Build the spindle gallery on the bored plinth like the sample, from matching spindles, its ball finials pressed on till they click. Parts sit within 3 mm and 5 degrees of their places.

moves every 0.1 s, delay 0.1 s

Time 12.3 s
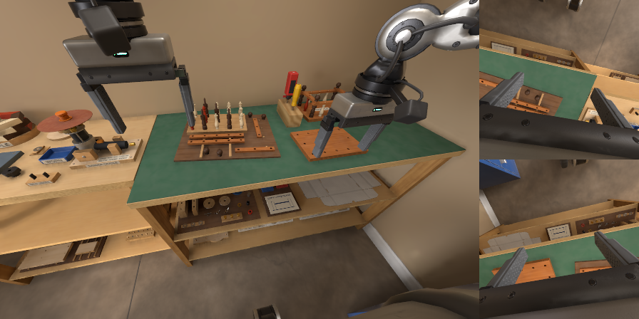C544 R560560320500600500402500481110e609486270 L464538312500600500402500481110e404500275 E489544

hold
R500493500
R500482500
R500468500
R500456500
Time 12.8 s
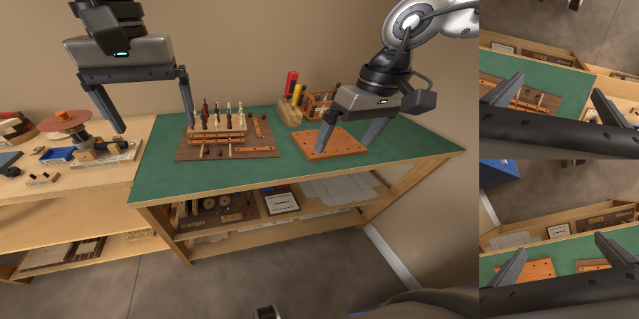C544 R560555320500600500402500481110e608485269 L464538312500600500402500481110e404500275 E489544

R500448500
R500446500
R500449500
R500453500
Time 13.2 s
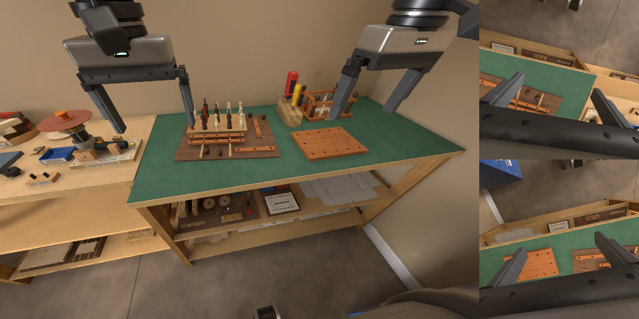C544 R560533320500600500402500481110e606481265 L464538312500600500402500481110e404500275 E489544

R499462500e493494500
R499473500e497498503
R501485500
hold
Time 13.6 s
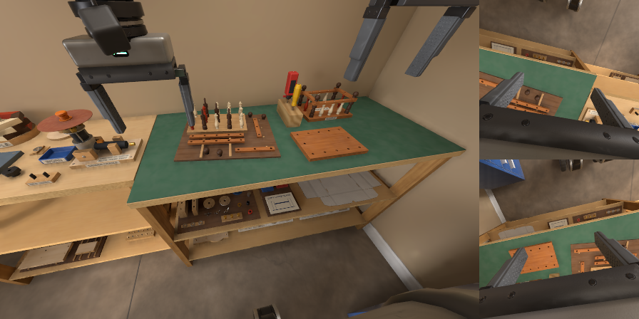C544 R560518320500600500402500481110e604477264 L464538312500600500402500481110e404500275 E489544

hold
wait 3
B500500498
B500500491
B500500483
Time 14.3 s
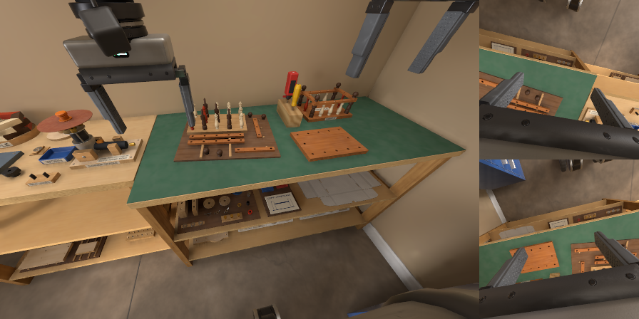C544 R560518320500600500402500481110e603477264 L464538312500600500402500481110e404500275 E489544

B501500474
L501500500 B501500465
B501500456
R501500500 B501500449
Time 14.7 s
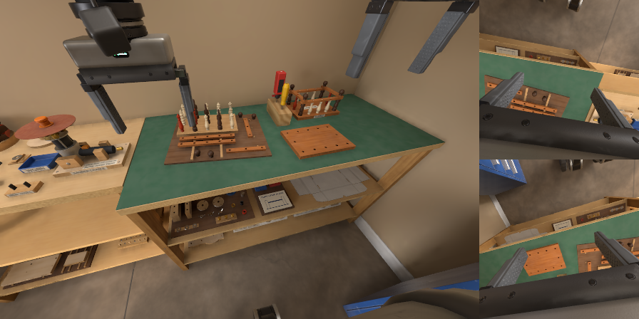C544 R560518320500600500402500481110e604477264 L464538312500600500402500481110e404500275 E489544

B501500443
B501500437
B502500431
L501500500 B502500426
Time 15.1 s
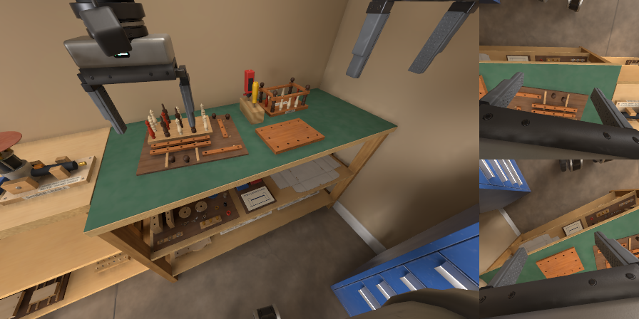C544 R560518320500600500402500481110e604477264 L464538312500600500402500481110e404500275 E489544

B502500422
R501500499 B502500419
B502500417
B502500416
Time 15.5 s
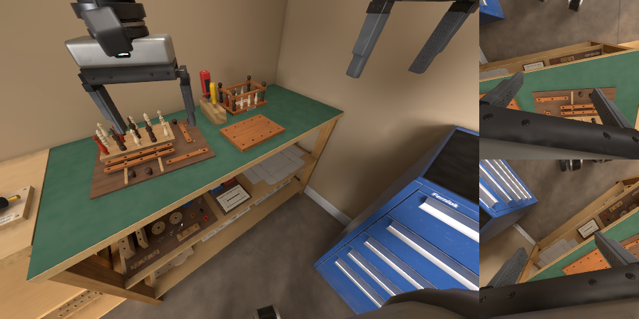C544 R560518320500600500402500481110e604477264 L464538312500600500402500481110e404500275 E489544

B502499416
B502499417
B501500419
B501500421
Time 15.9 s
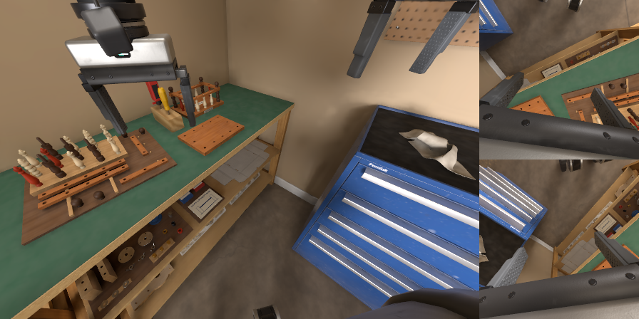C544 R560518320500600500402500481110e604477264 L464538312500600500402500481110e404500275 E489544

B501500425
B502500430
B502500435
R499500500 B502500441
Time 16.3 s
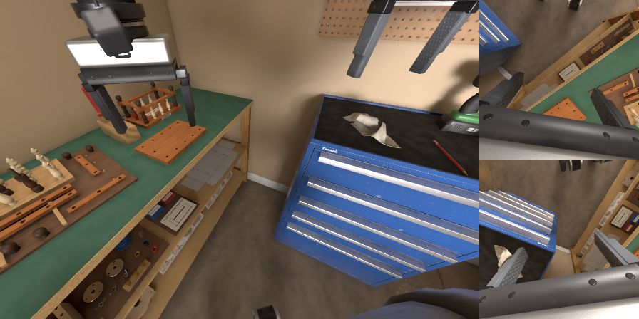C544 R560518320500600500402500481110e604477264 L464538312500600500402500481110e404500275 E489544

B501500448
R499500500 B501500455
B500500463
L499500500 B500500471
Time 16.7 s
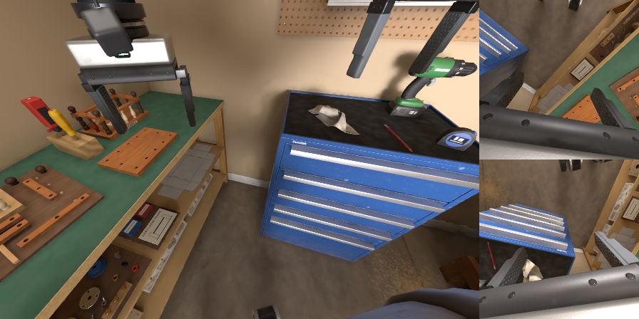C544 R560518320500600500402500481110e604477264 L464538312500600500402500481110e404500275 E489544

B500500480
R499500501 B501500489
L499500500 B503500498
B511500507
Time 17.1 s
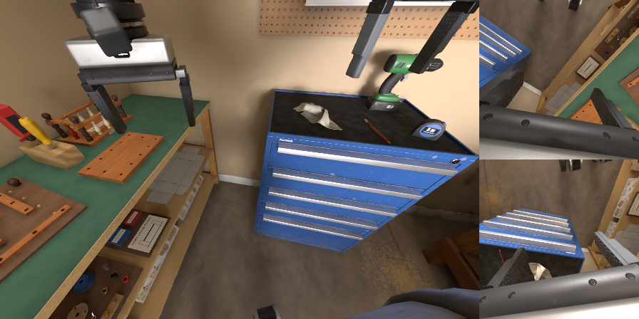C544 R560518320500600500402500481110e603477264 L464538312500600500402500481110e404500275 E489544

B523500516
B537501524
B548501530
R498500502 L498501502 B556502535
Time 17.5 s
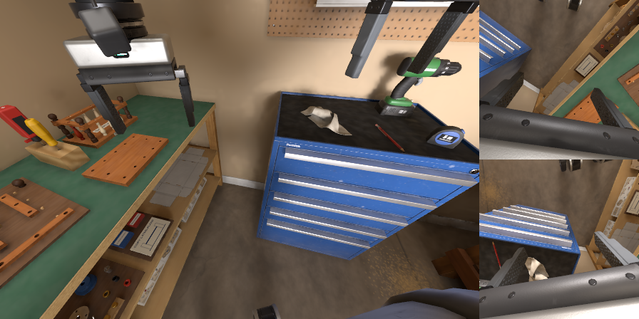C544 R560518320500600500402500481110e603477265 L464538312500600500402500481110e404500276 E489544

R499500501 B562502539
B564502541
B563502541
B560502538
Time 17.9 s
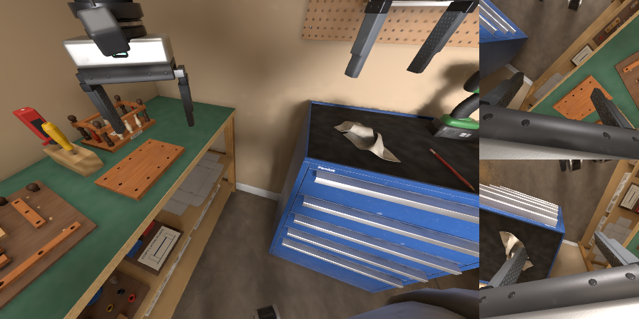C544 R560518320500600500402500481110e603477264 L464538312500600500402500481110e404500275 E489544

B554502534
B544502528
B533501522
B520500514
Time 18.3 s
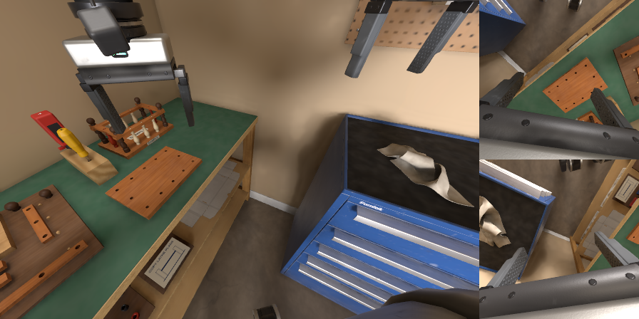C544 R560518320500600500402500481110e603477264 L464538312500600500402500481110e404500274 E489544

L502499498
hold
L501499498
hold
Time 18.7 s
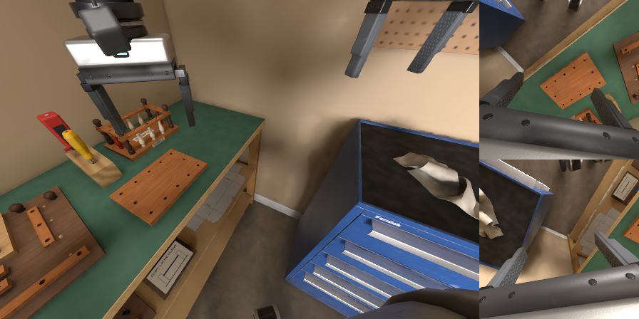C544 R560518320500600500402500481110e603477264 L464538312500600500402500481110e404500275 E489544

hold
hold
hold
E503500
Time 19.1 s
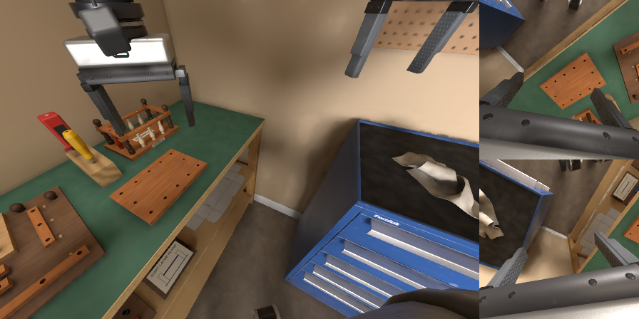C544 R560518320500600500402500481110e603477264 L464538312500600500402500481110e404500275 E489544

E519500
E547501
E581502
E612502
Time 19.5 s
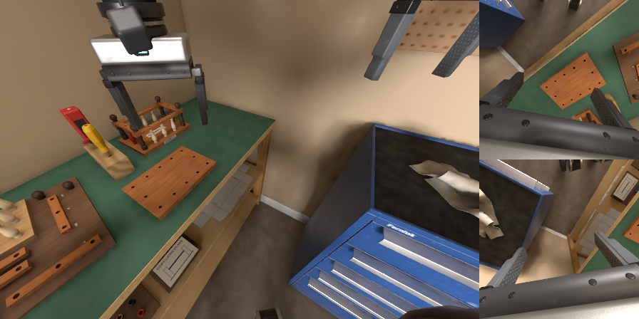C544 R569518313500600500400500492110e606477253 L473538315500600500400500491110e410500285 E495544

E634503
E642503
E637503
E617502
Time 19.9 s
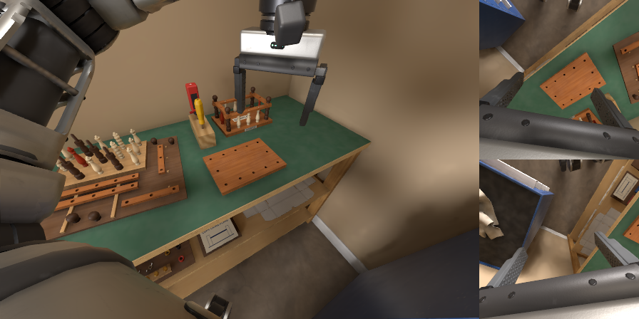C545 R603518265500600500411500545110e604477194 L523538317500600500411500545110e453500325 E527545

E586501
hold
hold
hold
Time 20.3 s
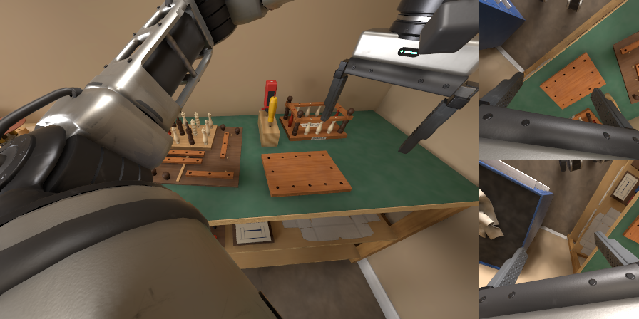C545 R610517227500600500432500574110e585477160 L552538304500600500432500573110e490500335 E547545

hold
hold
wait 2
L491504508501499499460
L480508517501498499460
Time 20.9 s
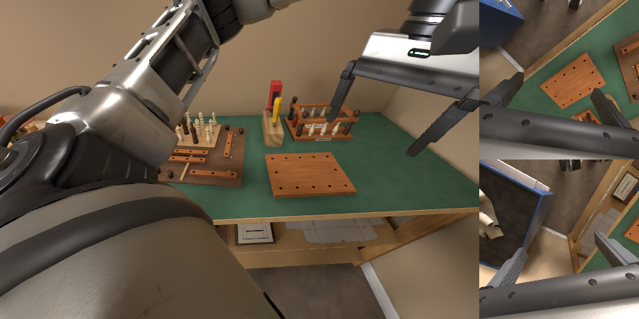C545 R610517225500600500433500574110e584477159 L553538303500600500433500574110e491500336 E548545

L468512526501497499460
L460514532502496498470
L457516535502495498500
L457516535502495498500e444516508
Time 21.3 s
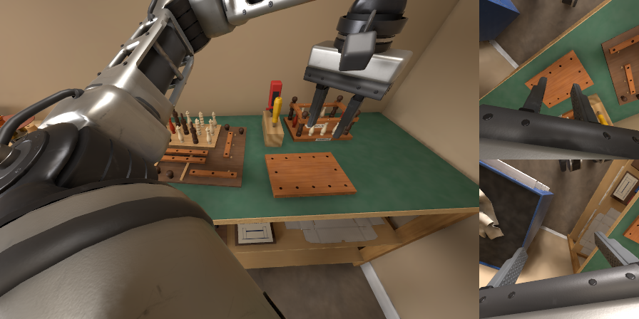C545 R610518225500600500433500574110e584477159 L539543315503600503429500571040e476505342 E548545

L457516535503496498500
L457516535503496498500
L457517535502495498500
L457517536502495499500
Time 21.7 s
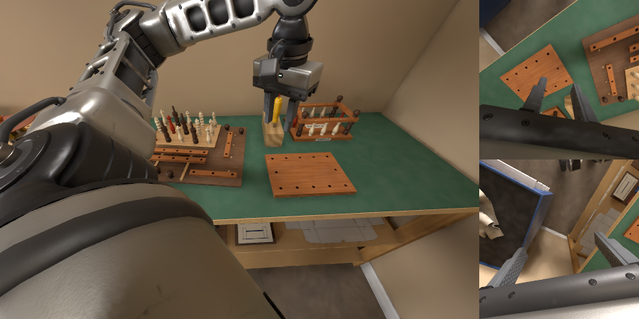C545 R610518225500600500433500574110e584477159 L521550330506600506425501566040e452513344 E548545

L457516535503495499500
L457516535503496499500
L457516535503496498500
L457516536503495498500
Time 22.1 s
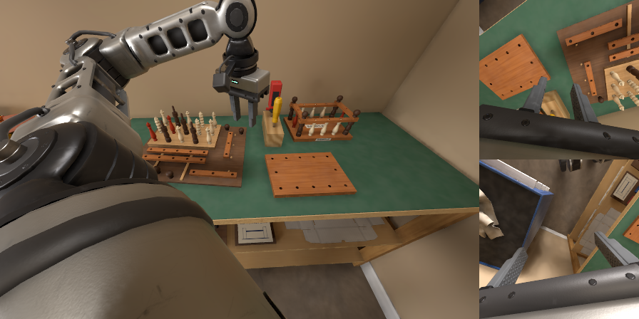C545 R610518225500600500433500574110e584477159 L502557345508599510421500561040e431522338 E548545

L457516536503495498500
L456516535503495499500
L457517535503495499500
L457517535503496499500e479511477
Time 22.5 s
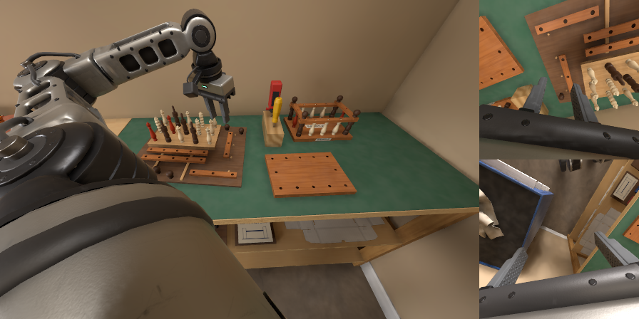C545 R610518225500600500433500574110e584477159 L484564361510598515416500555040e415528327 E548545

L457517536503496499500e483513480
L458518535503495498500e486509483
L460518533503495498500e489503486
L463518530503496499500e492503489
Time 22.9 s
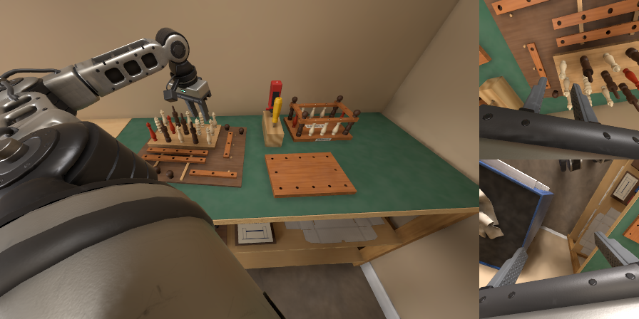C545 R610517225500600500433500574110e584477159 L466572376512597519413501549040e407533318 E548545

L473514523503497499500
L483511514502498500500
L492506507
hold
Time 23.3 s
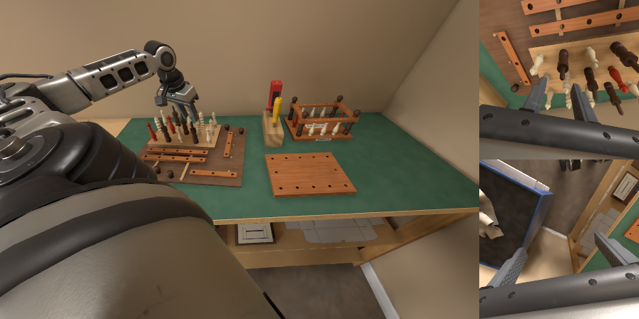C545 R610517225500600500433500574110e584477159 L455578384512597523411500546040e405534315 E548545

L500500500
hold
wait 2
L500512500500499499500
L500524500
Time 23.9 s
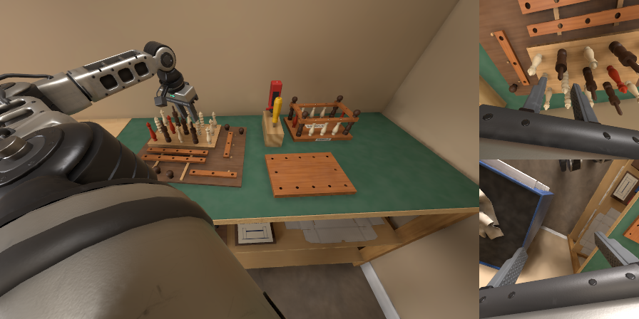C545 R610518225500600500433500574110e584477159 L455578384511597523411500546040e405533315 E548545

L499531499
L499530500
L500525500
L500518500
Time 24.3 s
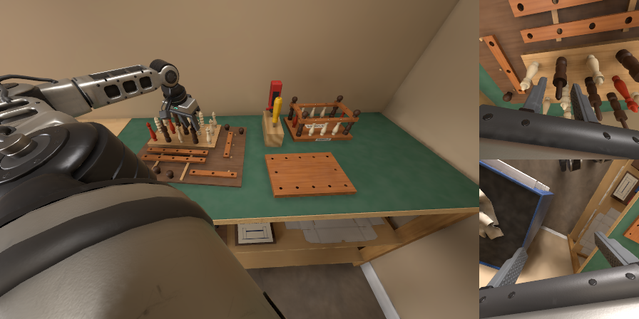C545 R610518225500600500433500574110e584477159 L455589384512597523411501545040e404533314 E548545

L500510500
L500503500
hold
L500500499500500500460
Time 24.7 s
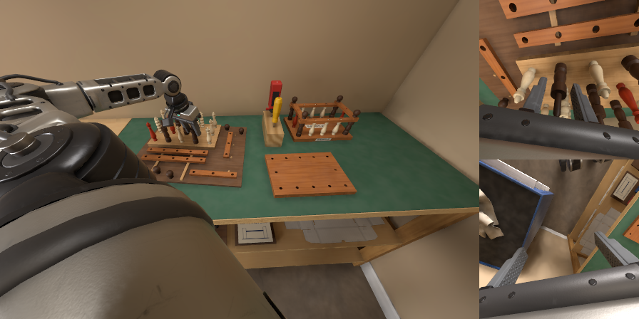C545 R610518225500600500433500574110e584477159 L455594384512597523411501545040e405533315 E548545

L500500500
hold
hold
hold
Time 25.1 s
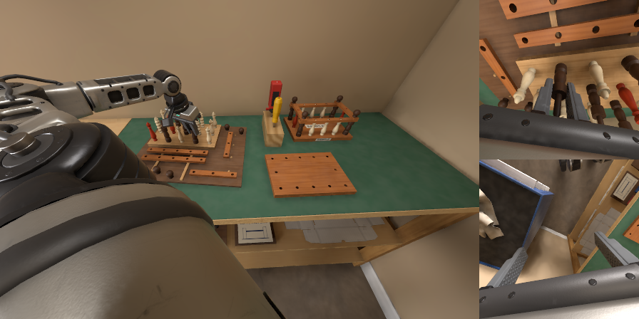C545 R610518225500600500433500574110e584477159 L455594384512597523411501545021e405533315 E548545

hold
L500490500e499504498
L501479500
L503466499
L507458499
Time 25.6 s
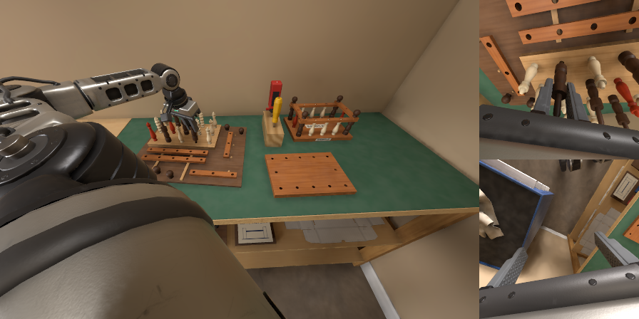C545 R610518225500600500433500574110e584477159 L455588384512597523411501545021e404534314 E548545

L517454498
L528456496
L538463494
L546473493
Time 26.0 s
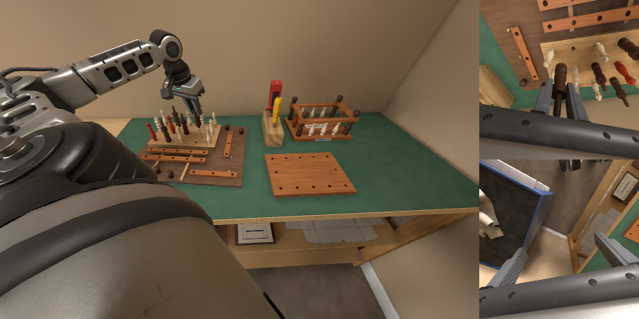C545 R610518225500600500433500574110e584477159 L462572383512597523411501545021e407532318 E548545

L551483493
L554491492
L555498492
L555502492
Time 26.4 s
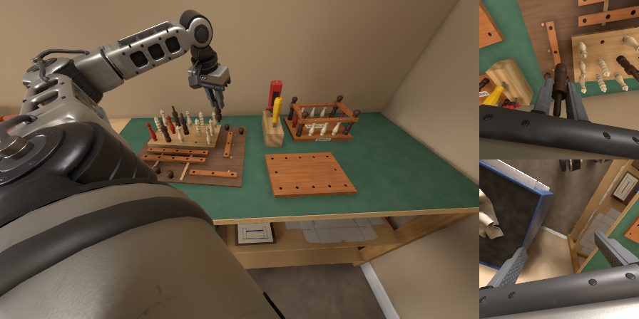C545 R610518225500600500433500574110e584477159 L482563380512597523411500545021e418528329 E548545

L555506492
L554509492e538489520
L554511492
L553511492
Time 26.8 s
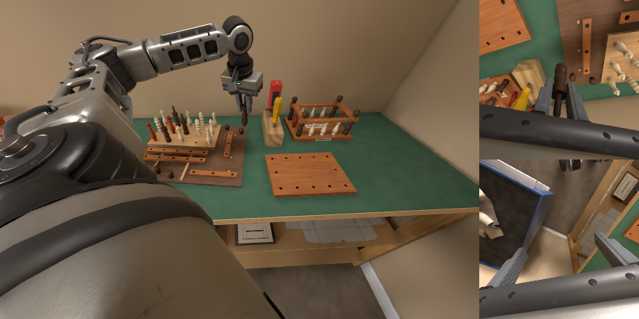C545 R610518225500600500433500574110e584477159 L506566376512597523411500545021e433524339 E548545

L553514492
L553515493
L553515492
L553515492e549500505
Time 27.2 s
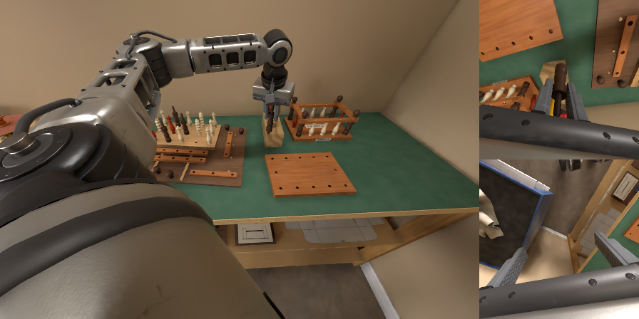C545 R610518225500600500433500574110e584477159 L532572373512597523411500545021e452522345 E548545

L552515492e551500502
L552515492e551502498
L553516492501501500500
L553516492
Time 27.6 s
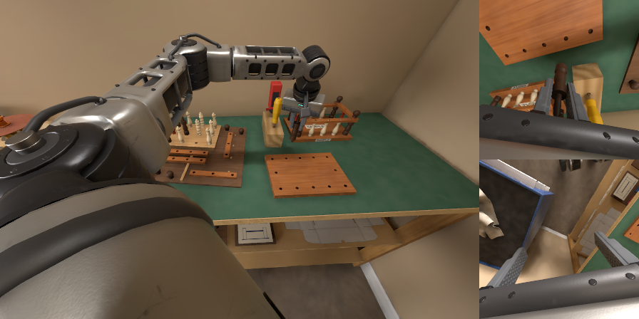C545 R610518225500600500433500575110e584476159 L554579369512597523411500545021e474522346 E548545

L553515492
L551516493
L548517493
L544516494
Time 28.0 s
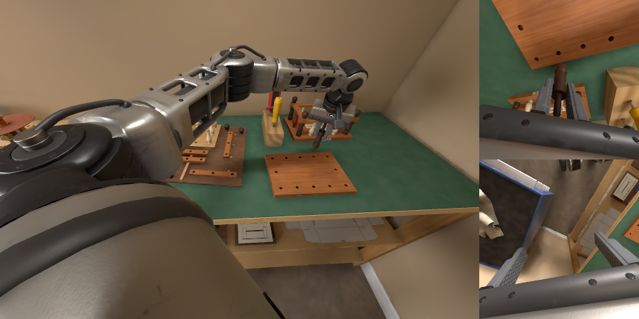C545 R610517225500600500433500574110e584477159 L576585366511597523411500546021e497527339 E548545

L533513496
L521510498
L509506500
hold
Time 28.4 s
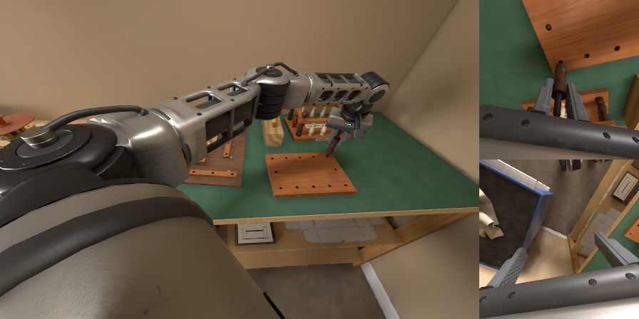C545 R610517225500600500433500574110e584477159 L589591364512597523411500546021e513531329 E548545

hold
L500499500
hold
L500500500
L499502500499500499500
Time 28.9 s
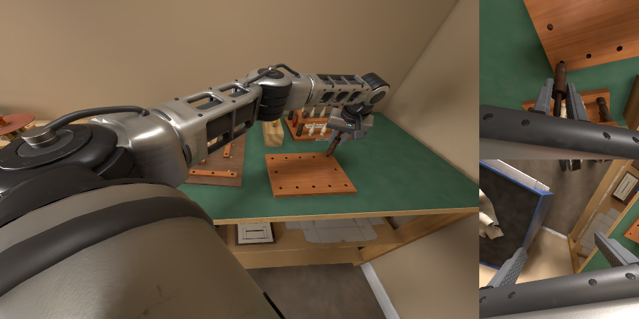C545 R610517225500600500433500574110e584477159 L589591364512597523411500546021e514532328 E548545

L499504500
L500506500
L500506500
L500506500
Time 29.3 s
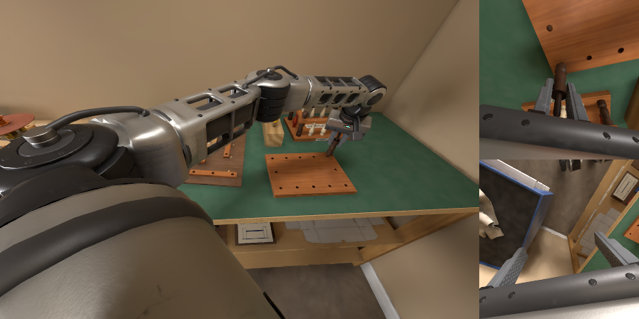C545 R610517225500600500433500574110e584477159 L589593364513597523411501546021e514533329 E548545

L500506500500500499500
L500506500
L500506500
L500505500
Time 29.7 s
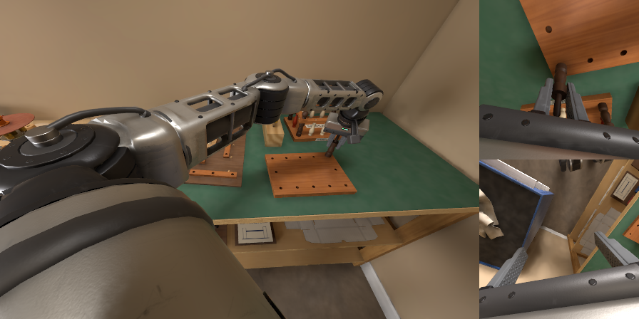C545 R610517225500600500433500574110e584477159 L589595364513596523411502546021e513534329 E548545

hold
hold
L500501500500500500519
hold
hold
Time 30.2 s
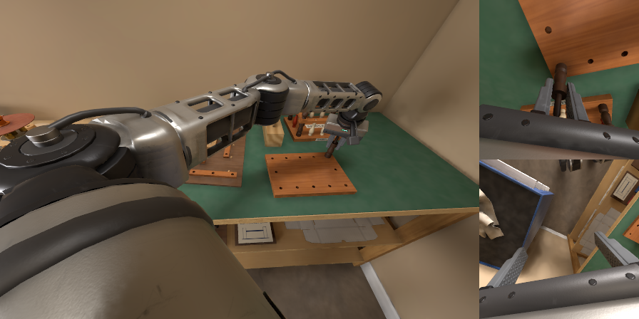C545 R610517225500600500433500574110e584477159 L589596364513596523411501546025e513534329 E548545

hold
hold
L500497500
L500493500
L500483500e500489502
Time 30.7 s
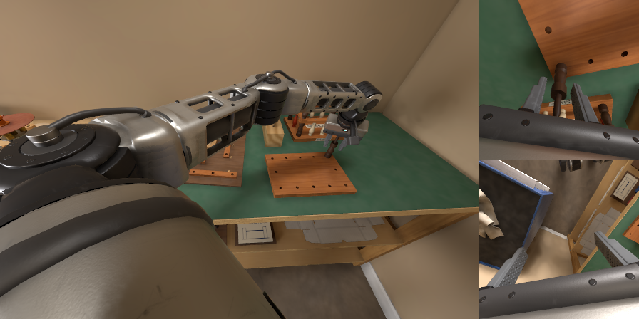C545 R610517225500600500433500574110e584477159 L588595364513596523411501546040e513534329 E548545

L500473500e500483502
Re501498499 L499465500e498480502
L496461501
L483465504
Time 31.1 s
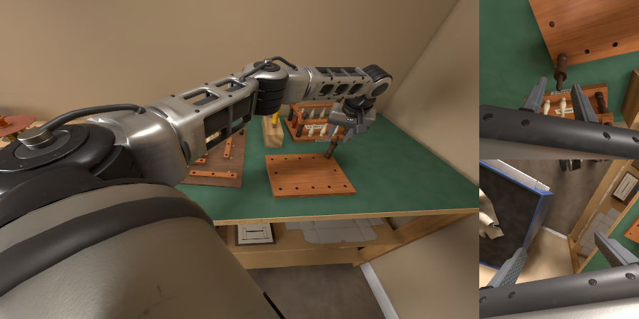C545 R610518225500600500433500574110e584477159 L588584364513596523411501546040e512529330 E548545

L468471508
L454481511
L448488512e446489524
L446492512e447493520
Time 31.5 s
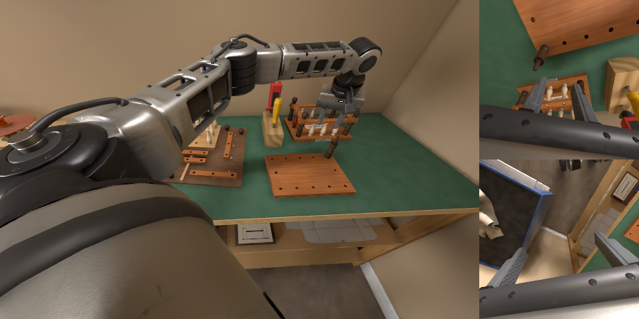C545 R610518225500600500433500575110e584477159 L574573367514596523411502546040e499523338 E548545

L446495512499500501496e448498515
L446497513e447499510
L445499513
L445499512
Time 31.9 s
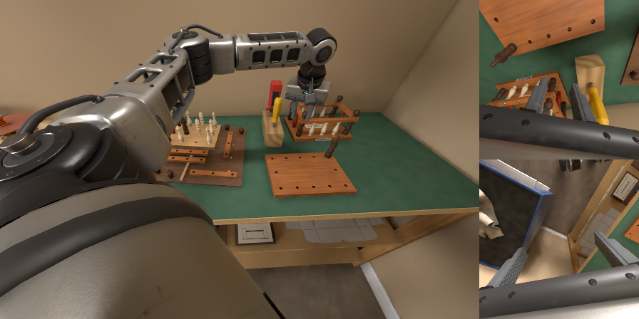C545 R610517225500600500433500575110e584476159 L550570373513596523411501546036e476519345 E548545

L446499512
L446501513
L446501513
L445502513500500501500
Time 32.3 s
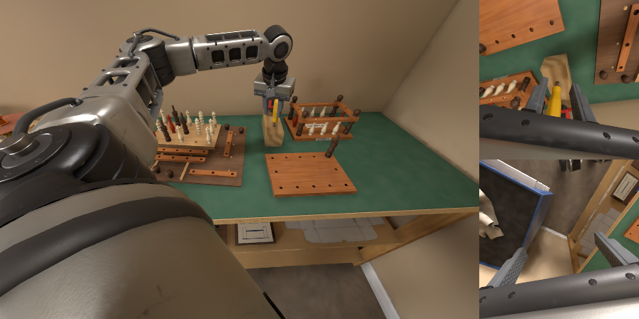C545 R610517225500600500433500574110e584477159 L527570378513596523411501546036e454522345 E548545

L445502513
L445503513e460505485
L446503513e462504483
L446503512
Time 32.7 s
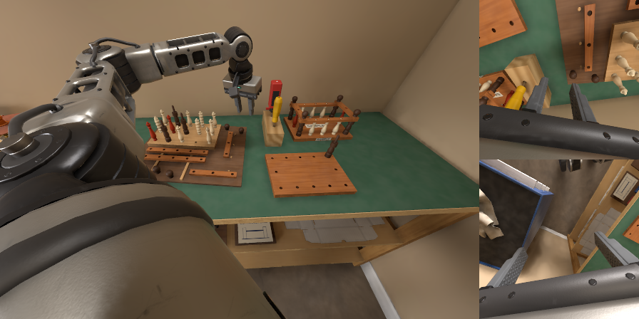C545 R610517225500600500433500574110e584477159 L504571384513597523411501546036e435525340 E548545

L446503512
L446503513
L446503513
L445503513
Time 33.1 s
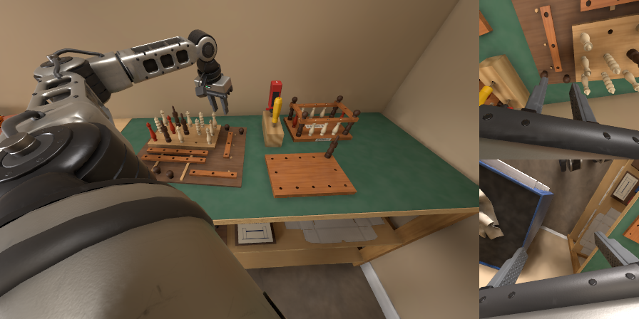C545 R610518225500600500433500574110e584477159 L481573389513597523411501546036e421528331 E548545

L445503512
L446504512e484507483
L446504513e487507485
L446504513e489506487
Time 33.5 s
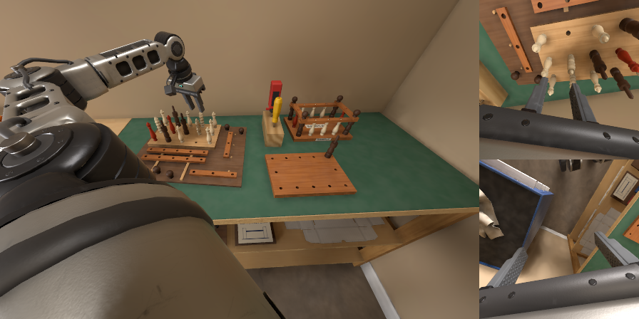C545 R610517225500600500433500575110e584476159 L457574394513597523411501546036e411529323 E548545

L446504513501499501500e491504489
L449506512
L453506511500500501500
L464506508
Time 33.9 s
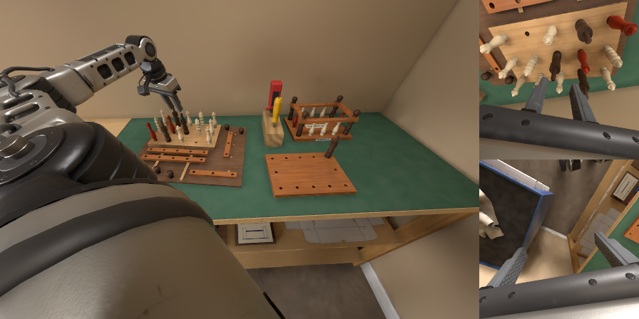C545 R610517225500600500433500574110e584477159 L435576400512597523411500545036e408532319 E548545

L476505505
L489504503
L497502501
L500500500
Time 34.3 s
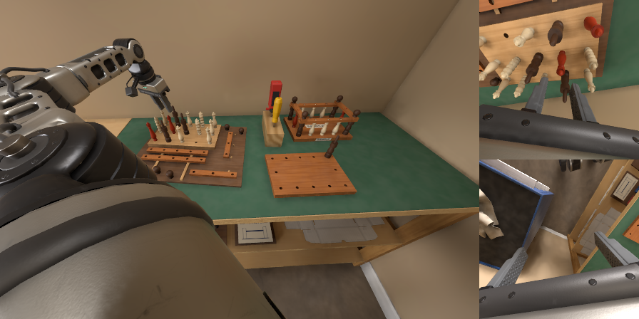C545 R610517225500600500433500574110e584477159 L426578402512597523411500546036e407532318 E548545

hold
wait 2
L500511500
L500522500
L500529500
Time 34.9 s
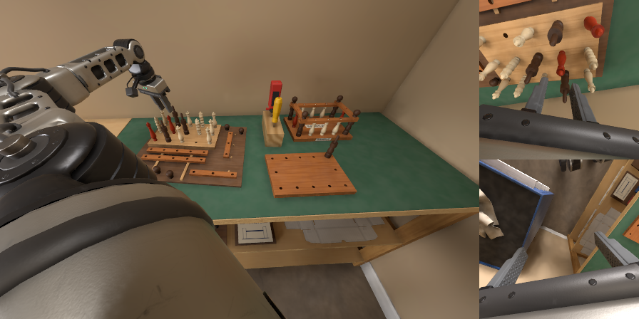C545 R610518225500600500433500574110e584477159 L426579402512597523411500545036e407532318 E548545

L500528500
L500523500
L500516500
L500509500
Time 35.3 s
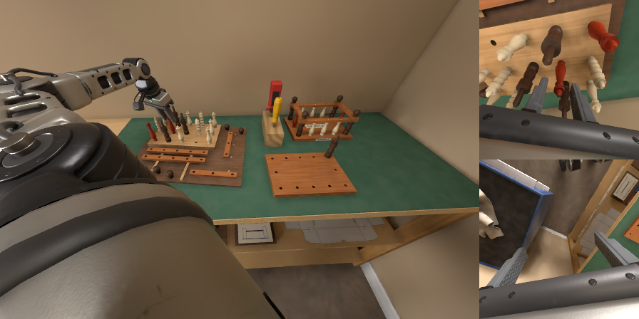C545 R610517225500600500433500574110e584477159 L426590402511597523411500545036e407532318 E548545

L500504500
hold
hold
L501500500500500500464
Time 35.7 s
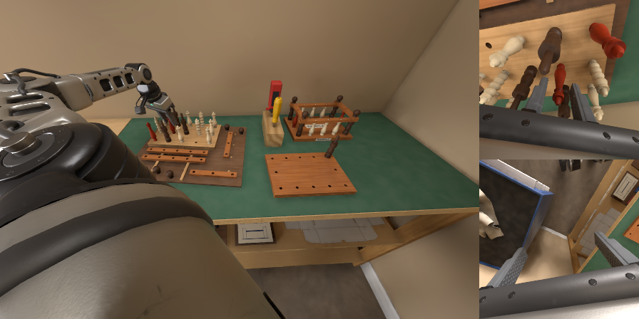C545 R610517225500600500433500574110e584477159 L426593402512597523411500545036e407532319 E548545

hold
hold
hold
hold
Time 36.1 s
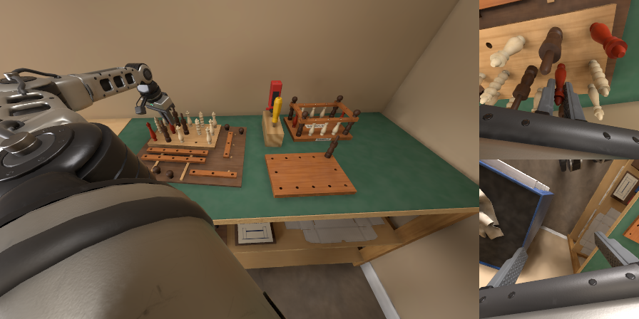C545 R610517225500600500433500574110e584477159 L426593402512597523411500545015e407532319 E548545

hold
L500489500
L500477500
L501464499
L504455498e500501499
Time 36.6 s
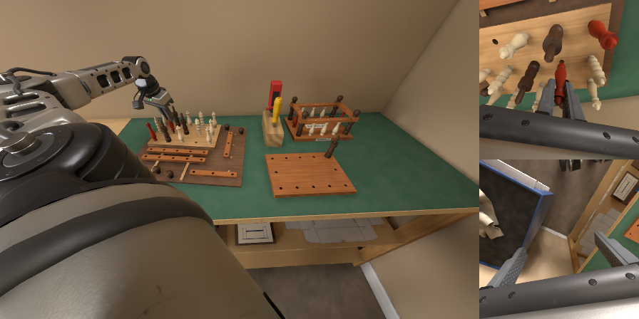C545 R610517225500600500433500574110e584477159 L426587402512597523411500546015e407532318 E548545

L510450497e503501504
L518449495
L528454491500500500500
L538462487
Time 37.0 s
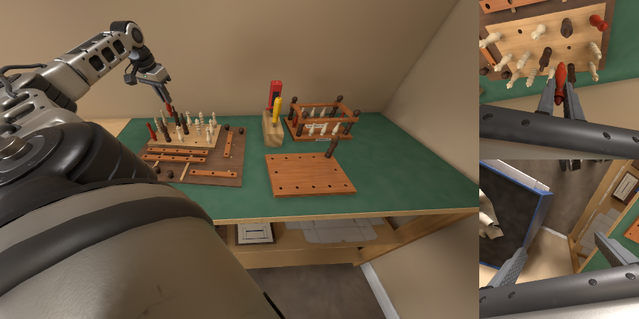C545 R610518225500600500433500574110e584477159 L432566400512597523411500545015e408531319 E548545

L546474485
L552486483
L554498482
L554505482
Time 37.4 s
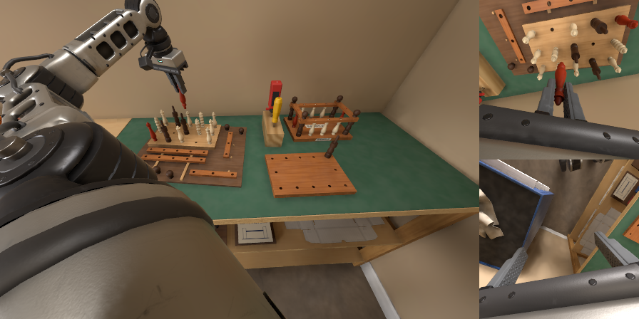C545 R610518225500600500433500574110e584477159 L452556393511597524411499545015e411530322 E548545

L553510482
L553512482
L553513482
L554512482
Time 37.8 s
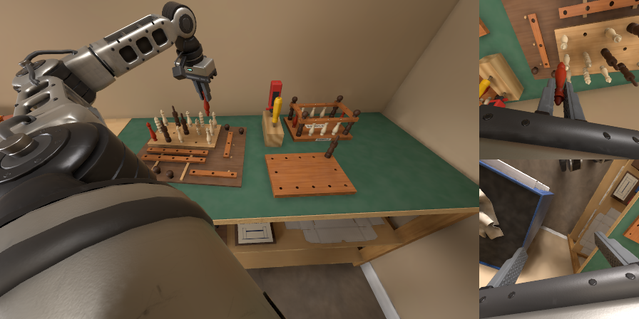C545 R610518225500600500433500574110e584477159 L475560385511597523411499545015e415528327 E548545

L554512482
L553513482
L553513482e530494518
L553512482e534492518
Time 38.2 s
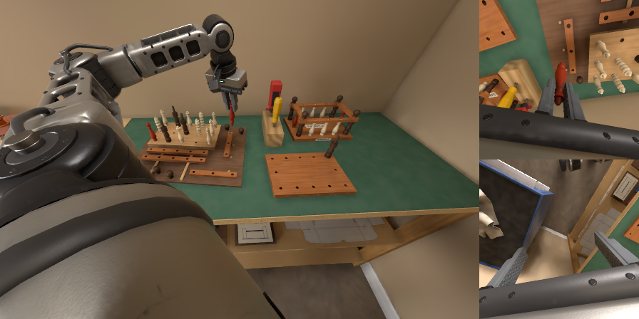C545 R610518225500600500433500574110e584477159 L497566378511597523411500545015e425527335 E548545

L553511483
L553512483
L553513482
L553512482
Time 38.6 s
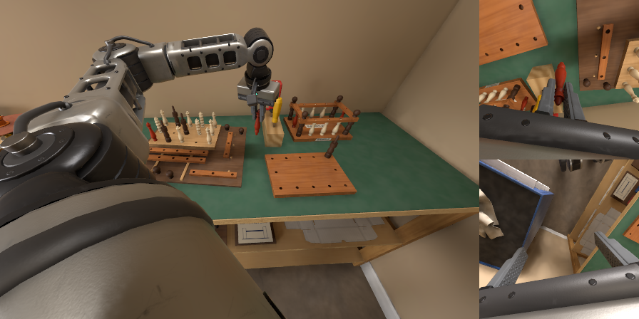C545 R610518225500600500433500574110e584477159 L520571370511597523411500545015e441524342 E548545

L553512482
L553512482
L553512482e551500502
L553512482e553498498
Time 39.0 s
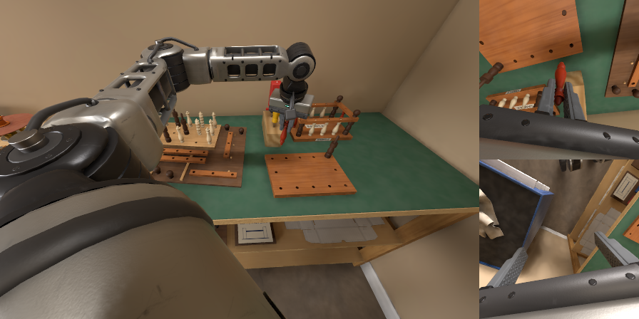C545 R610518225500600500433500574110e584477159 L543576362511597523411500545015e462525346 E548545

L553512482
L553513482
L553513482
L552513483
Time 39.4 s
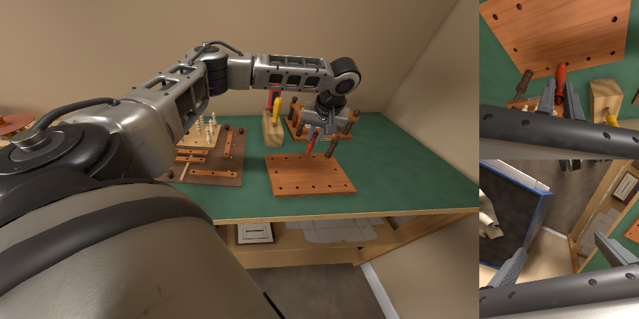C545 R610517225500600500433500574110e584477159 L566582354511597523411500545015e484525344 E548545

L550514484
L545515485
L533514489
L520511494
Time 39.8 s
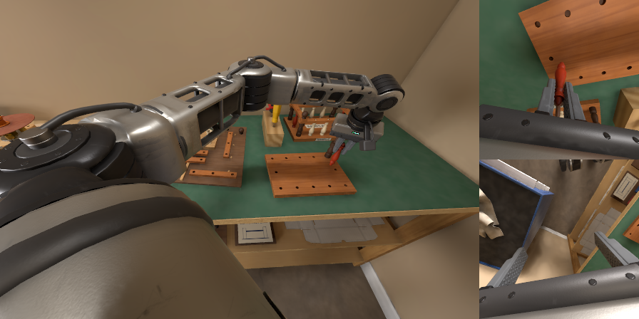C545 R610517225500600500433500574110e584477159 L586588347511597523411500545015e506530335 E548545

L509506498
hold
hold
hold
hold
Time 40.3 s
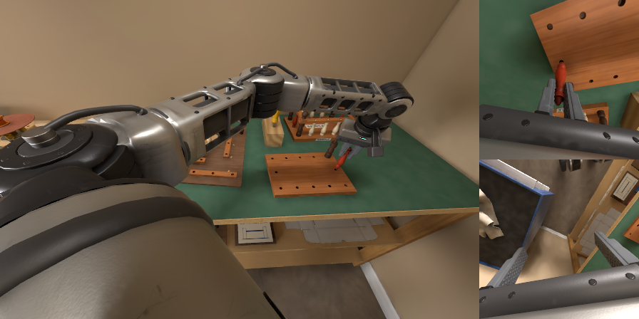C545 R610517225500600500433500574110e584477159 L589590346512597523411500545015e511532331 E548545

L500500500
L500502500
L500505500
L500506500
L500506500
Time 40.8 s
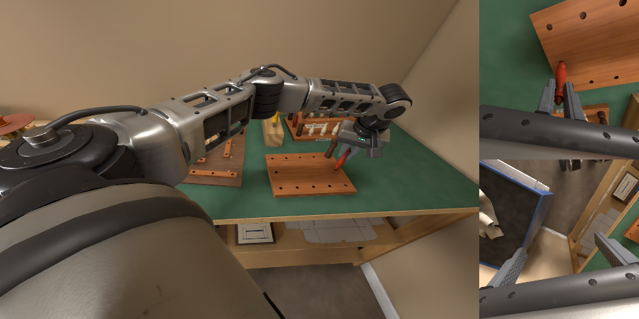C545 R610517225500600500433500574110e584477159 L589591347512597523411500545015e511532331 E548545

L500506500e502499499
L500506500
L500506500
L500507500
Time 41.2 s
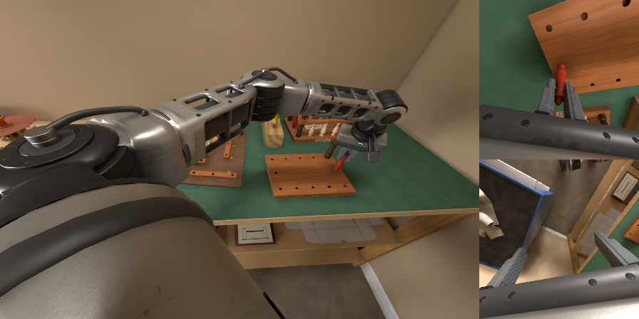C545 R610518225500600500433500574110e584477159 L589595347512597523411500545015e511533330 E548545

hold
L500501500
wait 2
L500501500500500500521
hold
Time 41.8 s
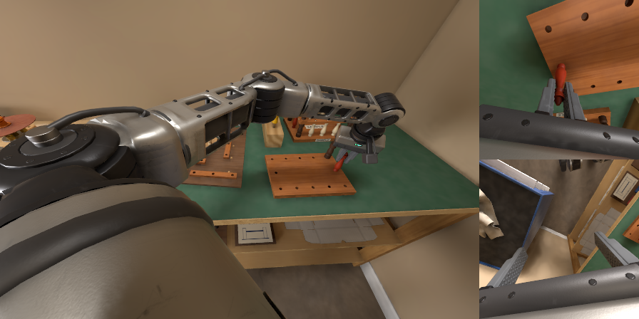C545 R610518225500600500433500574110e584477159 L590596347512596523411500545015e512534330 E548545

hold
hold
L500499500
L500496500
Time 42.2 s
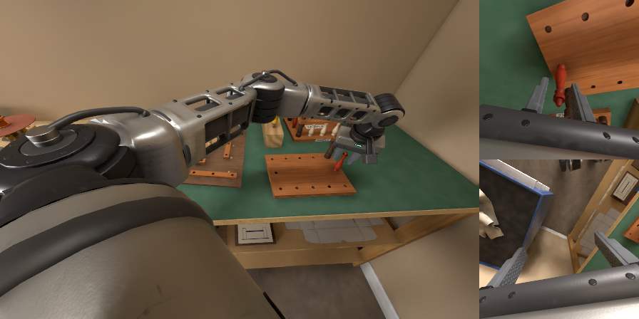C545 R610518225500600500433500574110e584477159 L589596347512596523411500545036e511534330 E548545

L500491500
L500481500
L499471501
L494459503
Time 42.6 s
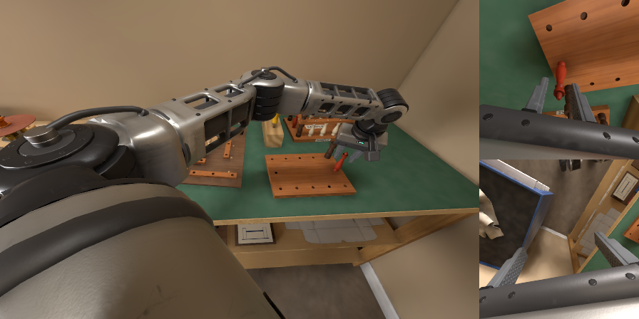C545 R610518225500600500433500574110e584477159 L589594346512597523411500545036e511532331 E548545

L486454505
L472460510e472478517
L459471515e460483522
L451482518e454489522
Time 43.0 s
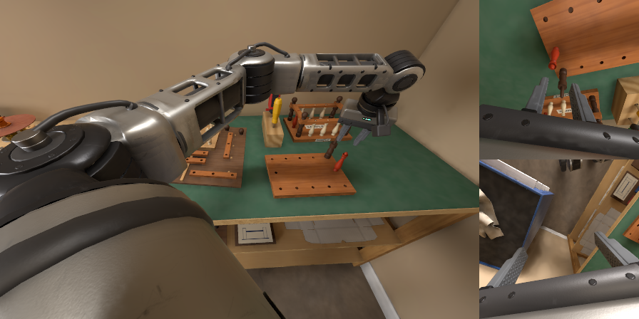C545 R610518225500600500433500575110e584477159 L583574349512596524411500546036e504523335 E548545

L449490518499500501504
L447498518
L447500519
L447503520500500500500
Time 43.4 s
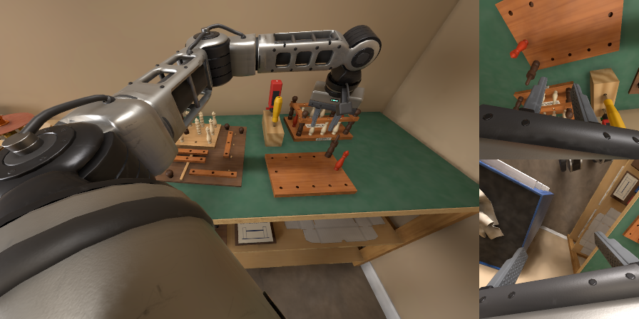C545 R610517225500600500433500574110e584477159 L562568356512597523411500546040e484520344 E548545

L448503519
L448503519e451503501
L448503519e451503497
L448503519e451502493
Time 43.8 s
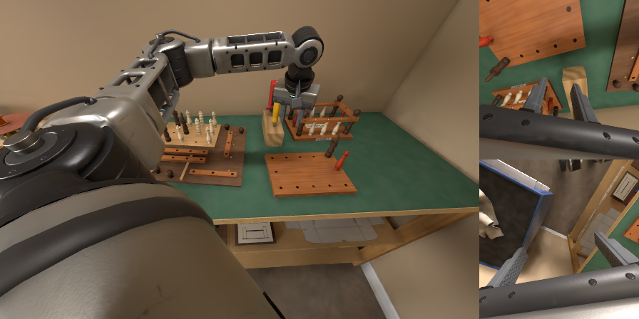C545 R610517225500600500433500574110e584477159 L540570365512597523411500546040e461523346 E548545

L447503519
L448502519
L448503519
L448503519
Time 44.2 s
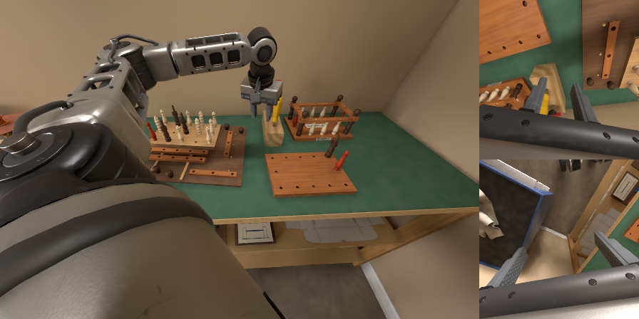C545 R610517225500600500433500574110e584477159 L517570373512597523411500546040e441524342 E548545

L447503519
L447503519
L448503519
L448502519
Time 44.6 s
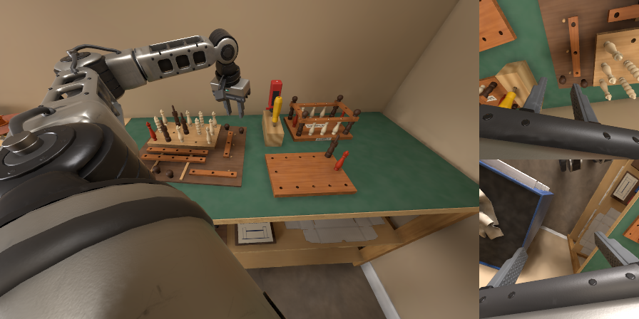C545 R610517225500600500433500574110e584477159 L495572381512597523411500546040e425527334 E548545

L448503519
L448503519
L448503519
L448503519
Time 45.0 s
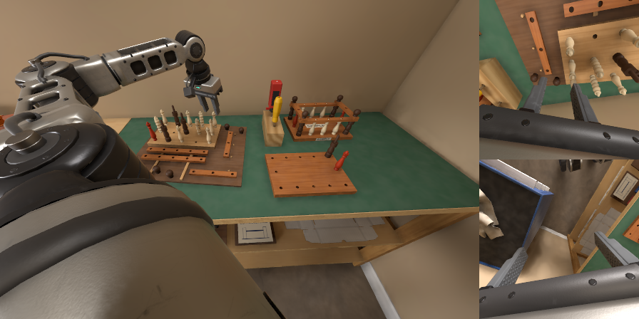C545 R610517225500600500433500574110e584477159 L473573389512597523411500546040e415529327 E548545

L448505518
L451506517
L457506516
L469507512
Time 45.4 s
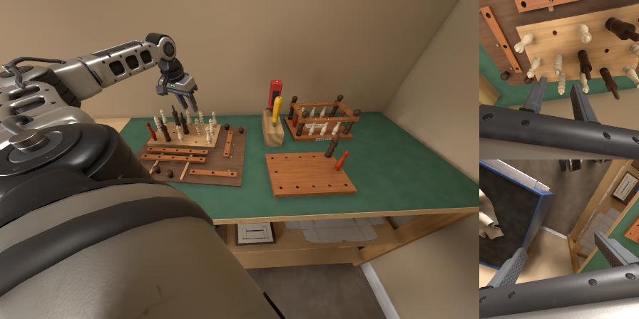C545 R610517225500600500433500574110e584477159 L451575397512597523411500546040e410529321 E548545

L481508507
L491505503
hold
hold
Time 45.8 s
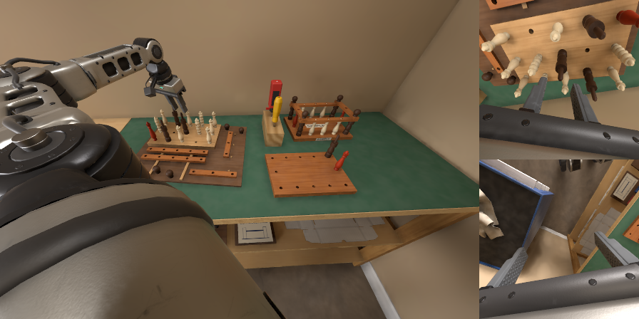C545 R610517225500600500433500574110e584477159 L441577400512597523411500546040e409529321 E548545

L501502500
L501511500
L501522500
Re500499500 L500529500e500504500
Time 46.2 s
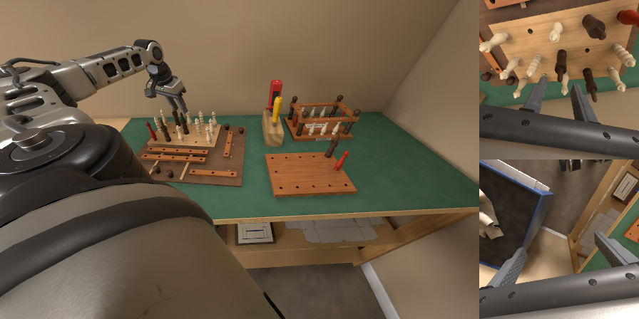C545 R610517225500600500433500574110e584477159 L441579401512597523411500546040e409529321 E548545

L500531500
L500525501
L500518500
L500509500
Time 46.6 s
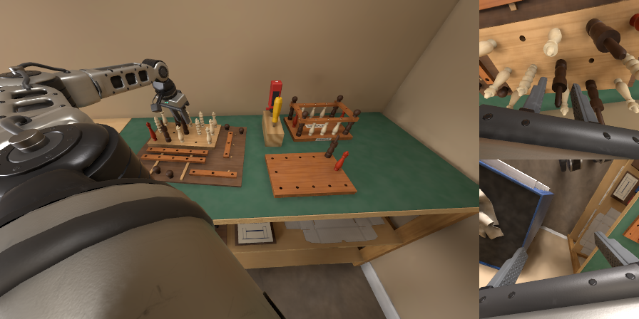C545 R610517225500600500433500574110e584477159 L441592401512597523411500546040e409530321 E548545

hold
L500500500
L500500500500499500460
hold
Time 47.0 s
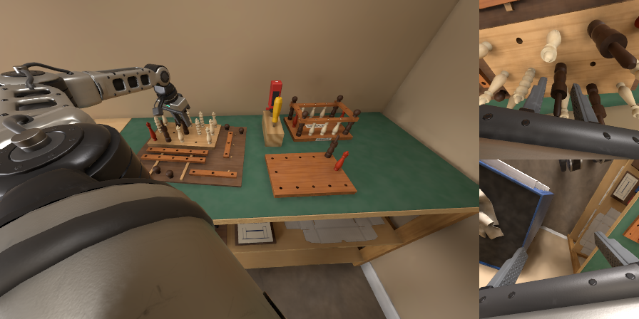C545 R610517225500600500433500574110e584477159 L441594401512597523411500546040e410530321 E548545

L500500500500500500500
hold
hold
hold
L500490500
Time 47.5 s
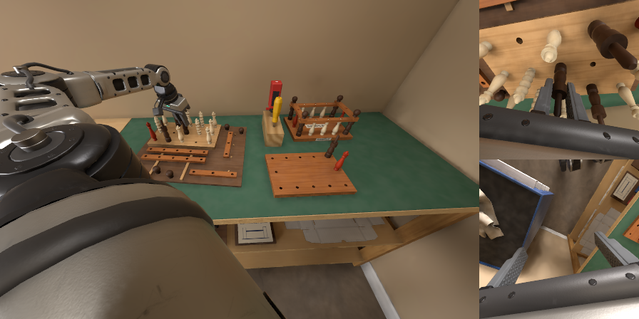C545 R610517225500600500433500574110e584477159 L441594401512597523411500545021e410530321 E548545

L501478500
L504466498
L508458496
L518456491
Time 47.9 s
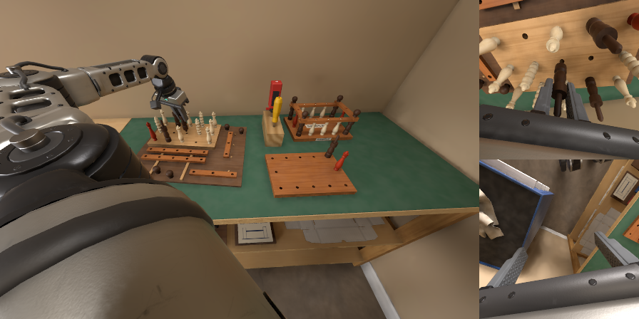C545 R610517225500600500433500574110e584477159 L442586400512597523411500545021e409530320 E548545

L530460486
L540470482
L546482479
L549493476
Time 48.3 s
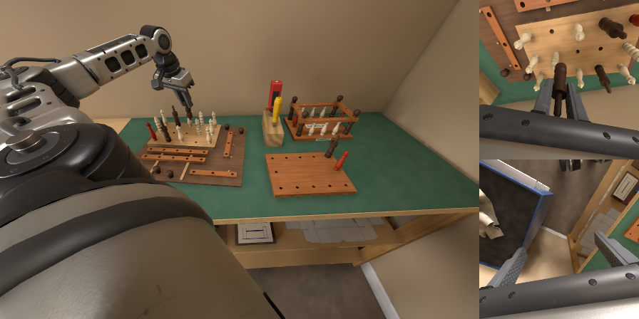C545 R610517225500600500433500574110e584477159 L453569395511597523411500545021e410529322 E548545

L551500476
L551504476
L551507476
L550509476
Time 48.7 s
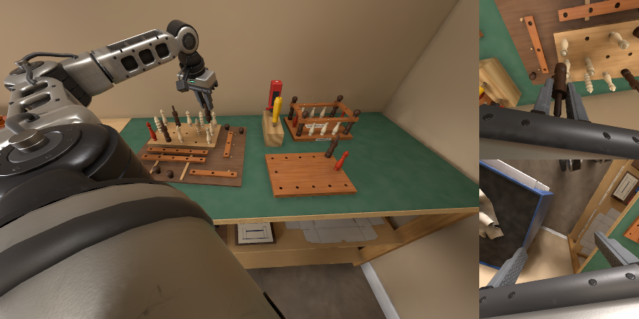C545 R610517225500600500433500574110e584477159 L475568385511597523411499545021e414528326 E548545

L550509476
L550508476e526497519
Re501499499 L550508476e529495519
L550509476e533496519
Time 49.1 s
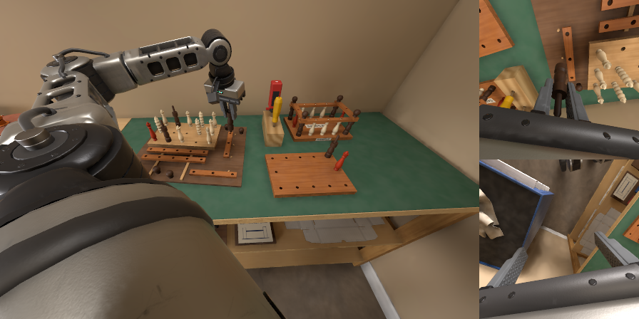C545 R610518225500600500433500574110e584477159 L496572374511597523411500545021e424528334 E548545

L550509476e538497519
L550508476e542498518
L550508477e545498516
L550509476e547499513
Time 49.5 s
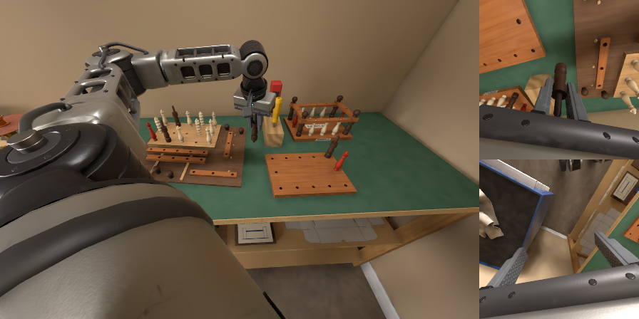C545 R610518225500600500433500574110e584477159 L517576364511597523411500545021e440526342 E548545

L550509476e548499510
L550508477e551498506
L550508476
L550508476
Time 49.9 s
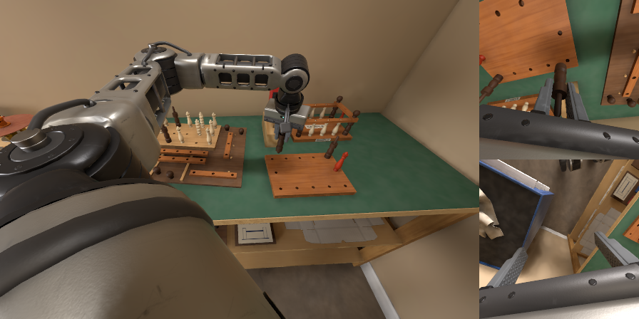C545 R610518225500600500433500575110e584477159 L539579354511597523411500545021e461525346 E548545

L550507476
L550509476
L550509476
L550509476
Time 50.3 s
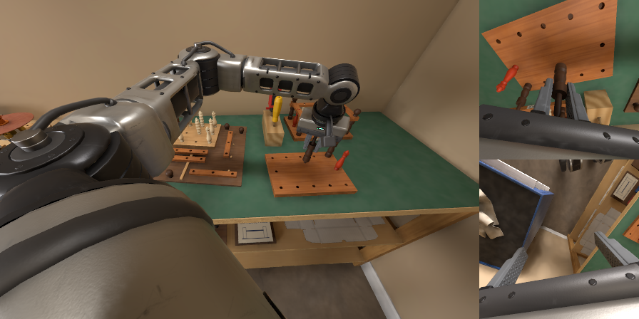C545 R610517225500600500433500574110e584476159 L560582344511597523411500545021e483526344 E548545

L549510477e550502479
L547511478
L542511480
L530511485
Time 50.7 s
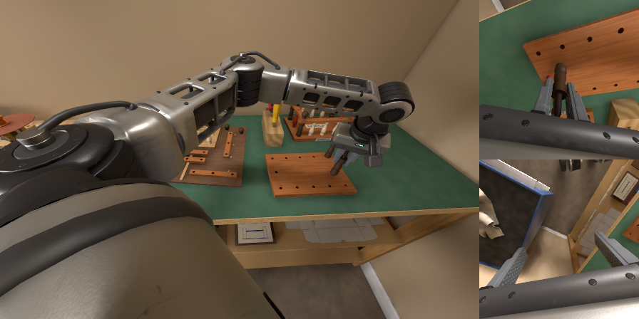C545 R610517225500600500433500574110e584477159 L581587334511597523411500545021e504529335 E548545

L519509492
L509506497
hold
hold
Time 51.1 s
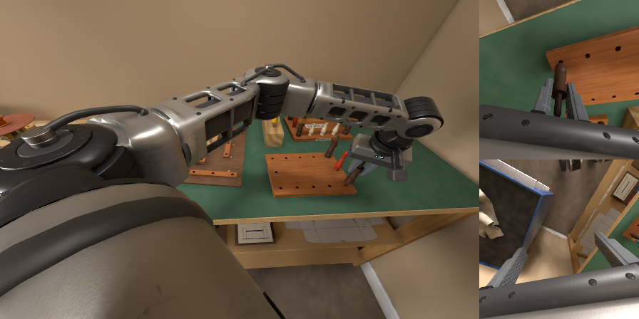C545 R610517225500600500433500574110e584477159 L590591329511597523411500545021e513532329 E548545

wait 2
L500500500
L499502500
L499505500
L499506500
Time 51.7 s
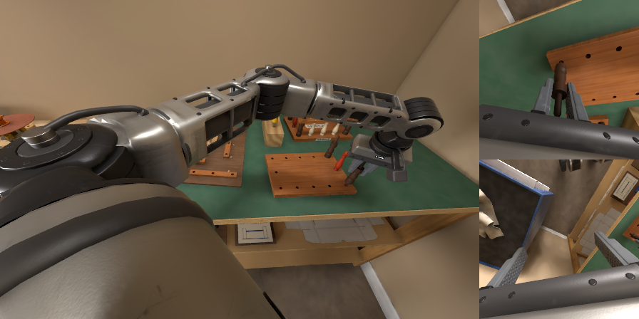C545 R610517225500600500433500574110e584477159 L590591329512597523411500545021e513532329 E548545

L500506500
L500506500
L500507500
L500506500
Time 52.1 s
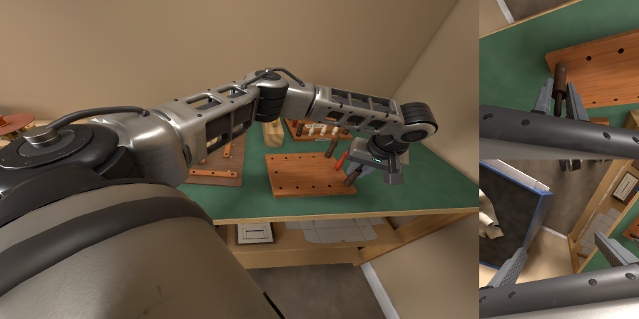C545 R610517225500600500433500574110e584477159 L590594329512597523411500545021e513533329 E548545

L500505500
L500504500
hold
hold
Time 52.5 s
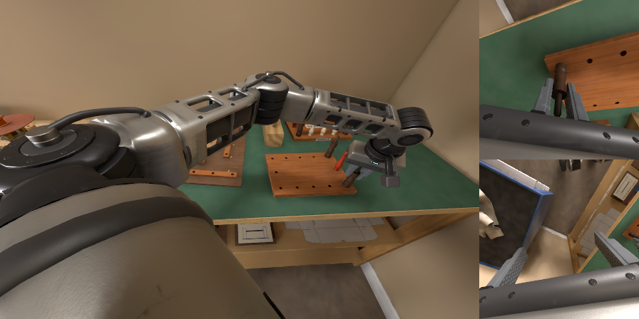C545 R610517225500600500433500574110e584477159 L590596329512597523411500545021e513534329 E548545

L500501500500500500519
hold
hold
hold
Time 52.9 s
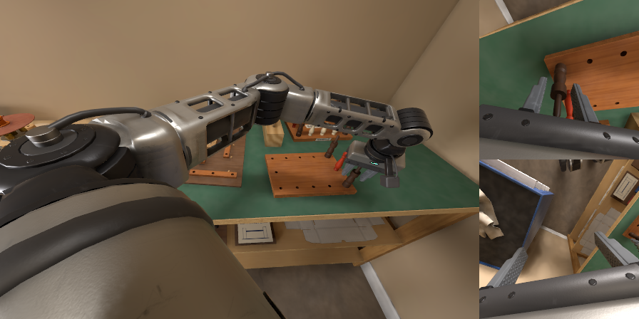C545 R610517225500600500433500574110e584477159 L590596329512597523411500545040e513534329 E548545

L500499500
L500497500
L500491500
L500481500
L500471500
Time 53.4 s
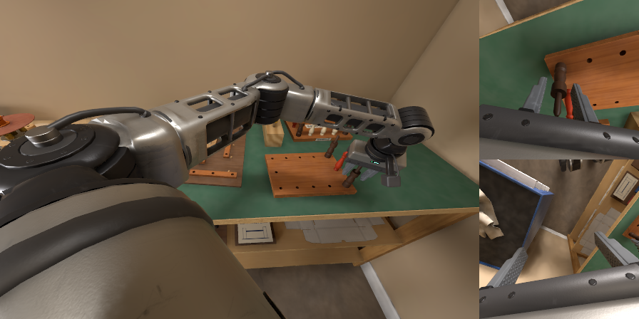C545 R610517225500600500433500574110e584477159 L590595329512597523411500545040e513534329 E548545

Re500500500 L498463501e498479502
L494460503
L480465509500499500500
L465474515
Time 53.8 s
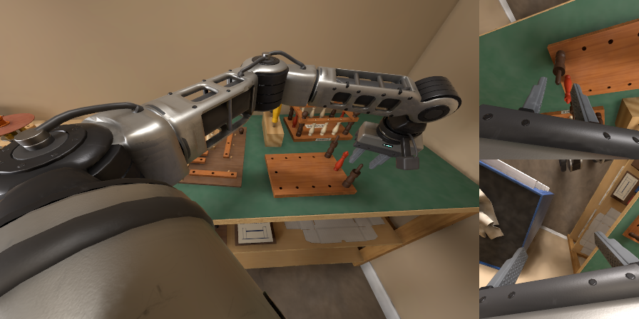C545 R610517225500600500433500574110e584477159 L590582330512597523411500545040e512526330 E548545

L455483521500498500500
L451490522500498500500e454493523
L449495522500498501500
L448498522500498501496
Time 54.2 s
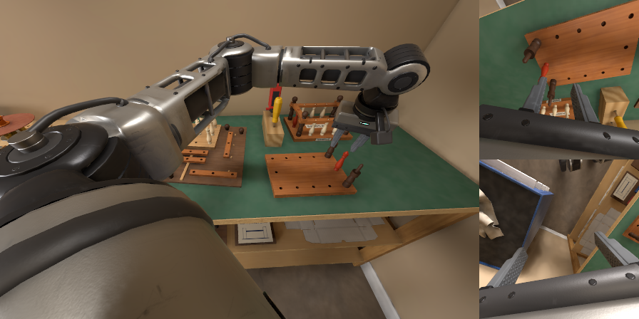C545 R610517225500600500433500574110e584477159 L572572337512596524410500543040e495522340 E548545

L448500523500497501500
L449501523
L449503523499498500500
L449504523499498500500
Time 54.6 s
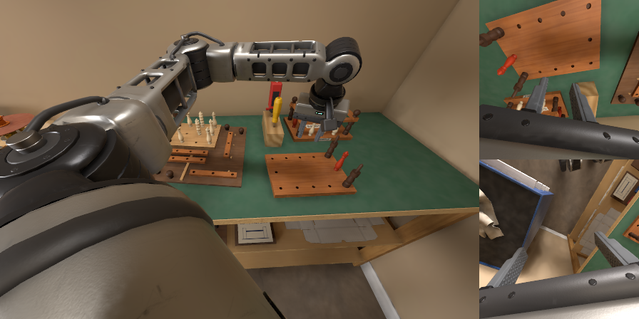C545 R610518225500600500433500574110e584477159 L550571347510596524408500540036e473523346 E548545

L449504523500498501500e448503497
L449504523500498501500e450501493
L449504523500498500500
L449505522500497500500
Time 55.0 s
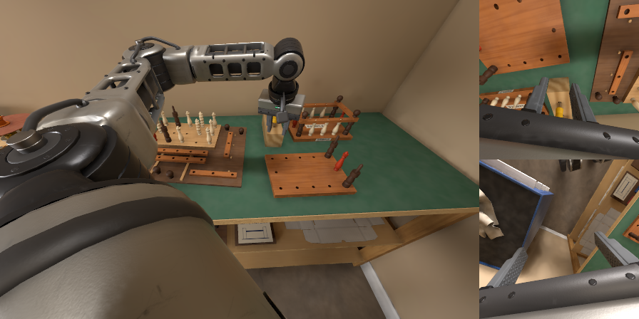C545 R610518225500600500433500574110e584477159 L531573356510597524407500538036e451525345 E548545

L449504522
L449504523500498501500
L449504523500498501500
L449505523500498500500
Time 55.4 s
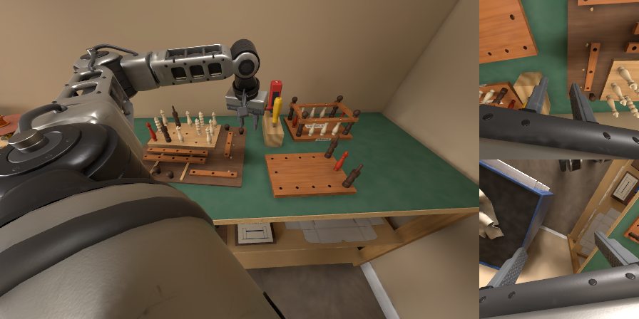C545 R610518225500600500433500574110e584477159 L506575367509597524406500535036e431527338 E548545

L449505523500498500500
L450504522500497500500
L452504521
L457504519500498501500
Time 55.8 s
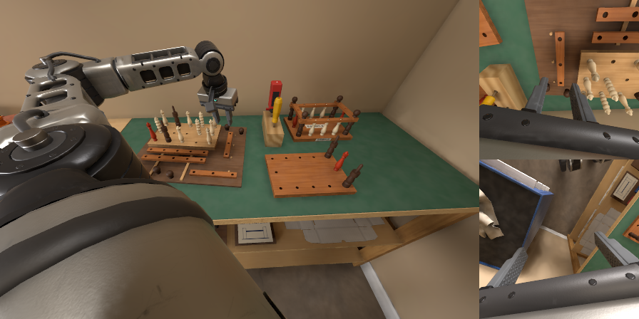C545 R610518225500600500433500574110e584477159 L485577376509597525405500531036e417528328 E548545

L468503515e488503488
L480502510e493503493
L490500505e497502496
L497499501e499500499
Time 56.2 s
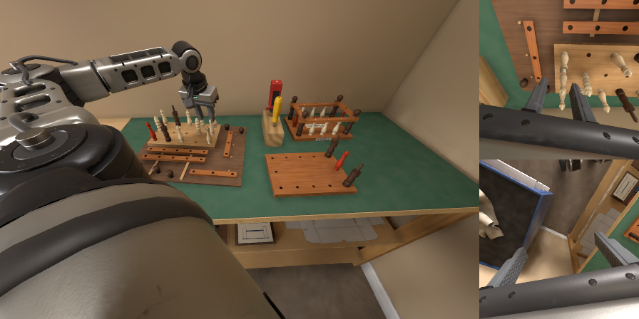C545 R610517225500600500433500575110e584477159 L470577383508597524405500530036e411528323 E548545

Le500500500
hold
L501503500
L501514500500499500500
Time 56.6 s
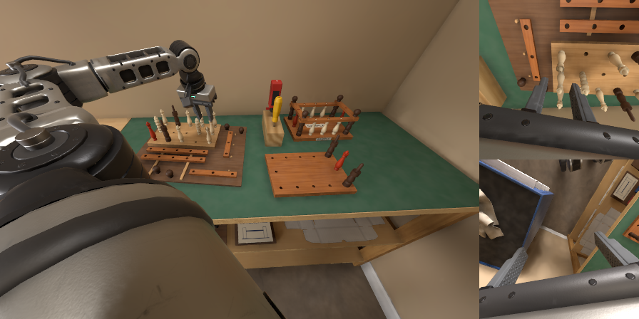C545 R610517225500600500433500574110e584477159 L469577383507597525405500530036e411528322 E548545

L501525500
L501532499
L500531500
L500525500
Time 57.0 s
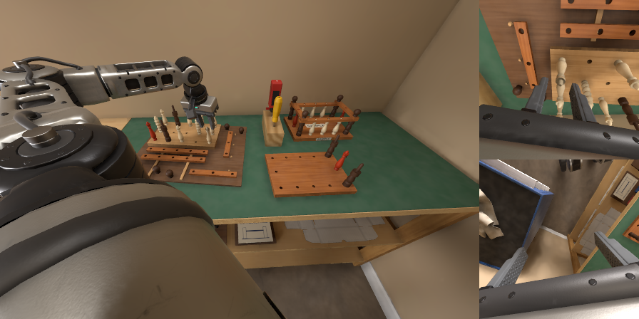C545 R610517225500600500433500574110e584477159 L470588383507597525404500529036e411528323 E548545

L500517500
L500509500
L499504500
L500501500
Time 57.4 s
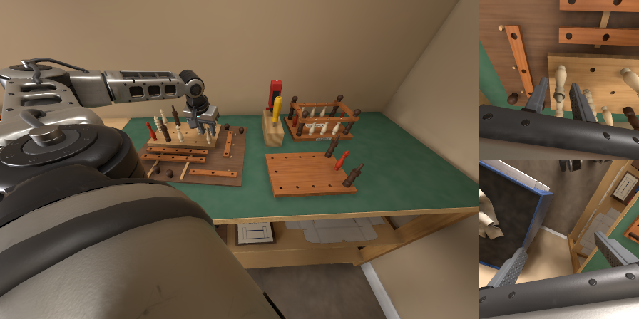C545 R610517225500600500433500574110e584477159 L470594383507597525404500529036e412528324 E548545

hold
L500499500500500499464
hold
hold
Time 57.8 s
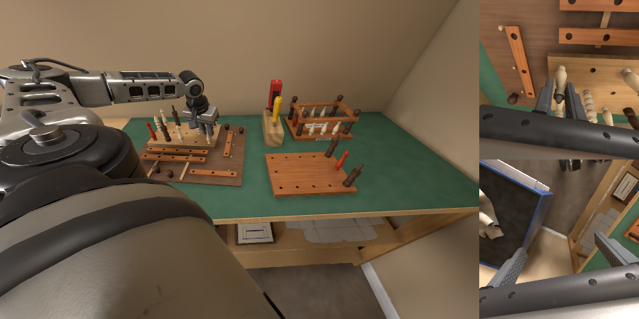C545 R610517225500600500433500574110e584477159 L470595383508597525404500529019e412528323 E548545

hold
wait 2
L500492500
L502485499
L512485498
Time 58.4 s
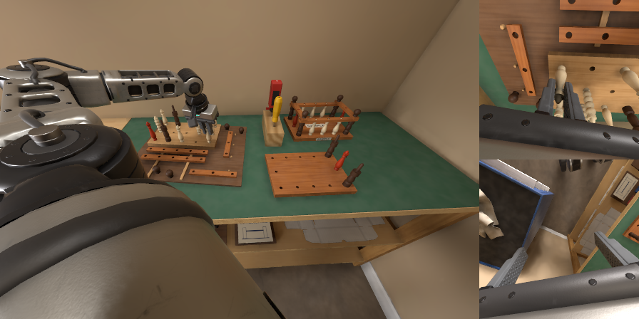C545 R610517225500600500433500574110e584477159 L470592383508597525404501529015e411528323 E548545

L524489496
L540493493500500501500
L552495490
L557496489e535499527
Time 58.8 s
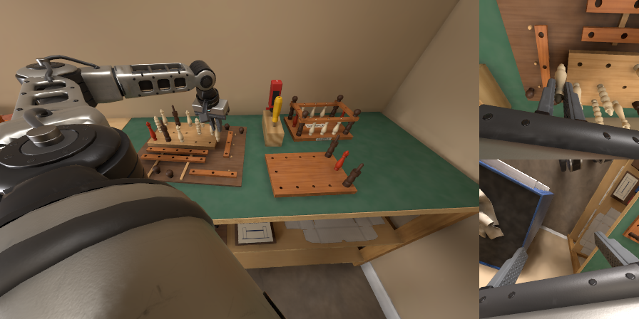C545 R610517225500600500433500574110e584477159 L482588381508597525404500529015e416529327 E548545

Re501498499 L557497490e538496526
L557498490e542496525
L557498490e544498522
L557499489e547499518
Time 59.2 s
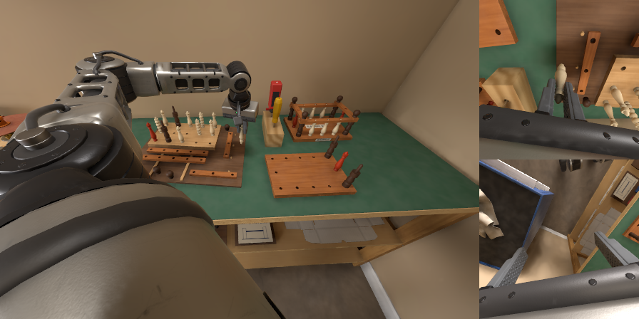C545 R610518225500600500433500574110e584477159 L507587376507597525404500529015e432529339 E548545

L557499490e549498515
L557499489e551498512
L558499489e553498508
L557500489
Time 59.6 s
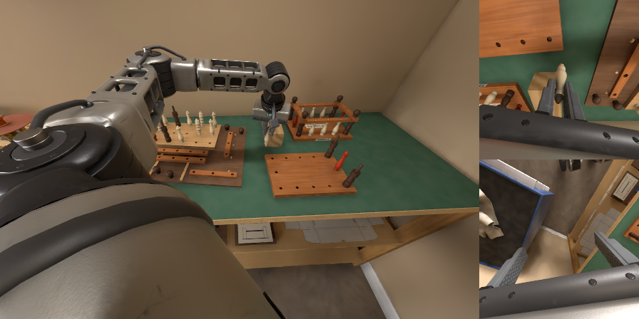C545 R610518225500600500433500574110e584477159 L531587372507597525404500529015e453528345 E548545

L557501490
L557501490
L557503490
L554505490
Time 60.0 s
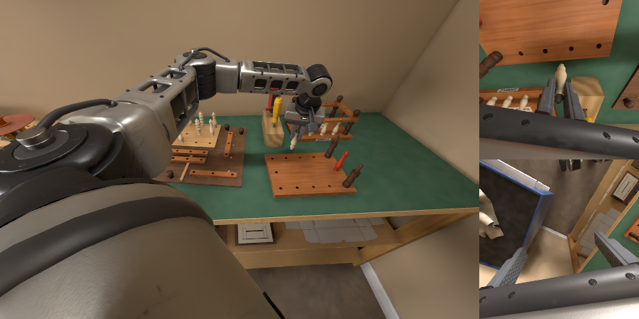C545 R610518225500600500433500574110e584477159 L555587367507597524404500529015e477528345 E548545

L549508491
L535510494501501499500e535503486
L521511496
L509507499
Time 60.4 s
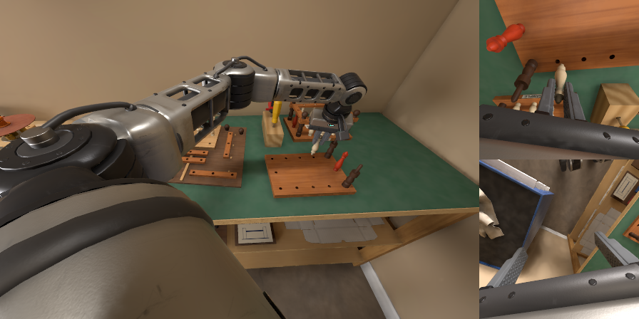C545 R610518225500600500433500574110e584477159 L573592364507597525404500529015e497531339 E548545

hold
hold
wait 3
L500502500
L500505501
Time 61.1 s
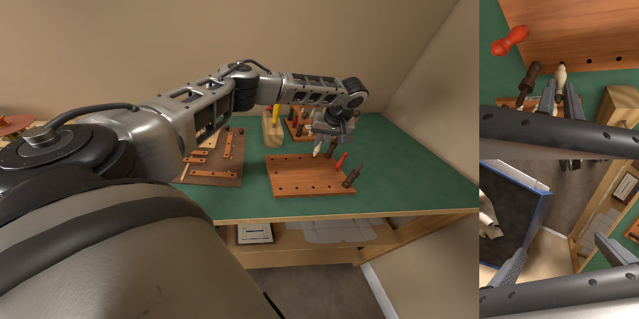C545 R610518225500600500433500574110e584477159 L575593363508596525404500529015e500532338 E548545

L500506500
L500506500
L500506500
L499507500
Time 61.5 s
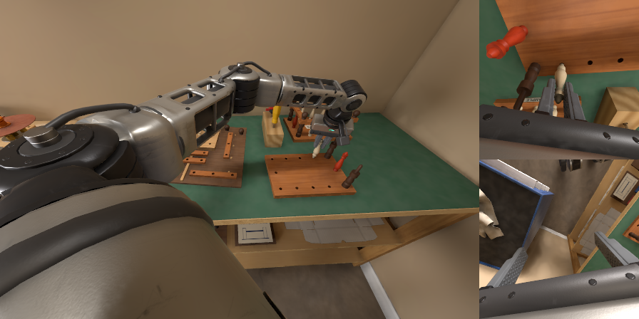C545 R610518225500600500433500574110e584477159 L575595364508596525404500529015e500533338 E548545

L500506500
L500506500
L500504500
hold
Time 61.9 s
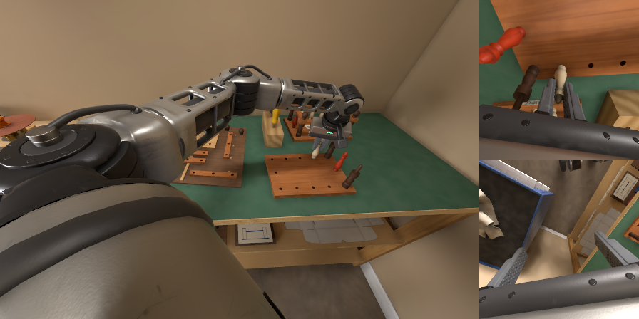C545 R610518225500600500433500574110e584477159 L575598364508596525404500529015e500534338 E548545

hold
L500502500499500500521
hold
hold
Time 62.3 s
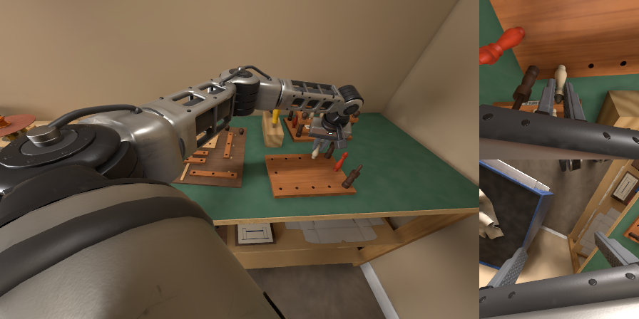C545 R610518225500600500433500574110e585477159 L575598364508597525404500529015e500534338 E548545

hold
hold
hold
hold
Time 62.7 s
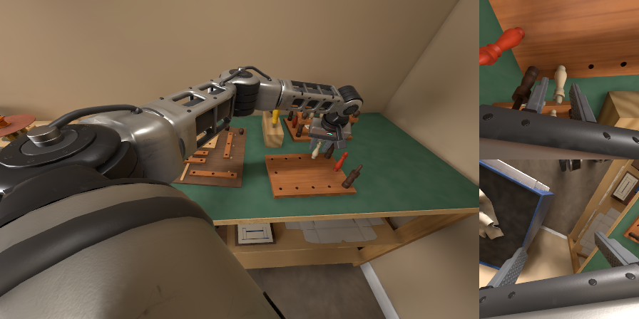C545 R610518225500600500433500574110e584477159 L575598364508597525404500529036e500535337 E548545

hold
L500498499
L500495500
L500488500
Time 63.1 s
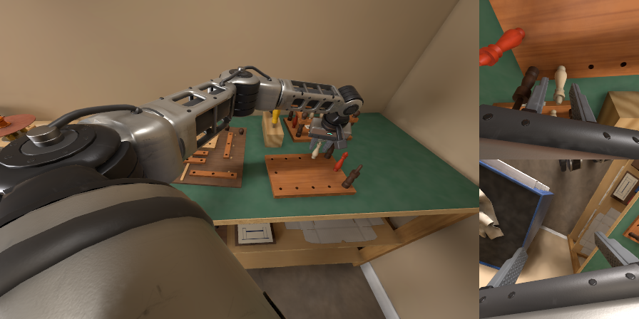C545 R610518225500600500433500574110e584477159 L575598363508597525404500529036e500535337 E548545

L500478500
L497466501
L491455503
L480455507e480477509
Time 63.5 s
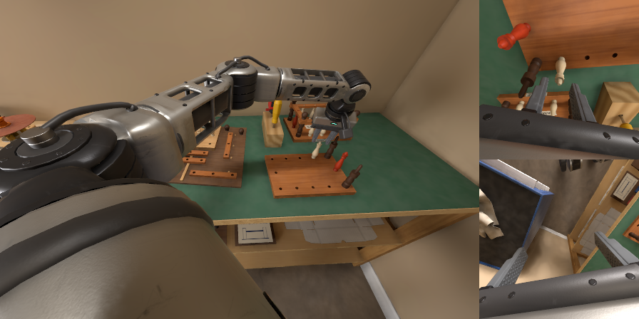C545 R610518225500600500433500574110e584477159 L574587364508597525404500529036e499531338 E548545

L467463511e467478512
L456475515500500501500e457486513
L451483516
L449491517
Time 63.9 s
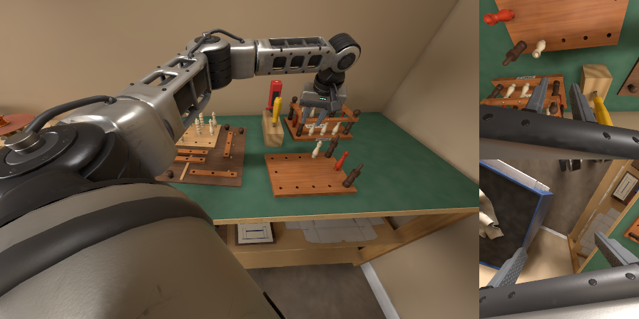C545 R610517225500600500433500574110e584477159 L559572369508597525404500530036e486521343 E548545

L448496517
L447500517
L447502517
L448504517
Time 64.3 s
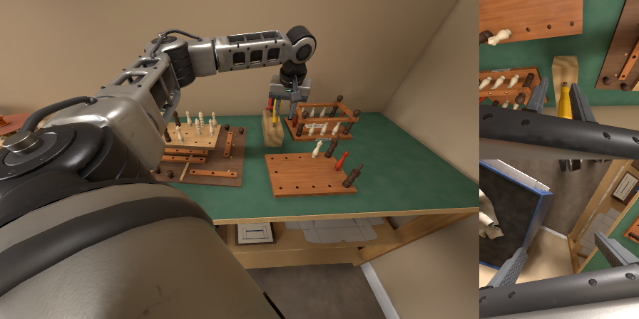C545 R610517225500600500433500574110e584477159 L537570376508597525404500530036e465522346 E548545

L448506518
L448507518e458503491
L448507517
L448506517
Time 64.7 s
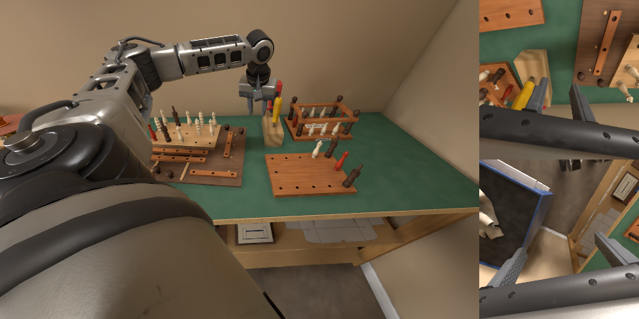C545 R610518225500600500433500574110e584477159 L514573384508597525404500530036e446525344 E548545

L448507517
L448507517
L448507517
L450506517
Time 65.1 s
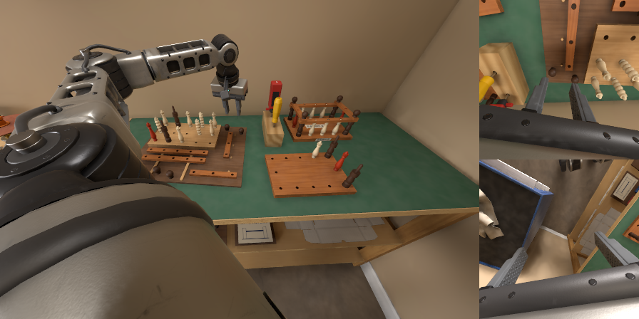C545 R610518225500600500433500574110e584477159 L492575391508597525404500530036e430527337 E548545

L453506516
L461505513
L472504509
L483502505
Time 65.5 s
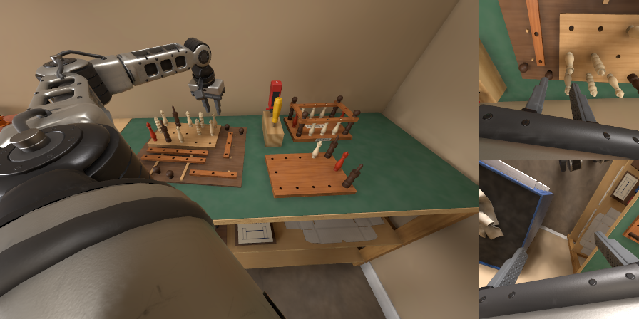C545 R610518225500600500433500574110e584477159 L474578397508597525404500529036e421528331 E548545

hold
hold
hold
hold
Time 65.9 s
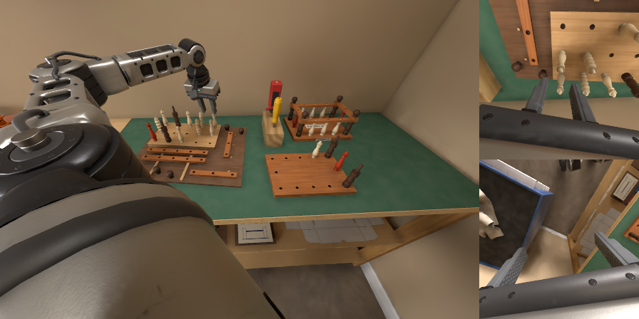C545 R610518225500600500433500574110e584477159 L471578398507597525404500529036e419528330 E548545

L500512501
L500524501
L500532500
L500532500
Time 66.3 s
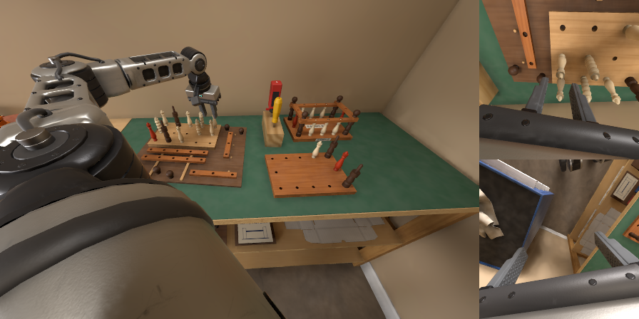C545 R610518225500600500433500574110e584477159 L471585398507597525404500529036e419529330 E548545

L500526500
L500518500
L500510500
hold
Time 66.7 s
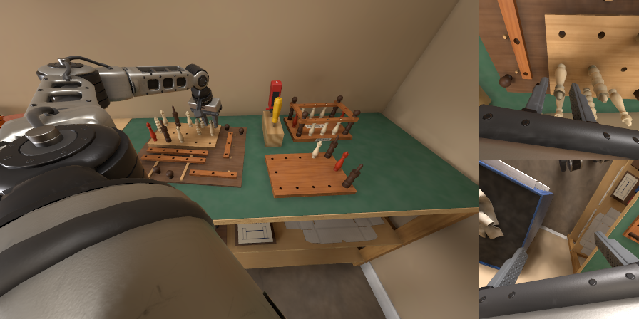C545 R610518225500600500433500574110e584477159 L471594398507597525404500529036e420529331 E548545

L500501500
L500500500500500500464
hold
hold
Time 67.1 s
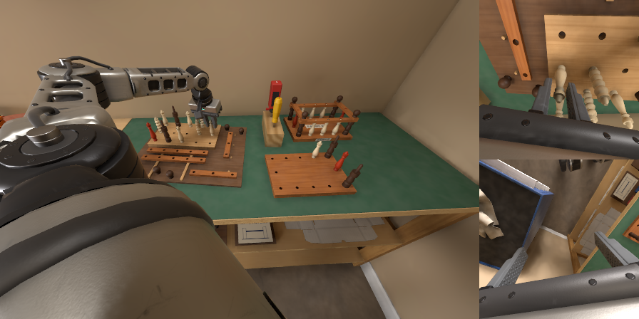C545 R610518225500600500433500574110e584477159 L471595398507597525404500529015e420530331 E548545

hold
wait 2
L500492500
L501485499
L509485494
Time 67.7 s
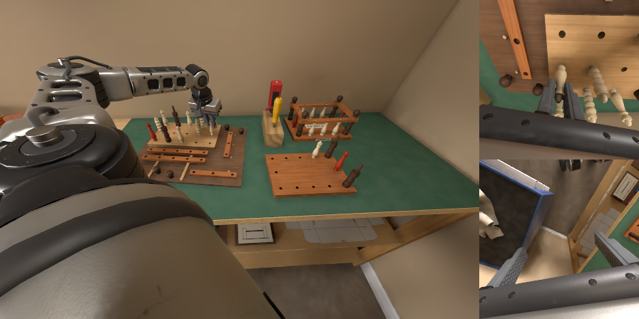C545 R610518225500600500433500574110e584477159 L471593398507597525404500529015e420529331 E548545

L519489488
L531493480500502500500
L541495473
L546497469500502500500
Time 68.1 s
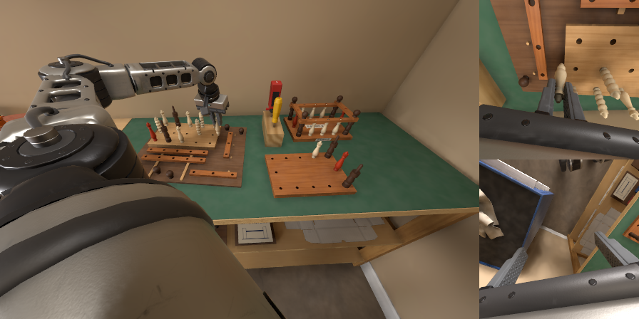C545 R610518225500600500433500574110e584477159 L478589393508597525405500530015e421529331 E548545

L547497469499502500500
Re499500500 L547498470499503500500e522496514
L548498469
L547497469500502499500
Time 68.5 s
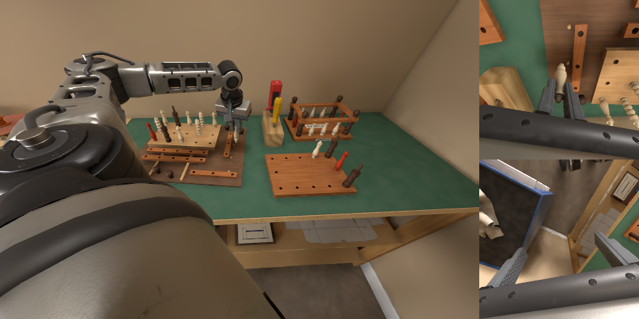C545 R610518225500600500433500574110e584477159 L498588380508597524406500533015e429529337 E548545

L547499469500503500500
L547499470500503500500
L547499469500502500500
L547500469500502499500e542497510
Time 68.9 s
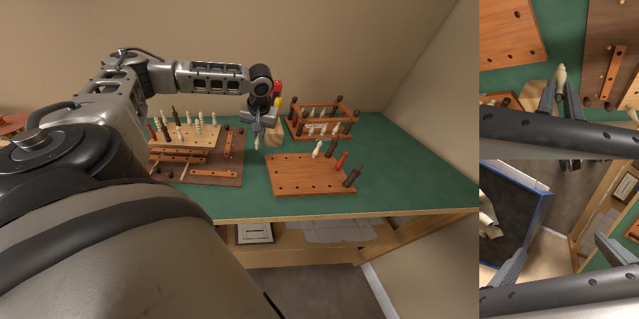C545 R610517225500600500433500575110e584477159 L521587365509597524407500537015e442528343 E548545

L547500469500502499500e544496508
L547500470500503500500e548496505
L547500469
L547500469500502500500
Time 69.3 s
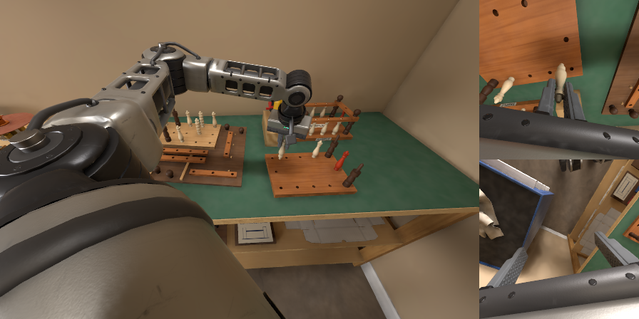C545 R610517225500600500433500575110e584476159 L541586352510597524408499540015e461525346 E548545

L547501469499502499500
L547503470500503499500
L546504470500503499500
L544505471e545502486
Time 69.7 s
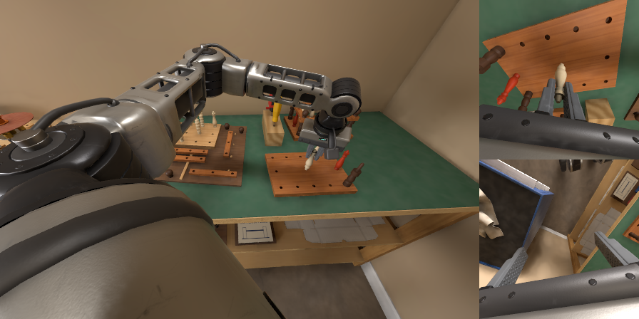C545 R610516225500600500433500574110e584476159 L561587339511597523410500543015e483526344 E548545

L539507474500502500500e542502484
L529509482
L517511489
L507507495
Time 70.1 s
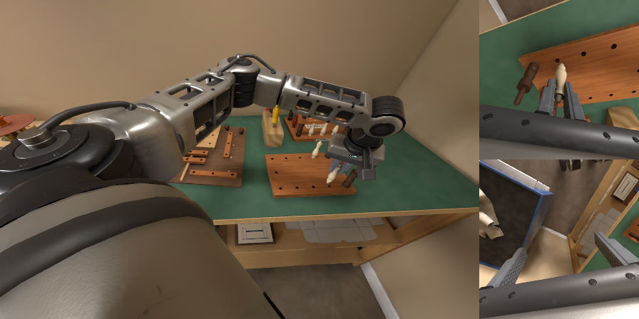C545 R610518225500600500433500575110e584477159 L575591329511597523411500545015e500529338 E548545

L502502499
hold
hold
L500500500
L500502500
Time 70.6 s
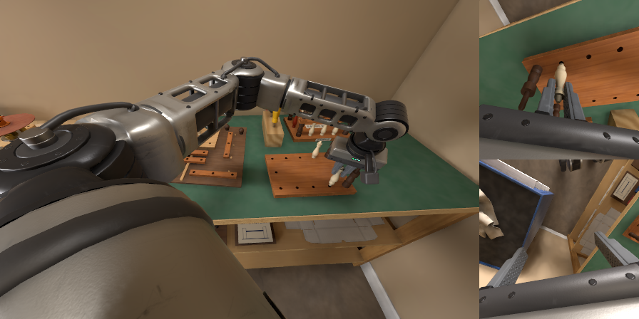C545 R610518225500600500433500574110e584477159 L577592329511597523411500545015e502530337 E548545

L500505500
L500506501
L500506500
L500506500
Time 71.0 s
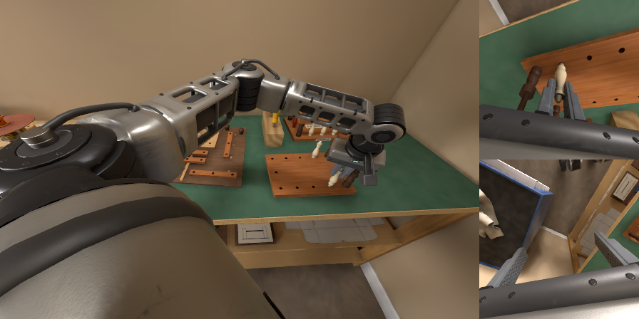C545 R610518225500600500433500574110e584477159 L577594329512597523411500545015e502531337 E548545

L500506500
L500506500
L500506500
hold
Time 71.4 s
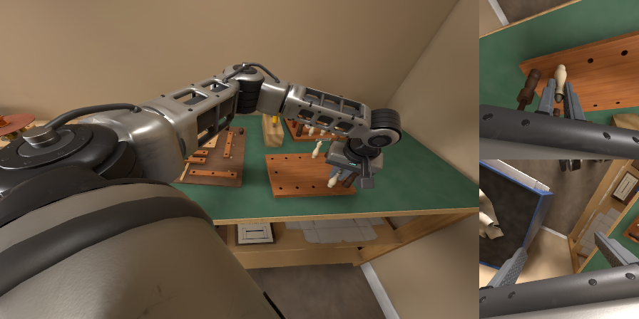C545 R610518225500600500433500574110e584477159 L577597329511597523411500545015e502532337 E548545

hold
L500501500500500500521
hold
hold
hold
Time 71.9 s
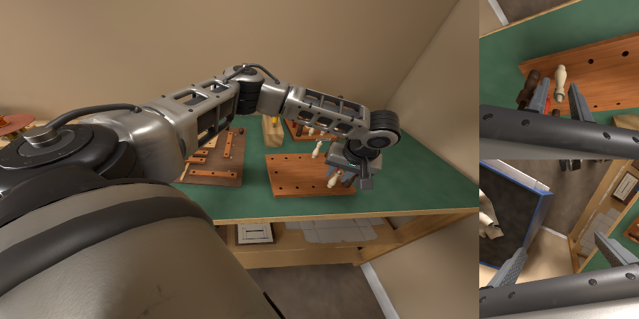C545 R610518225500600500433500574110e584477159 L577597329512597523411500545036e502533337 E548545

hold
L500497500
L500492500
L500482500
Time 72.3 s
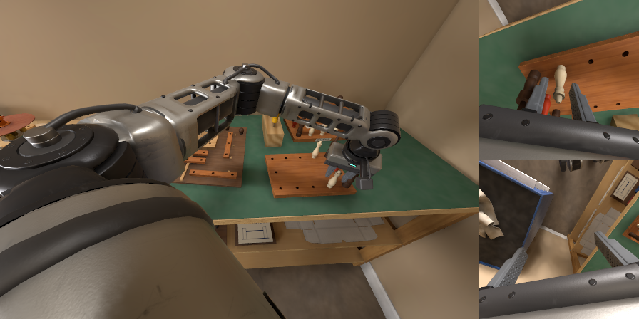C545 R610518225500600500433500574110e584477159 L577597329512597523411500545036e502533337 E548545

L499472501
L496460504e494477503
L490454509500499500500
L478459517500498500500
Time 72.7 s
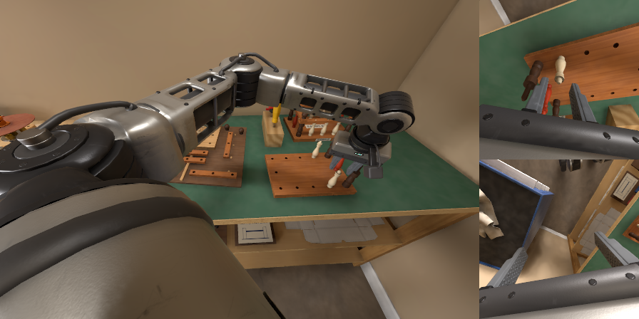C545 R610518225500600500433500575110e584477159 L576585329512597523411500545036e501527337 E548545

L467470526
L460483532500498500500
L458492534500498500500
L457498534500498501500e454499510
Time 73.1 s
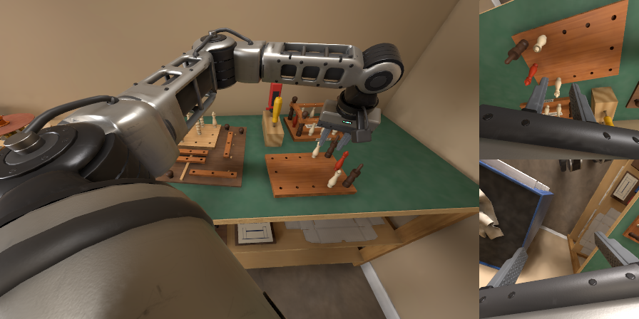C545 R610517225500600500433500574110e584477159 L566572338512597523410500543036e487521343 E548545

L457502535500498501500e454501507
L457504535500498500500e455503504
L457504535500498500500
L457503535500498501500
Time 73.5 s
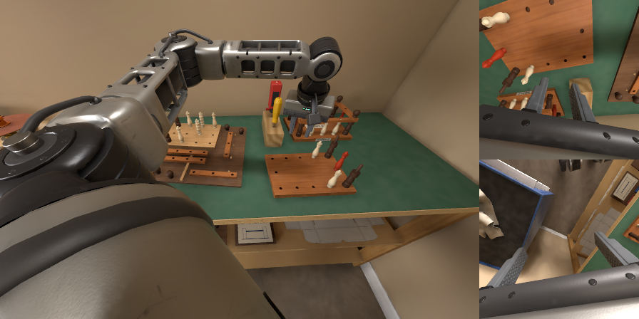C545 R610518225500600500433500574110e584477159 L545572354511597524408500540036e467522346 E548545

L457504534500498501500
L457504534500498500500
L457503535500498500500
L456503535500498500500
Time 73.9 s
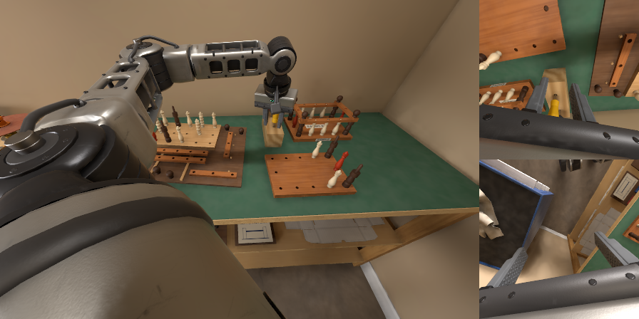C545 R610518225500600500433500574110e584477159 L527574369510597524407500538036e450524345 E548545

L456504535500498500500
L457504535500498500500
L457503535500498500500
L457503534501498500500
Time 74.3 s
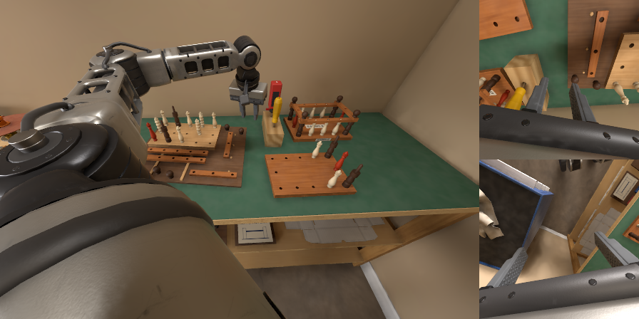C545 R610518225500600500433500574110e584477159 L508575384510597524406501535036e438527341 E548545

L457504534501497501500
L457504535
L458503535500498500500
L460503532500498500500
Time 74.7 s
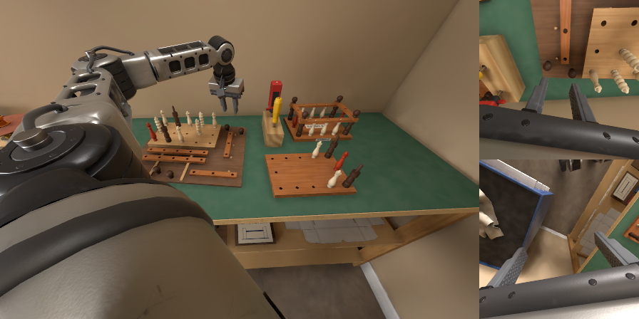C545 R610518225500600500433500574110e584477159 L490577399508597524405500532036e431528338 E548545

Re499500500 L463503529500498500500e499497499
L472502522
L481501516501499500500
L491501508
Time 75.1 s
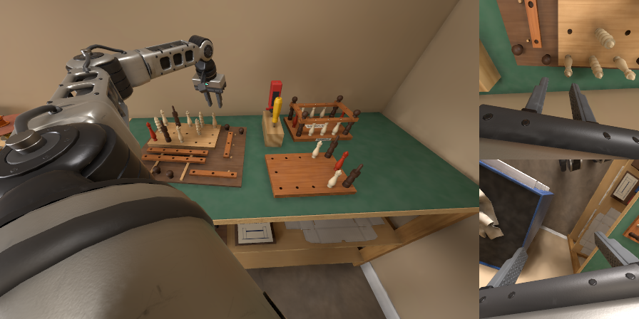C545 R610517225500600500433500575110e584477159 L475578411508597524405501530036e430527337 E548545

hold
hold
hold
L500512500
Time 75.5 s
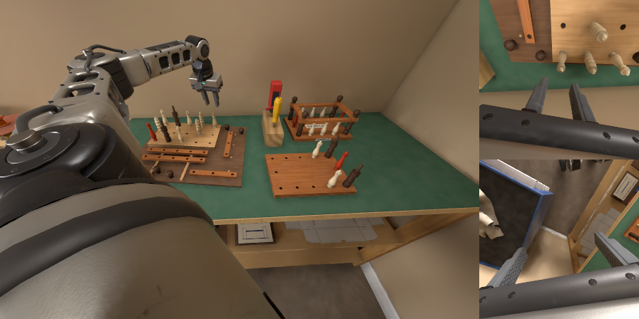C545 R610517225500600500433500575110e584477159 L472578413508597525404500529036e431527338 E548545

L500525500
L500532500
L500532499
L500526499
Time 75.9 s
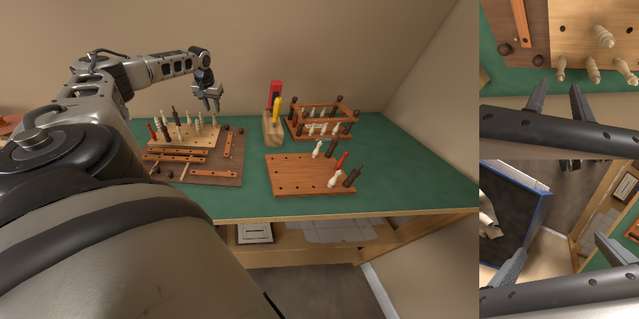C545 R610517225500600500433500574110e584477159 L472586413508597525404500529036e431529338 E548545

L500518500
L501509500
L500504500
hold
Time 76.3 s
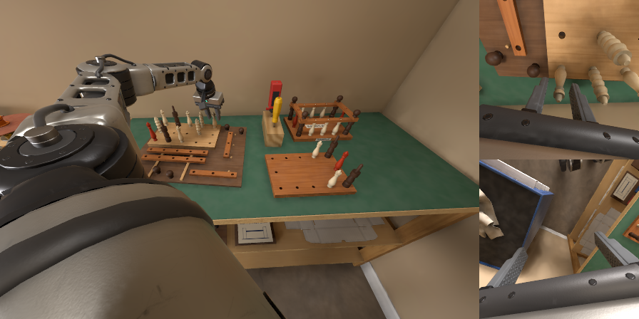C545 R610517225500600500433500574110e584477159 L472595413508597525404500529036e431530338 E548545

hold
L500499500500500501464
hold
L501500500500500500500
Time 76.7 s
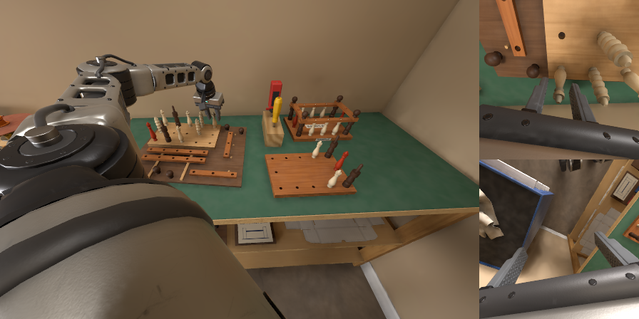C545 R610517225500600500433500574110e584477159 L472595413507597525404500529036e431530338 E548545

hold
hold
hold
hold
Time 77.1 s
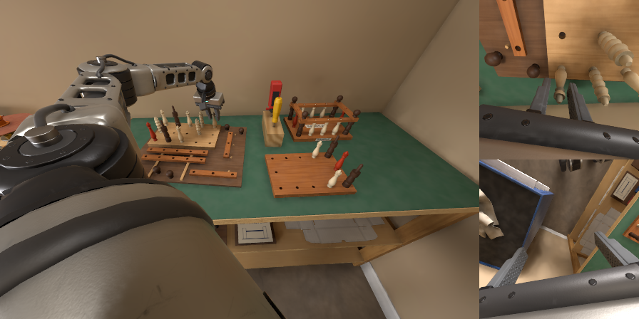C545 R610517225500600500433500574110e584477159 L472595413507597525404500529015e432530338 E548545

hold
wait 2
L500492500
L501484499
L508483496
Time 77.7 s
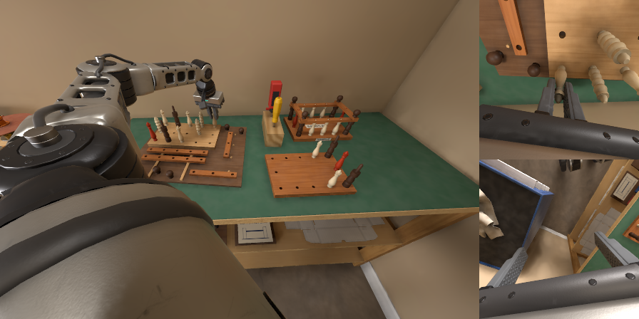C545 R610517225500600500433500574110e584477159 L473593413507597525404500529015e431530338 E548545

L517486491
L530487483
L540487477
L546488475
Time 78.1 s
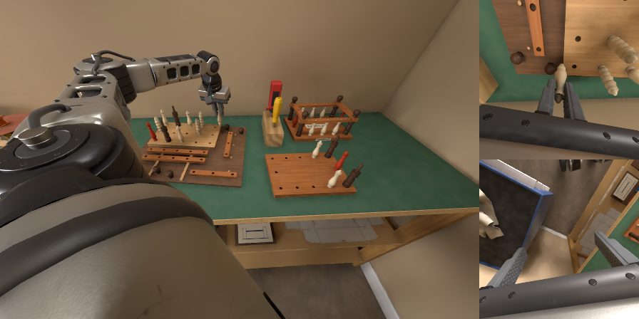C545 R610517225500600500433500574110e584477159 L482587408507597525404500529015e431529338 E548545

Re500500500 L547489474e515494507
L547489474
L547489474
L547490473
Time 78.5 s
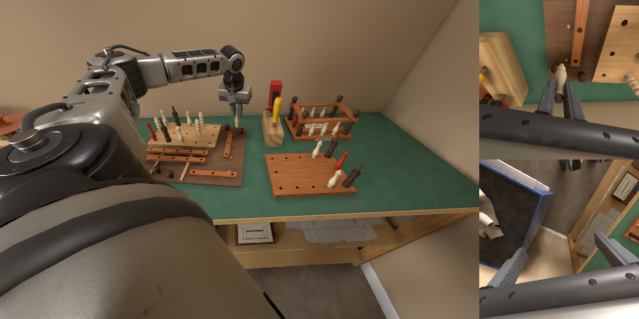C545 R610517225500600500433500574110e584476159 L501582397507597525404499529015e437527341 E548545

L547491474
L547491474
L547492474e533494507
L547493473e533492505
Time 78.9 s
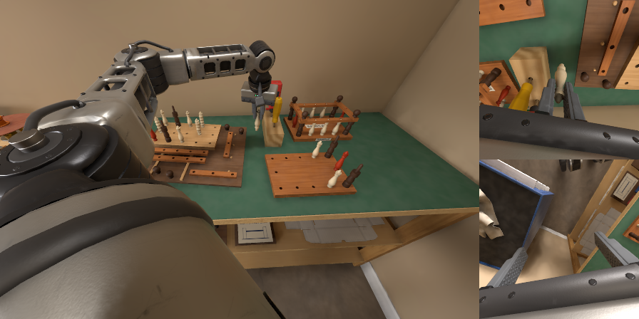C545 R610517225500600500433500574110e584476159 L519578387507597525404500529015e449526344 E548545

L547495474e538493504
L547498474
L547502474
L546509474500500499500
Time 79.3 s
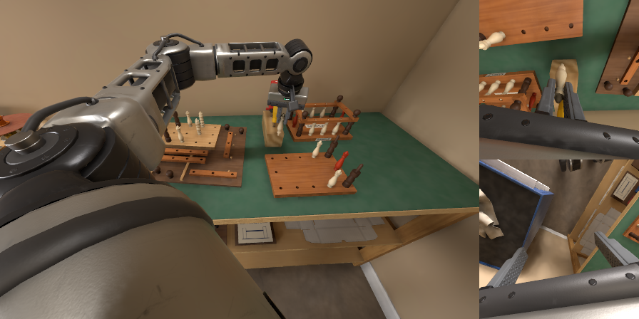C545 R610517225500600500433500574110e584476159 L542576374507597525404499529015e465523346 E548545

L544516475
L536525480
L526531485e526511495
L514529492e515509497
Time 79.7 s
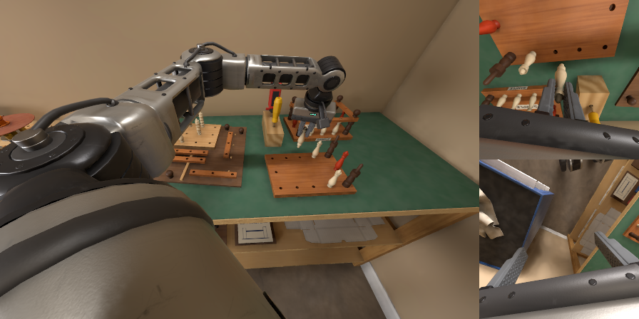C545 R610517225500600500433500574110e584476159 L558584364507597525404500529015e481526345 E548545

L506521497
L501511500
hold
hold
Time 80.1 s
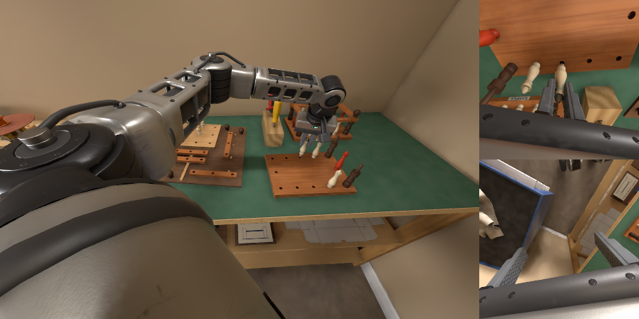C545 R610517225500600500433500574110e584477159 L561592363508597525404500529015e486530344 E548545

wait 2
L500500500
L500502500
L500505499
L500506499
L500506500
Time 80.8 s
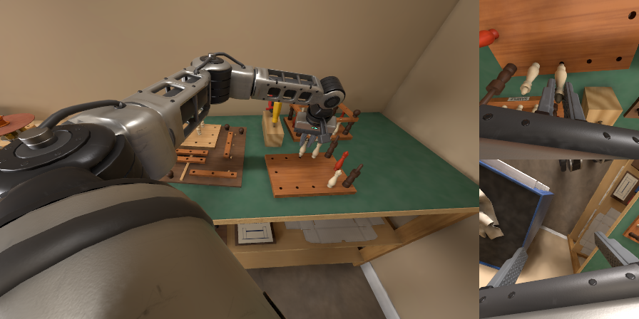C545 R610517225500600500433500574110e584477159 L561593363508597525404500529015e485530344 E548545

L500506500
L500506500
L500506500
L500506500
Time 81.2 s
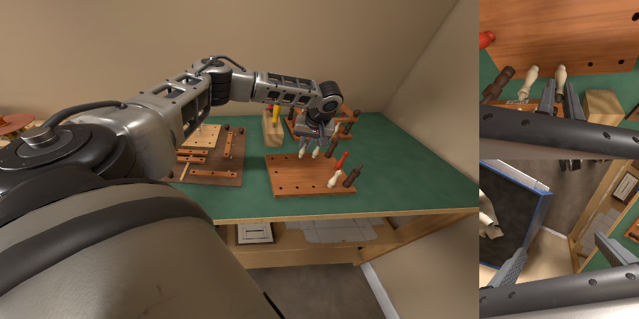C545 R610517225500600500433500574110e584477159 L561595363508597525404500529015e486531344 E548545

L500505500
hold
hold
L500502500500500500521
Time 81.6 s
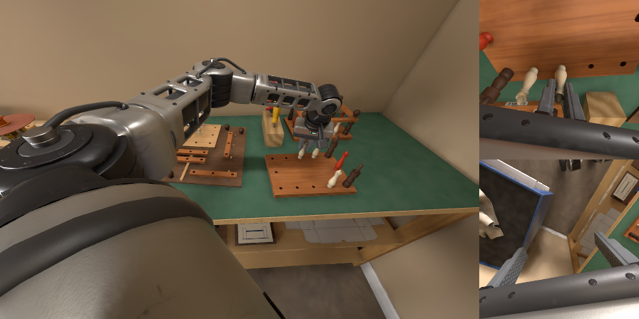C545 R610517225500600500433500574110e584477159 L561597363508597525404500529015e486532344 E548545

hold
hold
hold
L500499500
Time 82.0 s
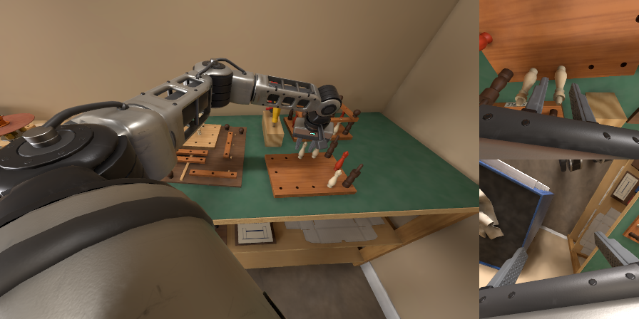C545 R610517225500600500433500574110e584477159 L561597363508597525404500529036e486532343 E548545

L500497500
L500493500
L500483500
L499473500
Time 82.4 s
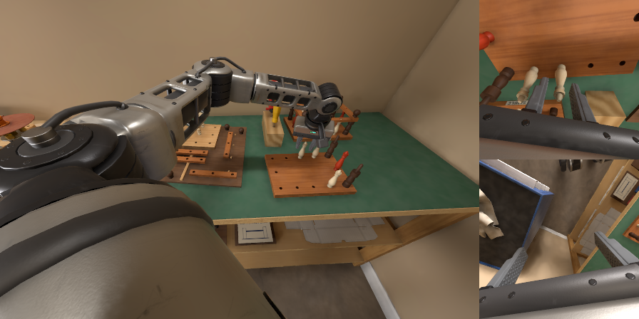C545 R610517225500600500433500574110e584477159 L561595363508597525404500529036e486532344 E548545

L493464501
L484459503e484481504
Re501500500 L469464506e470481505
L457473508
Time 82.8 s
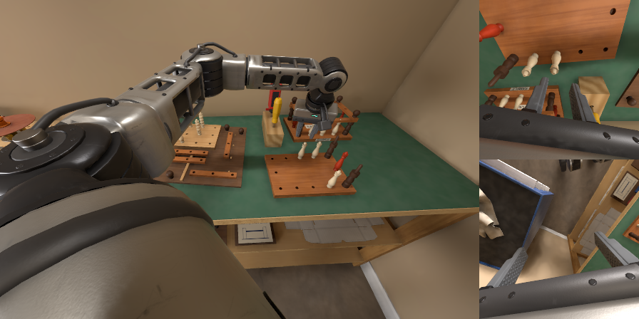C545 R610518225500600500433500574110e584477159 L556581364508596525404501529036e481527345 E548545

L449484510
L447488510
L445493510
L445495510
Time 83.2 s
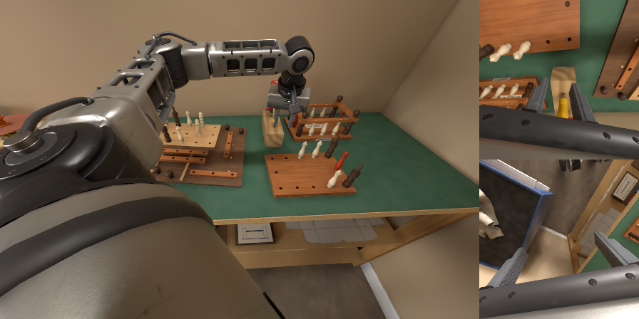C545 R610518225500600500433500574110e584477159 L535573368508596525404501529036e461523346 E548545

L446498511
L446499511
L445500510
L445501510
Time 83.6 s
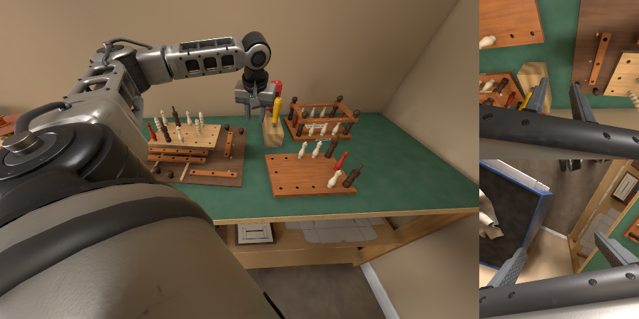C545 R610518225500600500433500574110e584477159 L512572372508596525404501529036e440525342 E548545

L445503510
L446503510
L446503510
L446503511
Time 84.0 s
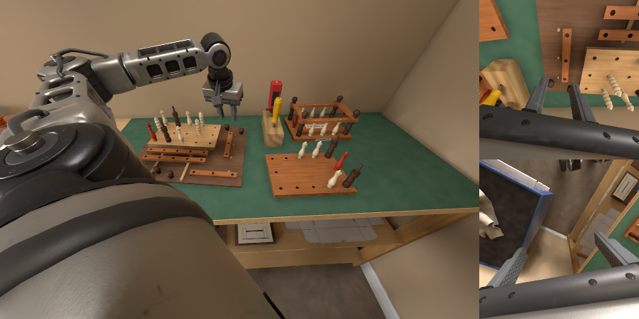C545 R610518225500600500433500574110e584477159 L491573376508596525404501529036e421528332 E548545

L445503511e473508473
L446503510e477509474
L446504510e479510474
L446504510500500501500
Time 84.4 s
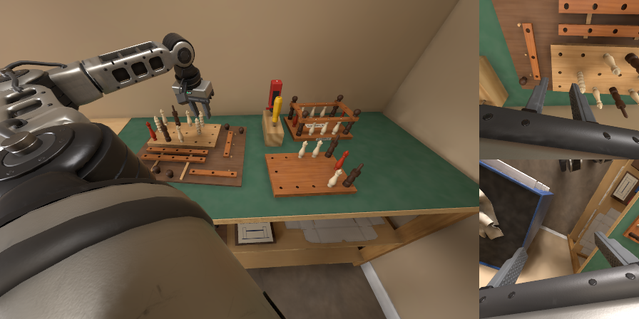C545 R610517225500600500433500574110e584477159 L468573380508597525404501530036e409530320 E548545

L448506510
L453506509
L464506507
L477506504
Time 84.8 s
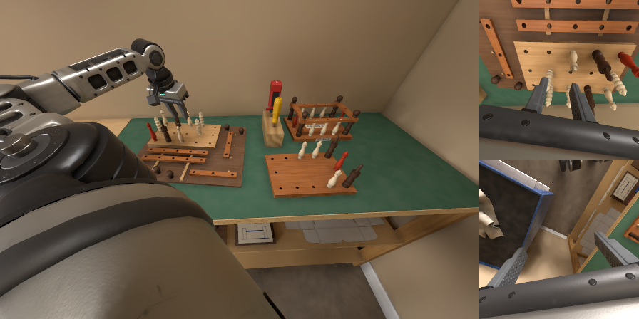C545 R610518225500600500433500574110e584477159 L444577385508597525404500530036e402533311 E548545

L489504502
L497502501
hold
L500500500
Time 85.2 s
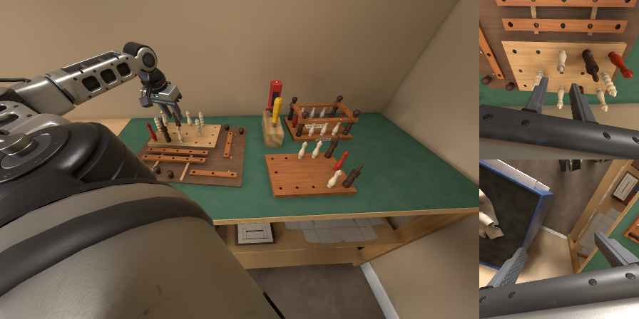C545 R610518225500600500433500574110e584477159 L440578386508597525404500530036e401533309 E548545

L500501500
L500511500
L500523500500499500500
L500531500
L500532500e501504501
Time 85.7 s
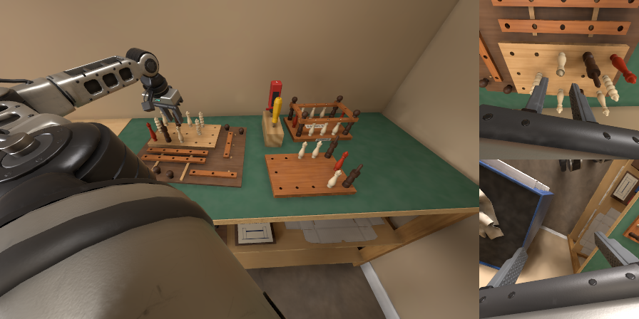C545 R610518225500600500433500574110e584477159 L440583386507597525404500529036e401533309 E548545

L500527500
L500519500
L500510499
L500504500
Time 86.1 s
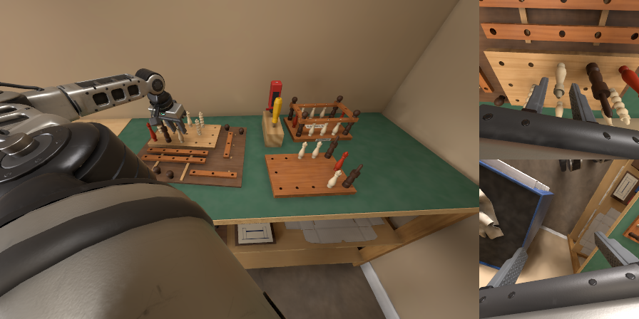C545 R610518225500600500433500574110e584477159 L440594386507597525404500529036e401534309 E548545

hold
hold
L500500500500500500464
hold
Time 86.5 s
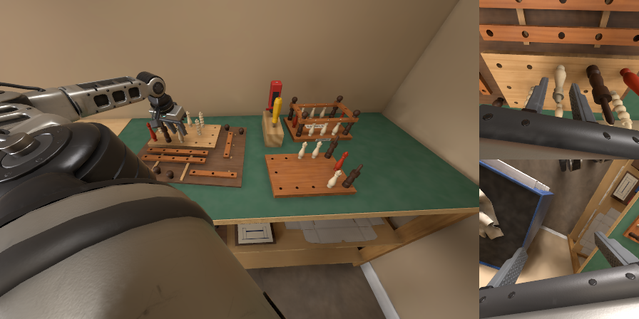C545 R610518225500600500433500574110e584477159 L440596386507597525404500529036e401534309 E548545

hold
hold
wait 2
L501491500
L502483499
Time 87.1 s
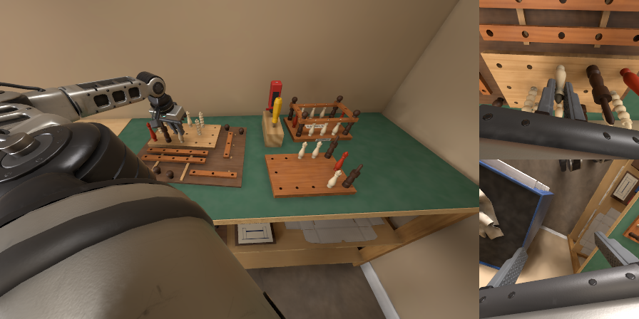C545 R610518225500600500433500574110e584477159 L440595386507597525404500529015e401534309 E548545

L512481494
L524484489
L536488483
L545491479e506500510
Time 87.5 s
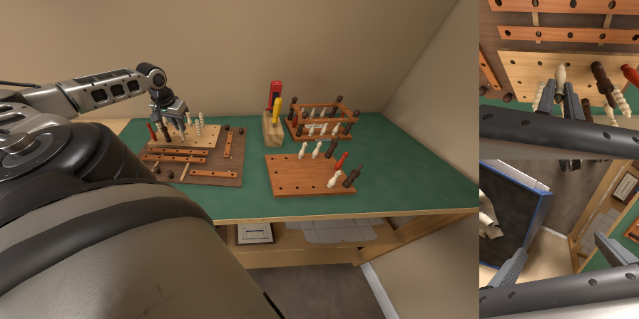C545 R610518225500600500433500574110e584477159 L445588383507597525404500529015e401533309 E548545

L550493477e509501514
L550494477
L550496477
L550498476
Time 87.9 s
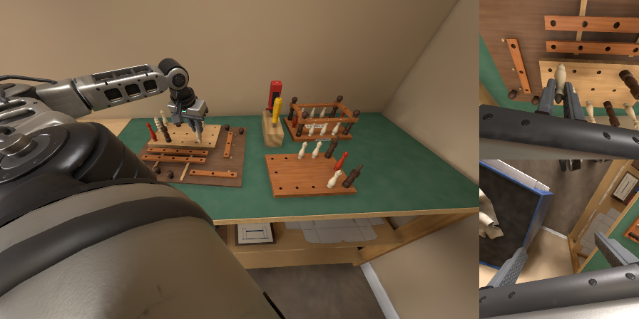C545 R610518225500600500433500574110e584477159 L465585374507596525404499529015e405533315 E548545

L550498476
L550498477
L550498477
L550498477
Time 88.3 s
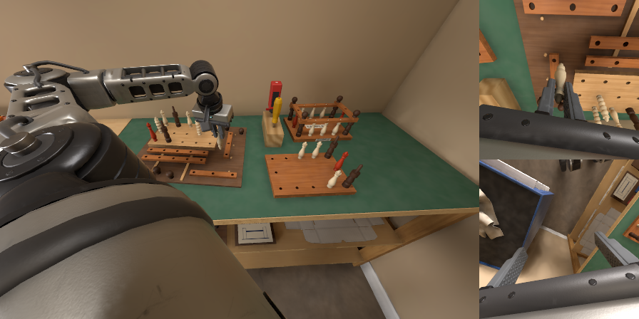C545 R610518225500600500433500574110e584477159 L486584364507597525404499529015e414530326 E548545

L550498477
L550499477
L550500476
L550500477e551491520
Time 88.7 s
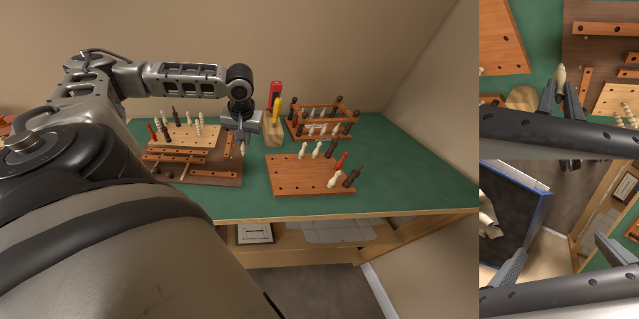C545 R610518225500600500433500574110e584477159 L507584354507597525404499529015e431527338 E548545

L550500477499501499500
L550500477
L550502476
L549504476
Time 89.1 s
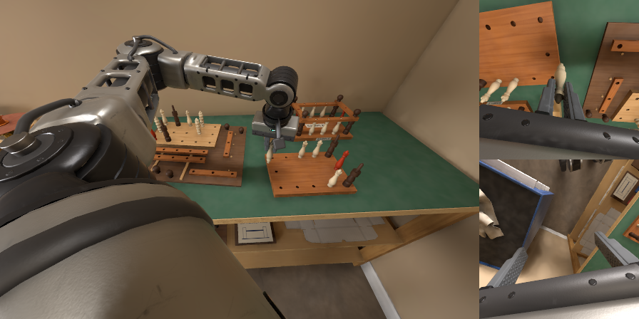C545 R610517225500600500433500574110e584476159 L529583344507597524404500529015e454523345 E548545

L549505477
L549506477e556500494
L546509479e551501491
L540513481
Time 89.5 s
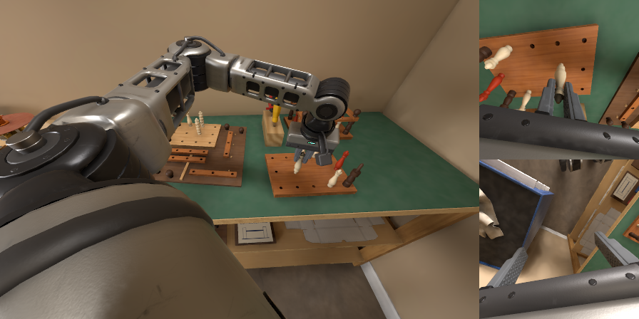C545 R610517225500600500433500574110e584476159 L550585334507597524404500529015e478523345 E548545

L527516487
L515514493
L506508498
hold
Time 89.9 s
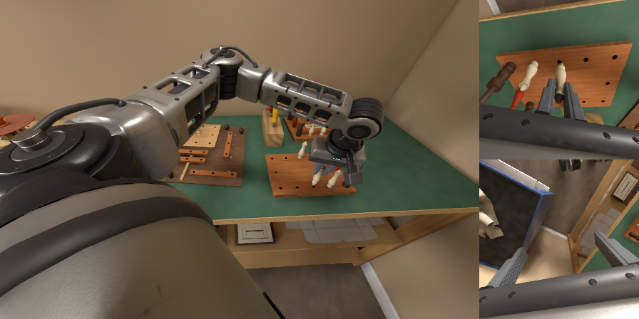C545 R610518225500600500433500574110e584477159 L562591328508597524404500529015e492527341 E548545

hold
hold
L500502500501500500500
L500503500502500500500
L500505500
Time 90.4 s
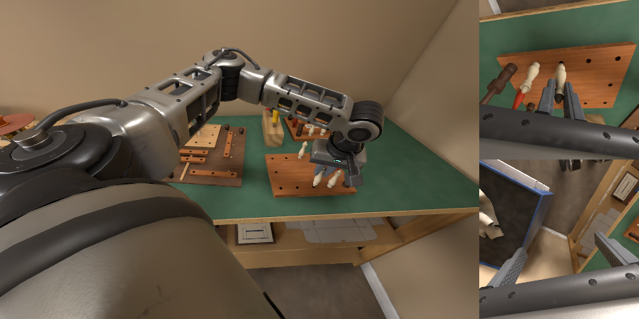C545 R610517225500600500433500574110e584477159 L563592328508597524404500529015e492527341 E548545

L500505500
L500506500
L500505500
L500505500
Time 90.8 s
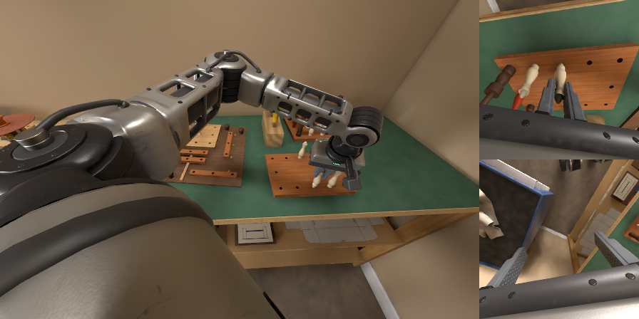C545 R610517225500600500433500574110e584477159 L563594328508596526404500529015e493528341 E548545

L500505500
L500506500
L500505500
L500504500
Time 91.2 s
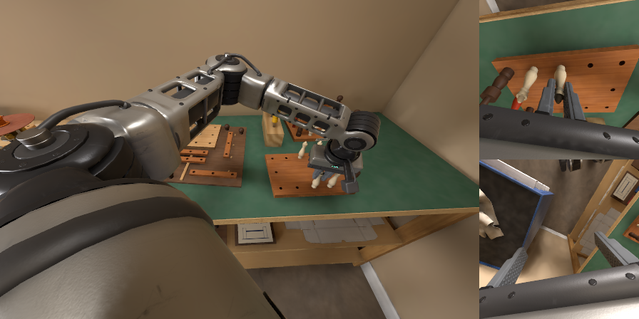C545 R610517225500600500433500574110e584477159 L563596328508596526404500529015e493529341 E548545

hold
L500500500
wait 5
L500500500500500500521
L499500500
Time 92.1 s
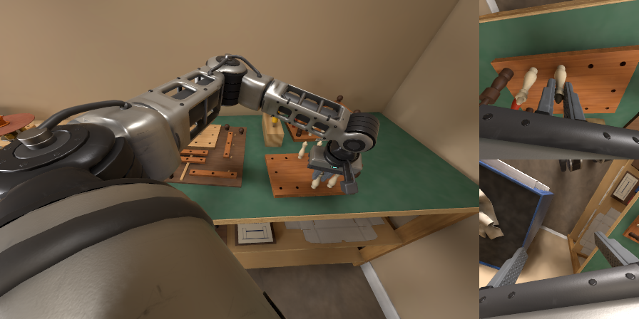C545 R610517225500600500433500574110e584477159 L563597328508596526404500529015e493530341 E548545

hold
L500500500
hold
L500498500
L500494500
L500483500
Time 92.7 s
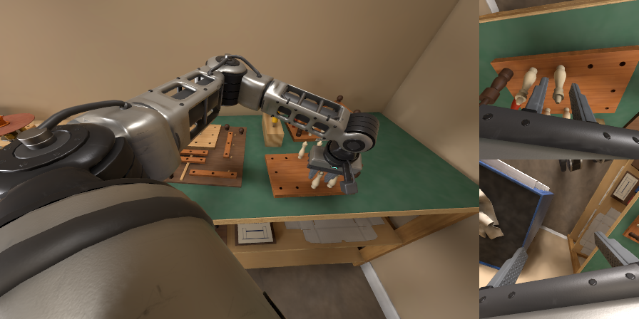C545 R610517225500600500433500574110e584477159 L563597328508596526404500529036e493529341 E548545

L500472500
L496461503
L489453508500499501500
L478455516500498501500e475477506
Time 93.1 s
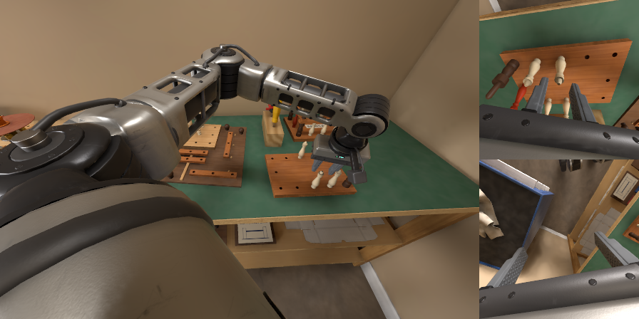C545 R610518225500600500433500574110e584477159 L562586328508596526404500529036e491525342 E548545

L468464523500498500500
L460475529500498500500
L456483532500498500500
L455489533500498500500
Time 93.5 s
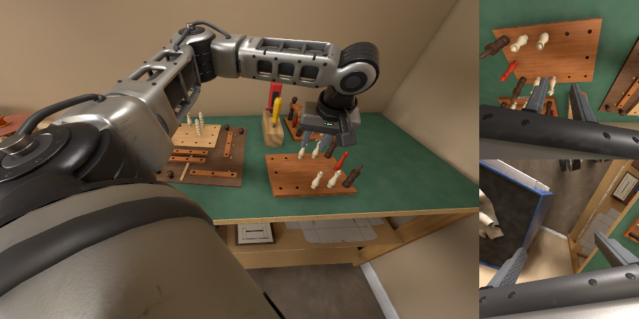C545 R610518225500600500433500574110e584477159 L549570337507596526404500527036e477518345 E548545

L455494533500498501500
L454498533500498501500e452502496
L454500533
L454501533500498500500
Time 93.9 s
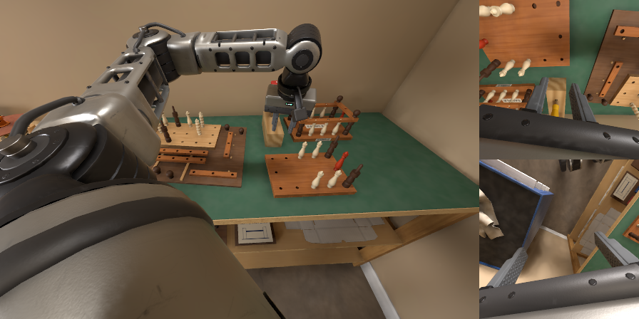C545 R610518225500600500433500575110e584477159 L530567351506596526403500524036e455519345 E548545

L454503534500498500500
L454505534500498501500
L455506533500498501500
L455506533500498500500
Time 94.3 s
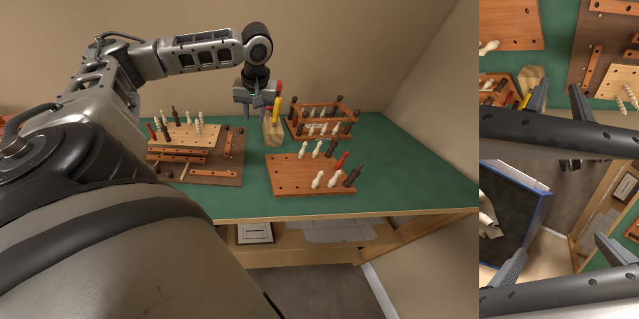C545 R610517225500600500433500574110e584477159 L510568366506596526402500522036e437523340 E548545

L454506533500498500500
L454507533500498500500
L455507534500498500500
L454507534500498501500
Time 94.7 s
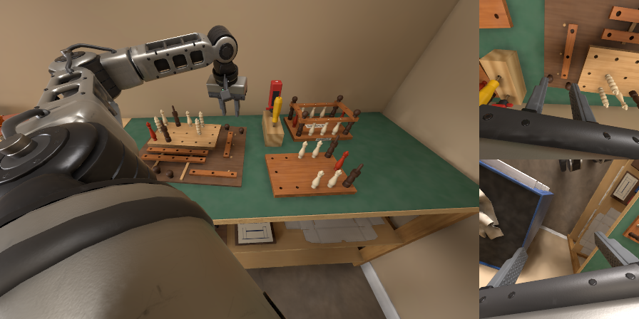C545 R610517225500600500433500574110e584477159 L491570380505596526402500519036e424527334 E548545

L454507533500498501500
L455507533501498500500
L455507533501498500500
L454507533500498500500
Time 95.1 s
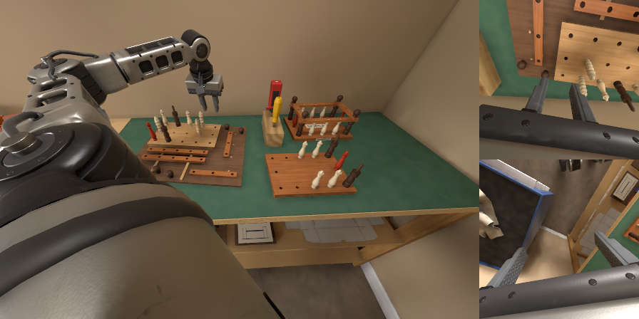C545 R610517225500600500433500574110e584477159 L472573394504597526401500516036e418528330 E548545

L454507533500498500500
L457506532
L460505529500498501500
L469505523
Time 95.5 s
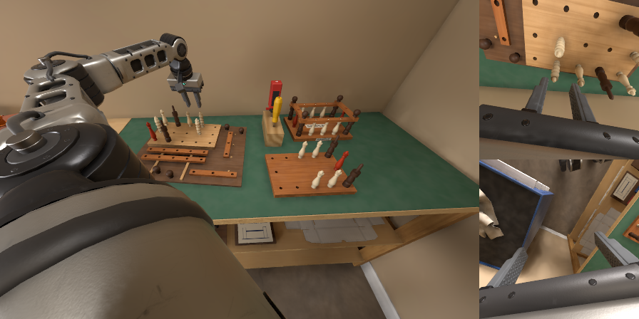C545 R610517225500600500433500574110e584477159 L452576408504597526401500514036e418528329 E548545

L479503516
L489501509
hold
hold
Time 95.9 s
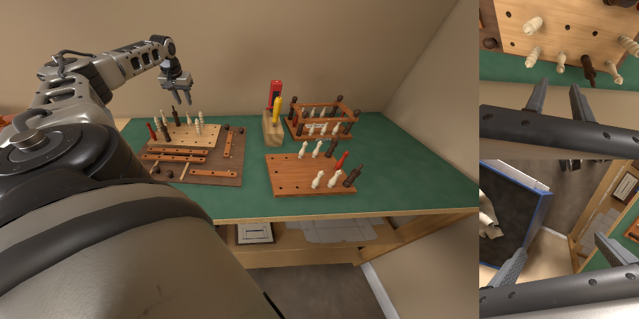C545 R610517225500600500433500574110e584477159 L442578415503597525401500513036e421528332 E548545

hold
hold
L501512500
L501525500501499499500
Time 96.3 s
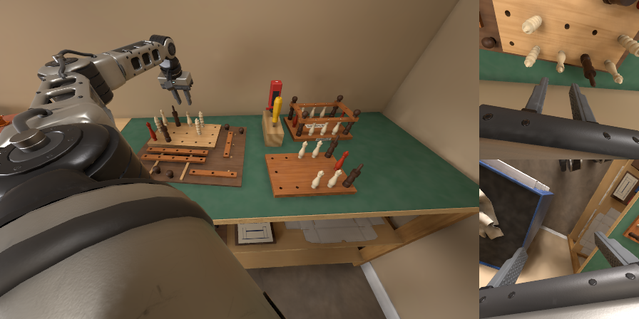C545 R610517225500600500433500574110e584477159 L442578415503597526401499513036e421528332 E548545

L501532501
L500532500
L501526500
L500518500
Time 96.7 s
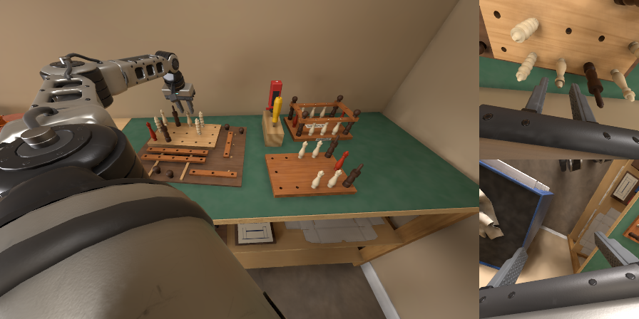C545 R610517225500600500433500574110e584477159 L442590416503596526401500512036e421529332 E548545

L500509500
L499504500
L500501500
hold
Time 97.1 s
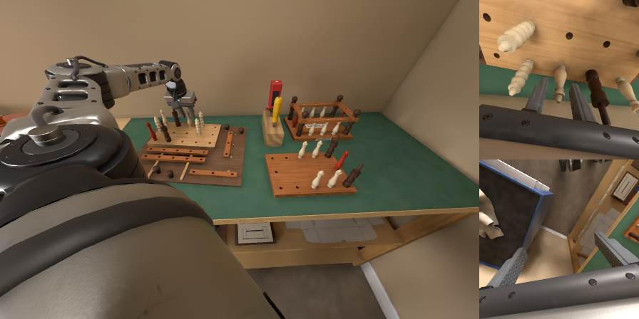C545 R610517225500600500433500574110e584477159 L442595416503596526401500512036e422530332 E548545

L500500500500500500464
hold
hold
hold
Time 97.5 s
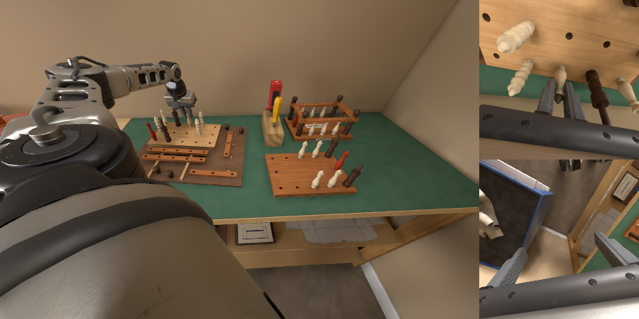C545 R610517225500600500433500574110e584477159 L442595416503596526401500512015e422530332 E548545

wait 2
L500490500
L501478499
L504465498
L509457496
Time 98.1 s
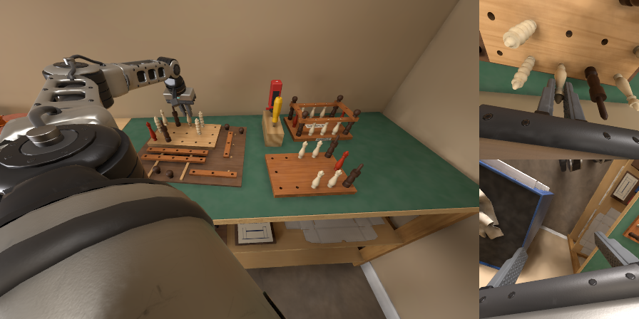C545 R610517225500600500433500574110e584477159 L442591415503596526401500512015e421529332 E548545

L520456490
L531460484
L540471480
L546482477
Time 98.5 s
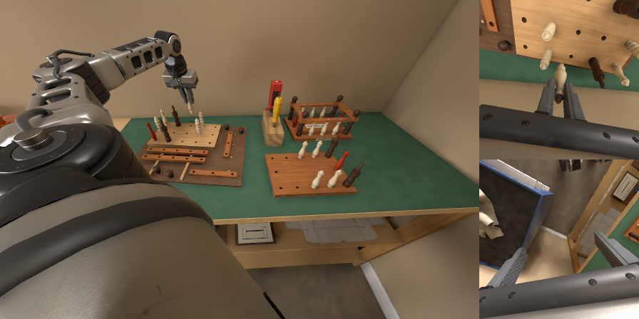C545 R610517225500600500433500574110e584477159 L450573411503596527401500512015e420528331 E548545

L549492475
L550499475
L551505475499501500500
L551508474
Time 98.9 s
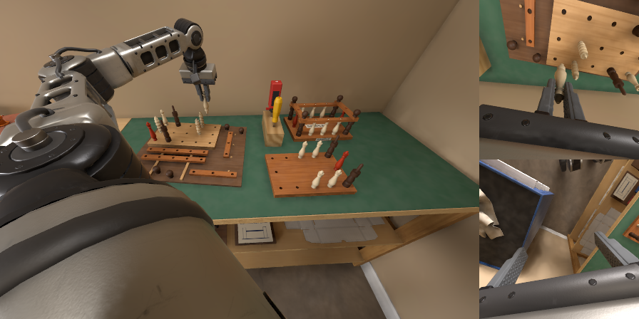C545 R610517225500600500433500574110e584477159 L470568401503596527401500511015e422528333 E548545

L550510475e518498510
Re501499499 L549512475e520497512
L549514475e523499511
L549515475e527500513
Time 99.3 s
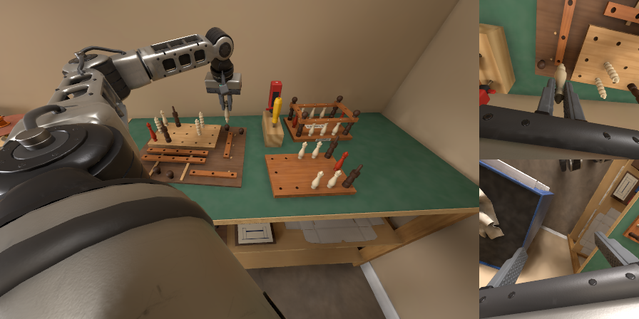C545 R610518225500600500433500575110e584477159 L492573390503596526401500512015e430528337 E548545

L549515476
L549515476
L548516475
L548516475
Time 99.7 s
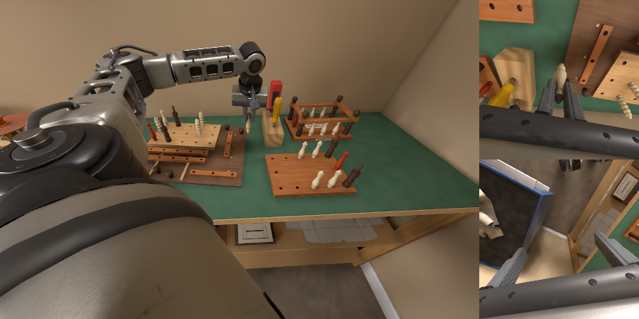C545 R610517225500600500433500574110e584477159 L510578381503596526401500512015e443528343 E548545

L548516475e541503508
L548516476e543502506
L545516478
L541516480
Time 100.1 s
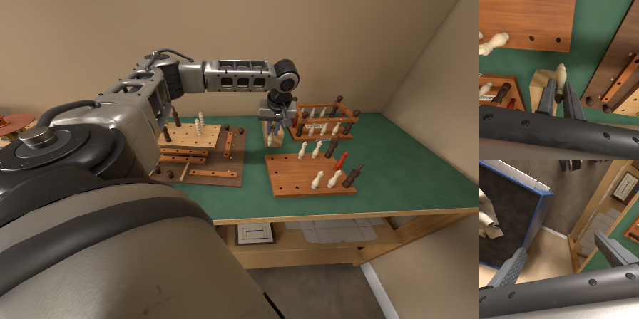C545 R610517225500600500433500575110e584477159 L533586369503597526401500512015e460529346 E548545

L530514485
L519511490
L509506495
hold
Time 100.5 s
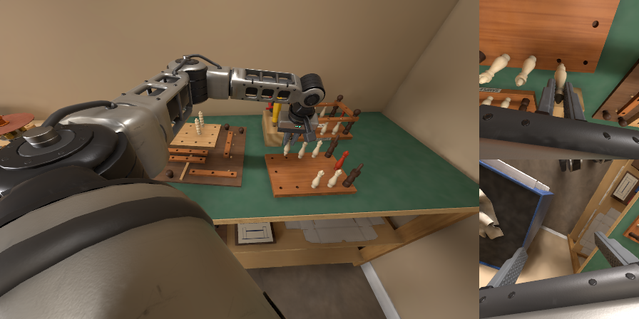C545 R610517225500600500433500574110e584477159 L546591363503597526401499512015e473532346 E548545

hold
hold
L499501501
L500503501
L500505501
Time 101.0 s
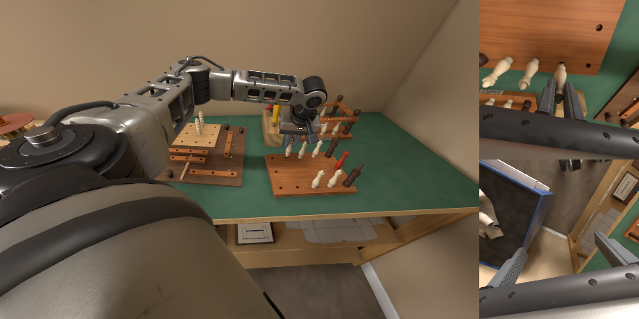C545 R610517225500600500433500574110e584477159 L547592362503597526401500512015e474532346 E548545

L500506500
L500506500
L500506500
L500506500
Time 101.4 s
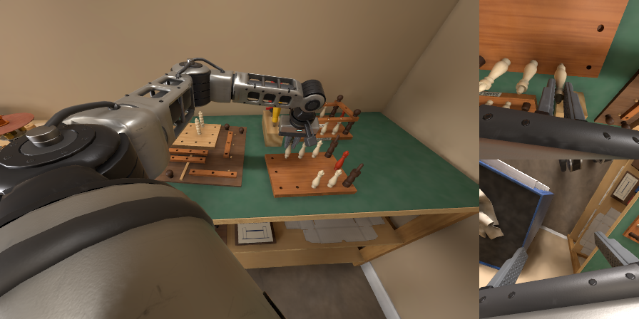C545 R610517225500600500433500574110e584477159 L547594362503597526401500512015e474533346 E548545

L500506500
L500506500
hold
L500500500
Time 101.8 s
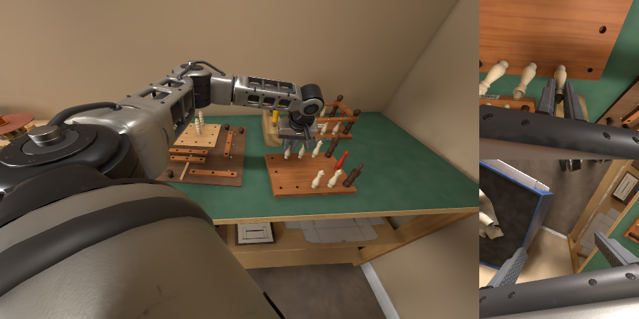C545 R610517225500600500433500574110e584477159 L547596362503596526401500512015e474534346 E548545

hold
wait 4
L500500500500500500521
hold
hold
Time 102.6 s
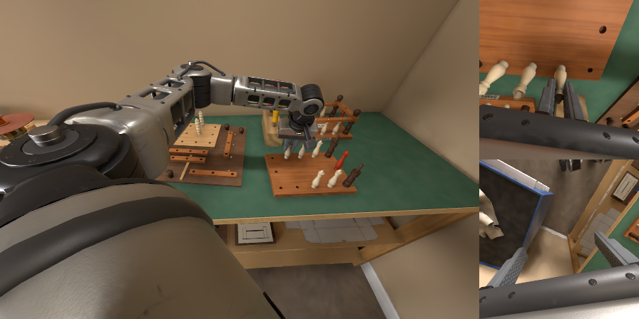C545 R610517225500600500433500574110e584477159 L547596362503597526401500512029e474534346 E548545

hold
hold
L500497500
L500493500
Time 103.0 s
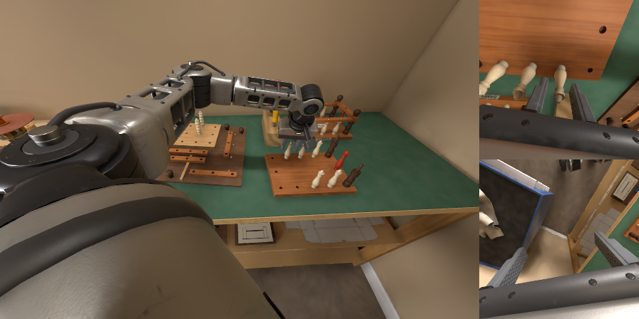C545 R610517225500600500433500574110e584477159 L547596362503597526401500512036e474534346 E548545

L500483500
L499472500
L495460502
L488453505
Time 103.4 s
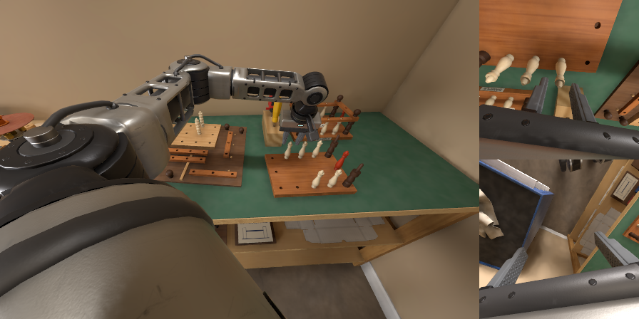C545 R610517225500600500433500574110e584477159 L547587362503596526401500512036e473532346 E548545

L476455510
L464464515
L455474518e460489498
L451482520
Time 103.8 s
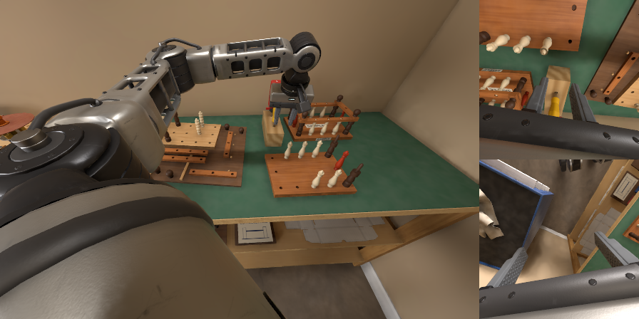C545 R610517225500600500433500574110e584477159 L535570367503596526401500512036e464526346 E548545

L450489521
L449493521
L448496521
L448498522
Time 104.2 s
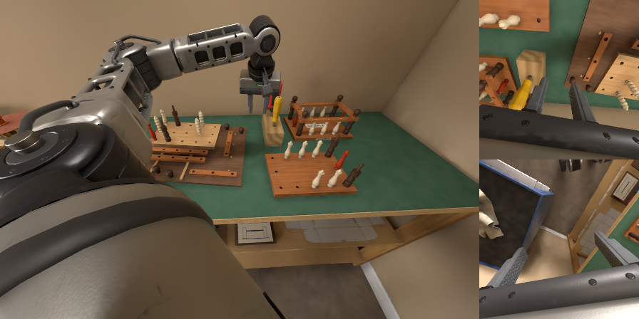C545 R610517225500600500433500574110e584477159 L513565376504596526401500512036e445524343 E548545

L448501522
L449502522
L448503521
L448504521
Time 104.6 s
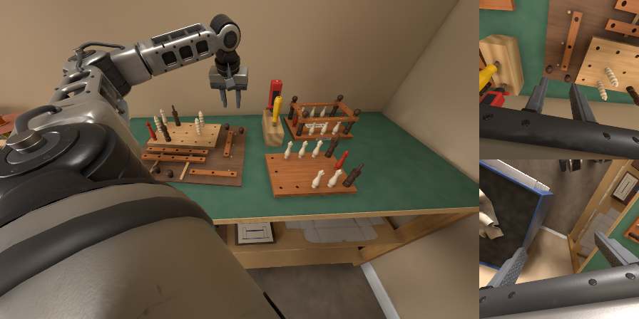C545 R610517225500600500433500574110e584477159 L491565385504597526401500513036e430526337 E548545

L448505521
L449506522
L449506521
L448506521
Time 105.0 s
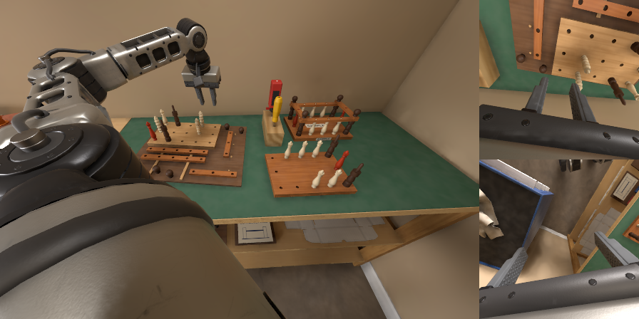C545 R610517225500600500433500574110e584477159 L469568395503597526401500512036e419528330 E548545

L448506521
L448507521
L449507522
L449507522
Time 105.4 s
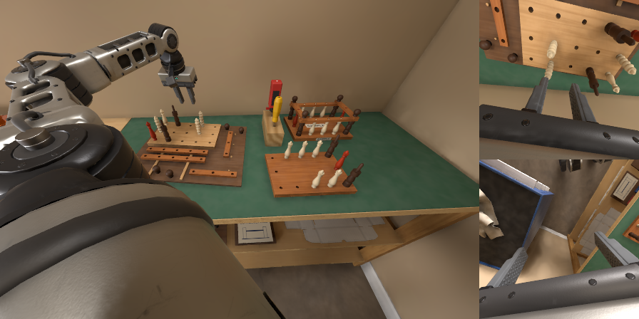C545 R610517225500600500433500574110e584477159 L447571404503597526401500512036e414528326 E548545

L449507521
L449507521
L452508520500500501500
L456509519
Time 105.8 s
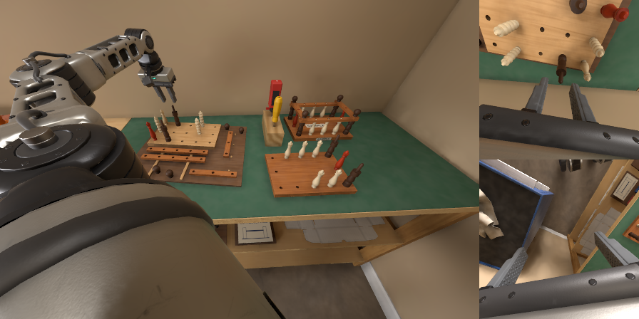C545 R610517225500600500433500574110e584477159 L425574413504597526401500512036e415528327 E548545

L467508514
L479507509
L490504505
hold
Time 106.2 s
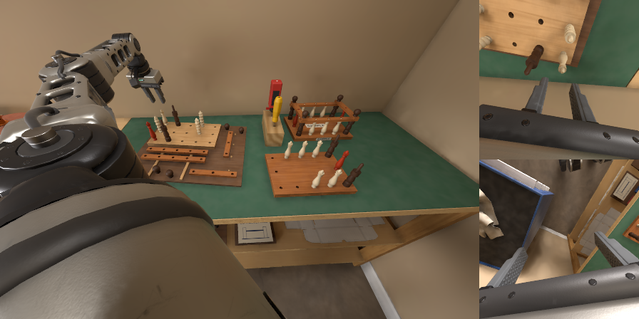C545 R610517225500600500433500574110e584477159 L413577417503597525401500512036e422528332 E548545

hold
hold
L500513501
L500526501500500499500
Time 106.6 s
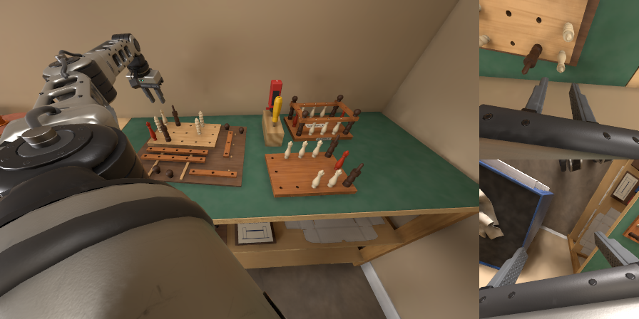C545 R610517225500600500433500574110e584477159 L412577418503597526401500512036e423528333 E548545

L500533500
L500532500
L500525500
L500518500
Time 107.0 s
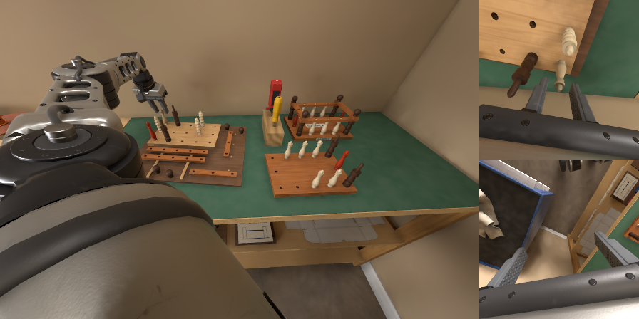C545 R610517225500600500433500574110e584477159 L412591418503597526401500512036e424530333 E548545

L500509500
L500504500
hold
hold
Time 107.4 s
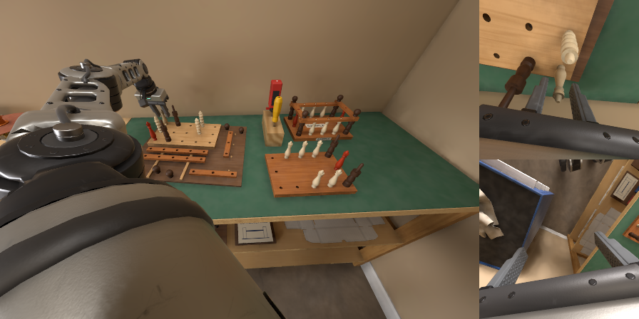C545 R610517225500600500433500574110e584477159 L412594418504597526401500512036e425532334 E548545

L500500500500500500464
hold
hold
hold
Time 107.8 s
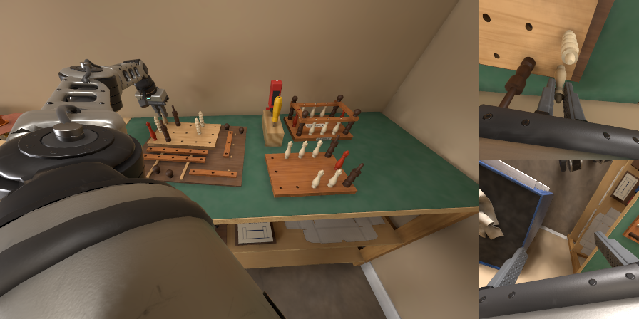C545 R610517225500600500433500574110e584477159 L412594418504597526401500512015e425532334 E548545

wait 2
L500489500
L501478499
L507465496
L513458492500501500500
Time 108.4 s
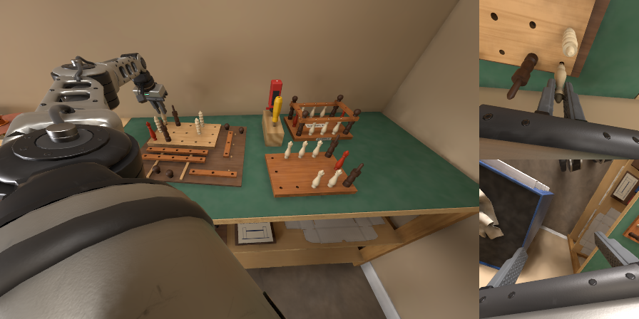C545 R610517225500600500433500574110e584477159 L413588418504597526401500512015e423531333 E548545

L524460484
L534469477500502500500
L542480472
L546491469499502500500
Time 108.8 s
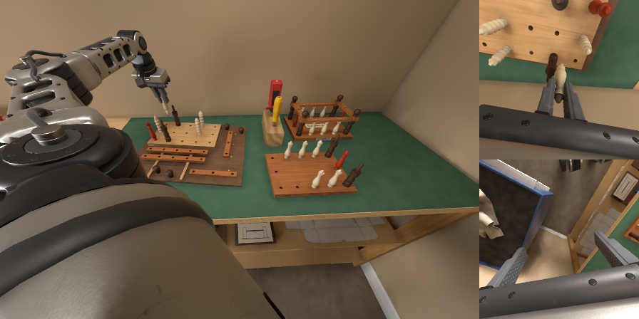C545 R610517225500600500433500574110e584477159 L424573411504596526401500514015e414527326 E548545

L549499467e487500487
L550504467499502499500e491502490
L550507467499502499500e495501494
L549509467499502499500e498500498
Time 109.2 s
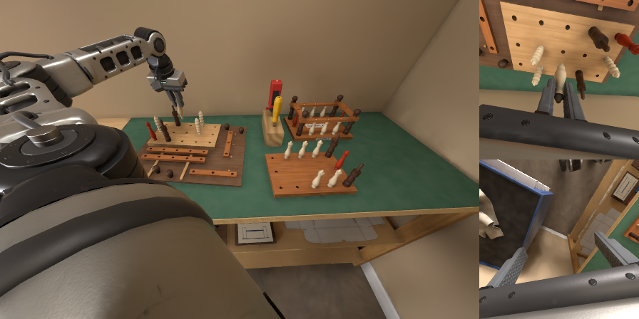C545 R610517225500600500433500574110e584477159 L444572397504596526401499517015e408527320 E548545

L549510467499502500500e502501503
L550509468499502500500
L550509467499502499500
L549508467499502499500
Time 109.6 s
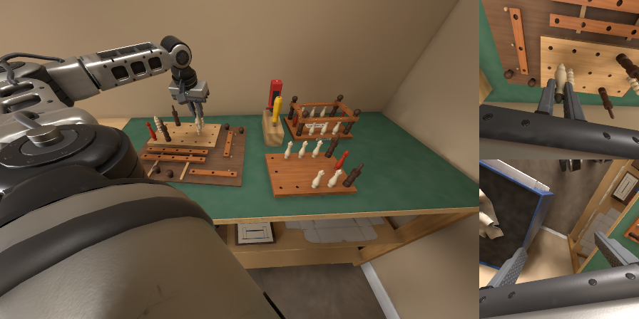C545 R610517225500600500433500574110e584477159 L465575383504597526402499519015e409527320 E548545

L549508468
L548508468500502500500
L548508468500502500500
L548507468499502500500
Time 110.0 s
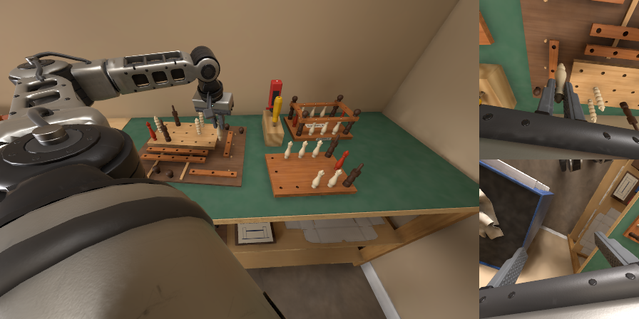C545 R610517225500600500433500574110e584477159 L486579369505597526402499522015e415528327 E548545

L549507468
L549508468500502500500
L548508468e540506523
L548507468500502499500e545503521
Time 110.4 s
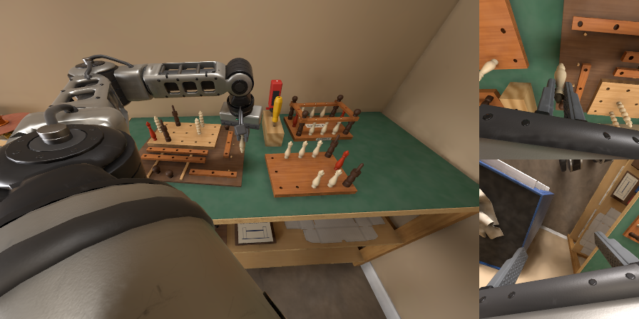C545 R610517225500600500433500574110e584477159 L506582356506597525403499524015e429530337 E548545

L548507469e548504518
L548507468500502500500
L548508468
L547509468500502500500
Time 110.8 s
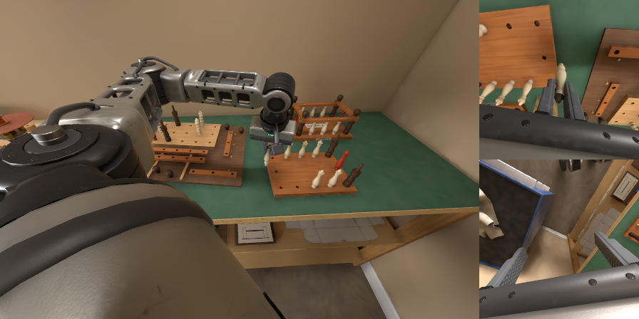C545 R610517225500600500433500574110e584477159 L527585342506597525404499527015e450532345 E548545

L546510470
L542510472500502500500
L532511479
L520510486e521503497
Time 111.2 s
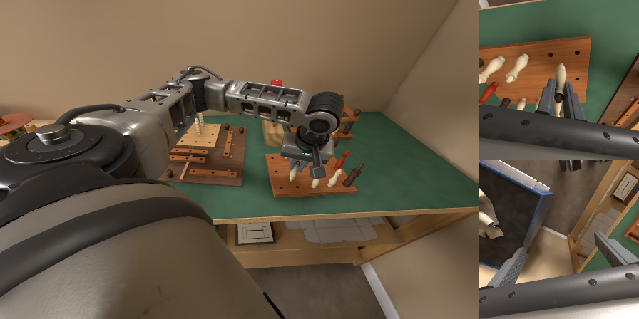C545 R610517225500600500433500574110e584477159 L545589330506597525404499529015e474537345 E548545

L509506493499501499500
L503501498
hold
hold
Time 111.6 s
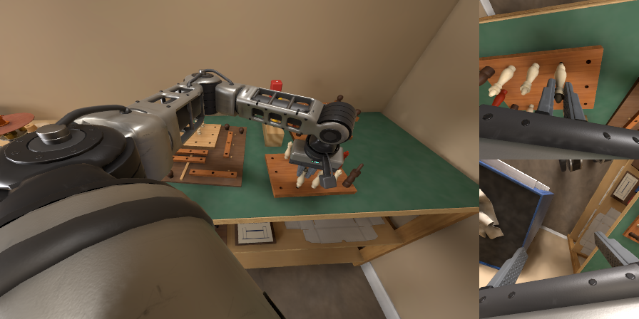C545 R610517225500600500433500574110e584477159 L549592327507597524404500530015e480538344 E548545

L500500501
L500502501
L501504502
L500506502
L500506501
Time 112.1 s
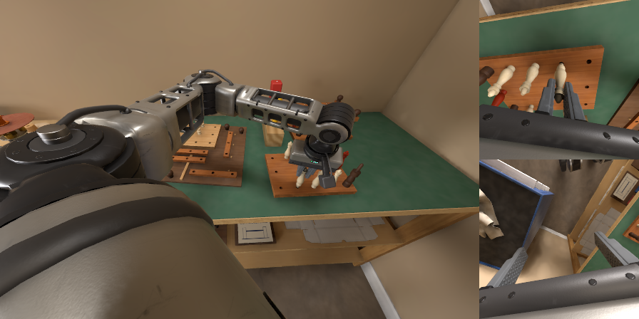C545 R610517225500600500433500574110e584477159 L549593327507597524404500530015e480538344 E548545

L500506500
L500506500
L500506500
L500506500
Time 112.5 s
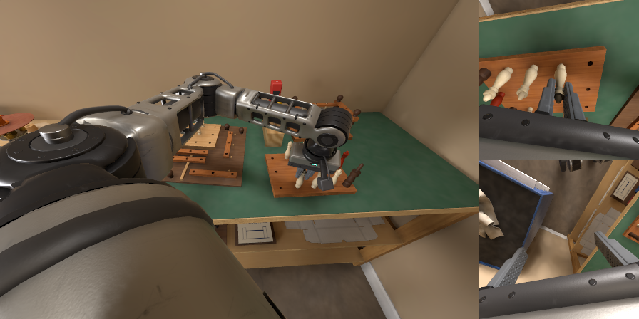C545 R610517225500600500433500574110e584477159 L549595328507597524404500530015e479540344 E548545

L500504500
hold
L500500500
hold
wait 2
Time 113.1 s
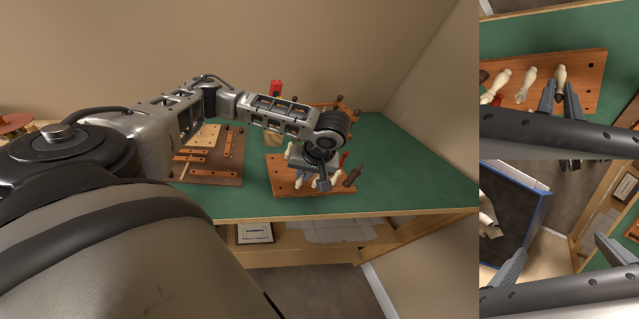C545 R610517225500600500433500574110e584477159 L549596328507597524404500530015e479540344 E548545

hold
hold
L500500500500500500521
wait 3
L500498500
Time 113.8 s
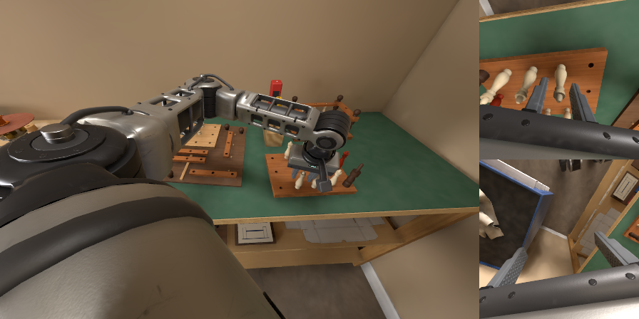C545 R610517225500600500433500574110e584477159 L549596328507597524404500530036e479540344 E548545

L500495500
L500487500
L500475500
L497463501500499500500
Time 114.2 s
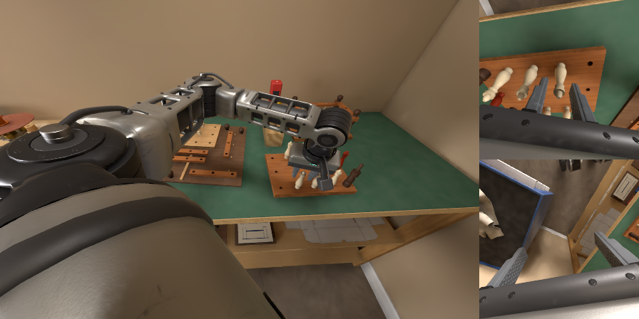C545 R610517225500600500433500574110e584477159 L549594328507597524404500530036e479539344 E548545

L491454504
L480453510500498500500
L467460516500498500500
L458471520500498500500e456485503
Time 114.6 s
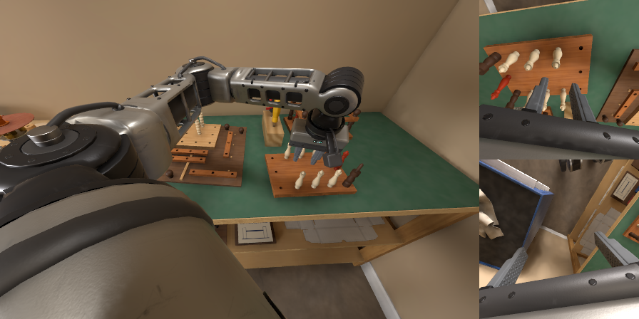C545 R610517225500600500433500574110e584477159 L545576330507597525404500528036e475532346 E548545

L452480522500498501500
L450487524500498501504
L449493524500498500500
L448496525500498500500
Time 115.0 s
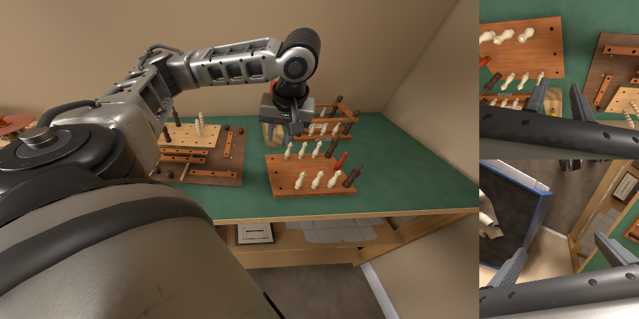C545 R610518225500600500433500575110e584477159 L526567339506597525403500525039e454528346 E548545

L448499525500498501500
L448501525500498501500
L448503524500498500500
L448504524500497500500
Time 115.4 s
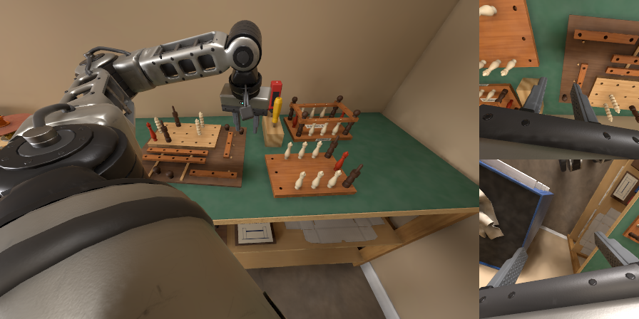C545 R610518225500600500433500574110e584477159 L503566350506597525403500523040e430528337 E548545

L448505525e459500468
L449506525501498500500e464501467
L449506525501498500500e469501467
L448506525500498501500
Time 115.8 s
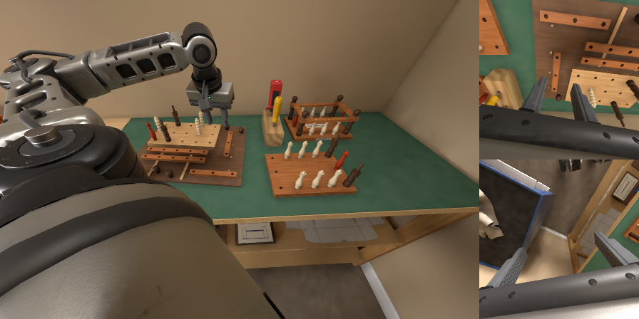C545 R610517225500600500433500575110e584477159 L484567359505597525402500520040e411527323 E548545

L448507524500498501500
L448507524500498500500
L448507525501498500500
L449508525501498500500e491501484
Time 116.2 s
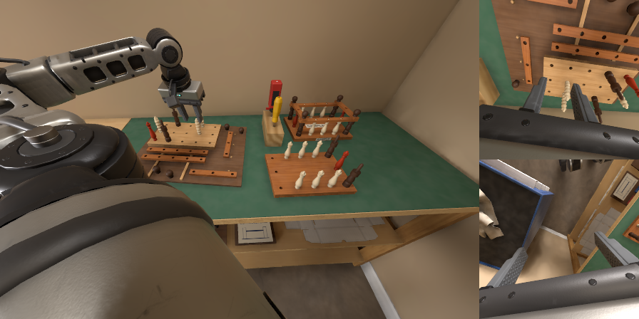C545 R610517225500600500433500574110e584477159 L459570370505597525401500517040e402526311 E548545

L449508524500498500500e494504489
L450508523500498500500
L453509522500498501500
L461509518501498501500
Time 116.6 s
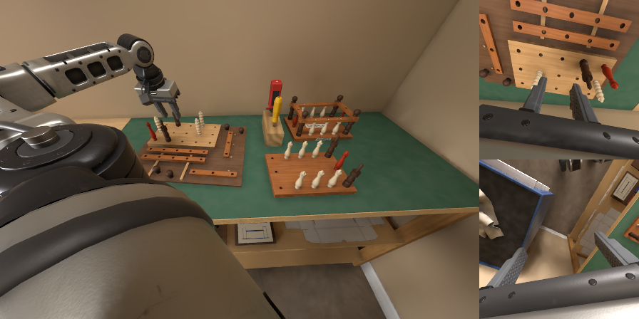C545 R610517225500600500433500574110e584477159 L437574381504597525401501514040e399527305 E548545

L473508513
L485506508
L494503503
hold
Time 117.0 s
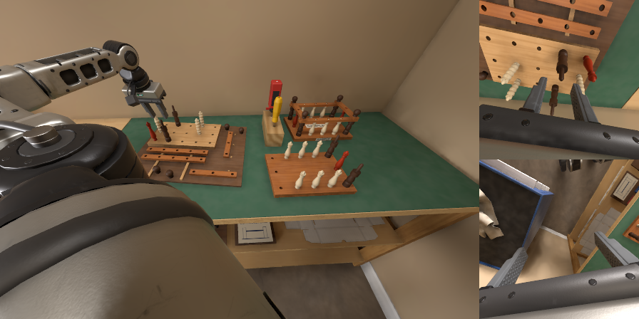C545 R610517225500600500433500574110e584477159 L425577387503596526401500512040e399527305 E548545

hold
hold
L501512500499499500500
L501524500
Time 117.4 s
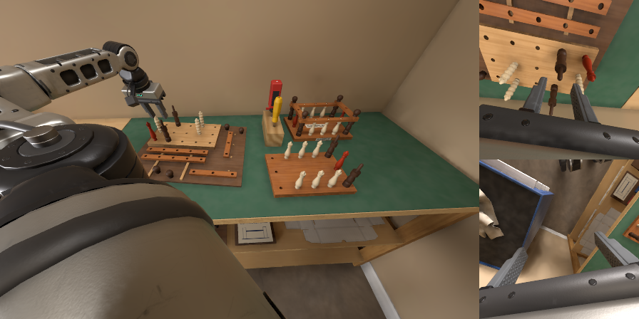C545 R610517225500600500433500574110e584477159 L425578387503596526401500512040e398527305 E548545

L500530500
L500530500e500504501
L500525500e501505503
L500517500
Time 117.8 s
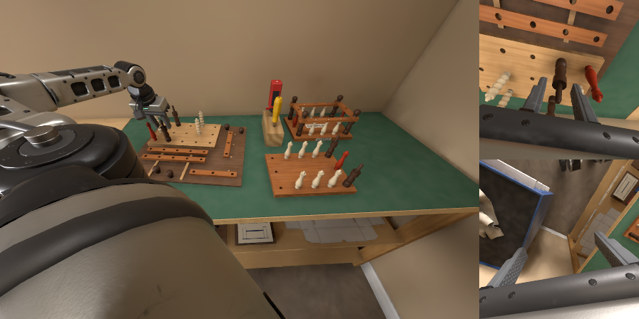C545 R610517225500600500433500574110e584477159 L425590387503597525401500511040e399527305 E548545

L500509500
L500504500
hold
hold
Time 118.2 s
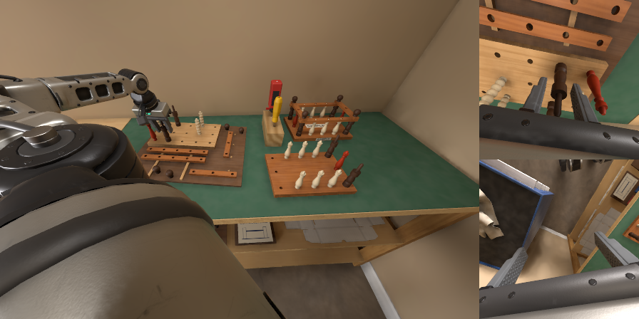C545 R610517225500600500433500574110e584477159 L425594387503597526401500511040e399528306 E548545

L500500500500500500460
hold
hold
hold
hold
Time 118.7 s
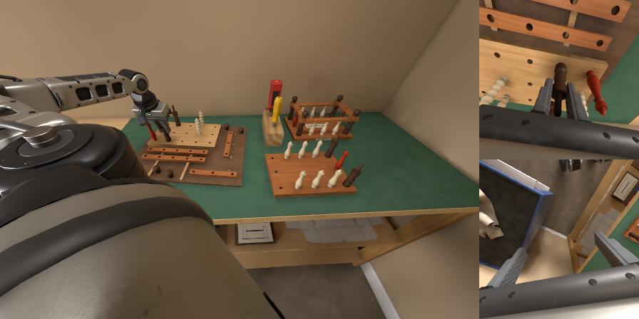C545 R610517225500600500433500574110e584477159 L425594387503597526401500511021e399528306 E548545

hold
L500491500
L502483499
L512481497
L525485494
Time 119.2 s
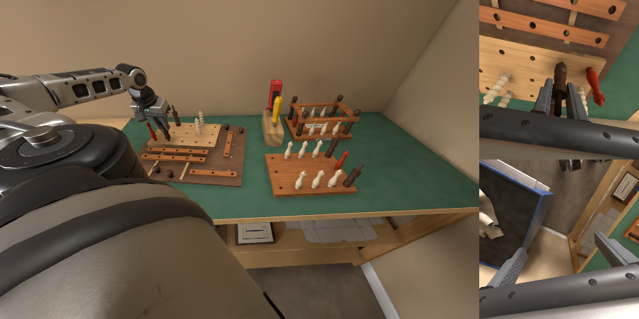C545 R610517225500600500433500574110e584477159 L425589387503597526401500511021e399528306 E548545

L539489491
L548493489
L552497488
L553499488
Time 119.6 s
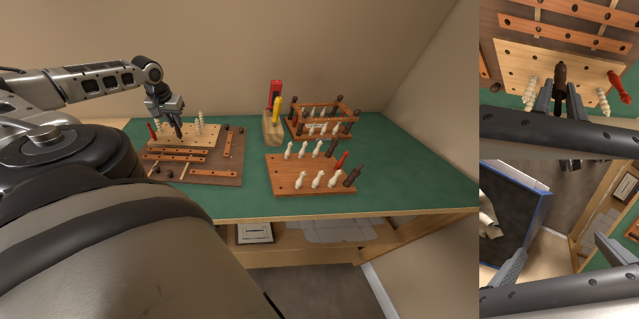C545 R610517225500600500433500574110e584477159 L443585383503597526401500511021e400527308 E548545

L553500488e513503521
L553500488e516505524
L553501488500501500500
L553501488
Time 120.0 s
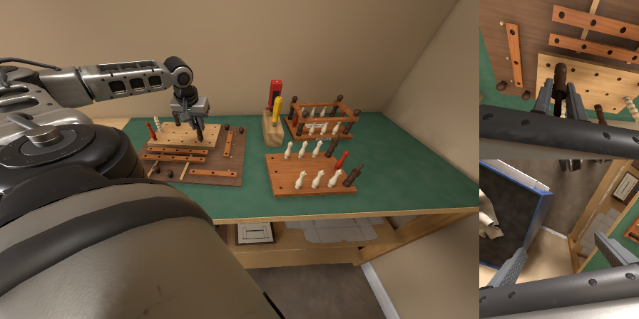C545 R610517225500600500433500574110e584477159 L465585377503597526401500511021e406528317 E548545

L553502488
L552502488
L552503488
L552503488
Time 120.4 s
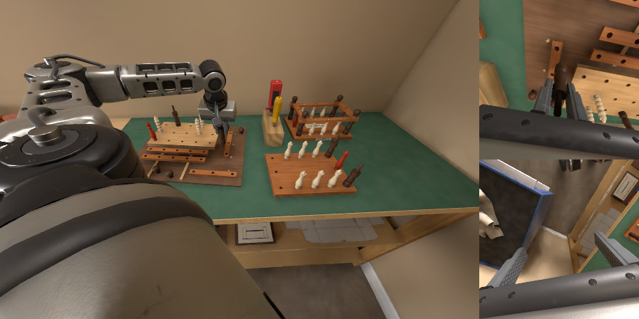C545 R610517225500600500433500574110e584477159 L487586372503597526401499512021e418529329 E548545

L553502488
L553503488
L552504488e544501520
L551504488
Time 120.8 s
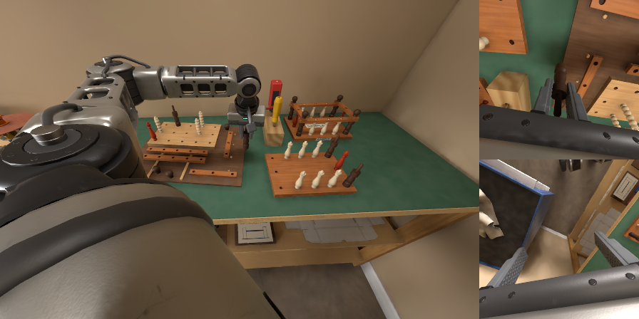C545 R610517225500600500433500574110e584477159 L510587367503597526401499512021e435531340 E548545

L549504489
L544506489
L533506492
L521506495
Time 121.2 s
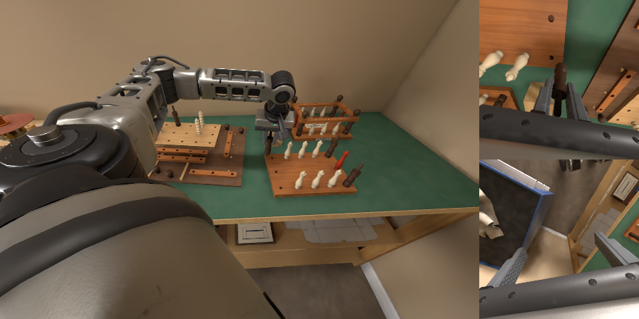C545 R610517225500600500433500574110e584477159 L530590362503597526401499512021e454532345 E548545

L510504498
hold
hold
hold
L499501500
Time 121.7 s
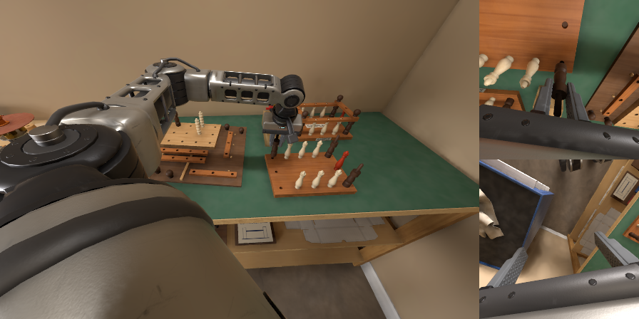C545 R610517225500600500433500574110e584477159 L534591361503597526401500512021e460533346 E548545

L499503501
L499505501
L500506500
L500506500
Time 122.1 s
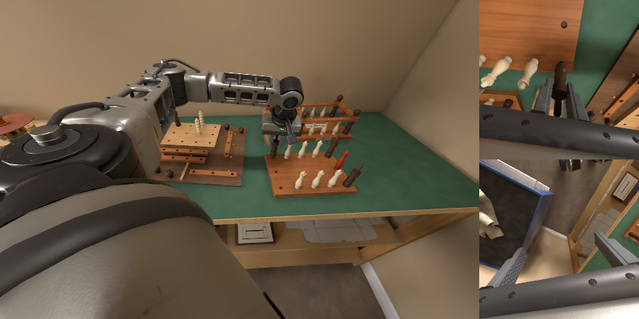C545 R610517225500600500433500574110e584477159 L533592362503597526401500512021e460533346 E548545

L500506500
L500506500
L500506500
L500506500
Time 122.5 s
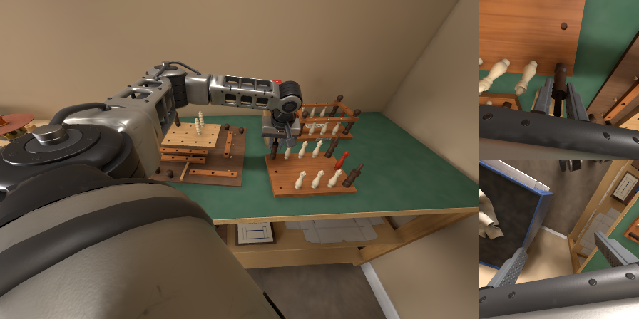C545 R610517225500600500433500574110e584477159 L533595362503597526401500512021e460534346 E548545

L500504500
hold
hold
L500500500
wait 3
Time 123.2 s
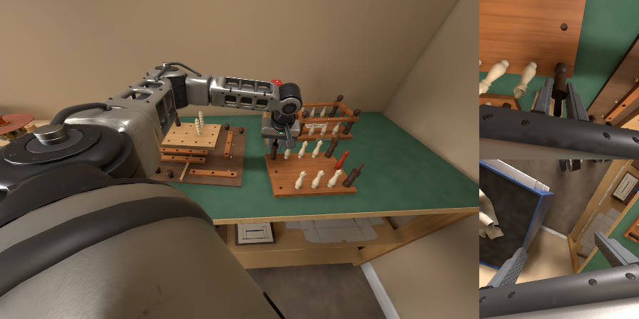C545 R610517225500600500433500574110e584477159 L533596362503597526401500512021e460535346 E548545

L500500500500500500510
hold
L500500500500500500511
hold
hold
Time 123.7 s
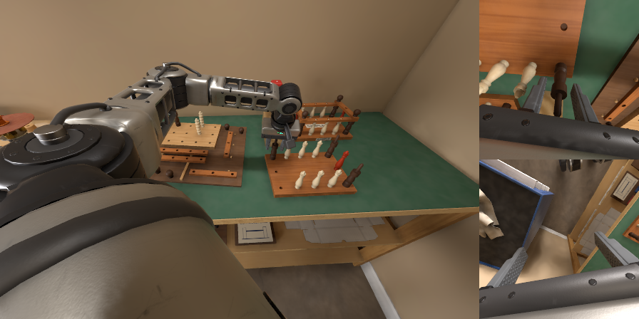C545 R610517225500600500433500574110e584477159 L533596362503597526401500512040e460535346 E548545

L500498500
L500495500
L500485500
L500474500
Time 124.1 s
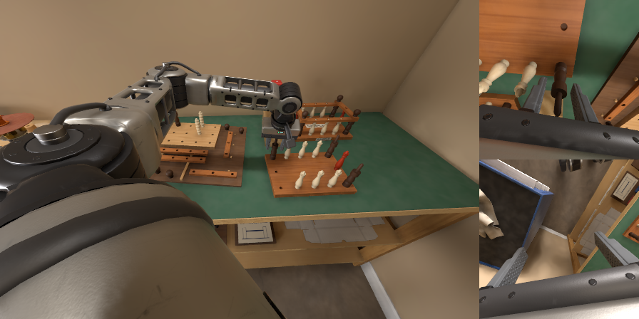C545 R610517225500600500433500574110e584477159 L533595362503597526401500512040e460535346 E548545

L500464500
L496459501
L483463504
L469471507
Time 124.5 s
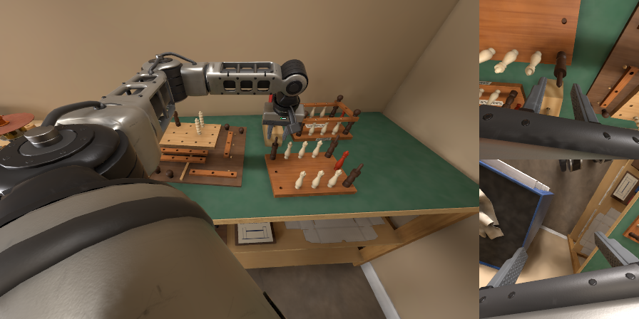C545 R610517225500600500433500574110e584477159 L533581362503597526401500512040e459530346 E548545

L457481509
L450488510
L447494511
L447497512500500500496
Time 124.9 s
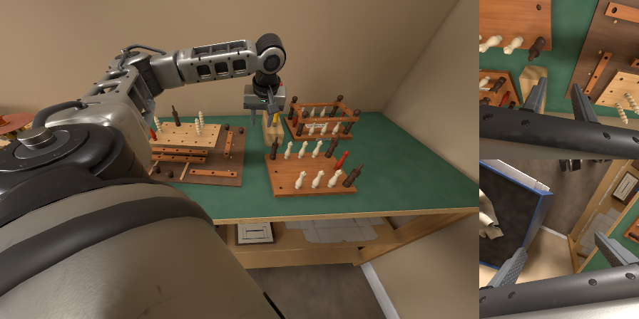C545 R610517225500600500433500574110e584477159 L516572365503597526401500512040e443528343 E548545

L447499512
L447500511
L447502511
L447503511
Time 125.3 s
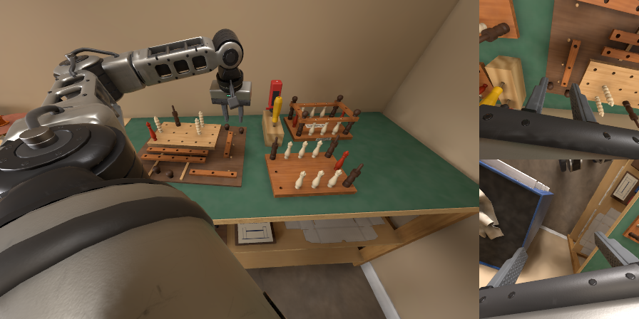C545 R610517225500600500433500574110e584477159 L493571370504597526401500512036e424528334 E548545

L447504511
L447504512e471502471
L447504512e475504472
L447504511e478503473
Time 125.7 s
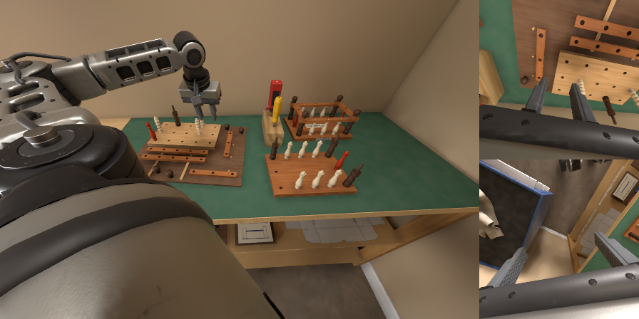C545 R610517225500600500433500575110e584477159 L471572375503597526401500512036e409527321 E548545

L447505511e481501474
L447505511e484501477
L447505512e488501480
L447504512e492502483
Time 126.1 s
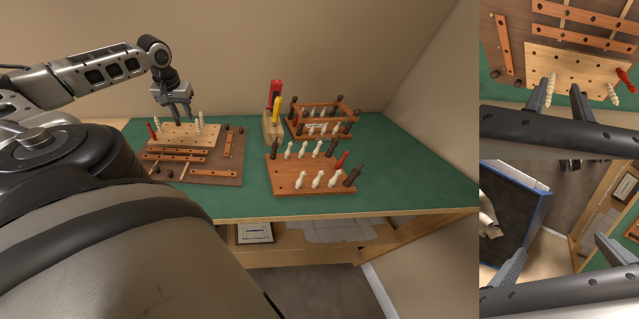C545 R610517225500600500433500574110e584477159 L448574380504597526401500512036e401528310 E548545

L447504511e493501487
L448504511e495500490
L450505510e497503493
L455504510
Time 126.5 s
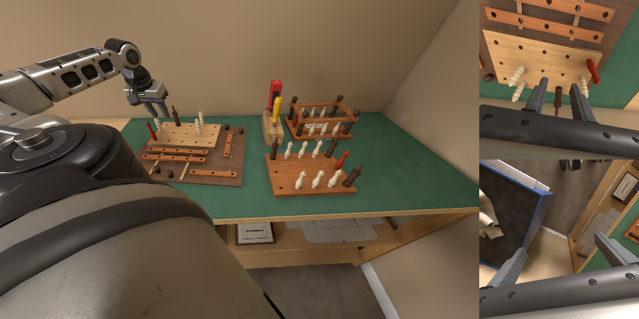C545 R610517225500600500433500574110e584477159 L426576385504597526401500512036e398529304 E548545

L466503507
L478502505
L489501502
L497500501
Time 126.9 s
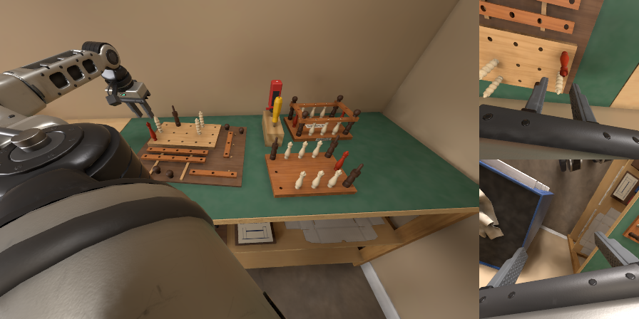C545 R610517225500600500433500574110e584477159 L410578388504597526401500512036e398530303 E548545

hold
hold
hold
L501511501
L501522501
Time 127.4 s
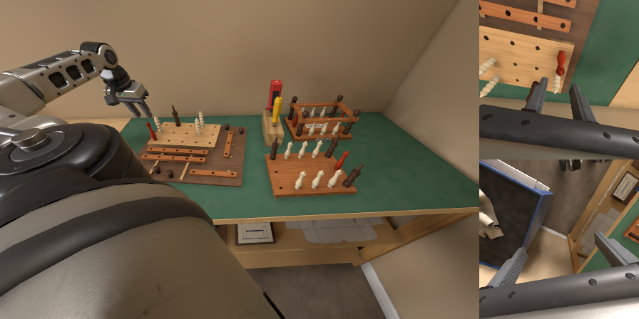C545 R610517225500600500433500574110e584477159 L409578388503597526401500512036e398530303 E548545

L501528500
L500528500
L500523500
L500517500
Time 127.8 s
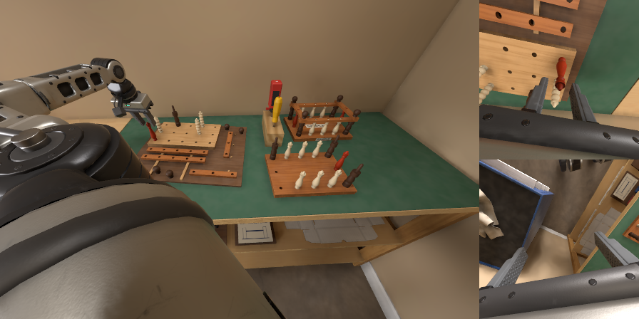C545 R610517225500600500433500574110e584477159 L410588388503597526401500512036e398531303 E548545

L500509500
L500504500
hold
hold
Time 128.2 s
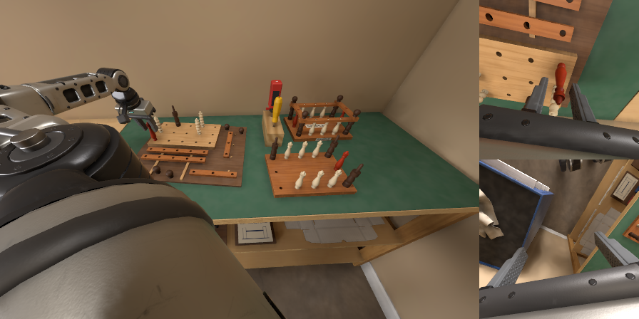C545 R610517225500600500433500574110e584477159 L410593388503597526401500512036e398531303 E548545

L500499500500500500464
hold
hold
hold
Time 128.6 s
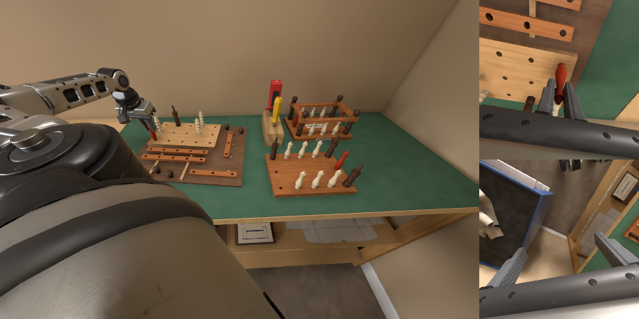C545 R610517225500600500433500574110e584477159 L410593389503597526401500512015e398531303 E548545

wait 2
L500491500
L502483499
L514481494
L529484490e498501495
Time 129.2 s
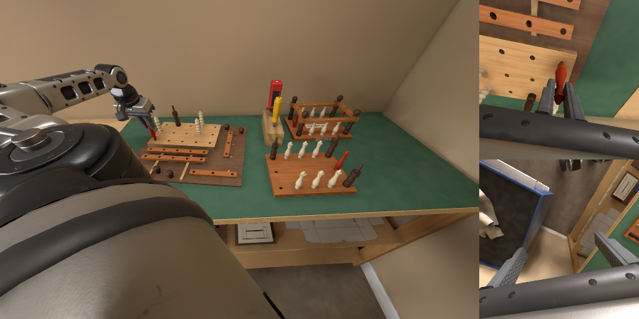C545 R610517225500600500433500574110e584477159 L410589388503597526401500512015e398531303 E548545

L542487485
L550490482
L554494481
L555496481
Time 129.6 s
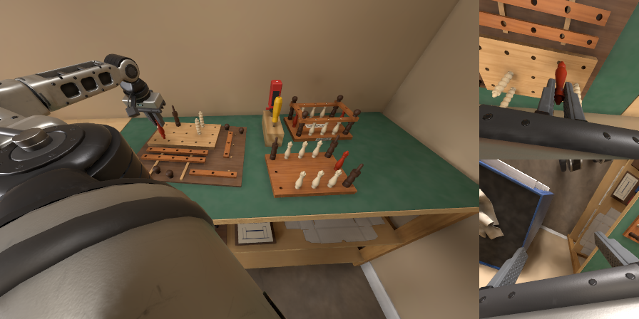C545 R610517225500600500433500574110e584477159 L426583382503596526401500512015e397530301 E548545

L555497481e506500512
L555497481e509501518
L555497481e512500522
L555498480e515499525
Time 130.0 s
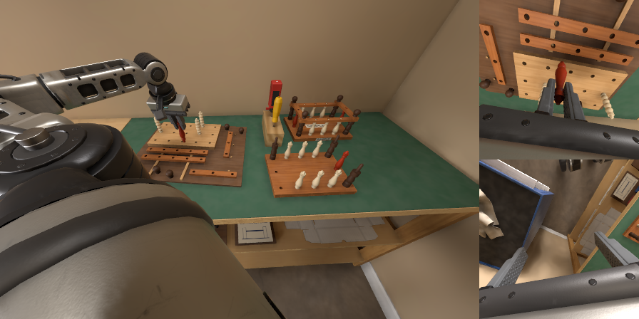C545 R610517225500600500433500575110e584477159 L450582374503596526401500512015e400529307 E548545

L555498480e519499529
L555499481
L554499481
L554500481
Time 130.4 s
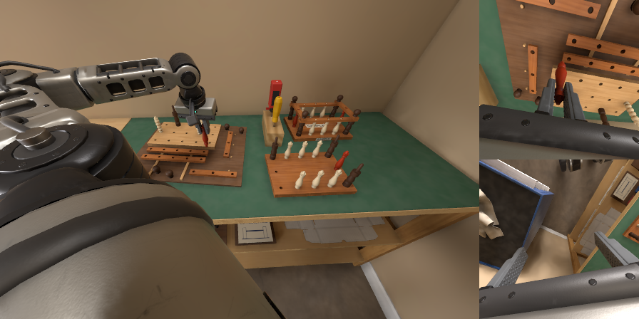C545 R610517225500600500433500574110e584477159 L473581366503597526401500512015e407529319 E548545

L555500481
L555501481
L555502480
Re500500499 L555503480e551498528
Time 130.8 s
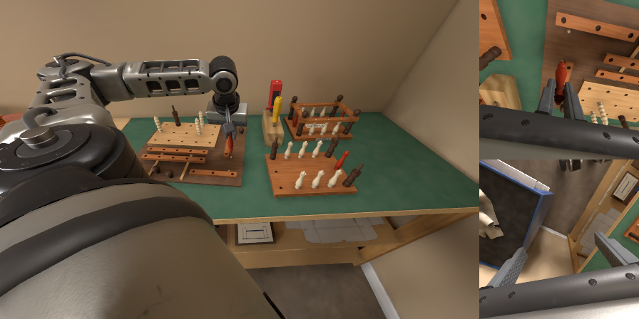C545 R610517225500600500433500574110e584477159 L496581358503597526401500512015e423529333 E548545

L555504481
L554505482
L551510482
L545513484
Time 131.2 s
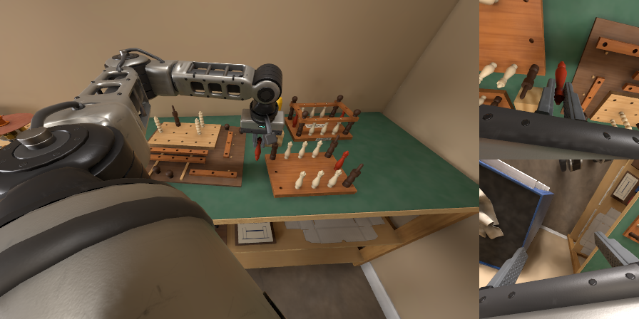C545 R610517225500600500433500574110e584477159 L520583349503597526401499512015e447529344 E548545

L531515488
L517515493
L507509498
hold
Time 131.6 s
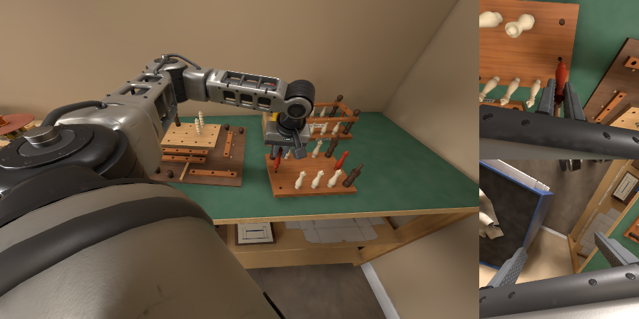C545 R610517225500600500433500574110e584477159 L534589344503597526401500512015e462532346 E548545

L500500500
hold
hold
L500501500500500499500
L500503500501500499500
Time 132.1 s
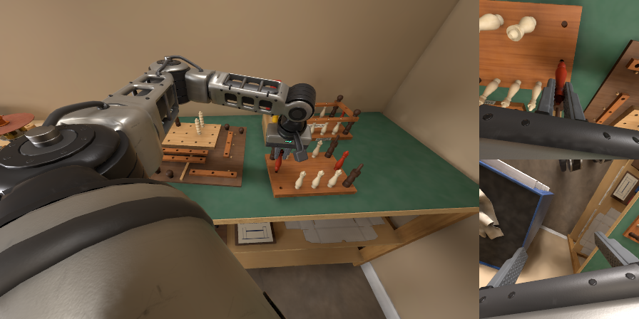C545 R610517225500600500433500574110e584477159 L534590344503597526401500512015e462532346 E548545

L500505500501500499500
L500505500e500499500
L500505500e500499500
L500505500
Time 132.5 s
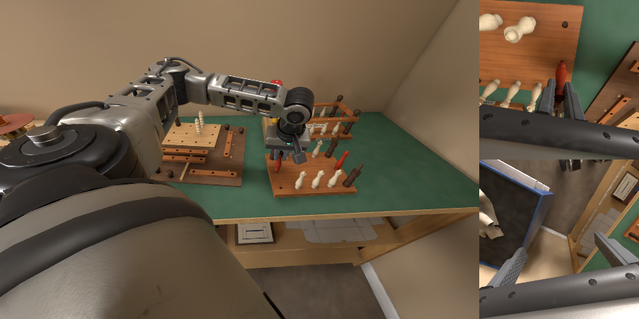C545 R610517225500600500433500574110e584477159 L534591344504596527401501512015e462532346 E548545

L500506500
L500505500
L500505500
L500505500
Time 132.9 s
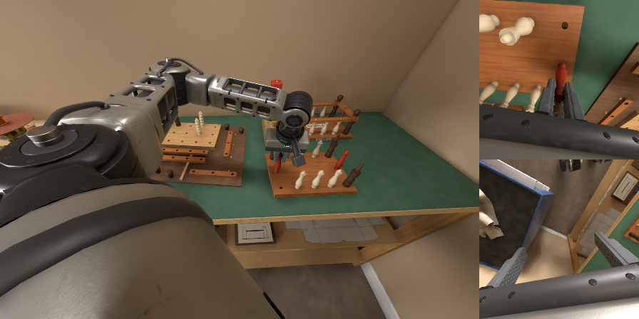C545 R610517225500600500433500574110e584477159 L534593344505596527401501512015e462533346 E548545

hold
hold
L500501499500500500521
hold
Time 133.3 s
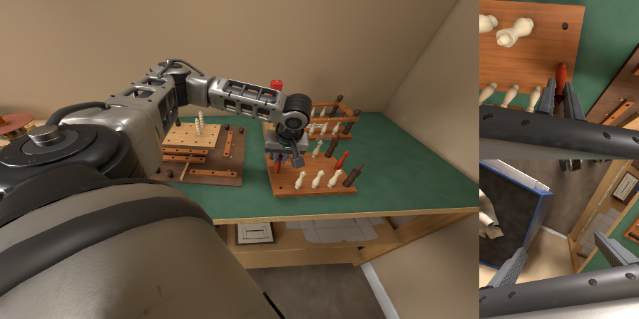C545 R610517225500600500433500574110e584477159 L534594344505596527401501512015e462533346 E548545

L500501500
hold
hold
L500497500
L500493500
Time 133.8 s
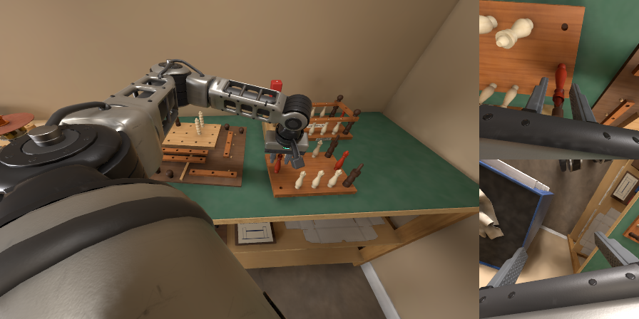C545 R610517225500600500433500574110e584477159 L534595344505596527401501512036e462533346 E548545

L500483500
L499473501
L496461503
L491454506e489481499
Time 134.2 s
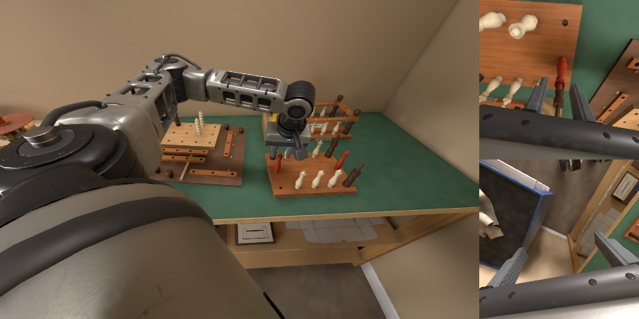C545 R610517225500600500433500574110e584477159 L534586344505596527401501512036e461531346 E548545

L480458514e479481497
L468468522
L460481527
L456489529499500501504
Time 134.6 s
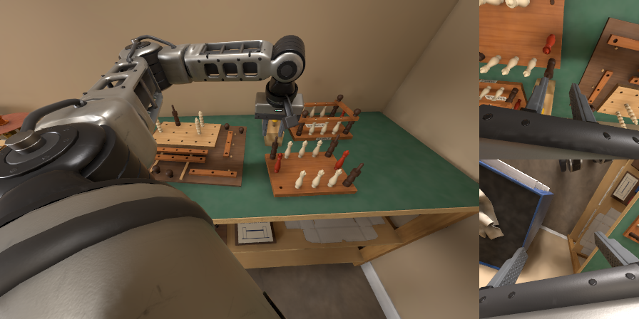C545 R610517225500600500433500575110e584477160 L526571350505596527401502512036e452524345 E548545

L455497530
L455501531
L455503531
L455504531
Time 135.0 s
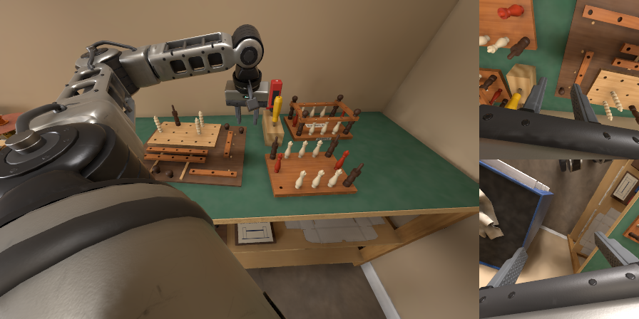C545 R610517225500600500433500574110e584477159 L505568364504597526401501512040e434526339 E548545

L455504531
L455503531
L455503531
L455503530
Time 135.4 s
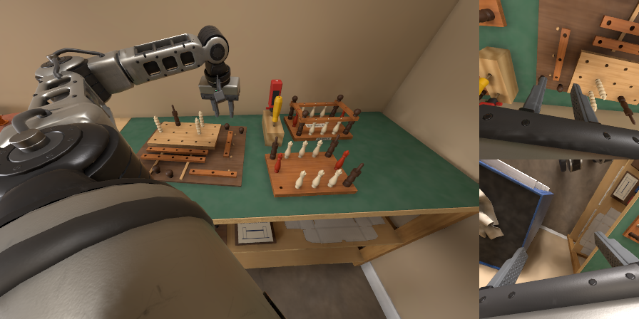C545 R610517225500600500433500574110e584477159 L486570377504597526401501512040e421528332 E548545

L455503530
L455503530
L456504531
L456503531
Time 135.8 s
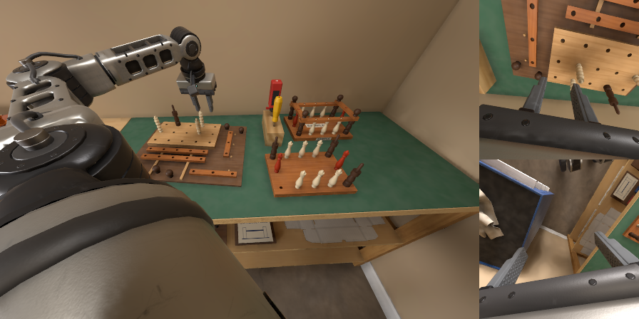C545 R610517225500600500433500574110e584477159 L466571390504597526401501512040e414528326 E548545

L455503530500500501500
L455503530
L455504531
L456505530
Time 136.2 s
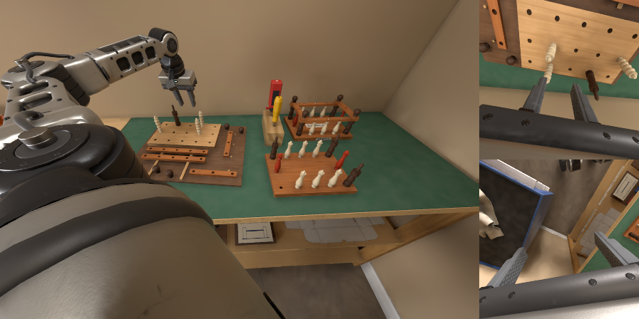C545 R610517225500600500433500574110e584477159 L447573403504597525401501512040e413528325 E548545

L459506529
L463507526
L474508519
L484508512
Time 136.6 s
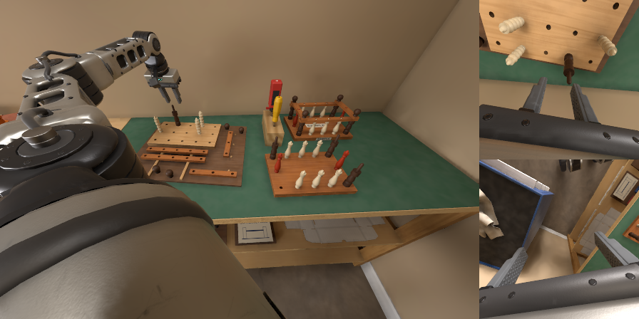C545 R610517225500600500433500574110e584477159 L430575415504597525401501512040e418528329 E548545

L493505506
hold
hold
hold
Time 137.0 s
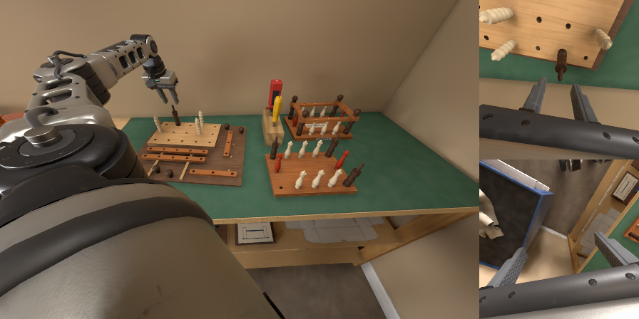C545 R610517225500600500433500574110e584477159 L427577417504597526401500512040e420528331 E548545

L500511500
L500523499
L500530500
L500530500
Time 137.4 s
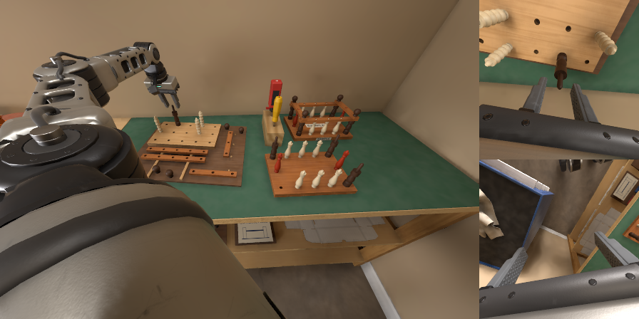C545 R610517225500600500433500574110e584477159 L427584417503597526401500512040e420529331 E548545

L500524500
L500517500
L500509500
hold
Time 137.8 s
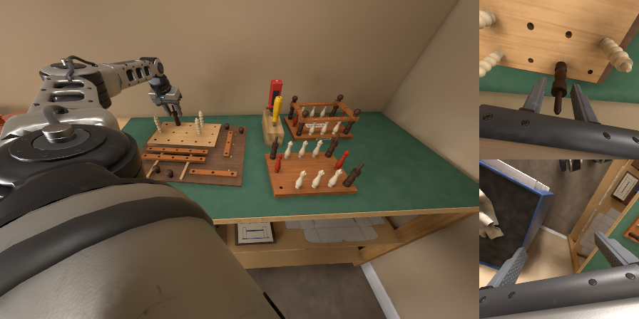C545 R610517225500600500433500574110e584477159 L427593417503597526401500512040e421530331 E548545

L500501500
L500500500500500501460
hold
L501500500500500500500
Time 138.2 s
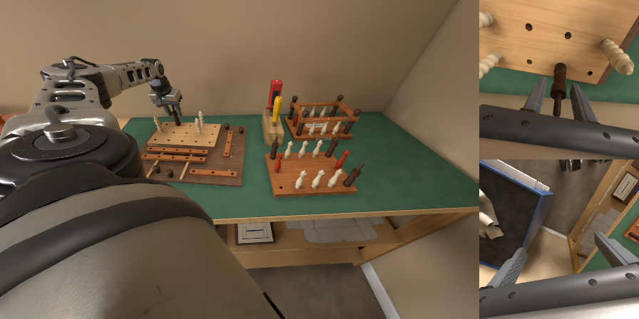C545 R610517225500600500433500574110e584477159 L427593417503597526401499512024e421530331 E548545

hold
hold
hold
L500490500
L501479499
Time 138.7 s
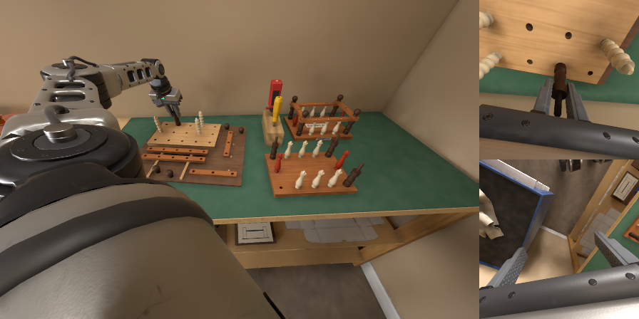C545 R610517225500600500433500574110e584477159 L427593417502597526401499512022e421530331 E548545

L505467496
L511461491500501500500
L521462482500502500500
L530467474500502500500
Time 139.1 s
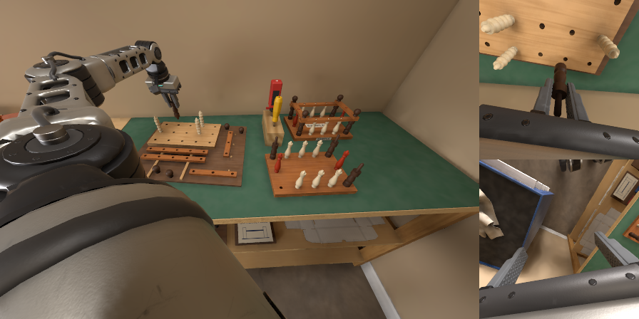C545 R610517225500600500433500574110e584477159 L431579414503597526401499513022e418528329 E548545

L537476469500502500500
L540484467499502499500
L542491465499502499500
L543495464499502500500
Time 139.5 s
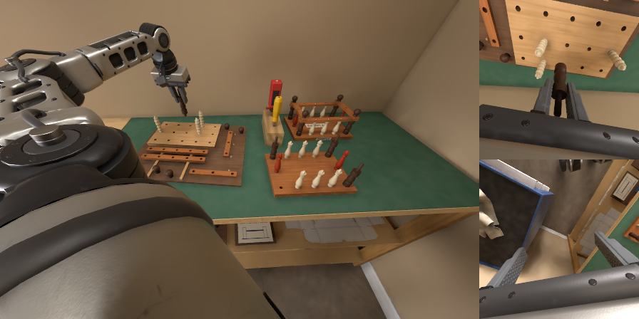C545 R610517225500600500433500574110e584476159 L446569401504596526401500516022e412527324 E548545

L544499464499502500500e497503499
L544502464499502499500
L544504464499502499500
L543505464499502500500
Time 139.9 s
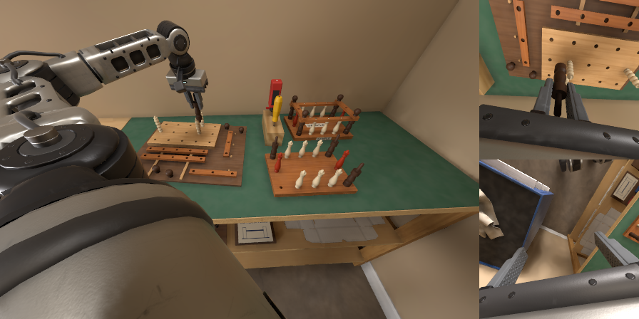C545 R610516225500600500433500575110e584476159 L464568386504596526402499518021e410527322 E548545

L544506464499502500500
L543507464499502499500
L543508464500502499500
L542508465500502500500
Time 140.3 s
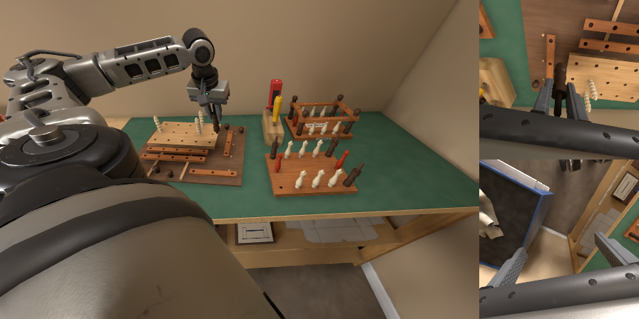C545 R610516225500600500433500574110e584476159 L482571370505597526402500521021e414527326 E548545

L542508465499502500500
L543509465499502500500
L542509465500502500500e533502522
L542510465500502499500e538502522
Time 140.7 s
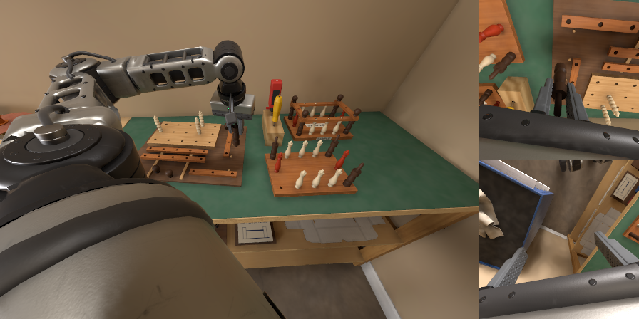C545 R610516225500600500433500574110e584477159 L501575355506597525403499524021e424529334 E548545

L542511465500502499500e541503520
L542512466500502500500e546506519
L541512466e550506516
L540515466499502500500e550509512
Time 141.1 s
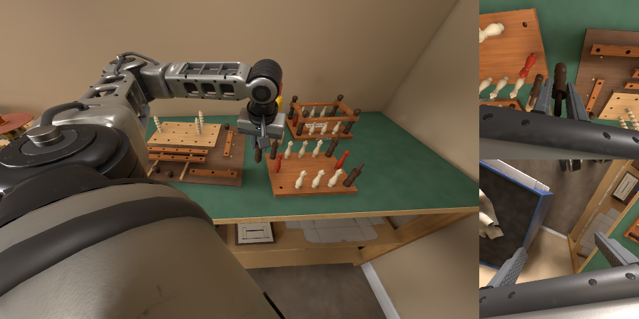C545 R610516225500600500433500575110e584476159 L518579341506596525404499527021e442530343 E548545

L537518468e547510508
L533520473500502499500
L523518482
L512515490
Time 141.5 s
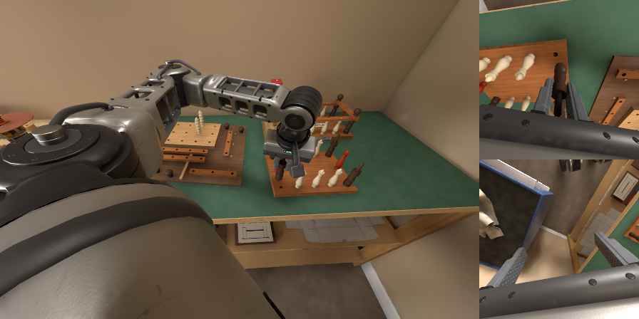C545 R610516225500600500433500575110e584476160 L533587328507597525404500529021e463534346 E548545

L504509496
hold
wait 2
L500501500
L500503499500500501500
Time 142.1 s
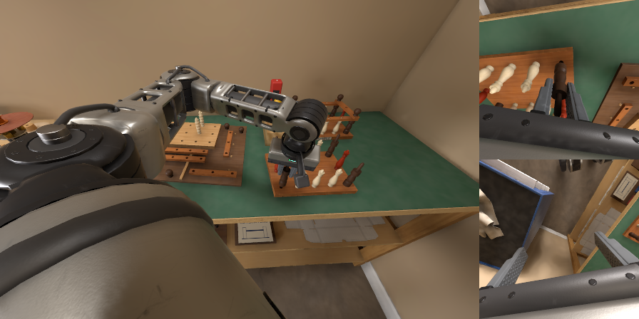C545 R610516225500600500433500574110e584476160 L535590326508597525404500529021e467537346 E548545

L500505499
L500506500
L500506501
L500506500
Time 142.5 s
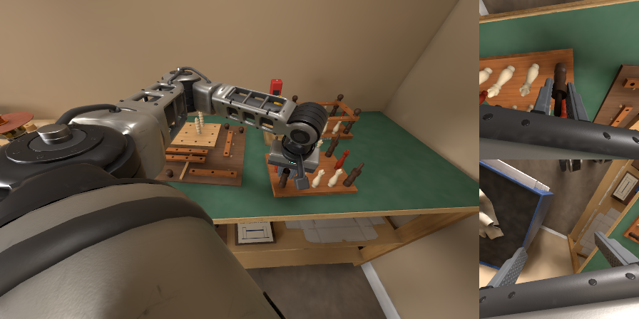C545 R610516225500600500433500574110e584476160 L535592326507597525404499529022e467537346 E548545

L500506500
L500506500
L500506500
L500504500
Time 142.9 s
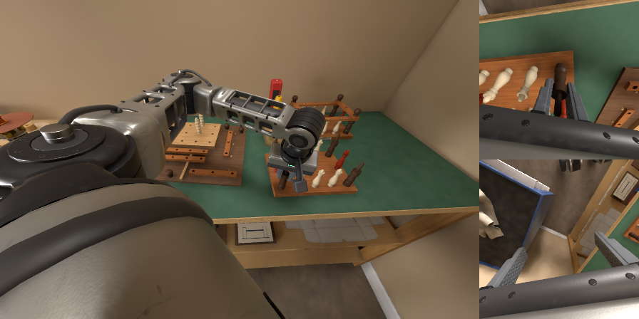C545 R610516225500600500433500574110e584476160 L535594326507597525404499529021e467539346 E548545

L500500500
hold
hold
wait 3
L500500500500500500519
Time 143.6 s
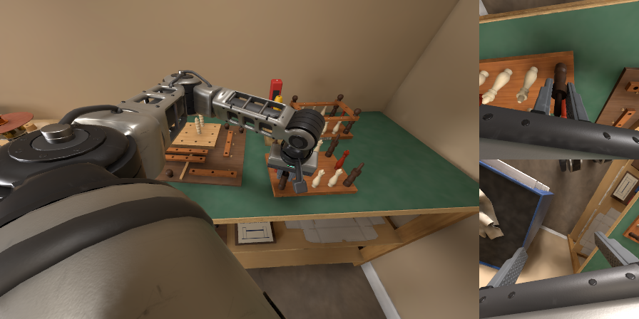C545 R610516225500600500433500574110e584476160 L535595326507597525404499529021e467539346 E548545

hold
hold
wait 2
L500497500
L500492500
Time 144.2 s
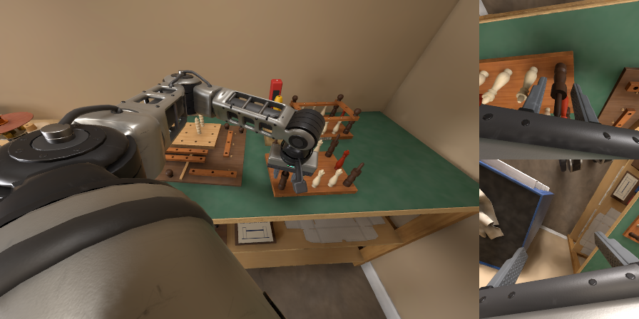C545 R610516225500600500433500574110e584476160 L535595326507597525404499529040e467539346 E548545

L500481500
L500470500500501500500
L498462500500503500500
L494460502499506501500
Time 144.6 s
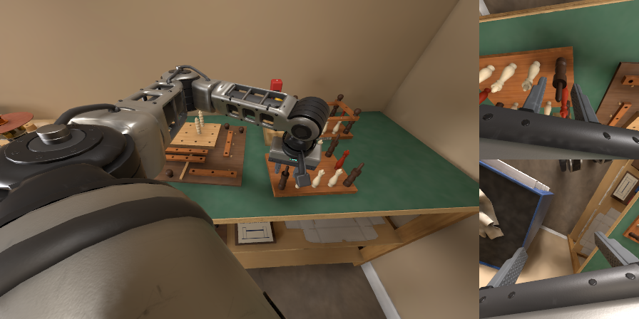C545 R610516225500600500433500574110e584476160 L535587326507597525404499529040e467536346 E548545

L480468506498511501500
L465479511497515501500
L455491515497518501500
L451499516497519502494
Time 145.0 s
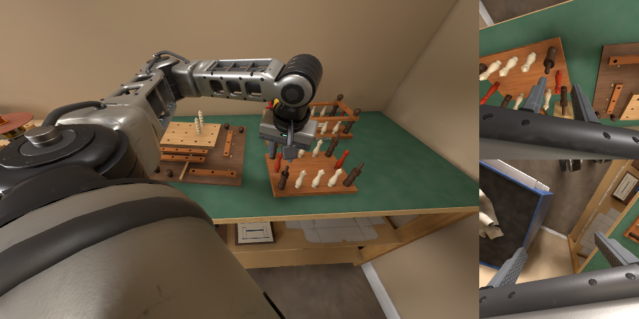C545 R610516225500600500433500574110e584476160 L527574329510597521410500543040e456530346 E548545

L450505516497519503500
L450507516497519503500
L450509516497519503500
L450510516497520503500
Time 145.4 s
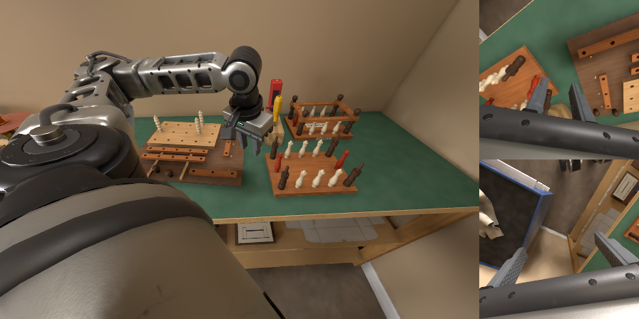C545 R610516225500600500433500574110e584476159 L506575336512598514425500566034e429529337 E548545

L449512516498520503500
L449513516498520503500e462495462
L450513516498520504500
L450512517498519504500
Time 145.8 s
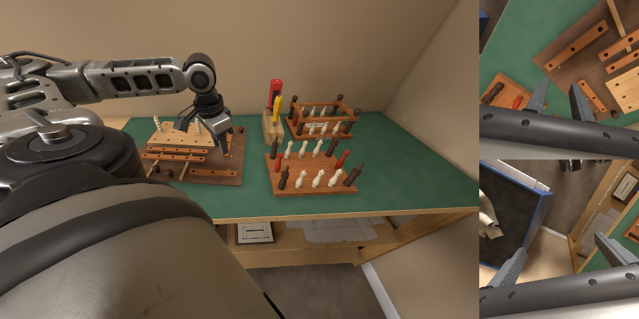C545 R610516225500600500433500574110e584476160 L485579342511599507447500585034e409526320 E548545

L450513517499519504500
L450513516499520504500
L449513516499520504500e488499478
L450512517500520504500
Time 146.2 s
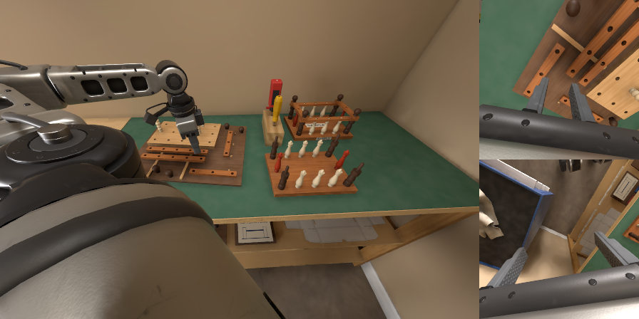C545 R610516225500600500433500574110e584476160 L463585350507600502473500596034e400524308 E548545

L453512516500519504500
L456511514500517504500
L466508511500513503500
L478506508500509502500
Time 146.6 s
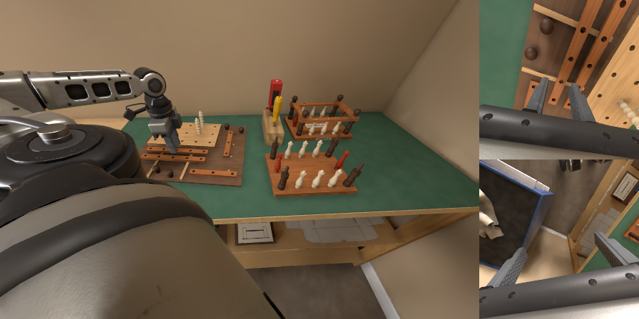C545 R610517225500600500433500574110e584477159 L443590356502600500500500600034e397523301 E548545

L490503504
hold
hold
L500500500
L500502500500501500497
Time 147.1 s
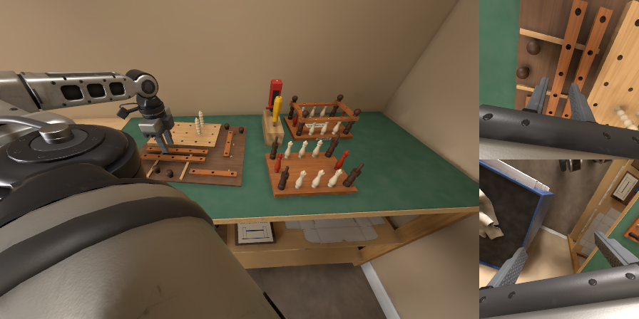C545 R610517225500600500433500574110e584477159 L437592358500600500508500600034e397523300 E548545

L500511501500501501500
L500521502
L500528503
L500529502e504505509
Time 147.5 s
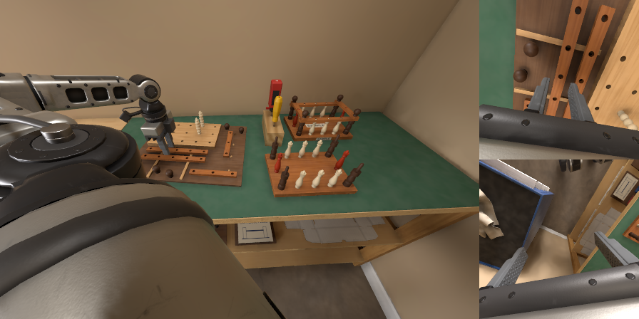C545 R610517225500600500433500574110e584477159 L437596359499600500508500600031e397523302 E548545

L500524500e503506507
L500516500500501500500
L500508500
L500504500
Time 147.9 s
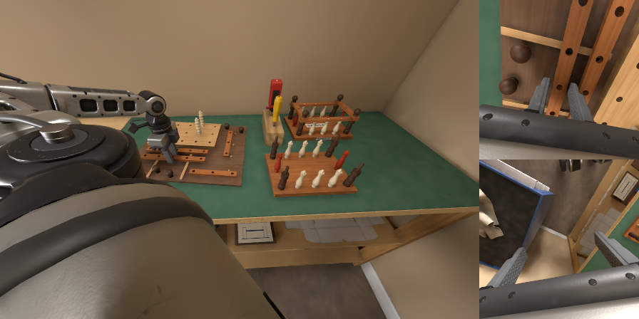C545 R610516225500600500433500574110e584476159 L437606359499600499509501600031e399524305 E548545

hold
hold
L500500500500500500468
hold
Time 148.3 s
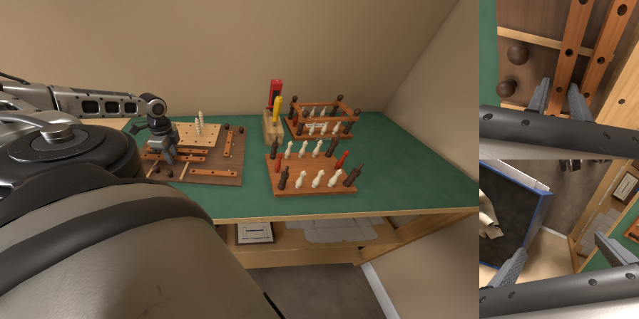C545 R610517225500600500433500574110e584477159 L437607359499600499509501600031e399524305 E548545

hold
hold
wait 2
L501488500
L504476500500499500500
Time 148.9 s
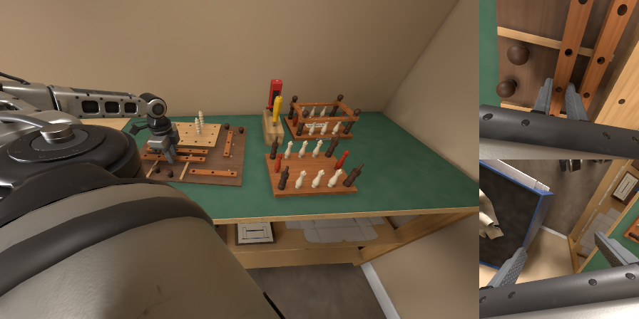C545 R610516225500600500433500574110e584476159 L437607359499600499509501600021e399524305 E548545

L514465500
L526460500500498500500
L538463501
L546470501499499500500
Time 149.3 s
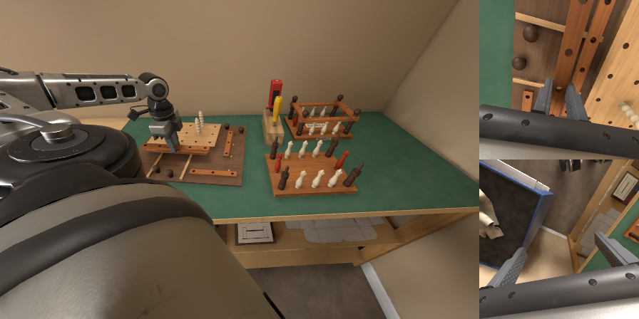C545 R610516225500600500433500574110e584477159 L445592359499600500507500600021e399523305 E548545

L550476502499499500500e518509531
L552481502500498500500
L554484501
L555487501500498499500
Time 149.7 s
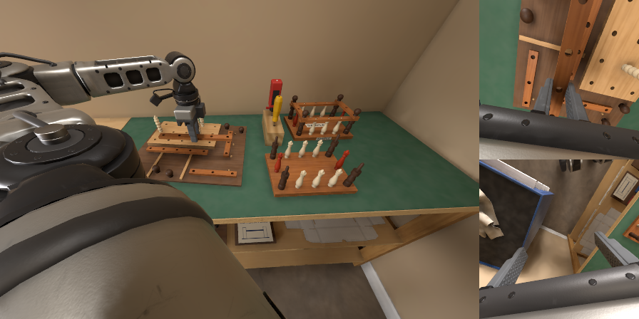C545 R610516225500600500433500575110e584476159 L466582360499600499505501600021e406526317 E548545

L555489502500498499500
L555491502
L555493501500499500500
L555494501500498500500
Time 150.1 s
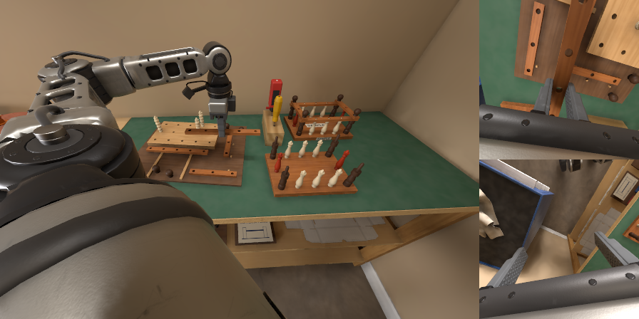C545 R610516225500600500433500574110e584476159 L490577360499600499503501600021e421528332 E548545

L556494502
L556494502501498499500e549500521
L555495501
L555496501
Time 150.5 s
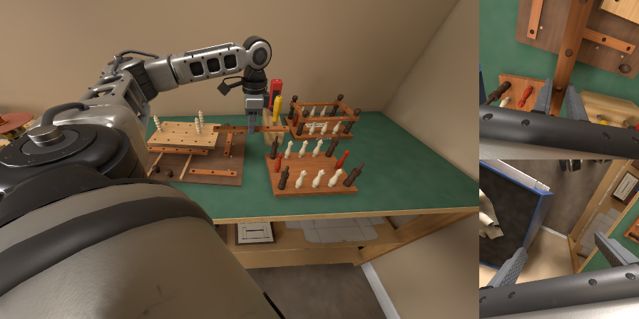C545 R610516225500600500433500575110e584476159 L511575361499600499500501600021e442530342 E548545

L555498501500499500500
L556498502500498500500
L556500502501498499500
L555502501501498499500
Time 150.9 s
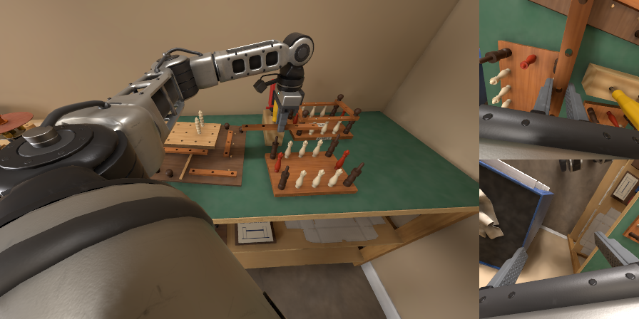C545 R610516225500600500433500574110e584476159 L537574361499600499498501600021e465530346 E548545

L552506501
L546509501500499499500
L532513502501499499500
L517514502
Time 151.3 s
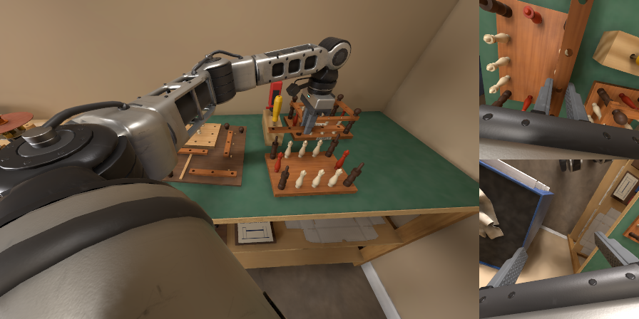C545 R610516225500600500433500574110e584476160 L558577361500600499496501600021e487530343 E548545

L506510501
hold
hold
hold
L499501501
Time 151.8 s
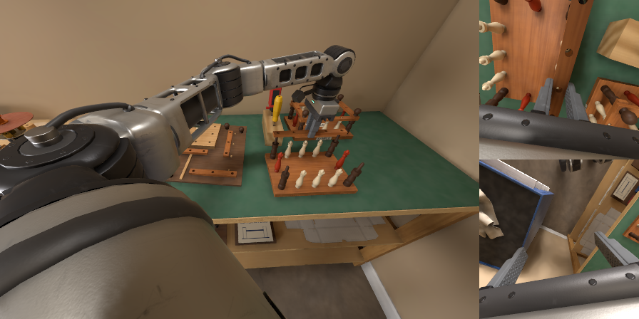C545 R610516225500600500433500574110e584476160 L561580362500600500496500600021e492532342 E548545

L499503501499500501500
L499505501
L500506500500500501500
L500506500
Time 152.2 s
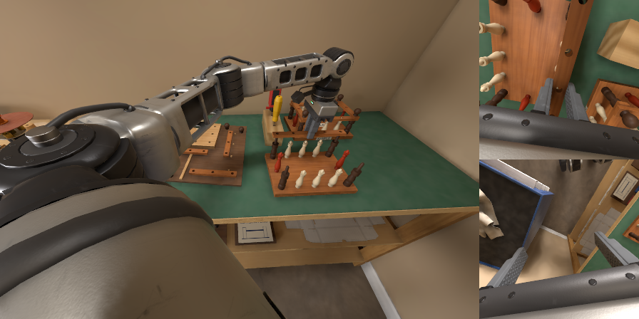C545 R610516225500600500433500574110e584476160 L560581362499600499496501600021e492532341 E548545

L500506500e499500500
L500506500e498500500
L500505500e499501500
L500506500e500502500
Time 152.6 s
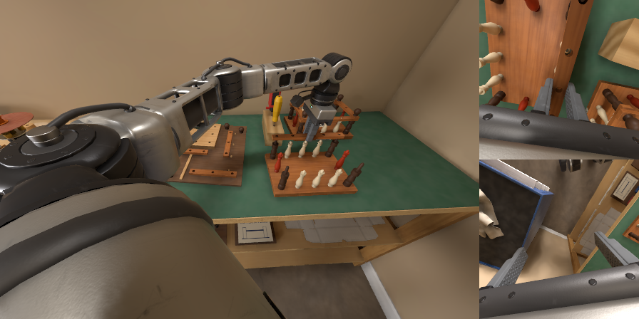C545 R610516225500600500433500574110e584476159 L560584362499600500496500600021e492533341 E548545

L500506500
L500506500
L500506500
L500506500
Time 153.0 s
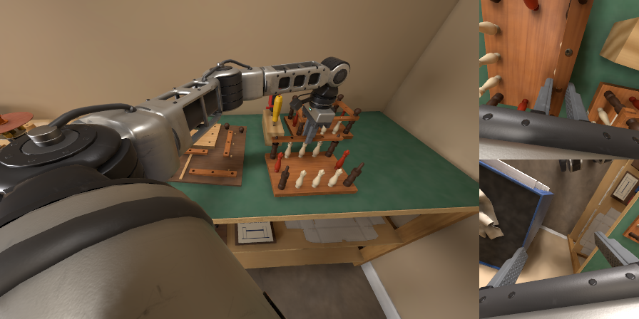C545 R610516225500600500433500574110e584476160 L560587362499600500496500600021e492534341 E548545

L500505500
L500505500
L500506500
L500505500
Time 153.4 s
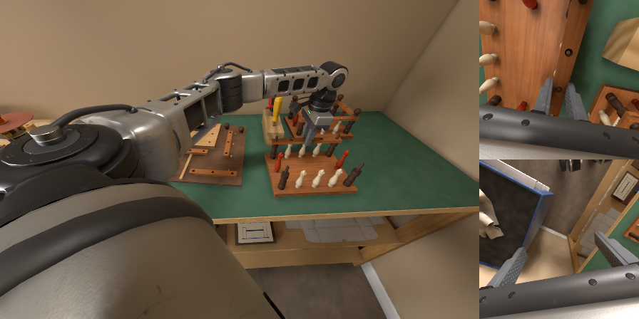C545 R610516225500600500433500574110e584476160 L560589362499600500496500600021e492535341 E548545

hold
hold
L500500500
hold
hold
hold
L500500500500500500519
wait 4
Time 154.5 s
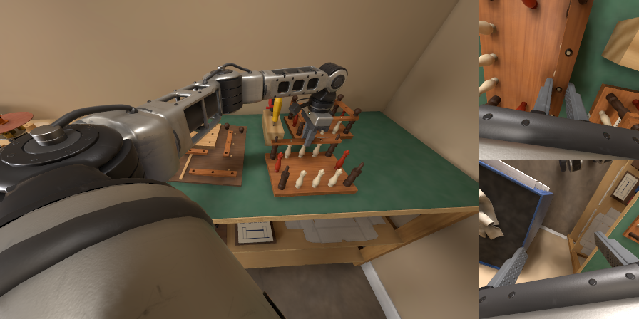C545 R610516225500600500433500574110e584476160 L560589362499600500496500600021e492535341 E548545

hold
hold
L500499500
L500497500
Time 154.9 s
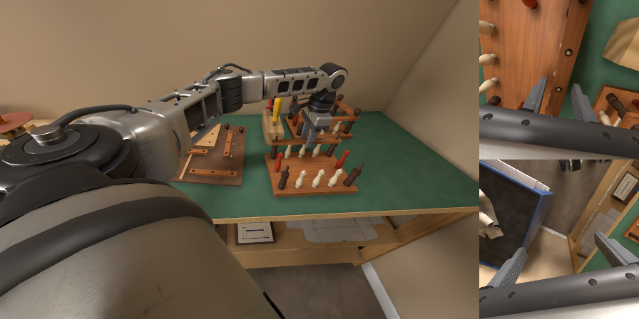C545 R610516225500600500433500574110e584476160 L560589362499600500496500600040e492535341 E548545

L499489500
L496480500
L483475501
L465477502500501500500
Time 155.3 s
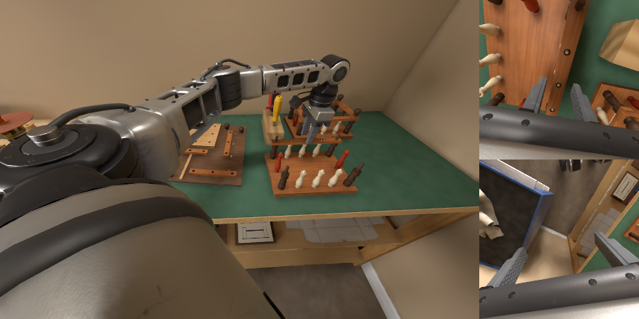C545 R610516225500600500433500574110e584476160 L559583362499600500496500600040e491533342 E548545

L451483504500502500500
L445491504500502500494
L443497503499502500500
L443501503499502500500
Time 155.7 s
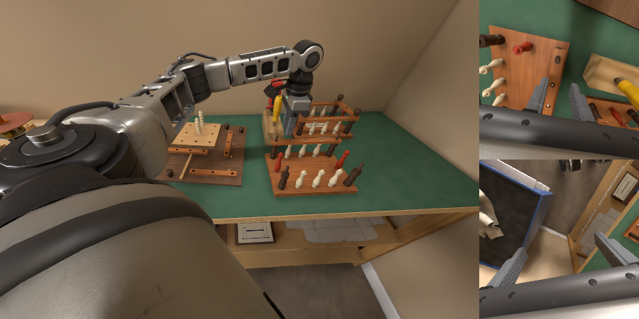C545 R610516225500600500433500574110e584476160 L539577363500600500498500600034e472532346 E548545

L443503503499502500500e446497496
L443505503
L443505504500502500500
L443506503
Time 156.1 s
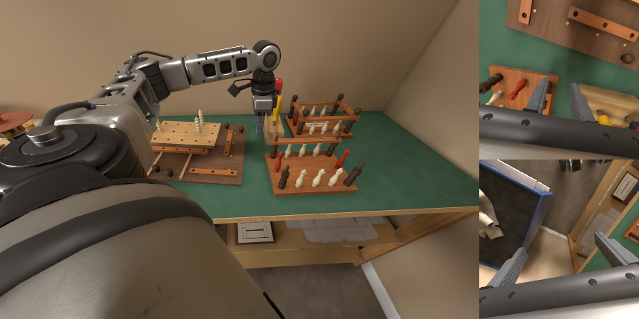C545 R610515225500600500433500575110e584476160 L514578365500600500500500600034e448531344 E548545

L444507503500502500500
L444507503499502500500
L444508504499502500500
L444508504500502500500
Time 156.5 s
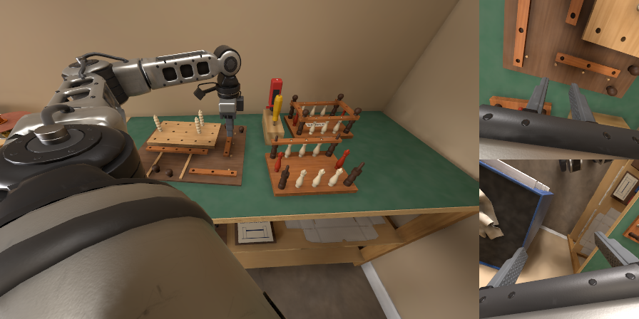C545 R610515225500600500433500575110e584476160 L493581366501600500503500600034e427530336 E548545

L444508503
L443508503500502501500
L443509503
L444510504500502500500
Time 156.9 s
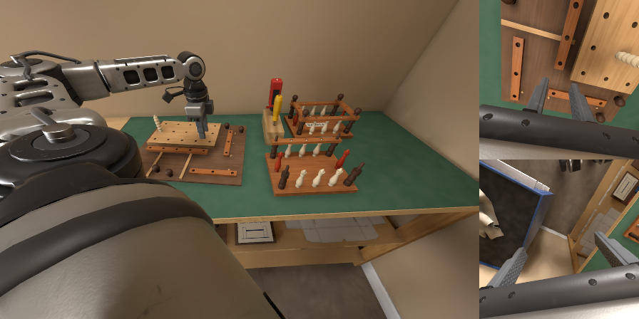C545 R610516225500600500433500574110e584476160 L466584368500600500507500600034e412526324 E548545

L446510504
L449510503500502500500
L459510502
L472509502
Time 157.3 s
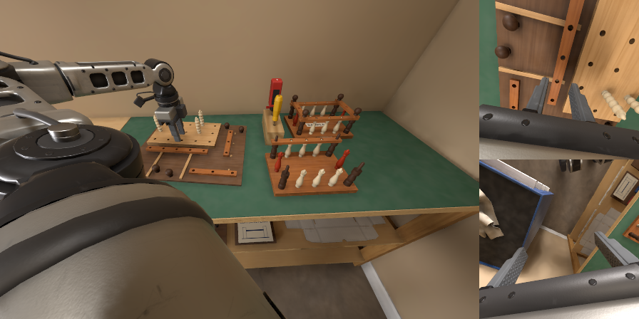C545 R610515225500600500433500574110e584476160 L444589369501600499509500600034e403523312 E548545

L485507501
hold
hold
L500501500
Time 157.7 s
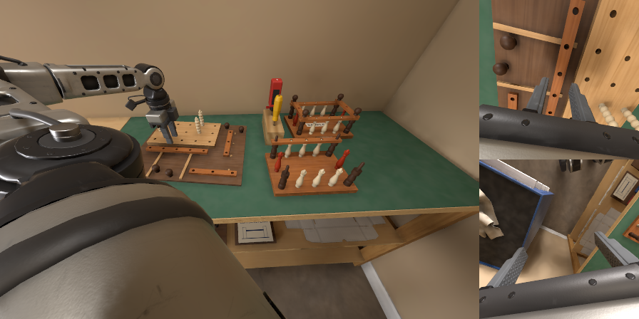C545 R610516225500600500433500574110e584476160 L438591370501600500509500600034e401522309 E548545

L499511500499500501500
L499522500498500501500e504505508
L500528501e504506508
L501528501
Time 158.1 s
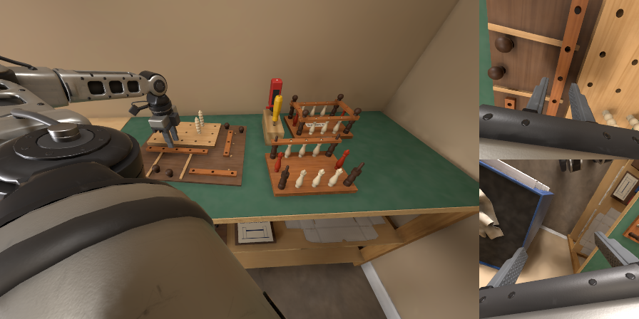C545 R610516225500600500433500574110e584477160 L438598370500600498509502600034e402523311 E548545

L500524500500500501500
L500517500
L500509500
L500504500
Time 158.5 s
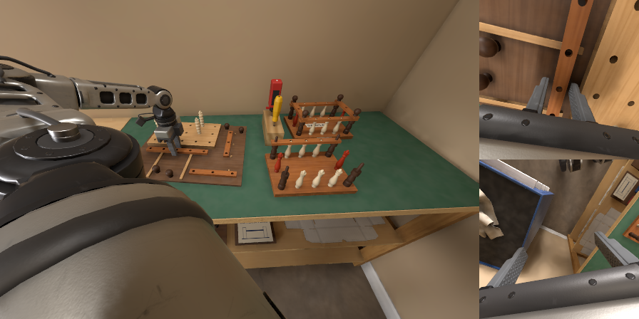C545 R610516225500600500433500574110e584476159 L438607370499600498509503600034e404525314 E548545

hold
hold
L500499500500500500466
hold
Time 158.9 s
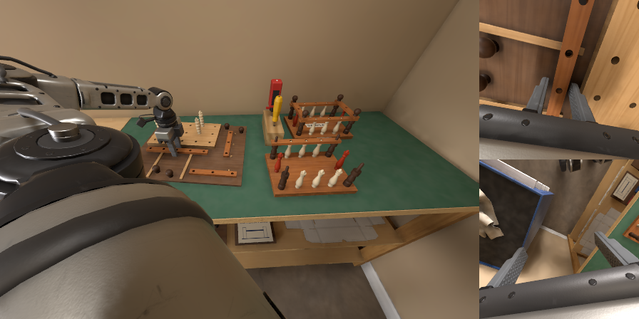C545 R610516225500600500433500574110e584476159 L438608370499600498509502600034e404525314 E548545

L500500500
hold
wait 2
L502488499
L506475498
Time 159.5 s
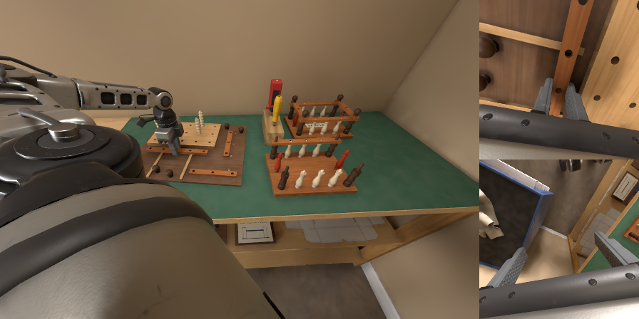C545 R610516225500600500433500574110e584476159 L438608370499600498509502600021e404525314 E548545

L519467493500499500500
L533466489500498500500
L543470486500498500500
L548476483
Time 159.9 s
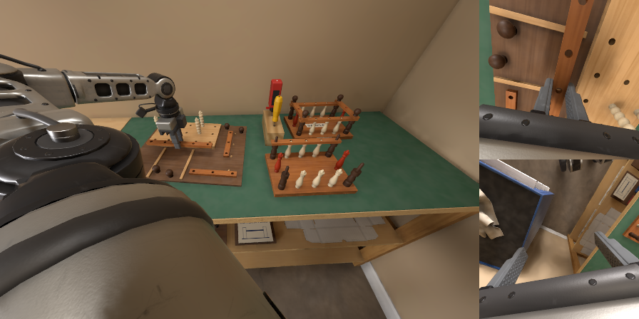C545 R610516225500600500433500574110e584476160 L446595367499600498508502600021e403524313 E548545

L551482482500499499500
L552485482500498499500
L552488482
L553489482500498500500
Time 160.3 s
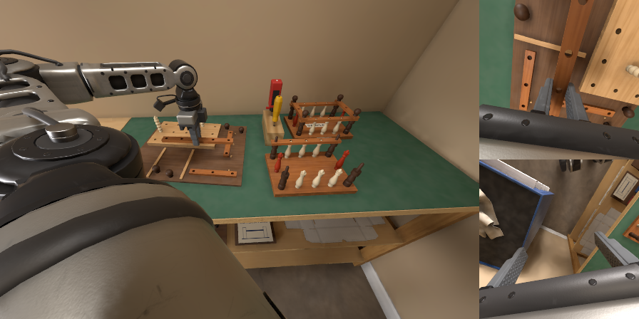C545 R610516225500600500433500574110e584476160 L467587360500600499505501600021e408525319 E548545

L553491482
L554492482500498500500
L554493482
L554493482500499499500e542507527
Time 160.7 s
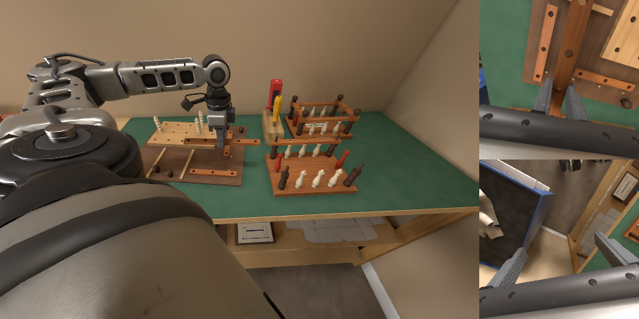C545 R610516225500600500433500574110e584476160 L489582352499600499503501600021e421529331 E548545

L553493482500498499500e545505524
L553494482e548504521
L554495481500498500500e552503518
L554495481e554501514
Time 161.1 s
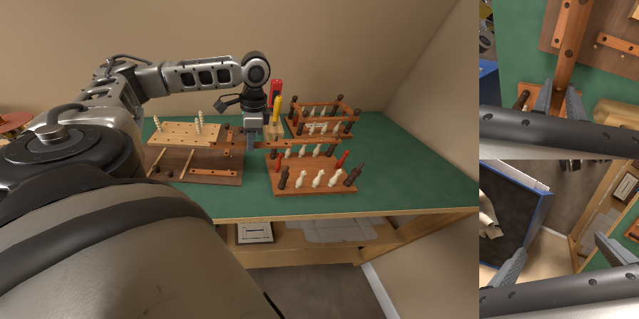C545 R610516225500600500433500574110e584476160 L512580344500600499501501600021e440532342 E548545

L553496482e556502509
L554496482501499499500e555499505
L554497481501498499500e556500500
L553498482e555499496
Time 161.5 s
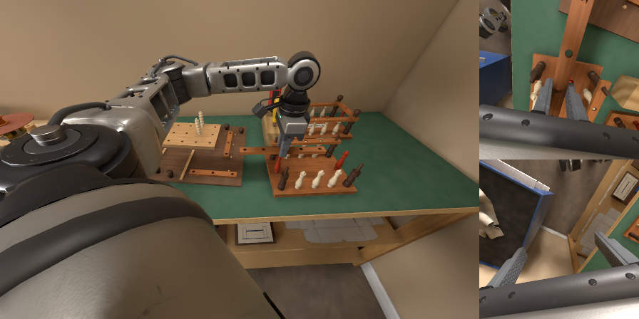C545 R610517225500600500433500575110e584477159 L535578336499600499499501600021e464532346 E548545

L551501483500498499500
L546504484
L534505488
L520508493
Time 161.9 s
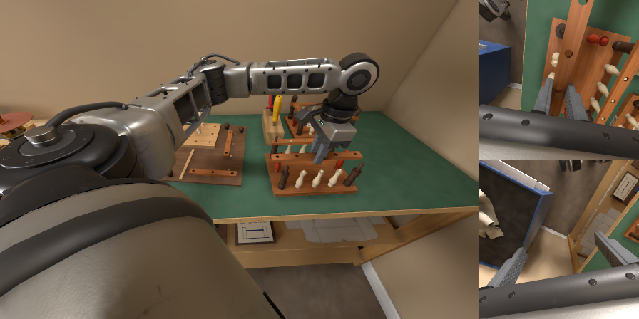C545 R610516225500600500433500575110e584476160 L556578329500600500496500600021e486532343 E548545

L509506498
L503502499500499500500
L500500500
L499500500500500500500
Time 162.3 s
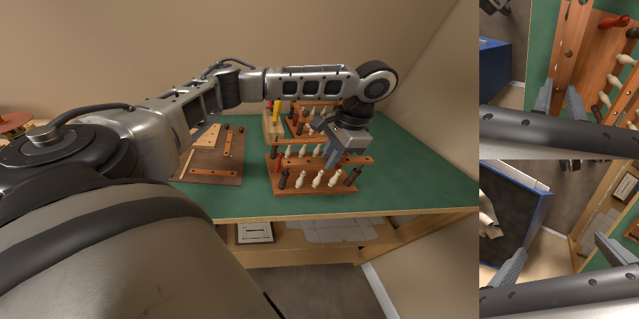C545 R610516225500600500433500574110e584476160 L562580327500600500495500600021e492533341 E548545

hold
L499502500500500501500
L498503500500500502500
L499505500500500502500
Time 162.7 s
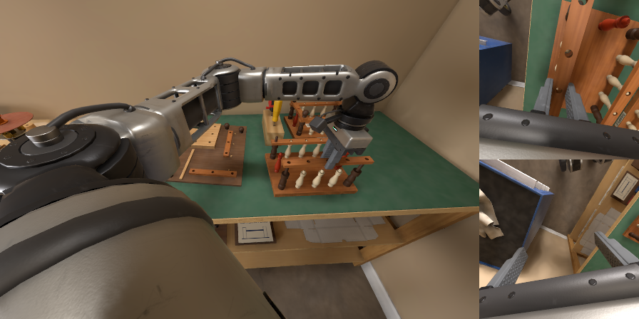C545 R610516225500600500433500574110e584476160 L562580327500600500495500600021e492533341 E548545

L500505500
L500506500
L500506500
L500506500
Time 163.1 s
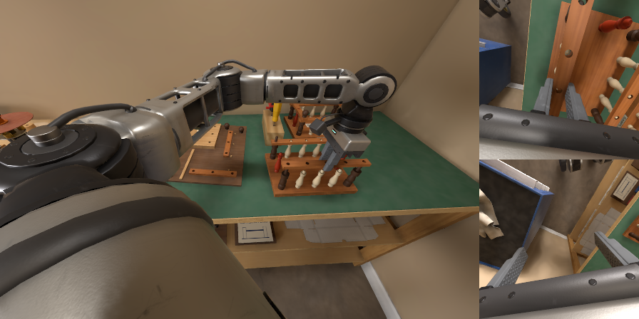C545 R610516225500600500433500574110e584476160 L562582327498600500495500600021e492534341 E548545

L500506500
L500506500
L500506500
L500505500
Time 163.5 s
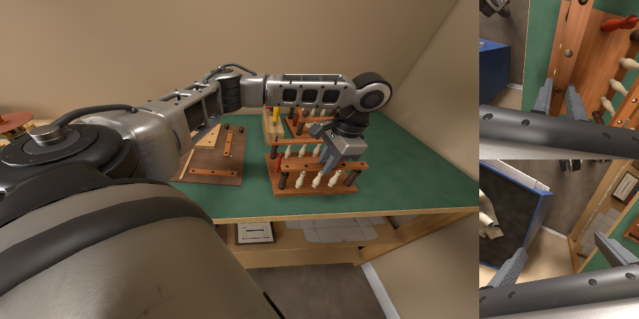C545 R610516225500600500433500574110e584476160 L562585327498600500495500600021e492535341 E548545

L500505500
L500506500
L500507500
L500506500
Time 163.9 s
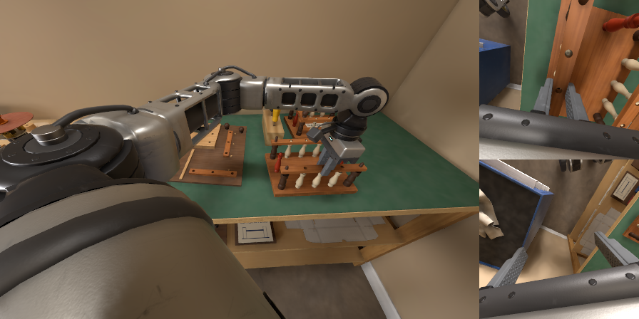C545 R610516225500600500433500574110e584476160 L562587327498600500495500600021e492536341 E548545

L500505500
L500503500
L499502500
hold
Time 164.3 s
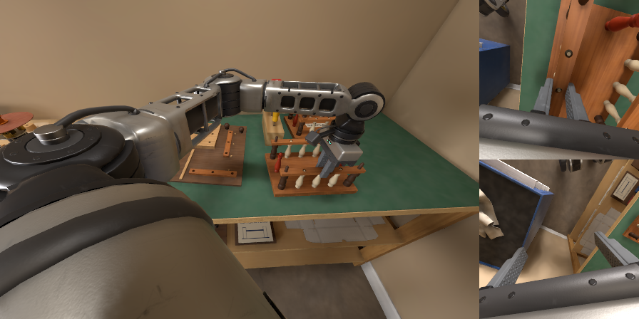C545 R610516225500600500433500574110e584476160 L562590327499600500495500600021e492537341 E548545

hold
L500501500500500501519
hold
L500500500500500500500
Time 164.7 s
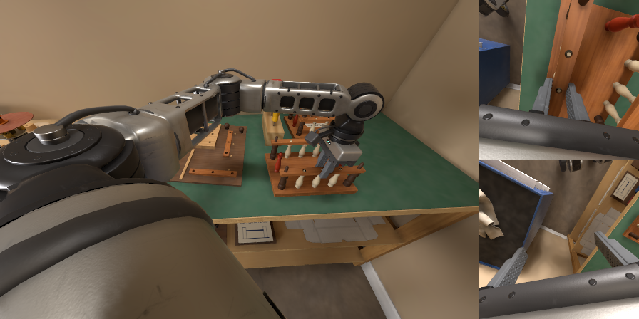C545 R610516225500600500433500574110e584476160 L562590327498600500495500600038e492537341 E548545

hold
hold
L500498500
L500495500
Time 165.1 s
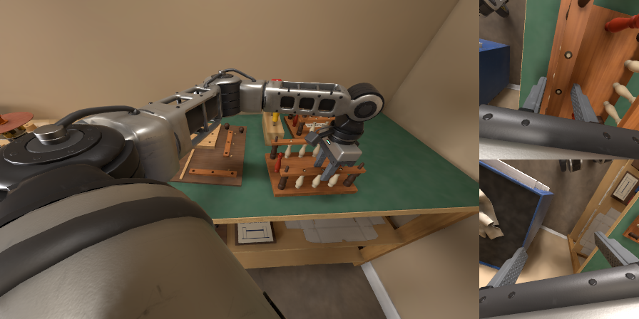C545 R610516225500600500433500574110e584476160 L562590327498600500495500600040e492537341 E548545

L500487500
L499479500
L489472502500501500500
L476470504500502500500e480483508
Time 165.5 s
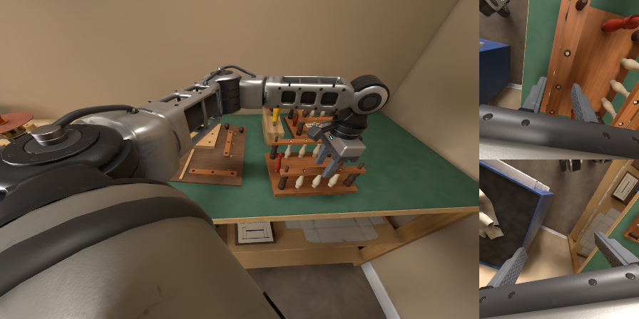C545 R610516225500600500433500574110e584476160 L561585327498600500495500600040e492535341 E548545

L463477507500502500500
L453488509499502500500
L448498509499502500500
L447503509499502500500
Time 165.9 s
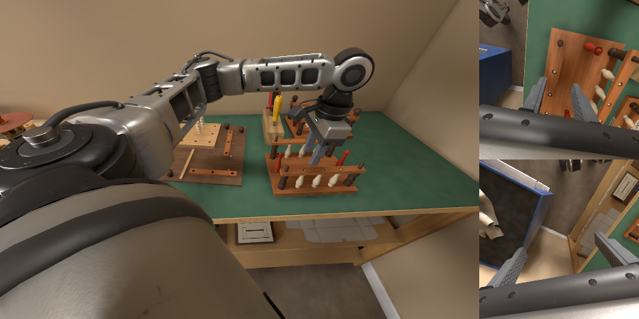C545 R610516225500600500433500574110e584476160 L547575330499600500498500600040e478530345 E548545

L448508509500502500500
L449510509500502500500
L449512509500502501500
L449513509499502501500
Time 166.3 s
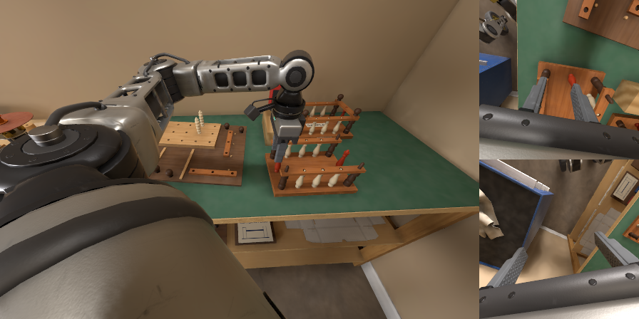C545 R610516225500600500433500575110e584476160 L525578333499600500501500600040e455532346 E548545

L449514509499502500500
L449514509500502500500
L449514508500503500500
L450515508
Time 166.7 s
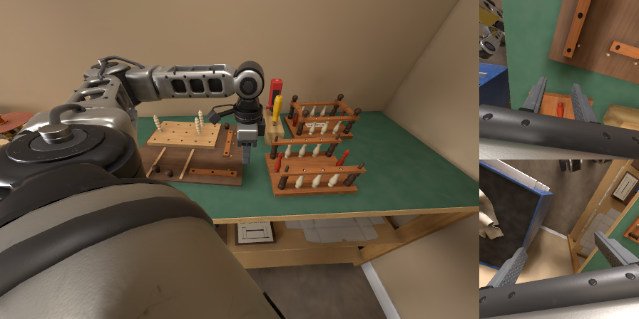C545 R610516225500600500433500574110e584476160 L506583337500600499504501600040e431531338 E548545

L452516508500502500500
L457515508500502500500
L467513506
L479511504500501501500
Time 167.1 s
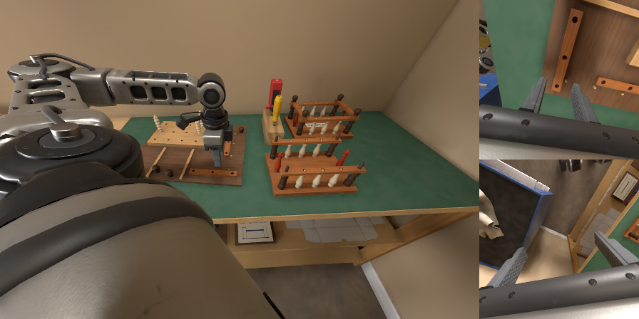C545 R610516225500600500433500574110e584476160 L483590341500600499508501600040e413527325 E548545

L490507502
L497503501
hold
hold
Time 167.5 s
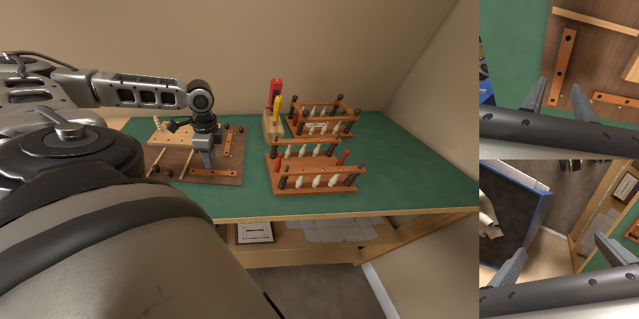C545 R610516225500600500433500574110e584476160 L477593342499600499509501600040e410525321 E548545

L500510500
L499521500501500500500
L499528500
L500527500
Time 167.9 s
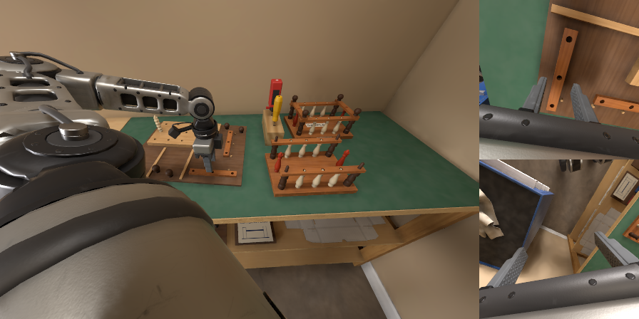C545 R610516225500600500433500574110e584476160 L477599342499600500509500600040e410525322 E548545

L500523500
L500516500
L500508500
L500504500
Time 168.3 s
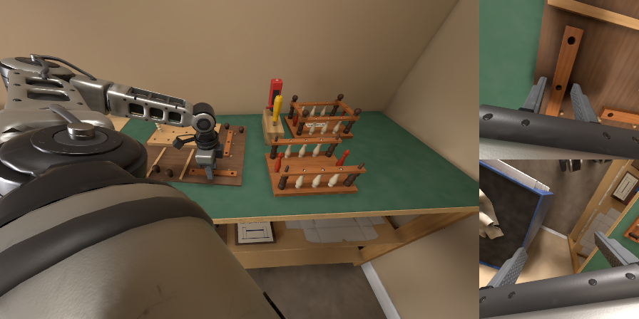C545 R610516225500600500433500574110e584476160 L477608342499600500508500600040e412526324 E548545

hold
hold
L500499500500500501460
hold
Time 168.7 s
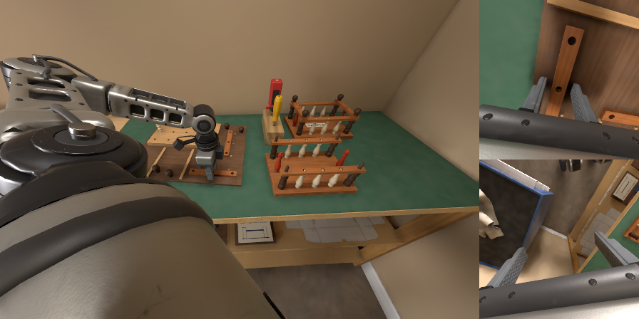C545 R610516225500600500433500574110e584476160 L477608342499600500509500600038e413526324 E548545

hold
hold
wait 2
L501489500500497499500
L503476500500493499500
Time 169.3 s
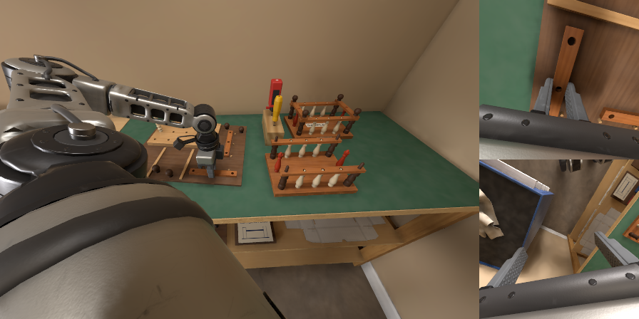C545 R610516225500600500433500574110e584476160 L477608342498600500508500600021e413527325 E548545

L509464500500488500500
L517459500500483501500
L528460501500481500500
L536465501500480500500
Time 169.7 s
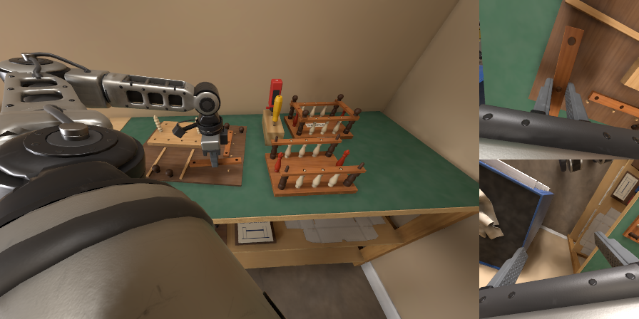C545 R610516225500600500433500574110e584476160 L482592342499600500488500599021e413526325 E548545

L542472502500480500500
L546478502500480500500e541507530
L549483502500480500500e546504528
L550486502500480500500e547503524
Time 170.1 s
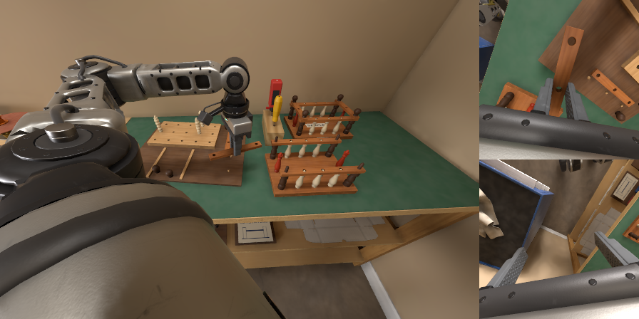C545 R610516225500600500433500574110e584477159 L500581343499600500460500592021e427531335 E548545

L550490502500480499500e550501520
L551492502500480499500e551500516
L551494502501480500500e551500512
Re500499500 L551495501501480500500e551501508
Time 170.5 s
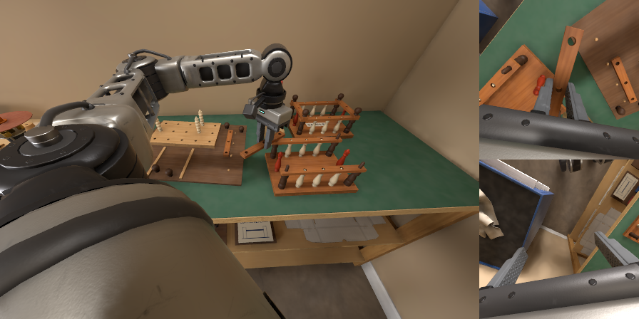C545 R610515225500600500433500575110e584476160 L522575343499600499435500576021e448530344 E548545

L551496502500480499500
L551498502500480499500
L552499502501480499500
L552499502501480499500
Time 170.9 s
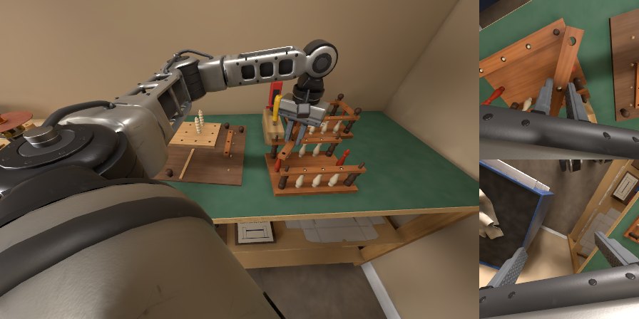C545 R610515225500600500433500575110e584476160 L544575344499600499416500554021e470530346 E548545

L551499502501480499500
L551499503501480499500
L552500503501481499500
L551502503500481499500
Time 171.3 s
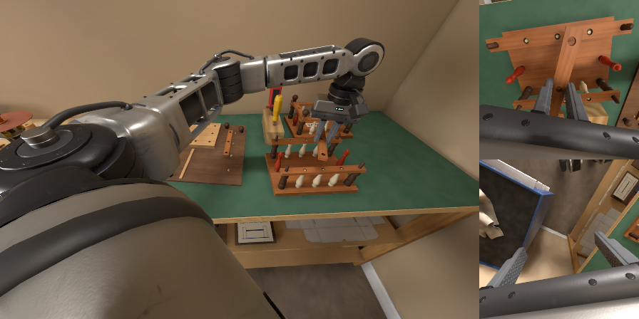C545 R610515225500600500433500574110e584476160 L566574345500600500404500527021e492530341 E548545

L547504503500482500500
L543506503501483500500
L532508502501487499500
L520510501501491499500
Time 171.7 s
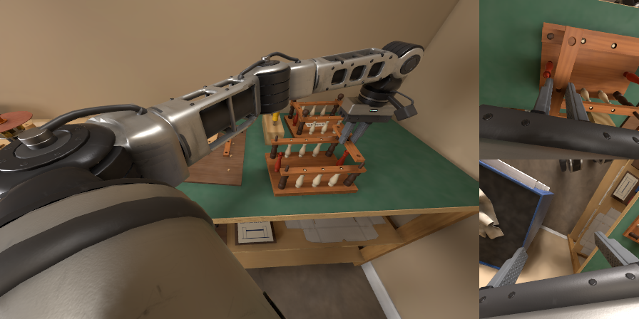C545 R610515225500600500433500575110e584476160 L585576345499600499400499501021e514528328 E548545

L509507502501495499500
L503503502
hold
hold
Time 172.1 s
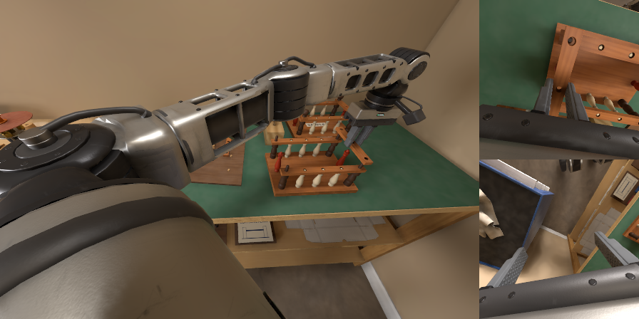C545 R610515225500600500433500574110e584476160 L589578346500600500400500495021e520528322 E548545

hold
L501502500
L501504500499500500500
L501506499
L501506499
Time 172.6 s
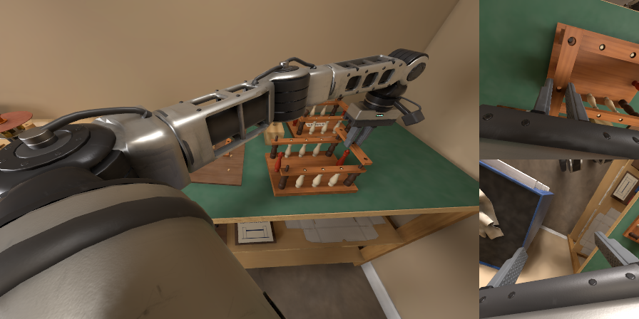C545 R610515225500600500433500575110e584476160 L589579346500600500400500495021e521529322 E548545

L501506500
L500506500
L500506500
L500506500
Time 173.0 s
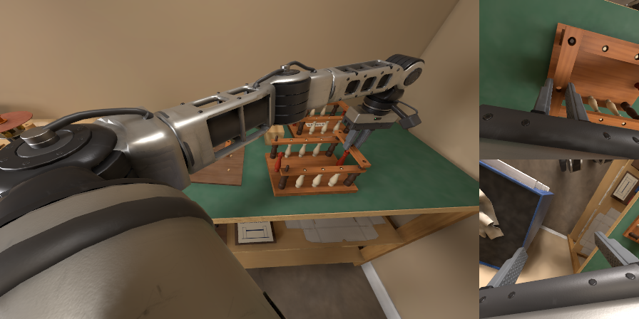C545 R610515225500600500433500574110e584476160 L589582345500600499400500495021e521530322 E548545

L500506500
L500506500
L500506500
L500505500
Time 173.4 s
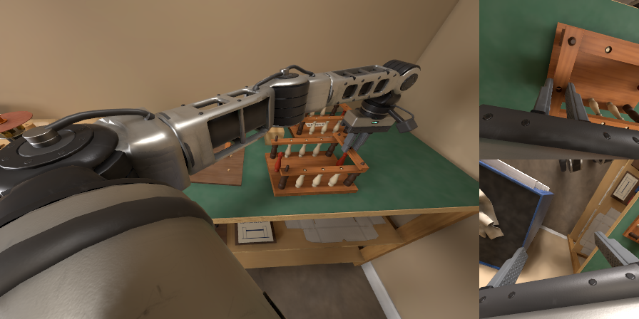C545 R610515225500600500433500574110e584476160 L589584345500600499400500495021e521531322 E548545

L500504500
hold
L500500500
hold
hold
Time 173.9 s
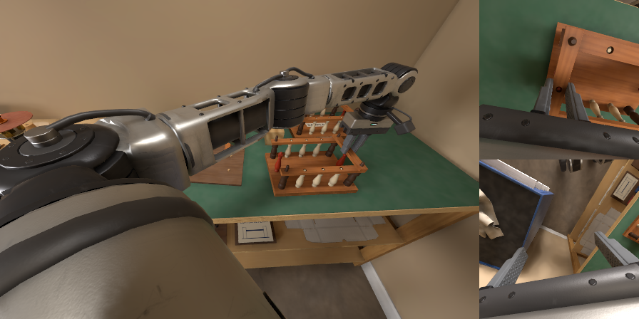C545 R610515225500600500433500575110e584476160 L589585345500600499400500495021e521532322 E548545

hold
hold
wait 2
L500500500500500500519
hold
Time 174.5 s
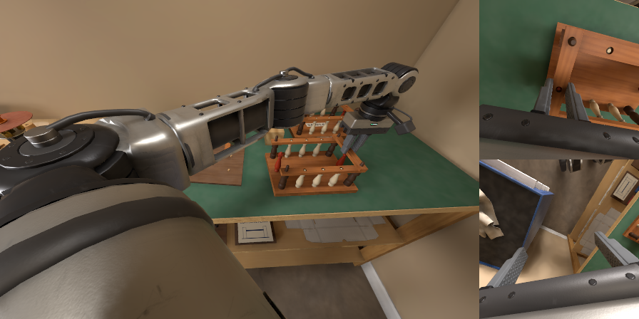C545 R610515225500600500433500574110e584476160 L589585345500600499400500495021e521532322 E548545

hold
hold
hold
L500498501
L500495501
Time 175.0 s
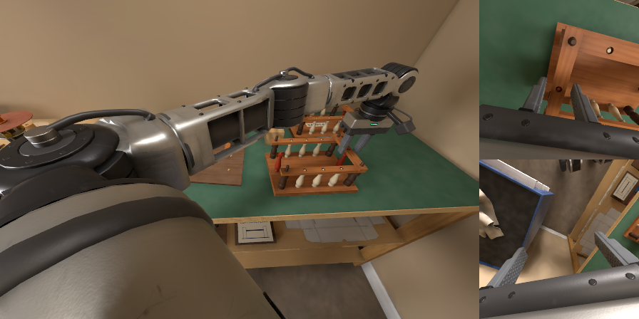C545 R610515225500600500433500574110e584476160 L589585345500600499400500495040e521532322 E548545

L497488501
L491481503
L477480511500501500500
L462484518500502500500
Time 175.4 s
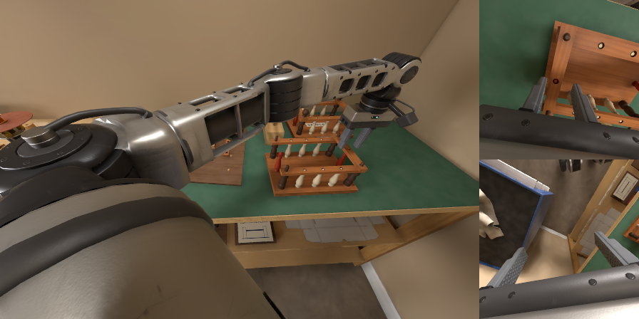C545 R610515225500600500433500574110e584476160 L586579347501600499400501495040e519530324 E548545

L452491522500502501500
L448496522500502501500
L448499522e449501526
L448501523499502500500
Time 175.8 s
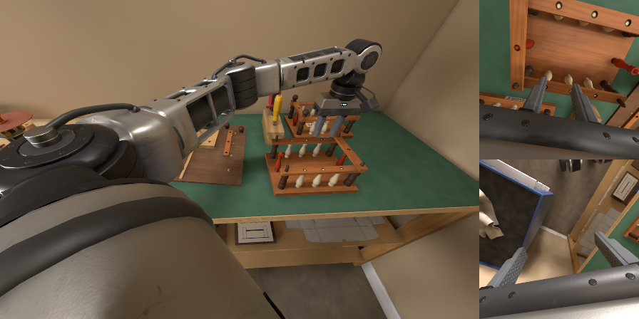C545 R610515225500600500433500574110e584476160 L569576355500600500400500498040e500531338 E548545

L449503523499502500500
L449504523500502500500
L449505522500502501500
L449505523500502501500
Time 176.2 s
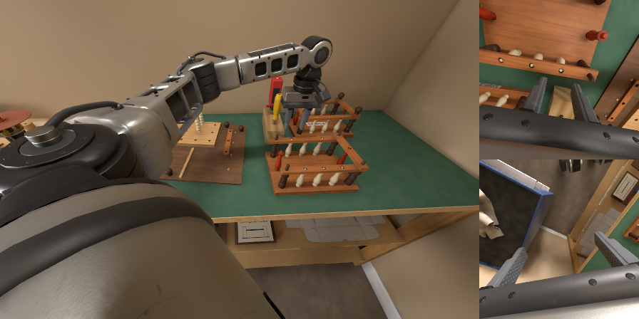C545 R610514225500600500433500574110e584476160 L544576366501600500400501501040e478531345 E548545

L449506523
L449507523500502500500e459498499
L449508522
L449509522500502500500
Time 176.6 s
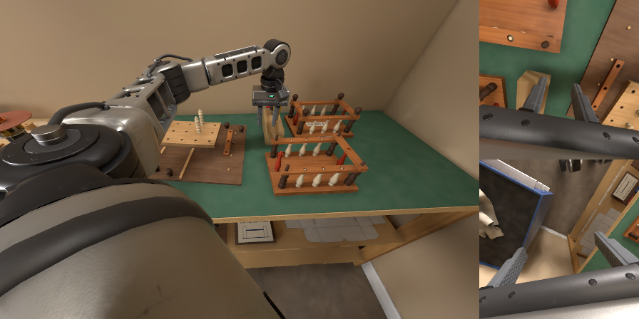C545 R610515225500600500433500574110e584476160 L525579374500600500400500503040e459533346 E548545

L450511523500502501500
L451512523500502501500
L453515521500502500500
L457518519
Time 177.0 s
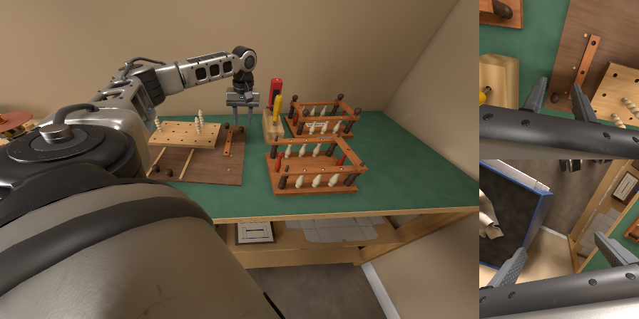C545 R610516225500600500433500575110e584476160 L501585385500600500400500506040e445533343 E548545

L469519514500501500500
L483518508
L493512503
L497505501
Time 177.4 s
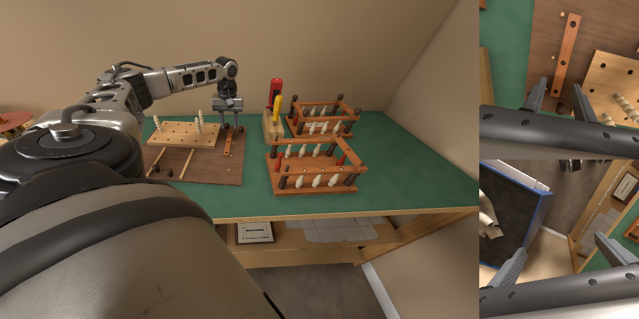C545 R610516225500600500433500575110e584476160 L490592390500600499400500508040e438534341 E548545

hold
hold
L501510500
L501521500501501500500
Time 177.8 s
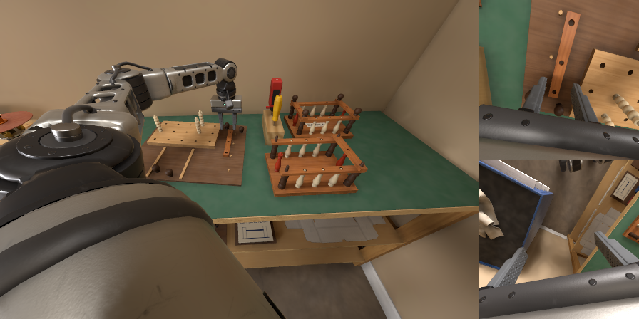C545 R610516225500600500433500574110e584476160 L489593390500600500400500508040e437535341 E548545

L500528500
L500528500
L500523500
L500516500
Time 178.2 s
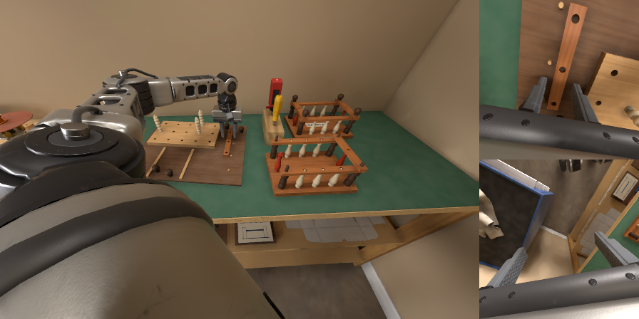C545 R610516225500600500433500574110e584476160 L490605390500600500400500508040e438537341 E548545

L500508500
L500503500
hold
L500500500500500500460
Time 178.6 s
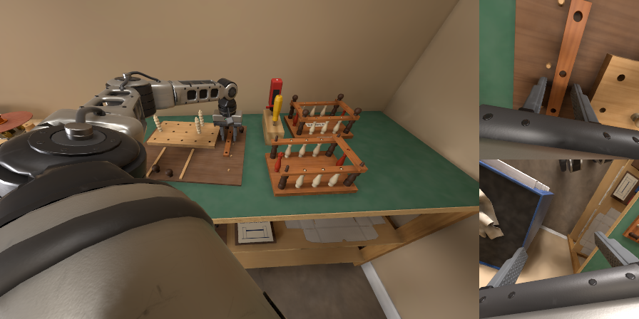C545 R610516225500600500433500574110e584476160 L490608390500600501400500509040e439539341 E548545

hold
hold
hold
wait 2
L501490499500499500500
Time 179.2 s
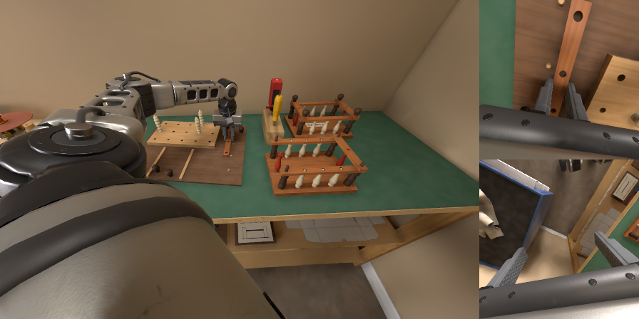C545 R610516225500600500433500574110e584476160 L490608390500600501400500509021e439539341 E548545

L503478497
L510467491500499500500e498488501
L519462484500498500500
L526464476500497500500
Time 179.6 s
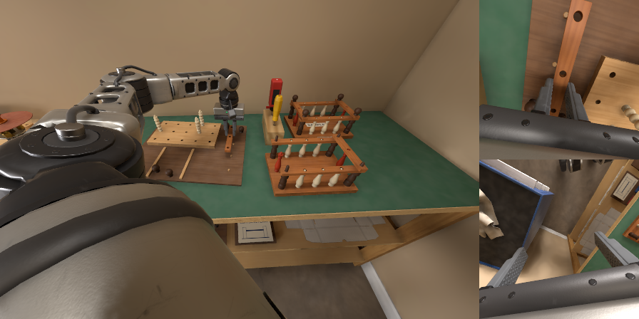C545 R610515225500600500433500575110e584476160 L493597388500600501400500507021e438536341 E548545

L531470471499497500500
L534475469499497500500
L536479468499497500500
L536482467
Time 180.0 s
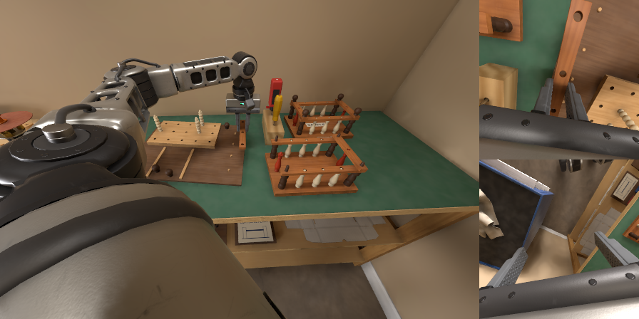C545 R610515225500600500433500575110e584476160 L506585375500600501400500502021e441534342 E548545

L537484466500498500500
L537485466500497500500
L537487466499497500500e529497506
L535491467499497500500e530495505
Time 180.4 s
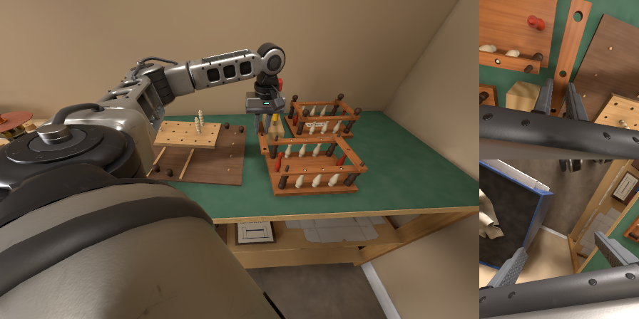C545 R610515225500600500433500574110e584476160 L521578361500600500400500498021e450534345 E548545

L532495470
L522502479500499500500
L513507489500499500500
L505507496
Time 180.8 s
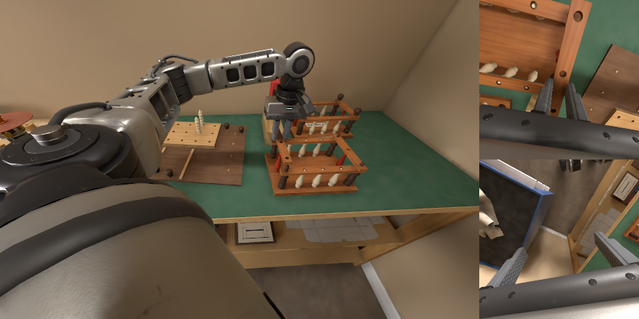C545 R610516225500600500433500574110e584476160 L533577350499600500400499496021e461533346 E548545

hold
L500500499
hold
L500500500
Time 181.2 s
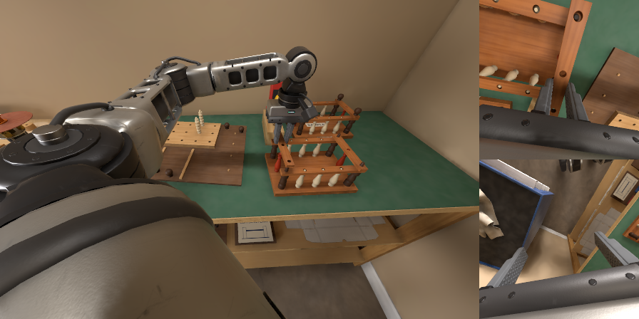C545 R610516225500600500433500574110e584476160 L534578349499600500400499495021e463534346 E548545

L500502500
L500504499
L499506499501500499500
L499506500
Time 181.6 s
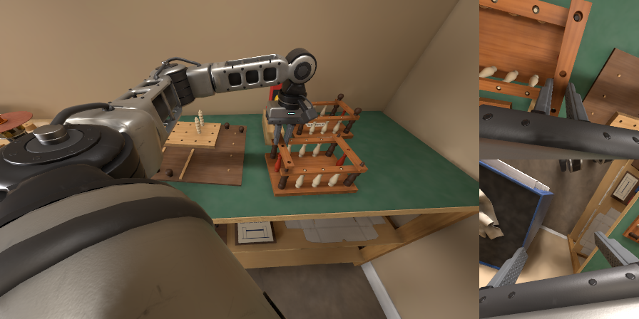C545 R610516225500600500433500574110e584476160 L534580349500600500400500495021e463534346 E548545

L500506500500500500500
L501506500
L500506500
L500506500
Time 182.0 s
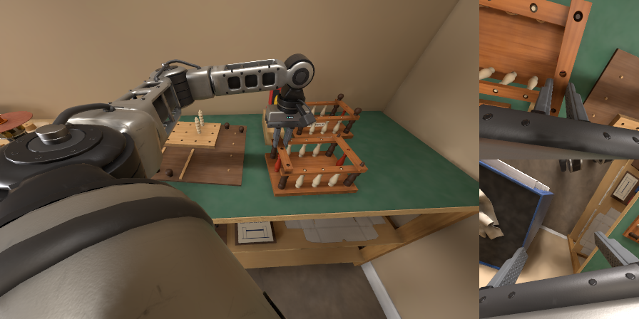C545 R610516225500600500433500574110e584476160 L534582349500600500400500495021e462535346 E548545

L500506500
L500505500
L500505500
L500506500
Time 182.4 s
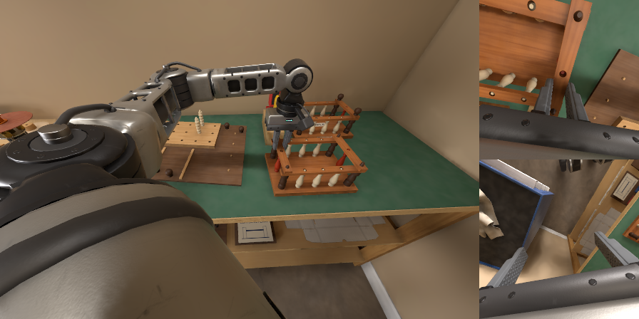C545 R610516225500600500433500574110e584476160 L534584349500600501400500495021e462536346 E548545

L500505500
L500500500
hold
hold
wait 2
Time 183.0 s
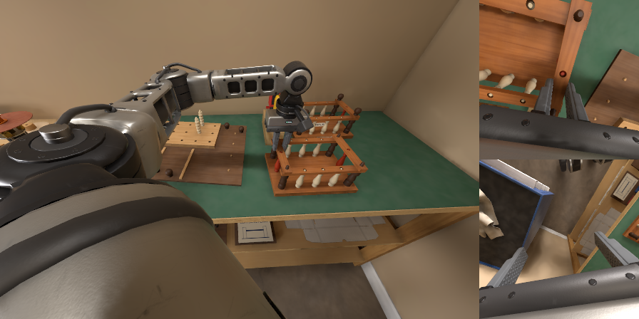C545 R610516225500600500433500574110e584476160 L534585349500600501400500495021e462536346 E548545

hold
L500500500500500500519
hold
hold
L500498500
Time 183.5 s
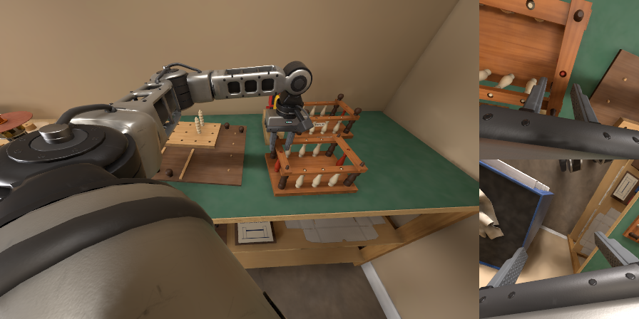C545 R610516225500600500433500574110e584476160 L534585349500600501400500495040e462536346 E548545

L500495500
L499486503501501500500
L497477506501503500500
L490476518502505500500
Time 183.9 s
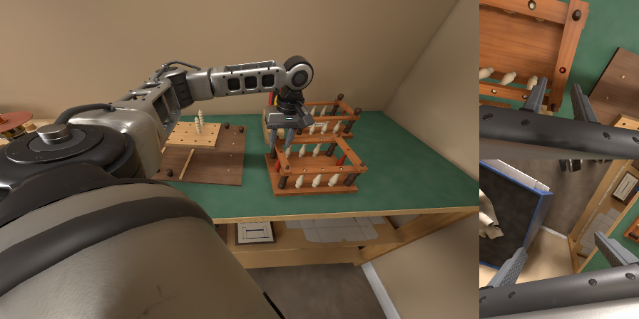C545 R610516225500600500433500574110e584476160 L533581350500600501400500497040e462535346 E548545

L481484534503506500504
L474495546504507500500
L472505550504508500500
L473513550504508500500
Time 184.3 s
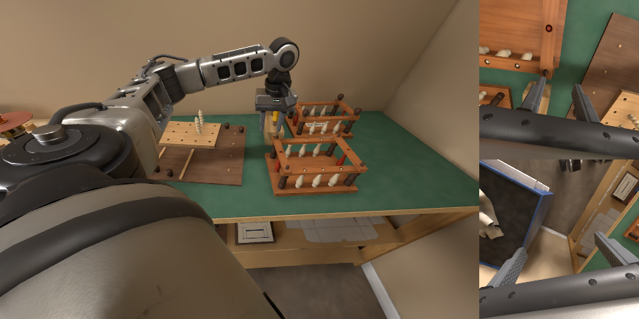C545 R610516225500600500433500574110e584476160 L525576365500600506400500506044e457533346 E548545

L473517550504508500500
L473519550505508499500e488501498
L473519549505509499500e492500499
L474518547504508499500
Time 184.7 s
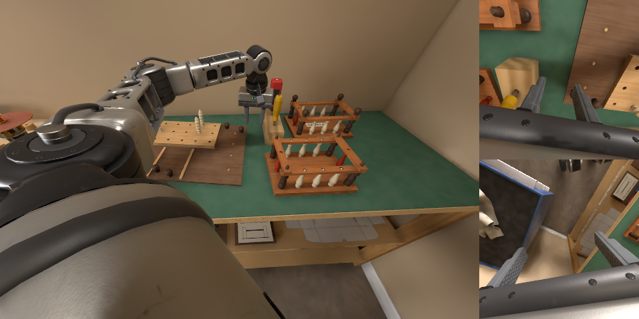C545 R610515225500600500433500575110e584476160 L515582383502599510401500516044e450534345 E548545

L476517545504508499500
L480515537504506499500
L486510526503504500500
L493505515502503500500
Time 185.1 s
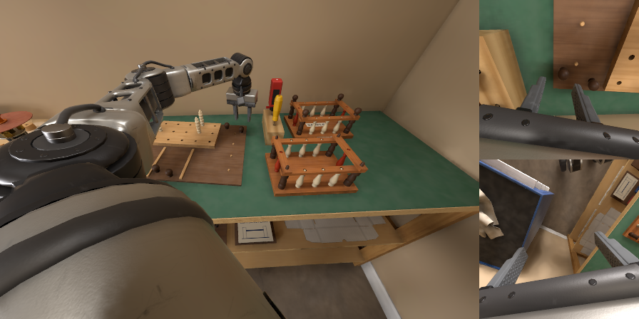C545 R610515225500600500433500574110e584476160 L504590403505599516404500528044e450535344 E548545

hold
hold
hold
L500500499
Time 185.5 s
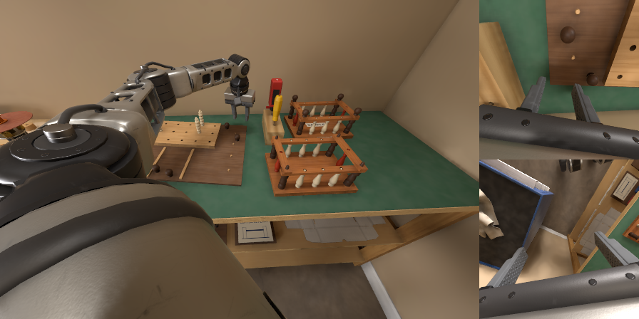C545 R610515225500600500433500574110e584476160 L503591406505598517405500530044e450536345 E548545

L498500492500503500500
L496500483500506500500
L494500476500509500500
L493500473500510500500
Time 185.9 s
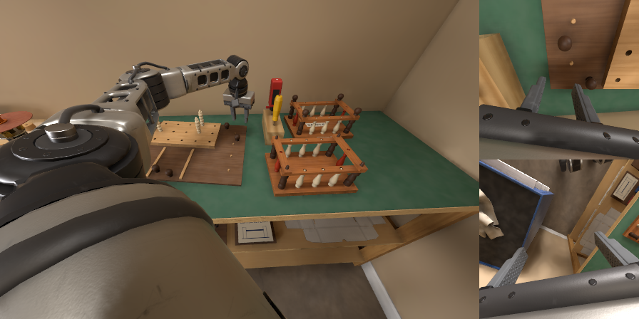C545 R610515225500600500433500574110e584476160 L502591401506598517406500535044e447535344 E548545

L494501477499508500500
L496500484499506500500
L498500492
hold
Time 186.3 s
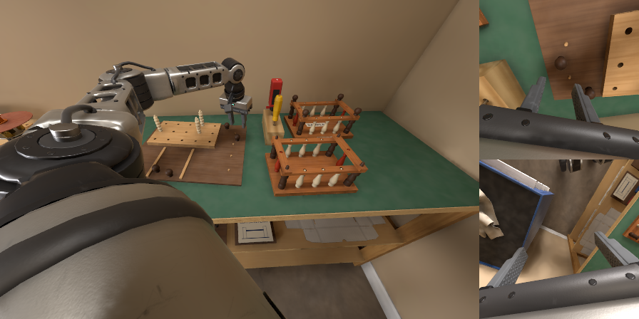C545 R610515225500600500433500575110e584476160 L500591393508598516411500545044e438535341 E548545

hold
L498511496
L497521493
L498528494
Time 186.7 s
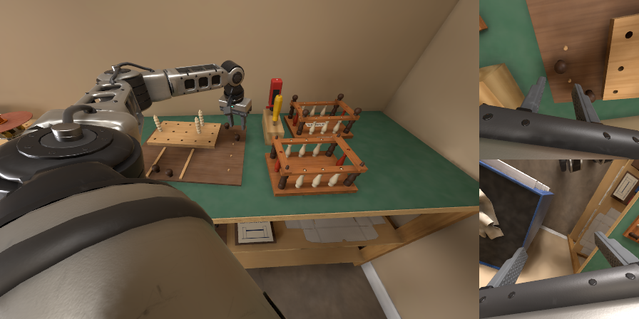C545 R610516225500600500433500574110e584476160 L499594391508599515411500545044e437535341 E548545

L499528497
L500524498
L500516499
L500509500
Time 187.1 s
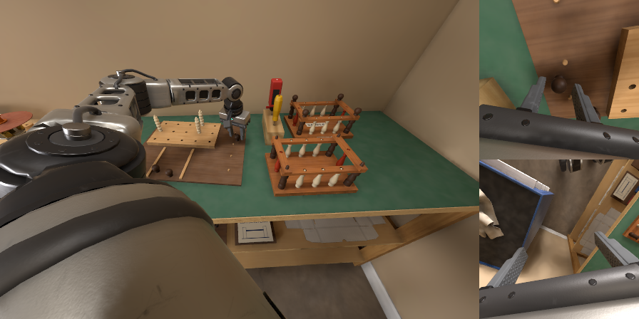C545 R610515225500600500433500574110e584476160 L499605390508599515411500545044e437537340 E548545

L500504500
hold
hold
L500500500500500500460
L500500500500500500460
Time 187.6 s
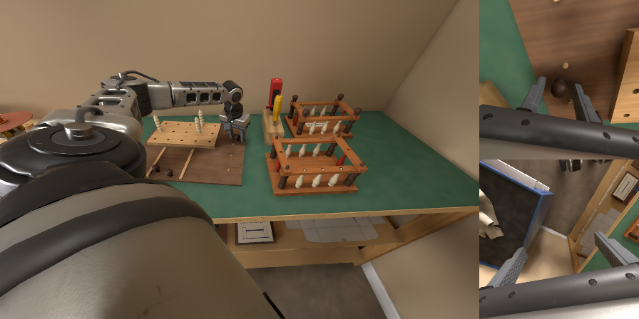C545 R610515225500600500433500574110e584476160 L499606390508599515411500545044e437538340 E548545

L500500500500500500467
hold
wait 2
L501488500
L505475499
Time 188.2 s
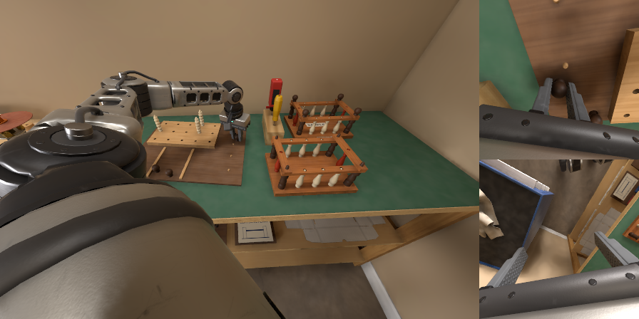C545 R610515225500600500433500574110e584476160 L499606390508599515411500545024e437538340 E548545

L516464495e505490503
L530461491
L541465488
L547472486
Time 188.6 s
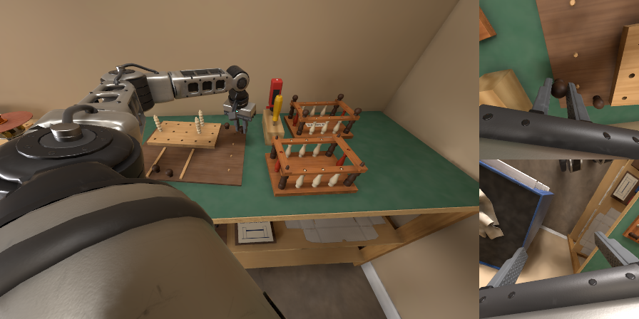C545 R610516225500600500433500574110e584476160 L505593388508598516411500545024e440535342 E548545

L550478486
L552482485
L554485484
L554488484e547495503
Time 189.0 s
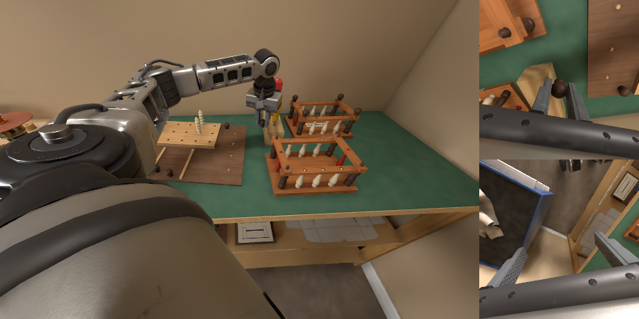C545 R610516225500600500433500574110e584476160 L526583382507599515411500545024e456535345 E548545

L554489484e549492500
L554490484
L554491484
L554492484
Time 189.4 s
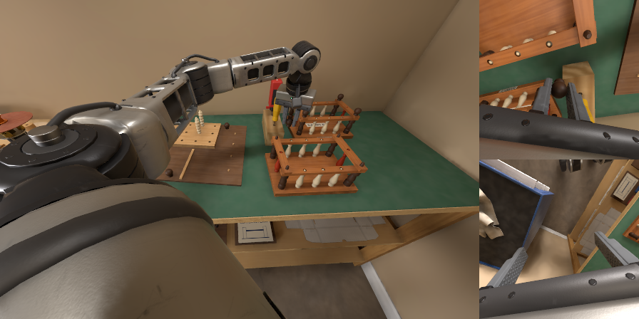C545 R610516225500600500433500574110e584476160 L549578375507599515411500545024e477532345 E548545

L555493484
L555495484
L551498485
L547500487
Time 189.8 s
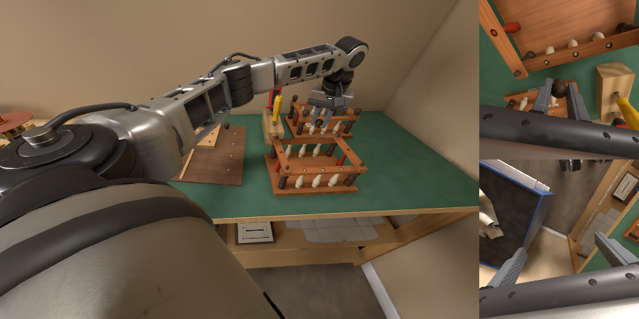C545 R610516225500600500433500574110e584476160 L572575368507599515411500545024e500530338 E548545

L534504490
L521508494
L509507499
L503503500
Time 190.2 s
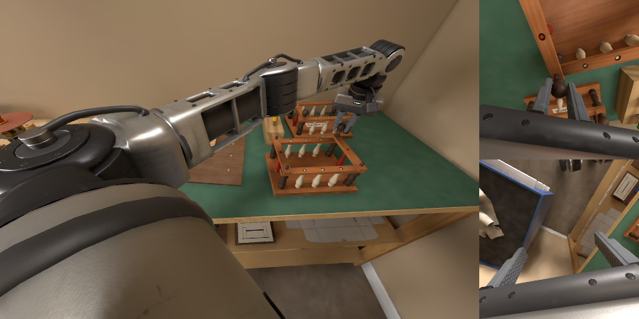C545 R610516225500600500433500574110e584476160 L587576364507599515411500545024e518528325 E548545

hold
hold
L500501500
L500504499
L501506499
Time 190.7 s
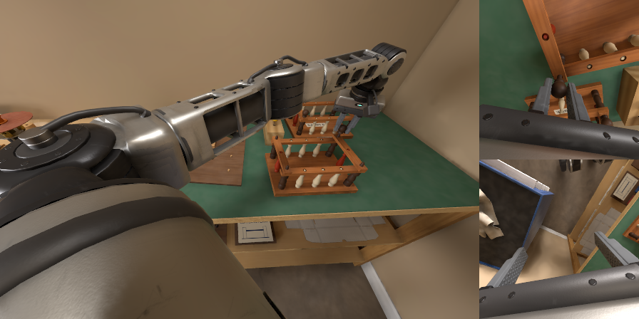C545 R610516225500600500433500574110e584476160 L588577363508599515411500545024e519528324 E548545

L500506500
L500506500
L500506500
L500506500
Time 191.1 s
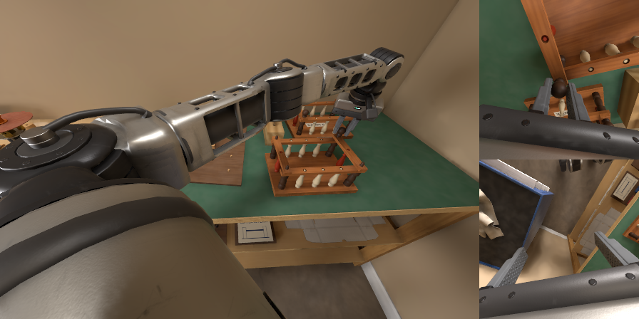C545 R610516225500600500433500574110e584476160 L588580363508599515411500545024e519530324 E548545

L500505500
L500504500
hold
L500500500
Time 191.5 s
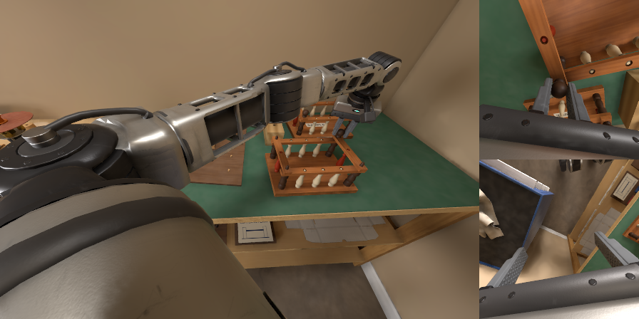C545 R610516225500600500433500574110e584476160 L588581363508598516411500545024e519531324 E548545

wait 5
L500501500
L500503500
L500506500
L500508500
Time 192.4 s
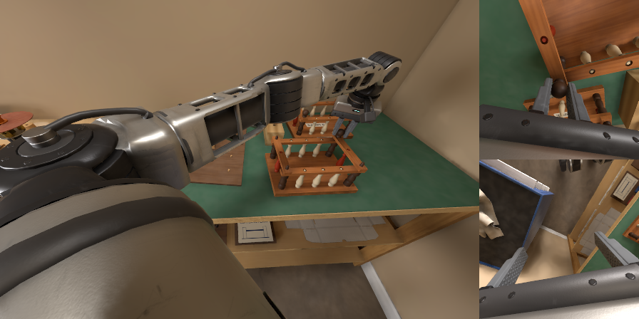C545 R610516225500600500433500574110e584476160 L588581363508598516411500545024e519531324 E548545

L500510500
L500512501
L500514501
L501501501500500500500
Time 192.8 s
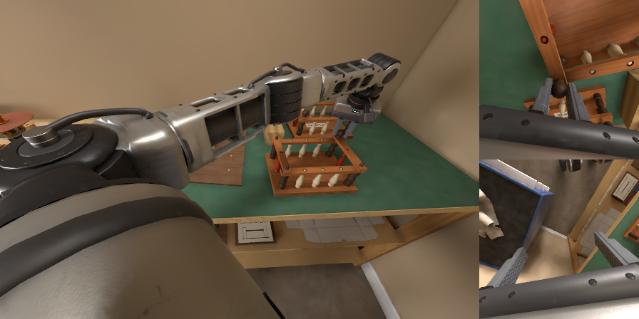C545 R610516225500600500433500574110e584476160 L589582364509598516411500546024e519531324 E548545

L499501500
L499501500499500500500
hold
hold
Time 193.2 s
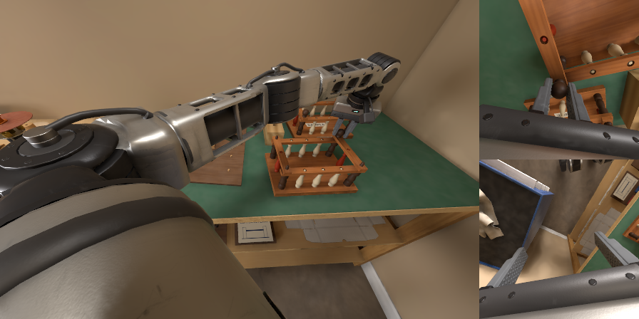C545 R610516225500600500433500575110e584476160 L589582363509598516411501546024e518531324 E548545

hold
L500500500500500501520
L499501499
hold
L499500500
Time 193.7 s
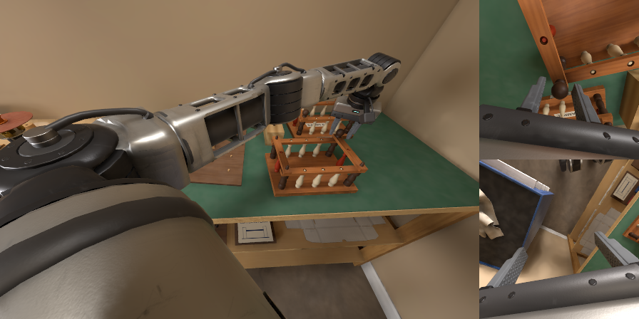C545 R610516225500600500433500574110e584476160 L588582363508598516411500546044e519531324 E548545

hold
L500497500
L500494500
L500484501
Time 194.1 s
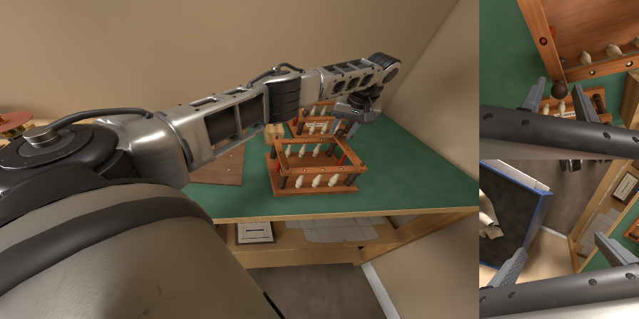C545 R610516225500600500433500574110e584476160 L588581363508598516411500546044e518531324 E548545

L499474501500501500500
L489467505500503500500
L474466513500506500500
L460470520499508500500
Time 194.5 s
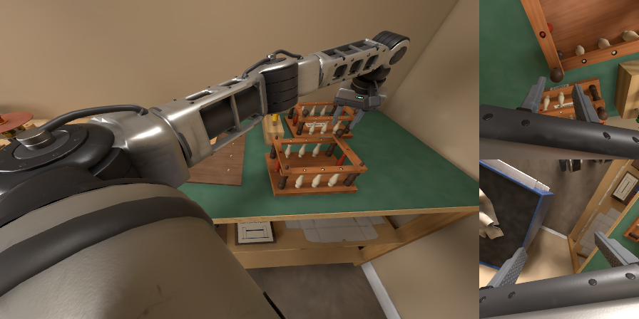C545 R610516225500600500433500574110e584476160 L585570365508598516412500548044e517527326 E548545

L453477523499508500500
L450483524500508500500e451496528
L449487524500508500500
L449490525500508501500
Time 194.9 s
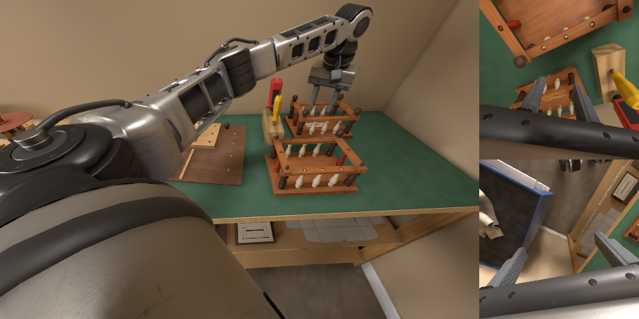C545 R610516225500600500433500574110e584476160 L565561374511598514419500559044e497525339 E548545

L449492525499508501500
L449493525499509500500
L448494526500508500500
L448495526500508501500
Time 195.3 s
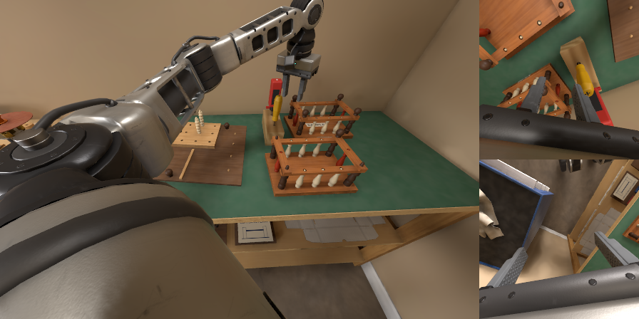C545 R610516225500600500433500574110e584476160 L543557385512598512427500568044e479525345 E548545

L448497525500508501500
L448500525500508500500e466498501
L448502525500508500500
L449506525500508500500
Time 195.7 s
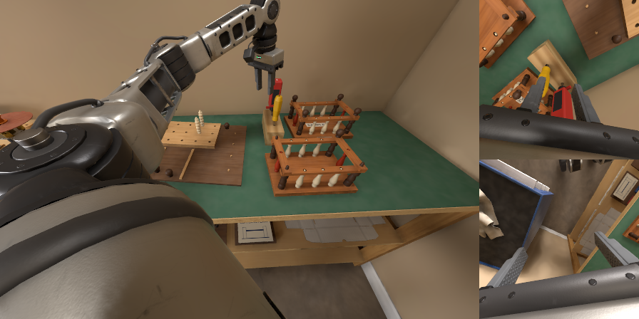C545 R610516225500600500433500574110e584476160 L521556396513599511436500577044e463525346 E548545

L450512525500508501500
L451519524500508501500
L454525523500509500500
L459534520500509500500
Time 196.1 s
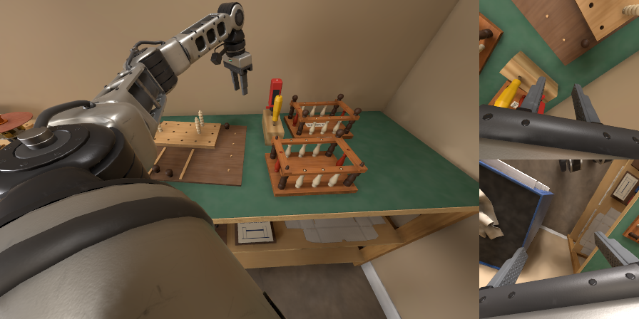C545 R610516225500600500433500574110e584476160 L500562406514599509445500584044e453527345 E548545

L466542516501508500500
L476547511501508501500
L484548507500507501500
L492541504500506500500
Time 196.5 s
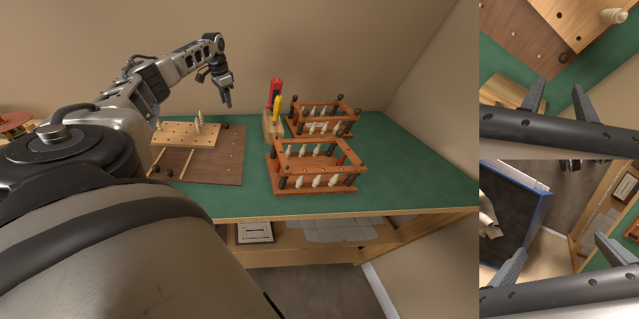C545 R610516225500600500433500574110e584476160 L487580413515599508456500590044e447532344 E548545

L497530502500504500500
L500516500e501503500
Le499499499
L500500500
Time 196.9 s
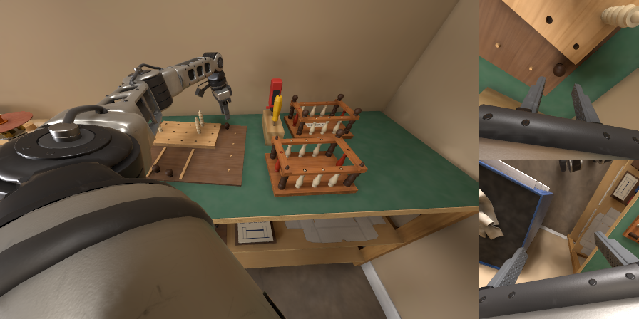C545 R610516225500600500433500575110e584476160 L486591413515599507461500592044e448536344 E548545

hold
hold
L501508500500501500500
L502518500500501499500
L502526500
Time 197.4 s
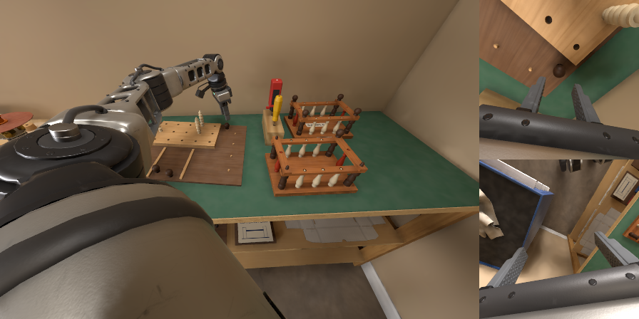C545 R610516225500600500433500574110e584476160 L486594413515599507461500592044e448537344 E548545

L501528500
L500524500
L500518500
L500511500
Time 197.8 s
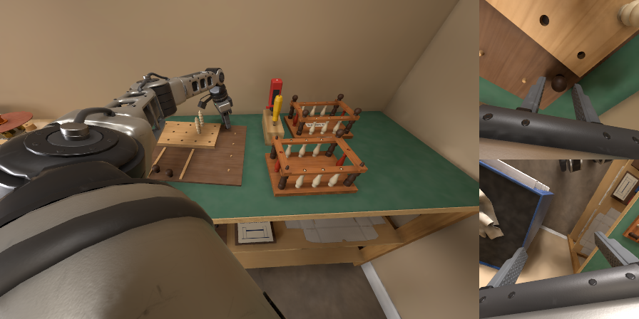C545 R610516225500600500433500574110e584476160 L486604413516599506461500592044e450541344 E548545

L500505500
hold
L500500500500500500460
L500500500500500500460
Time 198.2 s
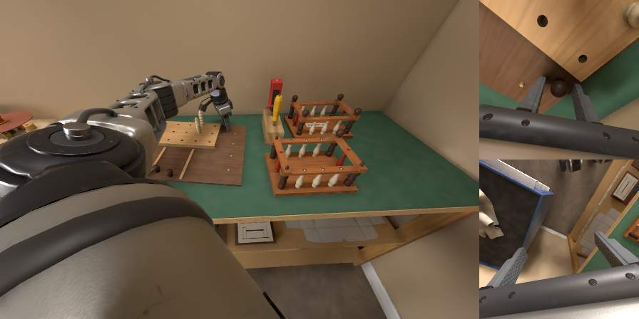C545 R610516225500600500433500574110e584476160 L486606413516599507461500592039e450542344 E548545

L500500500500500500490
L500500500500500500490
L500500500500500500490
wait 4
L501489499
L503477497
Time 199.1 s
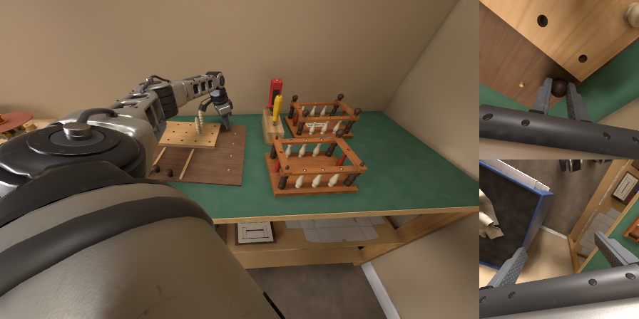C545 R610516225500600500433500574110e584476160 L486606413516599507461500592024e450542344 E548545

L511466491
L520462484
L529465477e491487499
L534472471e493488499
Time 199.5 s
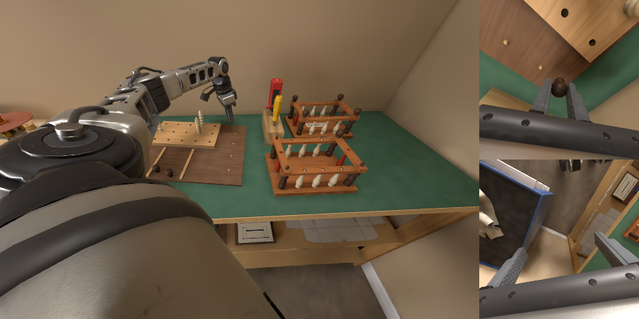C545 R610516225500600500433500574110e584476160 L492592409516598507461500592024e446538343 E548545

L538479468
L540483468
L542486467
L542489466
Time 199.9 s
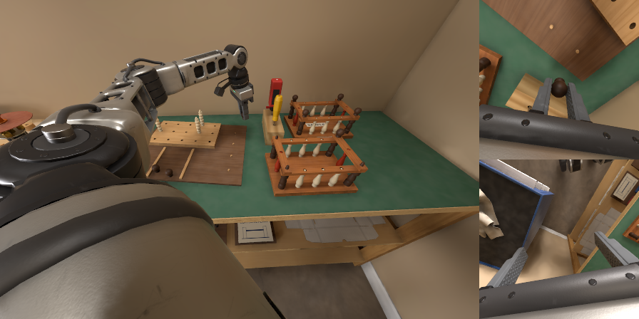C545 R610515225500600500433500575110e584476160 L509583395516599507461500592024e445534343 E548545

L541491466
L542493466
L542494466
L542495466
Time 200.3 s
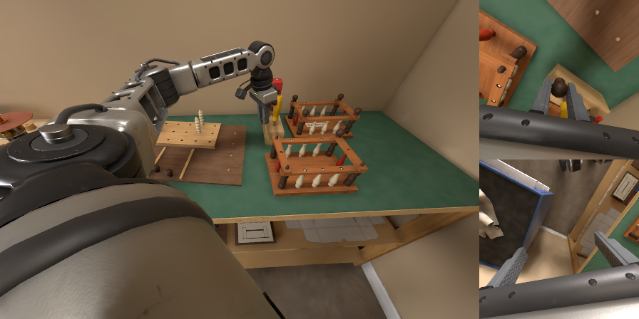C545 R610515225500600500433500574110e584476160 L526579380516599507461500592024e452535345 E548545

L542496466e528497503
L542497466e532498502
L542497466e533501500
L542497466e535502498
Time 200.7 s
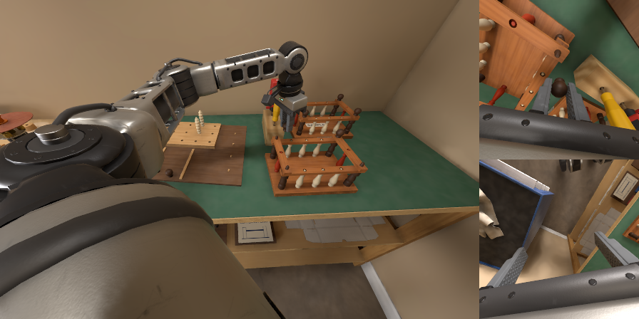C545 R610516225500600500433500574110e584476160 L544577366516599507461500592024e464534346 E548545

L542497466e537498497
L542498466
L541498466
L542497466
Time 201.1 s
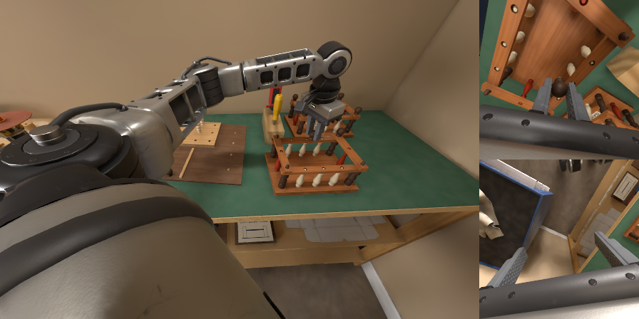C545 R610515225500600500433500575110e584476160 L562575351516599507461500592024e480533345 E548545

L542498466
L542499466
L539500468
L535501471
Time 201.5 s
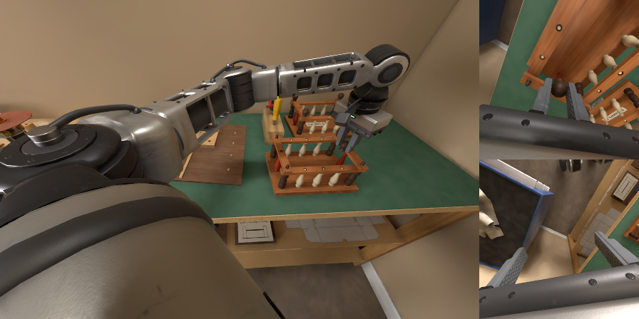C545 R610515225500600500433500575110e584476160 L580575337515599507461500592024e498533339 E548545

L526503478
L517504486
L508503494
hold
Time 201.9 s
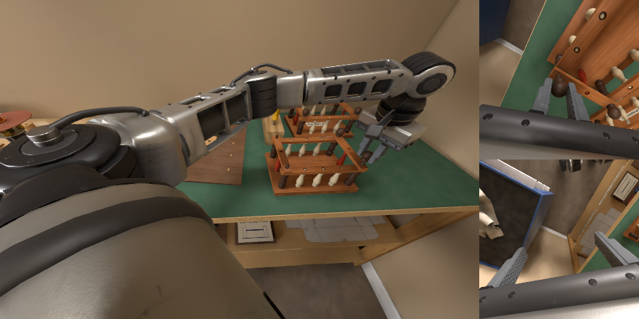C545 R610515225500600500433500574110e584476160 L590576328516599507461500592024e510533332 E548545

L500500500
hold
L500500500501500501500
L500501500503500502500
L500501500504500503500
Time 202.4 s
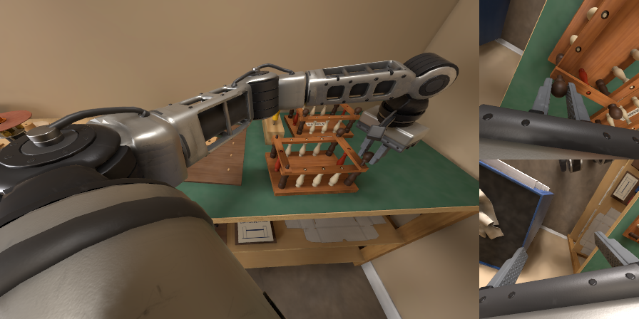C545 R610515225500600500433500574110e584476160 L590576328515599508461499592024e510533331 E548545

L500502500503500502500e505496497
L500503501502500501500e502495499
L500505500e500499500
L500506500
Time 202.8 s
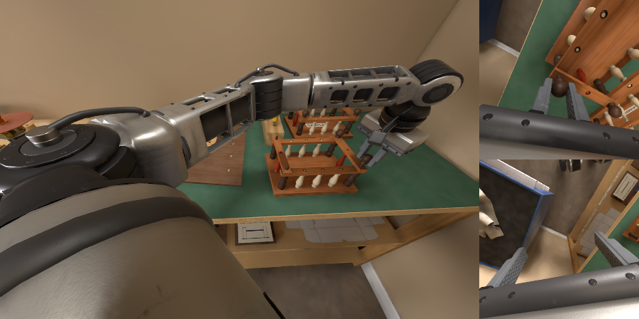C545 R610516225500600500433500574110e584476160 L590578328512599512461494592024e512533330 E548545

L500506500
L500506500
L500506500
L500506500
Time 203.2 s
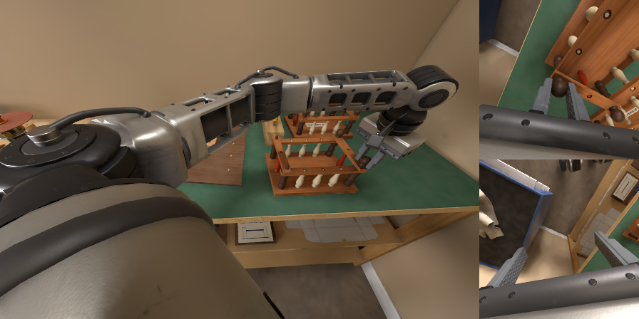C545 R610516225500600500433500574110e584476160 L590581328513599512461494592024e512534330 E548545

hold
L499503500500500501500
L500500500
hold
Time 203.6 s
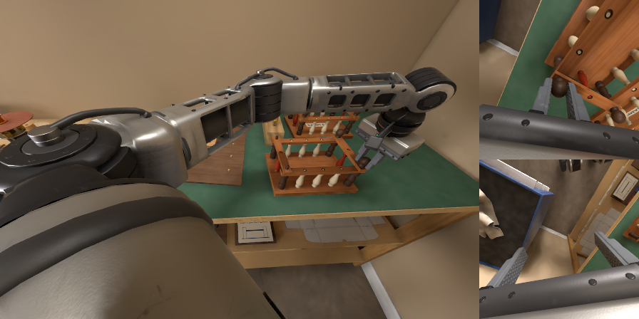C545 R610516225500600500433500574110e584476160 L590581328513598512461494592024e512534330 E548545

L500501500500500500500
hold
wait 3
L499504500
L500506500
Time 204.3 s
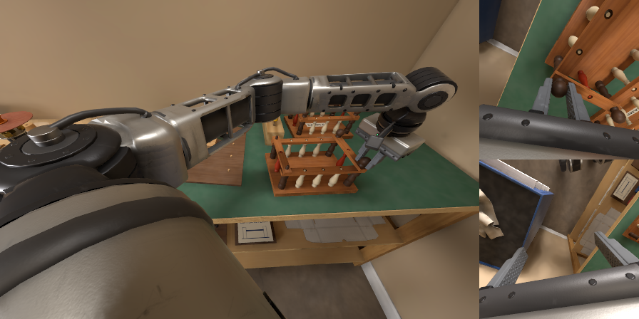C545 R610516225500600500433500574110e584476160 L590581328513598512461494592024e512534330 E548545

L500508501
L500510501
L499512501
L499513501
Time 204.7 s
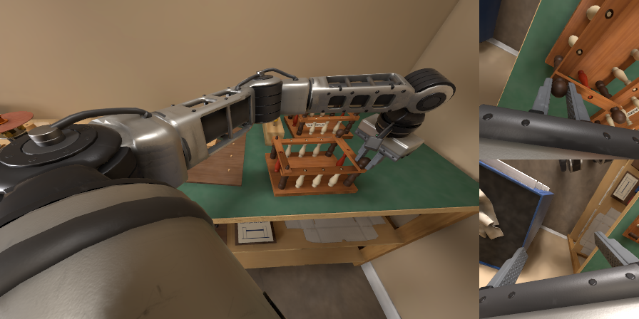C545 R610516225500600500433500574110e584476160 L590581329513598512461494592024e512535330 E548545

L501501501500500500500
L500499500499500501500
hold
L500499500500500500500
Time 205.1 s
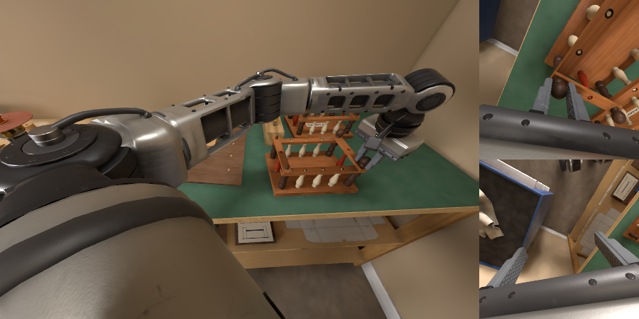C545 R610516225500600500433500575110e584476160 L590582328513598512461494592024e512535330 E548545

hold
L500500500
L500500500500500500520
L499500500500500501500
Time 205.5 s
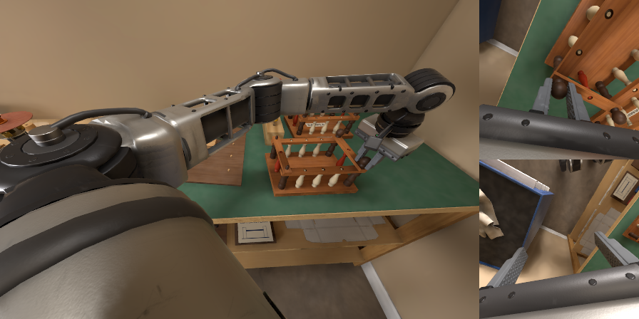C545 R610516225500600500433500574110e584476160 L590582328513598512461494592026e512535330 E548545

hold
hold
hold
L500496500498500502500
L500492499496499504500
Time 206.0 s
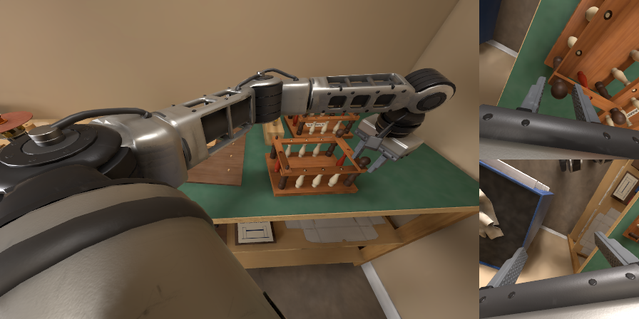C545 R610516225500600500433500574110e584476160 L590582328512599512462494592044e512535330 E548545

L500488499494499506500
L499487499493500507500
L499488499494500506500
L499492499496500505500
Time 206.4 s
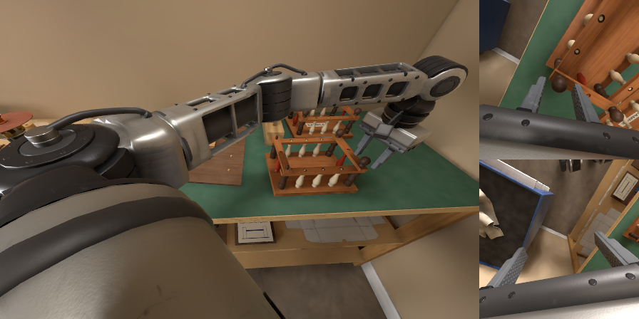C545 R610516225500600500433500574110e584476160 L590577328504600504461498592044e516532327 E548545

L500495499
L500498499499500501500
hold
L500500501500500500465
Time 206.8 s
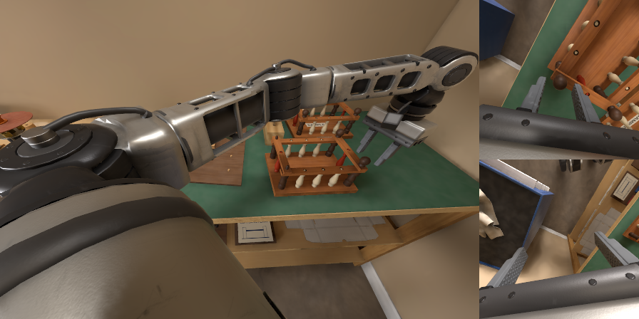C545 R610516225500600500433500574110e584476160 L589575328499600500461500592044e519530324 E548545

hold
L500500500
hold
hold
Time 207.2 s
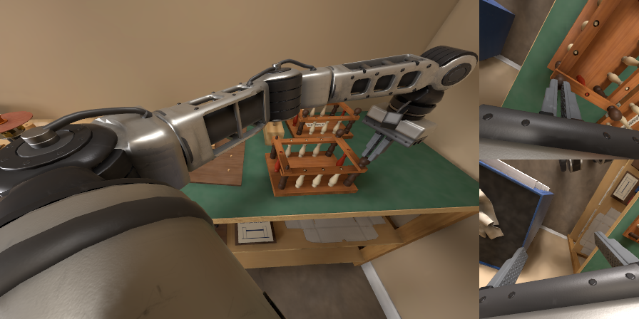C545 R610516225500600500433500574110e584476160 L589575328499600500461500592008e519530324 E548545

hold
L500501500
L500504500
L500506501
L501506501
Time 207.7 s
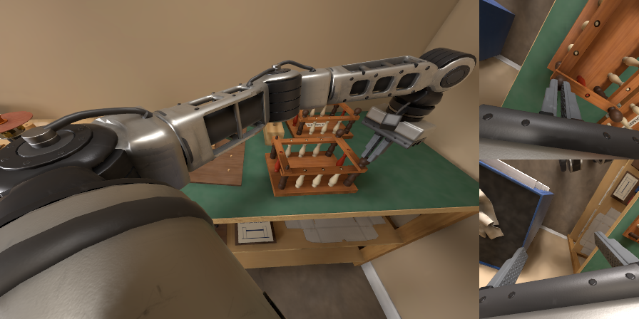C545 R610516225500600500433500574110e584476160 L589576328499600500461500592008e519530324 E548545

L500507500
L500509500
L500511501
L500514500
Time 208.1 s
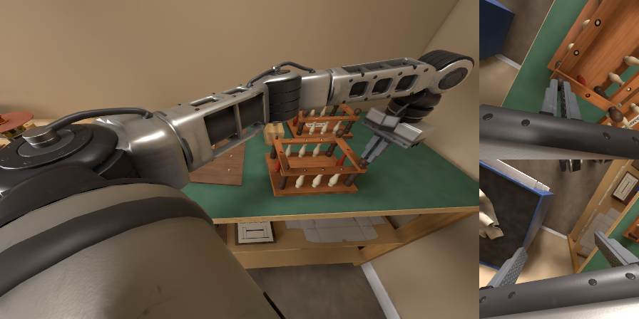C545 R610516225500600500433500574110e584476160 L590576328500600500461500592008e519531324 E548545

L499516500
L499518501
L499520501
L501502501500500500500
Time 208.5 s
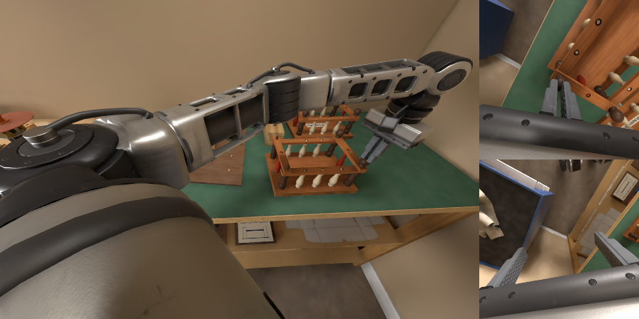C545 R610516225500600500433500574110e584476160 L590576328501600501461499592008e519531325 E548545

L500501501499500501500
L500502501
hold
hold
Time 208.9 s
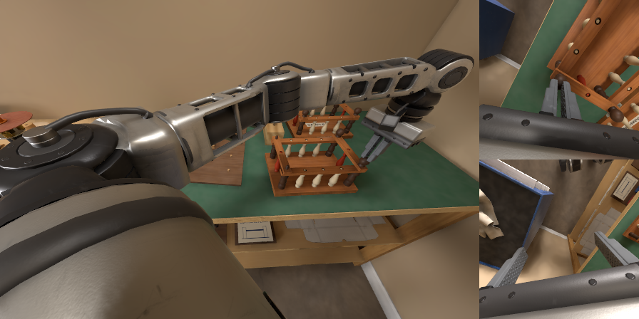C545 R610516225500600500433500575110e584476160 L590576328500600500461500592008e518531324 E548545

hold
L496492500500499501500
L491483500500497501500
L477479501500494500500
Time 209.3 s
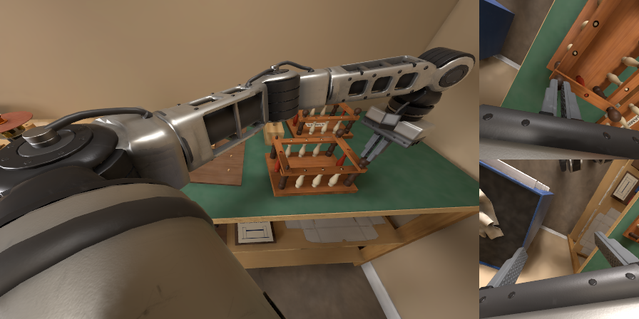C545 R610516225500600500433500574110e584476160 L589574328499600500460500592008e518531325 E548545

L461483502500492500500
L450489505500490500500e455499533
L446496504499489500500e449496531
L445501503499489501500e447498526
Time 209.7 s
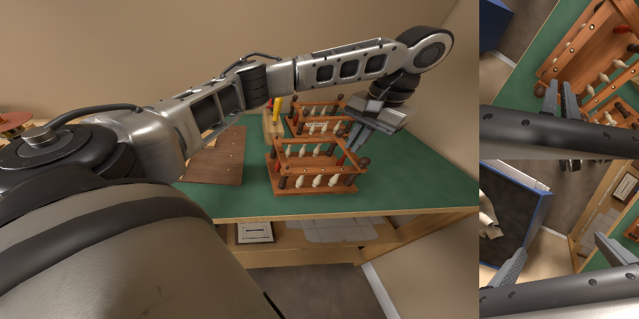C545 R610516225500600500433500574110e584476160 L575568329500600501451499587008e505530335 E548545

L445504503499489501536e449506520
L445506504499489501500e448507516
L445506504499489501500
L445507504500490501500
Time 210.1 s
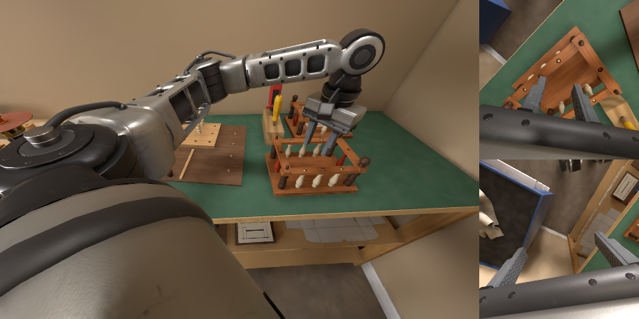C545 R610515225500600500433500575110e584476160 L549569331500600500436500577044e483530344 E548545

L445508503500490500500
L445509503499489500500
L445509504499489501500
L446509504500489501500
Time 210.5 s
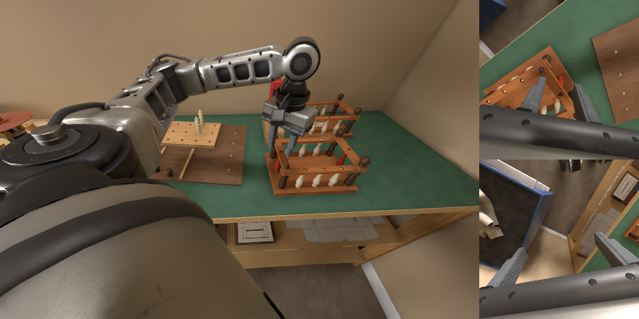C545 R610515225500600500433500574110e584476160 L526572333500600500425501566044e459532346 E548545

L446510503500490501500
L446510503499490500500
L447510504499490500500
L447510504500489501500
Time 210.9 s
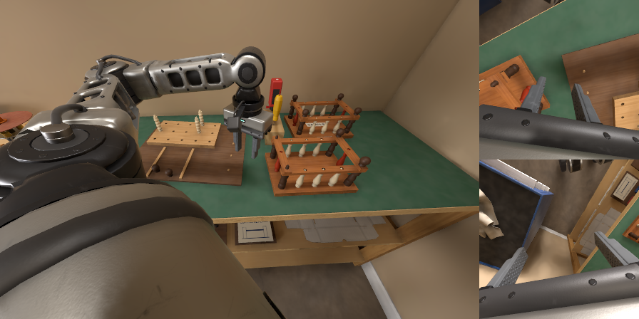C545 R610515225500600500433500574110e584476160 L503576334500600499416501554044e434531340 E548545

L447510504500489501500
L446510504500489500500
L446511504500490500500
L446511504500490501500
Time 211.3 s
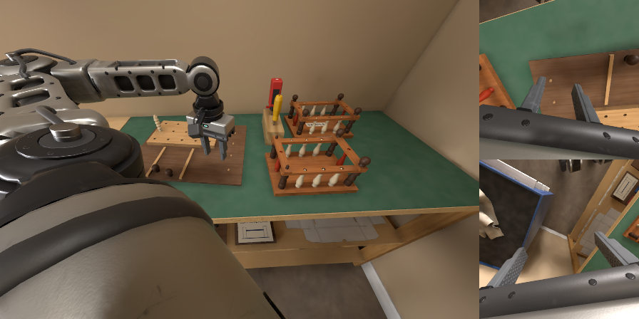C545 R610515225500600500433500574110e584476160 L480581336500600499408501540044e412525324 E548545

L447511504500489501500e470485452
L447511504500489500500e476487452
L447512504500490500500e481489454
L450512504500490500500e487493461
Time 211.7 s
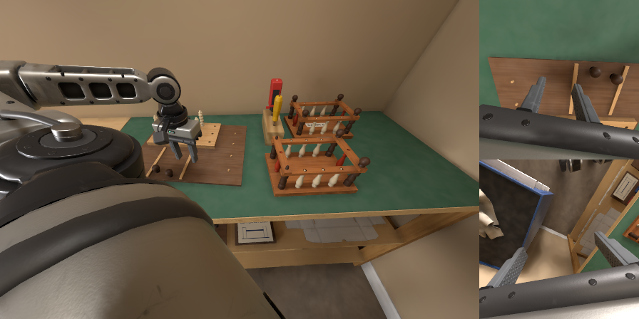C545 R610516225500600500433500574110e584476160 L458586338500600499403501525044e398519303 E548545

L456511503500491500500
L467510503500493501500
L479509502500496501500
L490505501500498501500
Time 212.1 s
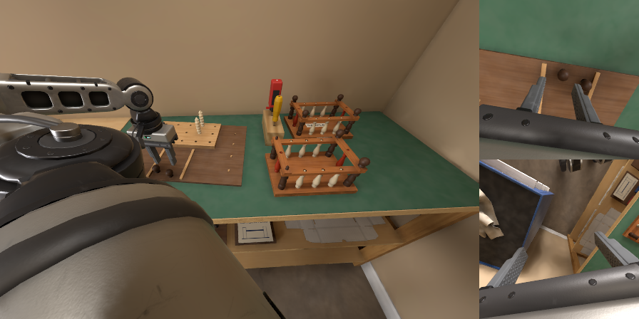C545 R610516225500600500433500574110e584476160 L441591339500600499401500514044e394517289 E548545

L497502500500499500500
hold
hold
L501510500
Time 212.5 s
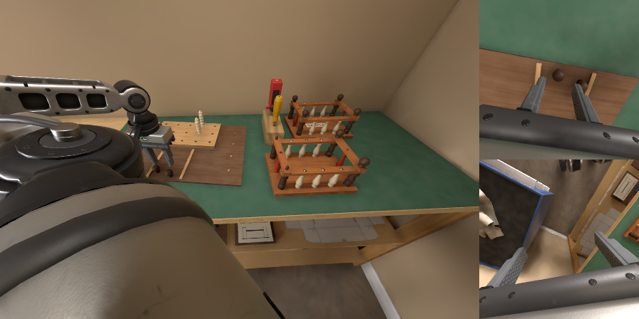C545 R610516225500600500433500574110e584476160 L439592339500600499401500512044e394516288 E548545

L501521501501500500500
L501527501
L501526501
L500521500e503506510
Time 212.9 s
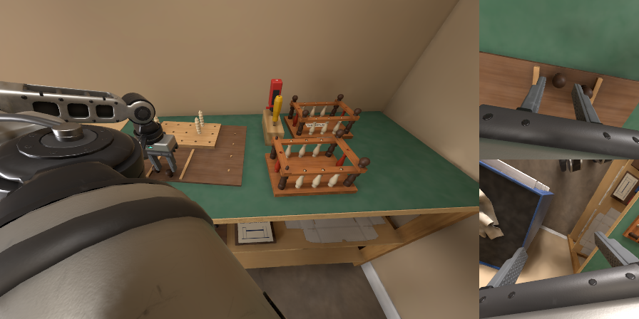C545 R610516225500600500433500574110e584476160 L440601339500600500401500512044e394517290 E548545

L500515500e502506507
L500509500e500504502
L500504500
hold
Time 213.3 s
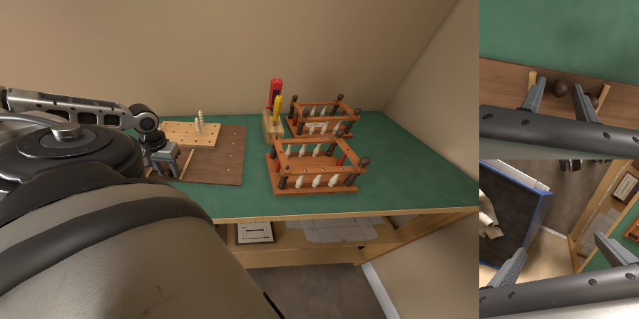C545 R610516225500600500433500575110e584476160 L440606339500600500401500512044e395518293 E548545

L500500500500500500460
L500500500500500500460
L500500500500500500467
hold
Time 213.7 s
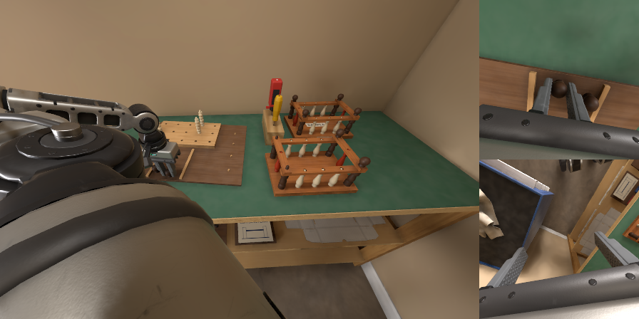C545 R610516225500600500433500574110e584476160 L440606339500600500401500512024e395518293 E548545

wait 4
L502488500
L507476502
L520468505
L535467508
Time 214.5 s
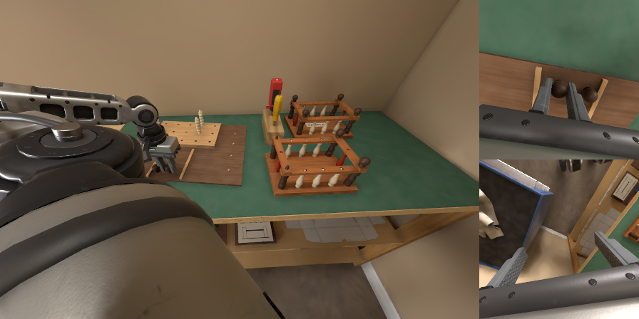C545 R610516225500600500433500574110e584476160 L442600340500600500401500512024e395517292 E548545

L546472510
L550478511e518513543
L552482512e523516547
L554484513500500500500
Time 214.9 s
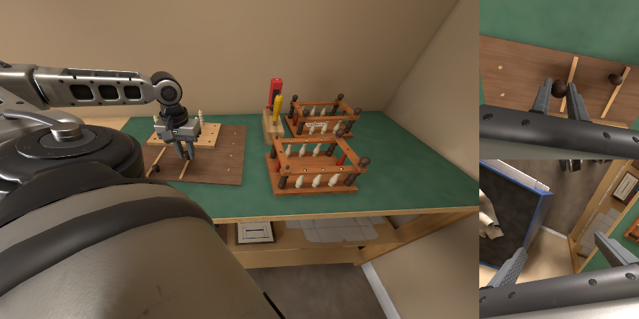C545 R610516225500600500433500575110e584476160 L458589343500600500401500512024e399520305 E548545

L555487512
L554489512
L554490513
L555490513
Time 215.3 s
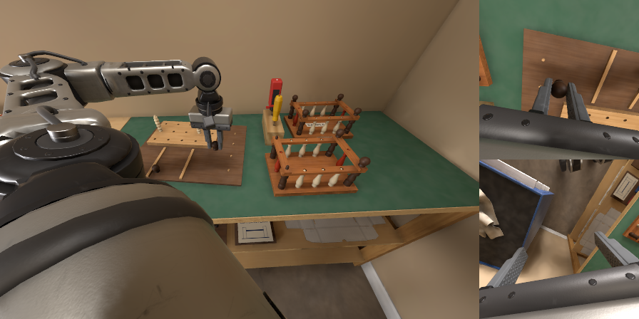C545 R610516225500600500433500574110e584476160 L484583349499600500401500512024e413527325 E548545

L555491512
L555492512e551508528
L555492512e552505523
L554492513e555502519
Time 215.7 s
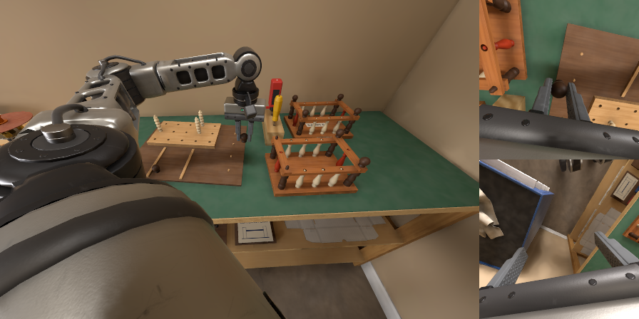C545 R610516225500600500433500574110e584476160 L508579355500600499401500512024e435532340 E548545

L552494512
L548495511
L536499508
L523502505
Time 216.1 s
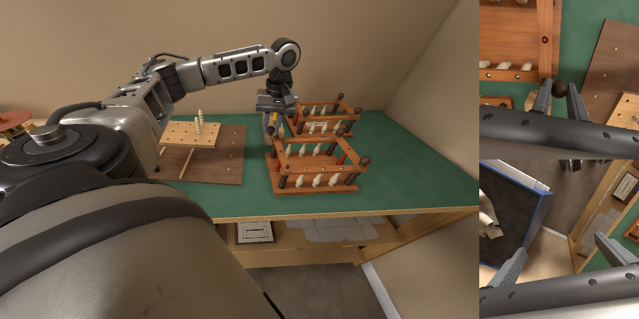C545 R610515225500600500433500575110e584476160 L529576359499600499401499512024e457532346 E548545

L511503503
hold
hold
hold
L500501500
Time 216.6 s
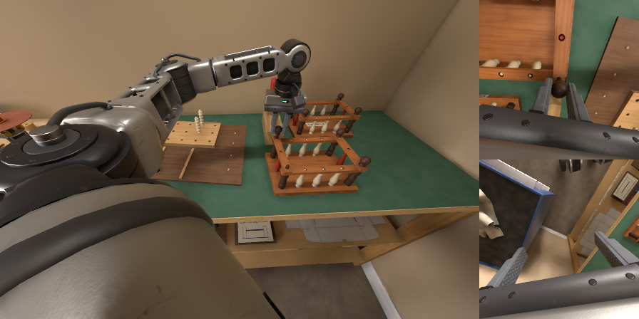C545 R610515225500600500433500574110e584476160 L533577360500600500401500512024e463532346 E548545

L500503500
L500505499
L500506499
L499506500
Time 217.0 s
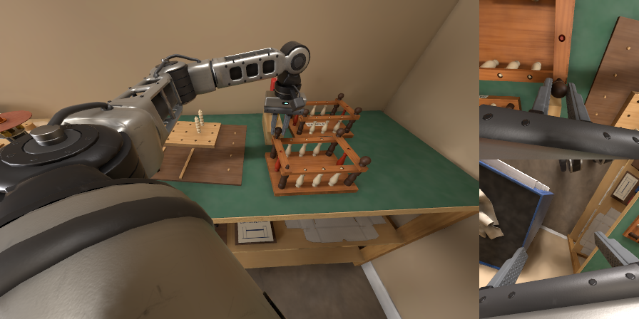C545 R610515225500600500433500574110e584476160 L533578360500600500401500512024e463533346 E548545

L499506500
L500506500
L500506500
L500505500
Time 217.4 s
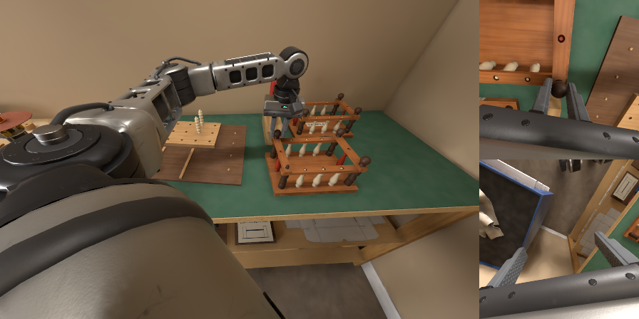C545 R610515225500600500433500574110e584476160 L533581360500600500401500512024e463534346 E548545

hold
L500500500
hold
hold
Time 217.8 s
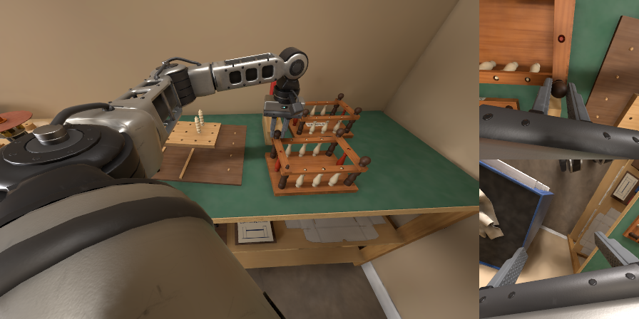C545 R610515225500600500433500574110e584476160 L533581360500600500401500512024e463534346 E548545

hold
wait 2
L500500500500500500520
hold
hold
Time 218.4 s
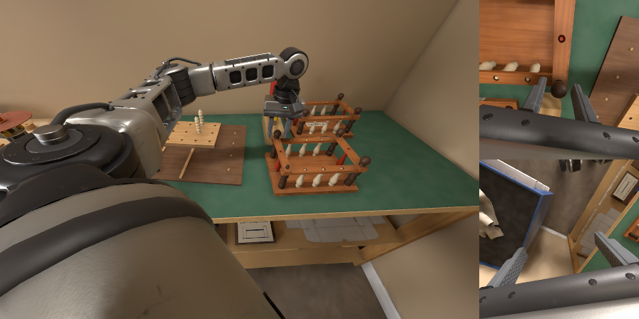C545 R610515225500600500433500575110e584476160 L533581360500600500401500512044e463534346 E548545

hold
L500498501
L500491501
L501485501
L501485501
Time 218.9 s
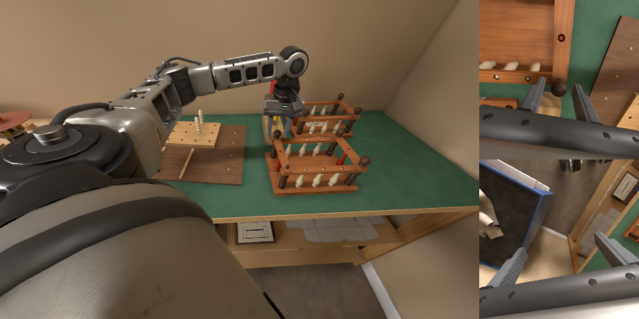C545 R610515225500600500433500574110e584476160 L533579360500600500401500512044e463533346 E548545

L500490501
L500495500
hold
hold
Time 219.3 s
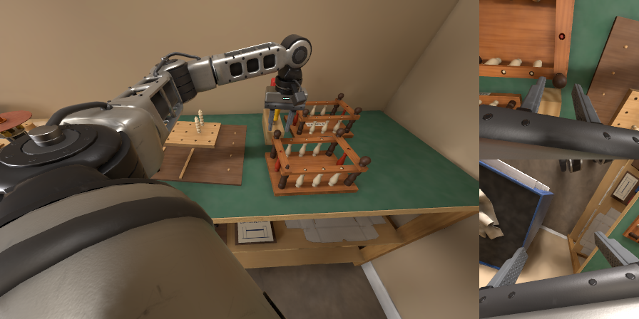C545 R610515225500600500433500574110e584476160 L533574361500600500401500512044e464532346 E548545

L500500500500500500465
hold
hold
hold
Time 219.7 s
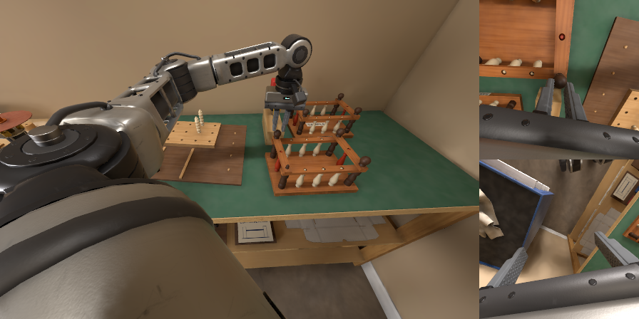C545 R610515225500600500433500574110e584476160 L533574361500600500401500512008e464532346 E548545

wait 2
L500501500
L500503500
L500505500
L499506500
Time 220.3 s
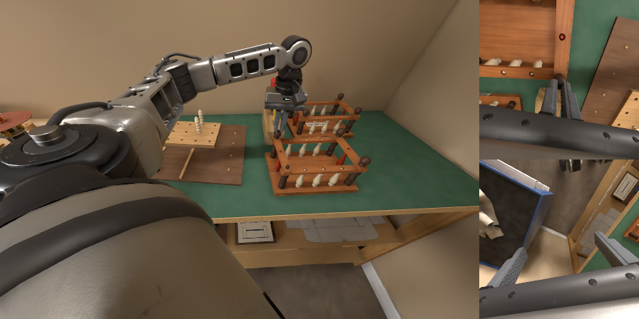C545 R610515225500600500433500574110e584476160 L533575361500600500401500512008e464532346 E548545

L499508500
L500510501
L500512501
L499515500
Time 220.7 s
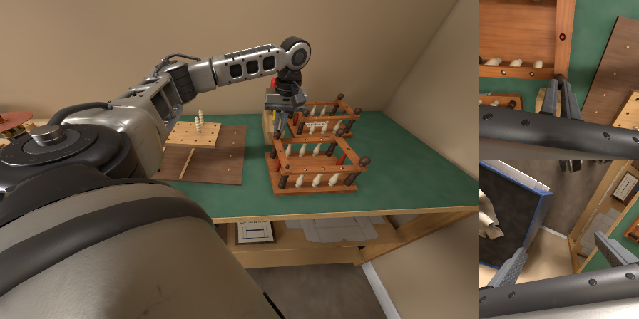C545 R610515225500600500433500574110e584476160 L534575361501600500401501512008e464532347 E548545

L499516500499500501500
L498518500
L500501501499500500500
L499501501499500501500
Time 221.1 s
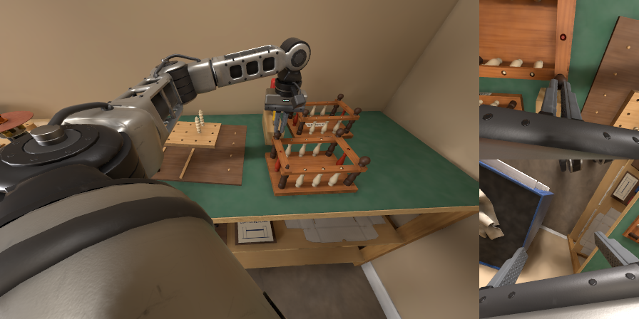C545 R610515225500600500433500575110e584476160 L534576361501600501401501512008e464533347 E548545

hold
hold
hold
hold
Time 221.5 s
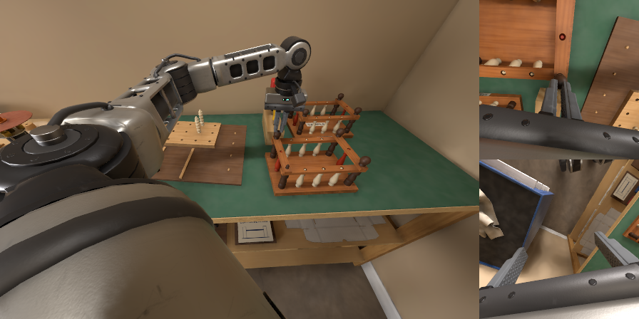C545 R610515225500600500433500574110e584476160 L533575361500600500401500512008e464533346 E548545

L497491500
L491481499500501500500
L476478496500502500500
L460484493
L449493492500502500500
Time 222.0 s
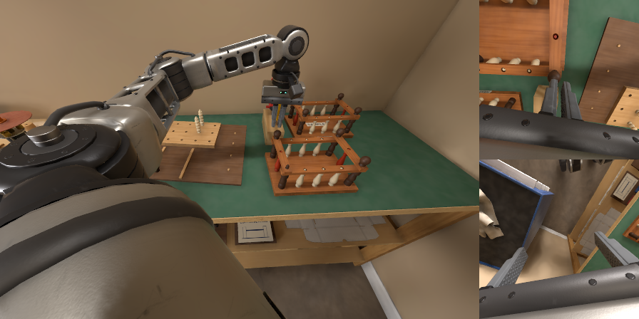C545 R610515225500600500433500574110e584476160 L531570360500600500401501513008e459531346 E548545

L445501492499503500536
L445507491499503501500
L445510491500502501500
L445512491500502500500
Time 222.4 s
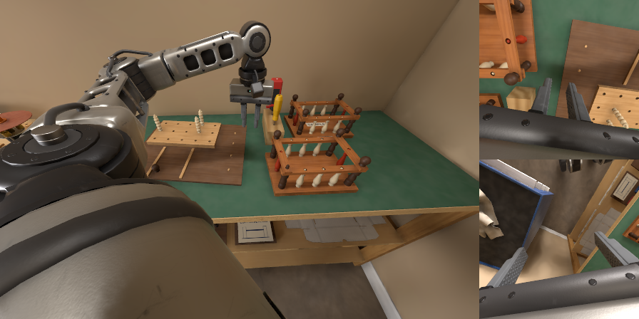C545 R610515225500600500433500574110e584476160 L506569357500600500401500517040e438530341 E548545

L445513492500503500500
L446514492499503501500
L446514491499502501500
L446515491500502500500e461490457
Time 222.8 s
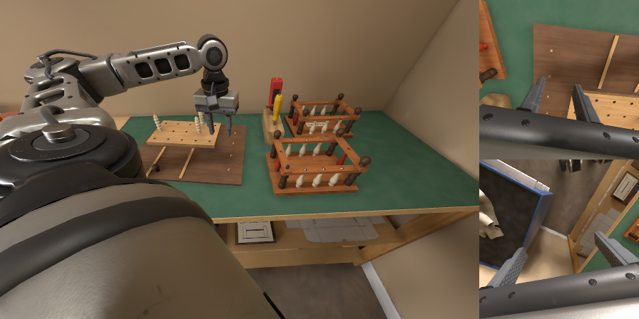C545 R610515225500600500433500575110e584476160 L483574353500600500402500521044e416527328 E548545

L446515492500503500500e464492454
L446515492e470493454
L446515492500502501500
L446515492500503501500
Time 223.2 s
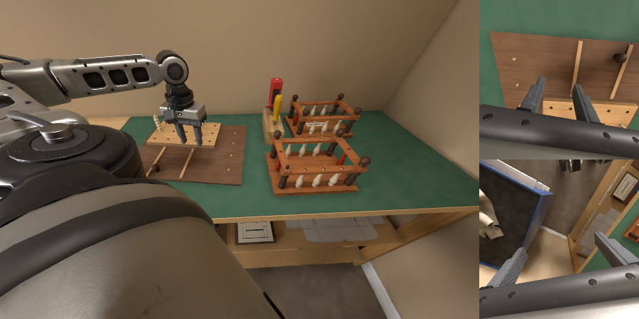C545 R610515225500600500433500574110e584476160 L460581349500600500403500524044e401523308 E548545

L446515492500503501500
L448514492500502500500
L453513493500502500500e492497466
L465510494e495501476
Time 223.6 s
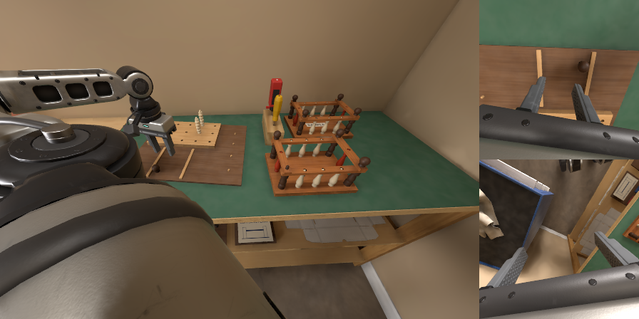C545 R610516225500600500433500574110e584476160 L437588346500600500404500528044e394520290 E548545

L477506496500501501500
L488503499
hold
hold
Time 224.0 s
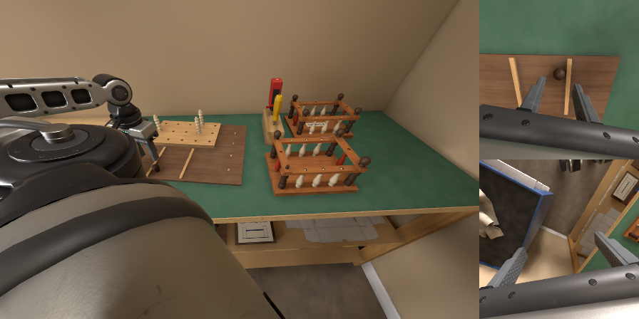C545 R610515225500600500433500574110e584476160 L426590344499600500404499529044e392519283 E548545

hold
hold
L501510500500500499500
L501521501
L501527501
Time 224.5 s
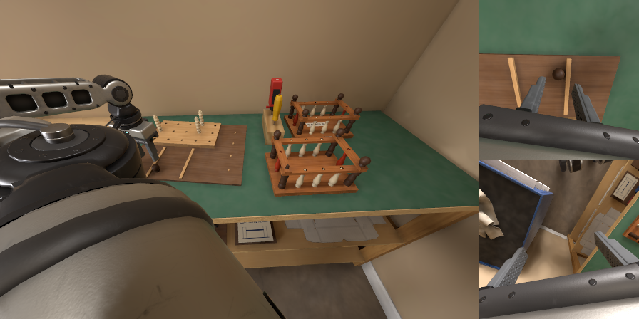C545 R610515225500600500433500574110e584476160 L426591344499600500404499529044e392520283 E548545

L501527501
L500522500
L500515500e500506503
L500508500
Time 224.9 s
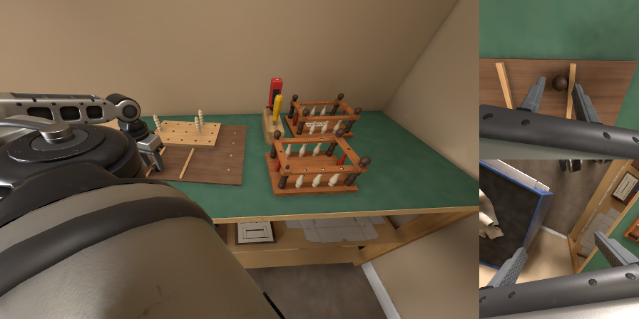C545 R610515225500600500433500574110e584476160 L426603345500600500404500529044e393521287 E548545

L500504500
hold
hold
L500500500500500500460
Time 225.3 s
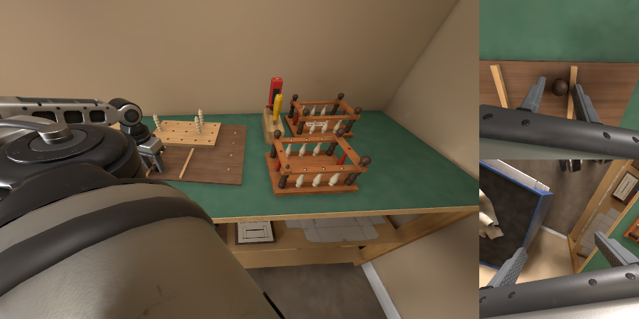C545 R610515225500600500433500574110e584476160 L426605345500600500404500529044e393522287 E548545

L500500500500500500460
L500500500500500500473
hold
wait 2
L502488499
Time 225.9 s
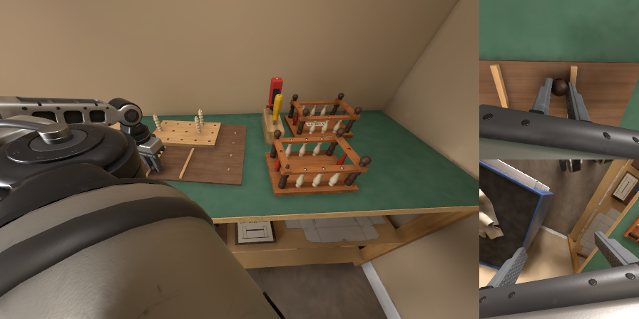C545 R610515225500600500433500574110e584476160 L426605345500600500404500529024e393522287 E548545

L507476499
L522469496
L538469494
L549473492e504503519
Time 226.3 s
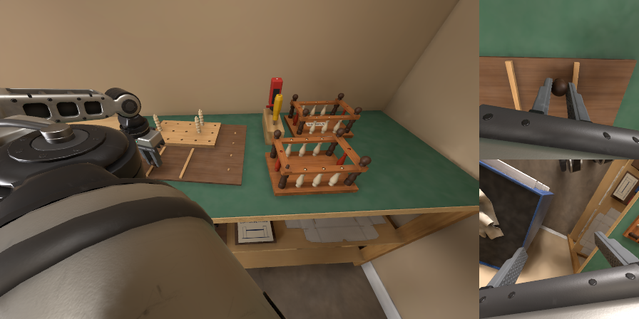C545 R610515225500600500433500574110e584476160 L430596344500600500404500529024e393520286 E548545

L552479491
L554483491
L555486490
L556488490
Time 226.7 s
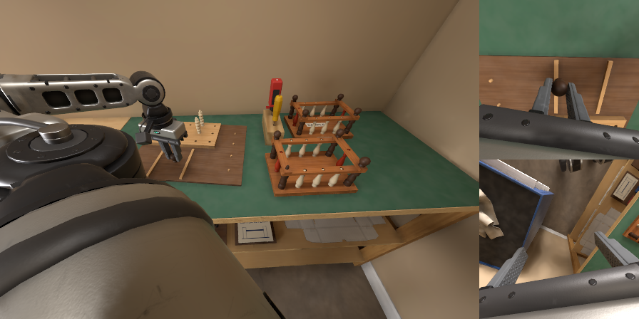C545 R610515225500600500433500574110e584476160 L452587340500600500404500529024e396522297 E548545

L556489490
L556490491
L556491491
L556492490
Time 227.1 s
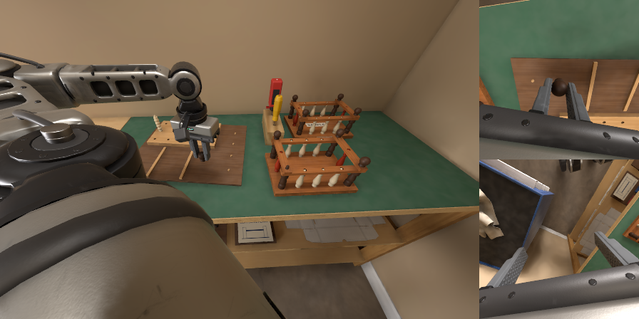C545 R610515225500600500433500575110e584476160 L473583336500600500404500529024e406525317 E548545

L556492490
L556492491
L557493491
L557494490e563506527
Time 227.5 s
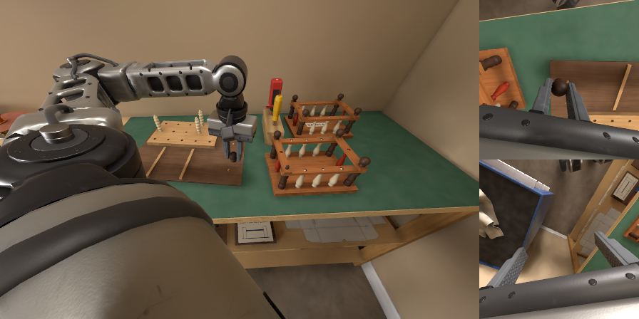C545 R610515225500600500433500574110e584476160 L500579332500600500404500529024e428530336 E548545

L556494490e563502520
L554495490e558499514
L549497491e552502508
L537499494e540503503
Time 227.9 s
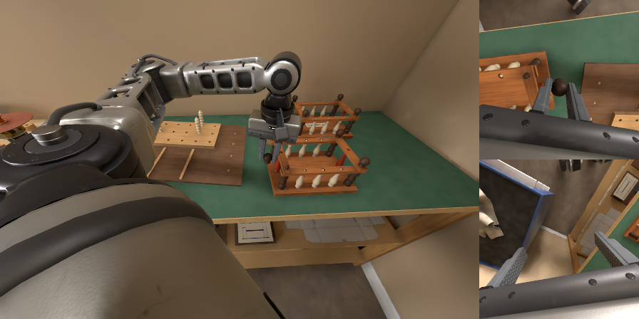C545 R610516225500600500433500575110e584476160 L523576328499600500404500529024e454532346 E548545

L524502496e524500501
L511503498e511499500
Le503500500
hold
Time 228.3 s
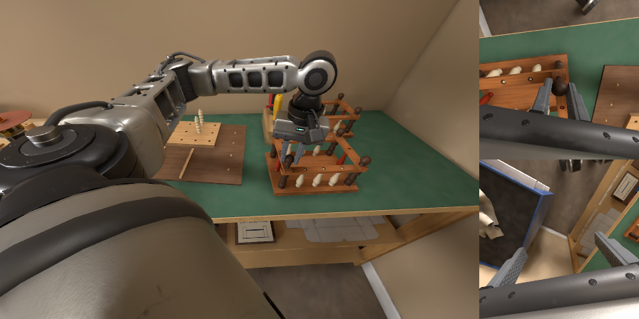C545 R610515225500600500433500575110e584476160 L535576326500600500404500529024e467531346 E548545

L500500500
hold
L500502499
L500505499
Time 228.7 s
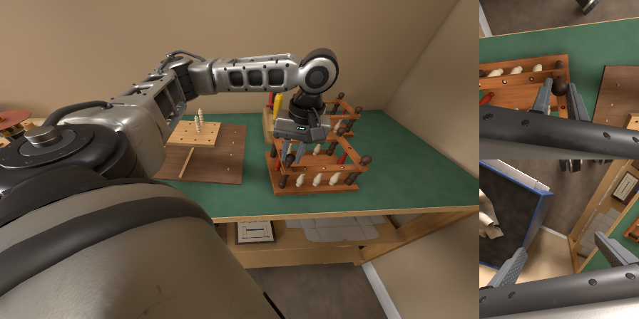C545 R610514225500600500433500574110e583476160 L535575326500600500404500529024e467531346 E548545

L500506500
L500505500
L500505500
L500506500
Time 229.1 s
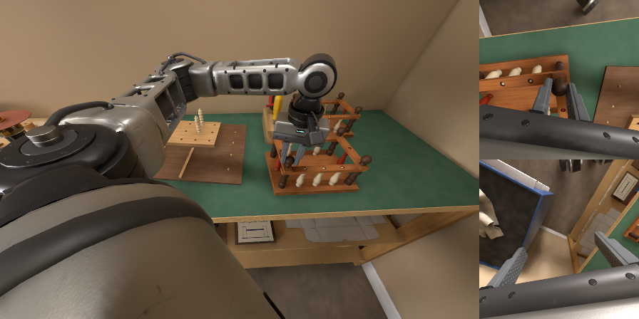C545 R610514225500600500433500574110e583476160 L535577325500600500404500529024e467532346 E548545

L500506500
L500505500
L500500500
hold
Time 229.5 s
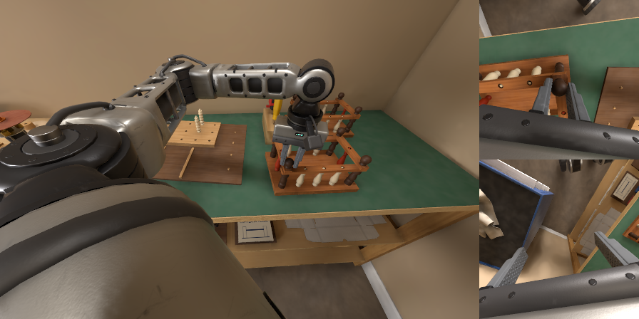C545 R610514225500600500433500574110e584476160 L535579326500600500404500529024e466532346 E548545

hold
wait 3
L500500500500500500520
hold
hold
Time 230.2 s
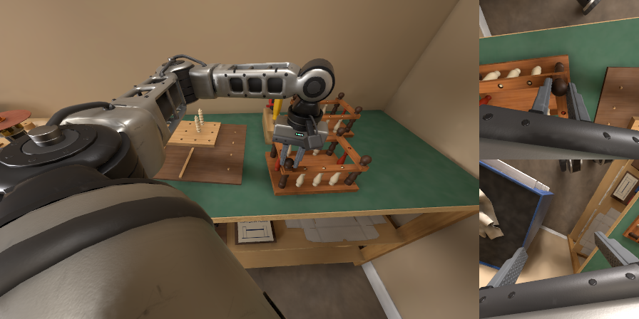C545 R610514225500600500433500574110e584476160 L535579325500600500404500529038e466532346 E548545

hold
hold
L499496500
L499490500
L500487500
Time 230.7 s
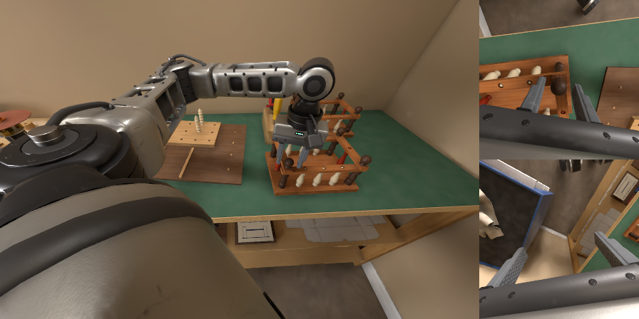C545 R610514225500600500433500574110e583476160 L535578325500600500404500529044e466532346 E548545

L500488499
L500492500
L500496500
hold
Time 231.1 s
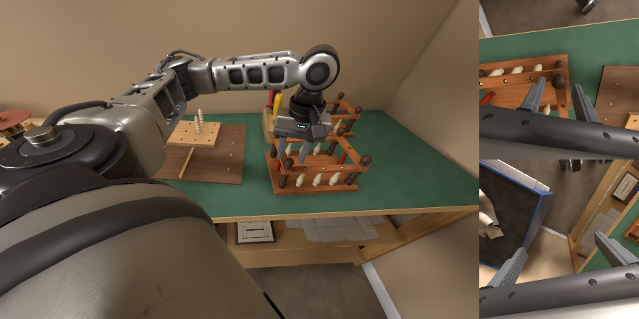C545 R610514225500600500433500574110e584476160 L535574325500600500404500529044e467530346 E548545

L500500500500500500465
hold
hold
hold
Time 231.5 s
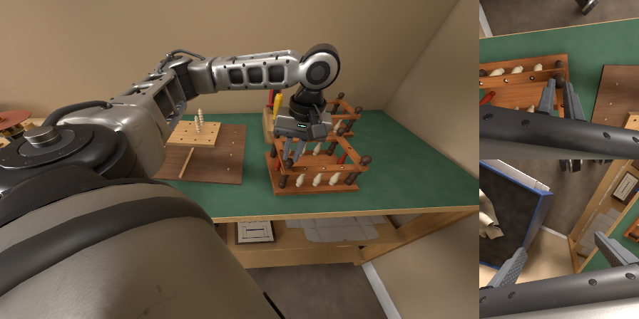C545 R610514225500600500433500574110e584476160 L535573325500600500404500529008e467530346 E548545

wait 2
L500501500
L500503500
L500505500
L500506500
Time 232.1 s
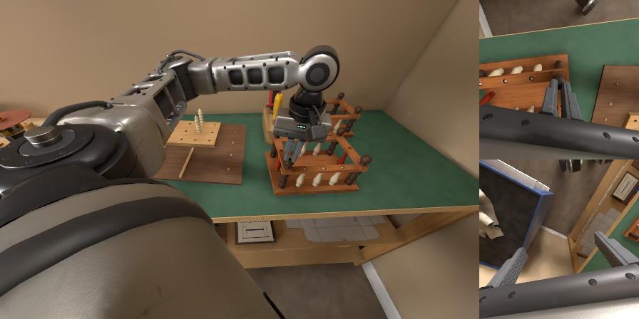C545 R610514225500600500433500574110e584476160 L535574325500600500404500529008e467531346 E548545

L500507500
L500509500
L500511500
L499514500
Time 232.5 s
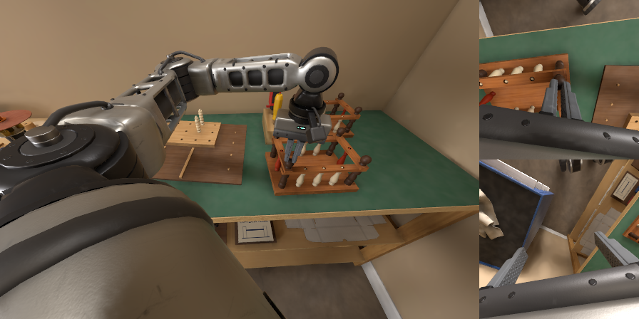C545 R610514225500600500433500574110e584476160 L535575326501600500404501529008e467531347 E548545

L499515500
L500501501500500500500
L500501501499500501500
hold
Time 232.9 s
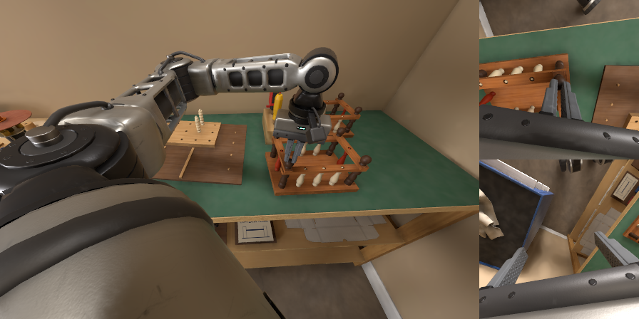C545 R610514225500600500433500575110e584476160 L535574325501600500404501529008e467531346 E548545

hold
hold
hold
L499489499500501501500
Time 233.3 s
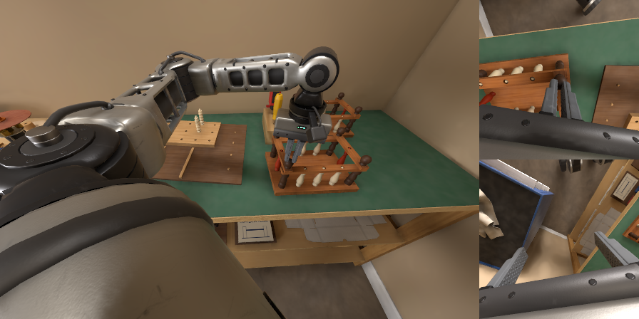C545 R610514225500600500433500574110e584476160 L535574325501600500404501529008e467531346 E548545

L498475499
L495459496
L490451492500500500540e496470499
L484451487500500500540e489460497
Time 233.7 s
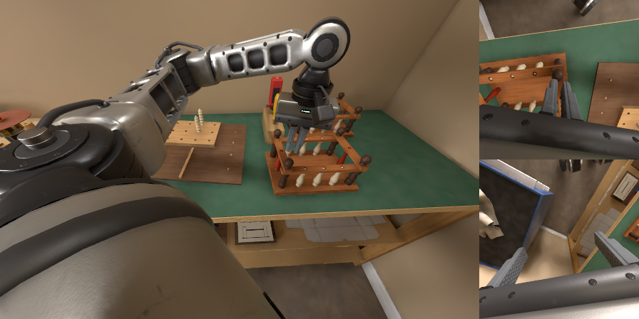C545 R610514225500600500433500574110e583476160 L533562324500600500405500530010e467527346 E548545

L479458485500499500540e485463495
L481470486500500500522e487474495
L487481490e492484496
L494491495
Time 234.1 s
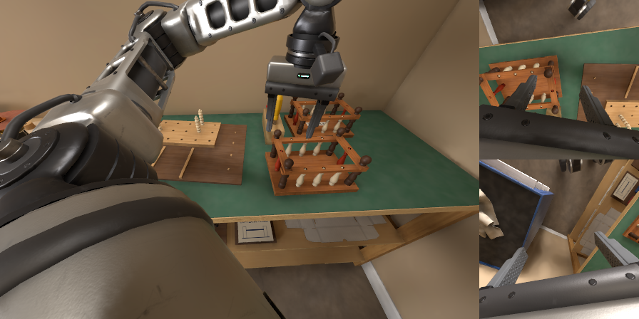C545 R610514225500600500433500574110e584476160 L526546318500600500405500530070e462513345 E548545

hold
hold
L500500500
L500500500
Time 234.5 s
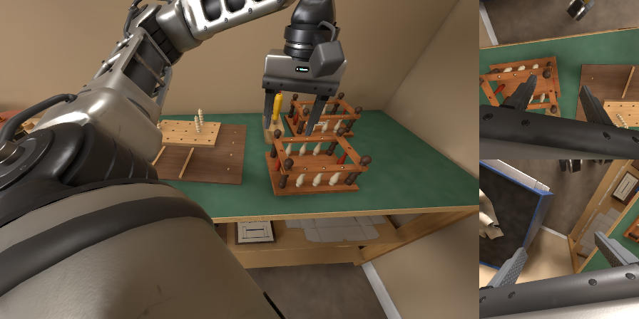C545 R610514225500600500433500574110e584476160 L525545318500600500405500530070e461511344 E548545

hold
hold
hold
hold
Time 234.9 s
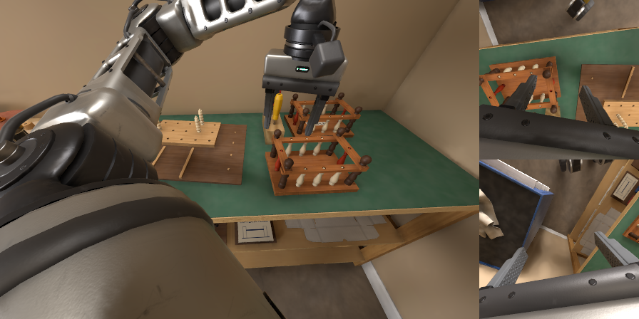C545 R610514225500600500433500574110e584476160 L525545318500600500405500530070e461511344 E548545

done
